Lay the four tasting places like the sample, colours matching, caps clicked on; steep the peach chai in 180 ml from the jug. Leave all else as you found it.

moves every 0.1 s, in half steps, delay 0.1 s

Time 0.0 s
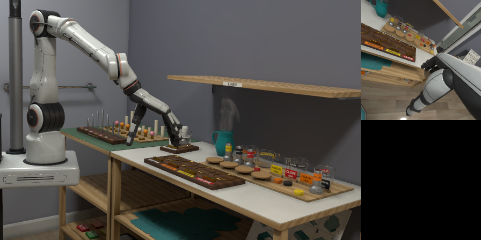C509 R480574619500600500595500530136t521485675i530648677m506649678r482650673l460647646e371475662

hold
B501498500
B503493500
B506486500
B509479500
B512472500
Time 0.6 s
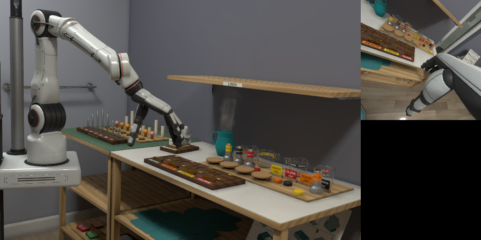C509 R482574616501600499595500530136t521485675i530648677m506649678r482650673l460647646e373475660

B514466501
B517460501
B519455501
B521450500
R500500500 B523445500
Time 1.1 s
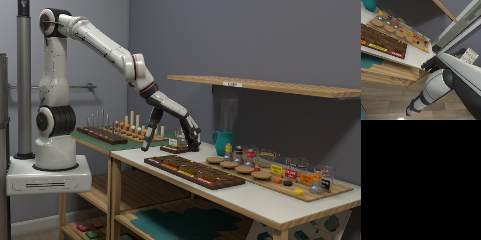C509 R497574599501600499595500530136t521485675i530648677m506649678r482650673l460647646e387475644

B524442501
B526438501
B527436501
B528435501
B527435501
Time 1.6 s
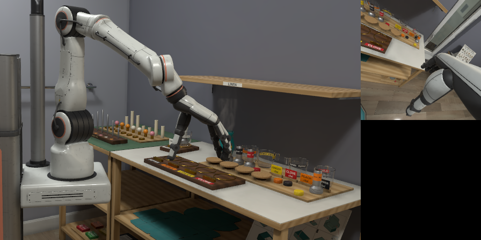C509 R521574572501600500595500530136t521484675i530648677m506649678r482650673l460647646e410475617

B527434500
B527434500
B527438501
B527438501
B525441501
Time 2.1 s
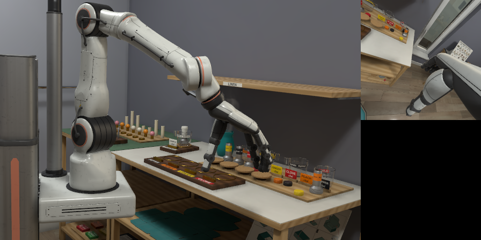C509 R546574543501600500595500530136t521484675i530648677m506649678r482650673l460647646e435475588

B522446501
B521450501
B520454500
B517460500
B515465500
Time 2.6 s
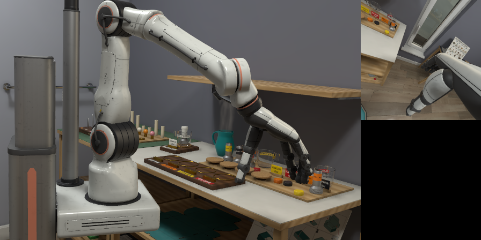C509 R565574520500600500595500531136t521484675i530648677m506649678r482650673l460647646e455475564

B511472501
B509478501
B506486500
R498498502 B503493500
hold
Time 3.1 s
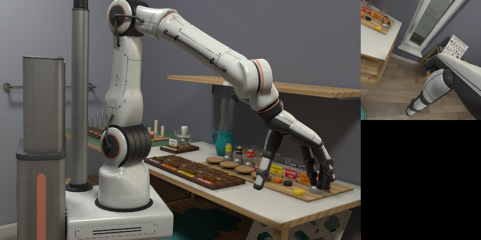C509 R574574510500600500595500531136t521484675i530648677m506649678r482650673l460647646e466475552

hold
hold
hold
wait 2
R500498500e498508502
Re494518504
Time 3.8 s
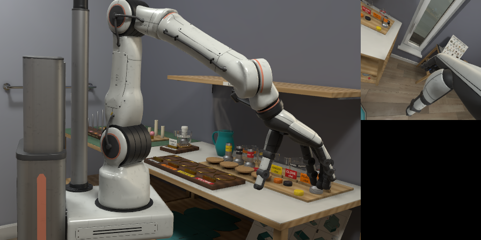C509 R574574510500600500595500531136t521484675i530648677m506649678r482650673l460647646e465475552

Re492526506
Re492530506
Re492534506
R500496500e492538506
Re492538506
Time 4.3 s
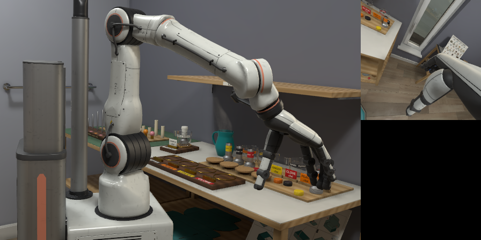C509 R574574510501600500595500531136t521484675i530648677m506649678r482650673l460647646e463484554

Re494538504
R500500500e494536504
Re496530502
Re498522502
R500500500
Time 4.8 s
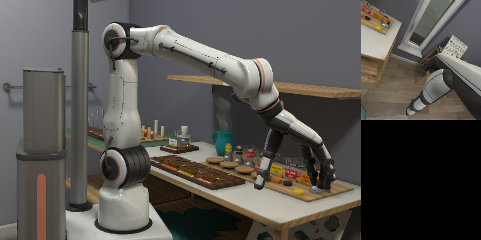C509 R574574510501600500595500531136t521484675i530648677m506649678r482650673l460647646e462492555

hold
hold
hold
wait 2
Rr500499500
Ri502500500m501500500r500474501l501492504
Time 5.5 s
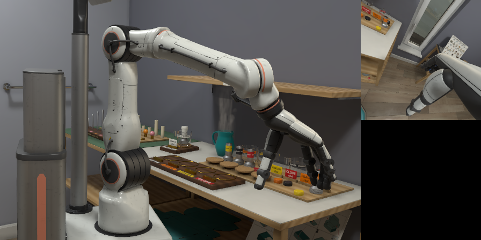C509 R574574510500600500595500531136t521485675i530648677m506649678r482650673l460647646e462493555

Ri503500500m502500500r501432485l504456509
Ri503500500m503500500r503414443l509416484
Rr503442428l509421443
Rr503480442l507459436
Rr501498481l501494458
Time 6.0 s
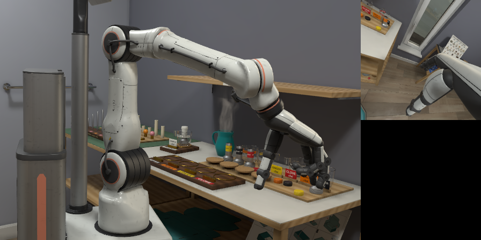C509 R574574510500600500595500531136t521484675i533648677m509649678r486557602l470553600e462493555

Rr500500497l500502490
R500500504t500502501i500495501m500498500r500500497l500502494
R500502518t500507501i500489501m500492500l500501497
R503506538t500513501i500486500m500488500r500500496
R505510562t500514501i501489500m500488500
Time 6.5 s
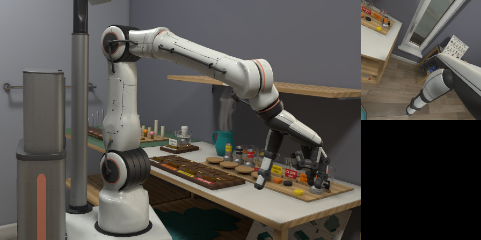C509 R574574513500600500595500531132t521488676i533639678m509644678r486557595l470555585e461493555

R505514582500498500500i501496500m500488500
R508516594i500495500m500495500
R508518598t500500498m500495500
R508518602502498498500t500501498m500496500
R508516600t499500500i500497500m500497500
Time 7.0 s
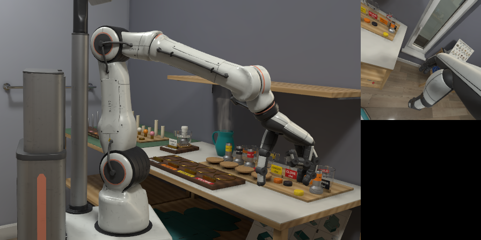C509 R577579536500600499595500532107t522501677i533628678m509630678r486557594l470555585e453494557

R510518604502498498500t500516501i500491500m500490499r500500497l501500497
R510518602t500503500i501500500m500499500r500500499l501500500
R508518600502498500500t501511500i500496501m500495500r500500499l500500499
R508516602t500495499i500505500m500505500r500500501l500500501
R510518602502498498500r500500501l500500501
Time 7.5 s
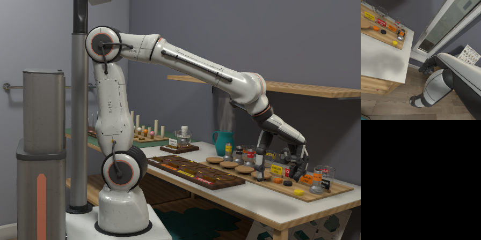C509 R579584564500600499594501533091t522511677i534623678m509623678r486557593l470555584e450494553

R510518602502496498500
R508518600
R510518602
R510518600504498498500
R510518600
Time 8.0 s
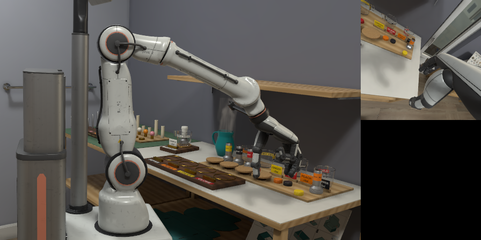C509 R582589592500600499594500535101t521506677i534627678m509628677r486557594l470555585e457493550

R508518602502498498500
R510518602
R510518602502498500500
R510518600
R510518600504498498500
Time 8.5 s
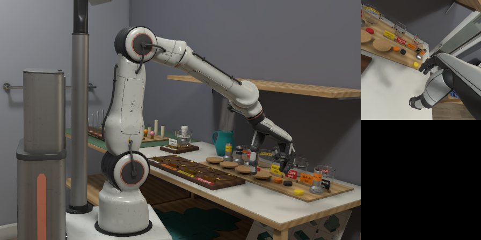C509 R584594620500600499593500536101t521506677i534627678m509628677r486557594l470555585e470493555

R510518600
R510516598502498498500
R510516600
R510518600502498500500
R512518598
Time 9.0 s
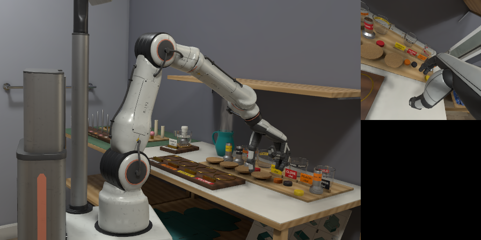C509 R587599648501600499593500538101t521506677i534627678m509628677r486557594l470555585e483496567

R512518600
R510518598502498498500
R510516590
R509512582504498498500
R507510562
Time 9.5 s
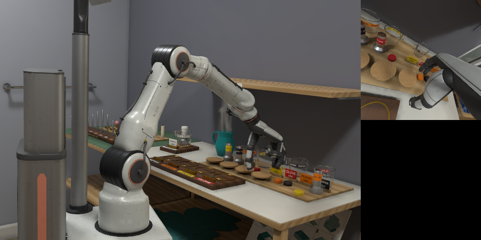C509 R589604674501600499592500539101t521506677i534627678m509628677r486557594l470555585e494504584

R505506542
R504502520
hold
hold
hold
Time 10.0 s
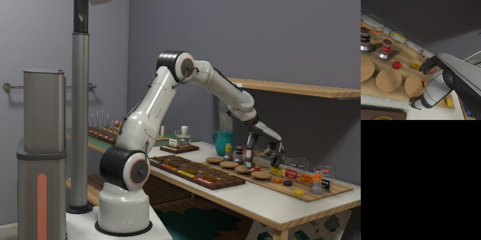C509 R590605683501600500592499540101t521506677i534627678m509628677r486557594l470555585e498508590

hold
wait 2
R498496496
R498494496
hold
hold
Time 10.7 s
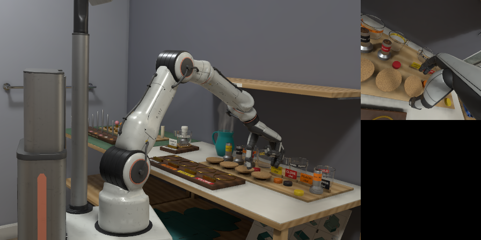C509 R590605682501600501592499540101t521506677i534627678m509628677r486557594l470555585e497508590

hold
R504512498
R508526496498500502500
R506540496
R502544498
R500540498
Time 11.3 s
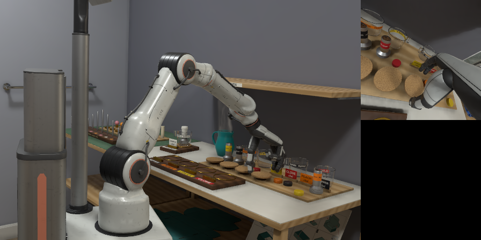C509 R592610682500600500592500540101t521506677i534627678m509628677r486557594l470555585e499510592

R500530498
R500518498
R498514498
Rm501501501
R496512496
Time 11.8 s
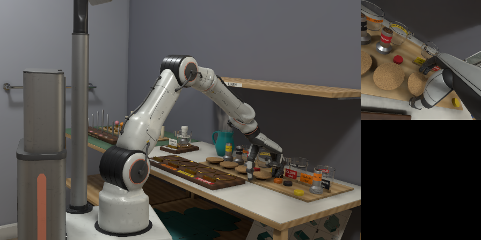C509 R592617682501600501592498540100t521506677i534626678m508627677r486557594l470555585e501511593

hold
Ri500502500
R496510496m501502502
R496496496
R496484496500498502500
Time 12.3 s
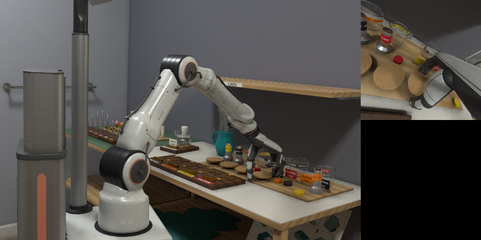C509 R592617682502600500592498539101t521506677i534628678m509627678r486557594l470555585e501511593

R498484498
Ri500499500m500500499
Rm499499499
hold
R498496498t500503500i500497500m500498500
Rt500509500i500491500m500492500
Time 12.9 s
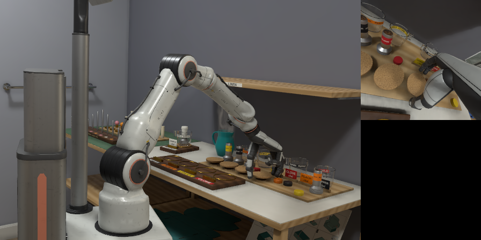C509 R592615682501600500592499540101t521505677i534627678m509628678r486557594l470555585e500510592

Rt500512500i500488500m500488500
Rt500511500i500488500m500488500
Rt500510500i500490500m500488500
Rt500498500i500501500m500495500
Rt500499500i500499500m500500499
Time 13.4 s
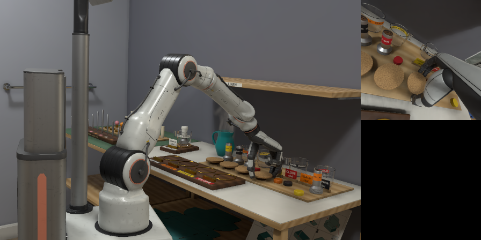C509 R592615682501600500592499540077t521516677i534615678m509613678r486557594l470555585e500510592

Rt500505500i499498500m500499499r500500499l501500499
Rt501512499i499494500m500497499r500500496l501500496
Rt501514499i499494499m500495499
R500496498i500493499r500500496l501501496
R498484496t501513499i500492499m500493499r500500496l501501496
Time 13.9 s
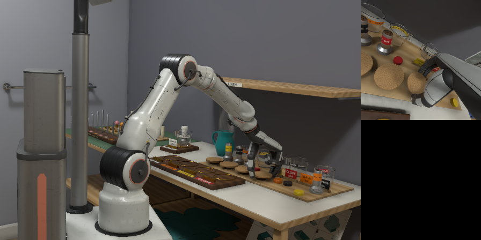C509 R592615682501600500592499540076t521517677i534615678m509613677r486557590l470556581e500510592

R492474494r500500496
R476474490500496500500r500501496l500501497
R456482485500492500500i499492500r500501496l500501497
R432484483500486500500
R412486484500484502500t500513499r499501496l500501497
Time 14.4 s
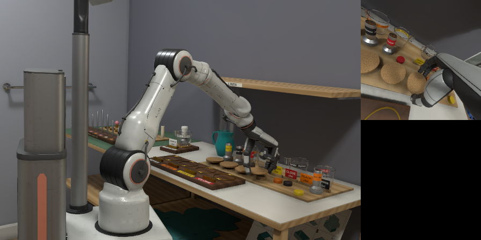C509 R585610680502600501590498544076t521517677i534615678m509612678r486557584l470557576e496507589

R404488484500482502500
R402488484500482502500
R406486484500484502500t501513499r500502498l500501499
R416486483498486502500
R436488485498488502500
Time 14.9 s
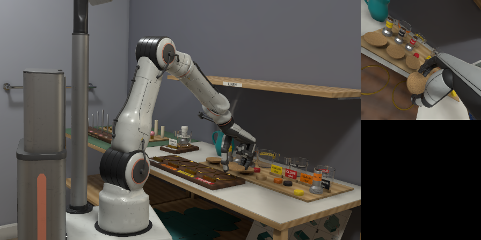C509 R558606676502600501581498559076t521516677i534614678m509612678r486559580l469559573e480497575

R458492491500492502500r499502499
R480496494500496502500
hold
hold
hold
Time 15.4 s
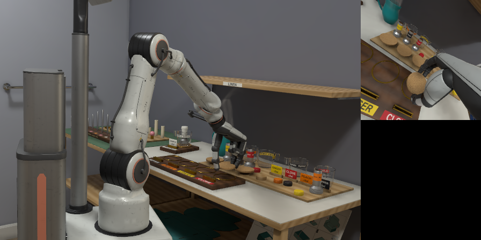C509 R552605675502600501579498562076t521516677i534614678m509612678r485561579l469559573e478496572

R498498498500500502500
hold
R500498498
hold
hold
R500512496
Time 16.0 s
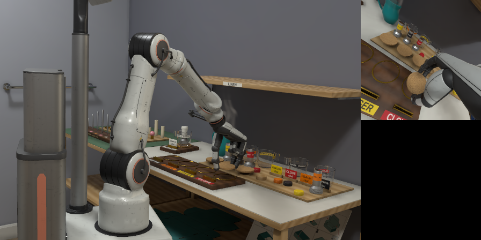C509 R552606675501600501579499562076t521516677i534614678m509612678r485561579l469559573e478496572

R502526492
R502534492
R500528496
R500522498
R500516498
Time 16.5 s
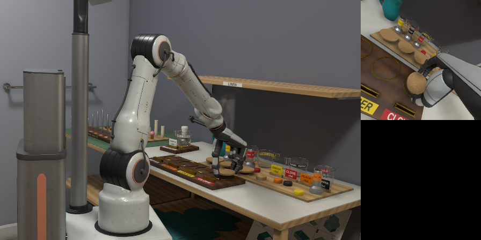C509 R552612674501600501579499562076t521516677i534614678m509612678r485561579l469559573e480497574

hold
R498504496
hold
hold
R498500496
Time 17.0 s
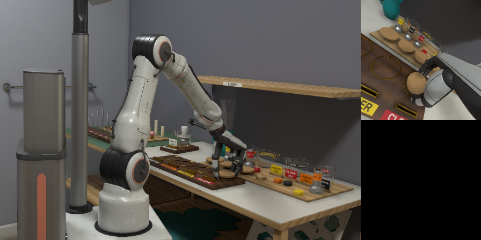C509 R553614674501600501579498562076t521516677i534614678m509611677r485561579l469559573e480497575

R498498496
hold
R498498498
hold
hold
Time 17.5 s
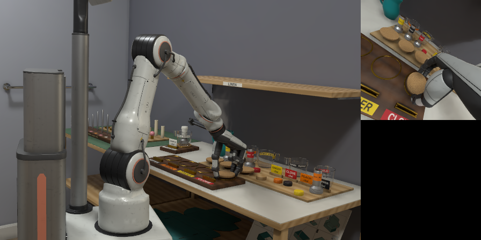C509 R552614674501600501579499562076t521516677i534614678m509612677r485561579l469559573e480497575

R500498498
hold
Rt501507500i500496500m500498500
Rt500501500i500500501m500499500
Rt500499500i500501500m500501500
Rt500498500i500502500m500502500
Rt500498500i500502499m500503500
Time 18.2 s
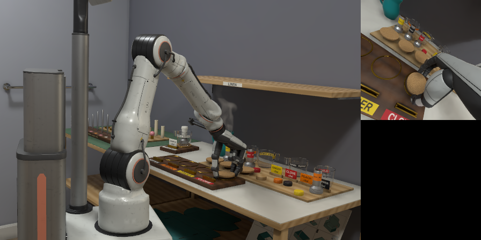C509 R552613674501600501579499562079t521514677i534616679m509613678r485561579l469559573e480497575

Rt500498500i500503500m500503500
Rt500493500i500508500m500510500r500498505l501498503
Rt500491500i500510500m500512500l500498504
Rt500494500m500510500r501496506l501497508
Rr500499507l501499505
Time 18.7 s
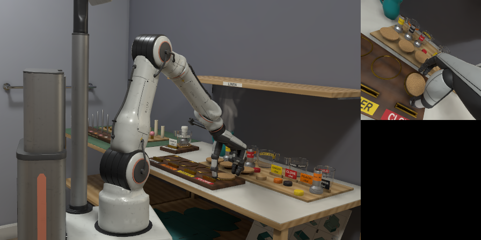C509 R552614674501600501579499562098t521506677i534626678m509625678r485559584l469557576e480497575

Rr500499506
Rr500500506l501500502
R500490498r500500503l500500502
R500474498r500500503l500500502
R502468504500504500500l500500502
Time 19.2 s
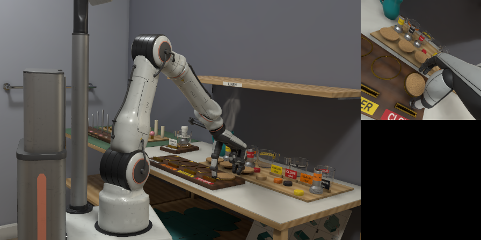C509 R552611674501600501579499562101t521505677i534627678m509627678r486557593l469556582e479496574

R508474510500510500500
R516486520500518500500
R525490530500526498500l501499501
R531492535500530498500
R533492537500534498500
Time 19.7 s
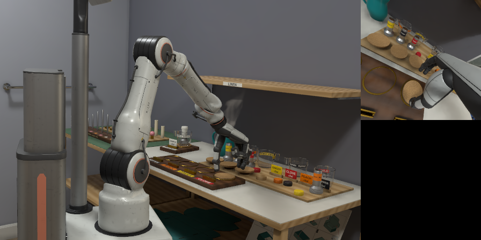C509 R558607680501600501589499546101t521505677i534627678m509627678r486557594l470555584e482499580

R531494537500536498500
R531496537500536498500
R533498537500536500500
R533496537500536500500
R533492537500536498500
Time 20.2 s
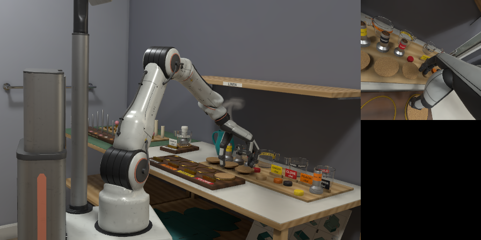C509 R566606690500600500599500516101t521505677i534627678m509627678r486557594l470555584e487505592

R531490535500534498500
R529490536500532498500
R527492534500530498500
R522492528500526498500
R516494518500518498500
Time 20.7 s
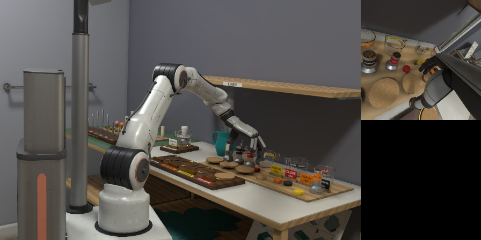C509 R574604700501600500598499482101t521505677i534627678m509627678r486557594l470555584e494521610

R508496510500510498500
R502496502500504500500
R500498498
hold
hold
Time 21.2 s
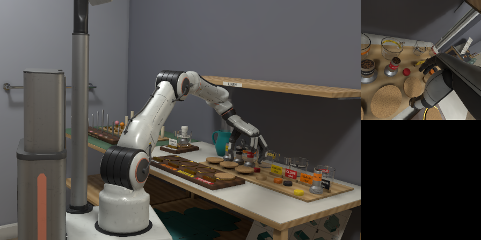C509 R576604702501600499597499477101t521505677i534627678m509627678r486557594l470555584e495524613

hold
R498514496
R496530496
R496538496
R498532498
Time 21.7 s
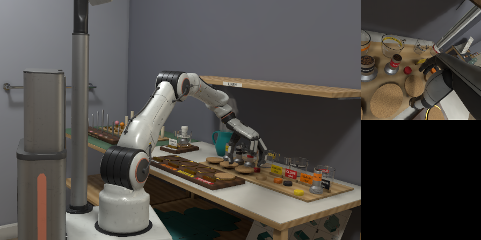C509 R575609702501600499597499477101t521505677i534627678m509627678r486557594l470555584e496525613

R498526498
R498518498
R498508498
hold
hold
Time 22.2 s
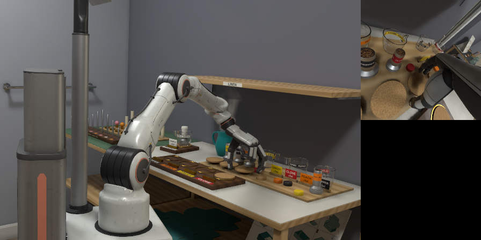C509 R575615702501600499597499477101t521505677i534627678m509627678r486557594l470555584e496526614

hold
Rt500506500i500495500m500494500
Rt500511500i500489500m500489500
Rt500512500i500488500m500488500
Rt500511500i500488500m500488500
Rt500509500i500495500m500495500
Rt500502500i499500500m500501500
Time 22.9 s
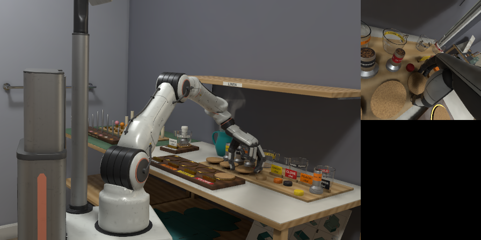C509 R575615702501600500597499477079t521515677i534615678m509615678r486557594l470555584e496526614

Rt501507500i499498500m500499500r500501497l500501498
Rt501512499i499495499m500496499r500500496l501501496
R498490498m500494499r500500496
R498476496500498500500t501513499i499492500m500492499r500500496l501501496
R490470494500494500500i499492500r500500496l501501497
R480474492500486500500r500500496l501501497
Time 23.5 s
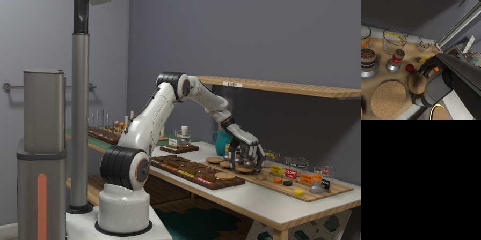C509 R575613701501600499597499478077t521517677i534616678m509615678r486557589l470556580e496525614

R466482493500478500500r500501496l500501497
R456484493502472500500
R446490495502468500500r500501496l500501497
R440494497500466500500
R440496497500466500500r499501497l500501497
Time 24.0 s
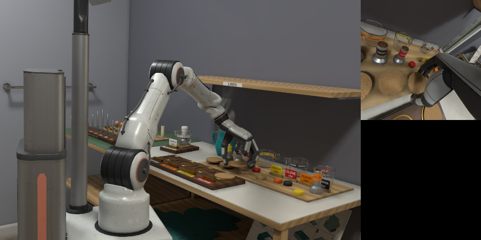C509 R564608700502600500600498503077t521517677i534615678m509614678r486558583l470558575e488513603

R442496495500466502500
R440494495500466502500t500513499r499502498
R442492495500466502500
R444492493500466500500
R444490491502466500500
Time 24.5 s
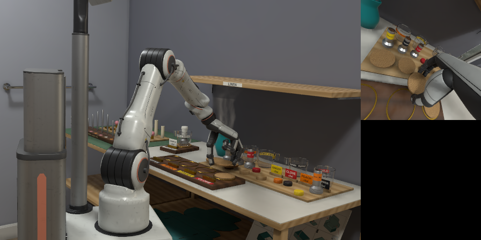C509 R549608700502600500595498532077t521517677i534615678m509614678r486560580l469559572e482506595

R444490491502466502500
R450490493500470502500
R458492493500476502500
R470494495500482502500
R484494496500490502500
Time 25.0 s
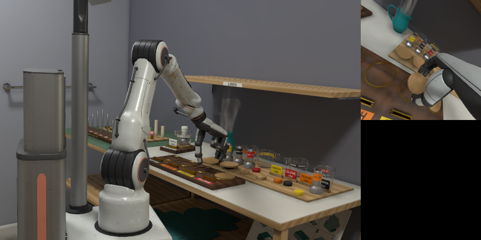C509 R535606698502600501581498558077t521517677i534615678m509614678r486560580l469559572e477500586

hold
hold
R500498498
hold
hold
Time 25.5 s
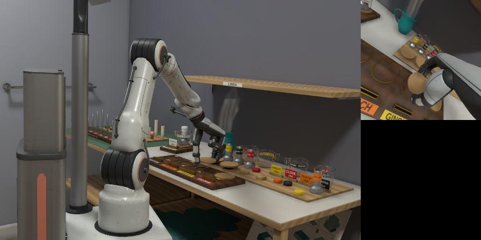C509 R533606698501600501579499561077t521517677i534615678m509614678r486560580l469559572e477500584

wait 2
R498512498
R496526498
R498532498
R500528498
R500522496
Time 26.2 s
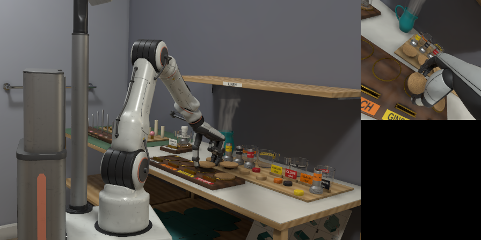C509 R533611698501600500579499561077t521517677i534615678m509614678r486560580l469559572e477500586

R498516496
hold
hold
R500500498
hold
hold
R500502498
R500504498
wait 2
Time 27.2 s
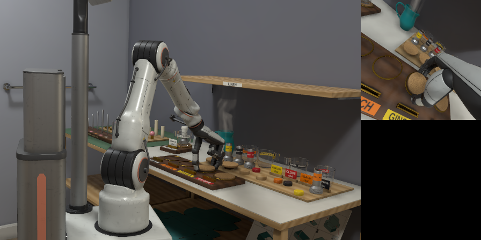C509 R533614698501600501579499561077t521516677i534615678m509614678r486560580l469559572e478501588

R500500498
R500498498
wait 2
Rt500507500i500497500m500497500
Rt500499500i500499500m500499500
Ri500501500m500501500
R500498498t500499500i500502500m500502500
Rt500499500i500503500m500503500
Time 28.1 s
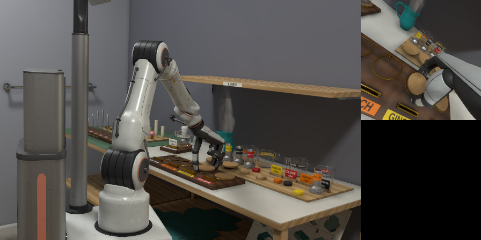C509 R533614698501600501579499561080t521514677i534616678m509615678r486560580l469559572e478501588

Rt500498500i500503500m500503500
Rt500491500i500508500m500509500r500500504l501498504
Rt501490500i500509500m500510500r500498505l500498504
Rt501494500r501496506l501497508
Rr500498508l500499505
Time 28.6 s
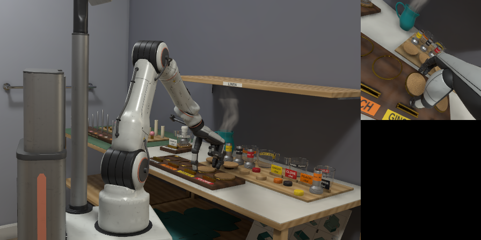C509 R533614698501600500579499561099t521506677i534626678m509626678r486558584l469557576e478501588

R500488498l500500504
R500474498r500501505l501500502
R504466502502504500500r500500503l501500502
R510472508502510500500l501500502
R518482514500518500500l500500502
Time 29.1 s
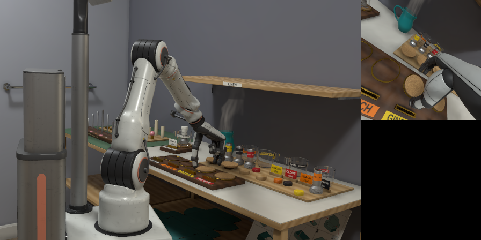C509 R534609699501600501581498558101t522505677i534627678m509627678r486557593l470556583e478501586

R526488522500524500500r500500501
R532492527500530500500l501499501
R537494529500534498500l501499501
R539496531498536498500
R539496531498536498500
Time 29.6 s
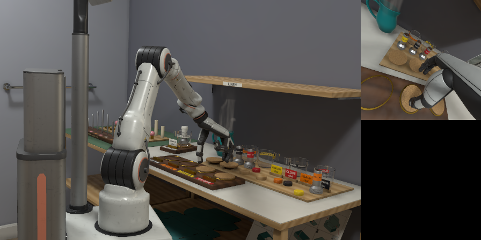C509 R543607706501600500594499533101t522505677i534627678m509627678r486557594l470555585e481507598

R539498531500536500500
R539496529500536498500
R539492529500534498500
R537490531500534498500
R537490529500534498500
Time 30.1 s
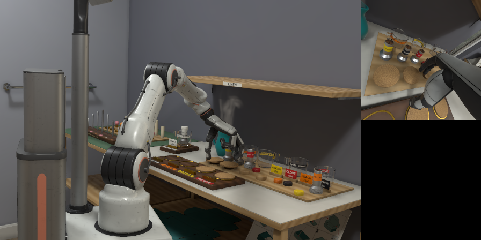C509 R554605715501600500600499499101t522505677i534627678m509627678r486557594l470555585e486521614

R534492527500532498500
R528492522500526498500
R520494516500518498500
R512496508500510500500
hold
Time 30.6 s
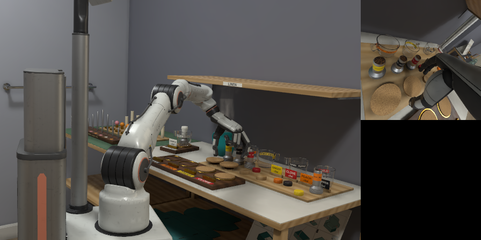C509 R560604721501600499598499478101t522505677i534627678m509627678r486557594l470555585e491537625

hold
hold
hold
hold
R498514498
R498532498
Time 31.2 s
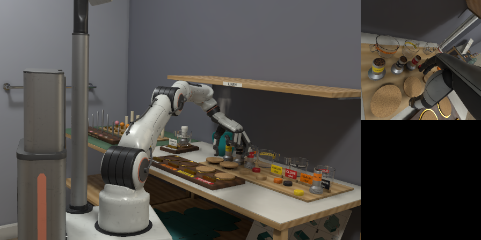C509 R561604721501600499597499478101t522505677i534627678m509627678r486557594l470555585e491539626

R498540496
R498532498
R498524498
R498518498
R500508496
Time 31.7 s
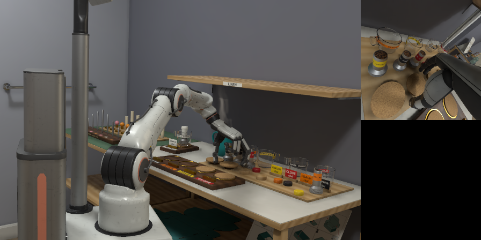C509 R560613721501600499597499478101t522505677i534627678m509627678r486557594l470555585e491540626

hold
hold
R498498498
Rt500503500i500499500m500497500
Rt500508500i500493500m500492500
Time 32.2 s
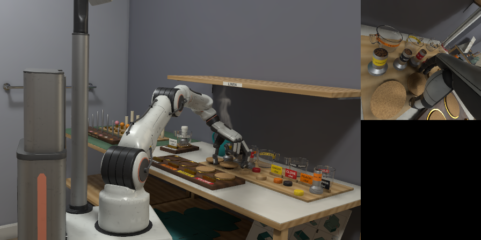C509 R560615721501600499597499478101t522505677i534627678m509627678r486557594l470555585e491540626

Rt500512500i500489500m500488500
Rt500511500i500489500m500488500
Rt500510500i500489500m500489500
Rt500498500i499500500m500499500
Rt500504500i499500500m500499499r500501499l500500499
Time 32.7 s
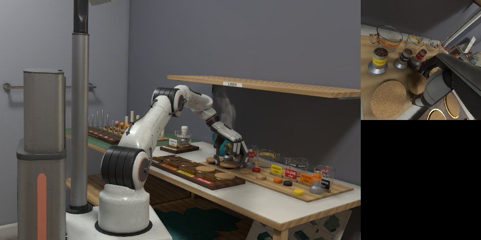C509 R560615721501600499597499478078t522515677i534615679m509614679r486557594l470555585e491540626

Rt500510499i499499499m500497498r500500496l500500497
R498494498t500514499i500495499m500495498l501501496
R498482496r500500496l501501496
R494470496502496498500t501513499i500493500m500492499r500500496l501501496
R482468494502490500500r500500496
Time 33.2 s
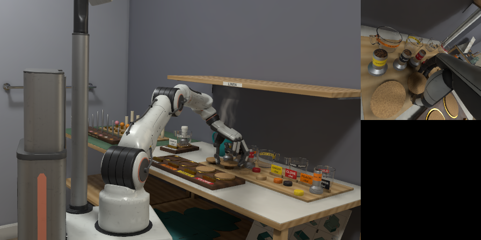C509 R560613721501600500598499478077t521517677i534616678m509615677r486557589l470556580e491540626

R468476493500482500500r500501496l500501497
R456482493500474500500r500501496l500501497
R444488495500470500500
R438492499500468500500r499501496l500501497
R436496501500466500500
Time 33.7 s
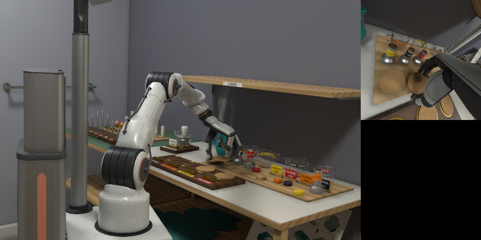C509 R548608720502600500600498503077t522517677i534615678m509614678r486558583l470558575e484523617

R436494501500466500500
R436492501500466502500r500502498l500501498
R438490501500466502500
R436490501502464502500
R436492499502466500500r499502499
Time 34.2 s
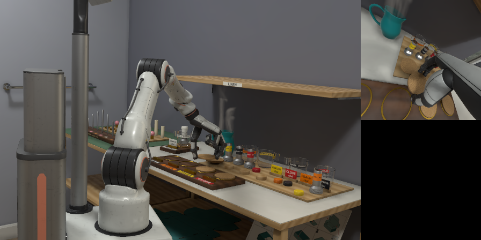C509 R532607721502600500595498532077t522517677i534615678m509614678r486560580l469559572e479515610

R438492499500466500500
R442492501500468502500
R450494501502472502500
R462496499502480502500
R474496498500486502500
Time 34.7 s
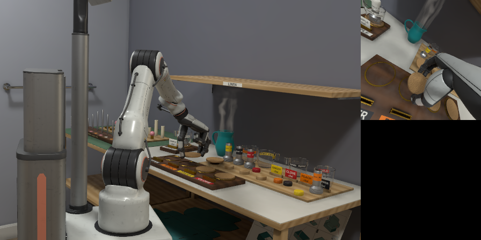C509 R517606722502600501581498558077t522517677i534615678m509614678r485561579l469559572e474508602

hold
R498498498
hold
hold
hold
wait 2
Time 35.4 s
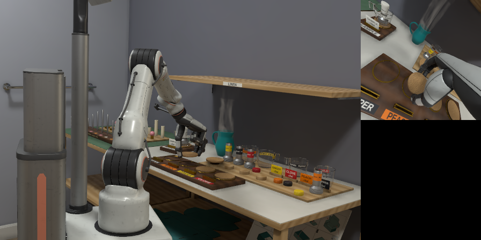C509 R514606722501600501579498562077t522517677i534615678m509614678r485561579l469559572e474507600

R500512498
R500526498
R500532498
R500528498
R500522498
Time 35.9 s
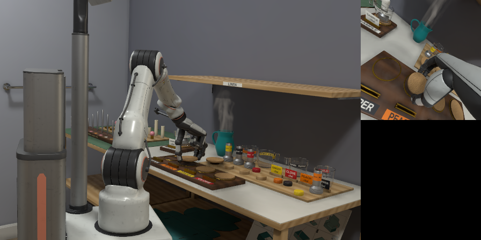C509 R515611722501600501579499562077t522517677i534615678m509614678r485561579l469559572e474508602

R498516498
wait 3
R500500498
hold
hold
R500498498
hold
R500496498
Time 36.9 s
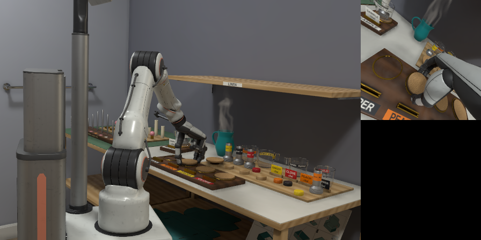C509 R514614722501600501579499562077t522517677i534615678m509615678r485561579l469559572e474509603

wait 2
R500498498t501510500i499495500m500495500
Rt500503500i500498500m500498500
Rt500499500i500501500m500501500
Rt500499500
Rt500499500i500502500m500502500
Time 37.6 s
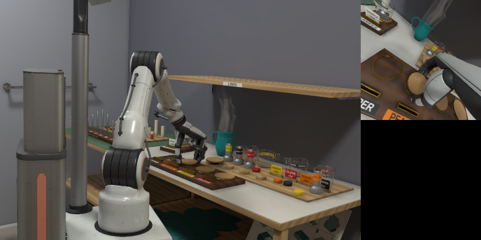C509 R514614722501600501579498562080t522515677i534616678m509616678r485561579l469559572e474509603

Rt500498500i500503500m500502500
Rt500495500i500506500m500506500r500499502l500499502
Rt500490500i500510500m500511500
Rt500492500r500497508l501497507
Rt500496500r500498505l501498504
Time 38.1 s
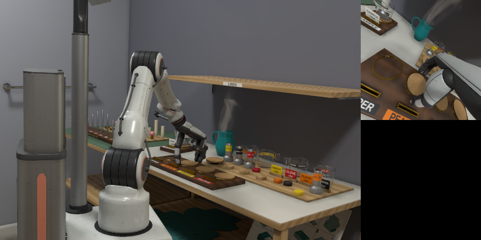C509 R514614722501600501579498562097t521507677i534625678m509625678r486560581l468558574e474509603

R500496498i499501500r501496506l501498508
R500482498r501497505
R502468500500498500500r500498504l501499505
R510466504500492500500r500500503
R520476510500486500500r500501502l501500502
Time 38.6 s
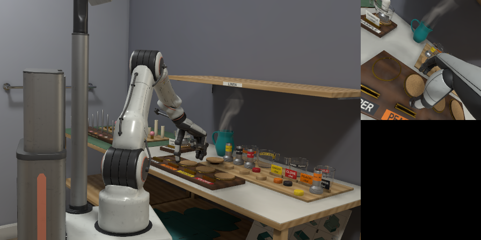C509 R515610722501600501578498563101t521505677i533628678m509628678r486555591l469555583e474508602

R530486517500478500500r500501502
R538492523500470500500
R548494527502466502500r499501502
R553494529502464502500
R553496529502464500500r500501501
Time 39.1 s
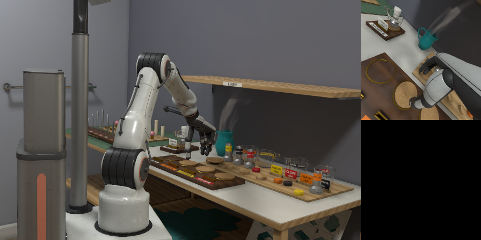C509 R525607728501600500559499580101t521505677i533628678m509628678r486556594l470555585e479510603

R553494529502466500500
R550492527504466502500
R550488527504464502500
R548488525502466500500
R542488523502470500500
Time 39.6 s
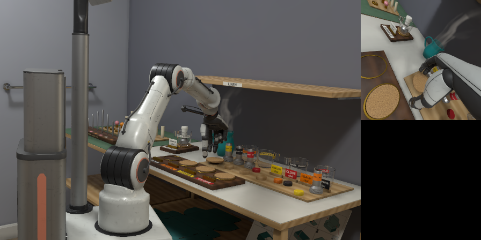C509 R539605736501600500529499596101t521505677i533628678m509628678r486557594l470555585e490519610

R532492517504478502500
R520494512504484502500
R510494504
R502496500
hold
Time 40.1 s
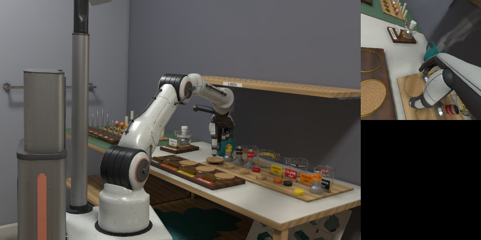C509 R545604740500600501513499599101t521505677i533628678m509628678r486557594l470555585e498527614

hold
hold
R502514500
R506530502
R504538500
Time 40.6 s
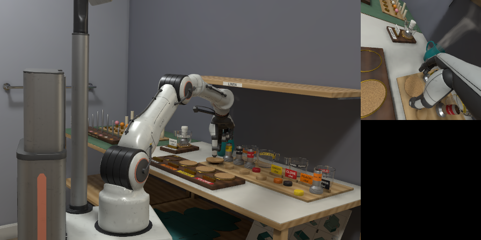C509 R546606740500600502514498599101t521505677i533628678m509628678r486557594l470555585e498528615

R502532498
R500526498
R498522498
hold
R498500498
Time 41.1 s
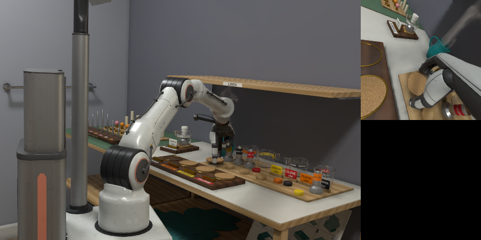C509 R546615741500600502514498599101t521505677i533628678m509628678r486557594l470555585e499530616

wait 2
Rt500502500i500498500m500497500
Rt500508500i500493500m500492500
Rt500511500i500489500m500488500
Rt500511500i500489500m500488500
Rt500510500i500489500m500489500
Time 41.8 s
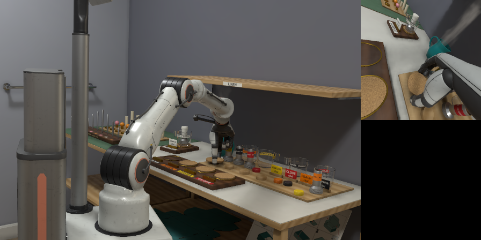C509 R546615741500600502514498599083t522514677i533619678m509618678r486557594l470555585e499530616

Rt500498500i501500500m500499500
Rt500503500i500500499m500499500r500500499l500500499
Rt500509500i500499500m500498499r500500496l500500496
R498494498t501514499i499495500m500495499l501500496
R496484498t500512499r500500496l501501496
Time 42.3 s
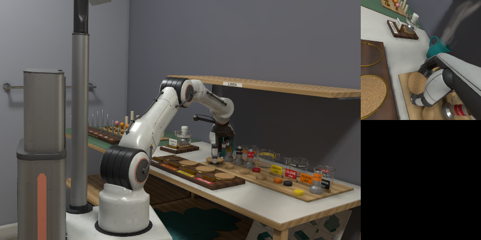C509 R546615741500600502514498599078t522517677i534616678m509615678r486557591l470555582e499530616

R492474498500504500500t500512499i499492500m500492499r500500496l501501496
R478476498500510500500t500512499i500492499r500500496
R460486501500516500500r500501496l501501497
R440490503500524498500r499501496l500501497
R428490505498530498500
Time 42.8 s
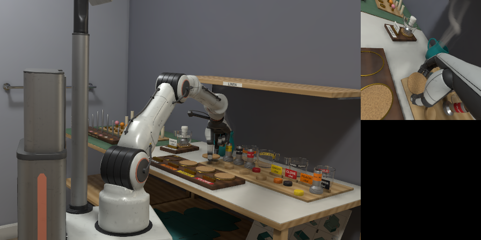C509 R538610741500600502526498597077t521516677i534615678m509614678r486558585l470557576e493524614

R420488505498532498500r499501496l500501497
R416488505498534498500
R416486505500536498500l500501498
R418486507500534498500r500502498l500501498
R418488505498534500500
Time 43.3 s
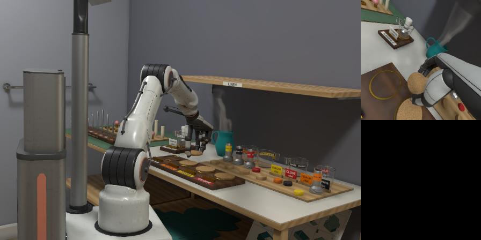C509 R519608743500600502553498585077t521516677i534615678m509614678r486558581l469559573e482519613

R420490505498534500500
R424492505498532498500r500502499
R432492505498528498500
R448492503500522498500
R466496501500514500500
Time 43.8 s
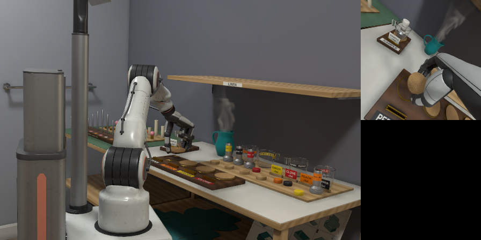C509 R499606745501600502575498566077t521516677i534615678m509614678r486561579l469559572e470521617

R482498500498508500500
hold
hold
hold
hold
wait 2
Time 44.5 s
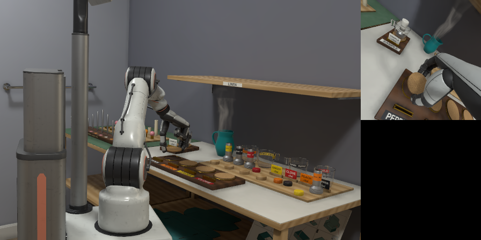C509 R496605745502600501579498562077t521516677i534615678m509614678r486561579l469559572e468522618

R498514496
R498528496
R500532498
R500524498
R500520498
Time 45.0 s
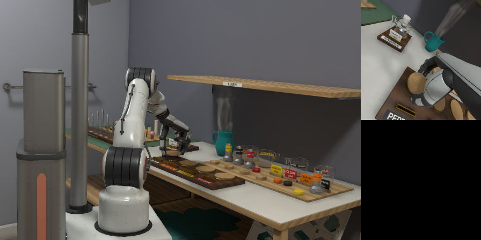C509 R496612745502600501579498562077t521516677i534615678m509614678r486561579l469559572e468523619

R500514498
R500506498
hold
hold
R500500498
R500498498
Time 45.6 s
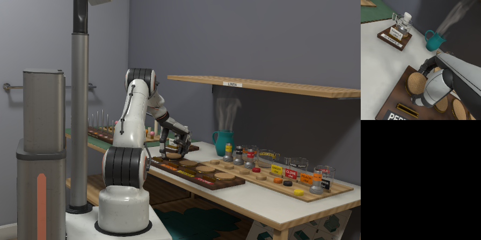C509 R496613745502600501579498562077t521516677i534614678m509613678r486561579l469559572e468524620

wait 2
Rt501507500i499497500m500497500
Rt500499500i500499500m500499500
Ri500501500m500501500
R500498498t500499500i500502500m500502500
Rt500499500i500503500m500503500
Rt500498500i500503500m500503500
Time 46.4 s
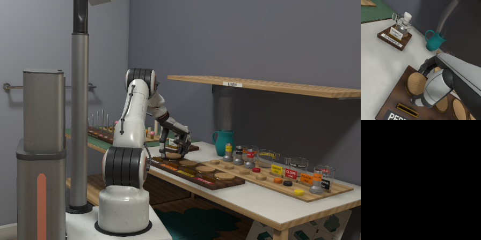C509 R496613745502600501579498562080t522514677i534616678m509615678r486561579l469559572e468524620

Rt500495500i500507500m500508500r500498505l501498505
Rt500497500l500498504
Rr500497509l501497508
Ri500501500r500499506l500499504
R498490498r500500505
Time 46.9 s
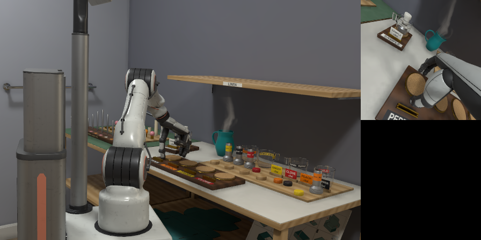C509 R496613745502600501579498562092t521510677i534623678m509623678r486559585l469557577e468524620

R498478498r500500503l501500502
R500474498r500500503l501500502
Rr500500503l501500502
Rr500499502l500500503
Rr500499502
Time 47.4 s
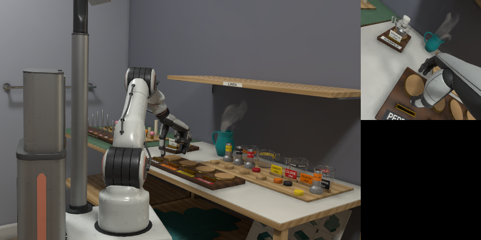C509 R496610745502600501579498562092t521510677i534623678m509623678r486558592l470556582e468523619

hold
R508494492t500505500i500494500m500494500
R526492484t500511500i500488500m500489500
R548488473t500511500i500488500m500488500
R569484461t500511500i500488500m500488500
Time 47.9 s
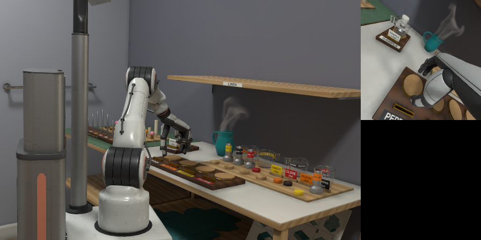C509 R498609744502600501579498562082t522515677i534617678m509617678r486557594l469556584e469522618

R583482455502500500500t500510500i500488500m500488500
R587486452t500509500i500488500m500488500
R591488450502500498500t500509500i500488500m500487500
R595488448t500510500i500488500m500487500
R591488448t500511500i500489500m500489500
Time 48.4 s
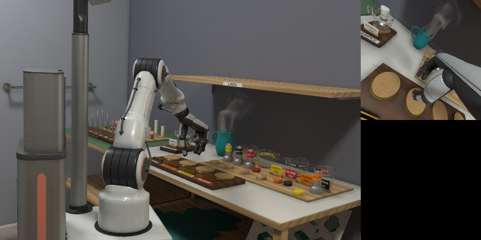C509 R520606732502600502579497562046t522530677i534598678m509598678r486557594l469556584e476514609

R589490450500500498500t500511500i500495500m500494500
R589490450502500496500t500501499m500498499
R593492448t500505498i499496499m500497498r500500498l501500499
R593492450502502498500t499504500i500498500m500499500r499500500l501499501
R593492450t499503501i500499500m500500501
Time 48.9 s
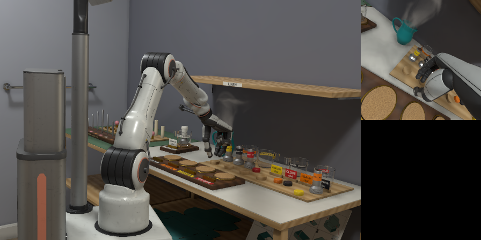C509 R546604719504600503578495562025t522541676i534587678m509586677r486557594l470556584e484510601

R593492448502500498500t500502501r500500501l500500501
R593490448502500496500t500503499i499499499m500499499r500500499l500500499
R591492450t500502500i500501500m500501500r501500500l500501500
R591492450i500501500m500501500r500500501l501500500
R593494448502500498500r500500501l500500501
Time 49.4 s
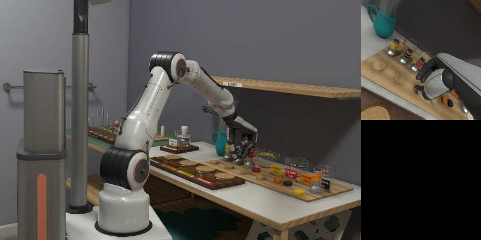C509 R574602705505600504578493562018t521547676i534586678m509586678r486557594l470556584e494509595

R593492448502500496500
R593492448502502496500
R591494450
R591496450502500498500
R591498448502500496500
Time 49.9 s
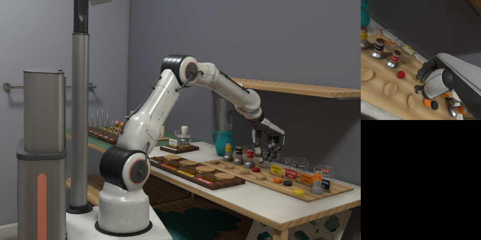C509 R597601693506600505578492561019t521547677i534587678m509587678r486557594l469555585e502511592

R587498450
R583500453502500496500
R569500461
R546500471
R528498482502502498500
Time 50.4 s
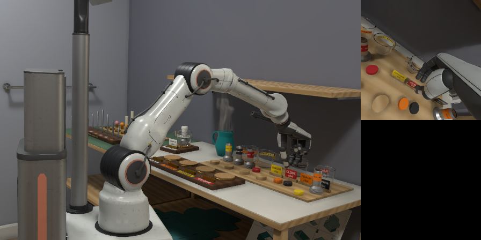C509 R621602680508599506578490562019t521547677i534587678m509587678r486557594l469555585e514518590

hold
hold
R498498498
hold
hold
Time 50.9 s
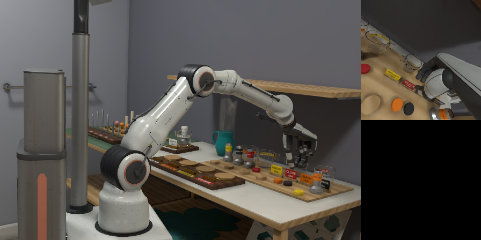C509 R624602679509599507578489561019t521547677i534587678m509587678r486557594l469555585e515518589

hold
R492506506
R486516514
R488526512
R494528504
R496528498
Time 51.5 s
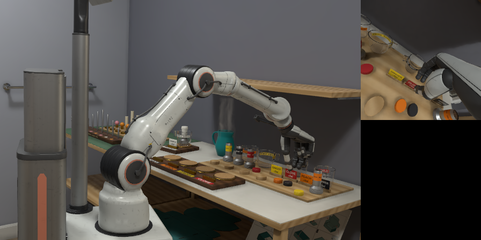C509 R622605681509599507578489561019t521547677i534587678m509587678r486557594l469555585e515519591

R498520498
R498508498
R500500498
hold
hold
Rt500503500i500498500m500497500
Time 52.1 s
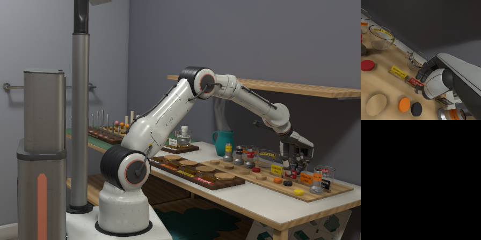C509 R622610681509599507578489561019t521547677i534587678m509587678r486557594l469555585e515520592

Rt500506500i500496500m500495500
Rm500495500
Rt500505500i500496500m500495500
Rt500505500i500496500m500495500
Rt500505500i500496500m500495500
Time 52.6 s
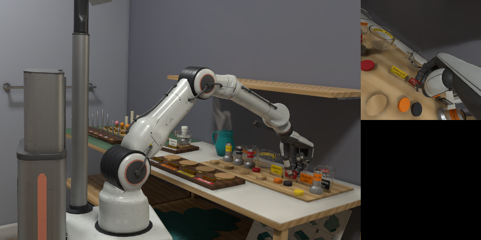C509 R622610681509599507578489561007t521553677i534582678m509581678r486557594l469555585e515520592

Rt500505500i500496500m500495500
Rt500504500i500496501m500495500
Rt500500499i500496500m500500499
Rt500503499i500499500m500498499
Rt500509497i499498498m499496498r500500498l501500498
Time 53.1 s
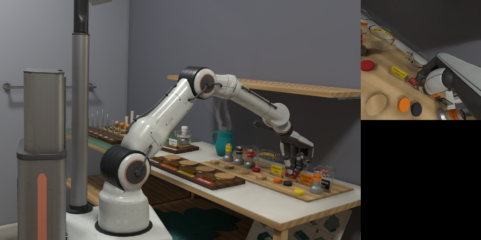C509 R622610681509599507578489561000t521556677i534577679m509577678r486557594l469555585e515520591

Rt501514496i499497498m499493498r500500496l501501496
R498496496t501516495i498494498m499492497r500500496
R498482498m499492496r500500496l501501496
R496468498i499494498r500500496l501501496
R484464494r500500496
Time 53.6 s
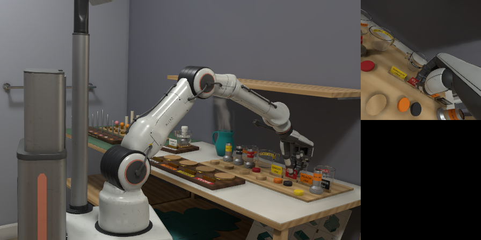C509 R622607681509599507578489561000t521558677i533577678m508576678r486557588l470557579e515519591

R466470491r500501496l500501497
R440478485r500501496l500501497
R416482479
R402484476r499501496l500501497
R396488474
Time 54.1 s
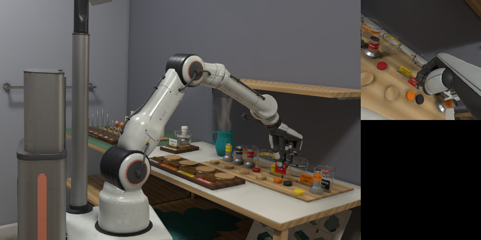C509 R607602678510599508578488561000t521558677i534577678m508576678r486558583l470558575e505510586

R391492472
R389494472r500502498l500501499
R392494474
R394494474
R393494472r499502499
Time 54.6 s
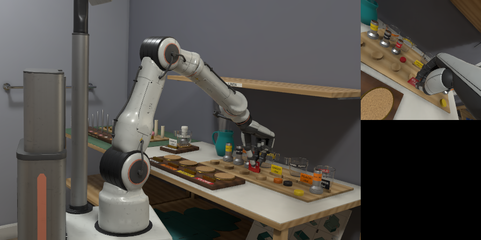C509 R578600671510599508578487561000t521558677i534577678m508576678r486560580l469560573e486498574

R391494472
R394494474
R392496474
R398496474
R406496476
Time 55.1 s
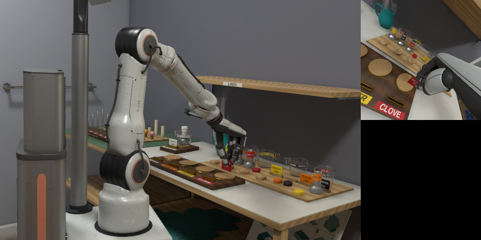C509 R549599664510599508578487561000t521558677i534577678m508576678r485561579l469560573e470493559

R428498481
R454498489
R476500494
R492500496498498502500
hold
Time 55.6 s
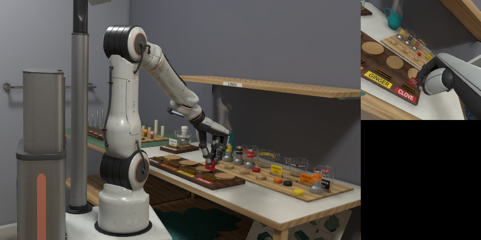C509 R535598660510599508578488561000t521558677i534577678m508576678r485561579l469560573e464493549

hold
hold
hold
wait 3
R500500500
hold
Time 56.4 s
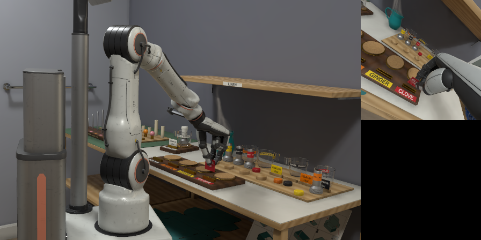C509 R535598660509599507578489562000t521558677i534577678m508576678r485561579l469560573e464493549

hold
hold
R498504502494500498500
R498510504486498494500
R496514506484496492500
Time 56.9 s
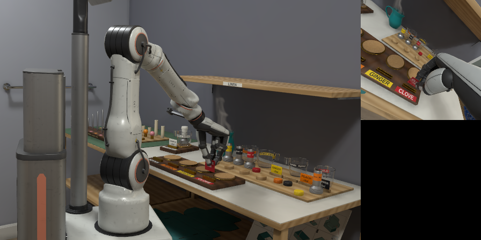C509 R535599661510599504578490562000t521558677i534577678m508576678r485561579l469560573e464493550

R496514504486496494500
R496516502490498496500
R498516502494500496500
R498516500
R500514500
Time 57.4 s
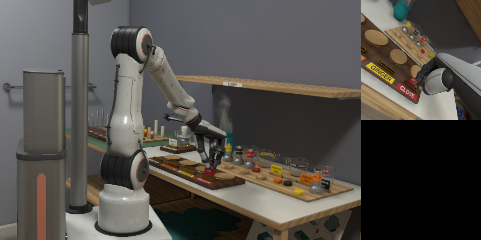C509 R535604662515599494576493564000t521558677i534577678m508576678r485561579l469560573e467493557

R500512498500500500500
R498508500
R496504502
R496502502502500502500
R500502498508500506500
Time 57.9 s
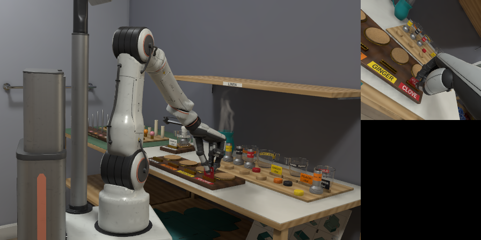C509 R534606662515599494576493564000t521558677i534577678m508576678r485561579l469560573e468493559

R506506492514500510500
R508510488516500514500
R506510488516500512500
R504506492510500508500
hold
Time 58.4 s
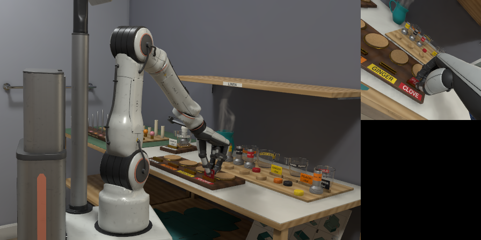C509 R535608661506600505577492564000t521558677i534577678m508576678r485561579l469560573e467493556

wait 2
Rt501508498i499497499m500496499
Rt499500500i500499500m500499500
Rt500499500i500501500m500501500
Rt500499500i500502500m500502500
Rt500499500i500503500m500503500
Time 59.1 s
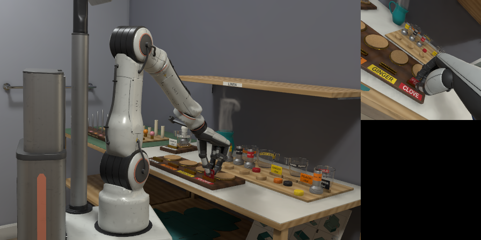C509 R535608661505600506577492564000t520556677i534578678m508577678r485561579l469560573e467493556

Rt500498500i500503500m500503500
Rt501491499i500508500m500508499r500498505l501497503
Rt501491499l500498504
Rr500497509l501497507
Ri500501500r500500506l501499504
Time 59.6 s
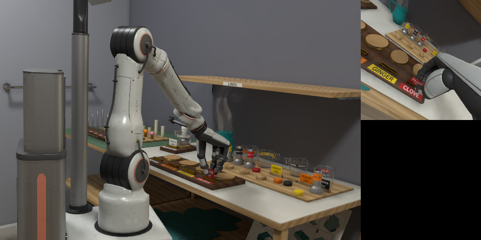C509 R535609661505600506577492564018t521547676i534587678m508586678r486558585l469557577e467493556

R500488498r500500505
R500470498r500500503l500500502
R500458500r500500503l500500502
R504458500r500500503l500500502
R516466506r500499502l501500502
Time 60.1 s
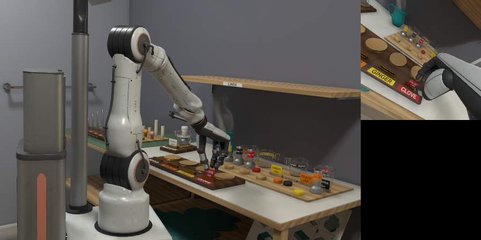C509 R535601661505600506577492564019t521546676i534587678m508586678r486558592l469556582e465493552

R536480515500500498500r500499502l501500502
R558494527502500498500
R577500537502502498500l501499502
R589500540502502496500
R595502542504502496500
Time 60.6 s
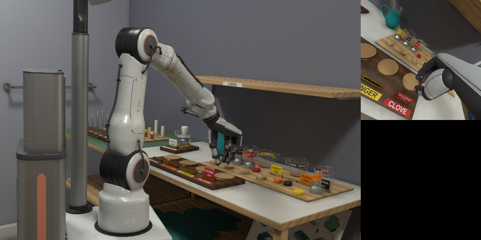C509 R552599670507600506577491563019t521546676i534587678m508586678r486557594l470556584e473494564

R595502542504502494500
R597502542504502494500
R595502542506502494500
R597502542
R597502544504500494500
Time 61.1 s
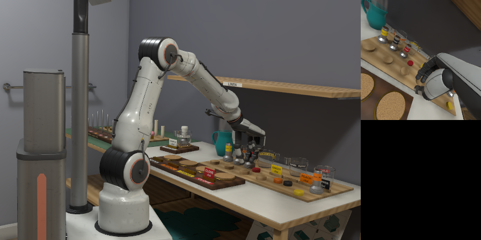C509 R575600681509599508577488562019t521546676i534587678m508586678r486557594l470555585e485498577

R597502544504502494500
R593502540504502494500
R587502538506502494500
R571502531
R550500521504502494500
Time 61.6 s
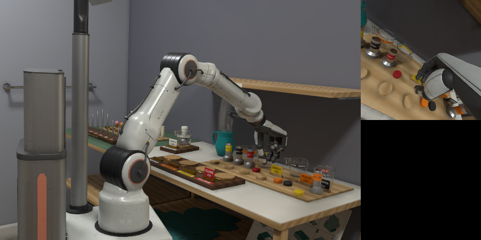C509 R601602693511599510577485561019t521546676i534587678m508586678r486557594l470555585e503511592

R530498511
hold
R502498498
hold
hold
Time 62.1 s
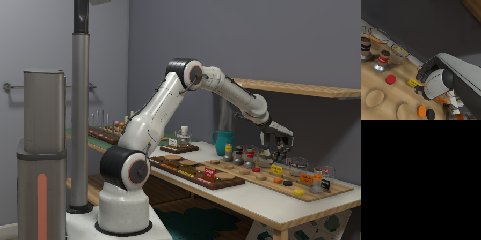C509 R605602695514599511578483561019t521546676i534587678m508586678r486557594l470555585e505514593

hold
R512504506
R524512510
R520526508
R508530502
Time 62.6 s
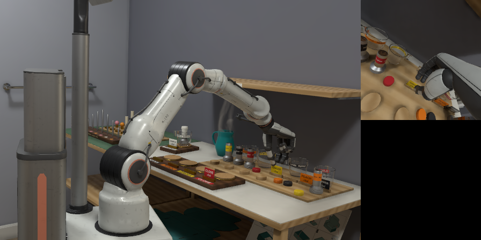C509 R609604697513599510578483561019t521546676i534586678m508586678r486557594l470555585e507516595

R500528500
R500522498
R498510498
hold
hold
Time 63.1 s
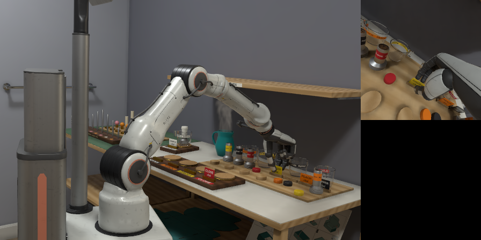C509 R609611697514598511578483561019t521546676i534586678m508586678r486557594l470555585e509518597

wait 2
R500498498
Rt500504500i500495500m501496500
hold
Rt500504500i500495500m500496500
Rt500504500i500495500m500495500
Ri500495500
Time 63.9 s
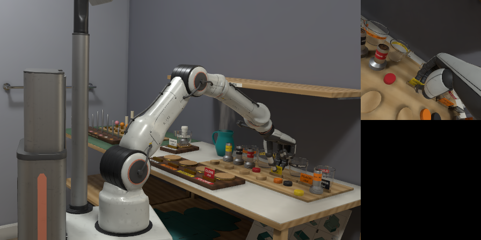C509 R609611697514598511578483561010t521550676i534581678m509582678r486557594l470555585e509519597

Rt500503500i500494500m500495500
Rt500504500i500495500m500495500
Rm500495500
R498490498t500499500m499500500
R498476498t500504499i499497499m500499499r500500499l500500499
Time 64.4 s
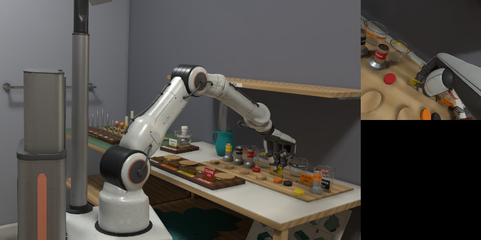C509 R609610697514598511578483561000t521554677i534575679m509575678r486557594l470555585e509518597

R492468496t501510497i498495498m500497498r500500496l501500496
R480470494t501514495i498493497m500495497
R458480493m499494497r500500496l501501496
R434488489498500502500t501513496i499493498m499493497r500500496l501501496
R416492487r500500496
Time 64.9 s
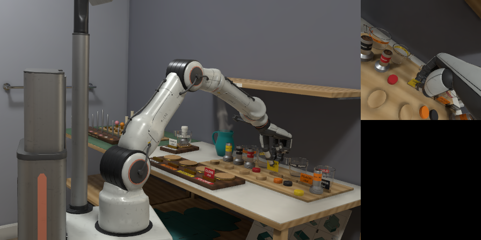C509 R603605696514598511578482561000t521555676i533573678m509575677r486557589l470556580e505514594

R404492488r500501496l500501497
R398492486498498502500t502513496r500501496l500501497
R396490486498500504500
R394492486496500504500r500501496l500501497
R396492486
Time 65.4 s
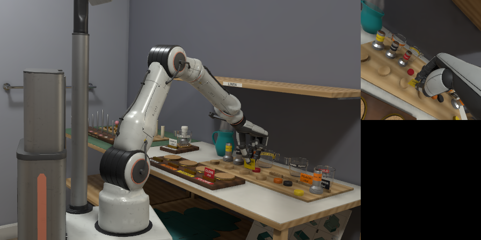C509 R577602693513599510578483561000t521555676i534573678m509574677r486558583l470558575e491504587

R394492484
R394492484498500504500r499502498l500501499
R396492486
R398492486496500504500
R396492486r500502499
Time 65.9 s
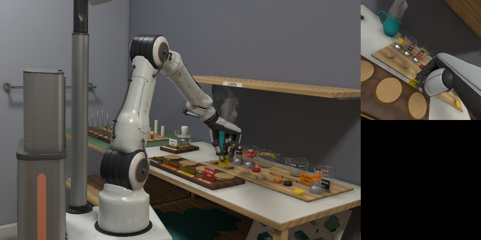C509 R546600689512599509578485561000t521555676i534573678m509574677r486560580l469559573e476496575

R396492486496500504500
R400492486
R408492488498498504500
R422494489498498504500
R444496491
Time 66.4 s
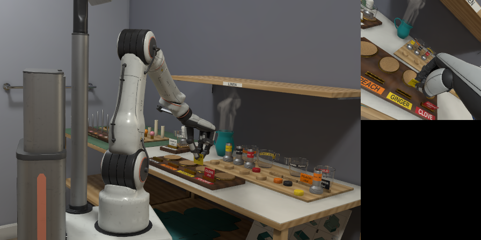C509 R522598686511599508578486561000t521555676i534573678m509574677r486561579l469559572e469494567

R468498495498500504500
hold
hold
hold
hold
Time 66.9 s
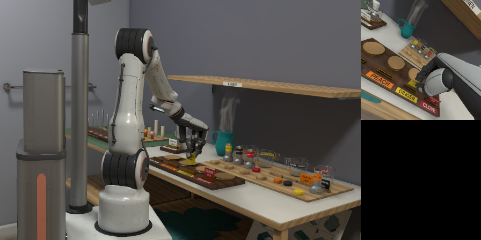C509 R516598685509599507578488561000t521555676i534573678m509574677r486561579l469559572e468494565

hold
hold
hold
R498504500494500496500
R496510504490502490500
R494514506488502488500
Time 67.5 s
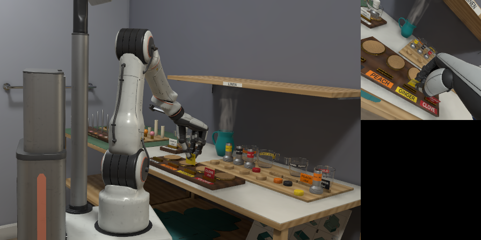C509 R516599685511599504578489562000t521555676i534573678m509574677r486561579l469559572e468494566

R494514504488502488500
R498516502490502490500
R498518502
R500518500498500498500
R500514498
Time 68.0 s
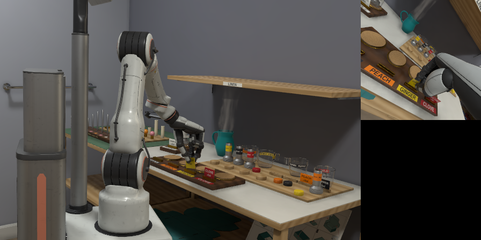C509 R516604686519598496578488561000t521555676i534573678m509574677r486561579l469559572e468495574

R498512498
R498508500
R496504502
R496502504504500502500m500495498
R500502498508500506500
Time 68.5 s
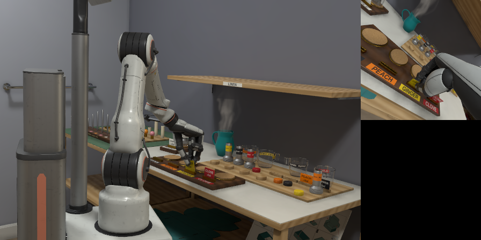C509 R515607687519598496578487561000t521555676i534573678m509574677r486561579l469559572e468496576

R506504492514500512500
R508506488516500514500
R508508488514500512500
R504506492510500506500
R500504496504500502500
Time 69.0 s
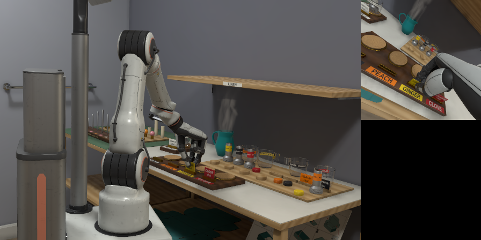C509 R516608685510599508579487560000t521555676i534573678m509574678r486561579l469559572e469495570

R500500498
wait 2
Rt502510497i498495498m499496498
Rt501503499i499498499m500499499
Rt500499500i500501500m500501500
Rt500499500i500501500m500501500
Rt500498500i500502500m500502500
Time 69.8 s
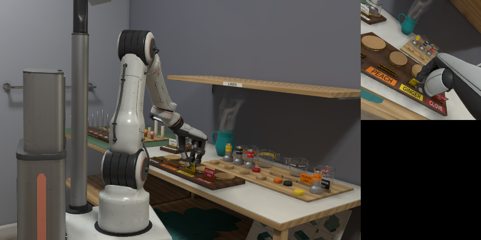C509 R516608685509599508579487560000t521554677i534575679m509576678r486561579l469559572e469495570

Rt500498500i500502500m500503500
Rt500494500i500507500m500507500r500499502l500499502
Ri500509500r500500505l500500504
Rt500498500i500507500r500499506l501497507
Ri500503500m500502500r500495506l501499504
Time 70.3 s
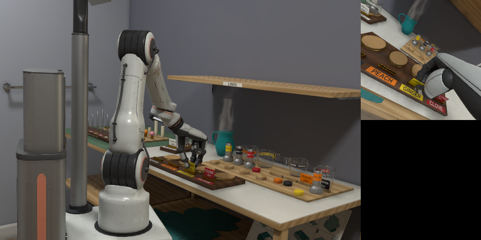C509 R516609685510599508579487560013t521548677i534582678m509582678r486561583l469559575e469495570

R500496498r500496506l502497505
R500482498r499501505l501499506
R500464500r500501505l501498504
R500458500r500500503l500500503
R500466498r500499502
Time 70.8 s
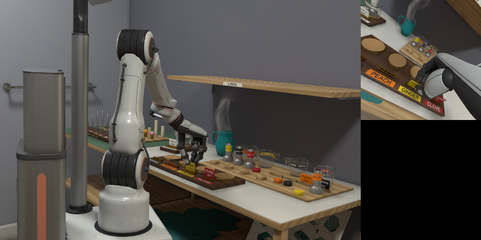C509 R516604686510599509579487560014t521549676i534584678m509584678r486558592l470555584e468494568

R500480498
Rr500500501
hold
hold
R520494494502504502500t500497500i500503500m500503500
R546490489504506504500t500492500i500508500m500509500
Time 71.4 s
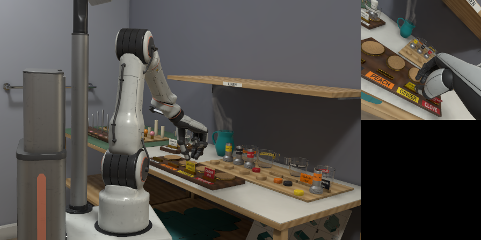C509 R516600686510599508579487560014t521549676i534584678m509584678r486557594l470556585e468494566

R572488485508508508500t500487500i500513500m500514500
R590486480510512508500t501484500i500516500m500516500
R600486478510514508500t501482500i500517500m500517500
R608486478512514508500t500482500i500518500m500517500
R610486478512514508500t500482500i500517500m500517500
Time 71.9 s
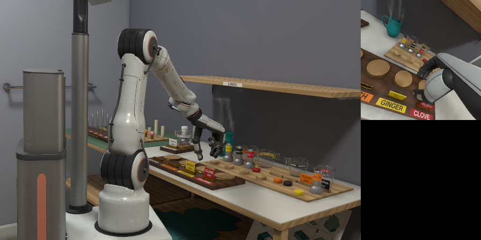C509 R538597682503599515586490551057t522527677i534606678m509606678r486557594l470556585e472494566

R610486478512514508500t500483500i500517500m500517500
R610488478514514506500t500487500i500513500m500513500
R608490478514514506500m500507500
R606490478512514506500
R608490478512514504500
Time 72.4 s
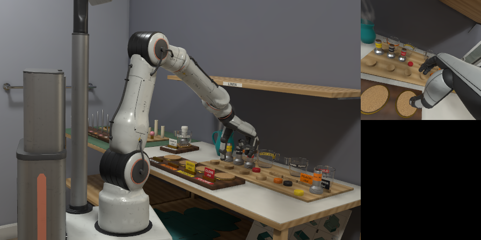C509 R565595677498597526591492540099t521507677i534627678m509627678r486557594l470556585e479495569

R608490476514514504500
R610490476514516504500
R610492476514516504500
R606494478514514504500
R608494478516514504500
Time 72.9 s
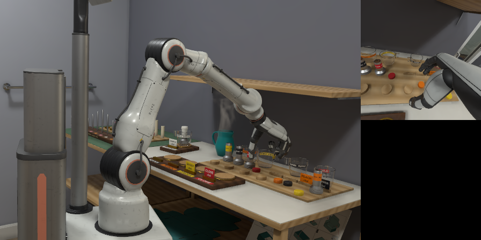C509 R597592672496592538596494526100t521506677i534627678m509627678r486557594l470556585e495501575

R606494478516514502500
R604498480514514502500
R604500482514514502500
R604502482516514502500
R604504482516514504500
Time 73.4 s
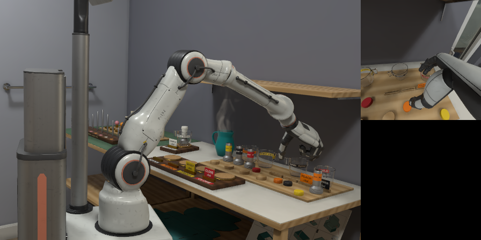C509 R624592668497587549599495515100t521506677i534627678m509627678r486557594l470556585e509508578

R596512486514514504500
R584520491514512504500
R562520495512508502500
R544518495508506500500
R518508500
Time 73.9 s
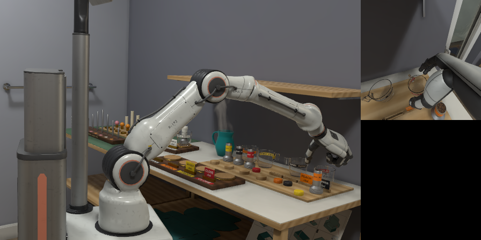C509 R649595665498580560600499505100t521506677i534627678m509627678r486557594l470556585e525522580

hold
R496496502502502498500
R498498500
hold
hold
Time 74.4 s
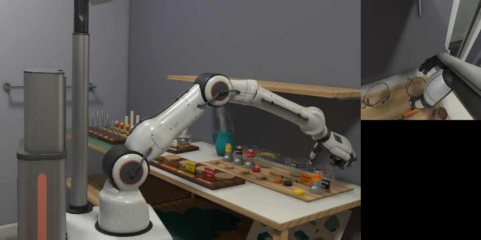C509 R651596665500579562600498503100t521506677i534627678m509627678r486557594l470556585e527524580

hold
hold
hold
R496496500
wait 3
R498510508
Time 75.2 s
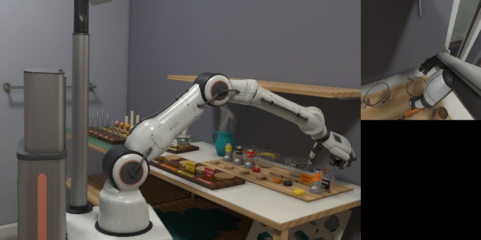C509 R651596665500579562600498503100t521506677i534627678m509627678r486557594l470556585e527524580

R496522516
R496532514
R498532504500500500500
R498530498
R498520498
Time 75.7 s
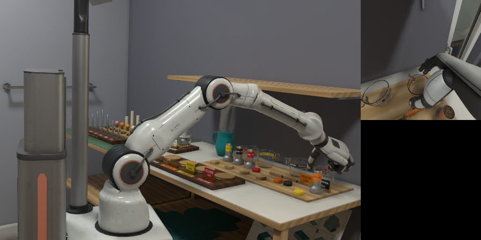C509 R651604668499579561600499503100t521506677i534627678m509627678r486557594l470556585e528527582

R498508498
hold
hold
R498498498t500504500i500499500m500497500
Rt500509500i500493500m500492500
Rt500512500i500489500m500488500
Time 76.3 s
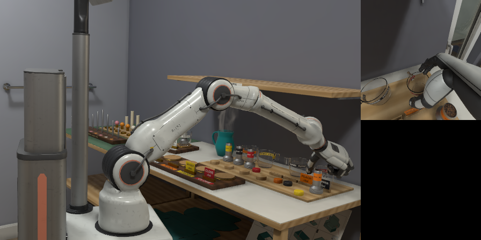C509 R651606668500579562600499503099t521507677i534627678m509626678r486557594l470556585e529527582

Rt500511500i500489500m500488500
Rt500510500i500489500m500489500
Rt500502500i500501500m500495500
Rt500502500i500500499m500499500r500500499
Rt501511499i499496499m500497499r500500496l501500497
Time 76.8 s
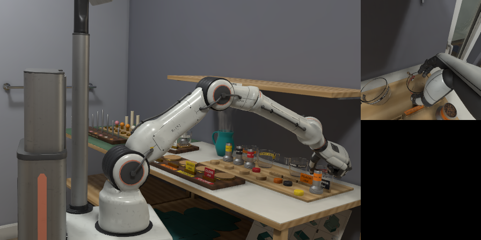C509 R651606668500579562600499503076t521517677i534616678m509612678r486557594l470556585e529527582

Rt501519498i499491499m500493498l501501496
Rt501520498i499491500m499492498r500500496
R498494498t501521497i499489499m499489498r500500496l501501496
R498480500r500500496
R494460502502498500500i500488499m500489498r500501496l501501497
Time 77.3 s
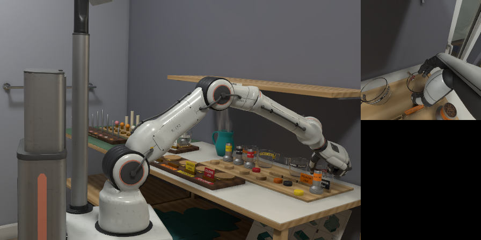C509 R650606668499579561600499503073t521520677i533615678m508612678r486557588l470557579e529527582

R480440506504492496500i500489499r500501496l500501497
R462430511504486494500
R438440515506478496500r499501496l500501497
R418456515506470496500
R406476510504466498500r499501497l500501497
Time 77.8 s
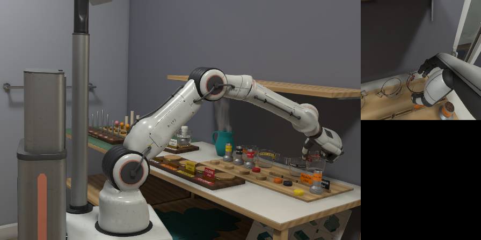C509 R640591672494577564599495515073t521520676i534615678m509612678r486558582l469558575e523520580

R400486506502464502500
R398498504500462504500r500502498
R396502502498462502500
R398506502498462502500
R396506502498462504500
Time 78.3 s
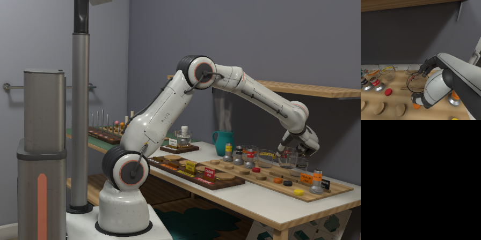C509 R609590673473577557587494549073t521520676i534615678m509612678r486560579l469559572e512510575

R396510502498462504500
R396510502498462504500
R396510502496462504500
R396510502496462502500
R394510502498462502500
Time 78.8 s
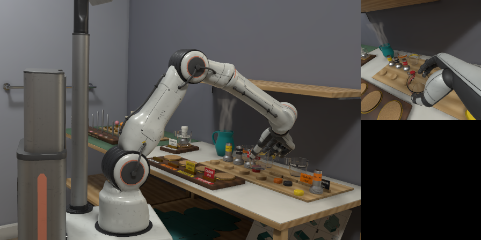C509 R583593674457579544568496573073t521520676i534615678m509612678r486560579l469559572e508507574

R398510502498464504500
R400510504498466504500
R412510502498468502500
R432506501498476502500
R454502499498484502500
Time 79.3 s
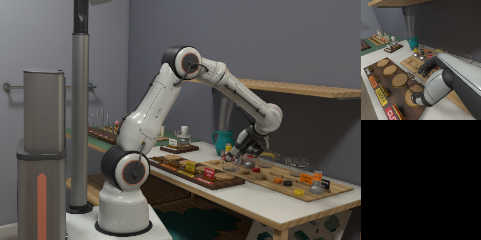C509 R557596674446579528543498590073t521520676i534615678m509612678r486560579l469559572e502504575

R476500498500490502500
hold
hold
R500498496
hold
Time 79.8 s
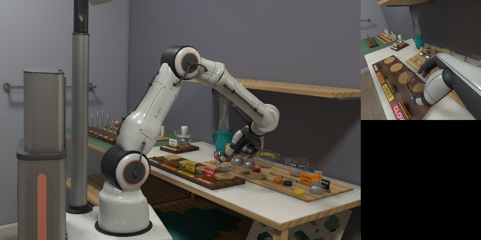C509 R552597674444579525538498592073t521520676i534615678m509612678r486560579l469559572e502504576

hold
hold
R500508496
R502520496
R502522496
R500514496
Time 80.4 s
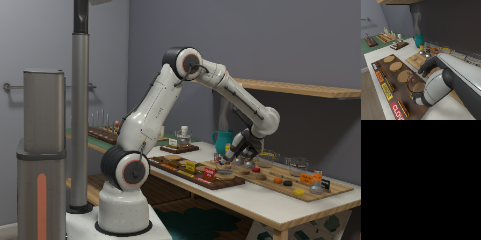C509 R553600674444579524538499592073t521520676i534615678m509612678r486560579l469559572e503505577

R498506496
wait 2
Rt502516499i499492500m500492499
Rt501505500i500497500m500497500
Rt500499500i500501500m500501500
R500498498t500499500
Rt500499500i500502500m500502500
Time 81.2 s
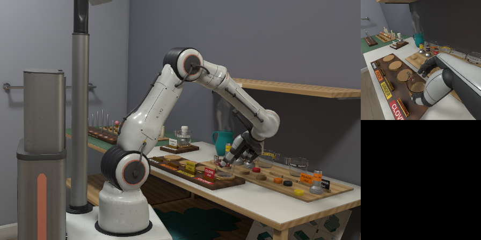C509 R553601674444579525538498592076t521518677i534616678m509613678r486560579l469559572e504505577

Rt500498500i500502500m500502500
Rt500495500i500506500m500507500r500499502l500499502
Rt500491500i500508500m500510500r500496504
Rt500493500i500505500r500498509l501497507
Ri500502500r500499506l501498504
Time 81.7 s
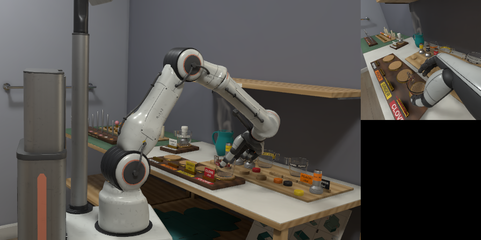C509 R553601674444579525538498592088t521512677i534622678m509620678r486558581l469558574e504506577

R498494498r500500504l502497505
R498480498t501500500r500500503l501498504
R498464498
R498460498r500500503l500500502
R500466498r500500503l500501502
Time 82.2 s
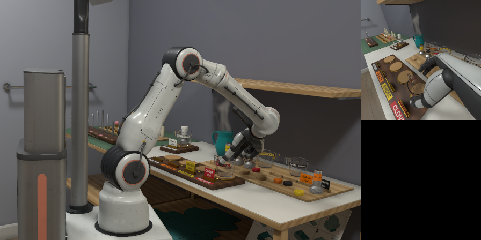C509 R553598674444579525538498592094t521508677i534624678m509624678r486557590l470554582e502505576

R500478498r500500503
Rl500501502
hold
R498498498
R502496498t500503500i500497500m500497500
R516492494498504496500t500508500i500492500m500492500
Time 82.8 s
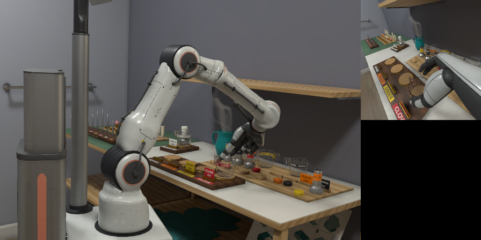C509 R553593674444579525538498592094t521508677i534624678m509624678r486557593l469556584e501504575

R536490489496508492500t500512500i500488500m500488500
R558488485496512486500t500511500i500488500m500488500
R578490483494516482500t500510500i500488500m500488500
R588494480494518480500t500509500i500488500m500488500
R594502482492518478500t500509500i500488500m500488500
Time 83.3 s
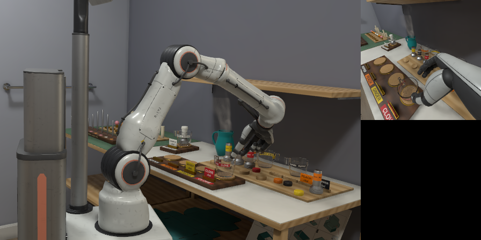C509 R566592672453584526546498589065t522522677i534608678m509609678r486557593l469556584e502504574

R596508486492520476500t500510500i500488500m500488500
R598510486490520474500t500510500i500487500m500488500
R594514486490520476500t500511500i500494500m500495500
R594514488490522476500t500511500i500494500m500494500
R594516488488522476500t500501499m500498499
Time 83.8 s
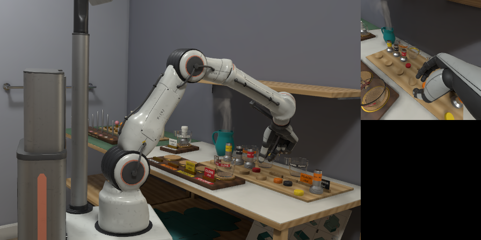C509 R593595668475594524560495580031t522537677i534589678m509590678r486557593l469556584e507507575

R596514488488520476500t500506498i499493499m500493498r500500498l501500498
R596516490488518476500t499504500i500499500m500498500r500500501l501500500
R596514490486520476500t500506499i499498499m500498500r500500499l501500500
R590512492486518478500t500498501i500502500m500502501r500500501l500500501
R578510495488516482500t500499500i500501500m500500501
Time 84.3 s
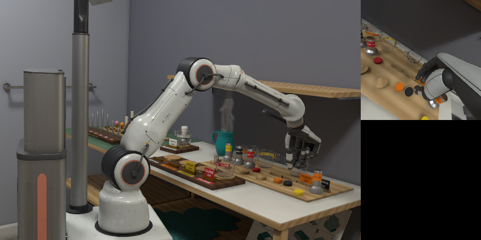C509 R621600665497599515573492568018t521546676i533585678m509586677r486557593l470556584e515513580

R560508495490512486500t500500501i501502501m500501501
R542504495494508488500
R520500498498506492500
hold
hold
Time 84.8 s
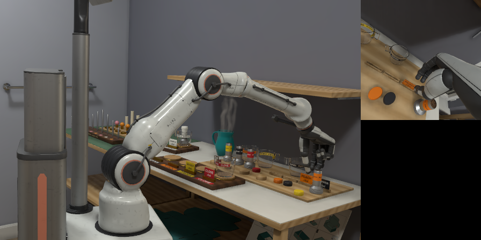C509 R636602663508599508578489561019t522546677i534587678m509587678r486557593l470556584e520520584

hold
hold
R490506506
R482516514
R484524512
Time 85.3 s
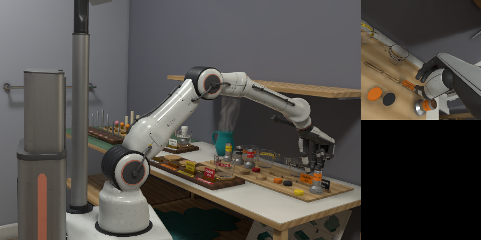C509 R635603665508599507578489561019t522546677i534587678m509587678r486557593l470556584e519519585

R492530504
R498528500
R498522498500500500500
R498510498
hold
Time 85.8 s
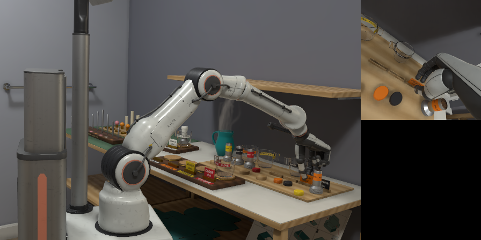C509 R633610666509599507578489561019t522546677i534587678m509587678r486557593l470556584e520520586

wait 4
R500496496
hold
hold
R500498498
hold
Rt500503500i500496500m500496500
Rt500505500i500493500m500494500
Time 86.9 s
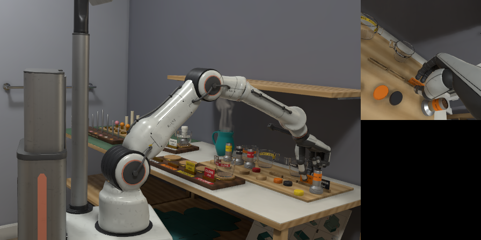C509 R634610666509599507578489561019t522546677i534587678m509587678r486557593l470556584e520521586

Rt500505500m500494500
Rt500505500i500493499m500494499
Rt500505500i500493499m500494499
Rt499505500m500494500
R498496498t499505500m500496500
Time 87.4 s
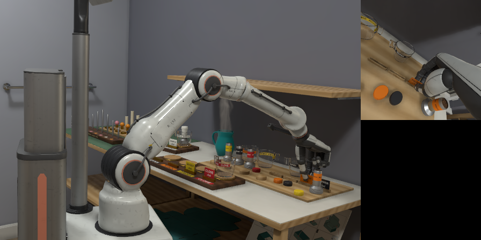C509 R634610666509599507578489561001t522554677i534576678m509577678r486557593l470556584e520520586

R498484498t500503498i499499499m500500499
R496470498t501508497i498497499m500498498r500501497l500500498
R486464502t501513495i498494498m499495497r500500496l501500496
R470470509m499494497r500500496l501501496
R446478519t502513496i499493498r500500496l501501496
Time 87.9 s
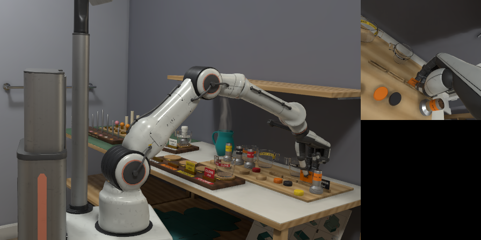C509 R632606666509599507578489561000t521556676i533575678m509576677r486558591l470556582e519519585

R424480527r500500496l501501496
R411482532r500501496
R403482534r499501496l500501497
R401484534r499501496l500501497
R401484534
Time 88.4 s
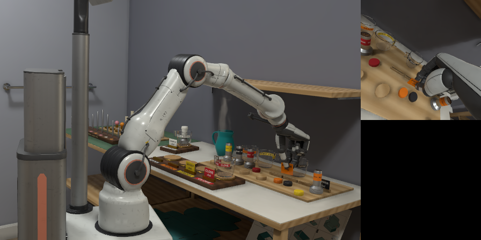C509 R612601674509599508578488561000t521556676i534574678m508575677r486558585l470557577e506509584

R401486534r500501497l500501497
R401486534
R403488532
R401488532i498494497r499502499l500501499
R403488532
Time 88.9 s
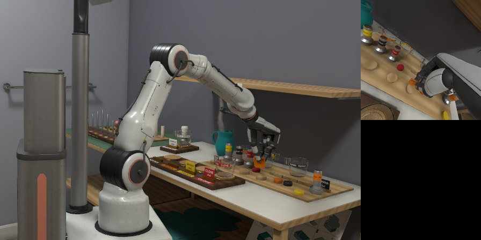C509 R583597684509599508578488561000t522556676i534574678m508575677r486559581l469559573e489501581

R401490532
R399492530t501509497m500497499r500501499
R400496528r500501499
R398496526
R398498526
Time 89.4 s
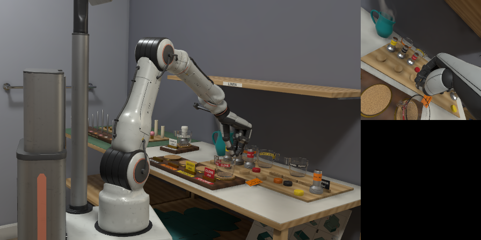C509 R556596693509599508578488561000t522560675i533573677m508573676r486561579l469560572e479498579

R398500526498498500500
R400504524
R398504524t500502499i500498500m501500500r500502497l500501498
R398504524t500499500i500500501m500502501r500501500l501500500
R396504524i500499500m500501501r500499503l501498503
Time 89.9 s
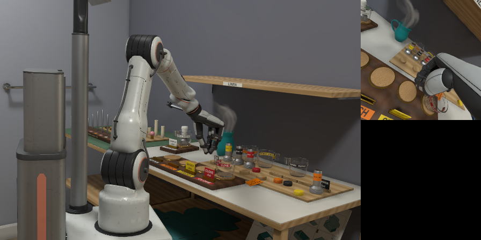C509 R531596699510599507578488561000t522560675i533573677m509573676r486561579l468560572e473497579

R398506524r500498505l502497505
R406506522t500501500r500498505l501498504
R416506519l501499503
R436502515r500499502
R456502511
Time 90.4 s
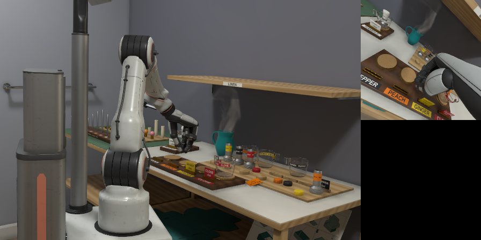C509 R503598706510599507578488561000t522558676i534573678m509574677r486559585l470557577e467498583

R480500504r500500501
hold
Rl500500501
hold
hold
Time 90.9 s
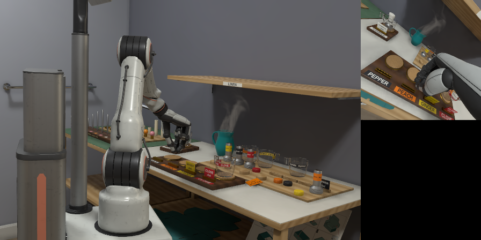C509 R499598707509599507578489561000t522558676i534573678m509574677r486559586l469557577e466498583

Rl501500500
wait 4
R500500498
hold
hold
hold
Rt500499500i500503501m500499499
Rt499485504i500518505m499492490
Rt499463505i497545505m498481465r500499502l500500501
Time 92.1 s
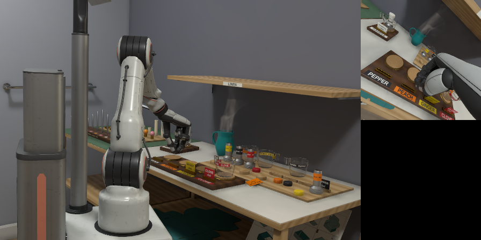C509 R499598707509599507578489561000t522558676i534574678m509574677r486559586l470557578e466498583

Rt501450503i494554501m499486443r500498504l500500502
Rt502452498i490550494m501497447r500498507l501498504
Rt501466496i493531494r500499506l501498504
Rt500478495i494516495r500500503l501499504
Rt499487497i497506498m501503495r500500501
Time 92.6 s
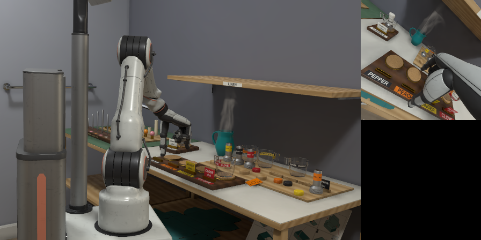C509 R499598707509599507578489561088t522493678i524645677m508559610r486557593l470555582e466498583

hold
Rl500500501
hold
hold
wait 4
R518494490502500502500t500510502i499489502
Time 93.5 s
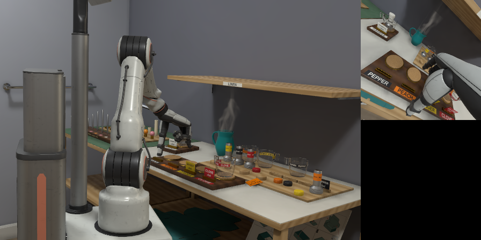C509 R499598707509599507578489561100t521484675i522648676m509562606r486557593l470555585e466498583

R540490481506500504500t500515502i499483502
R563486469508500506500t500515501i500484501
R575482463510500508500t500510500i500489500
R587480456512502510500t500509500i500489500
R593478454512502510500t500511500i500488500
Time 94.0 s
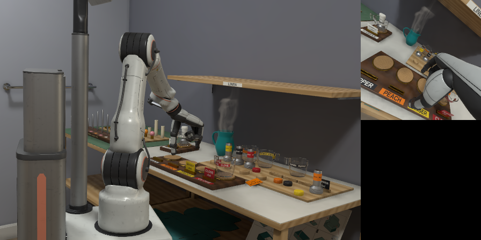C509 R513595701504599513579489561071t522502677i521628678m509562606r486557593l470555585e469496576

R597478452512502508500t500510500i500489500
R593480454512502508500t500509500i500489500
R589482454512502508500t500509500i500490500
R585482458512502508500t500509500i500495500
R581486461510502506500t500509500i500496500
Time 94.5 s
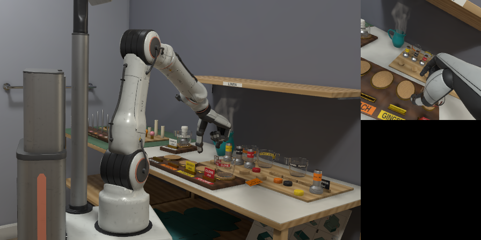C509 R538590690495597524580489559047t522518677i521609678m509562606r486557593l470555585e472494567

R575486463510502506500t500500499i500496499m500500499
R569490465510502506500t500500499i500498500
R569494463512502504500t500500499i500499500
R569496463512504504500t500507500i501495500m500500499r500501499l500501499
R565500463512506504500t500504500i500501500m500500501r499500500l500501500
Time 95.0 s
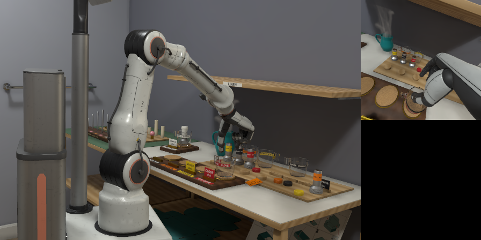C509 R558588681490594534581488557040t522523676i521606678m509562605r486557593l470555585e476494565

R561508465514506502500
R555514467514506500500r500500501l500500501
R549518469514508500500
R536524475512508500500
R526528482512508500500
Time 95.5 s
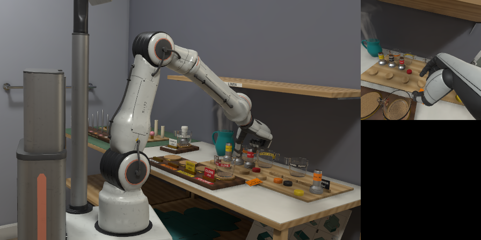C509 R573591673491588546585483550037t522526676i521607678m509562606r486557594l469556585e482495566

R522530484510508500500
R520532484510508498500
R516536484510510498500
R510542486512510498500
R510540488512508498500
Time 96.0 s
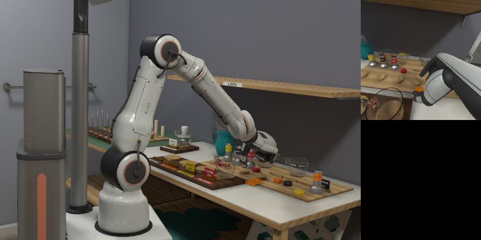C509 R579601670495584555588478542037t522526676i521607678m509562606r486557594l469556585e487497568

R510540488510508498500
R508536488508508498500
R506526492506508498500
R502510496
hold
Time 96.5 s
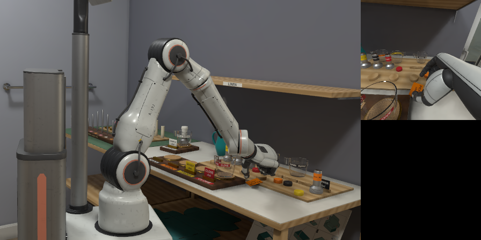C509 R582610668500579561590474534037t522526676i521607678m509562606r486557594l469556585e493499571

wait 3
R500498498
R500500498
R498512498500502500500
R496524496500504500500
R494530496
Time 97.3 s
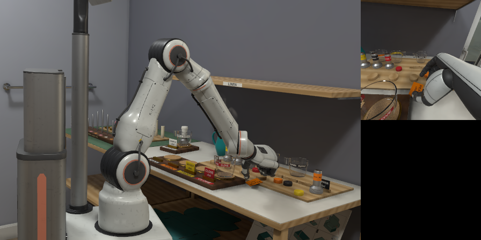C509 R582611668500579561591474533037t522526676i521607678m509562606r486557594l469556585e493500572

R496526498
R498520498
R500514498
Rt498499501
R498510500
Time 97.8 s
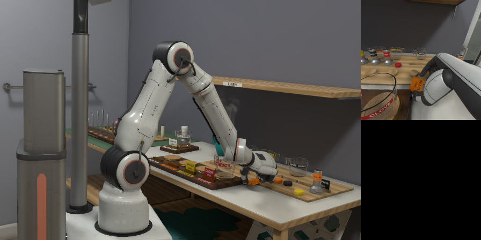C509 R581617667501579561591474532036t524527676i521607678m509562606r486557594l469556585e496501574

Rt496498501
hold
Rt495496500
R498510500t494495500
R498512498t493495500
R498512498t493494500
Rt492494501
R498512498500500498500
Rt491493501
Rt494499500i500497500
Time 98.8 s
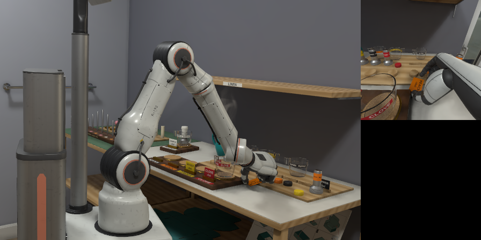C509 R581617667500579562591475532036t524528677i521607678m509562606r486557594l469556585e496501574

Rt497507500i500492500
Rt497511500i500488500
Rt497501500i500499500
Rt496504499i500496499m500500498r500500498l501500498
R500508500t497507498i501492498m500499495r500500496l501501496
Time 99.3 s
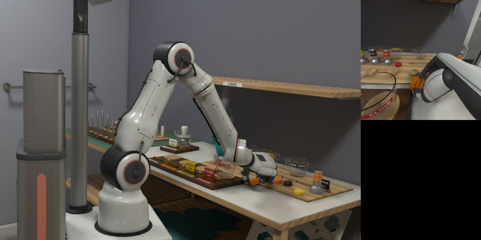C509 R581618667500579561591475532024t526536677i522600678m509562606r486557594l469556585e497501574

Rt496510498i501489498r500500496
Rm500500495r500500496l501501496
Rm500500495r500500496l501501497
Rr500500496l501501497
Rm500500496r500501496l500501497
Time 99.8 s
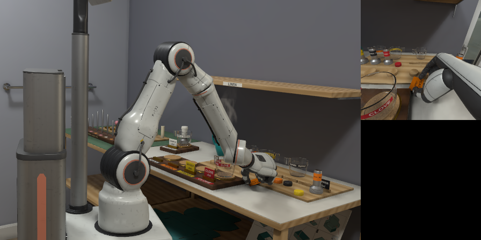C509 R581618667501579561591474532018t525539676i522594677m509561597r486557587l470558578e497502574

Rm500500496r500501496l500500497
Rt497506499m500500496r500501496l500500497
Rm500500496r499501496l500501497
hold
R500504498m500502498r499502498l500501498
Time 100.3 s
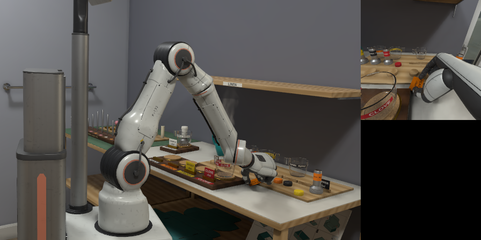C509 R581618667501579561591474532017t525539676i522595677m509561592r486558581l469559574e497502574

R500492498
R500476498m500502498r500502499
R500464500
R500460498t499503499i500497499
R498460498t499500500i500499500m500500502r500500501l501499501
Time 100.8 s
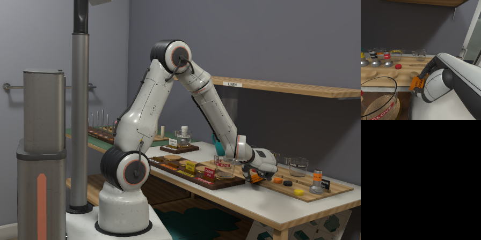C509 R581613667501579561591474532019t522539676i522594677m509564589r486560580l469559572e494500573

R498462498m500499504r500500502l501499502
R500464500t500501500m500499504r500499503l501499503
R500468498t500501500
R500480498m500500502
Rr500500501
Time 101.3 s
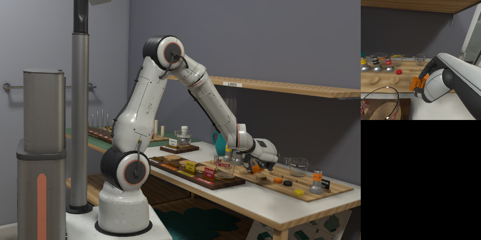C509 R581604667501579561591474532018t522539676i522594677m509563593r486559583l470558575e489498569

Rl500499501
Rm500500501
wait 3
B504501500
B515503500
B531506500
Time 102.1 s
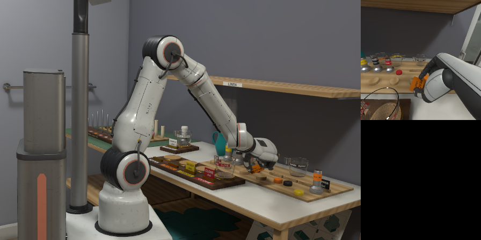C509 R582604668501579561591474532018t522539676i522594677m509563595r486559584l469557576e489497569

B545508500
B552509501
B553509501
B546508500
B534506500
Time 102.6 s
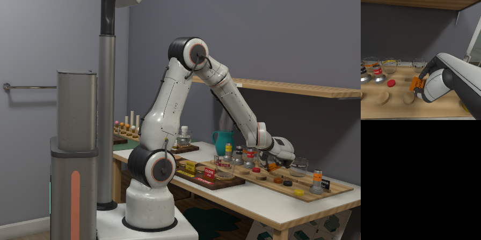C509 R602604679501579561591474532018t522539676i522594677m509563595r486559584l469557576e510497580

B519504500
hold
R496496496
hold
hold
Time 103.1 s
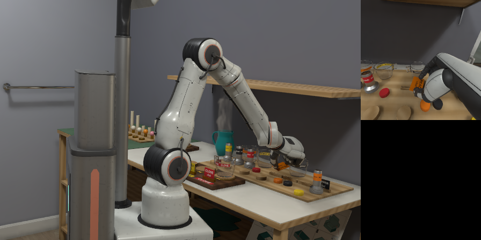C509 R611604684501579561591474532018t522539676i522594677m509563595r486559584l469557576e518497585

hold
hold
hold
R490496502496496498500
R478494506492490498500
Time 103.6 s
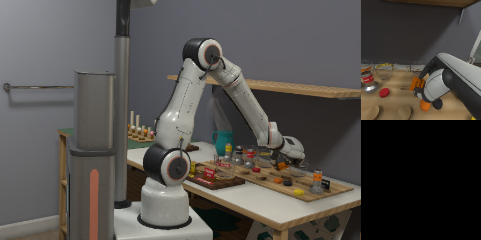C509 R611604684501579561591474533018t522539676i522594677m509563595r486559584l469557576e518497585

R466488513488484496500
R460488515486478494500
R454486517484476494500
R452486517482476494500t500502500i500498500m500500499
R448486519482474492500t500503499i500497499m500500498r499501498l501501498
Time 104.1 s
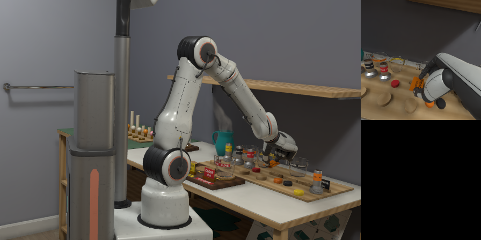C509 R599602688495588548581476553018t522539676i522594677m509563594r486559584l469557576e513496583

R446488519482474492500t500504499i500496499m500501497r499501497
R446488519482476490500t500505499i500495499m500501497l500501497
R446488519482476488500t501506499i501494499m500501497r500501497l500501498
R446488517484476488500
R446490517484474488500
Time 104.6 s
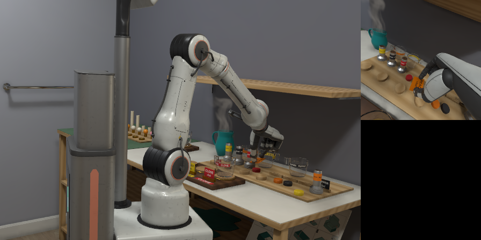C509 R586599692495594533566479572019t522539676i522594677m509564590r486561580l469559573e508495582

R444488519484474488500m500500499
R442488519484476486500
R440490517484478484500t500505499i500495499
R440492517486478484500t500504499i500496499
R438492517486476484500t500505499i500495499
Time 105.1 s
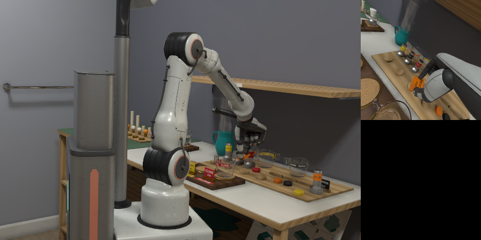C509 R571597697503598517546483587019t522539676i522594677m509564589r486561580l469559573e504494580

R438492513486478482500t500506499i501494499
R436494513488478482500t500505499i501496499
R438496513490478482500t500503499i501497499
R436498511490478480500t500502499i500498499
R434498509490478480500t500500499i500499500m500499502r500500501l501500501
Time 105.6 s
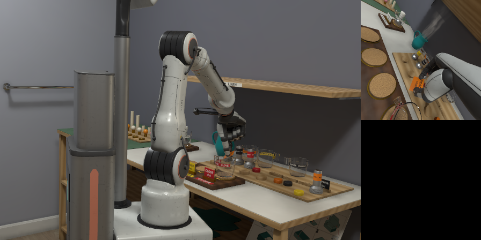C509 R555596701518598507524488596019t522539676i522594677m509564589r486561580l469559573e500493578

R436498509492478480500m500499504r500499502l501499502
R434500507494478478500t500501500r500499503l501499503
R436502505496478478500t500502500
R436504505496476478500t500501501
R436506505498478480500m500500501
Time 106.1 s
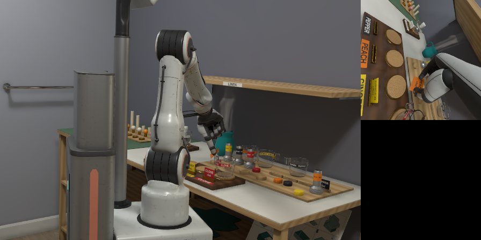C509 R537596703539592507500493600018t522539676i522594678m510563593r486560583l469558576e496493575

R436506503500478480500
R438508501500476480500m500500502r500500501
R438508501502476478500
R442510499504476480500t500501499
R440510499504476480500
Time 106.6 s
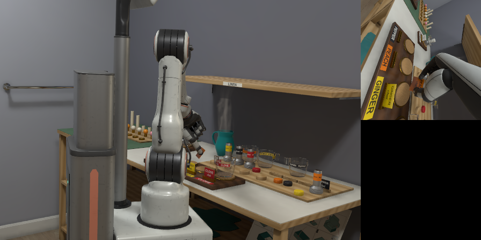C509 R520598705555582518477494597018t522539676i522594678m510563595r486560584l469558576e495493572

R444510499504476480500
R442510499506476480500
R444510499508476482500
R444508499508476482500
R448510499508478482500m500500499
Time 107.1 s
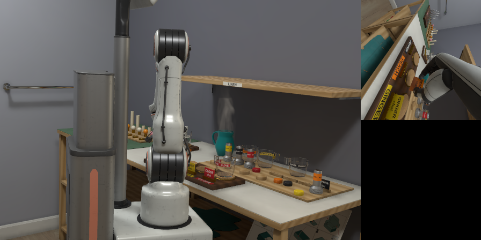C509 R506600706563570533458495591018t522539676i522594678m510563595r486560584l469558576e494493572

R454508499508480484500r500500499
R466506499506484488500
R476504498504488492500
R484502500504492496500
R490502498502494498500
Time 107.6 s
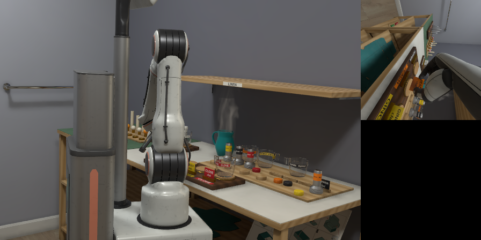C509 R496601706565560546444496583018t522539676i522594678m510563594r486560583l469558576e493493574

R496500498m499500501r500500501
Rl501500501
hold
hold
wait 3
R498506500500498490500
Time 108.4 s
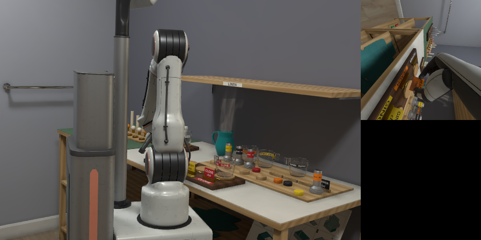C509 R495601707565559548443496582018t522539676i522594678m509563595r486560584l470558577e493493574

R496512500500494482500
R492514502500494478500
R492514502498494478500
R494518502498496482500
R498518500498498490500
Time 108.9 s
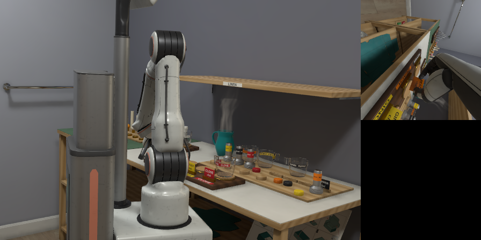C509 R494604708572548550440508579018t522539676i522594678m509563595r486560584l470558577e491493580

R500510500498498496500
hold
R502498498500500500500
hold
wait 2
R500502500
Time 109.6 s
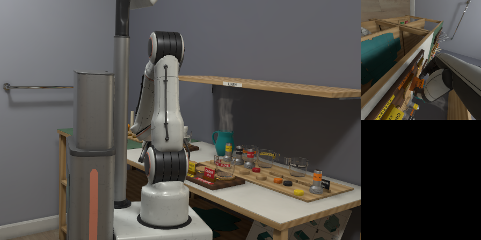C509 R494606708573547550439511579018t522539676i522594678m509563595r486560584l470558577e490494583

R502506500
R502508498502498498500
R502510498
R500510498500500500500
R498510500
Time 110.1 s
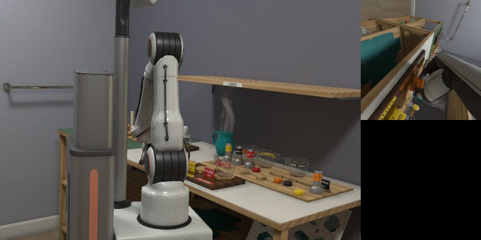C509 R494608708573546551439510578018t522539676i522594678m509563595r486560584l470558577e490494585

R496504502
R496502502502500502500
R500502498508500506500
R504506494514500510500t500501500
R508508492516500512500
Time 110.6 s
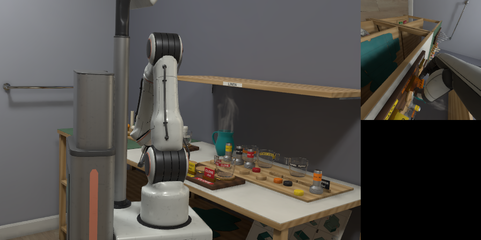C509 R493610708571546553439504579019t521539676i522594678m509563595r486560584l470558577e489495587

R506506494514500512500t500502500i500498500m500500499r500500499l500500499
R504504494508500508500t500503499i500497499m500500498r499500498l500500498
Rt500504499i500496499m500501497r499501497l500501497
Rt500503499i500497499m500501497r499501497
Rt500502500i500498500
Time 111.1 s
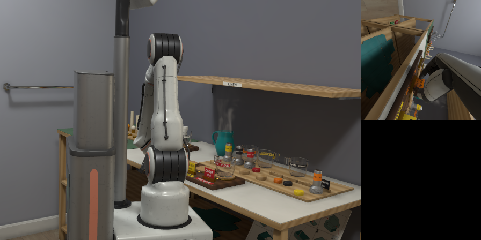C509 R494611707569547556439495579019t521539676i522594677m509563592r485560582l469559574e489495588

Rt500501500i500499500m500500501r500499500l501500500
Rm500499502r500499502l501499502
Rm500499503
Rr500500502l501499502
Ri500500499m500500502
Rt500497500i500503500m500500503r500499503l501499502
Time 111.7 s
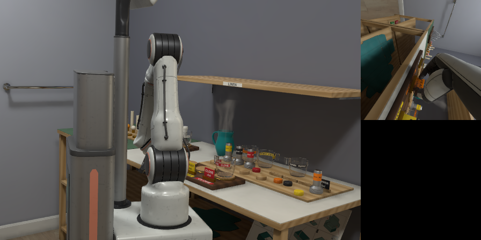C509 R494611707569546556439495579018t521539676i522594678m509562593r486559583l469558575e489495588

Rt500490501i500509501m500497505r500501504l500499502
Rt500486501i500512501m500500510r500501506l501498508
Ri500510500
Rm500502506r500500503
Rm500500502r500499502l500500502
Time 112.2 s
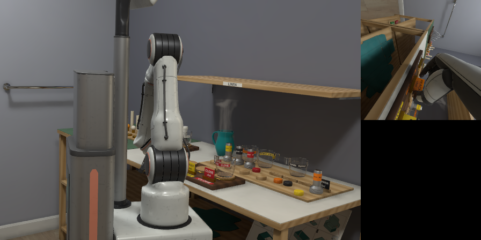C509 R494611707569546556439495579038t521526677i522607678m509562604r486560590l470555584e489495588

hold
R500496500r500499501
R500480500r500499501
R502462498r500499501
R502452498r500499501
R504452500498502502500r500499501
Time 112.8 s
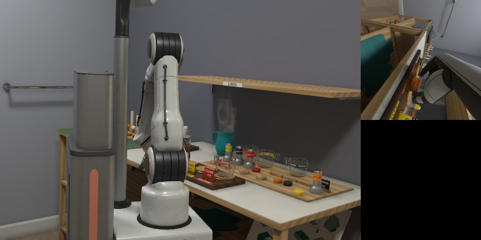C509 R494606707569546556439495579039t521525677i522608678m509562605r486558593l470555585e491494582

R510460502496506506500
R518470504494512512500
R526472506490516516500
R532474505486520520500
R534472505486522524500
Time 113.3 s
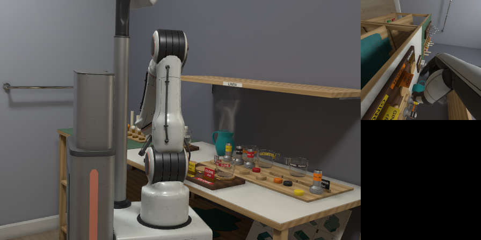C509 R497598708569554548446495584039t521525677i522608678m509562605r486557594l470555585e493493575

R534474505486522524500
R534474507488522524500
R534476505490520524500
R538478505490522524500
R540478505490522526500
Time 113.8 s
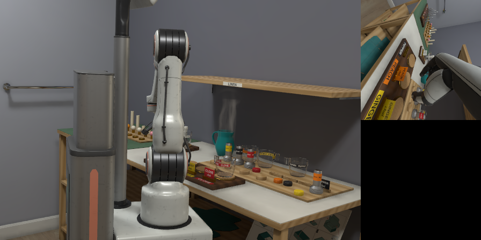C509 R506593709562574527464495593039t521525677i522608678m509562605r486557594l470555585e494493572

R540478505492522526500
R540476503492522526500
R542476503492524528500
R540480503494524528500
R542478503494524528500
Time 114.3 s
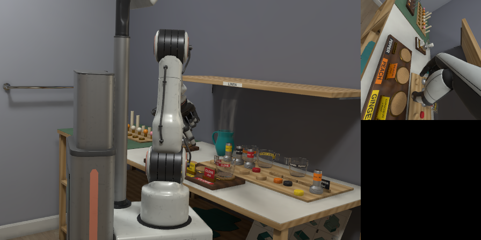C509 R517587710542590508488497599039t521525677i522608678m509562605r486557594l470555585e495493575

R544478503496522528500
R542478503498520526500
R538482501498518524500
R532484501498516520500
R524488500500512514500
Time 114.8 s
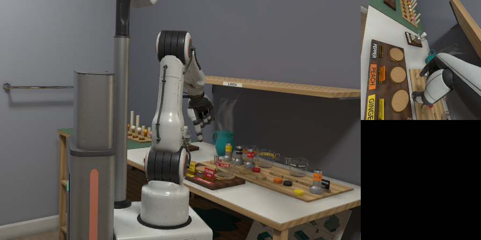C509 R526583710521598500506499600039t521525677i522608678m509562605r486557594l470555585e497493579

R514492500500508508500
hold
hold
hold
Rt500498500i500503501m500500502
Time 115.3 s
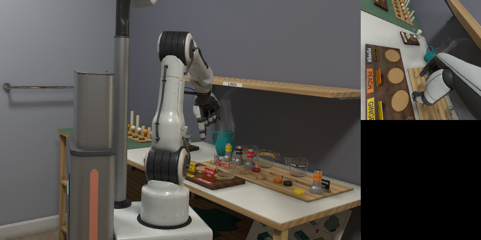C509 R529581711514599498512500599039t521525677i522608678m509562605r486557594l470555585e498494580

Rt500489502i502514503m499502519
Rt500475501i506523502m498518548
Rt500469500i508531499m499561565
Rt500472496i509526496m501574548
Rt500483497m502564520
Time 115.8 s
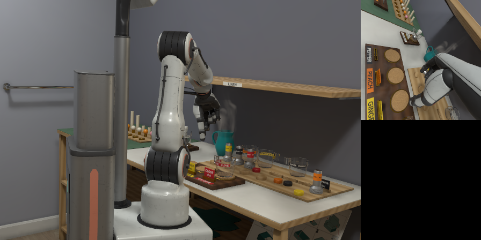C509 R529581711514599498512500599086t521501678i527634680m507583658r486557594l470555585e498494580

Rm501533502
Rm501514500
hold
Ri501505498
B499503500
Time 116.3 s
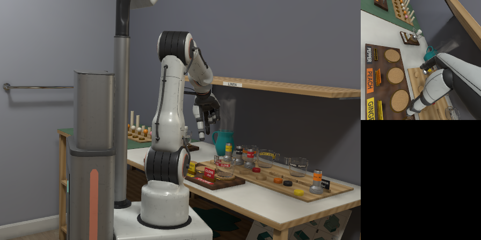C509 R529581711514599498512500599136t521484675i533643679m509649678r486557594l470555585e498494580

B495513500
B490527500
B485540500
B482548500
B480552501
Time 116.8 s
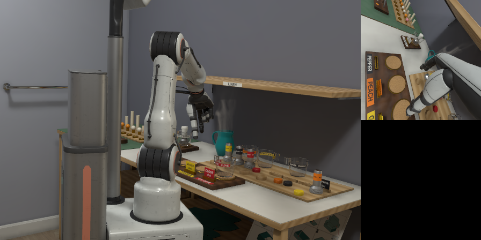C509 R520581721514599499512500599136t521484675i533642679m509649678r486557594l470555585e491494589

B481550501
B484544500
B488533500
B493519500
hold
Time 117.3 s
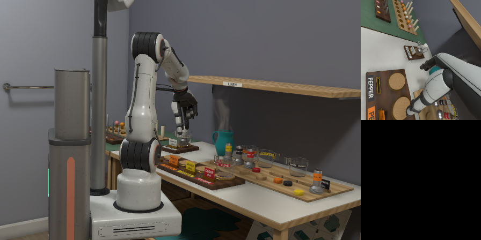C509 R504581741514599498512500599136t521484675i533642679m509649678r486557594l470555585e474494609

hold
hold
hold
hold
hold
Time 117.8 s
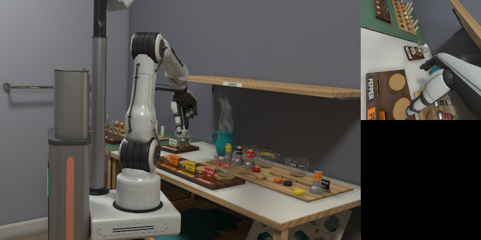C509 R505581741514599498512500599136t521484675i533642679m509649678r486557594l470555585e473494611

hold
R516502498502502506500t500502501i501502499m500498500
R536508497506504514500t500508501i501497499m500492500
R558512497510504522500t500511501i500494499m500488500
R574516495512506528500t500514501m500488500
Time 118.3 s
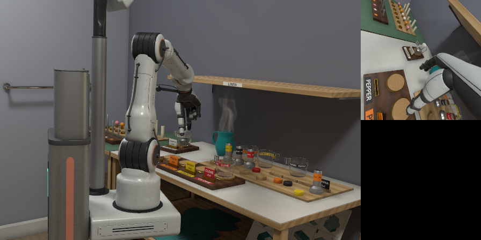C509 R511583741505600502514497599128t521490676i534637679m509642678r486557594l470555585e475494612

R584518495515508532500i500492499m500488500
R586520494517510532500i500491500m500490500
R584520495517512532500t500503498i500496500m500495500
R584520493517512532500i500497500m500497500
R582518493519512532500t500504500
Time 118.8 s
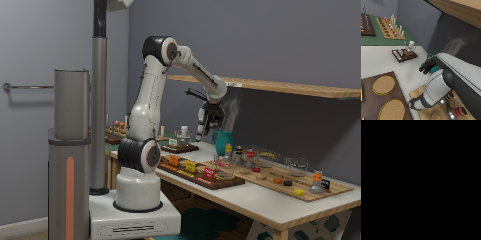C509 R530588741478596515523490597105t522502677i533629678m509629678r486557594l470555585e483496618

R584516495519512530500m500497500l501500499
R588514494519512530500t500507501i500497500m500496500r500500497l501501497
R590510494517512532500t500501500i501500500m499500500r500499500l501500500
R598508496515510532500i500501500m500501500r500500501l500500501
R604508502513508532500m500502500
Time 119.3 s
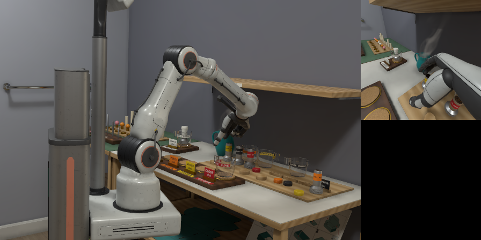C509 R553591741454582533537484592098t522507677i534626678m509626678r486557593l470555584e501503626

R604508508508504528500
R604508512504500526500
R588504518498496518500
R574504523494496508500
R563500529494498502500
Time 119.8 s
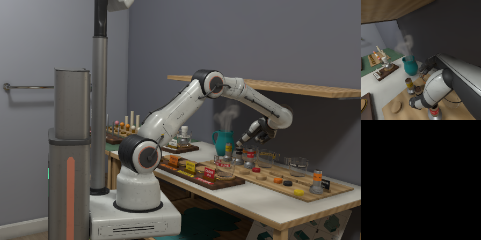C509 R579593745436569535539490592100t521506677i533627678m509627678r486557594l470555585e526523635

R555504535490500494500
R547508543486500486500
R529508542488502484500
R515508530490504486500
R506504518
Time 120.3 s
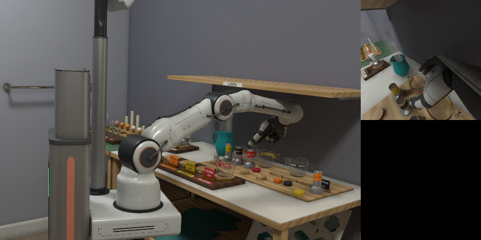C509 R592596754441577526538498593100t521506677i533627678m509627678r486557594l470555585e536544645

hold
R500498500500500498500
R498496498500500498500
hold
hold
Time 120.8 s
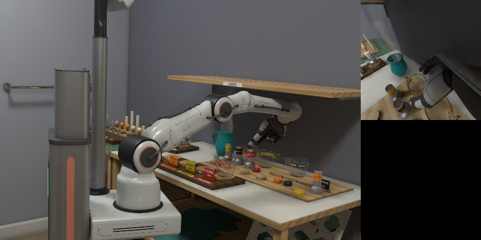C509 R593596755443579525538499592100t521506677i533627678m509627678r486557594l470555585e536546647

hold
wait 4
R492500510
R488506522
R490516524
R496524516
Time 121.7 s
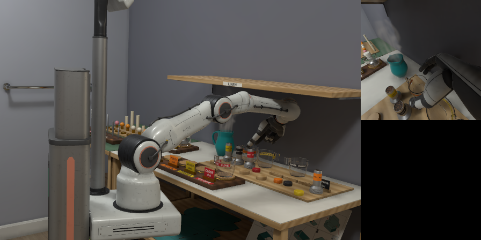C509 R591597758443579525538499592100t521506677i533627678m509627678r486557594l470555585e536547648

R496526506
R496526500
R498520498
R500516498
R500508498
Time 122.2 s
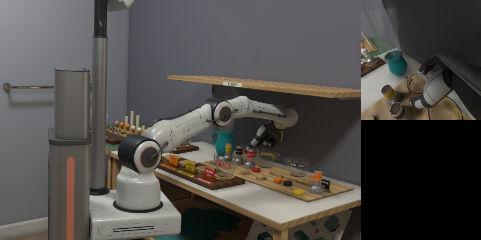C509 R591604761443579525538499592100t521506677i533627678m509627678r486557594l470555585e536550649

hold
hold
R498498498t500503500i500498500m500497500
Rt500508500i500492500m500492500
Rt500512500i500489500m500488500
Rt500512500i500489500m500488500
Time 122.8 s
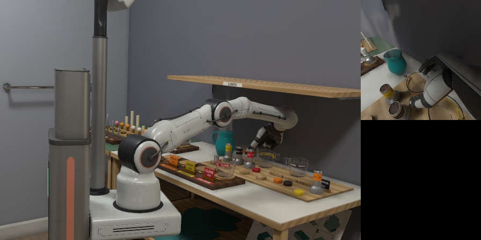C509 R591606761443579525538499592094t522509677i533624678m509624678r486557594l470555585e537551650

Rt500510500i500488500m500489500
Rt500508500i500501500m500495500
Rt500502500i500499500m500499500
Rt500510499i500496499m500497499r500500497l500501497
Rt501517498i499490499m500492498r500500496l501500496
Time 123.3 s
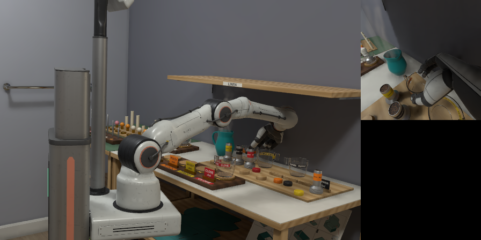C509 R591606761443579525538499592076t522518677i534616678m509613678r486557594l470555585e536551650

Rt501519498i499490499m500491498r500500496l501501496
R498494496t501521498i499488499m500489498r500500496l501501496
R498478496r500500496
R498458496502500502500i499488499r500501496l501501497
R496440490508502508500t502521497r500501496l500501497
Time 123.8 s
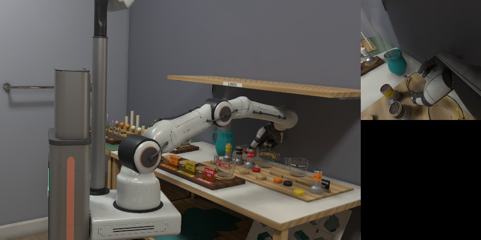C509 R591603761443578525538499592073t521519677i534614678m509612678r486557587l470557578e536550649

R492432484516506516500
R484434476520510524500r499501496l500501497
R474440472522510526500
R461452471522510524500r500501497l500501497
R451460469518512520500i499488499r500502498
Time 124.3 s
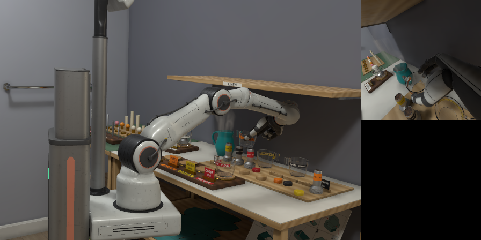C509 R587588757434565539545492589071t521520677i534614678m509610678r486558582l469559574e533537643

R437470463514512516500
R425478457508510510500
R415486451504506504500t503520498r499502499
R407494450498500498500
R403504448494496492500
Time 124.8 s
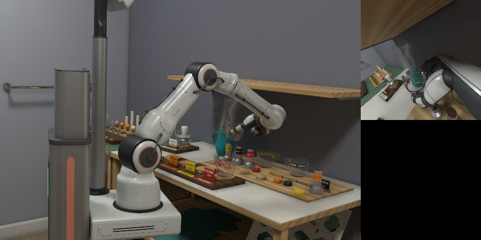C509 R569580748433551554556486582070t521520677i534614678m509609678r486560580l469559572e518514632

R403510448490492488500
R403516450486488486500
R403524452482484484500
R405528456480484484500
R407530458480484484500
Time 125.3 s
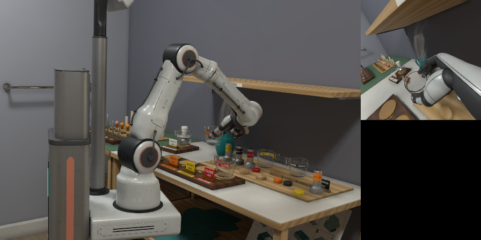C509 R544585734437563545550488586070t521520677i534614678m509609678r485561579l469559572e499500621

R407532458482486486500
R415532461484488488500
R425528465486490490500
R444520473490492492500
R466512483492494496500
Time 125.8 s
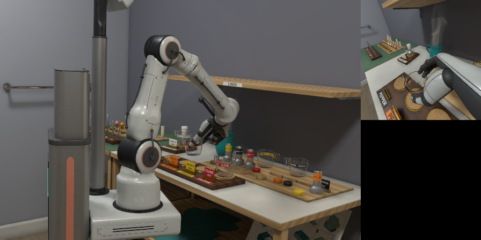C509 R519595722443577528540497591070t522520677i534614678m509609678r485561579l469559572e483494611

R486504492496496498500
hold
hold
hold
hold
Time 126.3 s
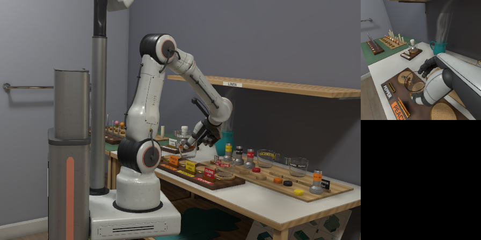C509 R516597721444579525538498592070t522520677i534614678m509609678r485561579l469559572e482494611

hold
hold
R502498498
hold
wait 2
R498510498
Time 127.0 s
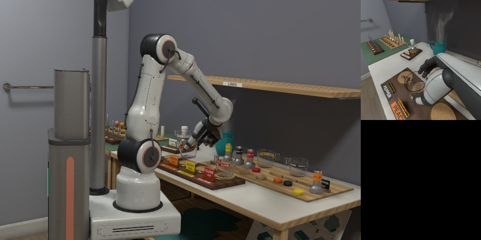C509 R516597721444579525538498592070t522520677i534614678m509609678r485561579l469559572e483494611

R498522498
R498522498
R498514498
R498508498
hold
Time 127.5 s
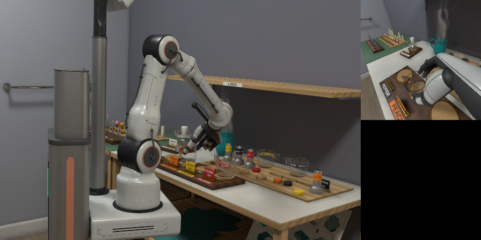C509 R516602721444579525538498592070t522520677i534614678m509609678r485561579l469559572e484495613

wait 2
Rt501510499i499494499m500496499
Rt501500500i500499500m500499500
Rt500499500i500501500m500501500
Rt500499500i500502500m500502500
Rt500499500i500502500m500503500
Rt500498500i500503500m500503500
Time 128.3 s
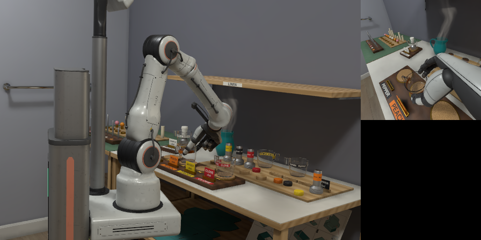C509 R516602721444579525538498592075t521518677i534616678m509611678r485561579l469559572e485495613

Rt500492500i500508500m500510500r500497504l501498504
Rt500489500i500509500m500512500r500498504l500498504
Rt500493500i500505500r500497509l501497508
Rt500498500m500504500r500500506
R500490498i500499500r500499504l501500504
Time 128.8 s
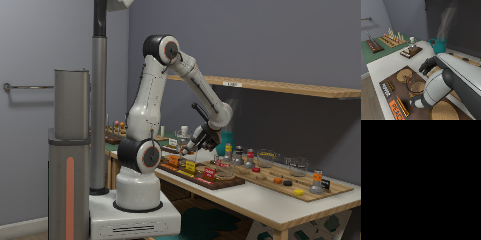C509 R516602721444579525538498592096t521508677i534625678m509624678r486558587l469556579e484495613

R500472498r500500503l501500502
R500460498r500500503l501500503
R500460498r500500503
R500470498r500500502l500500502
Rr500499502
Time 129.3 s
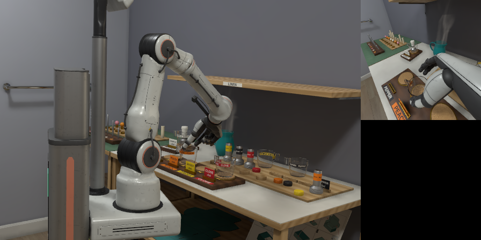C509 R516594721444579525538498592095t521508677i534624678m509624678r486558592l470556584e481494610

hold
hold
R518494490500502498500t500505500i500494500m500494500l501500500
R538490481498504496500t500510500i500489500m500489500
R557488469498506492500t500511500i500488500m500488500
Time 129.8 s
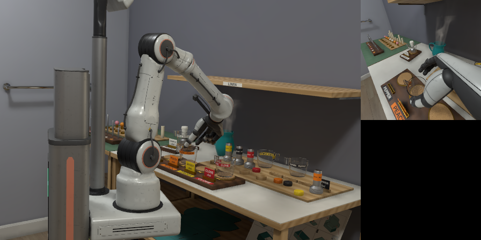C509 R519593720445580525539498592089t521511677i534621678m509621678r486557594l470556584e481494609

R573490461496506490500t500510500i500488500m500488500
R583488453496506488500t500510500i500488500m500488500
R587492448494508486500t500509500i500489500m500489500
R587492444494508486500t500510500i500495500m500495500
R587494442494508486500t500500499
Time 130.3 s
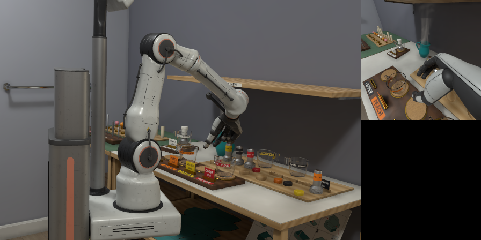C509 R540591709455586525545498589053t521527677i534601678m509602678r486557594l470556584e482494607

R587496442492508486500t500506499i500495499m500495499r500500498l500500498
R585496444492508488500t500503500i500499500m500499500r500500501l501500500
R585498442492508486500t500507499i500497499m500498499r500500499l500500499
R585498440492508486500t500500501i500502500m500502500r500500501l500500501
R585498440492508486500t500499500l500500501
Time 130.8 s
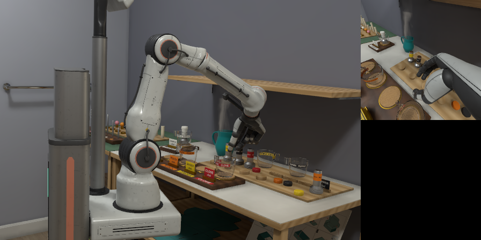C509 R564591693467592523552497585043t522534676i534598677m509599677r486557593l470556584e486494607

R585498442492508486500i500502501m500501501
R583500443492508488500
R585498442490508488500
R583500443490508486500
R583498443492508486500
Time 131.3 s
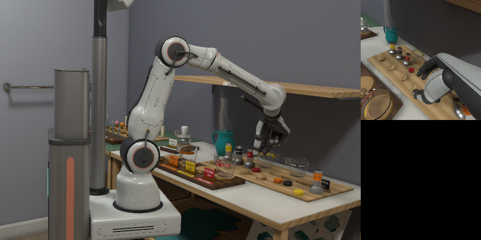C509 R588590677478596518558498581047t521533676i534600678m509600678r486557594l470555585e494496606

R581500443492510486500
R583500445490510486500
R581498445490508488500
R583500443490508488500
R583500445490508488500
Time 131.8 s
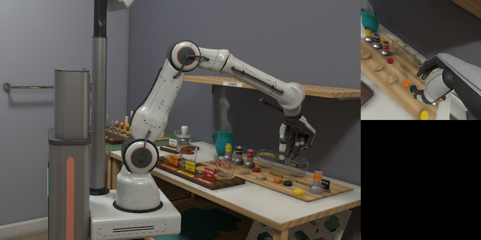C509 R612591661490599511564498577047t521533676i534600678m509600678r486557594l470555585e503499606

R583498445490508486500
R577498449492508488500
R569498451492508488500
R551500465494506490500
R536500475494504492500
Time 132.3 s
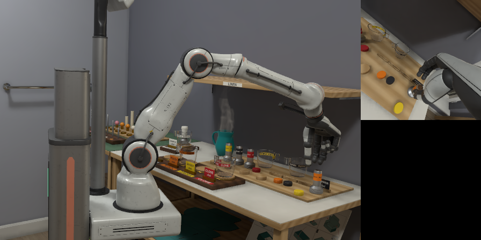C509 R635591646500600503570498572047t521533676i534600678m509600678r486557594l470555585e515505604

R516498490
hold
hold
hold
hold
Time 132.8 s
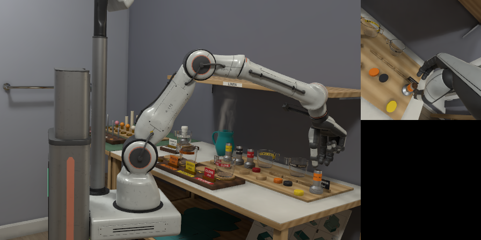C509 R637591645502600502570498571047t521533676i534600678m509600678r486557594l470555585e516506604

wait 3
R498498500
hold
hold
R498500500
hold
R498506498
R496518496
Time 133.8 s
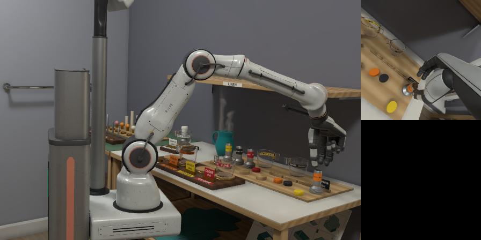C509 R637591645502600502570498571047t521533676i534600678m509600678r486557594l470555585e516506604

R496528494
R496526496
R498522498
R498518500
R498514500
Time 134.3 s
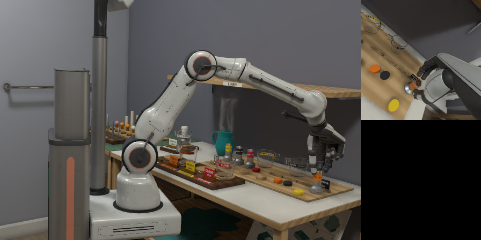C509 R637598644502600502570498571047t521533676i534600678m509600678r486557594l470555585e517506604

hold
hold
hold
Rt500505500i500494500m500494500
Rt500511500i500488500m500489500
Rt500511500i500487500m500488500
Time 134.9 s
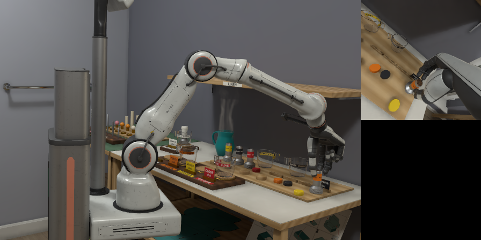C509 R636600644502600502570498571036t522537676i534595678m509594678r486557594l470555585e518506604

Rt500510501i500487500m500488500
Rt500509501i500494500m500494500
Rt500497500i500500499m500498500
Rt500505497i499495498m500498498r500500499l501500499
Rt501510496i498492497m500496497r500500496l501500496
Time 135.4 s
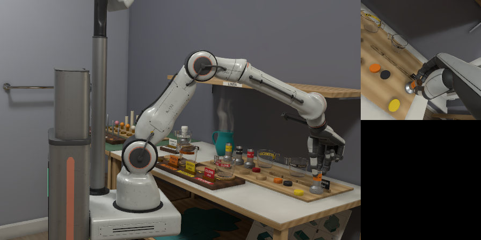C509 R636599644502600502570498571024t521542678i534587679m509586679r486557594l470555585e518506604

Ri499493498m500497498
Rr500500496l501501496
R498490500r500500496l501501496
R494478502r500501496
R482472510r500501496l500501497
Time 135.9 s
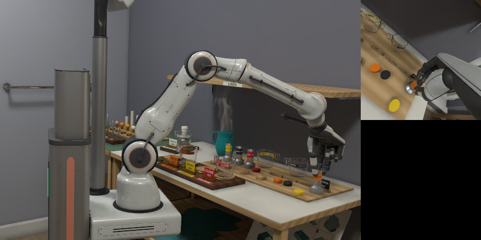C509 R636598645502600502570498571022t521543676i534586678m509585677r486557587l470557578e517506604

R462472523r500501496l500501497
R443474537t502512497m500496499r500501496l500501497
R427472547t502513497i498493498r500501496l500501497
R419474551
R415476554r499502498l500501498
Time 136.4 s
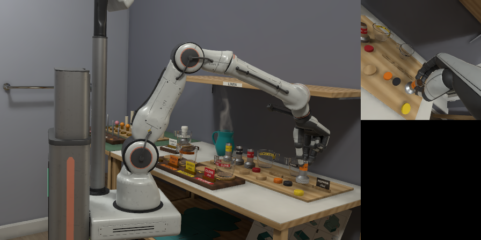C509 R620591655502600502570497571021t521543676i534586678m509585678r486558581l469558573e502499606

R413476556i499492498m499495498
R415478554t503513497r499502499l500501499
R413478556
R415478554
R413478556
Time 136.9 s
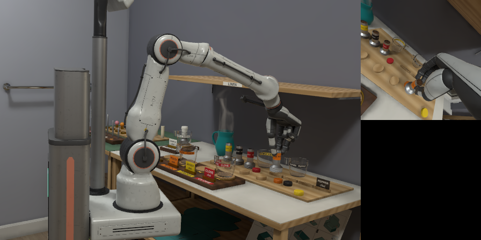C509 R599586669503600502570497571021t522544676i534586679m509584678r485561580l469560572e487495605

R415478554
R413478554
R415478554
R417480553
R415480554
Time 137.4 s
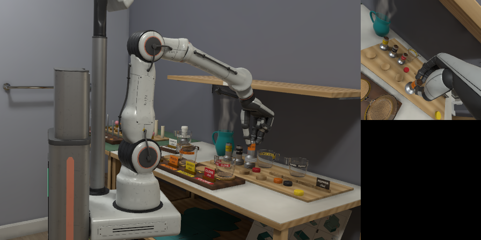C509 R576581684503600502570497571021t522544676i534587679m508584678r485561580l469560572e473493600

R413480554
R413482554
R413484554
R413484554
R411484554
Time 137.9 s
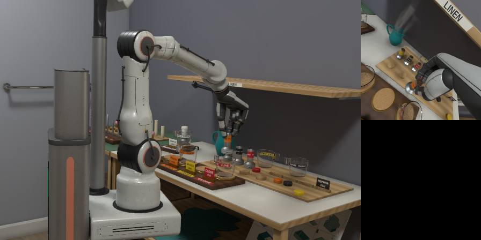C509 R552576699503600502570497571021t522544676i534587679m508584678r485561580l469560572e466493594

R413486552
R413488552
R413492552
R417496549
R421500547
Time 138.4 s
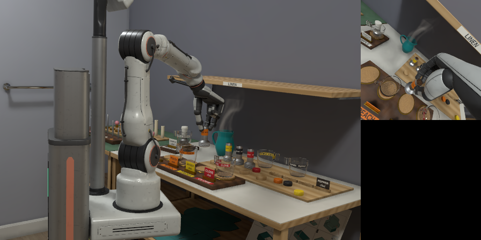C509 R526574715503600502570497571021t522544676i534587679m508584678r485561580l469560572e468493592

R435500539
R454502527
R474502512
R490500504
Rt501513497i498491497m500497499r500501499
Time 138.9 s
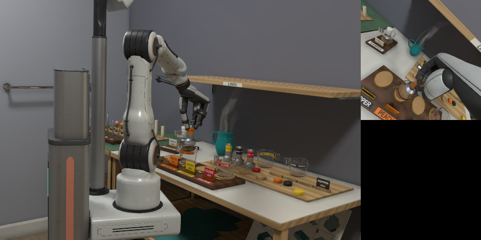C509 R515574722502600502570497571021t522544676i534587679m508584678r485561580l469560572e469493595

hold
hold
hold
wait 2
R502498496
hold
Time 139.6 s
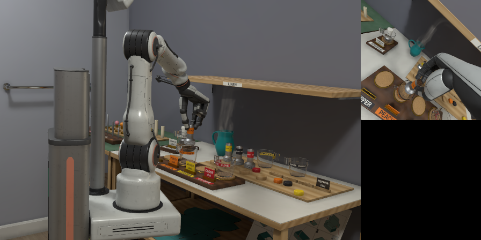C509 R515574722501600502570497571021t521544677i534586678m509585678r486561579l469560572e469493595

hold
hold
R498518498
R496540496
R496556496
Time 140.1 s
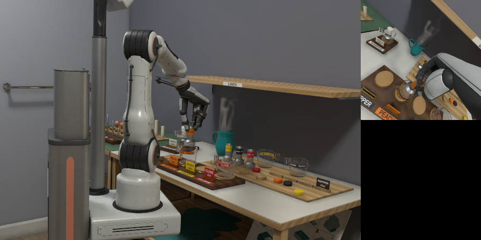C509 R515579722501600502570498571021t521544677i534586678m509585678r486561579l469560572e470493595

R498560498
R500556498
R500548496
R500534496
R500522498
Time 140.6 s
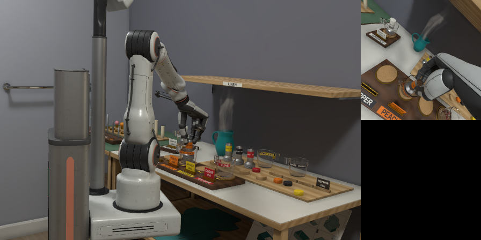C509 R514593722501600502570498571021t521544677i534586678m509585678r486561579l469560572e471493599

R500508498
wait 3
Rt501507499i499496499m500498500
Rt501500500i500499500m500499500
Rt500499500i500501500m500501500
Rt500499500i500502500m500502500
Rt500498500i500502500m500503500
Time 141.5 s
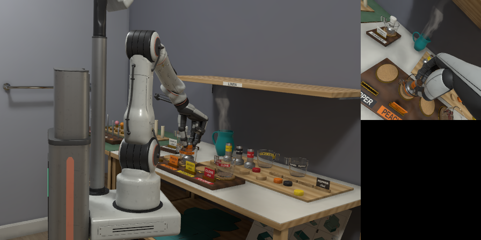C509 R514594722502600502570497571024t521542677i534587679m509585678r486561579l469560572e471493600

Rt500498500i500503500m500503500
Rt500495500i500506500m500507500r500498505l501498504
Rt500498500l500498504
Rt501500500i499503500r500497510l501497508
Rr500499506l500499505
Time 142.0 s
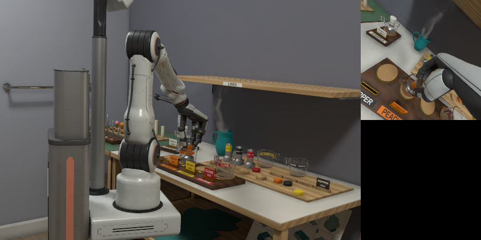C509 R514594722501600502570498571035t521538677i534594679m509593678r486558585l469557577e471493600

R502488498r500500505l500500504
R502470498r500500503l501500502
R500458498r500500503l501500502
R500460500r500500503l501500502
R500470500r500499502l500500502
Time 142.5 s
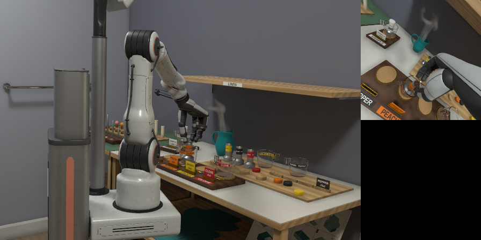C509 R514588721502600502570497571034t521539677i534594679m509594678r486558592l469557582e470493598

hold
Rr500499501l501499501
Rl501499501
R500498498
R510498492t500506500i500493500m500495500
R526502484
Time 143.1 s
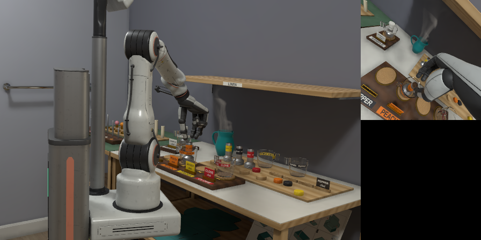C509 R514585721501600502570497571033t521539677i534594679m509593678r486557594l470556584e470493596

R546506473502502500500t500506500m500495500
R565508463t500504499i500497499m500498499r500500499
R579508455502502498500t500501500m500498500r500501500
R587508450502504498500
R591510446
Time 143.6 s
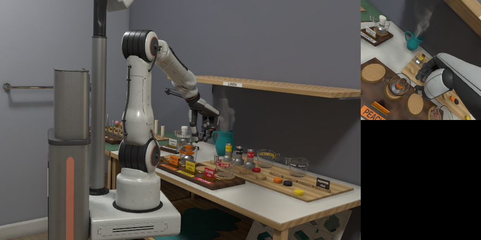C509 R528587714502600503571497571019t522547677i534586678m509588678r486557594l470556584e469493595

R591510446500502498500i500501500
R591510446500504496500
R589510448
R591510448502504496500
R591510448
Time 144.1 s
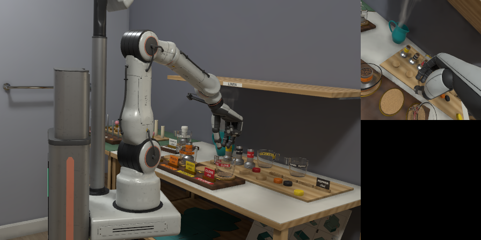C509 R553590701502600504573496569020t522546677i534587678m509587678r486558594l470556584e469493597

R589510448
R589510446500504496500
R589510448
R589510448
R589510448502504498500
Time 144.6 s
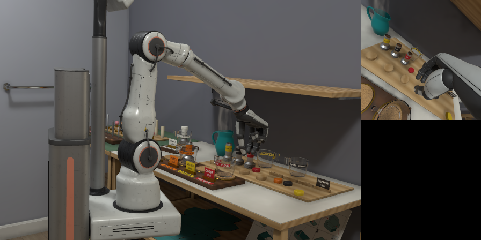C509 R578593687504600505574494567020t522546677i534587678m509587678r486558594l470556584e476493602

R589510446502504496500
R589510448
R589510450500502496500
R589510448500504496500
R587510448502504496500
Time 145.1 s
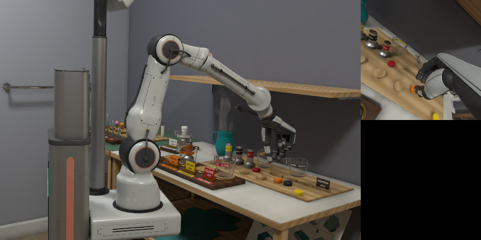C509 R602596673505600506575492565020t522546677i534587678m509587678r486558594l470556584e490495607

R587510448502504496500
R589510448
R587510450500504496500
R589510450
R583510453
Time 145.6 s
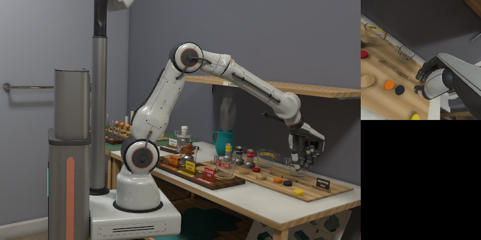C509 R627599660507600506577491563020t522546677i534587678m509587678r486558594l470556584e507501608

R577508455502502496500
R563506463502504496500
R546502475
R526500486
R510498494
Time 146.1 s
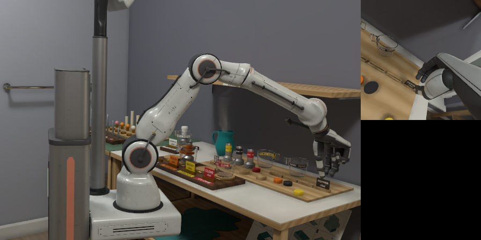C509 R646602649508599507578490562020t522546677i534587678m509587678r486558594l470556584e522509606

hold
hold
hold
hold
hold
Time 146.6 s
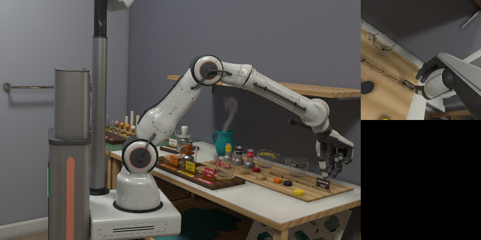C509 R648602648509599507578489561020t522546677i534587678m509587678r486558594l470556584e522510606

R498498500
R496498502
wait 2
R498498498
hold
R498498500
R490506506
R484516512
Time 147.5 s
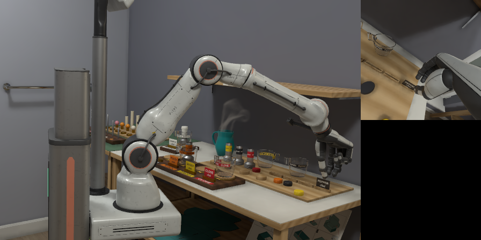C509 R647602649509599507578489561020t522546677i534587678m509587678r486558594l470556584e522510606

R486526510
R492530504
R496528500
R498520500
R498510500
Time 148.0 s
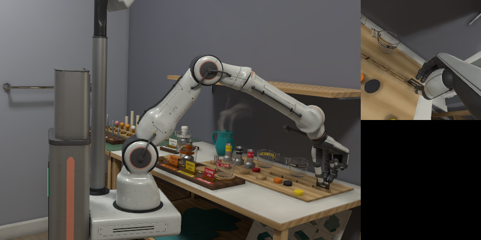C509 R645609651509599507578489561020t522546677i534587678m509587678r486558594l470556584e523510607

hold
hold
Rt500504500i500498501m500497500
Rt500507500i500496501m500495500
Ri500495500m500495500
Rt500506499i500492499m500494499
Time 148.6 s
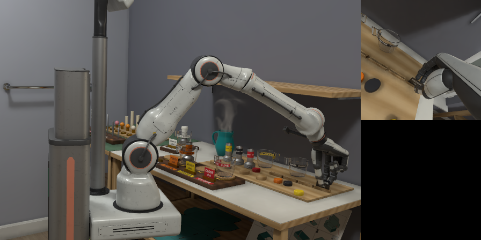C509 R645610651509599507578489561012t522550677i534584679m509583678r486558594l470556584e523510607

Rt500506499i500493499m500495499
Ri500494500m500495500
Rt500503500i500495500m500496500
Rt500499500i500499500m500501500
Rt500505499i499498499m500499499r500500499l500500499
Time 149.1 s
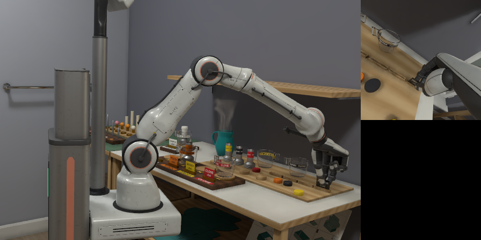C509 R645610651509599507578489561000t522555677i534576679m509576678r486558594l470556584e523510607

Rt501510496i499496498m500497498r500500496l500500496
R500496498t501514495i498494497m500494497l501501496
R500484498r500500496l501501496
R496470500i498493498r500500496l501501496
R486464506i499493498r500500496
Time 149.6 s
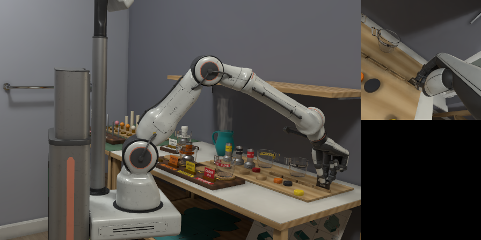C509 R645609651508599507578489561000t522558676i533576678m509576677r486557590l470556580e523510607

R470468515r500501496l500501497
R448472525r500501496l500501497
R429472535500498500500
R413472542r499501496l500501497
R407476546
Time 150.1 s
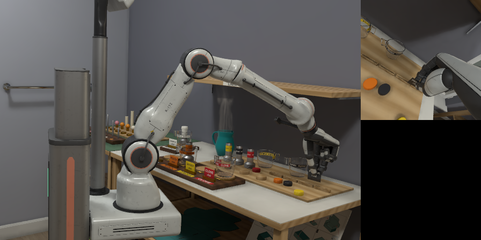C509 R635601656509599507578488562000t522557676i534575678m509576677r486558584l470558575e512504607

R405478548500498502500
R405478548r500502498l500501499
R407478544500498502500
R407478544
R405478544
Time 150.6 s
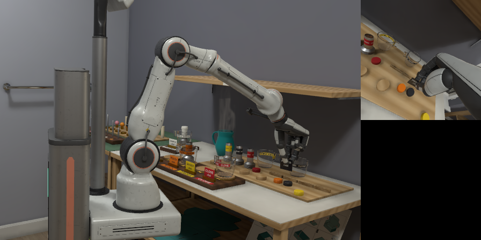C509 R607595670510599507577488562000t522557676i534575678m509576677r486560580l469560572e488495606

R403478544500496502500
R405480544500496504500
R405480544
R405482542
R403482540500498502500
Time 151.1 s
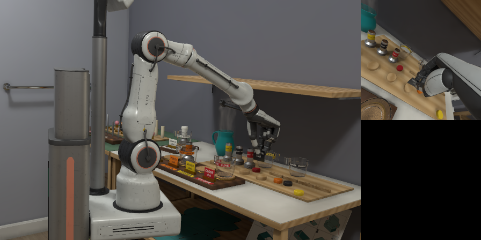C509 R584590681509599508576488563000t522557676i534575678m509576677r486560580l469560572e474493601

R401482538
R401484538
R401486536498498504500
R401486532
R401488530
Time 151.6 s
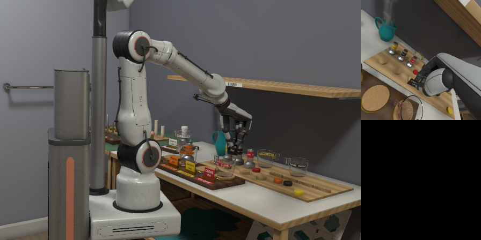C509 R557586691509599507576489564000t522558676i534575678m509576677r486560580l469560572e462493590

R397490530
R396492528
R398494528
R397500532
R401504534498500504500
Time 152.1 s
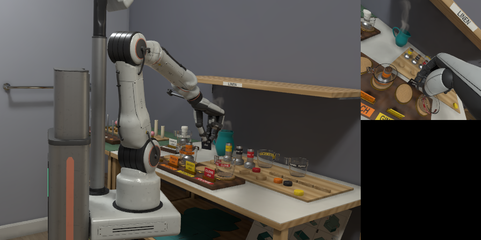C509 R527583700509599507576489564000t522558676i534575678m509576677r486560580l469560572e463496578

R403510540
R407516546
R411522554500500504500
R415528558500502502500
R419532563
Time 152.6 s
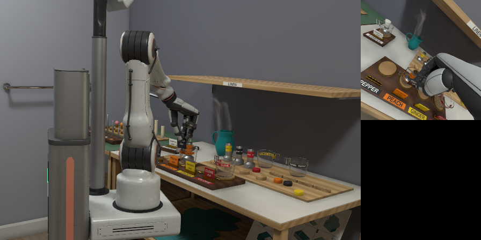C509 R504587710508599507576490564000t522558676i534575678m509576677r486560580l469560572e469494583

R425534563500502500500t502511496
R433534561
R441532555502502502500
R457524543
R470516529502500500500
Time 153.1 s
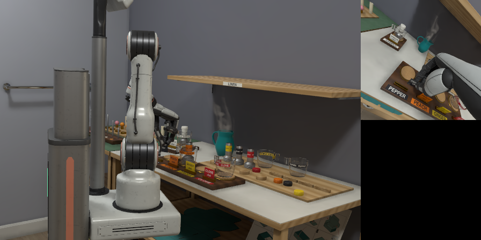C509 R484596727509599506578489562000t522557676i534575678m509576677r486560580l469560572e469493605

R486506512
hold
R502498500
hold
hold
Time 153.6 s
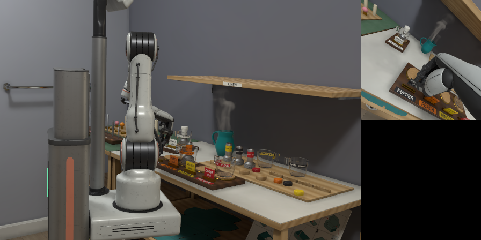C509 R480598731509599507578488561000t522557676i534575678m509576677r486560580l469560572e468494611

R500498498
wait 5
R502498498
R504500496
hold
hold
R500498500
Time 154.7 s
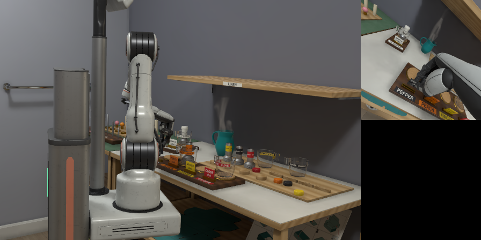C509 R480598731509599507578489562000t522557676i534575678m509576677r486560580l469560572e468493610

hold
R498504500498502496500
R494510502494504490500
R490514504494502486500
R492516504494502488500
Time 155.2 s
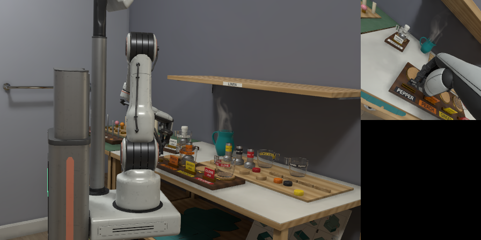C509 R480600732514599504578487561000t522557676i534575678m509576677r486560580l469560572e467494615

R496516502496502492500
R498516500496500496500
R500516498
R500514498500500500500
R500514500t503511497i498493497
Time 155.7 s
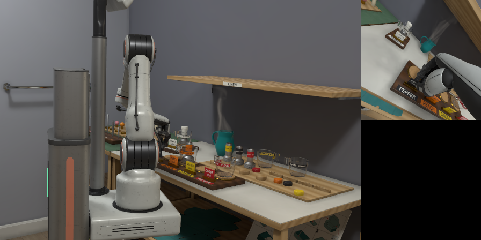C509 R479604732519598501578484561000t522557676i534575678m509577677r486560580l469560572e465495620

R500510500
R498506502
R498502502502500502500
R500506498508500508500
R506508492514500512500
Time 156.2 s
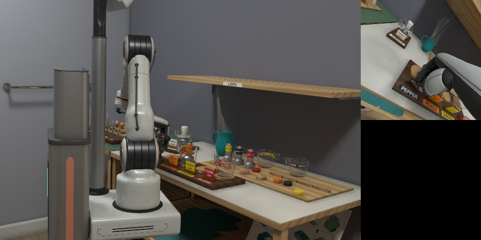C509 R478606733519598501578484560000t522558676i533576678m509577677r486560580l469560572e465496621

R510510490516500512500
R508512490514500512500
R504510492508500508500
hold
R502508496500500500500
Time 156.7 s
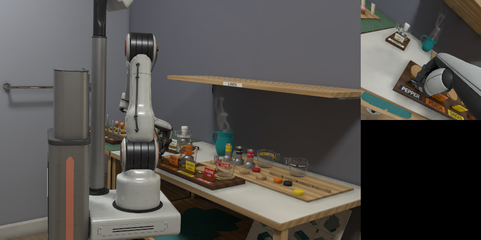C509 R479607732509599513580485559000t522558676i533575678m509576677r486560580l469560572e467494614

hold
hold
R502488498
R502470498
R502458498
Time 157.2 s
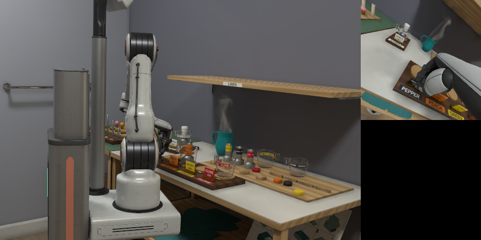C509 R479607732510599513580485559000t522557676i533575678m509576677r486560580l469560572e467494614

R502460498
R500476498
R500490500
hold
hold
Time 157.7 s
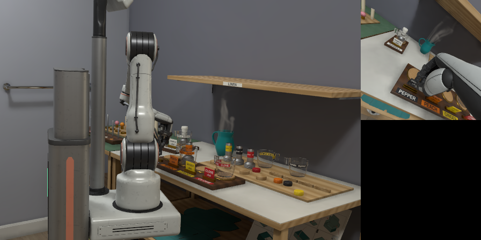C509 R479599732510599513580485559000t522557676i533575678m509576677r486560580l469560572e468493610

hold
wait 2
R498502500494502494500
R496504502488502488500
R494506504484502486500
R494510502484502486500
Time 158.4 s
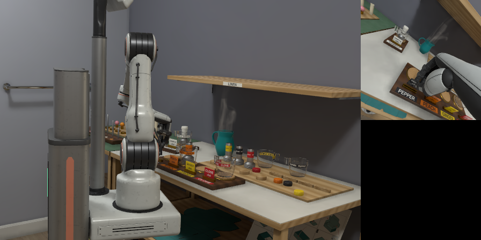C509 R479600732516599505579484559000t522557676i533575678m509576677r486560580l469560572e466494616

R496514502488500490500
R498518502492500494500
R500518500
R500516498
R500512498
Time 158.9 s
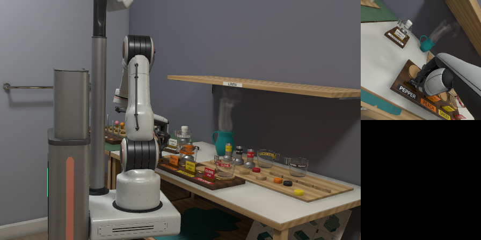C509 R478604732522598498579484559000t522557676i533575678m509576677r486560580l469560572e464496622

R500508500
R498506502
R498502504502500502500
R500506498508500506500
R506508492514500510500
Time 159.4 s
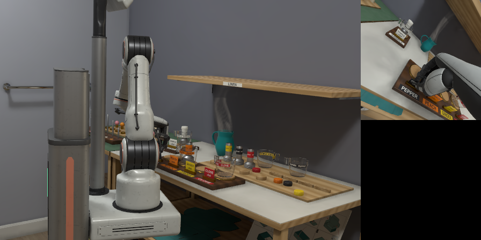C509 R478606733521598499579484559000t522557676i533575678m509576677r486560580l469560572e464496623

R510510488516500512500
R508512490514500512500
R504510492508500508500
hold
R502506498500500500500
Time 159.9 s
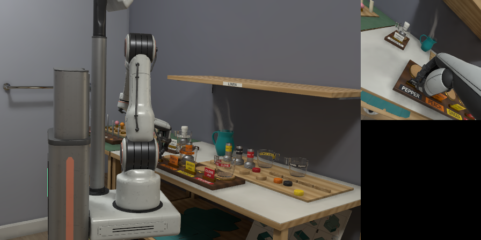C509 R479607732512599510580484557000t522557676i533575678m509576677r486560580l469560572e466495616

hold
hold
hold
R502488496
R502468498
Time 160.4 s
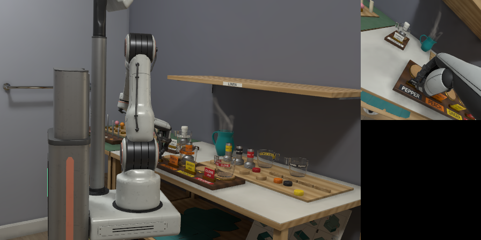C509 R479607732513599510580484558000t522557676i533575678m509576677r486560580l469560572e466495616

R500456500t502512496i499494498m499495498
R500460498
R502476498
R502490498
hold
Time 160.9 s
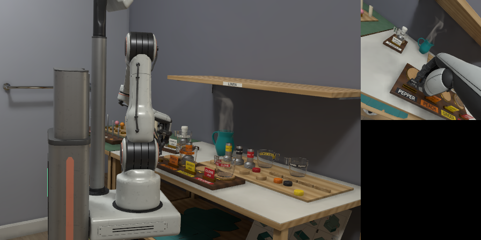C509 R479599731513599510580484558000t522557676i534575678m508576677r486560580l469560572e467494612

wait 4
R498502502494500494500
R498506506486500488500
R496508508482500486500
R498510506484500486500
R498514504488500488500
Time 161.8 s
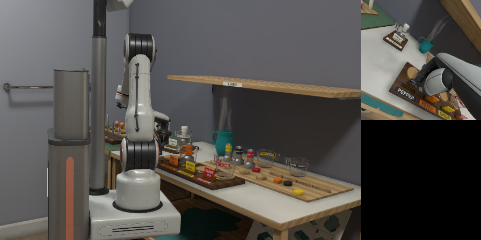C509 R479600732519598501579483559000t522557676i534575678m508576677r486560580l469560572e466495618

R498518502492500492500
R500518502
R502516500
R502514498
R500510500
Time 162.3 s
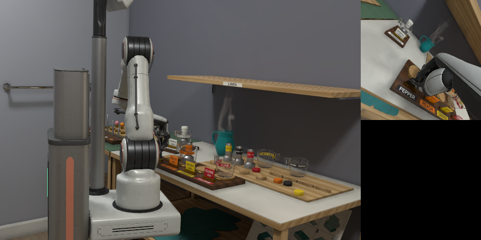C509 R479605733525597495578482560000t522557676i534575678m508577677r486560580l469560572e463497625

R498508502
R496508502502500502500
R502510496508500506500
R506514490512500512500
R510514488516500514500
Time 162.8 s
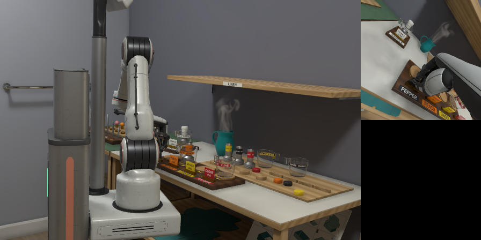C509 R478606733524597498578482560000t522558676i534575678m508577677r486560580l469560572e463497625

R510510488514500512500
R506508490508500506500
R504508494
hold
Rt501510497
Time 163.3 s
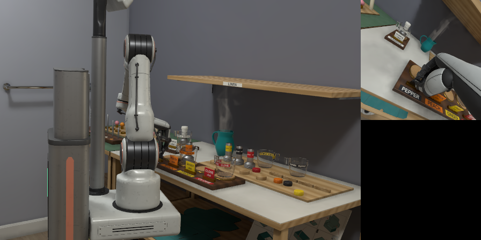C509 R479607732516598508579482558000t522558676i534576678m508577677r486560580l469560572e466495619

hold
hold
R504496496
R504484496
R502476498
R500474498
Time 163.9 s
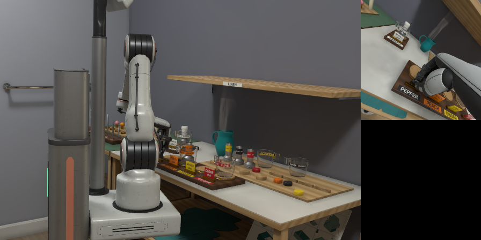C509 R479605732516598507580483558000t522557676i534575678m508577677r486560580l469560572e466495618

R500484500
hold
hold
hold
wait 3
R496500502494500494500
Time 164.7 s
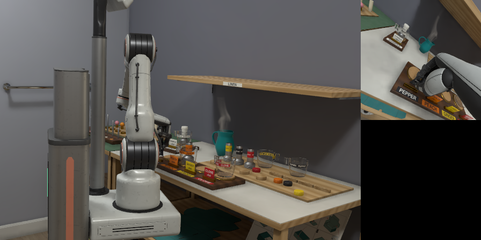C509 R479603732516598507580483558000t522557676i534575678m508577677r486560580l469560572e466495616

R492502506486500488500
R488504508480500484500
R486504508480500484500t500511497
R490508506486500488500
R494514504490500492500
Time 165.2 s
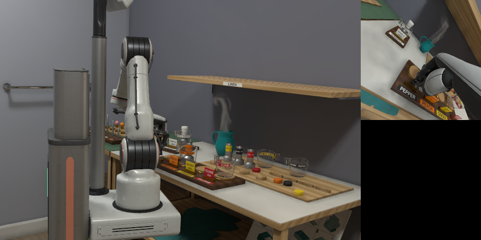C509 R477604733527596493578482560000t522558676i534576678m508577677r486560580l469560572e463497625

R500516502
R502516500
R502512498
R500508500
R498504502502500500500
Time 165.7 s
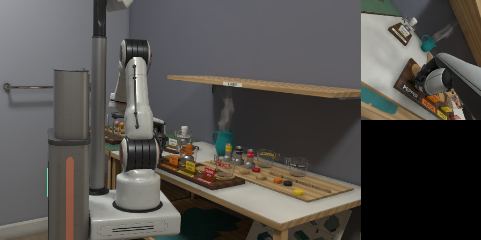C509 R477608734530595490577482561000t522558676i534576678m508577678r486560580l469560572e461499631

R496502504504500502500
R500502498508500506500
R506504492514500510500
R508506490516500512500
R508506492514500512500
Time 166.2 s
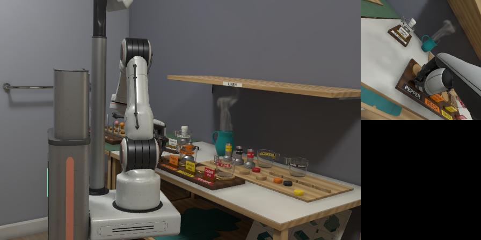C509 R477609734525597497578481559000t522558676i534576678m508577678r486560580l469560572e462498628

R504504494508500508500
hold
hold
hold
Rt500505498i499497499m500497499
Rt501500500i500500501m500499500
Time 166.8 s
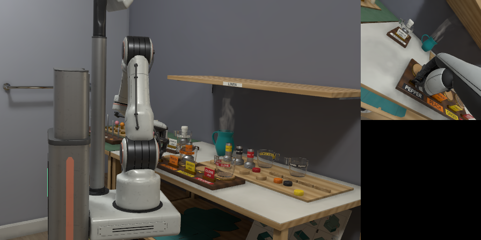C509 R477610733520598502579482558000t522558676i534576678m508577678r486560580l469560572e463497624

Rt500499500i500501500m500501500
Rt500499500i500502500m500502500
Rt500498500i500502499m500503499
Rt500497500i500503500m500503500
Rt500494500i500505500m500505500r500500504l501497503
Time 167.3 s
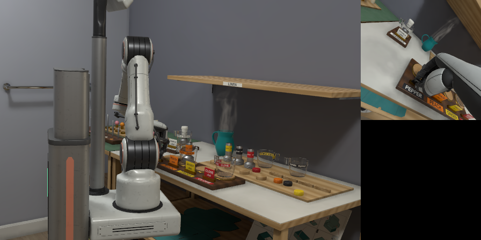C509 R477610733521598502579482559002t522556677i534578678m508579678r486560580l469560572e463497625

Ri500505500m500503500r500498505l500498504
Rr500496506l501497508
Rr500498508l500500505
R502492498l501500503
R502480498r500501505l501500502
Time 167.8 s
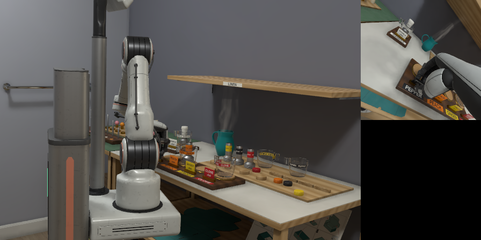C509 R477610733521598502579482558012t521550676i534584678m508583678r486557587l469556580e463497625

R500466500r500500503l500500502
R500458500r500500503l500500502
R502460498l500500502
R502466498r500500501
R500478498l501499501
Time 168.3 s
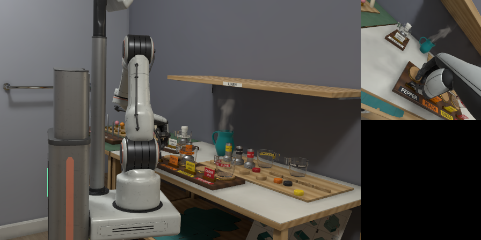C509 R477602733521598502579482559013t522550676i534584678m508583678r486557594l469557583e465496620

Rl501499501
Rl501499501
hold
hold
R520490494502498502500t500494500i500506500m500506500
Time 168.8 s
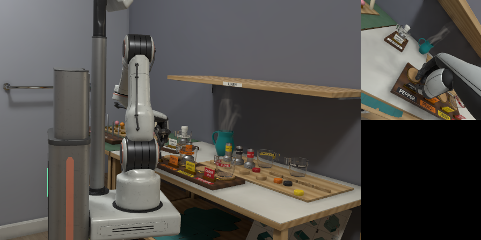C509 R477599733521598502579482558013t522550676i534584678m508583678r486557594l470555584e465495619

R540480487504498504500t500488500i500511500m500512500
R562470479508498508500t500484500i500516500m500516500
R578462475510496510500t500483500i500517500m500517500
R589460470512494510500t500482500i500517500m500517500
R593462470512494510500t500482500i500517500m500517500
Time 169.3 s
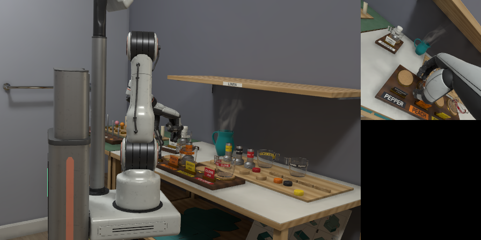C509 R491593729514599508578484560051t521531677i534603678m509603677r486557594l470555584e469493608

R595466470512494510500t500482500i500517500m500517500
R597470470514494512500t500484500i500516500m500515500
R601478468514496512500
R599482468512496510500
R584490475510496508500
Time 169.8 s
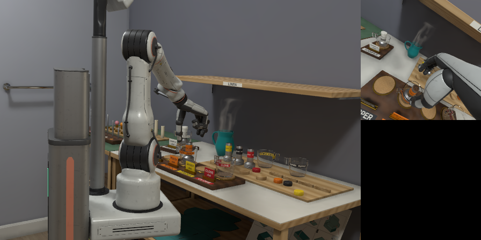C509 R517585722502598521576485563099t521507677i534627678m509626678r486557594l470555584e469493591

R568494481510498506500
R560496483508498506500
R556498483508498506500
R554500483508498504500
R552500483506498504500
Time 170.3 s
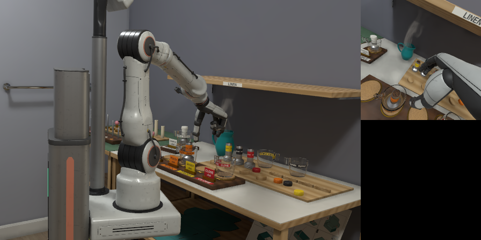C509 R534584718494596528575485565100t521506677i534627678m509626678r486557594l470555584e466493592

R552500485506498506500
R552502485508498506500
R556506485508498506500
R558504485508498506500
R560504485510498506500
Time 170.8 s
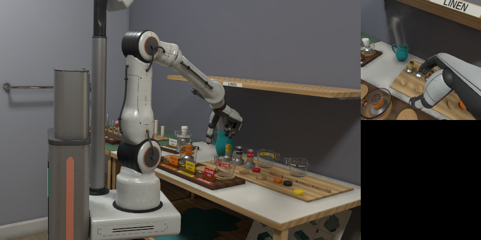C509 R549585715488593534574486566100t521506677i534627678m509626678r486557594l470555584e469493597

R572506481512498506500
R592510476514498508500
R602514476514496512500
R606516474516496512500
R604516474516498512500
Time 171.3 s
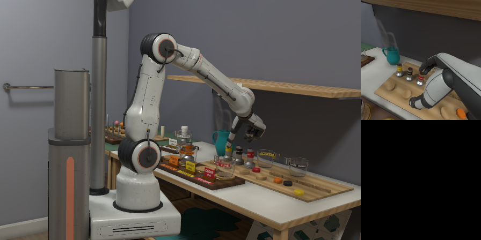C509 R572587710478587544573485567100t521506677i534627678m509627678r486557594l470555584e483494607

R602514476514498512500
R604514476512496512500
R604516476512496510500
R602514478510496510500
R602512480506494510500
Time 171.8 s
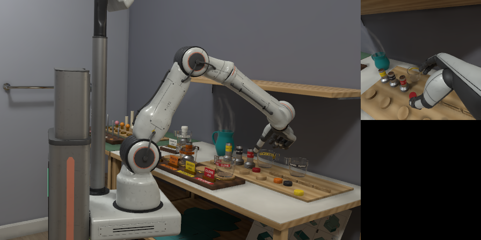C509 R599592705466578552571485568100t521506677i534627678m509626678r486557594l470555584e510503614

R600510482502492510500
R594508484500492508500
R584506487496492504500
R570506489494492502500
R562504491492492502500
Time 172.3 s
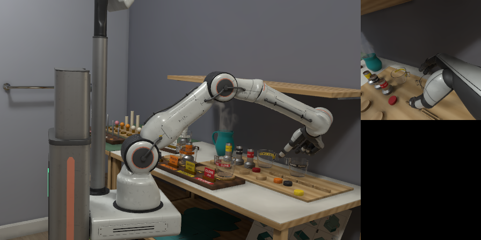C509 R624594700455576547566492575100t521506677i534627678m509627678r486557594l470555584e535524616

R552504493492492500500
R542504497492492498500
R528502498492494498500
hold
R502496500
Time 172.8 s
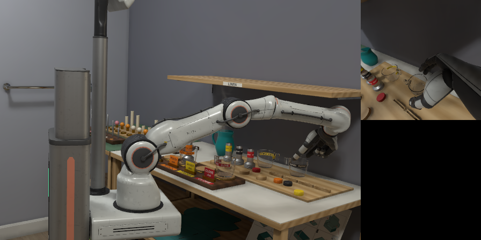C509 R635597698451579538560499580100t521506677i534627678m509627678r486557594l470555584e549546619

hold
hold
hold
hold
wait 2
R496496498
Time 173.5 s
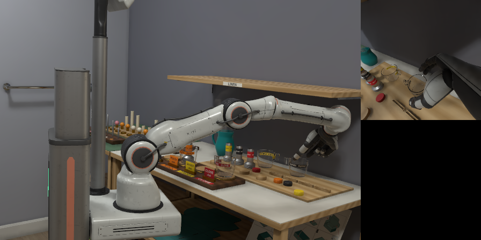C509 R635596698452579538560499580100t521506677i534627678m509627678r486557594l470555584e550547619

hold
hold
hold
R498504512
R498508522
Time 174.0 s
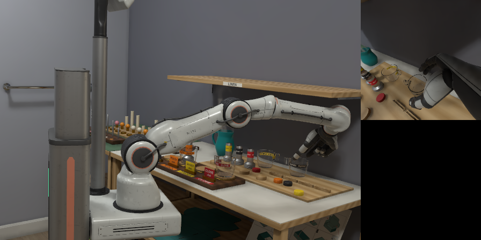C509 R635596698452579538560499580100t521506677i534627678m509627678r486557594l470555584e549546619

R498520524
R500526514
R500528506
R498524500
R498518498
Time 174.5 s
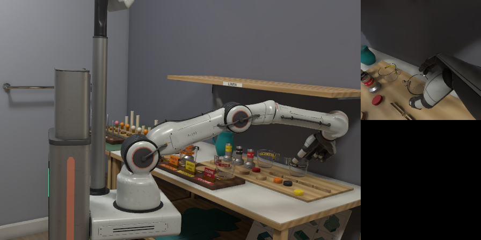C509 R635603703451579538560499580100t521506677i534627678m509627678r486557594l470555584e551550621

R498514498
R498508498
hold
hold
hold
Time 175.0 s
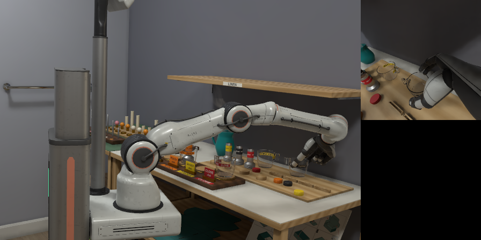C509 R635606703452579538560499580100t521506677i534627678m509627678r486557594l470555584e551550621

Rt500504500i500497500m500497500
Rt500509500i500492500m500492500
Rt500512500i500488500m500488500
Rt500512500i500488500m500488500
Rt500510500i500489500m500489500
Rt500502500i500499500m500501500r500500499
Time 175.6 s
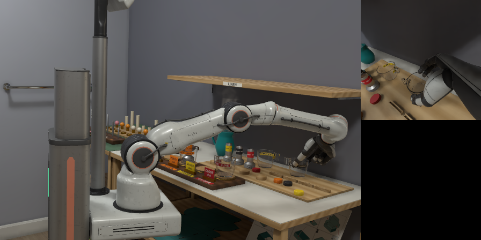C509 R635606703452579538560499580076t521517677i534616678m509613678r486557594l470555584e550550621

Rt501510499i499497499m500499499r500500496l500501497
Rt501518498i499493499m500496498l501500496
Rt501518498i499491499m500493498r500500496l501501496
R494486498t501520498i499486499m500490499r500500496l501501496
R486474498r500500496
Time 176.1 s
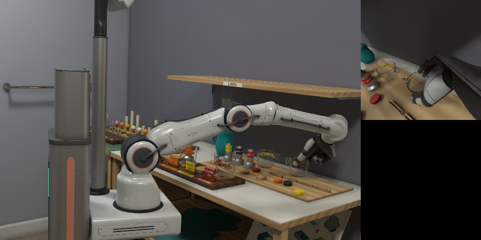C509 R635606703451579538560499580074t521519676i534616678m509613677r486557589l470556580e550550621

R466470501502500500500m500490499r499501496l500501497
R446474501504500500500i499488499r499501496l500501497
R428478501506500500500
R416478499r500501496l500501497
R404478502504498502500
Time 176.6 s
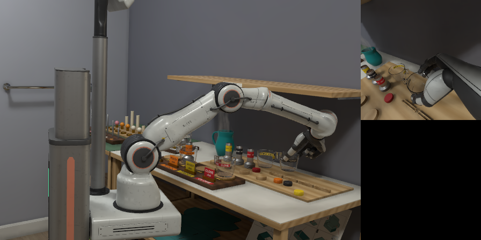C509 R622600704452578541561496579074t521519677i534615678m509612678r486558584l470558575e542533620

R398474504
R398476508502496502500r500502498l500501498
R396474514502492502500
R398476518500492502500
R396474526498492500500
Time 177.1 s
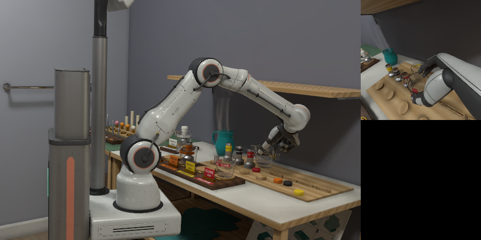C509 R595594706451576542559494581074t521519677i534615678m509612678r486560580l469560572e523512617

R397476534498490500500
R405480540498490502500
R407484544498490502500
R405484550500488500500
R409486552500488500500
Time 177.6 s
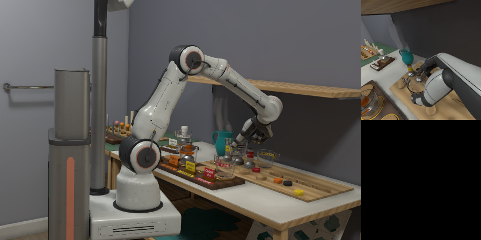C509 R565589718448577536551495586074t521519677i534615678m509612678r486560580l469560572e504501618

R409488556498490502500
R411492556498490500500t503521497r499501499
R409492558500490500500
R411496556500490500500
R411498556500490500500
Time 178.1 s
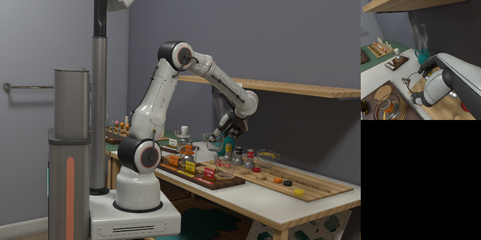C509 R543588732445578530544496590074t522519676i534615678m509612678r485561579l469560572e497499620

R407502552500490500500
R407504544500492500500
R405506538500490500500
R401512530500490502500
R404518518498490500500
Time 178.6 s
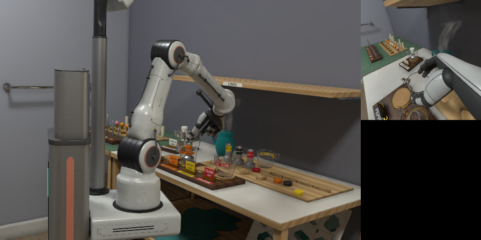C509 R517590745443579523535497594074t522519676i534615678m509612678r485561579l469560572e490498623

R410522506498490500500
R426524495500490500500
R448522491500492500500
R474510490
R490502494500498502500
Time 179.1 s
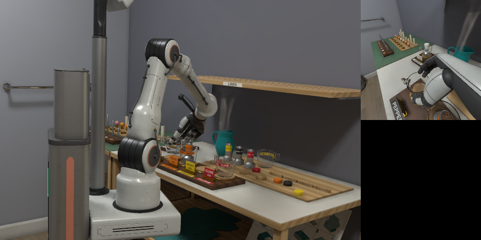C509 R497596745441579517527499596074t522519676i534615678m509612678r485561579l469560572e485498624

hold
hold
hold
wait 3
R502498498
hold
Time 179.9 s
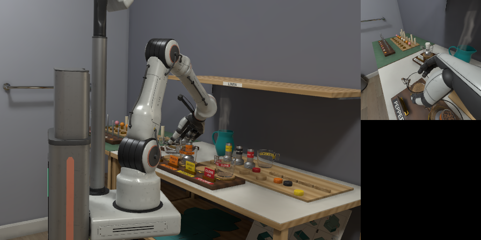C509 R497596745441579517526499597074t522519676i534615678m509612678r485561579l469560572e485498624

hold
hold
R502508498t501521497
R506520498
R504524498
R502516498
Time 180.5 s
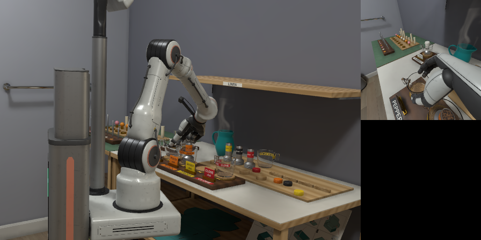C509 R498600745441579517526499597074t522519676i534615678m509612678r485561579l469560572e486498625

R500506498
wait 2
R498500498t501511499i499494500m500496499
Rt500499500i499500500m500499500
Ri500501500m500501500
Rt500499500i500502500m500502500
Rt500499500i500502500m500502500
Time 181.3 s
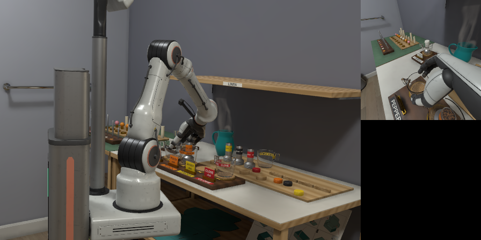C509 R498602745441579517526499597079t521516676i534617678m509614678r485561579l469560572e487499626

Rt500498500i500503500m500503500
Rt500492500i500508500m500509500r500498505l501498505
Ri500506500m500509500l500498504
Rt500495500r501496506l501497508
Rr500498507l500499505
Rr500499506l501500505
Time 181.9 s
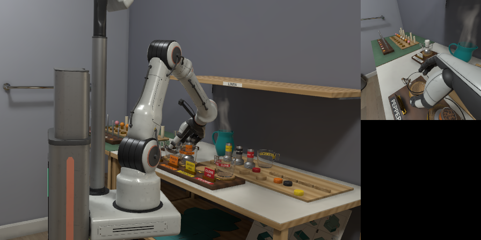C509 R498602745441579517526499597094t521509676i534624678m509624678r486557586l469556579e487499626

Rr500501505l501500502
R500488498r500500503l501500502
R500470498r500500503l500500502
R500454498l500500502
R500446498
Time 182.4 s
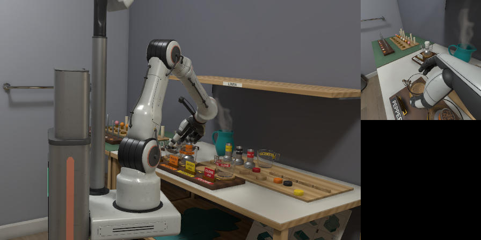C509 R498598745441579517526499596094t521508676i534624678m509624678r486557593l469557583e486498625

R500448498l501499501
R500452500
R500470498
R500484498
hold
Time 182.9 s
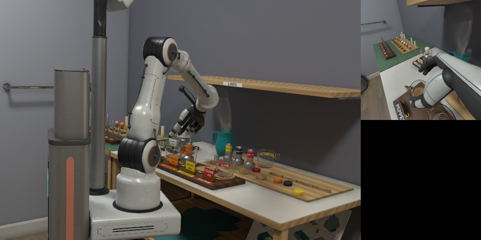C509 R498587745441579517526499596094t521508676i534624678m509624678r486557594l470556584e483496620

hold
hold
B499502500
B496509500
B492518500
B488528500
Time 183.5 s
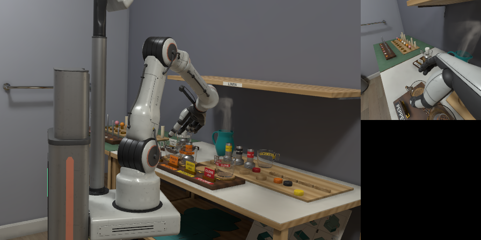C509 R497586746441579517526499597094t521508676i534624678m509624678r486557594l470556584e482496622

B484537500
B480544500
B477551500
B476555500
B475559499
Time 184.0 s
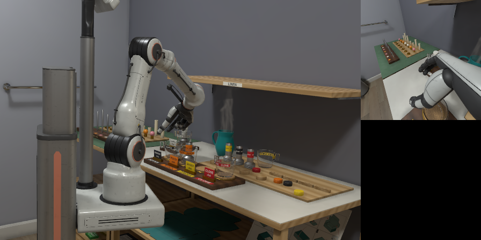C509 R481587763441579517526499597094t521508676i534624678m509624678r486557594l470556584e467496639

B474561499
B473561500
B473559500
B474557500
B477552500
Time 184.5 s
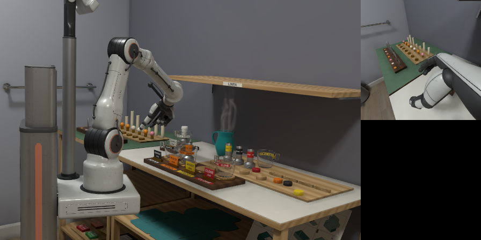C509 R457587790441579517526499596094t521508676i534624678m509624678r486557594l470556584e443496666

B480547500
B483540500
B486533500
B490523500
B494514500
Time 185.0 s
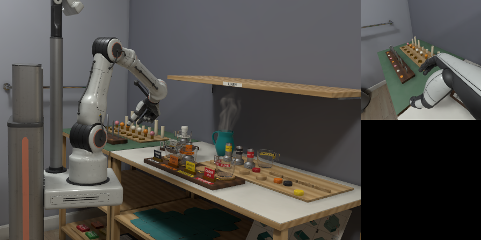C509 R439587811441579517526499597094t521509676i534624678m509624678r486557594l470556584e424496687

hold
hold
R518498486500502498500t500502500i500499500m500499500 B500500500
R536500471498506496500t500508500i500493500m500493500
R553500455498510494500t500513500i500488500m500488500
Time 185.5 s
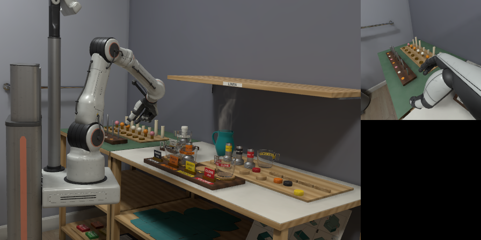C509 R439587812441579517527499596094t521509676i534624678m509624678r486557594l470556584e423496687

R569502443498510492500t500512500i500488500m500488500
R581500437498512492500t500511500i500488500m500488500
R583502435496512492500t500509500i500490500m500490500
R583502433494512490500t500507500i500495500m500496500
R585502432494512490500t500502500i500497500m500497500
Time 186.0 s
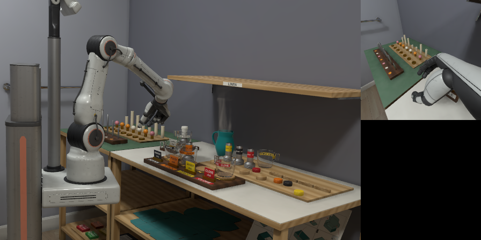C509 R461588796449583522538499592056t522527676i534604678m509605678r486557594l470556584e421494679

R583502433496512490500t500502500
R585504432494512490500t500502500i500497500m500497500r500500499
R585502432494512490500t500501500i500499500m500499500r500500501
R585502432494512490500t500505500i500497500m500498500r500500499
R585502432494514490500t499500500i500501500m500501500r500500501
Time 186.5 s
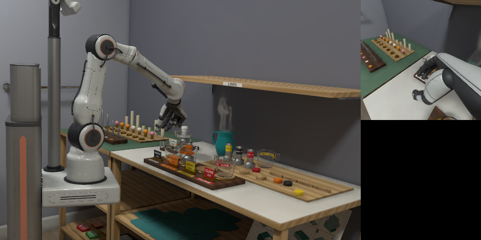C509 R482589780458588524548499588051t522530676i534602678m509602678r486557593l470556584e422494675

R585504430492514490500
R585504430492512490500t500498500
R583506433494512490500
R585508432494512490500
R583510431492514492500
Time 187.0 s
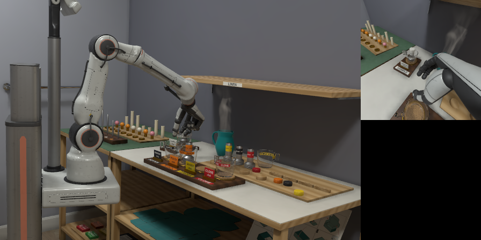C509 R505590762468592524559499581051t521530677i534603678m509603678r486557594l470556584e425494674

R583510431492514492500
R581510433492512492500
R581512431492512492500
R581512429492512490500
R577514431492512490500
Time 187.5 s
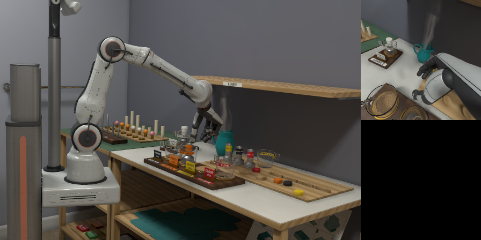C509 R529594743477595521568500573051t521530677i534603678m509603678r486557594l470556584e433496673

R577514433492514492500
R579514431492514492500
R579514429492512492500
R579516429492512492500
R579518427492512492500
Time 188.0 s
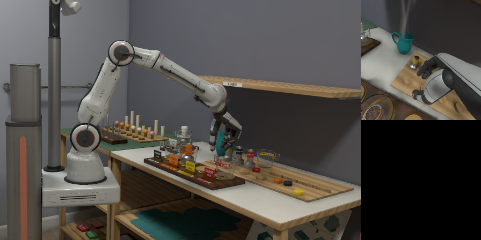C509 R550598724485597517576500565051t521530677i534603678m509603678r486557594l470556584e443499672

R577516429492514492500
R577516429492514492500
R577516431492512492500
R577516431492512494500
R579516431492512494500
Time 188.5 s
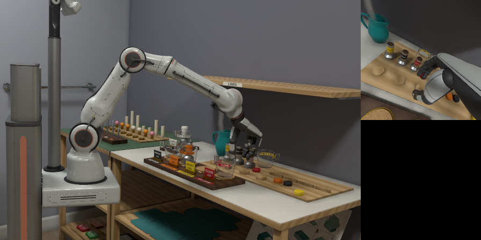C509 R574604702492599511584500555051t521530677i534603678m509603678r486557594l470556584e459507668

R579516431490512492500
R577514431490512492500
R575514433492512494500
R573514435492512494500
R565512443492510494500
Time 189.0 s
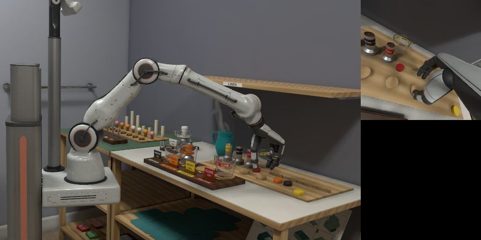C509 R596608682496600504589501545051t521530677i534603678m509603678r486557594l470556584e473519664

R551508457494508494500
R534504471496506494500
R518500486496504496500
hold
hold
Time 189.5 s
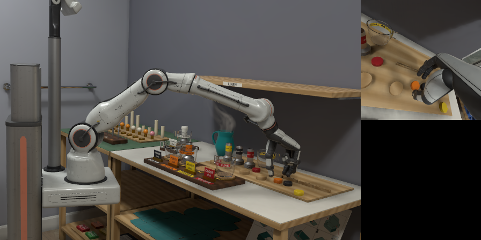C509 R607610673499600500592501540051t521530677i534603678m509603678r486557594l470556584e478524662

hold
hold
hold
hold
R496498504
hold
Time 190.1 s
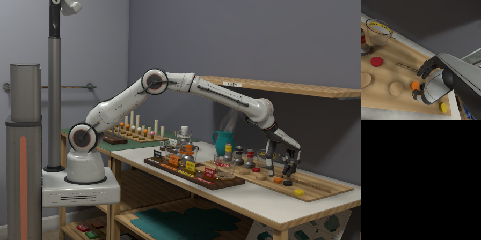C509 R607610673500600500592500540051t521530677i534603678m509603678r486557594l470556584e478524662

hold
hold
R496510498
R494524496
R494530496
R498524498
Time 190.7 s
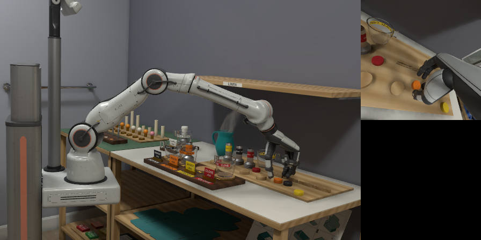C509 R606613673499600500592501540051t521530677i534603678m509603678r486557594l470556584e478524662

R498518500
R498514500
R496510500
hold
hold
R496506500
R496502500
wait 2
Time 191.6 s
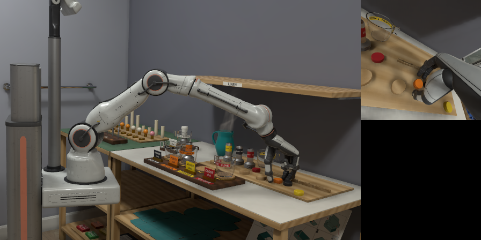C509 R606616673500600500592500540051t521530676i534602678m509603678r486557594l470556584e478525662

Rt500505500i500495500m500495500
Rt500511500i500489500m500490500
Rt500512500i500488500m500489500
R498502500t500511500i500489500m500490500
Rt500506498i499498499m500498499r500500498l500500499
Rt501512496i499496498m500497498r500500496l501500496
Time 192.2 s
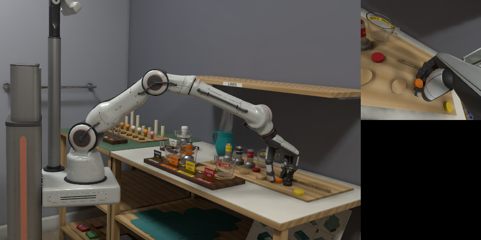C509 R606616673500600500592500540030t522540677i534591678m509591678r486557594l470556584e478525662

Rt501517495i499494498m500495497r500500496
Rt501515496i499493498m500493498r500500496l501501496
Rr500500496l501501496
Ri499492498m500493498r500500496
R496494502r500501496l500501497
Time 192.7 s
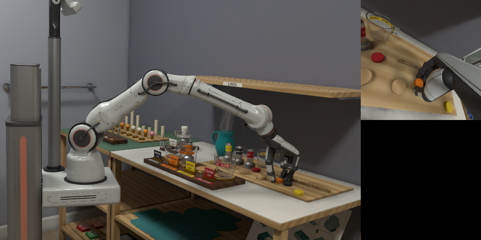C509 R606617673500600500592500540028t521542676i534591677m509591677r486557588l470557578e478525662

R492480502r500501496l500501497
R478466510
R456458523r499501496l500501497
R435456535
R419458541
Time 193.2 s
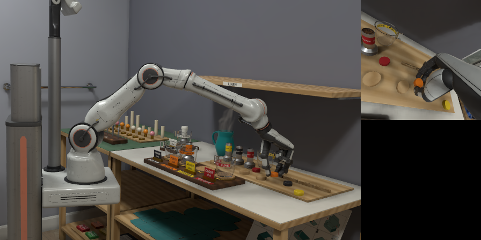C509 R599610677500600500592500540028t521542676i534591678m509591677r486558582l470558574e473519663

R411460546r500502499l500501499
R405462548
R405462548
R407464548t502514497r499502499
R405464550
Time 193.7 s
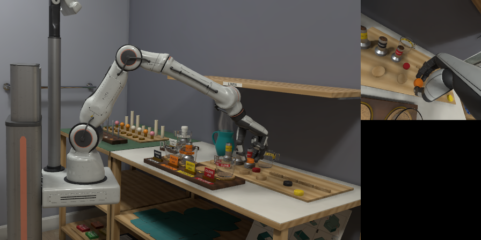C509 R573599691501600500592499539028t521542676i534591678m509591677r486560580l469559573e446500668

R407466548
R405466550
R405466548
R403466550
R407470548
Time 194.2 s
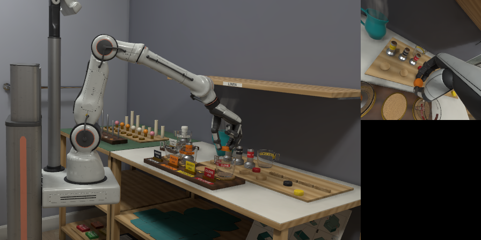C509 R550591702501600500592499539028t522542676i534591678m509591677r485561580l469560572e426494669

R405474550
R405478550
R405484550
R411494546
R425502539
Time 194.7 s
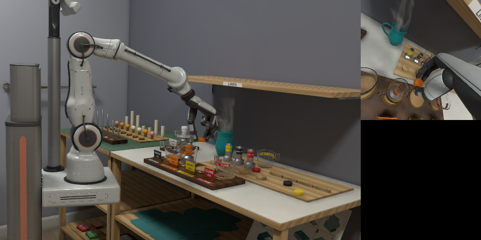C509 R524586716501600500592499539028t522542676i534591678m509591677r485561580l469560572e404493664

R444504527500498502500
R468504517
R488502506
hold
hold
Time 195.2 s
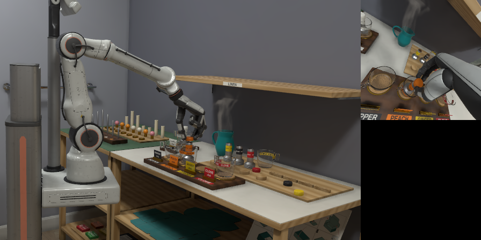C509 R514587721500600500592500540028t522542676i534591678m509591677r485561580l469560572e396494660

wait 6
R500500498
hold
hold
hold
R498508498
R496518498
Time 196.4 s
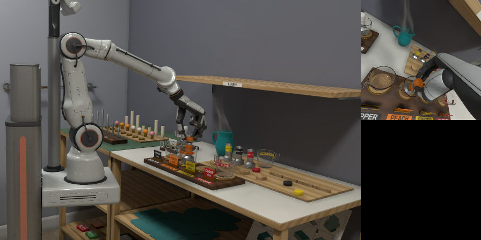C509 R514587721500600500592500540028t522542676i534591678m509591677r485561580l469560572e396494660

R498520498
R500516500
hold
hold
R498500498
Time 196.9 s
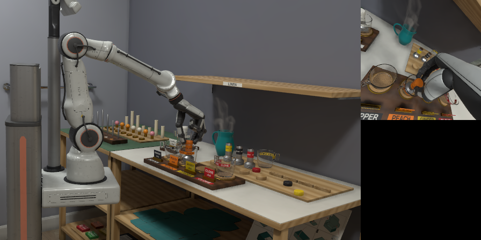C509 R514591721500600500592500540028t522542676i534591678m509591677r485561580l469560572e397494660

hold
hold
hold
Rt500507498i499496499m500496499
Rt500501500i500499500m500499500
Rt500499500i500501500m500501500
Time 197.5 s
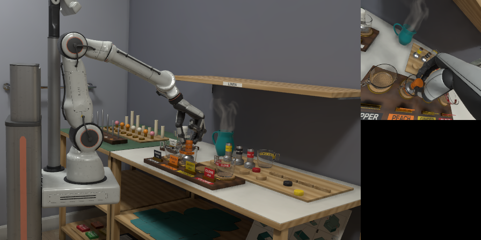C509 R513591721500600500592500540028t522542676i534591678m509591677r485561580l469560572e397494660

Rt500499500i500502500m500502500
Rt500498500i500503500m500503500
hold
Ri500502500m500502500
Rt500498500r500499502l501497503
R500494500r500497509l500498504
R500488500r500499507l501497508
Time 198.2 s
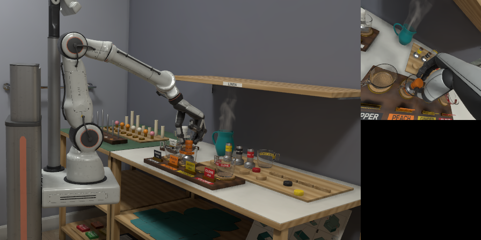C509 R513591721500600500592500540035t522539676i534595678m509595678r485560580l469559573e397494660

R500480498t500499500i500501500r500499504l501499505
R500476498r500500503
R500480498m500501500r500500503l501500502
R500490500r500500503l500500502
Rr500500503l500500502
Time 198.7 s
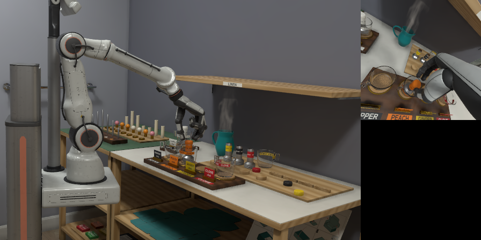C509 R513587721500600500592500540038t521537676i534596678m509596678r486558589l469556581e396494660

Rl500500503
Rr500499502
R500498498t500505500i499495500m500495500r500499502
Rt500510500i499490500m500489500
Rt500511500i500489500m500489500
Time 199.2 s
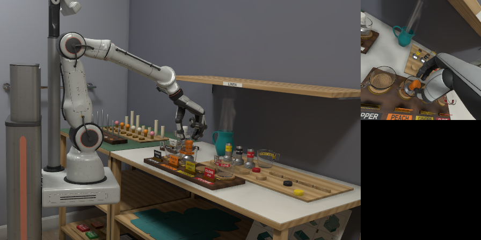C509 R513586721500600500592500540033t521540676i534593678m509594678r486557593l469556584e396494660

Rt500503500i500499500m500499500l501500500
Ri500499500m500499500
Rt500499500
Rt500505499i500496499m500496499r500500499l500500499
Rt500501500i500498500m500498500r500500501l500499500
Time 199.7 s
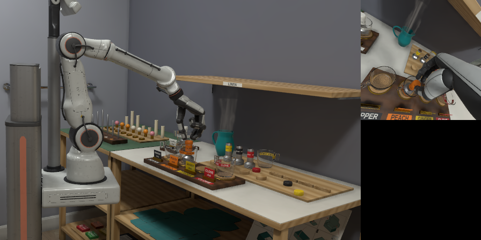C509 R513586721500600500592500540020t521545676i534587678m509587678r486557594l470556584e396494660

Rt500501500r500499500
Rt500504499i500498500m500498500r500500498l501500499
Rt500499500i500501500m499500500r500501500l501500500
Rt500503499i500498499m500498499r500501499l500500499
R498504498t500499501i500500501m500500501r500500501l500500501
R496510496t500501500i500499500m500499500
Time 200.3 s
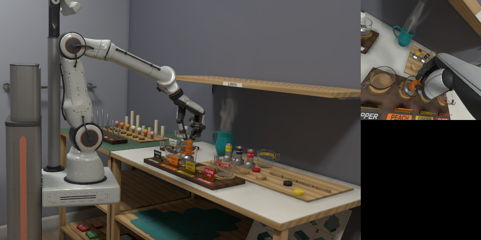C509 R513586721500600500592500540013t522550676i534584677m509583677r486558593l470555584e396494660

R496516496t500505499i499497499m500497499r500500497l501501498
R498520496t500499501i500500499m500501501r500500501l501500500
R498526498t500498501i500501501m500503502r500500501l500500501
R498530498i501502501m500505503
R496534496t500496501m501507503
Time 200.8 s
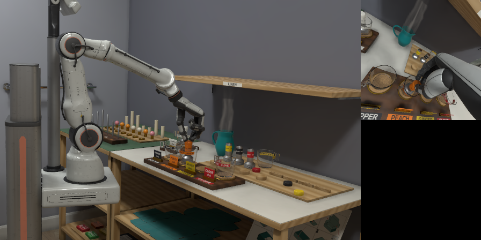C509 R513588721501600500592499540009t521551676i533584678m508580676r486557594l470556584e396494660

R496536496m501508504
hold
Rt499495502m501509505
R496530496t499494502m501510505
R496520496m501511506
R498508498t499493502m500511506
R500492500t499492502m500512506
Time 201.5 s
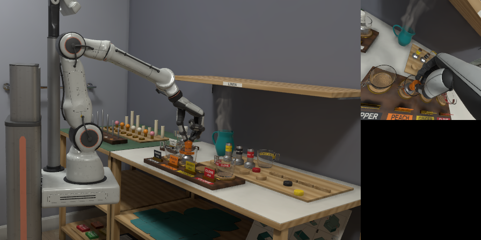C509 R513588721501600500592499540010t522552676i534584678m509581676r486557594l470556585e396494660

R502488502t499494502m500512506
R502492502t500501500
Rt501504499m500502501
Rm500499500
Rm500498499
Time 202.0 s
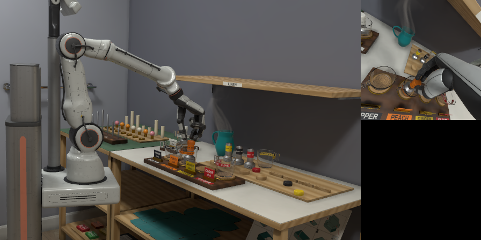C509 R513586721500600500592500540020t521547677i534585678m509592682r486557594l470556585e396494660

Rt500496500i500505500m500500498
Rt500490500i500510500m500504497
Rt500485500i500515500m500510497
Ri500512500
Rt500493500
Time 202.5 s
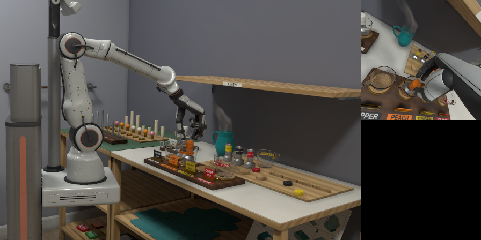C509 R513586721500600500592500540040t521536677i534597678m509598678r486557594l470556585e396494660

Rm500502500
hold
hold
R500506498
R500516498
R500522500
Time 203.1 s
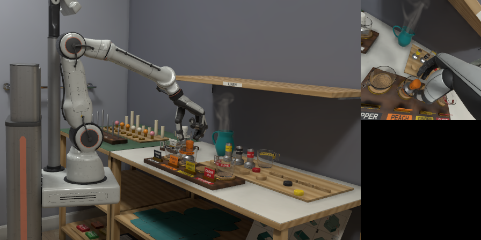C509 R513587721500600500592500540048t521532677i534601678m509601678r486557594l470556585e396494660

R498524500
R500520500
R500512498
R500504498
hold
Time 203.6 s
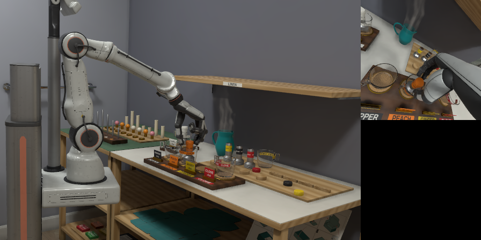C509 R514592721500600500592500540048t521532677i534601678m509601678r486557594l470556585e398494661

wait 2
Rt500508500i500494500m500495500
Rt500513500i500489500m500489500
Ri500488500m500488500
Rt500505500i499494500m500495500
Rt500503499i499499500m500500499
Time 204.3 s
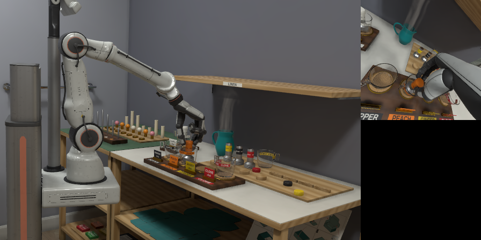C509 R514592721500600500592500540030t521541678i534591679m509592678r486557594l470556585e398494660

Rt501509497i499498498m500499498r500500498l501500498
Rt501513496i499495498m500496498r500500496l501501496
Rt501513496i499494498m500494498r500500496
Rt501511497r500500496l501501496
R500494498i499493498r500500496l501501497
R500488498r500501496l501501497
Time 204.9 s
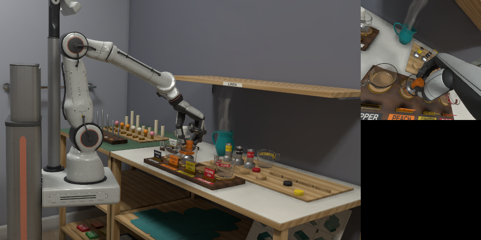C509 R513592721500600500592500540028t521543676i534593678m509593677r486557588l470557580e398494660

R500482500r500501496l500501497
R500484500
R500488498r500501496l500501497
hold
R500496500r499501497l500501497
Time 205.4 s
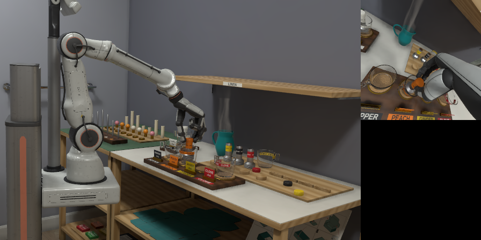C509 R513589721500600500592500540028t521543676i534592678m509592677r486558584l470558576e397494660

Rr499501497
hold
Rr500502499l500500499
hold
hold
R500504498
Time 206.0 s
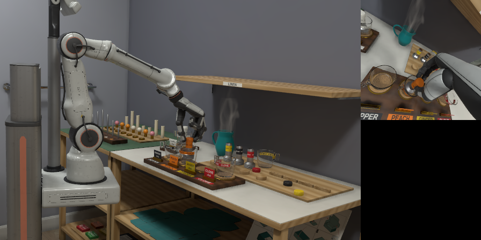C509 R514589721500600500592500540028t521543676i534592678m509592677r486561580l469559572e397494660

R500510498
R498516498
R498516498
R498512500
R500508500
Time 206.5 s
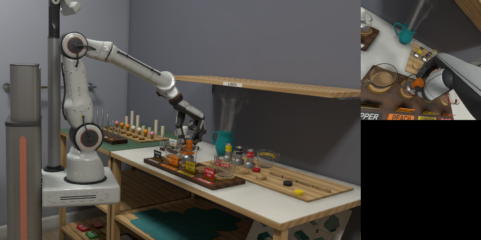C509 R513592721500600500592500540028t521543676i534592678m509592677r486561580l469559572e397494660

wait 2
Rt500509498i499496499m500496499
Rt500503500i500499500m500499500
Rt500499500i500501500m500501500
Rt500499500i500501500
Rt500498500i500502500m500502500
R500502498t500498500i500503500m500503500
Rt500493500i500506500m500506500r500499502l500499502
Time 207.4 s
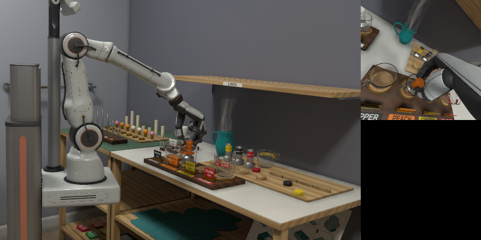C509 R513593721500600500592500540033t521540677i534594678m509594678r486561580l469559572e398494661

Rr500498506
Rr500498505l501497507
Rr500498510l501499504
R500496500l501498507
R500482500r500499506l501499506
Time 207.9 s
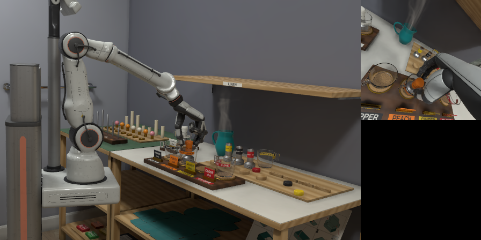C509 R514593721500600500592500540045t521534677i534600678m509600678r486557589l469557578e398494661

R500466498r500500503
R504460500
R510466502502502502500l500500501
R532476505506502504500
R554488509510502504500
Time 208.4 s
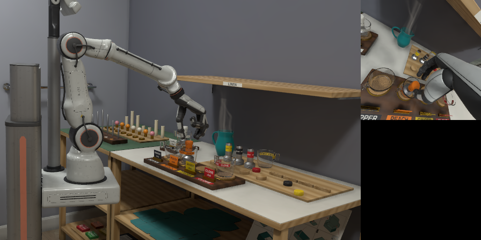C509 R515585722499600501592500539045t521533677i534600678m509600677r486557594l470555584e397494660

R574500515514504504500
R588506518518506506500
R598510520520506506500
R600512518520506504500
R596512518520506502500
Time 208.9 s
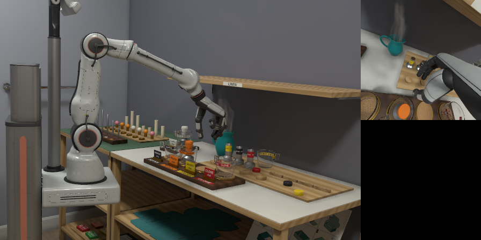C509 R538585727494599516593500536045t521533677i534600678m509600677r486557594l469555584e416493669

R596514520522508502500
R594514520522508502500
R592516520520508502500
R588516518518508502500
R576514519516506502500
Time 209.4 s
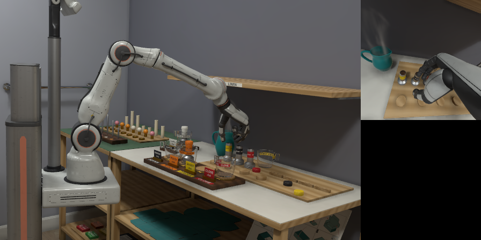C509 R564590734490594533595499531045t521533677i534600678m509600678r486557594l469555584e442499674

R556510513514504500500
R538506509510504498500
R518502506
R504498502
hold
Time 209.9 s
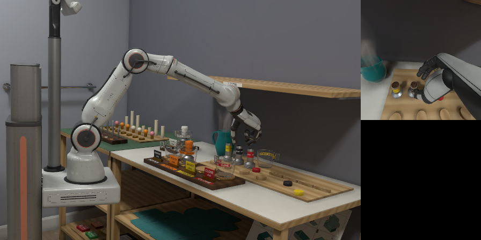C509 R575592737490591541596498528045t521533677i534600678m509600678r486557594l469555584e455506676

hold
hold
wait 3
R496496500
hold
hold
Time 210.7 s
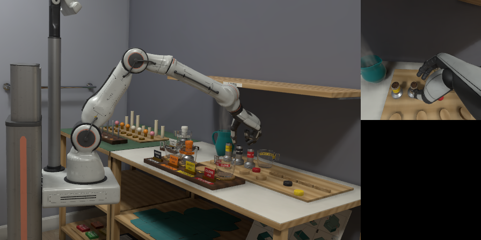C509 R575592737491591541596497528045t521533677i534600678m509600678r486557594l469555584e454505676

hold
R496508510
R494518520
R494528518
R496530508
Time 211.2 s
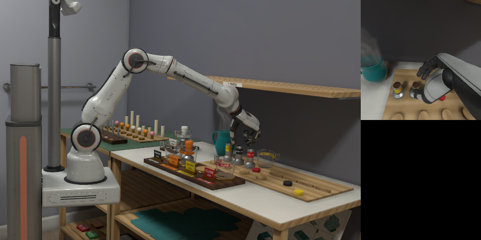C509 R574594741490591541596497528045t521533677i534600678m509600678r486557594l469555584e455506677

R498526500
R498520498
R498512498
hold
hold
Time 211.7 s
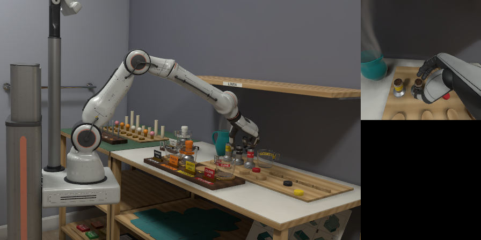C509 R574600741491591541596497528045t521533677i534600678m509600678r486557594l469555584e457507678

hold
Rt500506500i500495500m500495500
Rt500511500i500490500m500490500
Rt500512500i500489500m500489500
Rt500511500i500488500m500489500
Rt500500499i499500500m500501500
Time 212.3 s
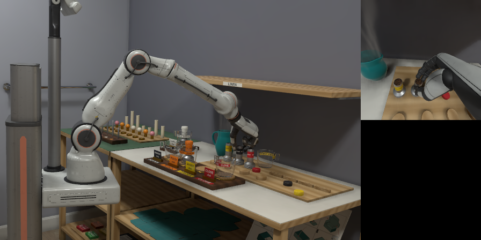C509 R574600741491591541596497528025t521544677i534590678m509589678r486557594l469555584e457507678

Rt501504498i499499499m500501499r500500498l501500499
Rt502509496i499497498m499500498r500500496l501501496
Rt502511497i499495498m499496498r500500496
R496490498i499493498m500496499r500500496l501501496
R494474498r500500496l501501497
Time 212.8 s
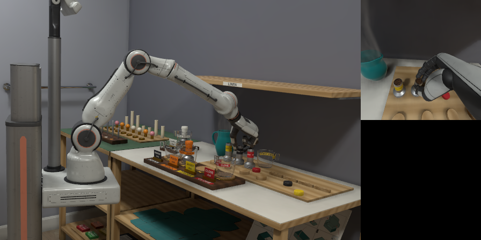C509 R574600741491591541596497528022t521546675i534591678m508588676r486557590l470556581e457507678

R480458496500498500500t501509498r500500496l501501497
R456452495500494500500r500501496l500501497
R430450495500490500500r499501496l500501497
R412454498500486502500
R402458502500484502500r499501496l500501497
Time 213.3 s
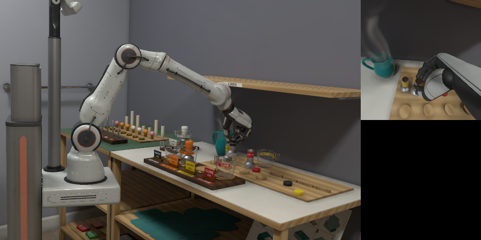C509 R563589740489591541594497533022t521546676i534590678m509588677r486558584l470558576e447502676

R398462506500484502500
R396462506500484502500
R396464506500484502500r500502498l500501499
R396468506500484502500
R396470506500482504500
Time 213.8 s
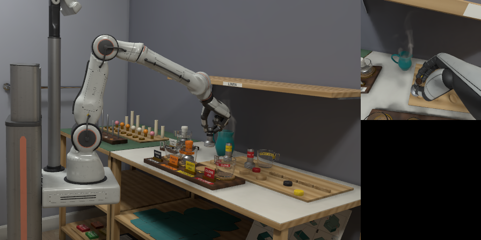C509 R535580742485591539589496545022t521546676i534590678m509588677r486560580l469560573e426494671

R394472506500482504500
R394476506500484502500
R398484506498484502500
R402494506498484504500
R420500505500486504500
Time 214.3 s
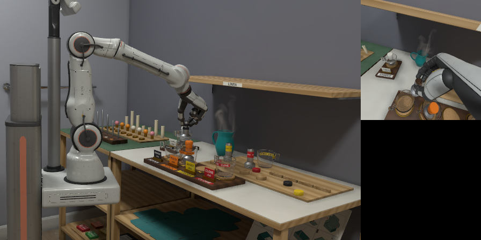C509 R507574743479591536582496557022t521546676i534590678m509588677r486560579l469560572e404493664

R442502503500490502500
R466502501500494502500
R486502500
hold
hold
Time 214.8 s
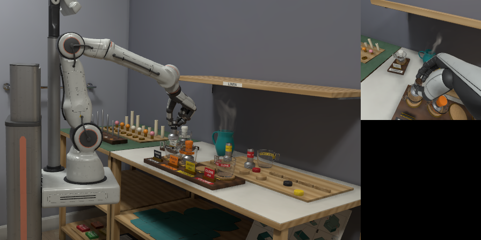C509 R496575744477591535579497561022t521546676i534590678m509588677r486560579l469560572e395494661

hold
hold
R500518498
R500540498
R502556498
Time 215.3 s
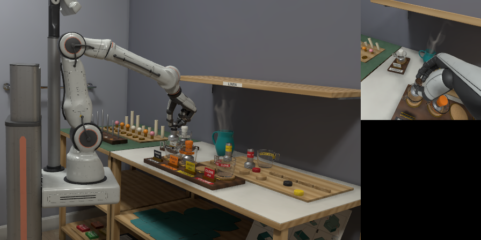C509 R496578744476591535579497562022t521546676i534590678m509588677r486560579l469560572e396494661

R500560498
R500558498
R500550498
R500534498
R498520498
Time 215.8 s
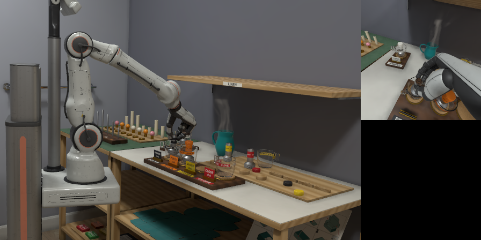C509 R497593744476591535579498562022t521546676i534590678m509588677r486560579l469560572e402493663

R500508498
R500502498
hold
hold
Rt500507499i499494499r500501500
Rt500502500i500498500m500499500
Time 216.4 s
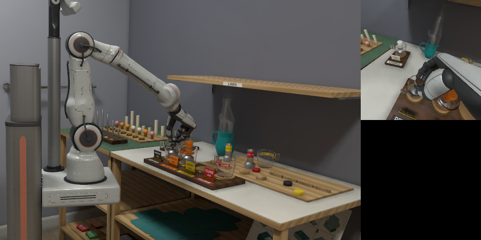C509 R497595744476591535579497562022t521546676i534590678m509588677r486560579l469560572e403493664

Rt500499500i500501500m500501500r500499500
Ri500502500m500502500r500499500
Rt500499500i500502500m500502500
Rt500498500i500502500m500502500
hold
Rm500502500r500499502l500499502
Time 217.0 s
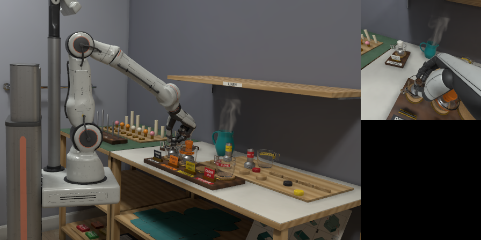C509 R497595744476591535579497562028t521543676i534593678m509590677r486560580l469560572e403493664

R498496500t501498500m500502501r500498506l501497504
R498480500m500502501r500499505l501497508
R500464498t501498500m500502501r500499509l501499504
R502458498l500500502
R500464498r500499506l500500502
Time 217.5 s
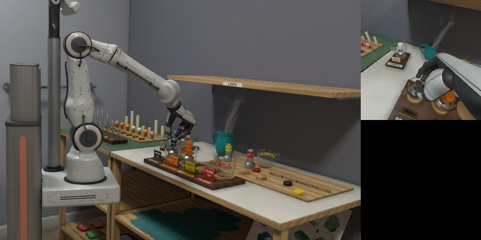C509 R497590744476591535579497561032t521540676i534593678m509593678r486557589l469557579e401493663

R500478500
R500492500r500500502l500500502
Rl500500502
Rr500500501l501500502
hold
Rl501499501
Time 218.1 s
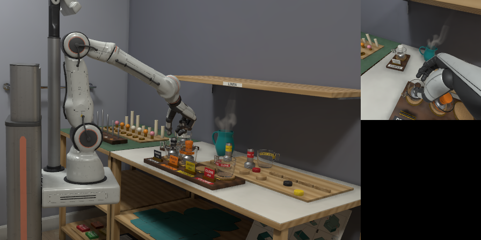C509 R497586744476591535579497562032t522540676i534593678m509593678r486557593l470557583e399493662

R500500498l500499501
R502500498l500499501
hold
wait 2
R518500492500504498500t500494501i500506500m500506500
R540500485498508498500t500490501i500509500m500509500
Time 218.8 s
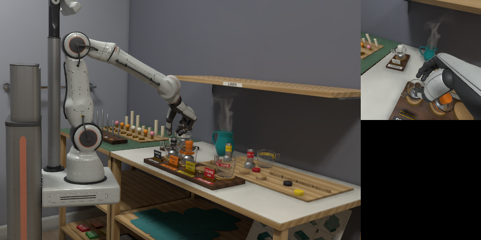C509 R497586744476591535579497561033t522540676i534594678m509593678r486557594l470556584e400493662

R564500477496512498500t500492500m500508500
R581500471494514496500
R591500464492516496500
R593500462492518496500
R593504458492520494500
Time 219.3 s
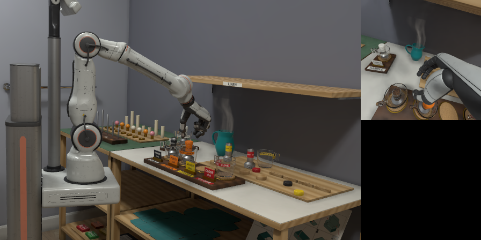C509 R520587735483593532587499550050t521531676i534602678m509603678r486557594l470556584e412493667

R593506452490520494500
R589510448490520494500
R587512446492520494500
R583514443490520494500
R581516441490520494500
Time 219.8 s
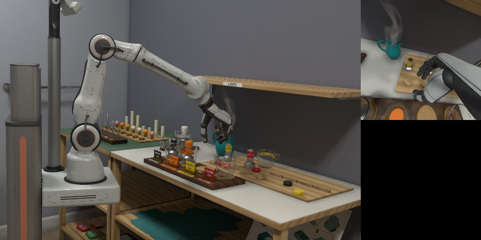C509 R543589723490596528594499535051t521531676i534602678m509603678r486557594l470556584e424494669

R581518439490520494500
R579520437490520496500
R577518437490520496500
R577520435490520496500
R577520435488518496500
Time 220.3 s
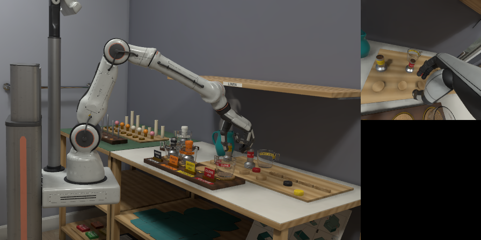C509 R565595705496598521598500518051t521531676i534602678m509603678r486557594l470556584e438497670

R577522435488520496500
R579520435488520496500
R577520435490520496500
R577520435490520498500
R577522433488520498500
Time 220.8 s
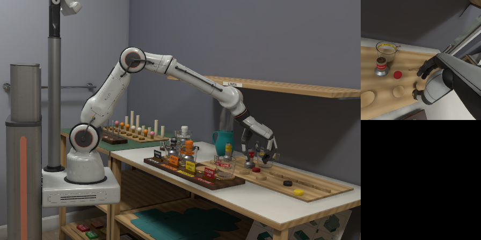C509 R587601687500599512600500500051t521531676i534602678m509603678r486557594l470556584e454505669

R577522435488520498500
R577522437488520498500
R571522441490518498500
R563520447490516498500
R551516457492512498500
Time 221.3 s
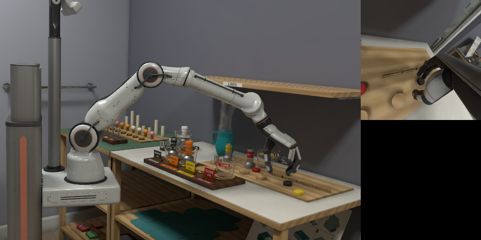C509 R609609668499600503598501481051t521531676i534602678m509603678r486557594l470556584e475521667

R534510471494508498500
R514502486
R504498496498502498500
hold
R498498502
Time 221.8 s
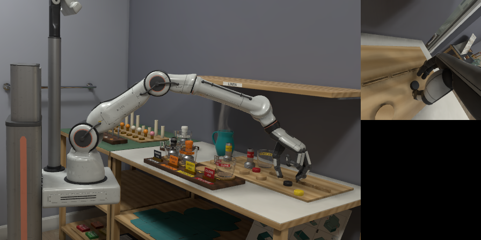C509 R614610664500600500597501477051t521531676i534602678m509603678r486557594l470556584e479526666

hold
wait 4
R498496500
hold
hold
hold
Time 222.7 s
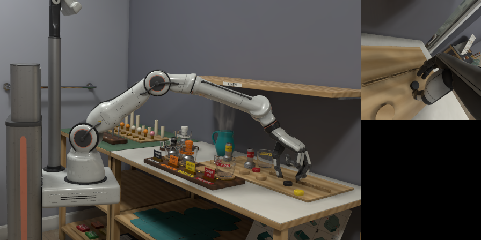C509 R614610664500600500597500477051t521531676i534602678m509603678r486557594l470556584e479526667

R496512498
R496524498
R496530498
R498526498
R498520498
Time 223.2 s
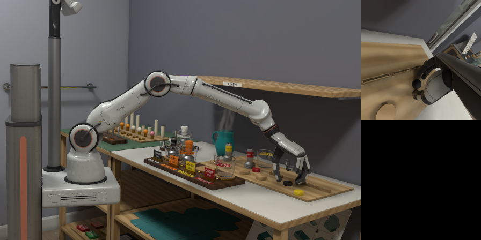C509 R614615664500600500597500477051t521531676i534602678m509603678r486557594l470556584e480526667

R498514500
hold
R496510500
Ri500501500
Rt500499500
Ri499502500
R496506500m500501500
R496502500
Rt500499501
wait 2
Rt500505500i501495500m500495500
Rt500510500i501490500m500489500
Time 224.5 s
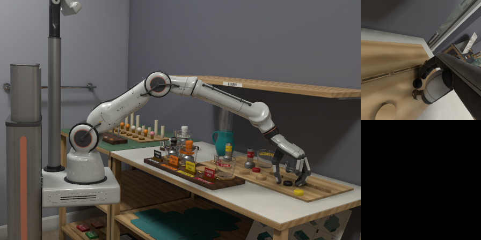C509 R614616664500600500597500477051t522531677i533603678m509603678r486557594l470556584e480527666

Rt500513500i500489500m500488500
Rt500508499m500494500
Rt500508498m500497499r500500499l501500499
Rt501514496i499494498m500495498r500500496l501501496
Rt501518495i499492498m499493497
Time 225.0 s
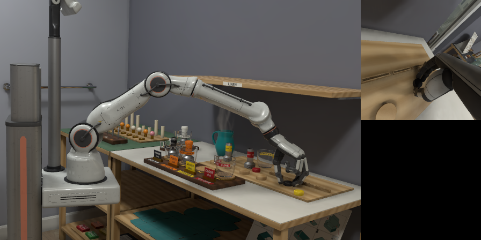C509 R614616664500600500597500477031t521540677i533592678m509591678r486557593l470556584e480527666

R498502500t502516496r500500496l501501496
Ri499492498r500500496l501501497
Rm500494498r500500496l500501497
R496494502i499492498r499501496l500501497
R494482504r499501496l500501497
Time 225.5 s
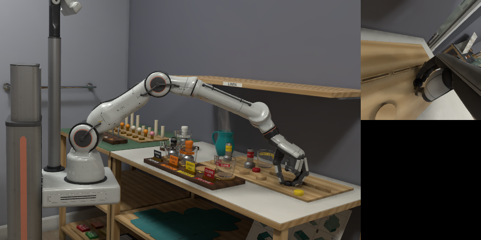C509 R614616664500600500597500477027t521542676i534592678m508590677r487557587l470557578e480527666

R482470512
R464462523r500501496l500501497
R445464537
R431466549
R421466557r500502499l500500499
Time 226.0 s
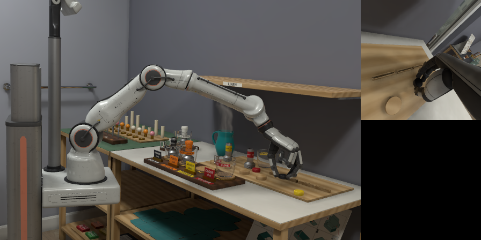C509 R605609670501600500597499477027t521543676i534592678m509590677r486558581l469559573e469516669

R417468559
R417470559
R417472557r499502499
R417470557
R417472557
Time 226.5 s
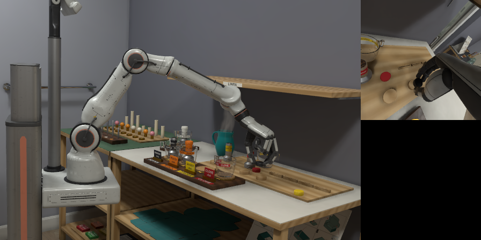C509 R585602685501600500597499477027t521543676i534592678m509590677r486560580l469559572e454505673

R417472559
R417472559
R417474557
R417474559
R417476557
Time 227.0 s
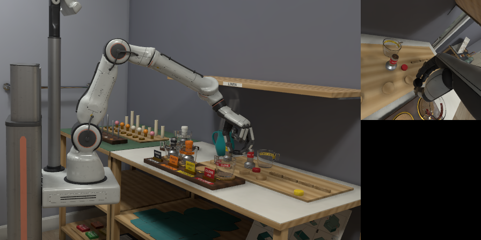C509 R563594701501600500597499477027t521543676i534592678m509590677r486561579l469559572e435497674

R417476557
R415476560
R415476560
R415478560
R415482558
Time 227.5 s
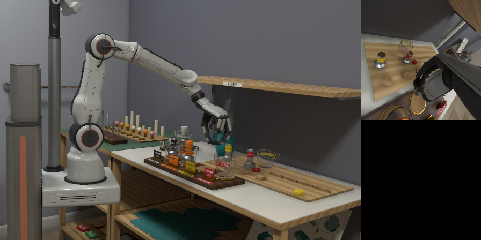C509 R540588717501600500597499477027t521542676i534592678m509590677r486561579l469559572e420493672

R415486556
R413488556
R411492558
R411496556i498491498
R413500554
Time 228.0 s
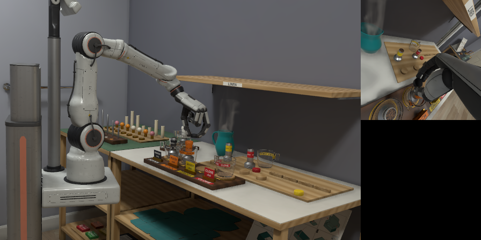C509 R517585732501600500597499477027t521543676i534592678m509590677r486561579l469559572e410493667

R421504549
R435508539
R452508529
R472504516
R488502506
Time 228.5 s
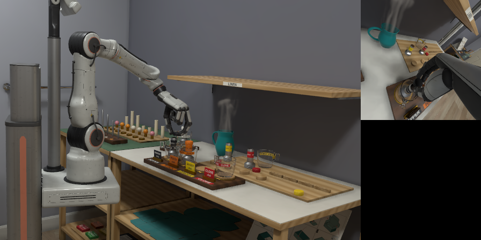C509 R498586744501600500597499477028t521542676i533592678m509590677r486561579l469559572e408493664

hold
hold
hold
hold
hold
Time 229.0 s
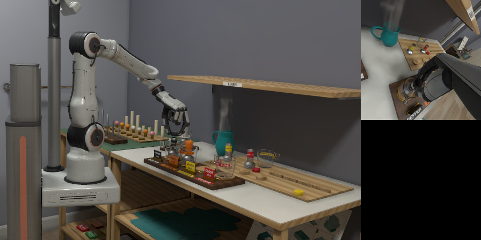C509 R496586745500600500597500477028t521542676i533592678m509590677r486561579l469559572e409493664

hold
hold
hold
R500500498t503514497i499490497
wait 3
R498508498
R494518500
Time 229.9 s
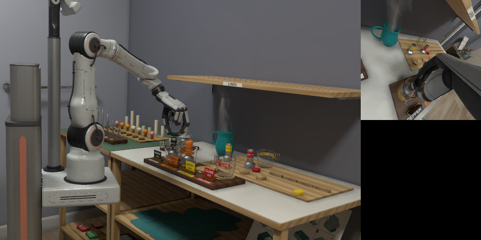C509 R496587745500600500597500477028t522542676i533592678m509589677r486561579l469559572e409493665

R494520500
R498516498
R500510498
hold
hold
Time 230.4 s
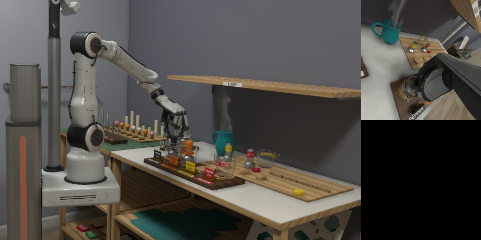C509 R496591745500600500597500477027t522542677i533591678m509589677r486561579l469559572e409493666

Rt501511497i499493498m500496498
Rt500504499i500498499m500499499
Rt500499500i500501500m500501500
Rt500499500i500501500m500501500
Rt500498500i500502500m500502500
Rt500498500i500502500m500503500
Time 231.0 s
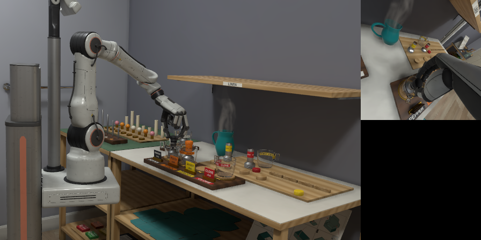C509 R495591745500600500597500477031t521540677i534593678m509591677r486561579l469559572e409493666

Rt501497500i500503500m500503500
Rt500498500i500502500r500499502l500499502
R500496498i500501500m500502501r500496505l501498505
R500490498m500502501r500497509l502496506
R500482498r500499505l501498507
R500478498r500500503
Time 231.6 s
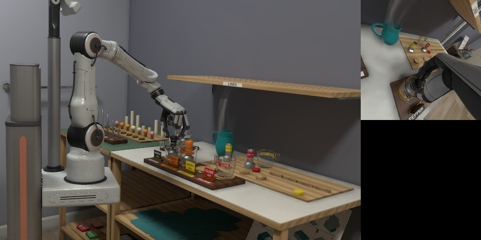C509 R495589745500600500597500477038t522537677i534596678m509595678r486558587l470555579e409493665

R500478498r500500503l500501504
R500486498l501500503
Rr500500503
Rr500500503l501500502
Rr500500503
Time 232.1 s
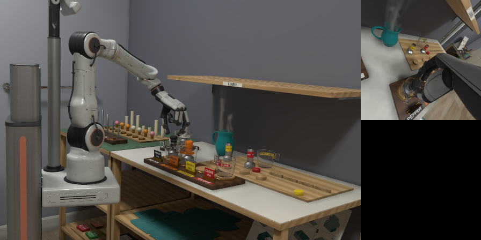C509 R495586745500600500597500477038t521537677i534596678m509596678r486558591l470556583e408493664

Rt500503500i500499500m500498500l500500501
Rt500508500i500493500m500492500
Rt500511500i500489500m500489500
Rt500501500i500497500m501500500
Rt500504499i500499500m500499499r500500499l501500499
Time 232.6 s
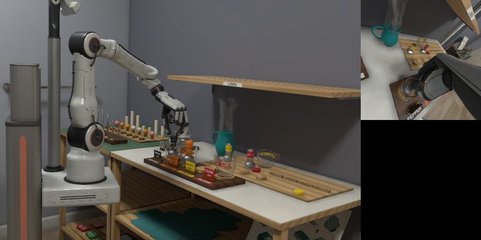C509 R495586745500600500597500477021t522546677i534587678m509587678r486557593l469556585e408493664

Rt500501500i500499500m500497500r500500501l501500500
Rt500504500i500496500m500496500
Ri500496500m500497500r500500501
Rt500503499i500499499r500500499l500500499
Rt500501500i500499500m500499500r500499500l500499500
Rt500502500r500500499l500500499
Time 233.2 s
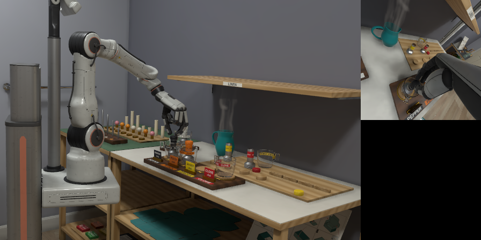C509 R495586745500600500597500477015t522549676i534585677m509585677r486557593l470556584e408493664

R496506498t500506499i499497500m500497499r500500497l500501497
R494514498t499500500i500499500m500499500r500500501l501500500
R496518498r500500501
R498520498m500502502r500500502l500500502
R498528498t500497501m500504503
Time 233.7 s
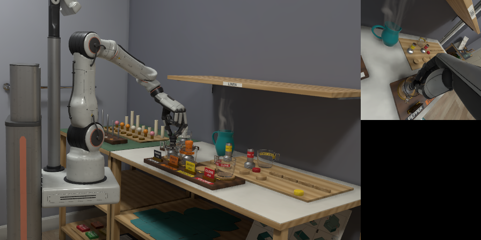C509 R495588745500600501597500477010t521551676i533583677m509581676r486557593l470555584e409493664

R496532498t500497501
R496534496t500496501i500502501m501506504
R496536496
Rt500495502m501507505
R496534496m501508506
R496526496t500500501i500498500m500504503
R496514496t501505499i500496499m500501502r500501496l501500497
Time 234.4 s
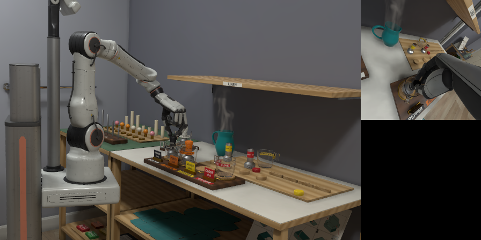C509 R495588745501600501597500477011t521551676i533584678m509581675r486557594l469556585e409493665

R500500496t501507498i499495499m500499501r500500496l501501496
R504488498t500505499m500500501r500500496
R504486498500500500500t500502499i500498499r500500496l501501496
Rt500498501i500501500m500502501r500500496
Rt499493502i501504501m500503501r500500503l500500502
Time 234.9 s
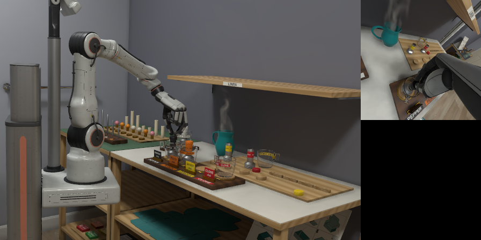C509 R495586745500600500597500477003t522556675i533580677m509581677r486557589l470557580e409493664

Rr500498504l500499502
Rt500495500i500504500m500503500r500499504l500499502
Rt500491500i500508500m500508500r500500503l500500502
Rt500487500i500513500m500513500l500500503
Rt500485500i500515500m500515500
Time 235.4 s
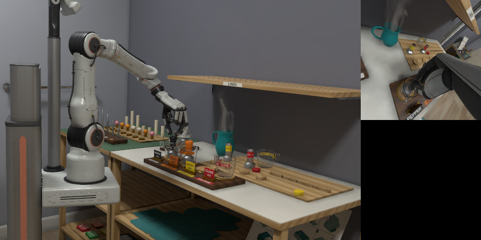C509 R495586745500600500597500477023t521545677i533588678m509589678r486556592l470556582e408493664

Rl500499502
hold
Rt500498500
hold
R500502498
R500510498
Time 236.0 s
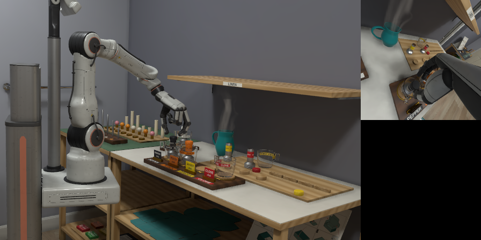C509 R496586745500600500597500477048t521532676i533601678m509601678r486557593l469555585e409493664

R500518498
R500524498
R500524498
R500514498
R500506500
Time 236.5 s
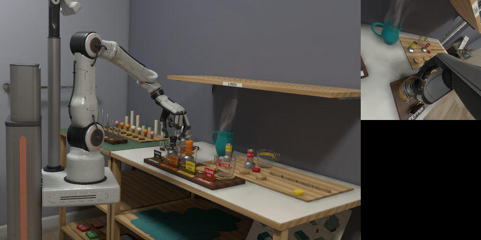C509 R496591745500600500597500477048t521532676i533601678m509601678r486557593l469555585e409493666

hold
hold
hold
Rt500506500i500495500m500495500
Rt500511500i500490500m500489500
Rt500512500i500489500m500489500
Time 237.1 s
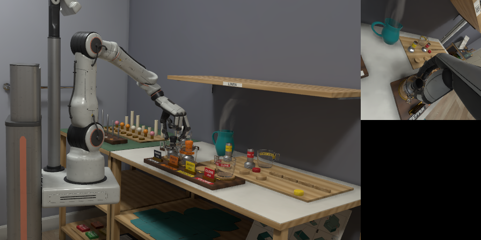C509 R496592745500600500597500477042t521535676i533598678m509598678r486557593l469555585e410493666

Rt500501500i501500500m500500499
Rt501503498i500500499m500501499r500501499l501500498
Rt501507498i499498499m500499499r500500496l501501496
R500496498t501510498i499494499m500495499
R500492498r500500496l501501496
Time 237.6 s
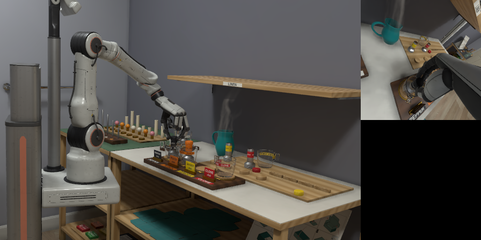C509 R496592745500600500597500477030t521543676i534594678m509593677r486557591l470556582e410493666

R500488498r500500496l501501496
R500484498t501508498i499494499m500496499r500500496
R500484498t501509498r499501496l500501497
R500488498r499501496l500501497
R500492498t501510498m500496499r500501496l500501497
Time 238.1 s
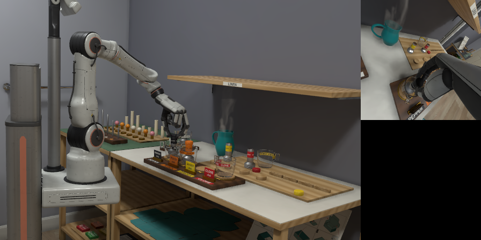C509 R496589745500600500597500477028t521543676i534593678m509592677r486557584l470558576e409493665

Rt501511498i499494499m500495499r500501497l500501497
Rr500502498
Ri499493498r499502498l500501498
hold
Rr499502499
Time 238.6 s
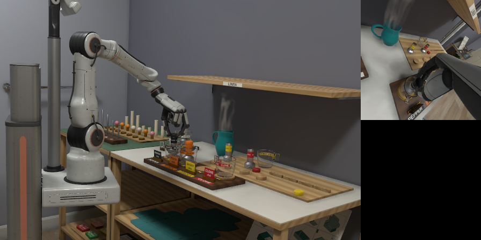C509 R496589745500600500597500477028t521543677i534592678m509591677r486559580l469559572e409493665

hold
R500502498
R500508498
R500512498
R500516498
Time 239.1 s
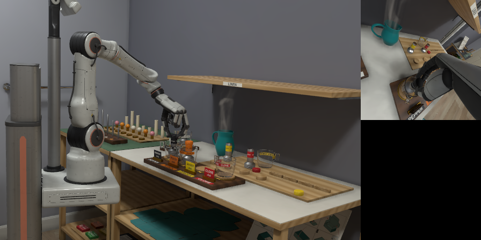C509 R496590745500600500597500477028t521543677i534592678m509591677r485561580l469559572e409493665

R500514498
R500510498
R498504498
R498504498
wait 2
Rt500506498i500497499m500498499
Rt501500500i500500501m500499500
Rt500499500i500501500m500501500
Rt500498500i500502500m500502500
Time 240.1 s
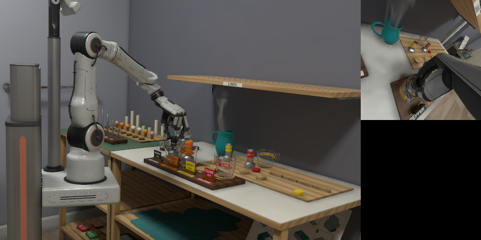C509 R496592745500600500597500477029t521542676i534593678m509592677r485561580l469559572e410493666

Rt500498500i500502499m500503500
Rt500497500i500503500m500503500
Rt500493500i500506500m500506500r500499502l501498504
Rr500497509l500498504
Ri500503500r500499507l501497508
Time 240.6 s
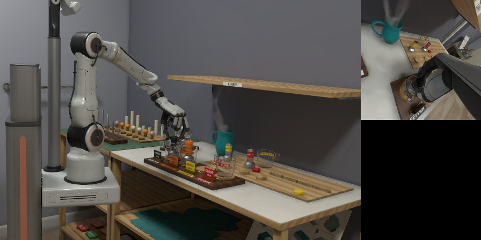C509 R495593745500600500597500477038t521537677i534597678m509596677r485560580l469559573e410493666

Rr500499504l500499505
R500490498r500500503l500500504
R500472498r500500503l501500502
R504460498r500500503l501500502
R508460498r500500503l501500502
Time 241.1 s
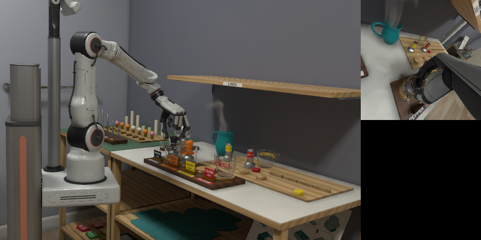C509 R495589745500600500597500477045t521533676i534600678m509599677r486558590l469556581e409493665

R524472492504502498500l500500502
R548482485508504496500r500499502
R572494479510506496500r500499502l501499501
R588502474512508494500l501499501
R595508470512510492500
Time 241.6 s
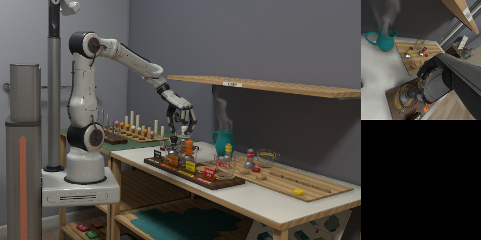C509 R508584742502600506597499474045t521533676i534600678m509599677r486557593l470556584e410493666

R595510470512510490500
R597512470514508490500
R597514470514510488500
R597514470512510488500
R595514470512510488500
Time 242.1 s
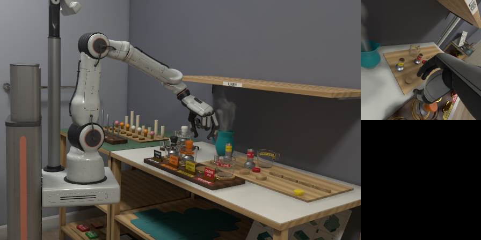C509 R532587736509598516594497467045t521533676i534600678m509600677r486557594l470555585e416493672

R599514470512510488500
R597516470512510488500
R596514472512510490500
R595512470514510490500
R596508472514508492500
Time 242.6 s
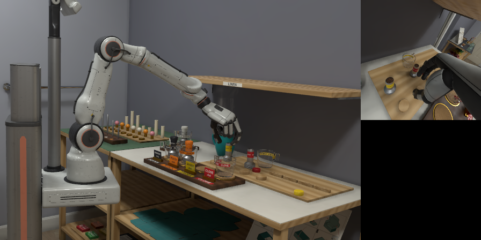C509 R559591729518595525591494459045t521533676i534600678m509600677r486557594l470555585e430496677

R590504474514508496500
R572496481512506498500
R552494487510502498500
R532492493508502498500
R514494496
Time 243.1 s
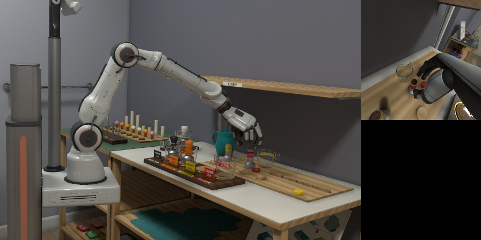C509 R582592724521591536589498454045t521533676i534600678m509600677r486557594l470555585e446501679

hold
hold
hold
hold
hold
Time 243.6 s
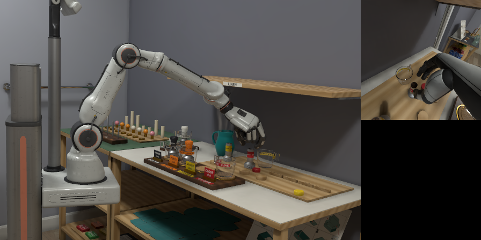C509 R583592724522591536588498453045t521533676i534600678m509600677r486557594l470555585e446501679

hold
R496498500
hold
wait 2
R504508510
R508518518
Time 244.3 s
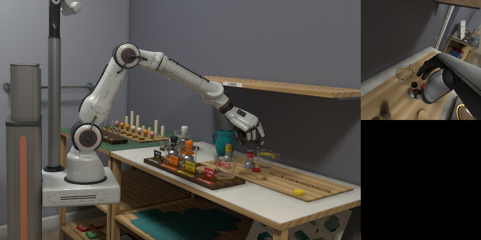C509 R583592724522590536588498453045t521533676i534600678m509600677r486557594l470555585e446502680

R506526516
R500528504
R498528500
R498520500
R498508498
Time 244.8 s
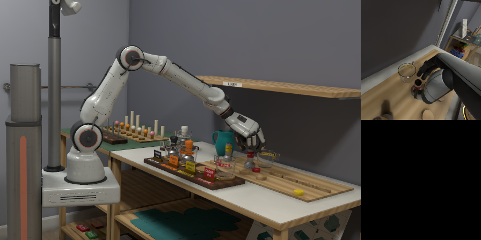C509 R584599727522591536588498453045t521533676i534600678m509600677r486557594l470555585e449503681

R498502498
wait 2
Rt500505500i500495500m500495500
Rt500511500i500489500m500490500
Rt500511500i500488500m500489500
Rt500511500i500488500m500489500
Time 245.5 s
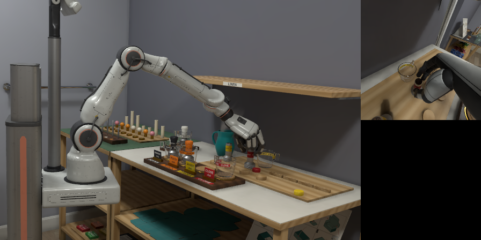C509 R584600727522591536588498453036t521538677i534595678m509595678r486557594l470555585e450504682

Rt500503500i500499500m500498500
Rt501502499i499499499r500500499l500500499
Rt501507497i498497498m500500499r500500496l501500496
Rt501508497i499495498m500498498
R498492496t501509497i499492498m500496498r500500496l501501496
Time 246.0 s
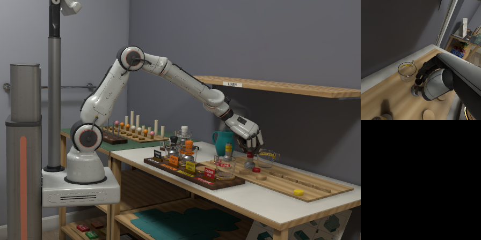C509 R584600727522591536588498453024t521544676i534590678m509588677r486557592l470555583e450504682

R496478494500498500500t501509498r500500496l501501496
R488470482500496498500t501507499i499494499m500497500r500501496
R475468464500496498500i499494499r500501496l500501497
R461468445502494498500r500501496l500501497
R453460429502490498500t501508498r500501496l500501497
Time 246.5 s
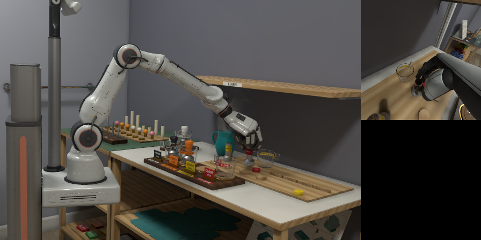C509 R580595722522590537589497455022t521544676i534589678m509587677r486558585l470557577e442499677

R451454419502488500500t502510497i499494498r500501496l500501497
R451450419500488502500t502511497i499493498m499497499
R453446421498488502500t502512497r499502498l500501498
R453444421498488502500l500501499
R453448417500488502500r499502499
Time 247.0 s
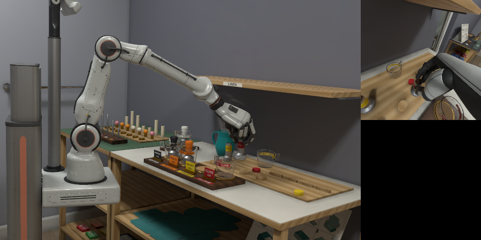C509 R567582701519590539593496465022t521545676i534589678m508586677r486559580l469559573e424494668

R450456413500488504500t501511497r500502499
R450470415500488504500
R453486419500488502500
R461498431500490502500
R471504451500492502500
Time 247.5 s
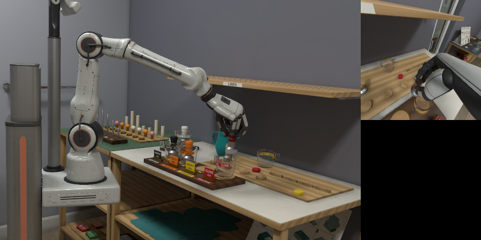C509 R555574680514590541596497474022t521545676i534589678m508586677r486561580l469559572e414493666

R481504470
hold
hold
hold
hold
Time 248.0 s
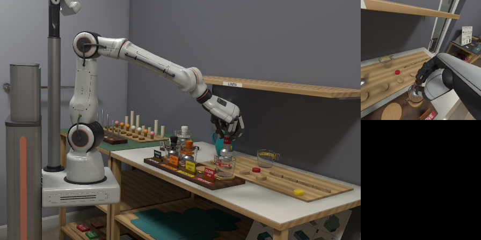C509 R551575673512590541597497477022t521545676i534589678m508587677r486561580l469559572e412493666

hold
R498520496498500500500
R496540494
R496556494t502511497i498492497
R498560496
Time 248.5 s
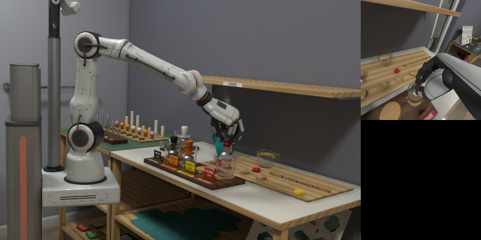C509 R551579673512591540597497477022t521545676i534589678m508587677r486561580l469559572e413493666

R498558498
R498548498
R498536498
R498522500
R498510500t502509498i499493498
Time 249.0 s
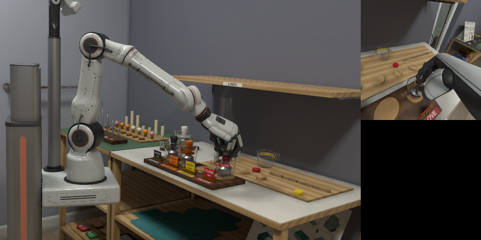C509 R551594672512591540597497477022t521545676i534589678m508586677r486561580l469559572e419493665

Rt502507499m500499500
Rt501508498m500498499
Rt501510497i499492498
Rt501508498i499494499
Rt500502500i500498500m500499500
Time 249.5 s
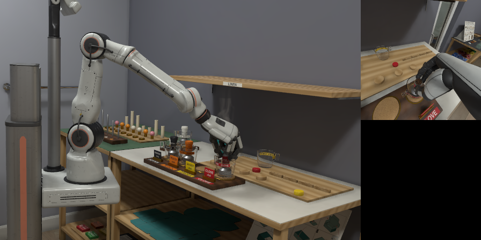C509 R551595672512591540597497477022t521545676i534589678m508586677r486561580l469559572e419493665

Rt500499500i500500499m500501500
Rt500499500i500501499m500502500
Rt500498500i500502500m500503500
Rt500498500i500503500m500503500
Rt500497500i499503500m500503500
Rm500503500r500499502l500499502
R500496500m500503501r500500505l501496504
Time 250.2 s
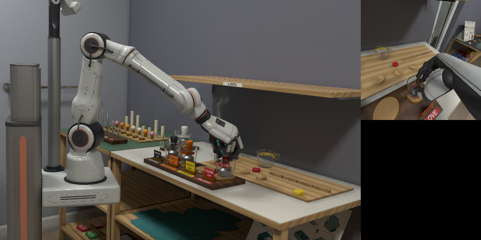C509 R551595672512591540597497477031t521540676i533594678m508591677r486561580l469559573e419493665

R500480500r500499506l500499506
R498462500r500499504l501499504
R498458500r500496506
R500464500r500497507l501500502
R500478500l500500502
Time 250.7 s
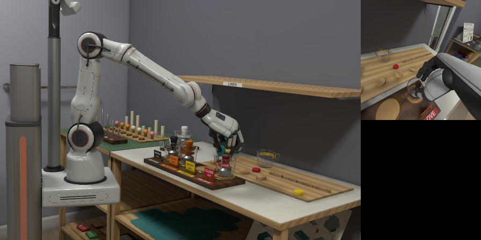C509 R551588672512591540597497477032t521540676i533594678m508593678r486558588l469557579e416493665

R498492500l500500502
Rr500500502l500500502
Rl500500502
R502498502t500496500i500503500m501504500l500500502
R512498514496496502500t500491500i500508500m501509500l501500502
R527500530492490502500t500491500i500508500m500509500
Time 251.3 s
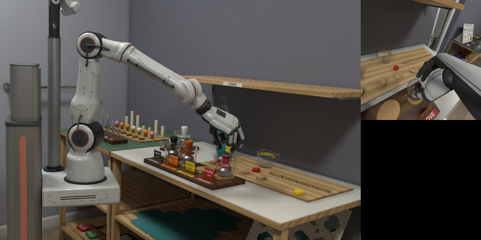C509 R551586673512591540597497477037t521538676i533595678m509595678r486557594l469557583e415493666

R543510547486484502500l501499501
R553522559482478502500l500499501
R561534565480476502500
R563544563480476500500
R563546565482476500500
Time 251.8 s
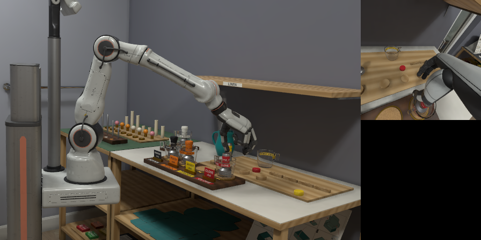C509 R564592686502596527600499496051t521530676i533602678m509603678r486557594l469556584e430495666

R563544567482476498500
R563542569482476496500
R563542569482478496500
R557538563482480494500
R549532555484482494500
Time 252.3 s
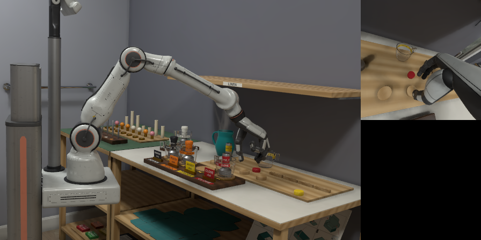C509 R581605703497600508598501518051t521530676i533602678m509603678r486557594l469556584e453504672

R539524543490486494500
R526516528494490496500
R512506514498494496500
hold
hold
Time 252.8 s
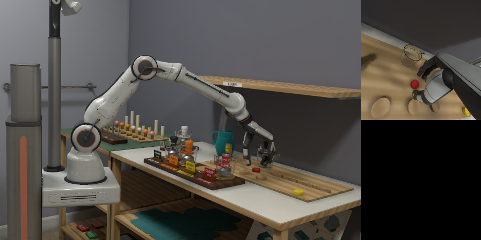C509 R589610712499600500596501528051t521530676i533602678m509603678r486557594l469556584e464512678

hold
hold
R502512498
R504526500
R502530500
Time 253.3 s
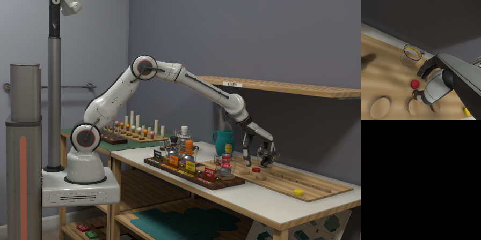C509 R590612711500600500596500528051t521530676i533602678m509603678r486557594l469556584e464512677

R500524500
R500518498
R498514498
R498510498
hold
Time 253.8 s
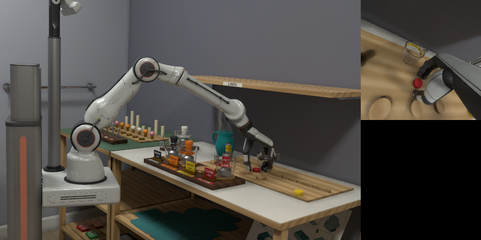C509 R590617712500600500596500528051t521530676i533602678m509602678r486557594l469556584e466514678

hold
R496506498i501501501
R496502498m501501501
Rt501501501i501502501
hold
Rm500501500
hold
Rt500505500i500496500m500497500
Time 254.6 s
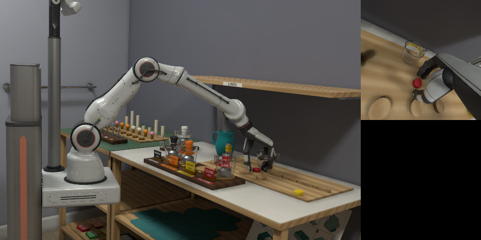C509 R590616711500600500596500528051t521531677i534603679m509603678r486557594l469556584e466513678

Rt500510500i500490500m500490500
Rt500514500i500486500m500488500
Rt500505499i499497499m500496499
Rt501511497i499495498m499496498r500500498l501500499
Rt501517496i499493498m499494498r500500496l501501496
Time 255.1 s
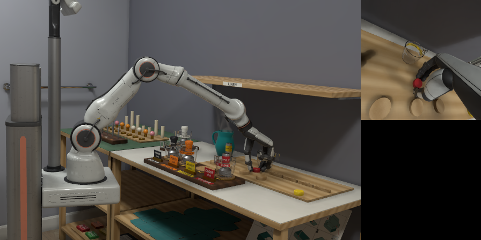C509 R590616711500600500596500528034t521538677i534593678m509593678r486557594l469556584e466514678

Rt502521495i499490498m499491498r500500496
Rt502518496i499490498r500500496l501501496
R498500500r500500496l501501497
R498488498m500495498r500500496l501501497
R494472494i498490497r500501496l500501497
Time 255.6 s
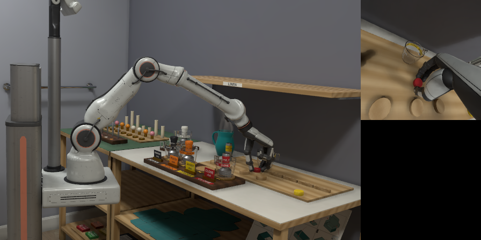C509 R590616711500600500596500528027t521543677i534592678m508590677r486557587l470557578e466514678

R482456482r500501496l500501497
R465448469
R455444457r499501496l500501497
R445442447
R441444443
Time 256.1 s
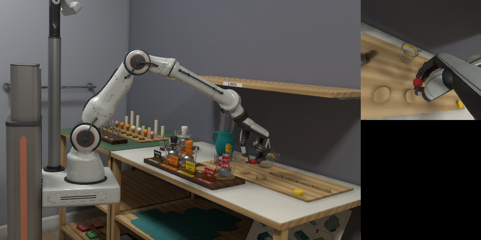C509 R582604704501600500596499528027t521543677i534592678m508590677r486558582l469559574e457507674

R441446443r500502499l500500499
R441446441
R439448441
R437452441r499502499
R437460439
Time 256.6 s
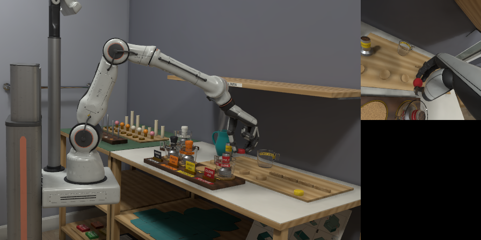C509 R566590688501600501596499528027t521543677i534592678m508590677r486560580l469559573e438497668

R439474441
R443488447
R457500461
R471506470
R486506484
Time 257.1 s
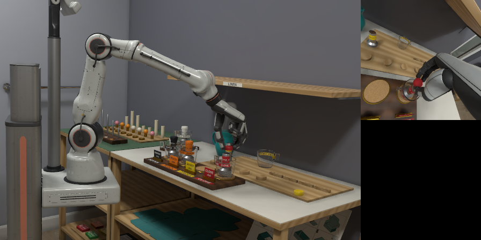C509 R553586675501600500596499528027t521543677i534592678m508590677r485561580l469559572e423494666

hold
hold
hold
hold
hold
hold
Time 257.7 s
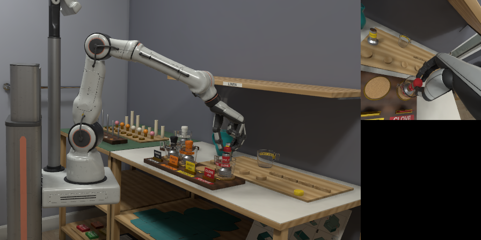C509 R552586673500600500596500528027t521543677i534592678m508590677r485561580l469559572e422494666

R496508496
R494518494
R496522494
R498516498
R498510500
hold
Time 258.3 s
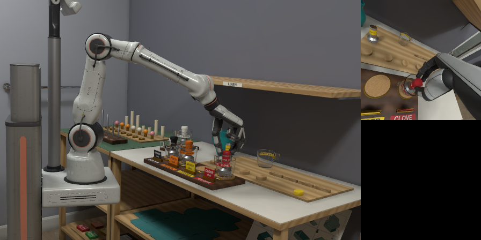C509 R551591673500600500596500528027t521543677i534592678m508590677r485561580l469559572e423494665

hold
Rt501508498i499494499m500497499
Rt500499500i500499500m500499500
Ri500501500m500501500
Rt500499500i500502500m500502500
Rt500499500i500503500m500503500
Rt500498500i500503500m500503500
Rt500497500i500503500m500503500
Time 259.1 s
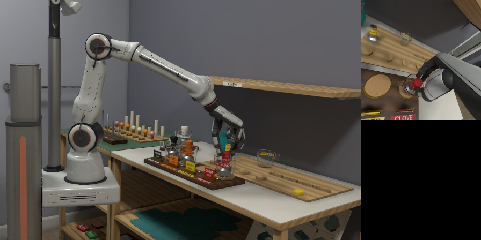C509 R551591673500600500596500528032t521540677i534595678m508592677r485561580l469559572e423494665

Rt500496500i500501500r500498503l501498503
Rt501498500r501496505l501497504
Rm500501501r500498508l501497508
R498494500r500499506l501499505
R498486500
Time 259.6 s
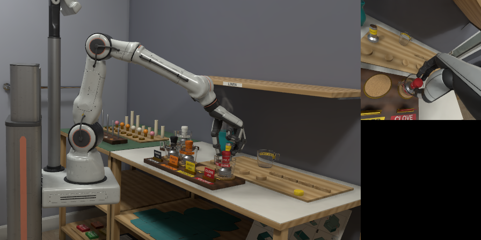C509 R551591673500600500596500528038t521537677i534596678m508595677r486558585l469556577e423494665

R500480498m501501500r500500503l501500502
R500476498r500500503l500500502
R498482500r500500503l500500502
R498490500r500500503l500500503
hold
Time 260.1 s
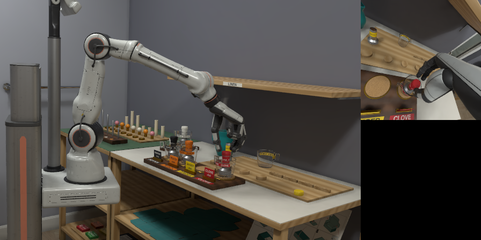C509 R551587673500600500596500528038t521537677i534596678m509596678r486558591l469556582e422493666

Rl501500502
Rr500499501
Rt500506500i500494500m500494500
Rt500512500i500488500m500488500
Rt500504499i500498499m499498499
Rt500508498i499496499m499497499r500501497l500500497
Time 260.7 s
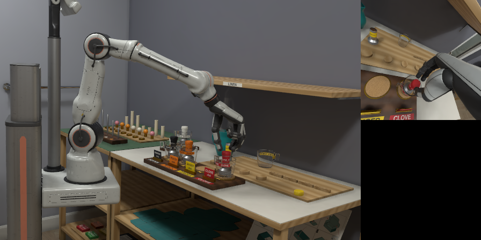C509 R551587673500600500596500528027t521542677i534590678m509591678r486557594l470556585e422493666

Rt500503500i500496500m500496500r500501500l500499500
Rt500501501i500497501m500496501r500500501l500500501
Rt500501501i500497500m500496500
Rt500503499i499498499m500498499r500500499l501500500
R498502498t500501500i500498500m500499500r499500500
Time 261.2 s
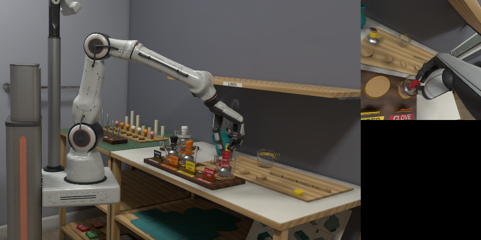C509 R551587673500600500596500528017t521547677i534586678m509585678r486557594l469555585e422493666

R496510498t500503499i500498500m500499500r500500499
R494516496t500507498i500497499m500497499r500501496l500501497
R496520498t500499500i500501500m500501500r500500501l500500501
R496526498m500502501r500500502l500500501
R496532500t500496502
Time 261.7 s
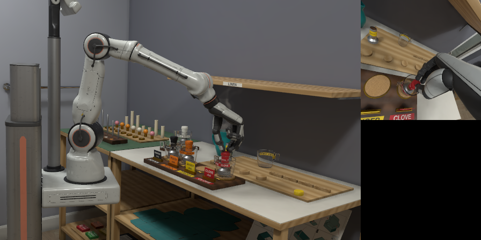C509 R551588672501600500596499528009t521552675i534583677m509581676r486557591l470556583e422493665

R496534500t500500501i500501500m500503502r500500499
R496536498t501503500i500499500m500501502r500500497l501501497
R496538498t501504499m500501501r500500496l501501496
Ri500498500m500500501r500500496
R496532500t501505498r500500496l501501496
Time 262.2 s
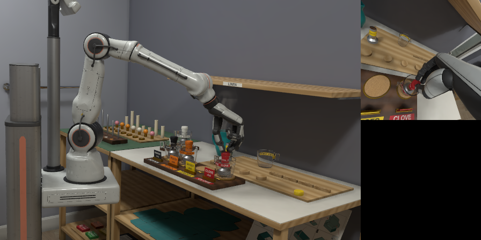C509 R551588672501600500596499528009t521552676i533583677m509581675r486557591l470556582e422493665

R496522500t501507498i499497499m500499501r500500496
R496508500r500501496l500501497
R498494502r500501496l500501497
R502486502
Rt500501499i500498499m500501500r500501496l500501497
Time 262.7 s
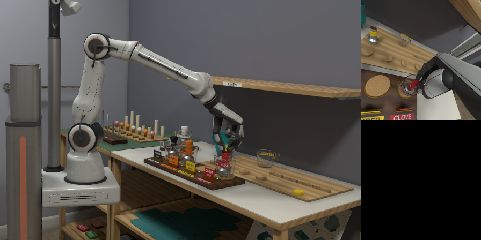C509 R551588672500600500596500528006t522554675i533583678m509580676r486558585l470558577e422494666

Rt499491503i501504502m500504502r500499504l501496506
Rt499491503i501504502l501497509
hold
Rt500493500i500506500m500506500r500500503
Rt500488500i500511500m500512500r500500503
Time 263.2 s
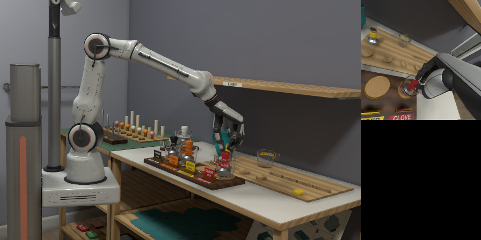C509 R551586673500600500596500528014t521549677i534584678m509584678r486557588l470555584e422494666

Rt500484500i500516500m500516500l500500501
Rr499500503
Rr499500503
hold
hold
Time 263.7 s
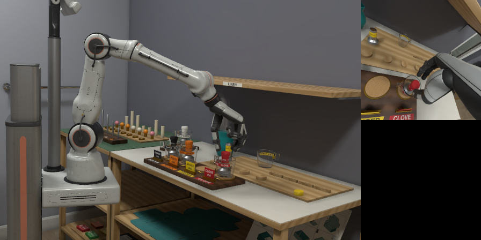C509 R551586673500600500596500528047t521533677i534601678m509601678r486557592l470555585e422494666

hold
R498504500
R498514500
R498522500
R498524500
R498520500
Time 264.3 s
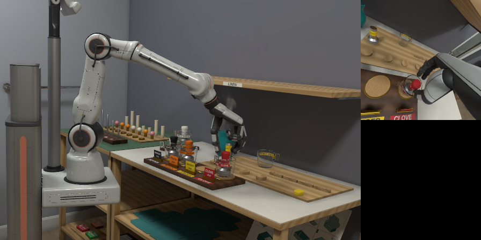C509 R551589673500600500596500528048t521532677i534601678m509601678r486557593l470555585e423494665

R500510500
R500504498
hold
hold
R498498500
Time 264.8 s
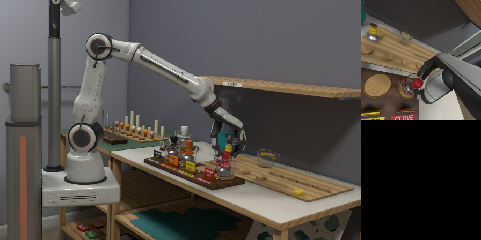C509 R551592673500600500596500528048t521532677i534601678m509601678r486557593l470555585e424494665

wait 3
Rt500507500i500493500m500494500
Rt500513500i500487500m500488500
Rm500488500
Rt500504499i500497499m500498499l501500499
Rt501506498i499497498m500500498r500501497l501501497
Rt502511497i499495498m500498498r500500496l501501496
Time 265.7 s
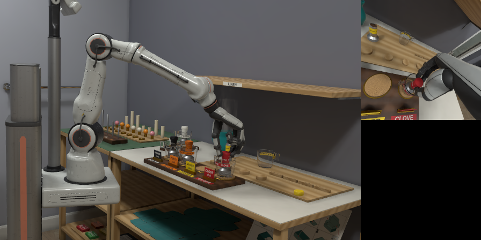C509 R551592673500600500596500528029t521541677i534592679m509591678r486557593l470555585e424494665

R498496500i499494498r500500496l501501496
R498492500t501511497i499492498m500496499r500500496l501501496
R500488500r500501496
R500482500r500501496l500501497
R498484500t501508498i499493498m500498499r500501496l500501497
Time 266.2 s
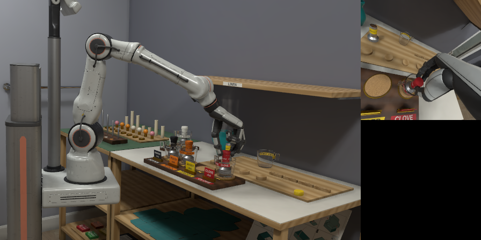C509 R551591673500600500596500528027t521543676i534593678m509590677r486558586l470557578e423494665

R498488500t501506499i499494499m500498500r500501496l500501497
Rt502508499i499493499r500501496l500501497
Rt502509498i499493498m500497499l500501497
Rt502511497i499492498r499502498
Rr499502498
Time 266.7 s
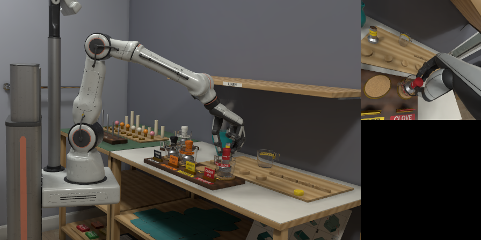C509 R551589673500600500596500528028t521542676i534592678m509590677r486559581l469559574e422494665

Rt502512497m500496499
Ri498491498r500502499
hold
R498500498
R498506498
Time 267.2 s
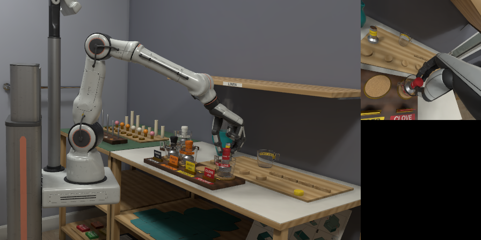C509 R551589673500600500596500528027t521543676i534592678m509590677r486561580l469559573e423494665

R498512500
R498516500
R500514500
R500510500
R498504500
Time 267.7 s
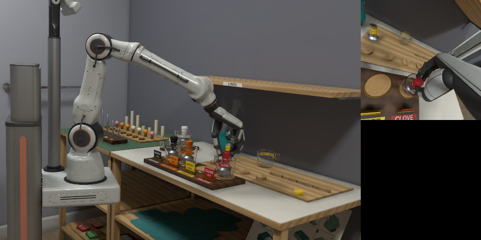C509 R551592673500600500596500528027t521543676i534592678m509590677r486561580l469559573e424494665

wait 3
Rt501506499i500496499m500498499
Rt500501500i500499500m500499500
Rt500499500i500501500m500501500
Rt500499500i500502500m500502500
Rt500498500i500503500m500503500
Rt500498500i500503500m500503500
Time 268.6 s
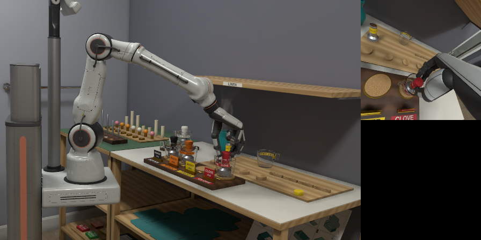C509 R551593673500600500596500528030t521541676i534594679m509591677r486561580l469559573e424494665

Rt500495500i500505500m500506501r500497504l501498503
Ri500503500r500498504l501496505
Rr500497509l501498507
Rr500500506l500499505
R500492498m500501500r500499504
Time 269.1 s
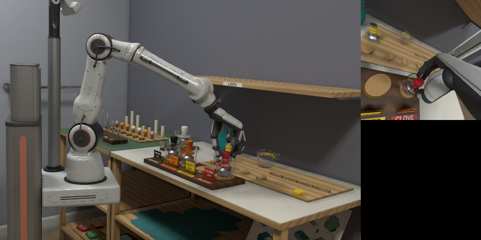C509 R551593673500600500596500528041t521536676i534599679m509597678r486559585l469556578e424494665

R500478498r500500503l500500502
R498468500r500500503l501500502
R498466500r500500503l501500502
R498476500r500500503l501500502
Rr500499502l501500502
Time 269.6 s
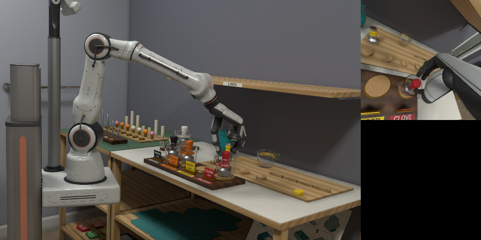C509 R551587673500600500596500528042t521535676i534599679m509598678r486558592l470556583e422493666

R500498500
Rl500500501
hold
R502496508502500500500t501494500i500505499m500505500
R510490522506502502500t501489500i500510499m500511500
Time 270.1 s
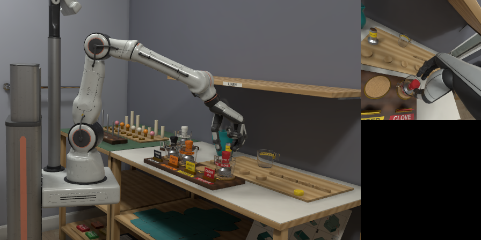C509 R551586673500600500596500528042t521535676i534599679m509598678r486557594l470556584e422493666

R525490540512502504500t500484500i500515500m500515500
R539494557518504504500t500483500i500517500m500517500
R551500567522504504500t500482500i500517500m500517500
R557506573524504502500t500487500i500513500m500513500
R563512575526504502500
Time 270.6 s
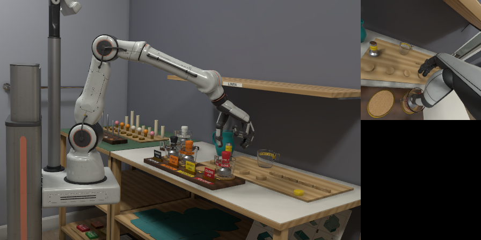C509 R559585685497599512597500526085t521513677i534620678m509620678r486557594l470556584e431495666

R565516573526506500500t500497500
R565516571526506500500
R563516571526506500500
R565516571526506500500
R565516571526506500500
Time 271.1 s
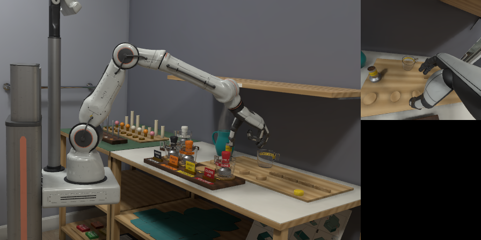C509 R579589709495593537598497521100t521506677i534627678m509627678r486557594l470556584e454504669

R565514569524506500500
R567512569524508502500
R565512565522506504500
R561514561520504504500
R553516547516504504500
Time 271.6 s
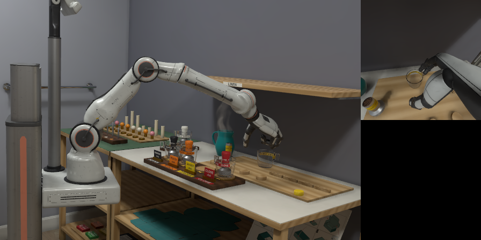C509 R595593727493584553599498517100t521506677i534627678m509627678r486557594l470556584e468515673

R539518531512502502500
R522512516508502500500
hold
hold
hold
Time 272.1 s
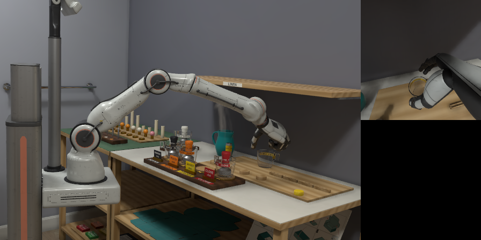C509 R604596735491579560599499516100t521506677i534627678m509627678r486557594l470556584e478525675

hold
hold
R502514500
R504528500
R504536500
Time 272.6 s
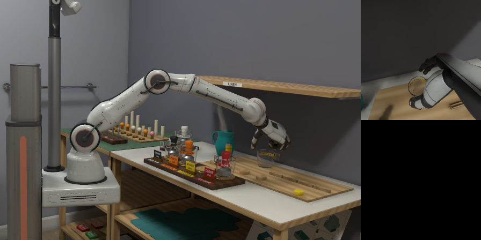C509 R604598735492579561599499515100t521506677i534627678m509627678r486557594l470556584e478525675

R500528500502500500500
R498522500
R498518500
R498510498
hold
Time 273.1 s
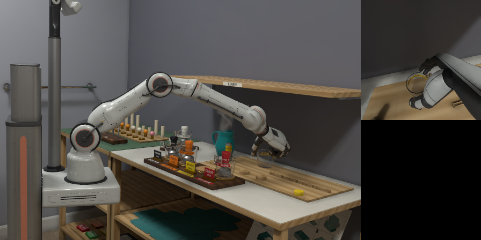C509 R605606735491579561599499516100t521506677i534627678m509627678r486557594l470556584e480528675

R498498498
R498498500
Rt500503500i500498500m500497500
Rt500509500i500492500m500492500
Rt500512500i500489500m500488500
Rt500511500i500488500m500488500
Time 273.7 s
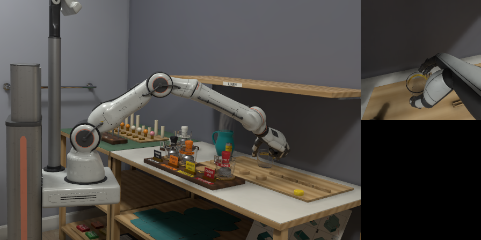C509 R605606735491579561599499515085t521514677i534620678m509619678r486557594l470556584e480528675

Rt500510500i500488500m500489500
Rt500502500i499499500m500499500
Rt501510499i499497499m500499499r500500497l501500497
Rt501518498i499494499m500496498r500500496l501501496
R498496498t501518498i499491499m500493498r500500496
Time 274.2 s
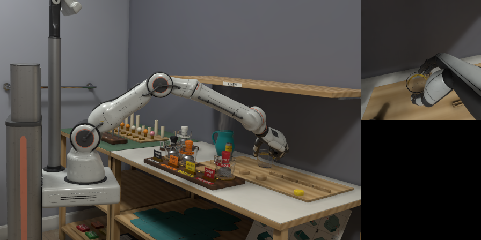C509 R605606735491579561599499515075t521518677i534616678m509613678r486557592l470556583e480528675

R496484498t501520498i499487499m500490498r500500496l501501496
R492474496500496500500i499486499m500489498r500500496
R478474488500490500500r500501496l500501497
R464482479500482500500i499488499r500501496l500501497
R447488471500474500500
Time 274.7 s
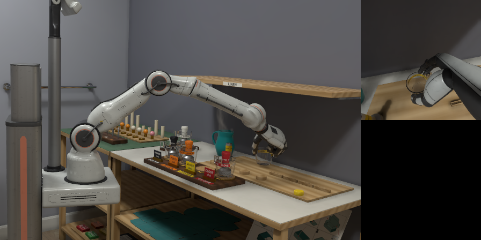C509 R601602734488579560598499520073t521519677i534614678m509611677r486558586l470558577e479526674

R435488465500470500500t502522497m500492498r499501496l500501497
R427490463502466500500
R425486461502464502500r499501497l500501497
R425486461500462502500
R427486461500462502500r500502498
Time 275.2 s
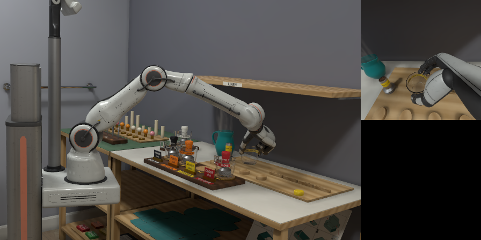C509 R583600724473579555588498547073t521519677i534614678m509612677r486559581l469559573e475521668

R427488463500464504500
R425488463500464504500
R425486463502462502500
R425488461502462502500
R427490463500464504500
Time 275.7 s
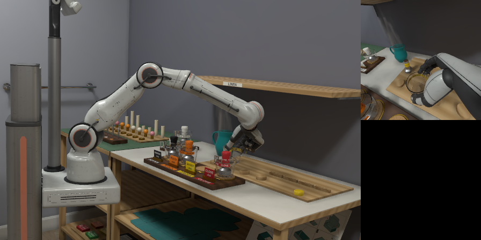C509 R560597712455579541565497576073t521519677i534614678m509612677r486560579l469559572e472518663

R427492463500464504500
R427492461500462504500
R429494461500462502500
R435496463500466502500
R441498465500470504500
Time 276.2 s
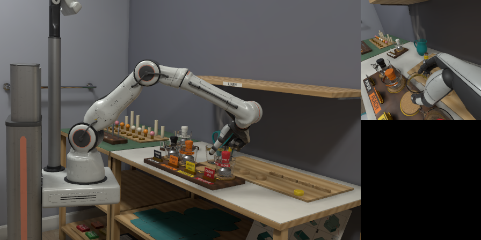C509 R541596702445580525539498592073t521519677i534614678m509612677r486560579l469559572e470516661

R458498473500476504500
R472500480500482504500
R486500490
hold
hold
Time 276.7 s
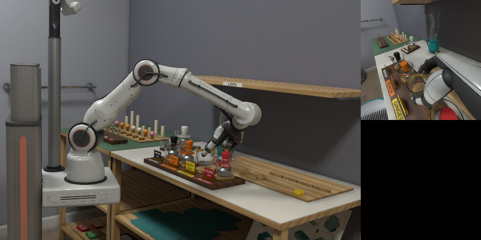C509 R534597697441579518527498596073t521519677i534614678m509612677r486560579l469559572e470516661

hold
hold
R500510502
R502524504
R502526502
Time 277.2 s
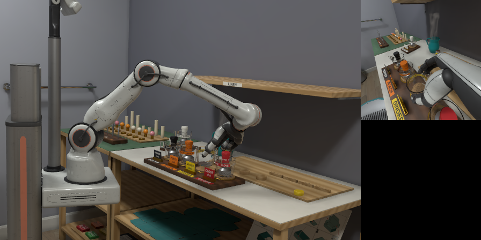C509 R534598697441579518527499596073t521519677i534614678m509612677r486560579l469559572e470517661

R500518500
hold
R498500500
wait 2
R498500498t501511499i500494500m500496500
Rt499500500i500499500m500499500
Rt500499500i500501500m500501500
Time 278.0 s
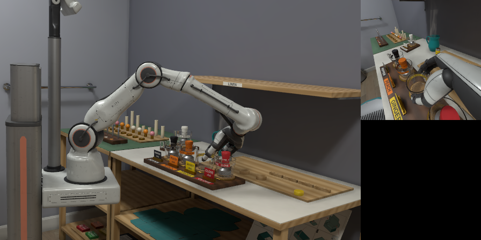C509 R535602697441579518527499596074t522519677i534615678m509612678r486560579l469559572e472518661

Rt500499500i500501500m500502500
Rt500499500i500502500m500502500
Rt500498500i500503500m500503500
Rt500492500i500508500m500509500r500500504l501498504
Rt500489500i500511500m500512500r500498505l500498505
Ri500507500m500510500r500498510l501498508
Rt500496500r500498507l501498506
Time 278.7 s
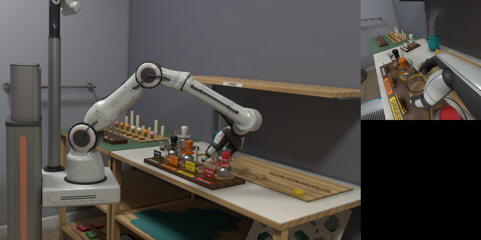C509 R535602697441579518527498596097t522508677i534627678m509624678r486559584l469557576e472518661

Rr500500505l500500504
Rr500500503l500500502
R498488500r500500503l500500503
R498470500l501500502
R500458500r500499502l501500502
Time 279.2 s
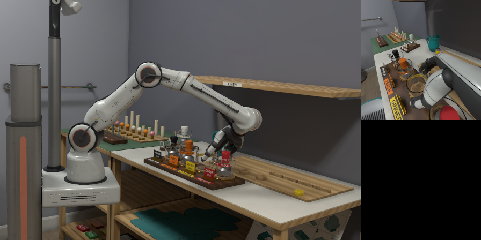C509 R535601697441578518527498596101t521505677i534627678m509627678r486558592l469556583e472518661

R498454500500502498500l501499501
R496462500498506498500
R494472502498514496500
R494482502498522492500
R492488500498528490500
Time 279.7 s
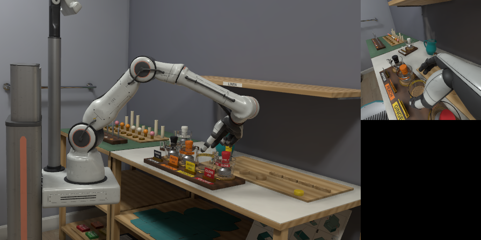C509 R534591698444580521534499594101t521505677i534627678m509627678r486557594l470555585e466513661

R492490498496532490500
R492494498494534490500
R492496496494534490500
R494498496494534488500
R494498498492534488500
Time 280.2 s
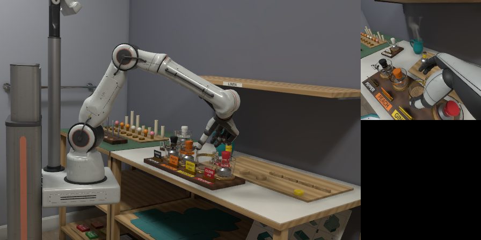C509 R534590698460586532561499579101t521505677i534627678m509627678r486557594l470555585e450502661

R494498498492534490500
R492496498490534492500
R492498500490534492500
R494498502490534492500
R494500500490534492500
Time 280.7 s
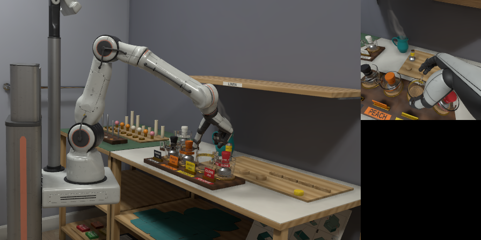C509 R533590698477591536583499556101t521505677i534627678m509627678r486557594l470555585e431495664

R492500500488534492500
R492502502488534494500
R494502502488532496500
R494502500488532496500
R496502498488532496500
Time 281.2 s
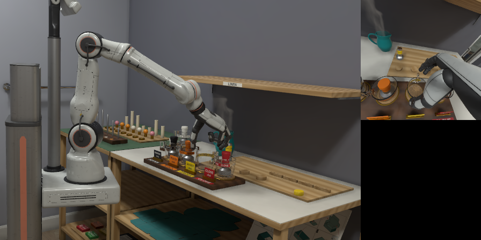C509 R533591698492595532597499526101t521505677i534627678m509627678r486557594l470555585e414493666

R496500498488530498500
R498500500488530498500
R498500500490528498500
R500498500492524500500
R500498498492518500500
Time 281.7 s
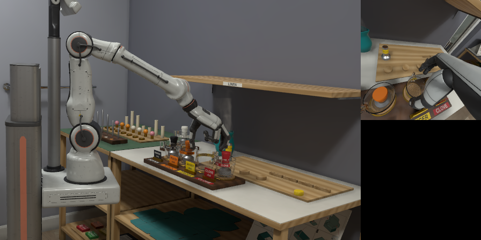C509 R533592697502597523600499496101t522505677i534627678m509627678r486557594l470555585e403493665

R500498498494512500500
R498500500498506500500
hold
hold
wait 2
R498514498
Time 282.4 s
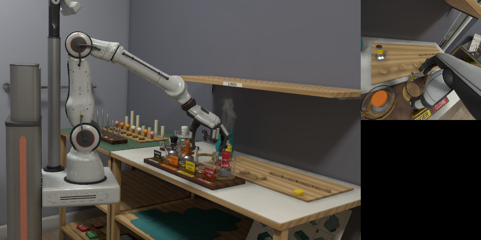C509 R533592697503598521599499490101t522505677i534627678m509627678r486557594l470555585e403493665

R496530496
R496534498
R498530498
R498526498
R498520500
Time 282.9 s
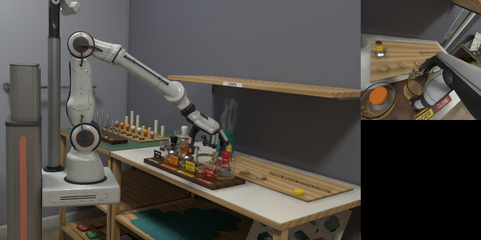C509 R532598697503598521600499490101t522505677i534627678m509627678r486557594l470555585e405493666

R500508500
hold
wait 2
Rt500505500i499495500m500494500
Rt500511500i499489500m500489500
Rt500512500i500488500m500488500
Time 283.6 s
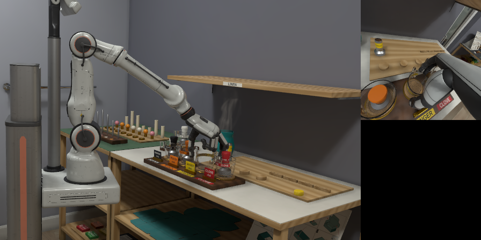C509 R532601697503598521599499490098t522506677i534626678m509626678r486557594l470555585e406493666

Rt500511500i500488500m500488500
Rt500510500i500495500m500495500
Rt500497500i500500499m500495500
Rt500502500i500498500m500499500
Rt500510499i499493500m500495499r500501497l500501497
Rt501520498i499490499m500493498r500500496l501500496
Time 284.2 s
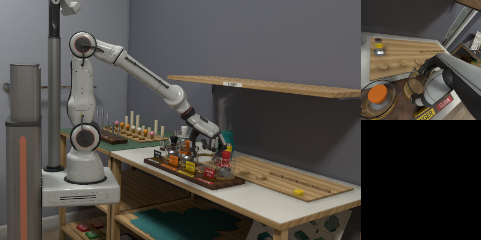C509 R532601697503598521599499490074t521517677i534613678m509611678r486557593l470555584e406493666

Rt501520498i499490499m500492498r500500496l501501496
R500492500t502522497i499488498m500490498r500500496l501501496
R500480500500498500500i499488499r500500496l501501496
R500474500500492500500r500501496
R500480500500484500500r499501496l500501497
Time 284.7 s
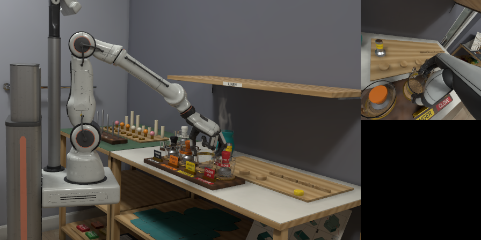C509 R532598697503598521600499493072t521519676i534613678m509610677r487557586l471557577e405493666

R500484500500476500500
R500488502500470500500r499501496l500501497
R502490502502468500500
R502490502502466500500r500501497l500501497
R502490502502464500500
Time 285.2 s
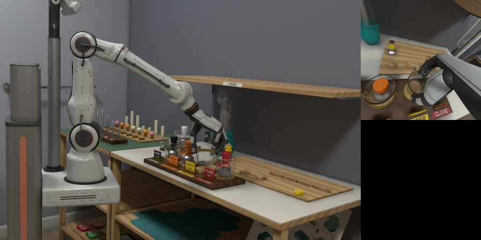C509 R532596697498598520599499517072t521519676i534613678m509610678r486558582l470558574e407493666

R502490502502462500500r500502498l500501499
R502492502502462500500
R502492500502464500500
R502492500502464500500r499502499
R502492502502464500500
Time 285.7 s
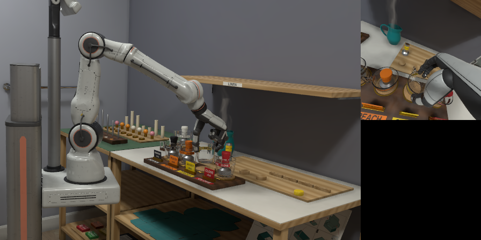C509 R533594698491598519587498550072t521519676i534613678m509610678r486560580l469559572e416493666

R502492502502464500500
R500494500500464500500
R500494500500464502500
R500494500502464502500
R502496500502464502500
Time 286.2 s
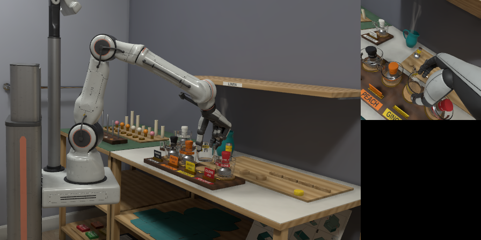C509 R533592699485598515564498577072t521519676i534613678m509610678r485561579l469559572e427494666

R502498500500464502500
R502498498500464502500
R502500496502464500500
R502502496502464500500
R502504496500464502500
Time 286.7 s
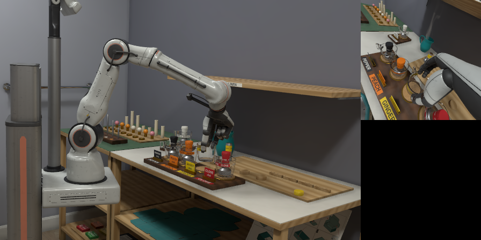C509 R534592698482598509534498594072t521519676i534613678m509610678r485561579l469559572e440498665

R502506498500466502500
R500510498500468502500
R498510500500472500500
R496508502500480500500
R494506504498486500500
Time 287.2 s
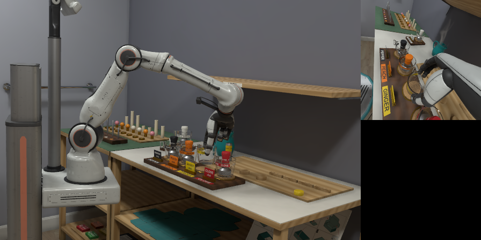C509 R534595697480598502503498600072t521519676i534613678m509610678r485561579l469559572e452503665

hold
R498498500500500502500
hold
hold
hold
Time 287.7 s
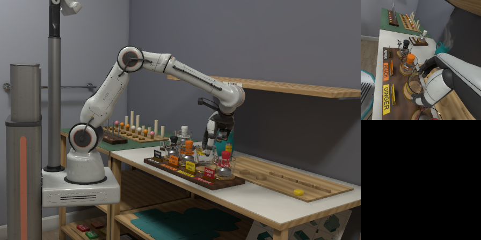C509 R534596698479598501501499600072t521519676i534613678m509610678r485561579l469559572e453504665

R500512500
R500524502
R498526502
R498516502
R498508500
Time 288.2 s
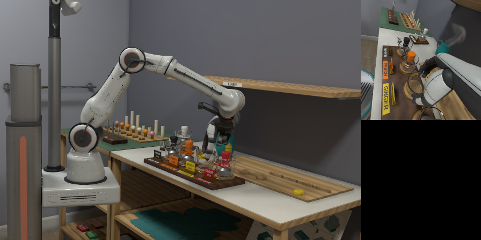C509 R534601698479598501501499600072t521519676i534613678m509610678r485561579l469559572e455505666

hold
hold
Rt502516499i499491499m499492499
Rt500505500i500497500m500497500
Rt500499500i500501500m500501500
Rt500499500
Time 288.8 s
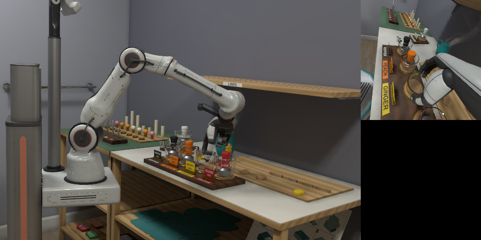C509 R534601698479598502501499600073t521518677i534613678m509611678r485561579l469559572e455505666

Rt500499500i500502500m500502500
Rt500498500i500502500m500502500
Rt500495500i500506500m500508500r500499502l500499502
Rt500491500i500509500m500511500l500500504
Rt500494500r500497508l501497507
Rr500498505l502496506
R498496500r501496506l501498506
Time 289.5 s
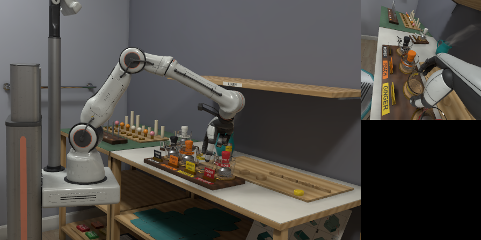C509 R534601698479598502501499600093t521509677i534623678m509623678r486559583l468558576e455505666

R498482500r501498505l501499505
R498466500l501500503
R498460500r500500503l501500502
R498464498r499501502
R498478498r499501502l500500501
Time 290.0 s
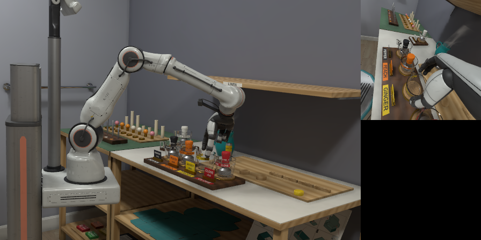C509 R534596698479598502501499600094t521508677i534624678m509624678r487556591l470555584e453504666

Rr500501502
hold
hold
R504490508500506500500t500506500i500495500m500494500
R512482520500514502500t500511500i500489500m500489500
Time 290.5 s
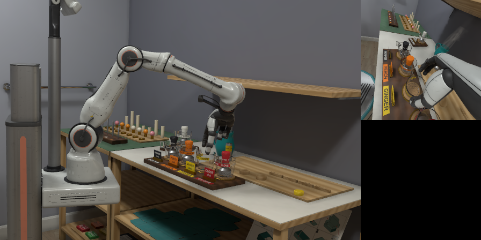C509 R534593698479598502502499600094t521508677i534624678m509624678r486557594l470555585e453504666

R519480532500522504500t500512500i500489500m500488500
R523482540500528504500t500511500i500488500m500488500
R527484546500532504500t500510500i500488500m500488500
R529488548502536504500t500509500i500489500m500490500
R529496549502536504500t500509500i500494500m500495500
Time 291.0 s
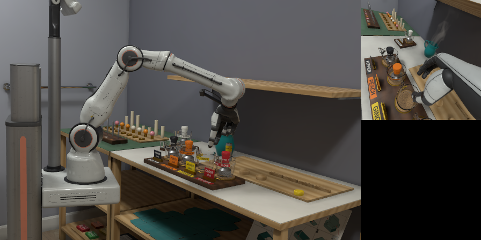C509 R541588710475596508529500596055t522527677i534603678m509602678r486557594l470555585e452503668

R527498550504536504500t500500499
R527500550504536502500t500506499i499495499m500495499r499501498l501500498
R527500548504536502500t500502500i500499500m500499500r499500500l501500500
R527502548504536502500t500506499i500497499m500498499r500500499l500500499
R527502548506536500500t500499500i500502500m500502500r500500501l500500501
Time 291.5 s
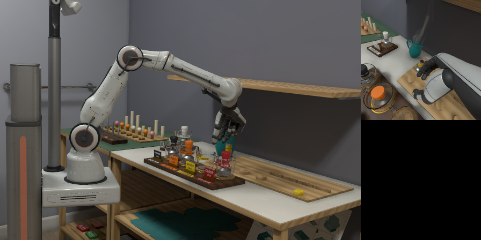C509 R548589723474595518556500583044t522533676i533599678m509599677r486557593l470555584e451503670

R527502550506536500500t500499500r500500501
R525504550506536502500
R525506550506538502500m500501501
R525504550504538500500t500500501
R525502550504536498500
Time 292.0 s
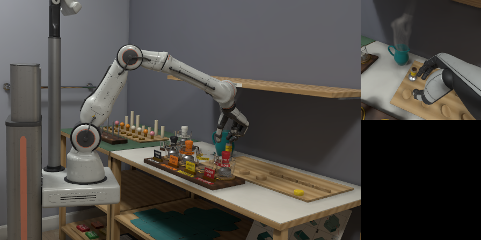C509 R556590737478593531581499559046t522533676i533600678m509600678r486557594l470555585e450502674

R525504548506534498500
R523504546506534500500
R521504540504530500500
R515502532504524498500
R508500522504516498500
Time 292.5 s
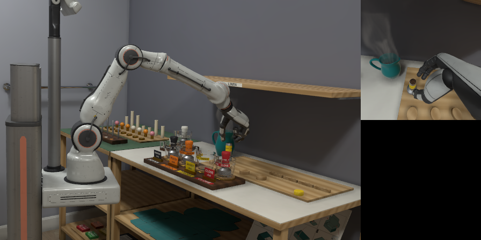C509 R563591750487591540594499533046t522533677i533600678m509601678r486557594l470555585e448502678

R502498512502508498500
hold
hold
R500498498
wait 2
R498498498
hold
R498500500
R494508510
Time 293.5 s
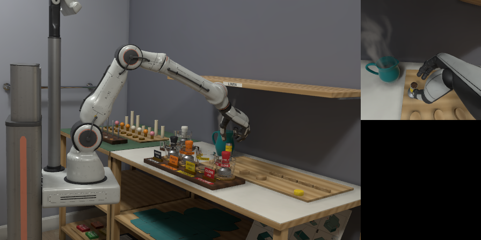C509 R564591752490591541596497528046t521533677i533600678m509601678r486557594l470555585e448502680

R490518518
R492526516
R494528506
R498526500
R498520498
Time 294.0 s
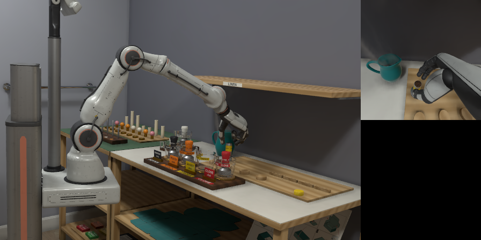C509 R563597755490591541596497528046t522533677i533600678m509601678r486557594l470555585e449503681

R498510498
hold
R500498498
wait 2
R498498498
Rt500507500i500496501m500494500
Rt500512500i500490501m500488500
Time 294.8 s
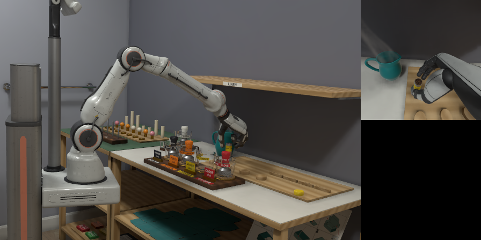C509 R563600755490591541596497528046t521533677i533600678m509601678r486557594l470555585e450504682

Rt500513500i500488500m500487500
Rt500512499i500486499m500487499
Rt500502499i500497499m500499499
Rt501506497i499496498m500500498r500500497l501500498
Rt501512496i499496498m500499498r500500496l501501496
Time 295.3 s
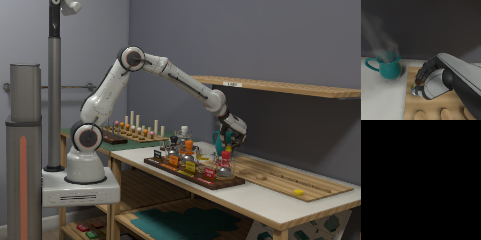C509 R563600755490591541596497528023t521543677i534589679m509586678r486557594l470555585e450504682

Ri499494498m500497498r500500496
R498490498i499493498m500496499r500500496l501501496
R496474494r500500496l501501497
R490462480r500501496l501501497
R479456458t502511497r500501496l500501497
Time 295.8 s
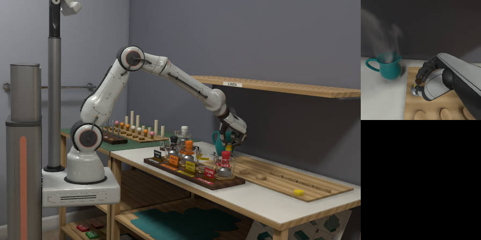C509 R563597754491591541596497528022t521545676i534590678m509587677r486557587l470557578e448502680

R469452439
R461450425i499493498r500501496l500501497
R456452415
R454454413r499501497l500501497
R454456413
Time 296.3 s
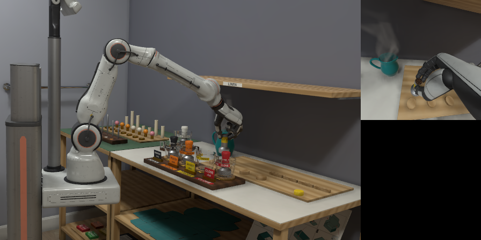C509 R554586738492591542596496528022t521545676i534590678m509587677r486558582l470558574e435497673

R452456409r499502498
R452460409
R452468409
R452478409
R454490411
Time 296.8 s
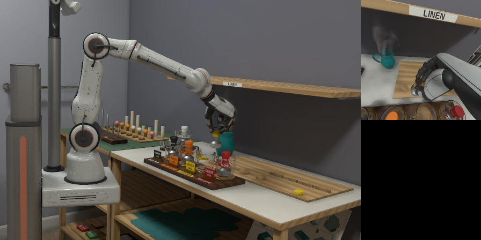C509 R542576714492590542596496527022t521545676i534590678m509587677r485560580l469559573e418493667

R463500427
R473504446
R485502470
R494502488
hold
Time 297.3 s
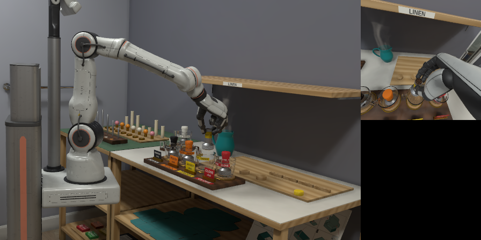C509 R534575697492590542596496528022t521545676i534590678m509587677r485560580l469559573e410493666

hold
hold
hold
R496518496
R492540492t503511497i499492498r500501499
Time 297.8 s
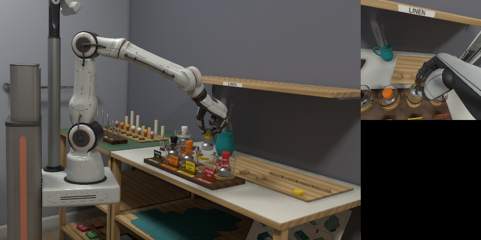C509 R533575697491591541596497528022t521545676i534590678m509587677r485560580l469559573e410493666

R492556492
R496560496
R498558498
R498550498
R500534498
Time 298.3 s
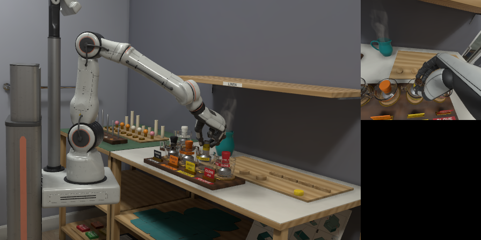C509 R532591696490591541596497528022t522545676i534590678m509587677r486561579l469559572e416493666

R500522498
R498510500
hold
hold
hold
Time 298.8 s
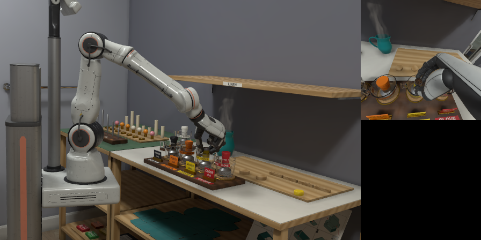C509 R532595696491591541596497528022t522545676i534590678m509587677r486561579l469559572e417493666

Rt501505499i499496499m500499500
Rt500499500i500499500m500499500
Ri500501500m500501500
Rt500499500i500502500m500502500
Rt500499500i500503500m500503500
Rt500497500i500503500m500503500
hold
Rm500503500r500498503l500499502
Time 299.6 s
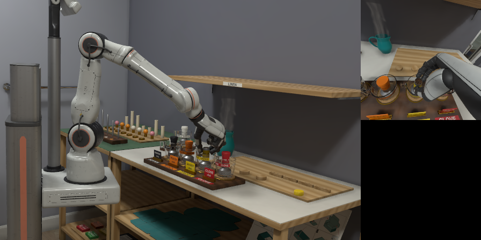C509 R532595696490591541596497528029t522542676i534594678m509590677r486561579l469559572e417493666

Rt500499500r500497509l501497508
Rm500502501r500499507l500499506
R500488498i499499500r500499504l500499503
R500472498t499499500m500501500r500500503l500500502
R500460500l501500502
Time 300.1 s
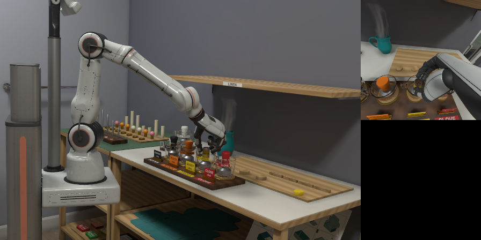C509 R532593696491591541596497528032t522540676i534594678m509593678r486558587l469557579e417493666

R500458500r500500503l501500502
R500470500r500500503l501500502
R498486500r500500503l500500502
Rr500500503l500500502
Rr500499502
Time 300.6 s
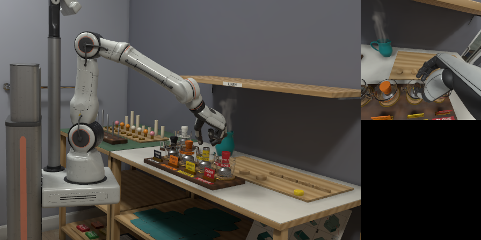C509 R532586696491591541596497528033t521540676i533593678m509594677r486558593l469557583e413493666

Rl501499501
Rl501499501
R502498498t500497501i500503500m500503501l501499501
R518498492498502500500t500491501i500509500m500509501
R538496485496504500500t500491500
R562494477494504498500
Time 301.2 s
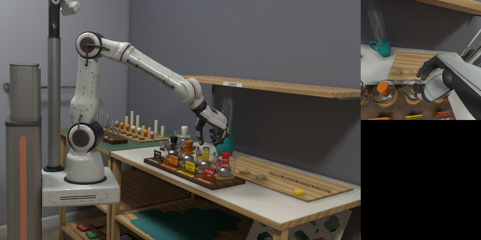C509 R535586694491591540596498527044t521534677i533599678m509599678r486557594l470555584e414493666

R579494471490506498500
R589498464488508498500m500501499
R593500462488508496500
R591504458488508496500
R591508454488508496500
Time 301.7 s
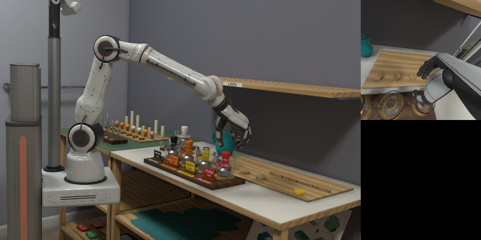C509 R558586685493594532598499522051t521530676i533602678m509603678r486557594l470555584e431495664

R589514448488508496500
R583520445488508494500
R579526441486510494500
R575530437486510496500
R571532435488508496500
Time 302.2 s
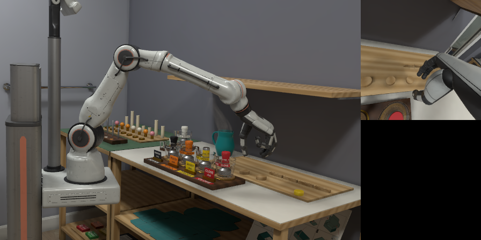C509 R581592670496598521599501515051t521530676i533602678m509603678r486557594l470555584e451503661

R569532433488508494500
R567532435486508496500
R569534433486508496500
R569536435486508496500
R569534433486508496500
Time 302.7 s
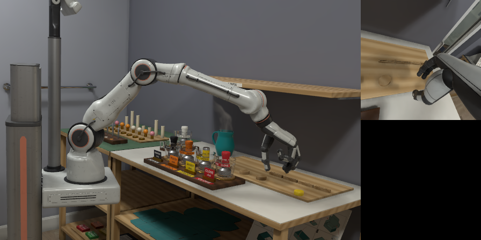C509 R601601651498599510600501508051t521530676i533602678m509603678r486557594l470555584e468515656

R563532439488506496500
R557530445490506496500
R543522459490506496500
R530512471
R512504486
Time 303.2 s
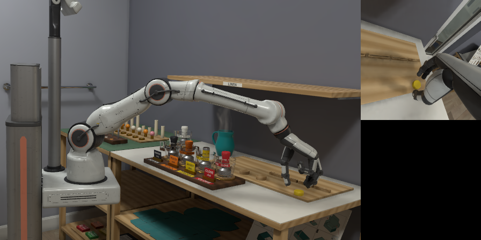C509 R616610636499600501600501503051t521530676i533602678m509603678r486557594l470555584e483533651

R502500494
R498496502498500498500
hold
R498496502
hold
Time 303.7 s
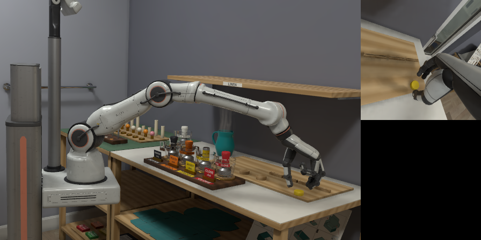C509 R617610635500600500600500503051t521530676i533602678m509603678r486557594l470555584e484535651

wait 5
R498496502
hold
hold
hold
R498512500
R496526500
R496532500
R498524500
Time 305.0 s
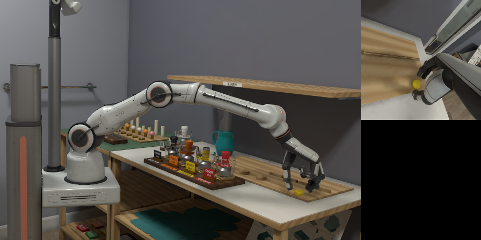C509 R617615635500600500600500503051t521530676i533602678m509603678r486557594l470555584e484535650

R498516500
R498512500
R496510500
Ri500501500
hold
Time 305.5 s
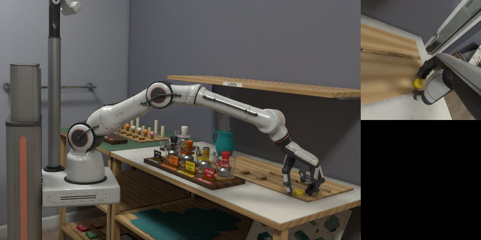C509 R618616635501600500600499503051t521530676i533601678m509603678r486557594l470555584e484536650

Ri500502500
hold
R496504502
R496500502m499500501
Ri501502501m499499501
Ri501502501
hold
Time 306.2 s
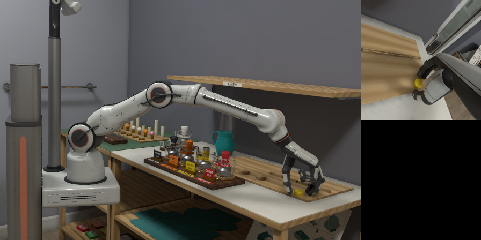C509 R617616635501600500600499503052t521530676i534603678m509603678r486557594l470555584e484535650

hold
Rt500502500i500497500m500496500
Rt500508500i500491500m501491500
Rt500512501i500487500m501487500
R496502500t500511500i499487499m500493499
Rt500501500m500494500
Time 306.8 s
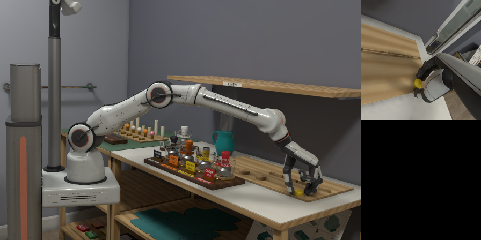C509 R617616635501600500600499503034t521538677i534593679m509592678r486557594l470555584e484535650

Rt501504498i499498499m500498499
Rt502510497i499496498m500496498r500501497l500501497
Rt502518495i499494498m499494497r500500496l501500496
Rt502518496i499493499r500500496l501501496
Ri499493499r500500496l501501496
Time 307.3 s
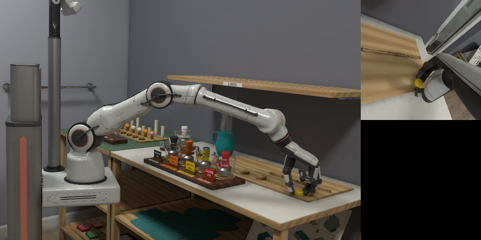C509 R617616635500600500600500503028t520541676i534590678m508588677r486557590l470556581e484536650

R498498502i499492498m500494498r500500496
R496486502r500501496l500501497
R492470506r500501496l500501497
R474456518t502510498i499495499m500496499r500501496l500501497
R457450533r500501496l500501497
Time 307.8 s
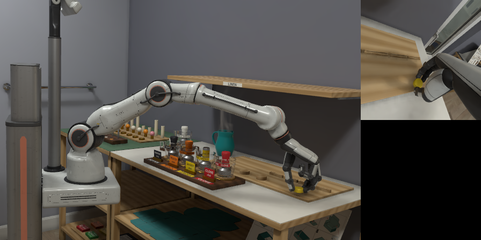C509 R615612637500600500600500503027t520541676i534590678m509589677r486558584l470558575e482531651

R441448545r499501496l500501497
R431452551t501512497i499493498m500495498r499501497
R425452559500500502500t501513497i499492498m500494498r499502498
R423452559t501515496i499491497m500493497
R425456557r500502499
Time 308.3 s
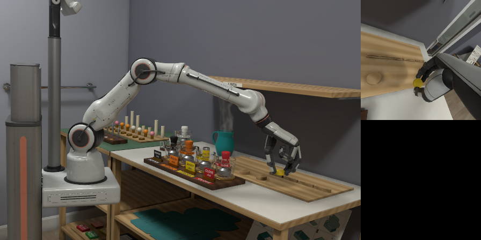C509 R599600649501600500600499502027t521541676i534590678m509589677r486560580l469559572e468515657

R423458557t502517495i498490497m500492497
R423458559t502517496
R423460557
R421462559
R421466559500500504500
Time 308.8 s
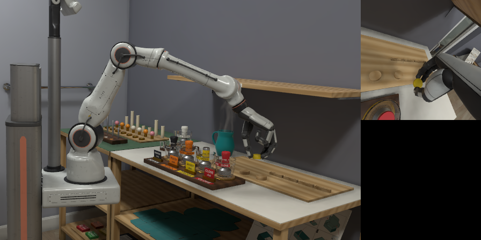C509 R579589665501600500600499502027t520541676i534590678m509588677r486561579l469559572e447501664

R421472559
R417478559
R415484560
R415490560
R417498559
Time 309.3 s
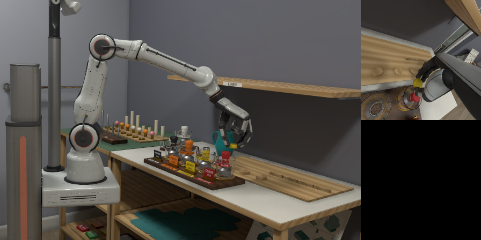C509 R557584681501600500600499502027t520541676i534590678m509588677r486561579l469559572e425494667

R417502559
R423508555
R429510549
R449510535500498502500
R464508525
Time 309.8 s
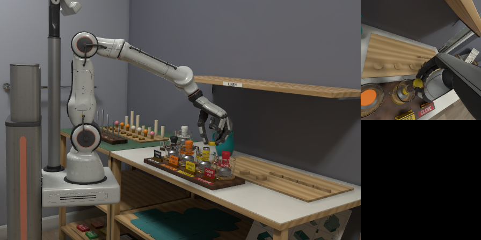C509 R536585695501600500600499502027t520541676i534590678m509588677r486561579l469559572e408493666

R482504512
R494500504
Rt502515496i499492498m500494498
Rt502512497i499493498m500495499
hold
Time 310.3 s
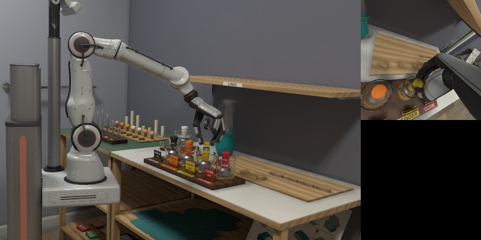C509 R533586697500600500600500503027t520541676i534590678m509588677r486561579l469559572e404493665

hold
Rt501512497
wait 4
R500500498
hold
hold
hold
R496508498
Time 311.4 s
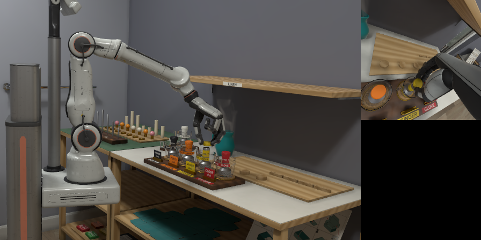C509 R533586697500600500600500503027t520541676i534590678m509588678r486561579l469559572e405493665

R494518496
R494522496
R498518498
R500510500
hold
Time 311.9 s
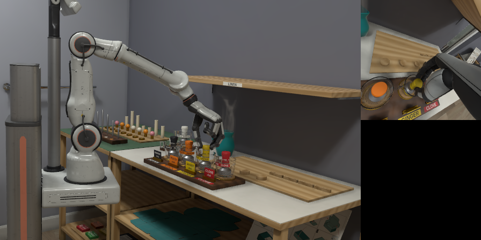C509 R532591697500600500600500503027t520540676i534590678m509588678r486561579l469559572e405493665

Rt502513497m499494497
Rt502515496i499492498m499493497
Rt501512497i499494498m500495498
Rt500504500i500498500m501499500
Rt500499500i500501500m501501500
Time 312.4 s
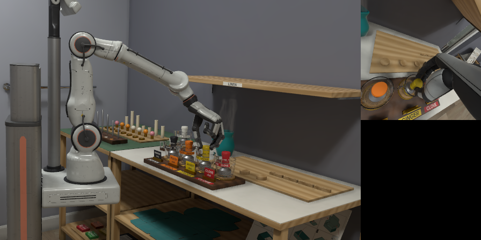C509 R532591697500600500600500503027t520540676i534589678m509588677r486561579l469559572e405493665

Rt500499500i500502500m500502500
Rt500498500i500502500m500502500
Rt500498500i500503500m500503500
Rt500496500i500504500m500504500
Rt500498500m500505500r500499502l500499502
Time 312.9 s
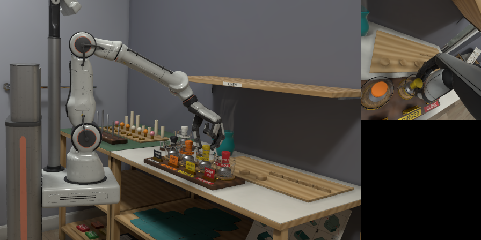C509 R532591697500600500600500503035t520537677i534594678m509592678r486561579l469559572e406493665

Rt501500500r500496504
Rr500497508l501497507
R500496498r500499506l501498505
R500490498r500500504
R498484500r500500503l500500502
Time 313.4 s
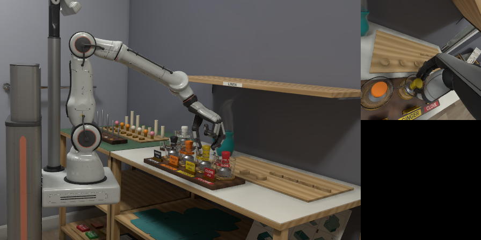C509 R532591697500600500600500503038t521536677i534596678m509596678r486557587l469556579e405493665

R498478500r500500503l500500502
R500478500r500500503l501500502
R500486500r500500503l501500502
Rr500500503l501500502
Rr500500503l500500503
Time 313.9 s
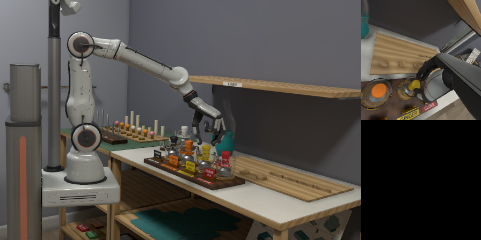C509 R532587697500600500600500503038t521536677i534596678m509596678r486557592l470556582e404493665

R500500498
Rt501504500i499498500m500498500l500499502
Rt501509500i499492500m500492500
Rt501505500i500495500m500496500
Rt500504499i500498500r500500499l501500499
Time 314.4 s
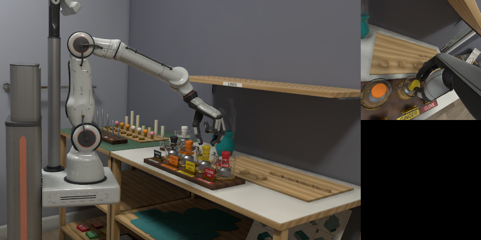C509 R532587697500600500600500503027t522542677i533591678m509591678r486557594l469555585e404493665

Rt500501500i500498500m500498500l501500500
Rt500504500i500495500m500495500
hold
Rt500504500i500496500m500496500
Rt500504499m500498499l500501499
Rt499501500m500498500l500501500
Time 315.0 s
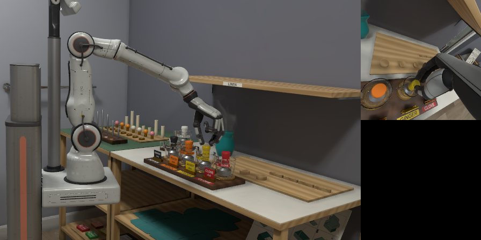C509 R532587697500600500600500503016t522548677i534585678m509585678r486557593l470555585e404493665

Rt500502500i500498500
R496506498t500506498i499496499m499497499r500500497l500500497
R494514498t500500501i500501500m500500501r500500501l500499500
R496518498i500502500
R496524498
R496530498t499497500m500504502
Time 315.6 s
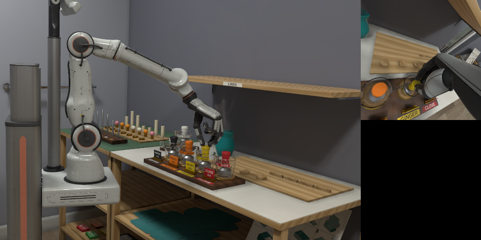C509 R532588697501600500600499503011t522551677i533584678m509581676r486557593l470555584e404493665

R496536498
R496538498m500505503
R494538498t500497501m500506504
R494538496t500498501
Rt501504499i500498499m500503502r500500498l501501499
R494528496t501508498i499496499m500500501r500500496l501501496
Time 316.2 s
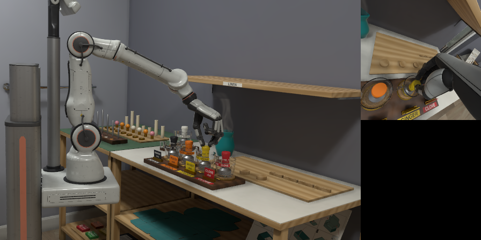C509 R532588697501600500600499503011t521550676i533584678m508581675r486557594l470555584e404493665

R496516498t501510497i499495498m500499500r500500496
R500502498i499496499r500500496l501501496
R502488500r500500496l501501496
R502486500t501506498i500497499m500500501r500500496
Rt501502500r500501496l500501497
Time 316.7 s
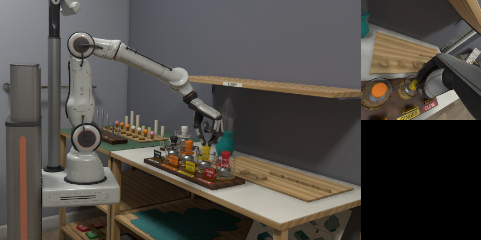C509 R532587697500600500600500503000t522558673i533580676m508581676r486557587l471557578e404493665

Rt499490503i501504501m500504502r499500507l500499507
Ri501504502r499502506
Rt499490502i500506501m500506501r499501505
Rt500489501i500510501m500509501r500500502
Rt500486500i500514500m500513500
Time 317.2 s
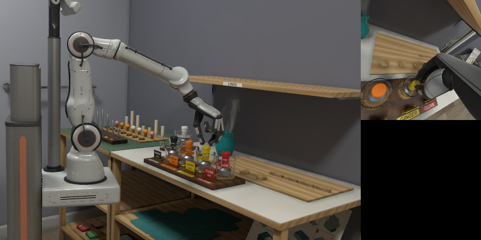C509 R532586697500600500600500503021t521546676i533587678m508588678r486558593l470556584e404493665

Rt500486500i500514500m500513500
hold
hold
hold
hold
R500502500
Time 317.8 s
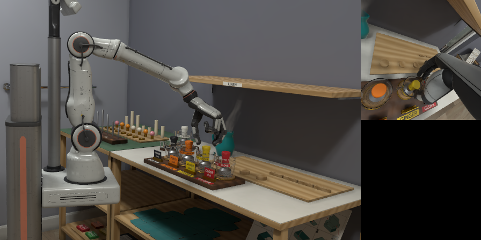C509 R532587697500600500600500503048t521532676i533601678m509601678r486557593l470556585e404493665

R500510498
R500518498
R500524498
R500524500
R498516500
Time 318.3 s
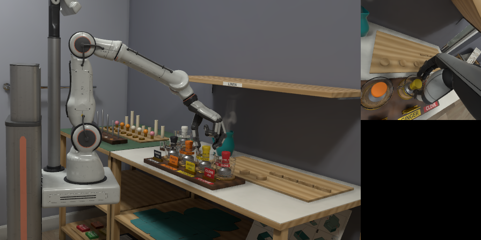C509 R532591697500600500600500503048t521532676i533601678m509601678r486557593l470556585e405493665

R498506500
hold
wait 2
Rt501506500i500495500m500495500
Rt501512500i500489500m500489500
Rt500512500i500489500m500489500
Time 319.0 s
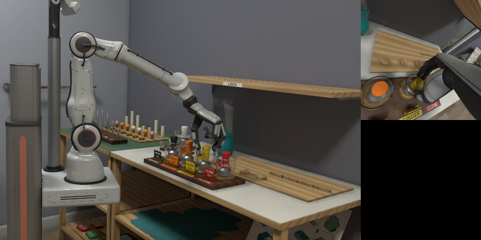C509 R532592697500600500600500503037t522537676i534596678m509596678r486557593l470556585e406493665

Rt500501500i500499500m501500500
Rt500504499i500499499m500500499r500500498l500500498
R500500498t501510497i499497498m500497498r500500496l500500496
Rt501512497i499494499m500494498r500500496l501500496
Ri499494499r500500496l501501496
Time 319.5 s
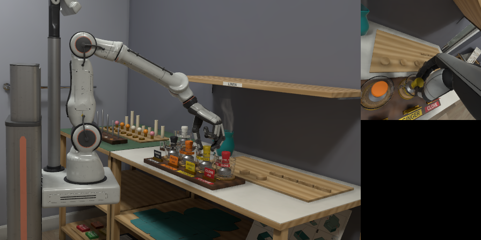C509 R532593697500600500600500503028t522543676i533593677m509592677r486557590l470556581e406493665

R500496500r500500496l501501496
R498492500r500501496
R498488498r500501496l500501497
R500484498r500501496l500501497
R500484500
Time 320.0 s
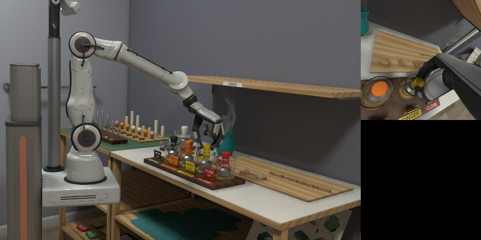C509 R532590697500600500600500503028t522543676i533592678m509592677r486558584l470558576e405493665

R500488500r499501497l500501497
hold
Rr500502498l500501498
hold
hold
R498504498r499501499
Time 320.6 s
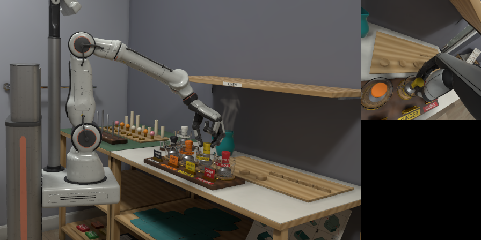C509 R532589697500600500600500503028t522543676i533592678m509592677r486560580l469559573e405493665

R498510498
R500516500
R500516500
R498512500
R498506498
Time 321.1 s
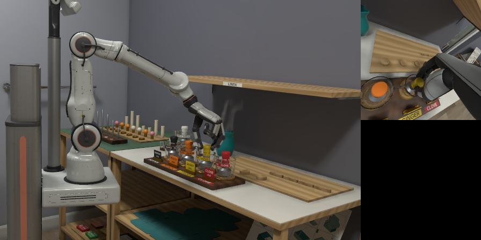C509 R532592697500600500600500503028t522543676i533592678m509592677r485561580l469559572e406493665

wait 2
Rt500507498i500496499m500497499
Rt500502500i500499500m500499500
Rt500499500i500501500m500501500
Rt500499500i500502500
Rt500498500i500502500m500502500
R500502500t500498500i500503500m500503500
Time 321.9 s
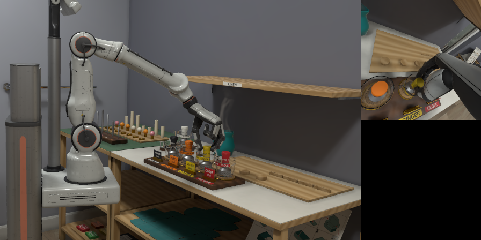C509 R532593697500600500600500503031t521541676i534593678m509592677r485561580l469559572e406493665

Rt500497500i500503500m500504500
Rt500497500r500499502l500499502
Rt500496500i500502500l501497504
Rm500501500r500498509l501497508
R498496498r500498506l501499505
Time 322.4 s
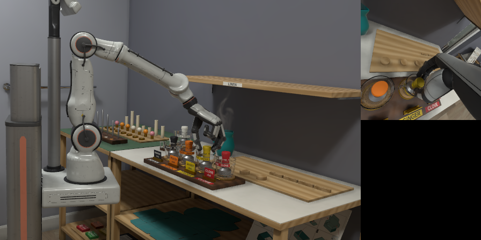C509 R532593697500600500600500503039t521537676i534597678m509597677r486560581l469558574e406493665

R498484498m500501500l501500503
R500472498m500501501r500500503l501500502
R500462500r500500503
R500458500r500500503l500500502
R500462500r500500503l500500503
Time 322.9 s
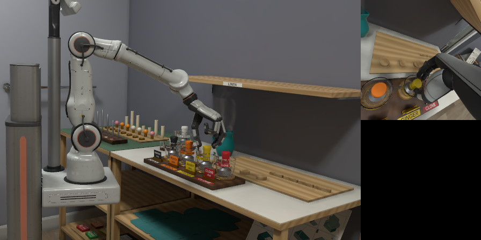C509 R532588697500600500600500503041t521536676i534598678m509598678r486558590l469556581e404493665

R500472500r500500503
R500484500l501500502
Rr500499501
R498500498
hold
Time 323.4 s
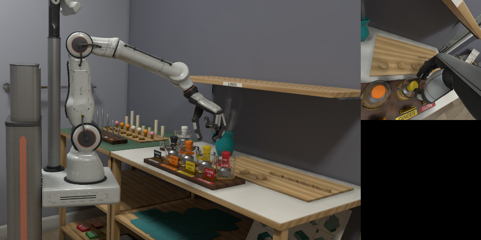C509 R532582697500600500600500503042t521536676i534598678m509598678r486557593l470556584e403493664

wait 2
R500498500
Re498508500
Re496520498
Re494528498
R500496498e492532498
Re494536498
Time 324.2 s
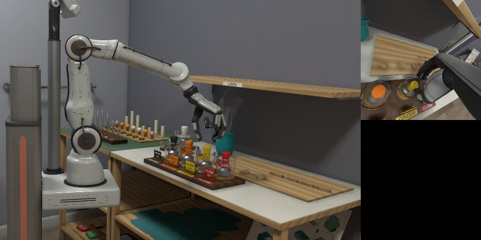C509 R532582697500600500600500503042t521536676i534598678m509598678r486557593l470556584e402497664

Re494538498
R500498500e496536498
Re498532500
R500500500e498524500
Re500516500
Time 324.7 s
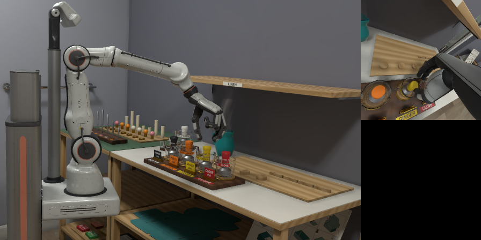C509 R532582697500600500600500503042t521536676i534598678m509598678r486557593l470556584e400507664

hold
hold
hold
hold
R506502518498498498500t500494501i500505500m500505500
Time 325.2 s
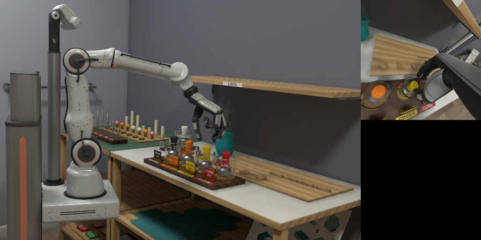C509 R532582697500600500600500503042t521536676i534598678m509598678r486557593l470556584e400508664

R515502540494496494500t500489501i500511500m500511500
R523504562488492490500t500484500i500515500m500515500
R529506579486488486500t500483500i500517500m500516500
R534506591486486484500t501482500i500517500m500517500
R534508595486486484500t501482500i500517500m500517500
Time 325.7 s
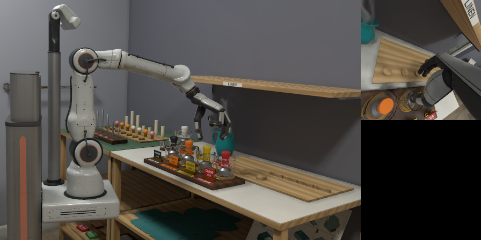C509 R539583712508599491599493510079t521517677i534617678m509617678r486557593l470556584e407508665

R534508595488486484500t500482500i500517500m500517500
R536508597488486484500t500483500i500517500m500517500
R536508595488484482500t500486499i500512500m500514499
R534508595488484482500i500507500
R534508595488482482500
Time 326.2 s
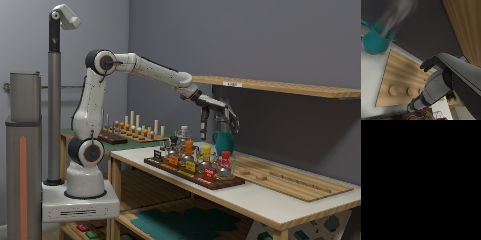C509 R549585738524595479595481525132t521490676i534643678m509643678r486557593l470556584e422509675

R534508595488482480500t500499500m500501500
R532510593490482480500
R532510595490480480500
R530512595488480480500
R526516592490480480500
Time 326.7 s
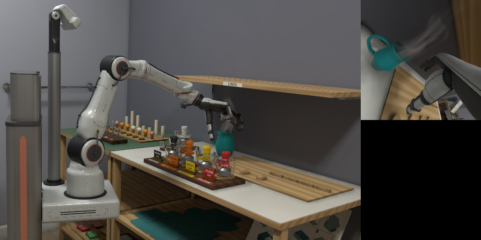C509 R560588767545585473584470545136t521488676i534645678m509645677r486557593l470556584e435516693

R518520586490480482500
R509520576492482482500
R503516558494484486500
R499514538496488490500
R498506516
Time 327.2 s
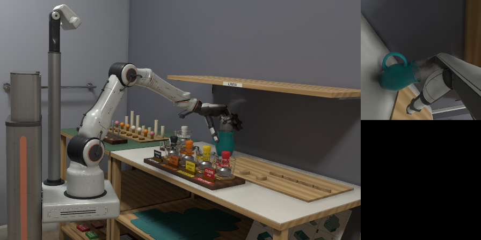C509 R563592785559576473573465558136t521488676i534645678m509645677r486557593l470556584e440521703

hold
hold
hold
hold
hold
hold
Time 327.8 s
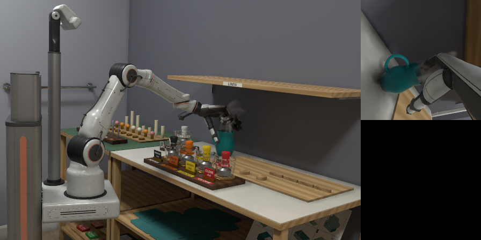C509 R563593787560576474572464559136t521488676i534645678m509645677r486557593l470556584e440522704

hold
R500496496
hold
hold
R498498498
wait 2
Rt500499500i499501500m499501501r500498507l501499502
Rt500498499i497503499m498502500r499503538l502495519
Rt500497499i496503499m497503500r495540571l499512553
Rm497503500r496578568l490558565
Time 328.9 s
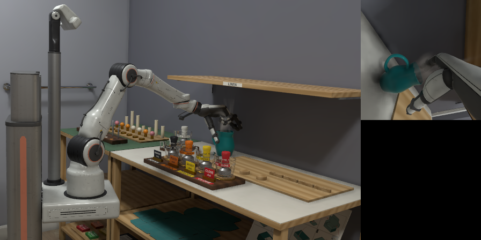C509 R563593786560576474572464559136t521486676i533646678m508646678r486554607l471553590e440522703

Rr498577537l488587540
Rr501547507l492574506
Rr501524498l499533493
Rr500513498l501511495
R500502502498502502500t500507501i500495501m500494500r500499499l500499501
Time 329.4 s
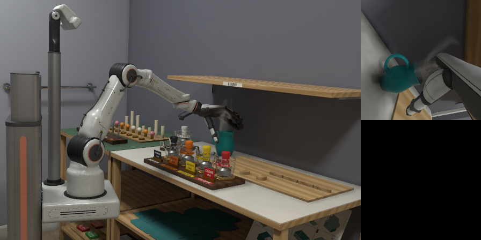C509 R563593786560576474572464559136t521485675i530648677m505649678r483646674l460642649e440522703

R504512510496506508500t500509501i500490501m500489500
R506524520492510516500t500508501i500494501m500495500r500496500l500498501
R506534526490514520500i500496500m500495500r500496500l500499500
R502540528490516522500t500504501i500499500m500499500l500498501
R500542528490518522500t500501500i500499500r500499500l500502499
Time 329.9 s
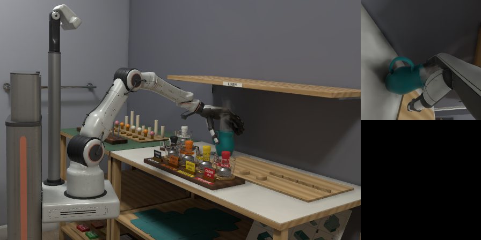C509 R564598790549580466579475555125t521494677i530640678m505641678r483642673l460641649e445528711

R498538524490514520500t500503500r500499500l500500501
R498532520490512516500t500507501i500498501m500498500
R500526516492510514500t500499500i500499500m500499500
R500520512496508510500
R500510506498504506500t500495499
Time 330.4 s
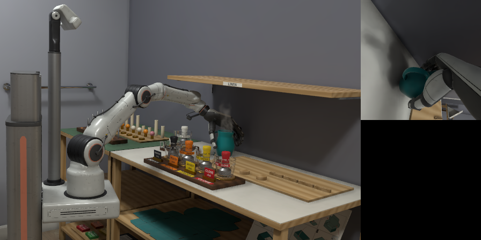C509 R563609796528584453589496545117t521500677i530637679m506638678r483639673l460639650e455547725

hold
hold
hold
Rt500506500i500496500m500495500r500495500l500495502
Rt500511500i500490500m500489500r500490500l500490504
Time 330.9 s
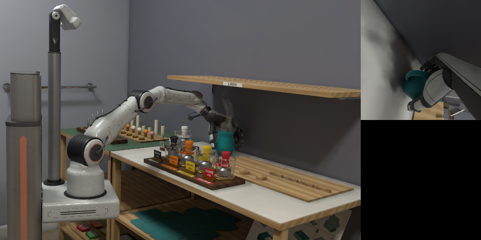C509 R563611797525584451590499544122t521495677i530638678m506638678r483639673l460639650e456551727

Rt500512500i500490500m500488500r500489500l500489504
Rt500512500i500490500m500488500r500489500l500489502
Rt500498500i500490500m500488500r500489500l500491500
Ri500490500m500488500r500489500l499502499
R498498498i500490500m500488500r500488500l499509497
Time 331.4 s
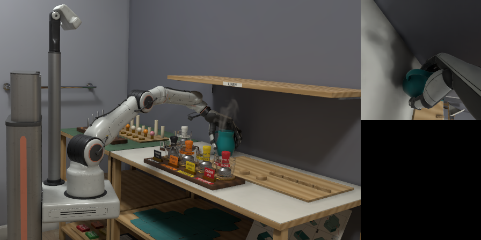C509 R563611797525584452590499544096t522505677i530623678m506621678r483623673l461619657e456551727

Rt500502500i500502500m500500499r500496500l500506499
Rt500521500i500496499m500499499
Rt501540498i500487498m500495498l500497501
Rt503550494i499478497m501487498
Rt502546495i499476498m501485498
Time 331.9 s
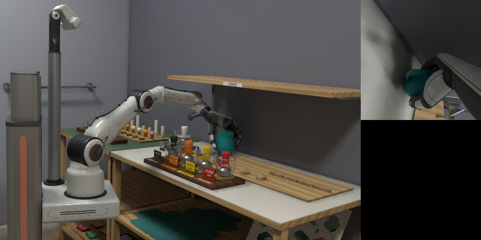C509 R563611797525584452590499544091t522507677i530619678m505619678r483614673l461624655e456551727

Rt502547493i499472497m501481497r500497500
hold
R500490498
R500480496500498500500
R498474496500494500500
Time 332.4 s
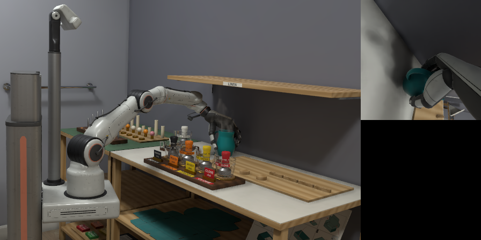C509 R563611797525584451590499544089t522509677i530619678m506619678r483612673l461623656e456551727

R496478496500486500500
R494484498500480500500
R494488496502474500500
R494490496502472500500
R494494494502474500500
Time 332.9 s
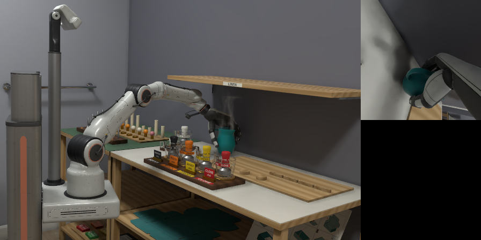C509 R563608797532584455582499557089t522509677i530619678m506619678r483612673l461623656e453543722

R494496494502472500500
R494494494502472500500
R494492494502474502500
R494494494502474502500
R496494492502472500500
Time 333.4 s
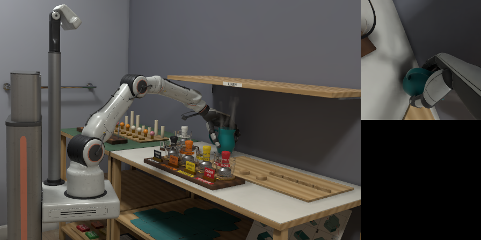C509 R562608797542584465565499576089t522509677i530619678m506619678r483612673l461623656e450533714

R498494492502472500500
R496494494500472502500
R496496494500474502500
R496494494502474502500
R498494492502472502500
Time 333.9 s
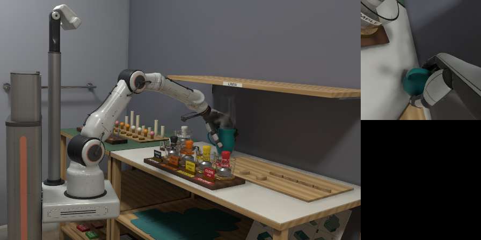C509 R561608796551583478540499592089t522509677i530619678m506619678r483612673l461623656e449527706

R498494492502472502500
R498496492500474502500
R498494494500474500500
R498494494502472502500
R498494492502472502500
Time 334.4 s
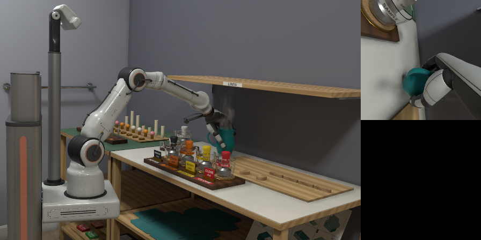C509 R561608796555583492515499599089t522509677i530619678m506619678r483612673l461623656e450525701

R500494492502472502500
R498494494500472502500
R500494494500472502500
R498496494502474502500
R500496494502474502500
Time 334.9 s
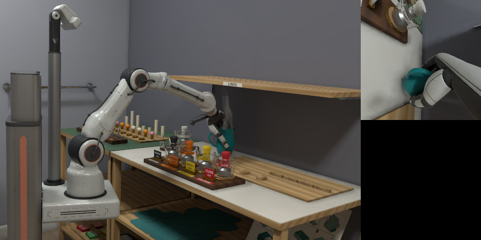C509 R562608795555583507489499599089t522509677i530619678m506619678r483612673l461623656e454526698

R498500496500478502500
R500504496500484502500
R498506498502490500500
R498510498
R498510498500500502500
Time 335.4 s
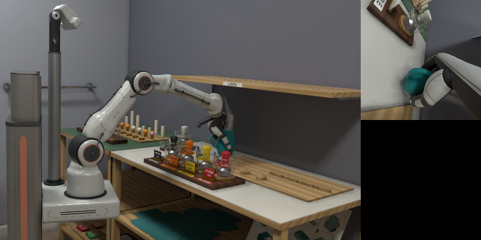C509 R562610795553583516473498596089t522509677i530619678m506619678r483612673l461623656e458529698

R498502496
R498496496
hold
hold
R500500498t500523499i499485499m500490499
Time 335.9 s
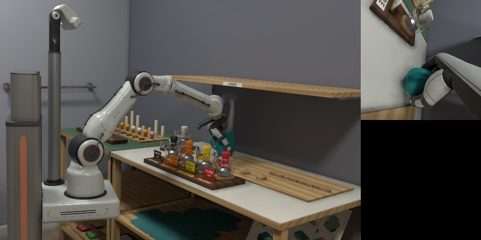C509 R561611795552584516473499596089t522509677i530619678m506619678r483612673l461623656e458529698

Rt500499500i500499500m500499500
Ri500501500m500501500r500501500l500501500
Rt500499500i500502500m500502500r500502500
Rt500499500i500502500m500502500r500503500l500502500
R498498498t500499500i500502500m500503500r500504500l500503499
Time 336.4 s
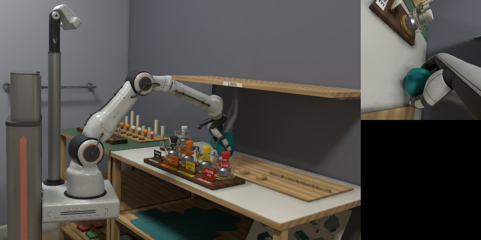C509 R562611795552584516473499596094t522506677i530622678m505622678r483613673l460624656e458529698

Rt500493500i500508500m500509500r500513500l500508497
Rt500489500i500513500m500514500r500522500l500512496
Rt499490500i499513500m500513500r500520500l501513495
Rr500512499l500511495
Rl500504498
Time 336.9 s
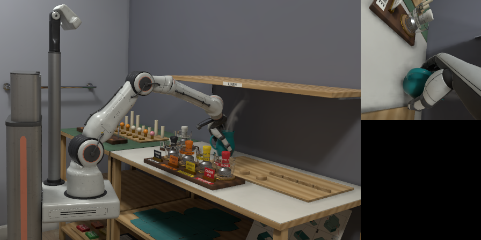C509 R561611795552584516473499596119t522496677i530635678m505635678r483635673l461636652e458529698

hold
R502492498502498500500t500501500
R508484496508494502500
R514474494514490504500
R518470494516490504500
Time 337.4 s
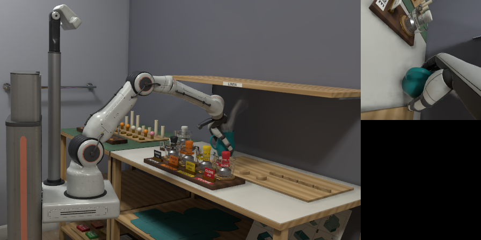C509 R562610795551584519471496596122t521495677i530638678m505638678r483639672l462636651e459529698

R520464494518488506500
R524458494524484508500
R530452491526484508500
R532452491526484508500
R526458494524484506500
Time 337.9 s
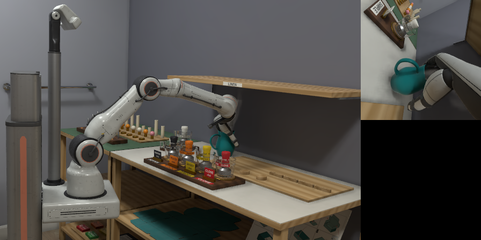C509 R568600795543581540460477589122t521495677i529638678m505638678r483639672l462636651e467534695

R518470494518488506500
R510482496510494504500
hold
R498496500502500500500
R498498500
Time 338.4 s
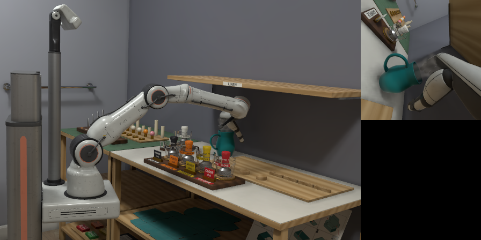C509 R572592794536576555453464581122t521495677i529638678m505638678r483639672l462636651e474542694

hold
hold
R492494500500506502500
R484490500500514506500
R476486500500520508500
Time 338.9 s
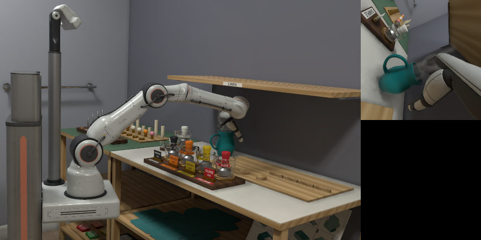C509 R571592795536576554457463582122t521495677i529638678m505638678r483639672l462636651e473540694

R470488497500526510500
R468488493500530512500
R468488491500532512500
R468492489500532512500
R470494485500532514500
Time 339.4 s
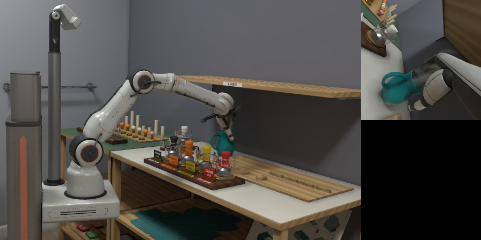C509 R564590793541580544485459590122t521495677i529638678m505638678r483639672l462636651e459527691

R472492482500532514500
R474492482498532514500
R476492484496530514500
R478492486496530516500
R480490486498530516500
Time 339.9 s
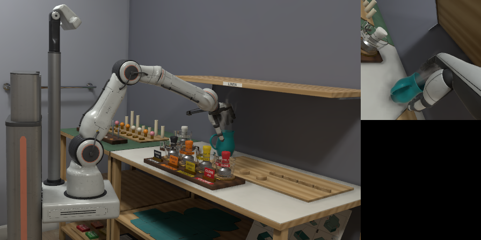C509 R557589789540586531518459590122t521495677i529638678m505638678r483639672l462636651e446518687

R482490488498530516500
R486492488498530514500
R488492492500528512500
R488492492500524512500
R488492492502522512500
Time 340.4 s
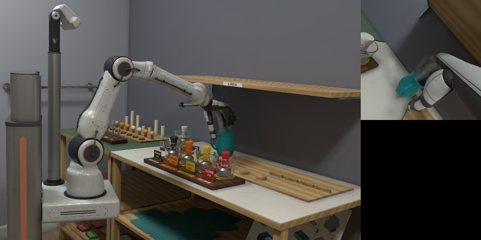C509 R553588786534592521547464581122t521495677i529638678m505638678r483639672l462636651e438514686

R492492492502524512500
R492496494504524510500
R494494496504524508500
R494496496504524508500
R494496496506524508500
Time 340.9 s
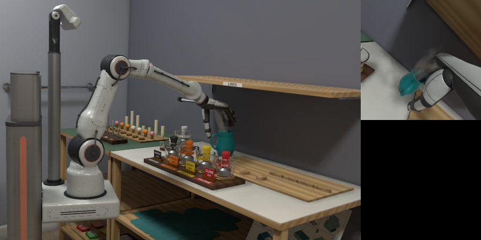C509 R551587784529594517567467566122t521495677i529638678m505638678r483639672l462636651e434513685

R496498496506526508500
R496498496506526506500
R496498498506526504500
R498498498506524504500
R498498500506518502500
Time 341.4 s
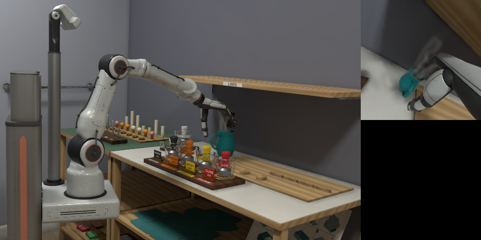C509 R550587784527595517583468546122t521495677i529638678m505638678r483639672l462636651e433513686

R500500498504510500500
R500498498500504500500
R498498498
hold
hold
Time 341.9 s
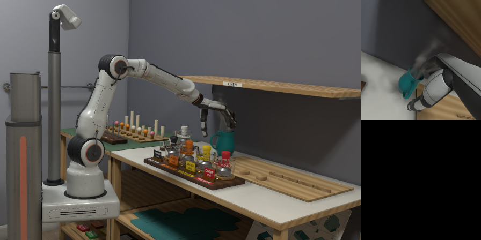C509 R550587784527595516586468540122t521495677i529638678m505638678r483639672l462636651e432513687

hold
R498498498502506500500
R498498500506514500500
R498500500508522502500
R500502500508526502500
R500502502510530500500
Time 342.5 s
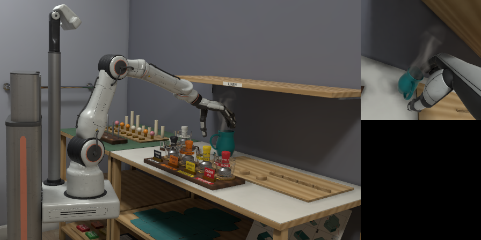C509 R550587785528594517590468530122t521495677i529638678m505638678r483639672l462636651e432513688

R500502504510534498500
R500502504510534496500
R500502504510534496500
R500502504510534496500
R500504504510534496500
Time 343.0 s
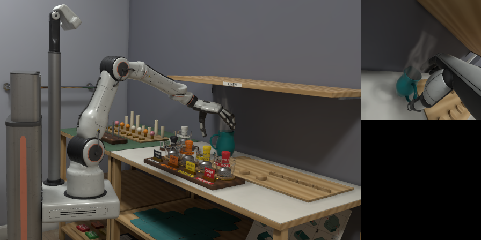C509 R550588786535592517594465498122t521495677i529638678m505638678r483639672l462636651e433515694

R500504506508532496500
R500504506508532496500
R502504506508534494500
R502504506508534494500
R502504506506534494500
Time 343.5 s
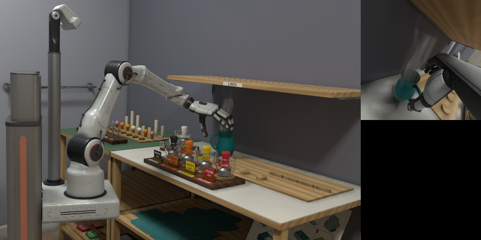C509 R551589787544589513586463465122t521495677i529638678m505638678r483639672l462636651e436520704

R502504506506534494500
R502504508506534494500
R502502508506534492500
R502502508506534492500
R504504508504532492500
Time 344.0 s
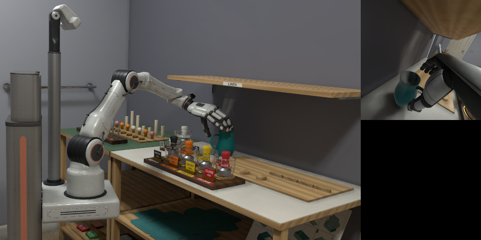C509 R552590789552585503568461437122t521495677i529638678m505638678r483639672l462636651e441531717

R504504508504530494500
R504502506504528494500
R504500504502522494500
R502500502502514496500
R500500500
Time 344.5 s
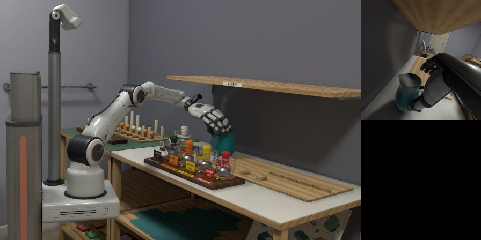C509 R554591791557582492545461420122t521495677i529638678m505638678r483639672l462636651e447547730

R500498498500502500500
hold
hold
hold
R498510500506502504500
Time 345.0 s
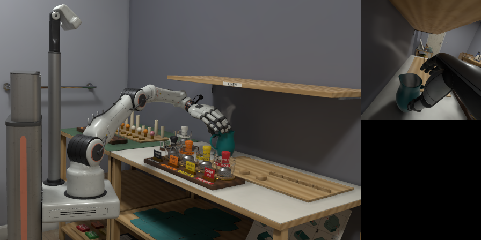C509 R554591791557582490542461418122t521495677i529638678m505638678r483639672l462636651e448550732

R500524502512504510500
R510534502518498514500
R518540502522492516500
R522542500524490518500
R522540500524488516500
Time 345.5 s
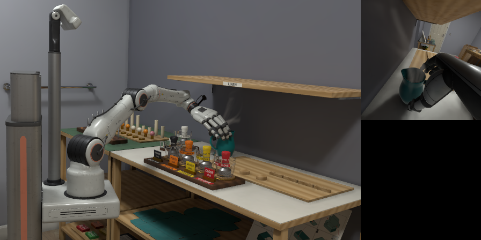C509 R556599793549587501546475415122t521495677i529638678m505638678r483639672l462636651e450549730

R520536500522488514500
R516528500518490512500
R512520500514492510500
R508514498510494506500
R504506498506496504500
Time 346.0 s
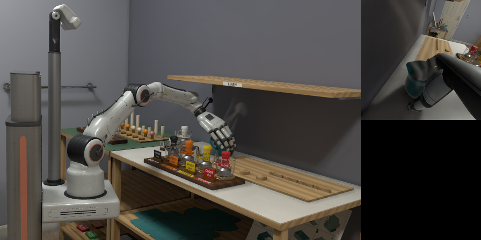C509 R561609795537590521556496417122t521495677i529638678m505638678r483639672l462636651e453544724

hold
hold
hold
Rt500503500i500498500m500498500r500496500l499496502
Rt500508500i500493500m500492500r500491500l499492503
Rt500512500i500489500m500488500r500487500l500488503
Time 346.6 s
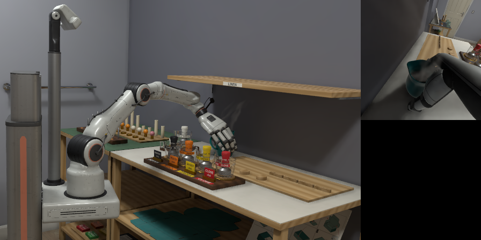C509 R561610795535591524557499418119t521497677i529636678m505637678r483637672l461633653e453543723

Rt500511500i500489500m500488500r500487500l500488502
Rt500511500i500489500m500488500r500487500l499492499
Rt500511500i500501500m500488500r500487500
Rt500499500i500501500m501500500r500499500l499504499
Rt501516500i500492500m501498499l500507500
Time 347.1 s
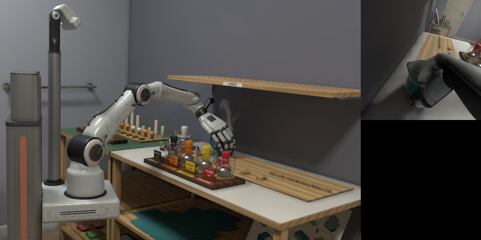C509 R561610795535591524557499418094t521509677i529626678m505622678r483617672l461616655e453543723

Rt501535497i500481500m500492499
Rt502548493i500475499m500487498
hold
Rt503546492i499472498m500483498r500498500l500497500
R500494498
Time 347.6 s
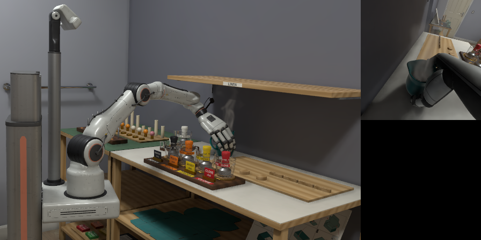C509 R561610795535591524557499418091t521513677i530626678m505624678r483620672l461623655e453543723

R500484498
R498474496t504546491
R492466488498500498500
R482468480496498496500
R467472467496496494500
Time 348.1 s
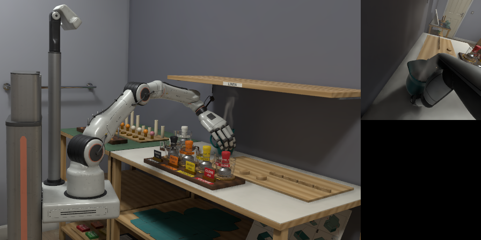C509 R561607794536591523557498418090t521514677i530626678m505624678r483618672l461620655e452542722

R455476453494494492500
R449480443492492494500
R445484439492490498500
R447482435490488502500
R447482435490488506500
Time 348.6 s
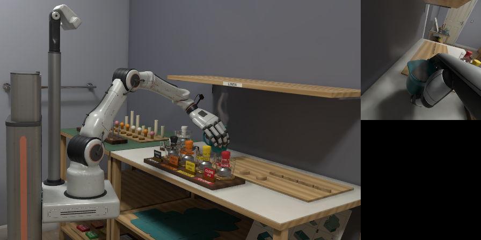C509 R548602780539590520564490423090t521513677i529626678m505624678r483618672l461620655e439523706

R449480435490488512500
R451478435490488514500
R451472437488486516500
R453468439488488516500
R455462441488490514500
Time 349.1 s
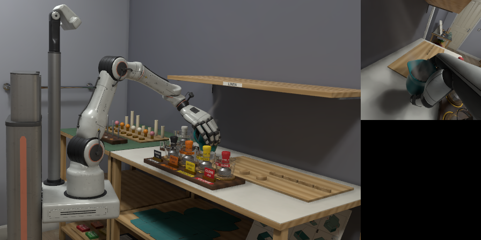C509 R535598764528595517573490432090t521513677i529626678m505624678r483618672l461620655e430514693

R457458443488490512500
R457452445488490512500
R459448447488492512500
R457446451488494512500
R457444453488494512500
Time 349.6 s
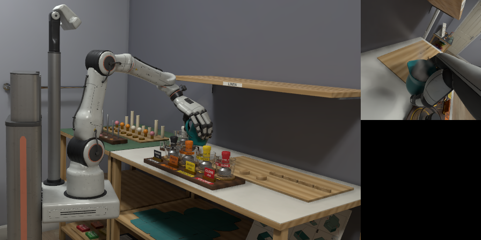C509 R523588749516598509580492441090t521513677i529626678m505624678r483618672l461620655e420509679

R455446453490496512500
R453450449490500514500
R451460447490502516500
R451472445490502518500
R451488441490502518500
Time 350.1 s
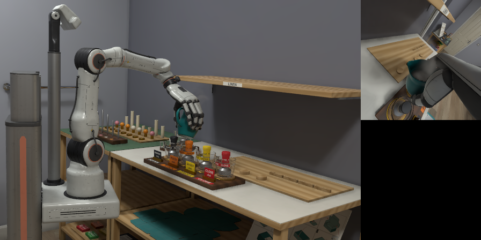C509 R510576735504600500582497443090t522514677i530626678m505624678r483618672l461620655e412508669

R455506439492502516500
R461524437492502514500
R467536439492502512500t502545492m502483497
R471544439492502510500
R473546442494502508500
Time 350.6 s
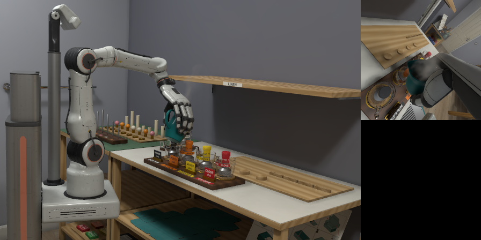C509 R497581717490599493581505442090t522514677i530626678m506624678r483618672l461620655e403508659

R479544448494500508500
R483538456496500506500
R487530466496502504500
R494518476
R498508488498500502500
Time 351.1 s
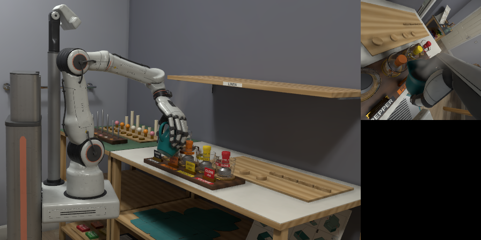C509 R491593705484598490580507441090t522513677i530626678m506624678r483618672l461620655e399509656

hold
hold
hold
hold
R500496498
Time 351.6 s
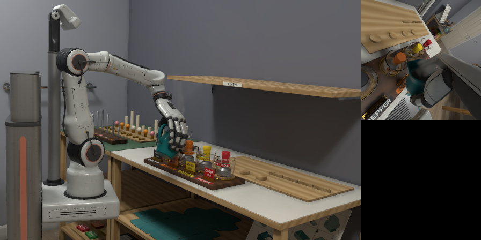C509 R491593704483598490580508441090t522513677i530626678m506624678r483618672l461620655e399509656

hold
hold
hold
hold
hold
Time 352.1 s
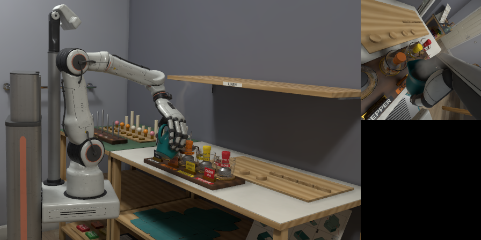C509 R491593704483598490580508441090t522514677i530626678m506624678r483618672l461620655e399509656

R500496500
hold
hold
hold
R498494504502496506500
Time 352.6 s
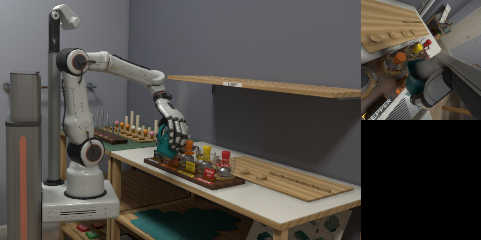C509 R491593704483598490580508441090t522514677i530626678m506624678r483618672l461620655e399509656

R496492508502492514500
R498492510496494516500
R504492512490498514500
R508494512486500512500
R508494510486500512500
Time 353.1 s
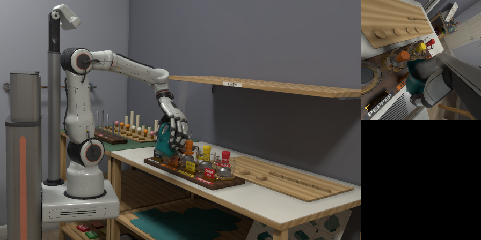C509 R490592706473595486581515444090t522514677i530626678m506624678r483618672l461620655e403508660

R504496508486500514500
R502496504486500514500t503549490i499469497m500481497r500498500l500499500
R502496500486500512500r500496500l500497500
R502494500486500512500
R502494500490498510500
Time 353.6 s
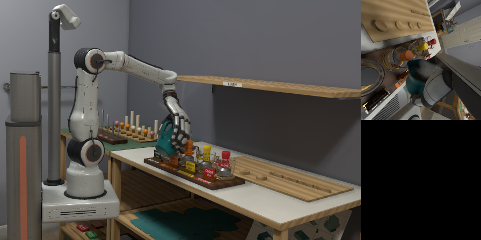C509 R491592707462589474579517441090t522514677i530626678m506624678r483616672l461619655e413508670

R502494500492498508500
hold
R500494500498500502500
R500494498498500502500
R500496498498500502500
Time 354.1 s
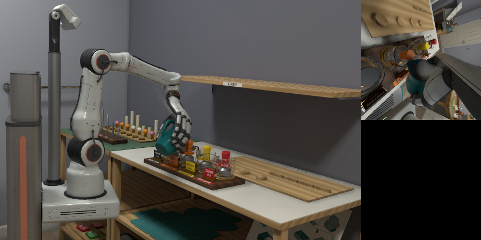C509 R491591707457584468579518441090t523514677i530626678m506624678r483615672l461617655e417508673

R500496500498500502500
R500494500498500502500
R500494500498500502500
R500494498498500502500
R502494498498500502500
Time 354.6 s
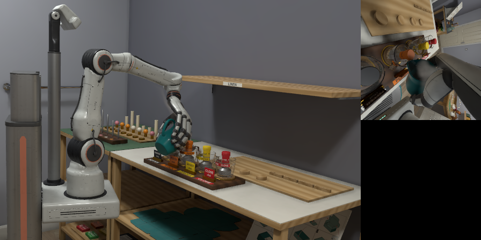C509 R491590707455582466578518440090t523514677i530626678m506624678r483615672l461617655e419509675

R500494498498500502500
R500494500498500502500
R500494500498500502500
R500494500498500502500
R500494498498500502500
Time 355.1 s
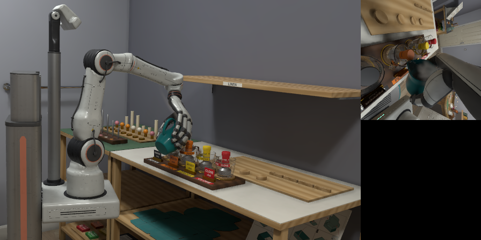C509 R491590707453581464578518440090t523514677i530626678m506624678r483615672l461617655e420509676

R500494498498500502500
hold
R500496500498500502500
R500494500496500502500
hold
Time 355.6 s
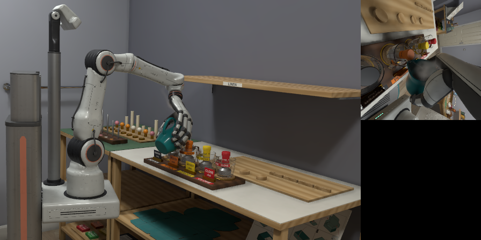C509 R491589707452579463577519440090t523514677i530626678m506624678r483615672l461617655e421509677

R502494498498500502500
R500494500498500502500
R500496500498500502500
R500496500498500502500
R502494498
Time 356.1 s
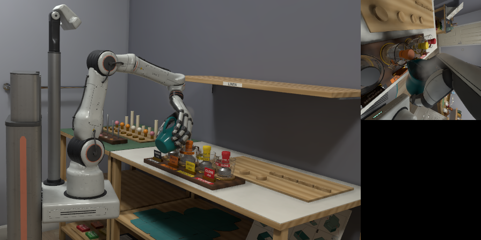C509 R491588707450578461577519439090t523514677i530626678m506624678r483615672l461617655e423509679

R500494498498500502500
R500494498
R500494500498500502500
R500494500498500502500
R500496500498500502500
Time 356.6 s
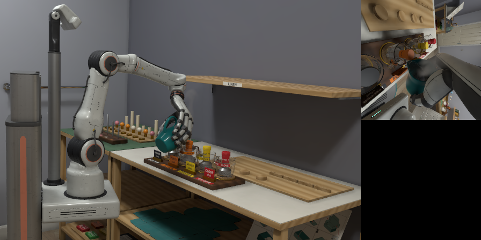C509 R491588707449576460577519439090t523514677i530626678m506624678r483615672l461617655e424510680

R500496500498500502500
R500494498498500502500
R500494498498500502500
R500494498498500502500
R500496500
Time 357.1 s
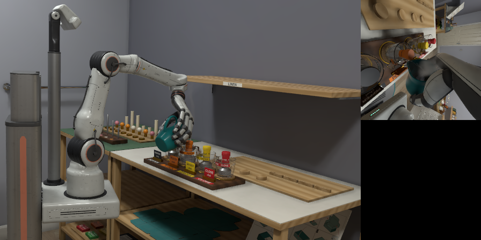C509 R491587707447574458576519438090t523514677i530626678m506624678r483615672l461617655e425510681

R500496500498500500500
hold
hold
hold
hold
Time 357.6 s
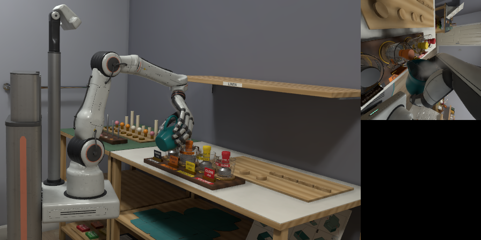C509 R492587708447573457576519438090t523514677i530626678m506624678r483615672l461617655e426510682

R500496498
R500494498498500502500
hold
R500496500498500502500
hold
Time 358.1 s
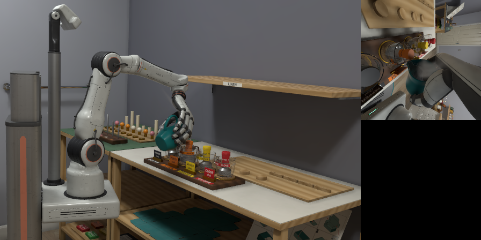C509 R492586708446572457576519438090t523514677i530626678m506624678r483615672l461617655e426511682

hold
R500496498
hold
hold
hold
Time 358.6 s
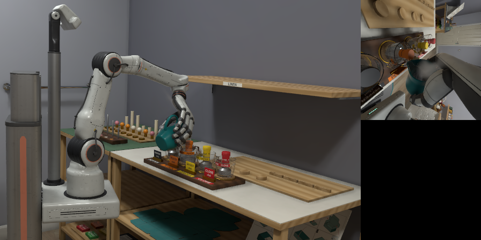C509 R492586708446572456576519438090t523514677i530626678m506624678r483615672l461617655e427511683

hold
hold
hold
hold
R498498498
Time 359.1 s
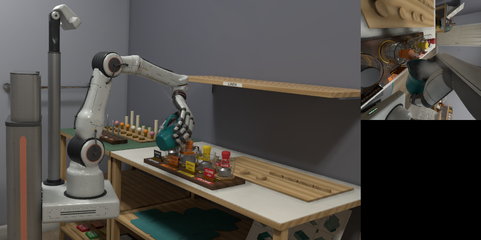C509 R492586708446572456576519438090t523514677i530626678m506624678r483615672l461617655e427511683

hold
hold
R500496498
hold
hold
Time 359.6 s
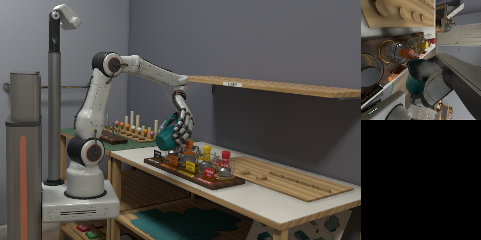C509 R492586708446572456576519438090t523514677i530626678m506624678r483615672l461617655e427511683

R500496498498500502500
R500494498
R500494500498500502500
R500494500498500502500
R500496500496500502500
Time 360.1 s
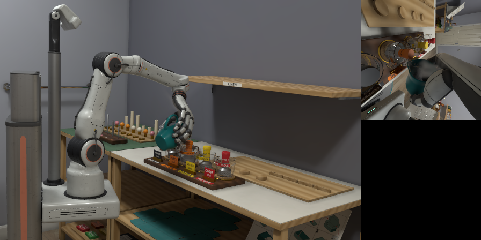C509 R492586708445570455576519437090t523514677i530626678m506624678r483615672l461617655e427511683

R500496500496500502500
R500496500498500504500
R502494498498500504500
R502494498
R500496500498500502500
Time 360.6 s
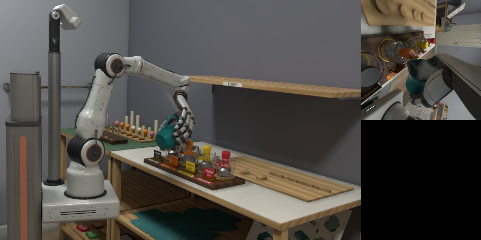C509 R492585708443567453575520437090t523514677i530626678m506624678r483615672l461617655e429512685

R500496500496500502500
R500496500496500502500
hold
hold
R500496498
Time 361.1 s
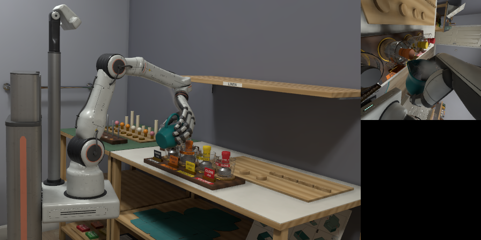C509 R492585708442565452575519436090t523514677i530626678m506624678r483615672l461617655e430512686

hold
hold
hold
hold
hold
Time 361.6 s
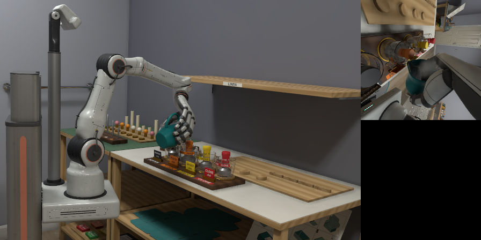C509 R492584708442565452575519436090t523514677i530626678m506624678r483615672l461617655e430512686

hold
R500496498500500502500
hold
R500496498
hold
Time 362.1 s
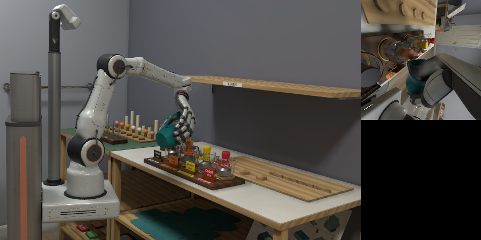C509 R492584708441565452574520436090t523514677i530626678m506624678r483615672l461617655e431513687

hold
hold
hold
hold
hold
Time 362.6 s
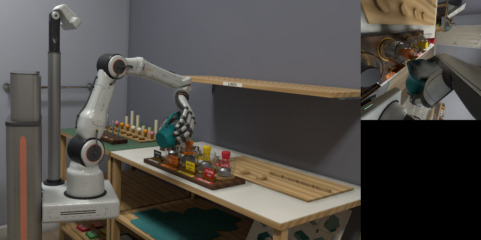C509 R492584708441565452574520436090t523514677i530626678m506624678r483615672l461617655e431513687

hold
hold
R498500496504500496500
R496506494510500490500
R494508492514500486500
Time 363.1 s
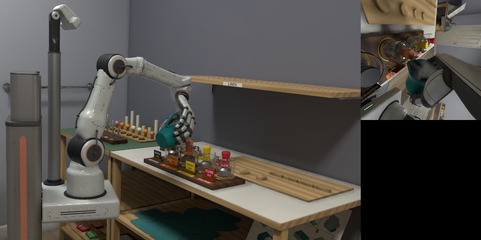C509 R492585708442566452575520436090t523514677i530626678m506624678r483615672l461617655e430512686

R494508494514500486500
R494508494514500488500
R496506494512500490500
R498504496508500492500
R498500498504500494500
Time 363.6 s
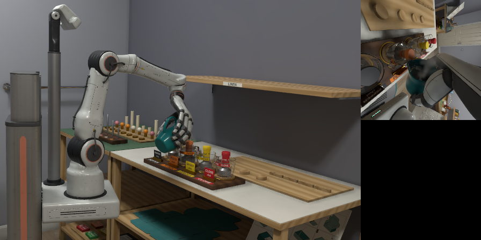C509 R491588707449577461577519439090t523514677i530626678m506624678r483615672l461617655e423510679

hold
hold
R500498498
hold
hold
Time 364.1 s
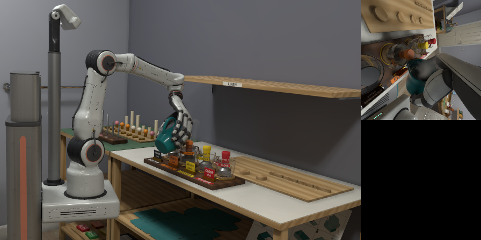C509 R491589707452579462577518439090t523514677i530626678m506624678r483615672l461617655e422509678

hold
hold
hold
hold
hold
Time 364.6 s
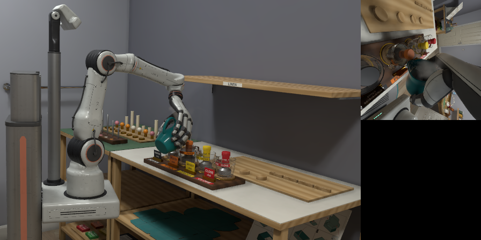C509 R491589707451579462577518439090t523514677i530626678m506624678r483615672l461617655e422509678

hold
R498502498504500496500
R498506496510500492500
R496506494516500488500
R496506494518500484500
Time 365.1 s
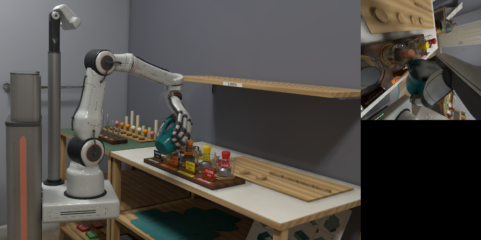C509 R491590707455582466578518440090t523514677i530626678m506624678r483615672l461617655e418508674

R496504496520500480500
R496500496520500480500
R496496492520500482500
R494496488520500484500
R492498486518500484500
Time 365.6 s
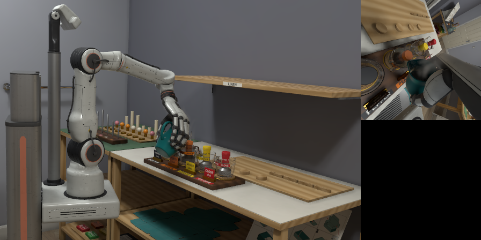C509 R491592707468592480581516443090t523514677i530626678m506624678r483615672l461617655e408508665

R492500486516500484500
R494494492512500486500
R498486502510500490500
R508472520506500492500
R515458536504500494500
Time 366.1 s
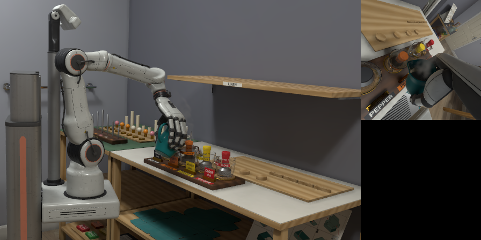C509 R490591706481598494583513445090t523514677i530626678m506624678r483615672l461617655e398509655

R521448548504500494500
R525444554504498492500
R529446559506498490500
R535450561506498490500
R541464563508498488500
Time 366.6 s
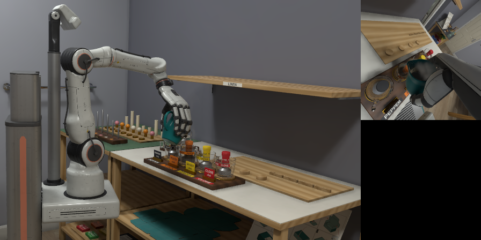C509 R496579719488599497584508446090t523514677i530626678m506624678r483615672l461617655e403508659

R547478563510498486500
R549500559510500484500
R551518557510500484500
R549536553510502484500
R551544549512504484500
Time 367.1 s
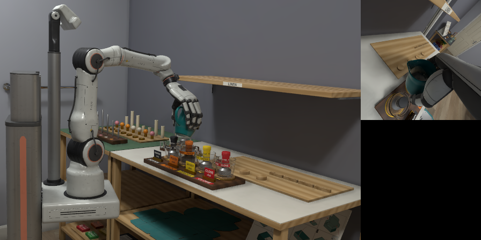C509 R510576737501600503585501447090t523514677i530626678m505624678r483615672l461617655e412508669

R549548547512504484500
R547550547510506486500
R545548547510508488500
R545548549512510488500
R545546551512512488500
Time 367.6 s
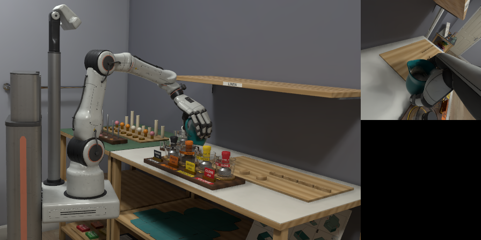C509 R524589751513599511582495443090t523514677i530626678m505624678r483615672l461617655e421509680

R545540553512512486500
R547532555512514484500
R547524559512516484500
R549518563512516484500
R551514563512516486500
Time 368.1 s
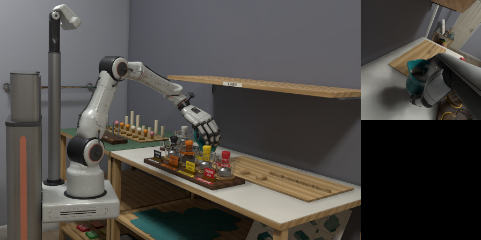C509 R538600768527595518573492432090t522514677i530626678m505624678r483615672l461617655e432516696

R553510563510516488500
R553506563510516492500
R553506563510514496500
R553506559510512502500
R547508549508508504500
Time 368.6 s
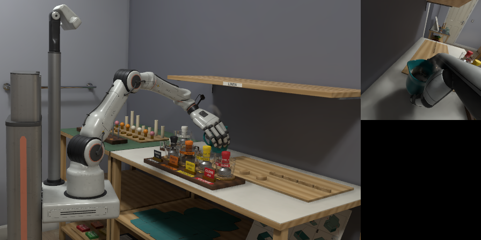C509 R553604786538590520561493421090t522514677i530626678m505624678r483615672l461617655e445530714

R537508535508504504500
R520510520506502502500
R508512506
R502514500
R500512498
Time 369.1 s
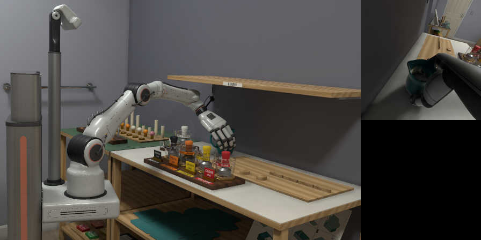C509 R561608795535591523557498418090t522514677i530626678m505624678r483615672l461617655e453543723

R498506496
R498498496
hold
hold
R500500498t502533496i499480500m500487499
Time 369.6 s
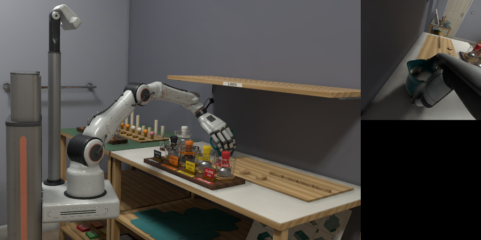C509 R561610795536591523557498418090t522514677i530626678m505624678r483615672l461617655e453543723

Rt500508500i500495500m500497500
Rt500499500i500501500m500501500r500501500l500501500
Rt500499500i500501500m500502500r500502500l500502500
Rt500499500i500502500m500502500r500503500l500503500
Rt500499500i500502500m500502500r500503500l500503500
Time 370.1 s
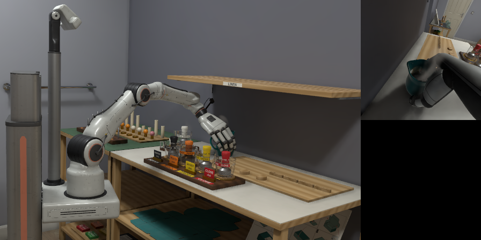C509 R561610795536591523557498418095t523511677i530628678m505625678r483615672l461618655e453543723

Rt499493500i500507500m500506500r500509500l500509500
R498496498t499486499i500511500m500511500r500517500l500514497
Rt499485499i500513500m500514499r500518500l500515495
Rt500491500i500507500m500509500r500513500l500510496
Ri499501500m501502500
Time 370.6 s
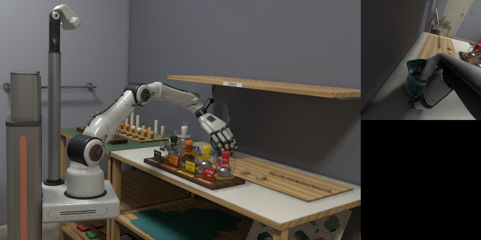C509 R561611795536591523557498418124t521496676i530643678m505639678r483635673l460636651e453543723

Ri499497500m501498500l500501500
R498494498i500496500l500501500
R492486496494504496500i500497500
R486476496490506492500
R482470498486508490500
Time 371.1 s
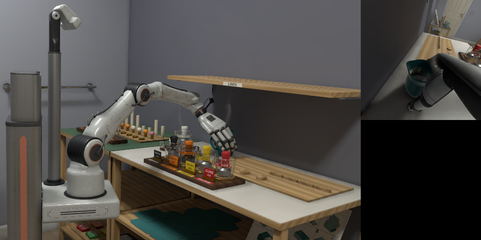C509 R561609794537591521556496417123t522494677i530639678m506639678r482639673l460639650e453543723

R480466496484510488500
R476462496480512486500
R472454494476512482500
R470452495476514482500
R472456496478514484500
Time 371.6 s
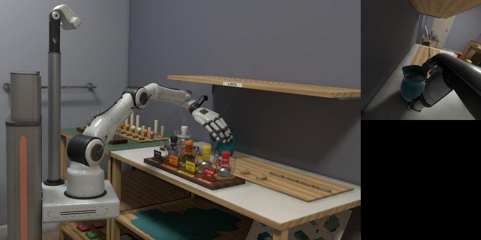C509 R555598792550587500545473415123t522494677i530638678m506639678r483639673l461638651e449550731

R480468496482510488500
R486480496488506492500
R494490496494504496500
hold
hold
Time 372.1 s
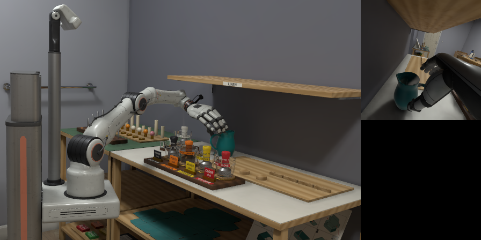C509 R551592791556582487537461416123t522494677i530638678m506639678r483639673l461638651e448555735

hold
hold
hold
hold
hold
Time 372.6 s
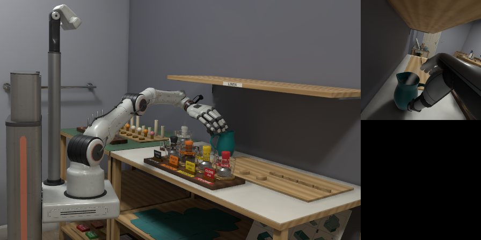C509 R551592792556582486537460416123t522494677i530638678m506639678r483639673l461638651e448556735

hold
hold
hold
hold
hold
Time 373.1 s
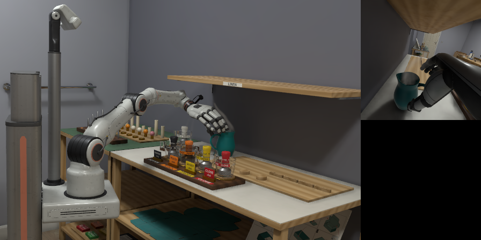C509 R551592792556582486537460416123t522494677i530638678m506639678r483639673l461638651e448556735

hold
hold
R498496496500494500500t500497500i500503500m500503500r500504500l500504498
R498496494498486502500t500494499i500507500m500506500r500507500l500506497
R496494492498476506500i500505500
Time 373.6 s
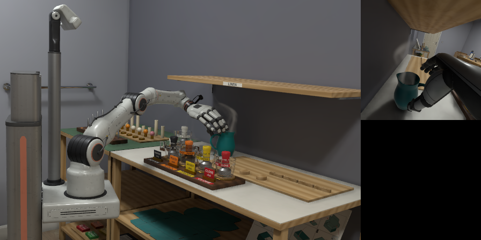C509 R551592792556582487538460417125t522493677i530639678m506639678r482640673l461639650e448554735

R494494490496470508500t500497500i500502500
R492492490496468508500
R492494490494466508500
R494492490494464508500
R494492490494466508500
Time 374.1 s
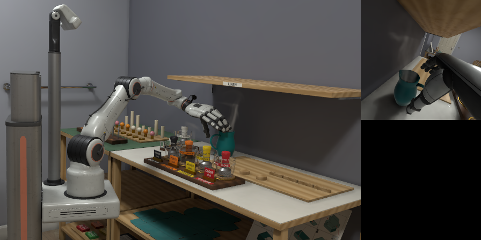C509 R550591790553585499564460435136t522488676i530645678m506644678r482646673l460644648e440532719

R494492492492466508500
R494492492492464508500
R494490492492464508500
R496490492492466506500
R496492492492466506500
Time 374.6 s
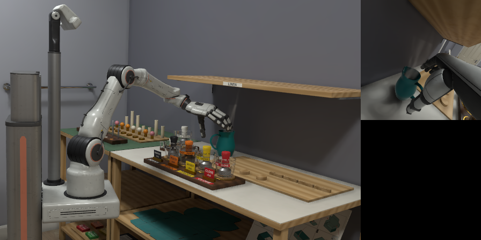C509 R548590790546589508583461460136t522488676i530645678m506644678r482646673l460644648e436523708

R496492492492466506500
R496490492490466504500
R496492494490466504500
R498492494490466504500
R498492494490466504500
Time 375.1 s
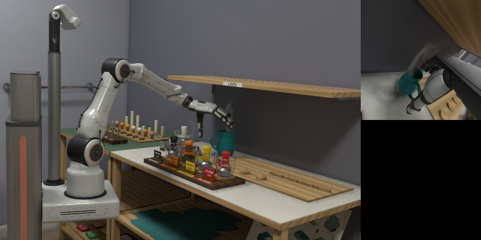C509 R547589789538592512593463493136t522488676i530645678m506644678r482646673l460644648e433517698

R498492494490466502500
R498492496490464502500
R500494496490466502500
R500494496490466500500
R500494496490466498500
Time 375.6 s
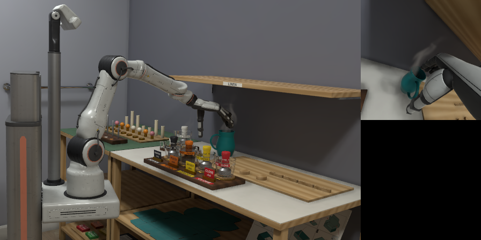C509 R547588788531594514590467527136t522488676i530645678m506644678r482646673l460644648e432514691

R500494496490468498500
R500496498490468496500
R502496498492472496500
R502496498496478496500
R502496496498486498500
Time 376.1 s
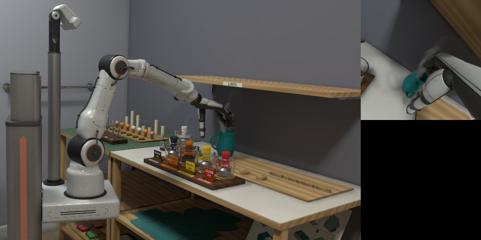C509 R547588788529595513576469557136t522488676i530645678m506645678r482646673l460644648e432513688

hold
R500498498500498500500
hold
hold
hold
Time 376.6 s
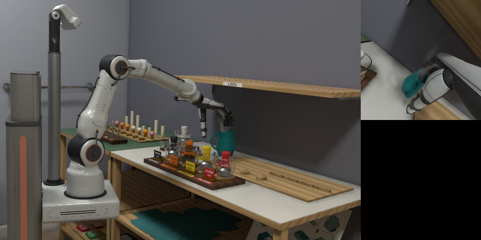C509 R547588788530595513572469563136t522488676i530645678m506645678r482646673l460644648e433513687

hold
R498496498
hold
hold
R498496496
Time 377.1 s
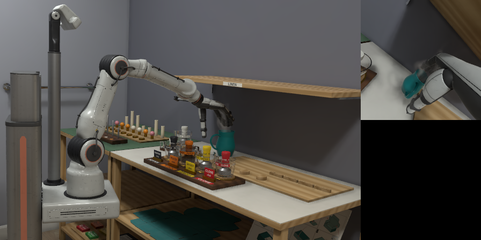C509 R547588788530595513572469562136t522488676i530645678m506645678r482646673l460644648e433513687

hold
hold
R500500498498494498500
R500500498496486496500
R502500498496480496500
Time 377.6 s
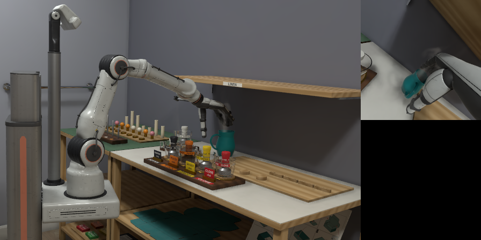C509 R547588788530594513569469565136t522488676i530645678m506645678r482646673l460644648e433513687

R504498498496478494500
R504500500496476492500
R506502498496476492500
R506504498498476492500
R506506498498476492500
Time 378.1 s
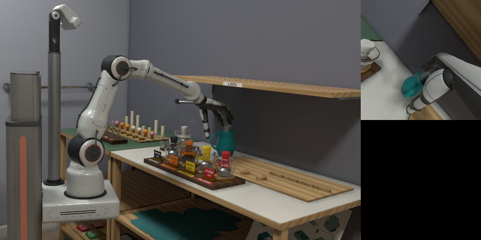C509 R549588789533593515552468580136t522488676i530645678m506645678r482646673l460644648e436514687

R508506498500476490500
R510506500500474490500
R512506498500470488500
R514506500502468486500
R518506500502468486500
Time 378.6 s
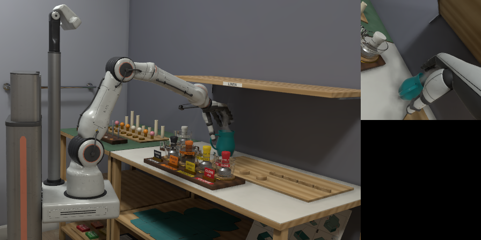C509 R551590789537590522529466589136t522488676i530645678m506645678r482646673l460644648e440515687

R520506502502466486500
R520506502504468488500
R522504502504468488500
R524502502504466488500
R526504502502466490500
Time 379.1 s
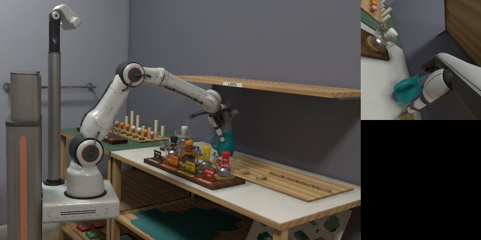C509 R557592791540584536496463593136t522488676i530645678m506645678r482646673l460644648e450521689

R528502504502466490500
R528502504504468490500
R530500503506468490500
R530500503504468490500
R528500504504470492500
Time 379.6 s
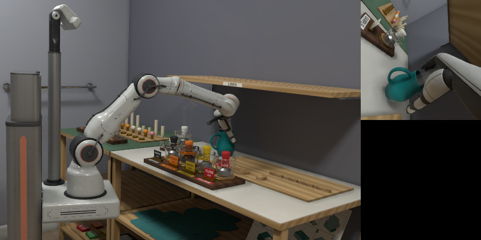C509 R564592793535579550463463585136t522488676i530645678m506645678r482646673l460644648e466533692

R526500502504474494500
R518500500504480496500
R510500500502488496500
R506498500502496498500
hold
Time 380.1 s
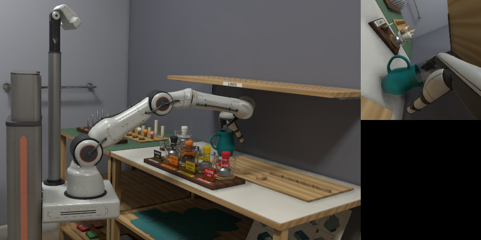C509 R570593795528576559443464574136t522488676i530645678m506645678r482646673l460644648e479549695

hold
R498498498500500500500
hold
hold
R494508502494502496500t500501500m500499500r500499500l500499500
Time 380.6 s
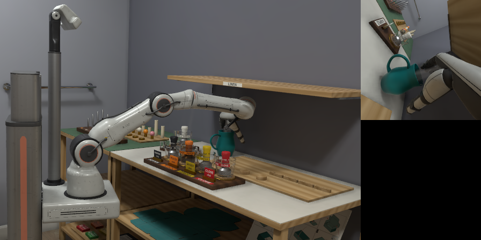C509 R570593795528575559442464573136t522488676i530645678m506645678r482646673l460644648e480550695

R488522508486504492500t500505500i500496500m500495500r500495500l500496502
R480532508480508490500t500505500l500499501
R474540504478514490500t500504500i500496500m500495500r500495500l500497502
R470540501476516488500t500504501i500499500m500498500l500499501
R468538499476516488500t500516502i500493501m500495500l500498501
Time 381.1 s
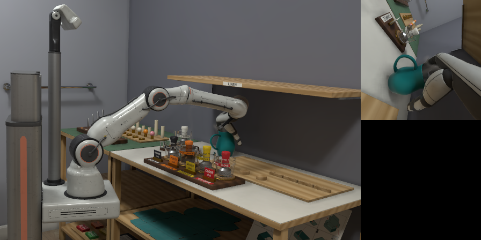C509 R567600796536581547446477581125t522494677i530640678m506639678r483641673l460641649e474542697

R472534498480514490500t500502500i500501500m500499500
R478528496484512492500t500509501i500496501m500497500
R484522498488508494500t499491498i500502499m500502500
R488514498490506494500t500493499i500500499
R492506498
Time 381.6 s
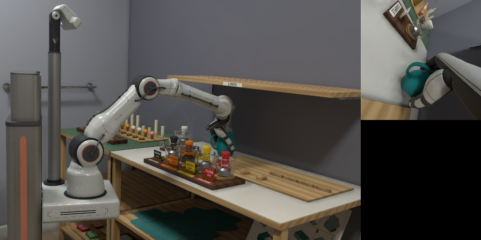C509 R562610795547584527455496589113t522502678i530636679m506636678r483639673l461639650e463533698

hold
hold
hold
Rt500505500i500494500m500494500r500494500l500495502
Rt500511500i500488500m500489500r500488500l500491504
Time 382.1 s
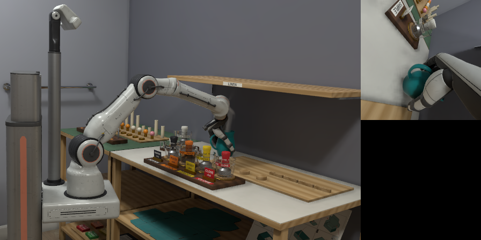C509 R561611795549584525456499590122t521494677i530638678m506638678r483639673l461639650e462532698

Rt500511500i500488500m500488500r500488500l500489504
Rt500511500i500488500m500488500r500488500l500489502
Rt500499500i500488500m500488500r500488500l500489501
R498498498i500488500m499488500r500488500l500489500
Rt500508500i500497500m499500500r500496500l500499500
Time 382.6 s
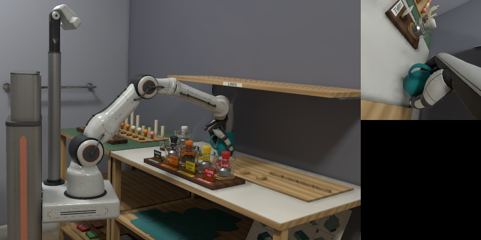C509 R561611795549584525456499590094t522506677i530621678m506621678r483621672l461620655e462532698

Rt501531499i500493500m500499499
Rt502549495i500485499m500496499
Rt502549493i499477498m501489498
Rt503546493i499471497m501483498r500499500l500499500
Ri499470496m501481497r500497500l500497500
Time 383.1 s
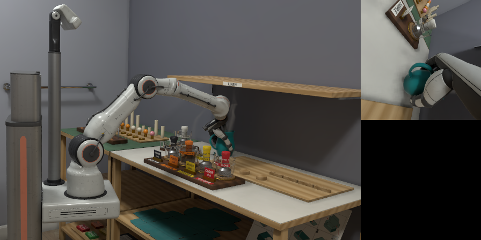C509 R561611795549584525456499590090t521511677i530622678m505623678r483617672l461619655e462532698

R498492498
R498480498500502500500t503546492m500483497
R500474500500508500500
R498478502500514498500
R496488502500520500500
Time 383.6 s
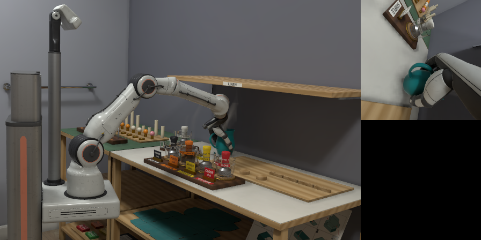C509 R561608795549584524459499591090t522511677i531621678m506622678r483614673l461616655e461531698

R496490502500526500500
R496492502500528498500
R496494502500528498500
R498496502500528498500
R498496502500526498500
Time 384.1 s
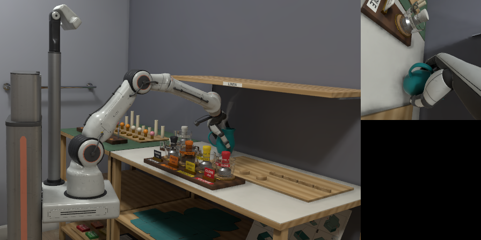C509 R561607795553584511481499598090t522511677i530621678m505622678r483614673l461616655e455527698

R496494504500526498500
R498494502500528498500
R498494504500528500500
R498494502500526500500
R498494504500526498500
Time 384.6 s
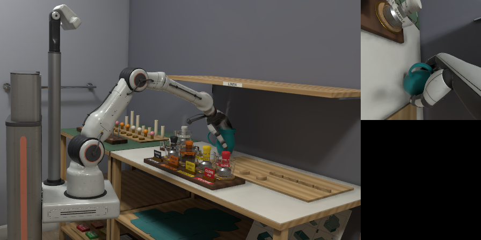C509 R561608796554584497508499600090t522511677i530621678m505622678r483614673l461616655e451526701

R498494504500528498500
R498494504500528498500
R500494502500528498500
R502494504500526498500
R502496502498526498500
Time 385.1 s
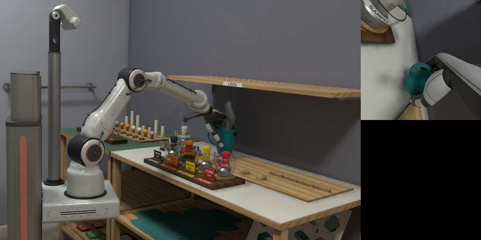C509 R561607797551584483534498594090t522511677i530621678m505622678r483614673l461616655e449526704

R500496502498528498500
R502494502498528498500
R502494502498528498500
R502494502500528498500
R502496502500526498500t501546493i498471497m501483498
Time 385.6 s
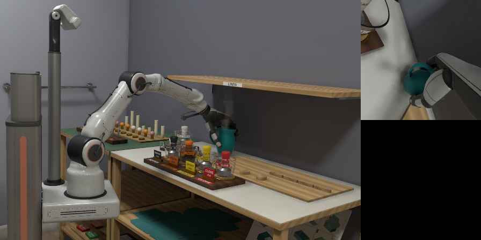C509 R561607797545584470557499582090t522511677i530621678m505622678r483614673l461616655e450530711

R502498500498526498500
R502502500498522498500
R500504500498516498500
R498508500500510500500
R498512498500504500500
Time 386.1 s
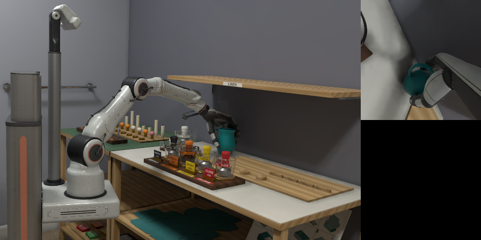C509 R562608797538584461574498568090t522511677i530621678m506622678r483614673l461616655e451537717

R500508498
R500502498
hold
hold
R498498496t500524498i499485499m501491499
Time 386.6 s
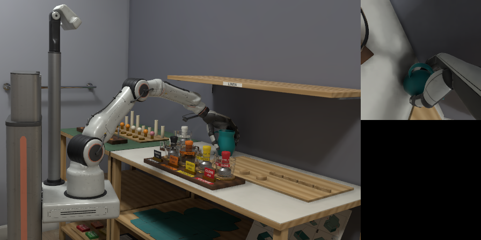C509 R562611797537584460575499566090t522511677i530621678m506622678r483614673l461616655e452538718

Rt501500500i500500501m500499500
Rt500499500i500501500m500501500r500501500l500501500
Rt500499500i500502500m500502500r500502500l500502500
Rt499499500i500502500m500503500r500503500l500503500
Rt499499500i500503500m500503500r500504500l500503500
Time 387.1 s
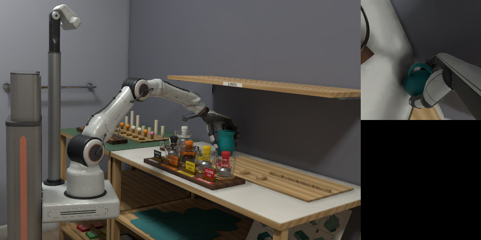C509 R562611797537584460575498566095t523507677i530624678m506624678r483615672l461618655e452537718

Rt499492500i500507500m500508500r500513500l500511499
Rt499487500i500512500m500512500r500520500l500516496
Rt499488500i500512500m500512500r500518500l500515495
Rt500495500i500506500m500506500l500509496
hold
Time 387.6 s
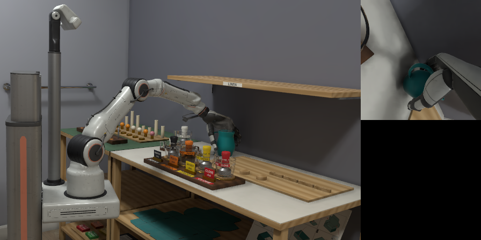C509 R562611797537584460575499566121t521495677i530636678m506637678r482635673l461633653e452538718

hold
R500492496502498498500
R502484490506494494500
R502474484508492490500
R502468480510490488500
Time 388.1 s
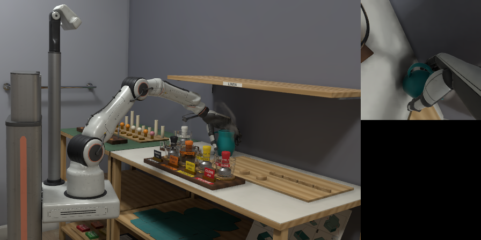C509 R562609796541584463573495568123t521494677i530638678m505638678r482638673l461636651e450533715

R504464478514488486500
R506460474516486484500
R507454470516484482500
R507454470518484482500
R504454472516486484500
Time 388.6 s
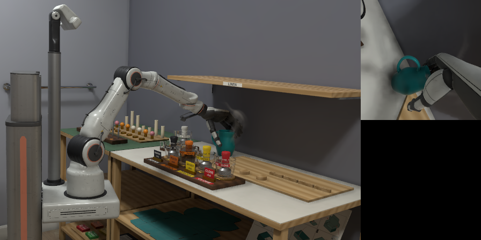C509 R565598791558579481561474575123t521494677i530638678m506638678r482638673l461636651e443522701

R502456480512490490500
R502456486508492492500
R502458490
R500470496
R500482498
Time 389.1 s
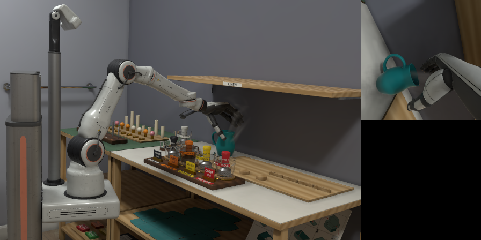C509 R566588788565575492552464577123t521494677i530638678m506638678r482638673l461636651e439518695

hold
R498496496502500500500
hold
hold
hold
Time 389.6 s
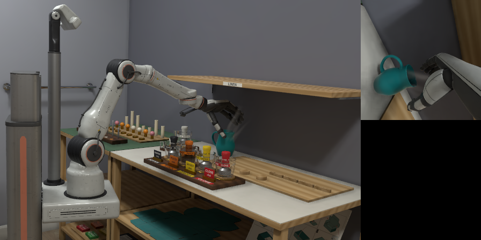C509 R566586788565576492552463577123t521494677i530638678m505638678r482638673l461636651e439517695

R498494480500504500500t500494500i499507500m500507500r500507500l499508496
R493490458502510500500t500490498i499509499m500511500r500510500l499510495
R487490434502516502500i500508498r500509500l499509495
R483496418502520502500r500505500l499506497
R478502406502524504500
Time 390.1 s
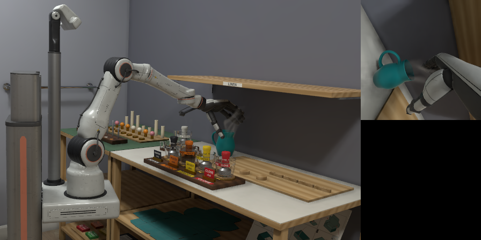C509 R564585777564576488559463572136t521485675i530644678m505649678r482649673l461644648e434514689

R476504402502524504500
R476504408500522504500l500502499
R479504416500522504500
R485504434500518502500
R489502454500512502500
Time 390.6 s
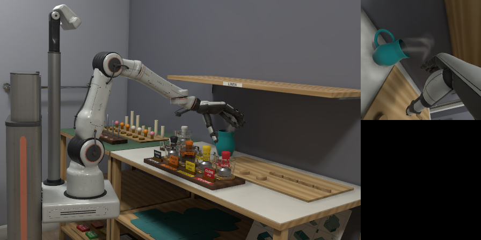C509 R558586753558578478573462558136t521484675i530644678m505649678r482650673l460647646e426510680

R494502476
hold
hold
hold
hold
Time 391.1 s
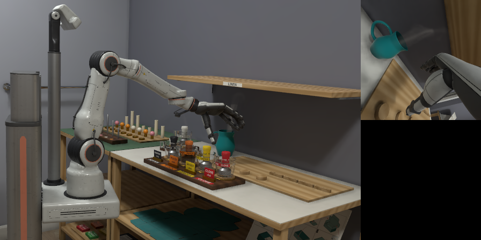C509 R558587749557579476575463555136t521484675i530644678m505649678r482650673l460647646e425510679

hold
hold
hold
hold
hold
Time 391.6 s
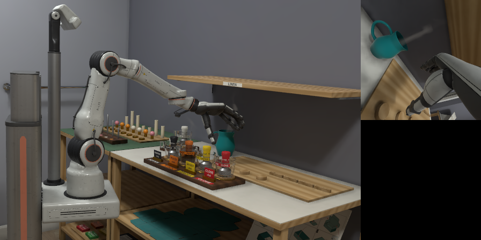C509 R558587749557579475575463555136t521484675i530644678m505649678r482650673l460647646e425510679

hold
hold
hold
hold
hold
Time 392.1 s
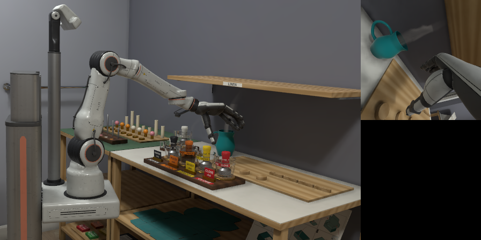C509 R558587749557579475575463555136t521484675i530644678m505649678r482650673l460647646e425510679

hold
hold
hold
hold
hold
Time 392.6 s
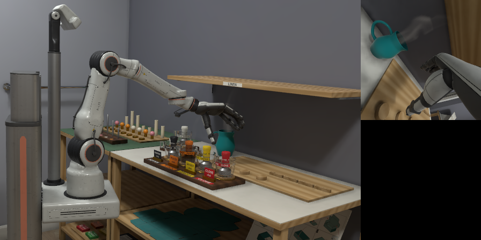C509 R558587749557579475575463555136t521484675i530644678m505649678r482650673l460647646e425510679

done
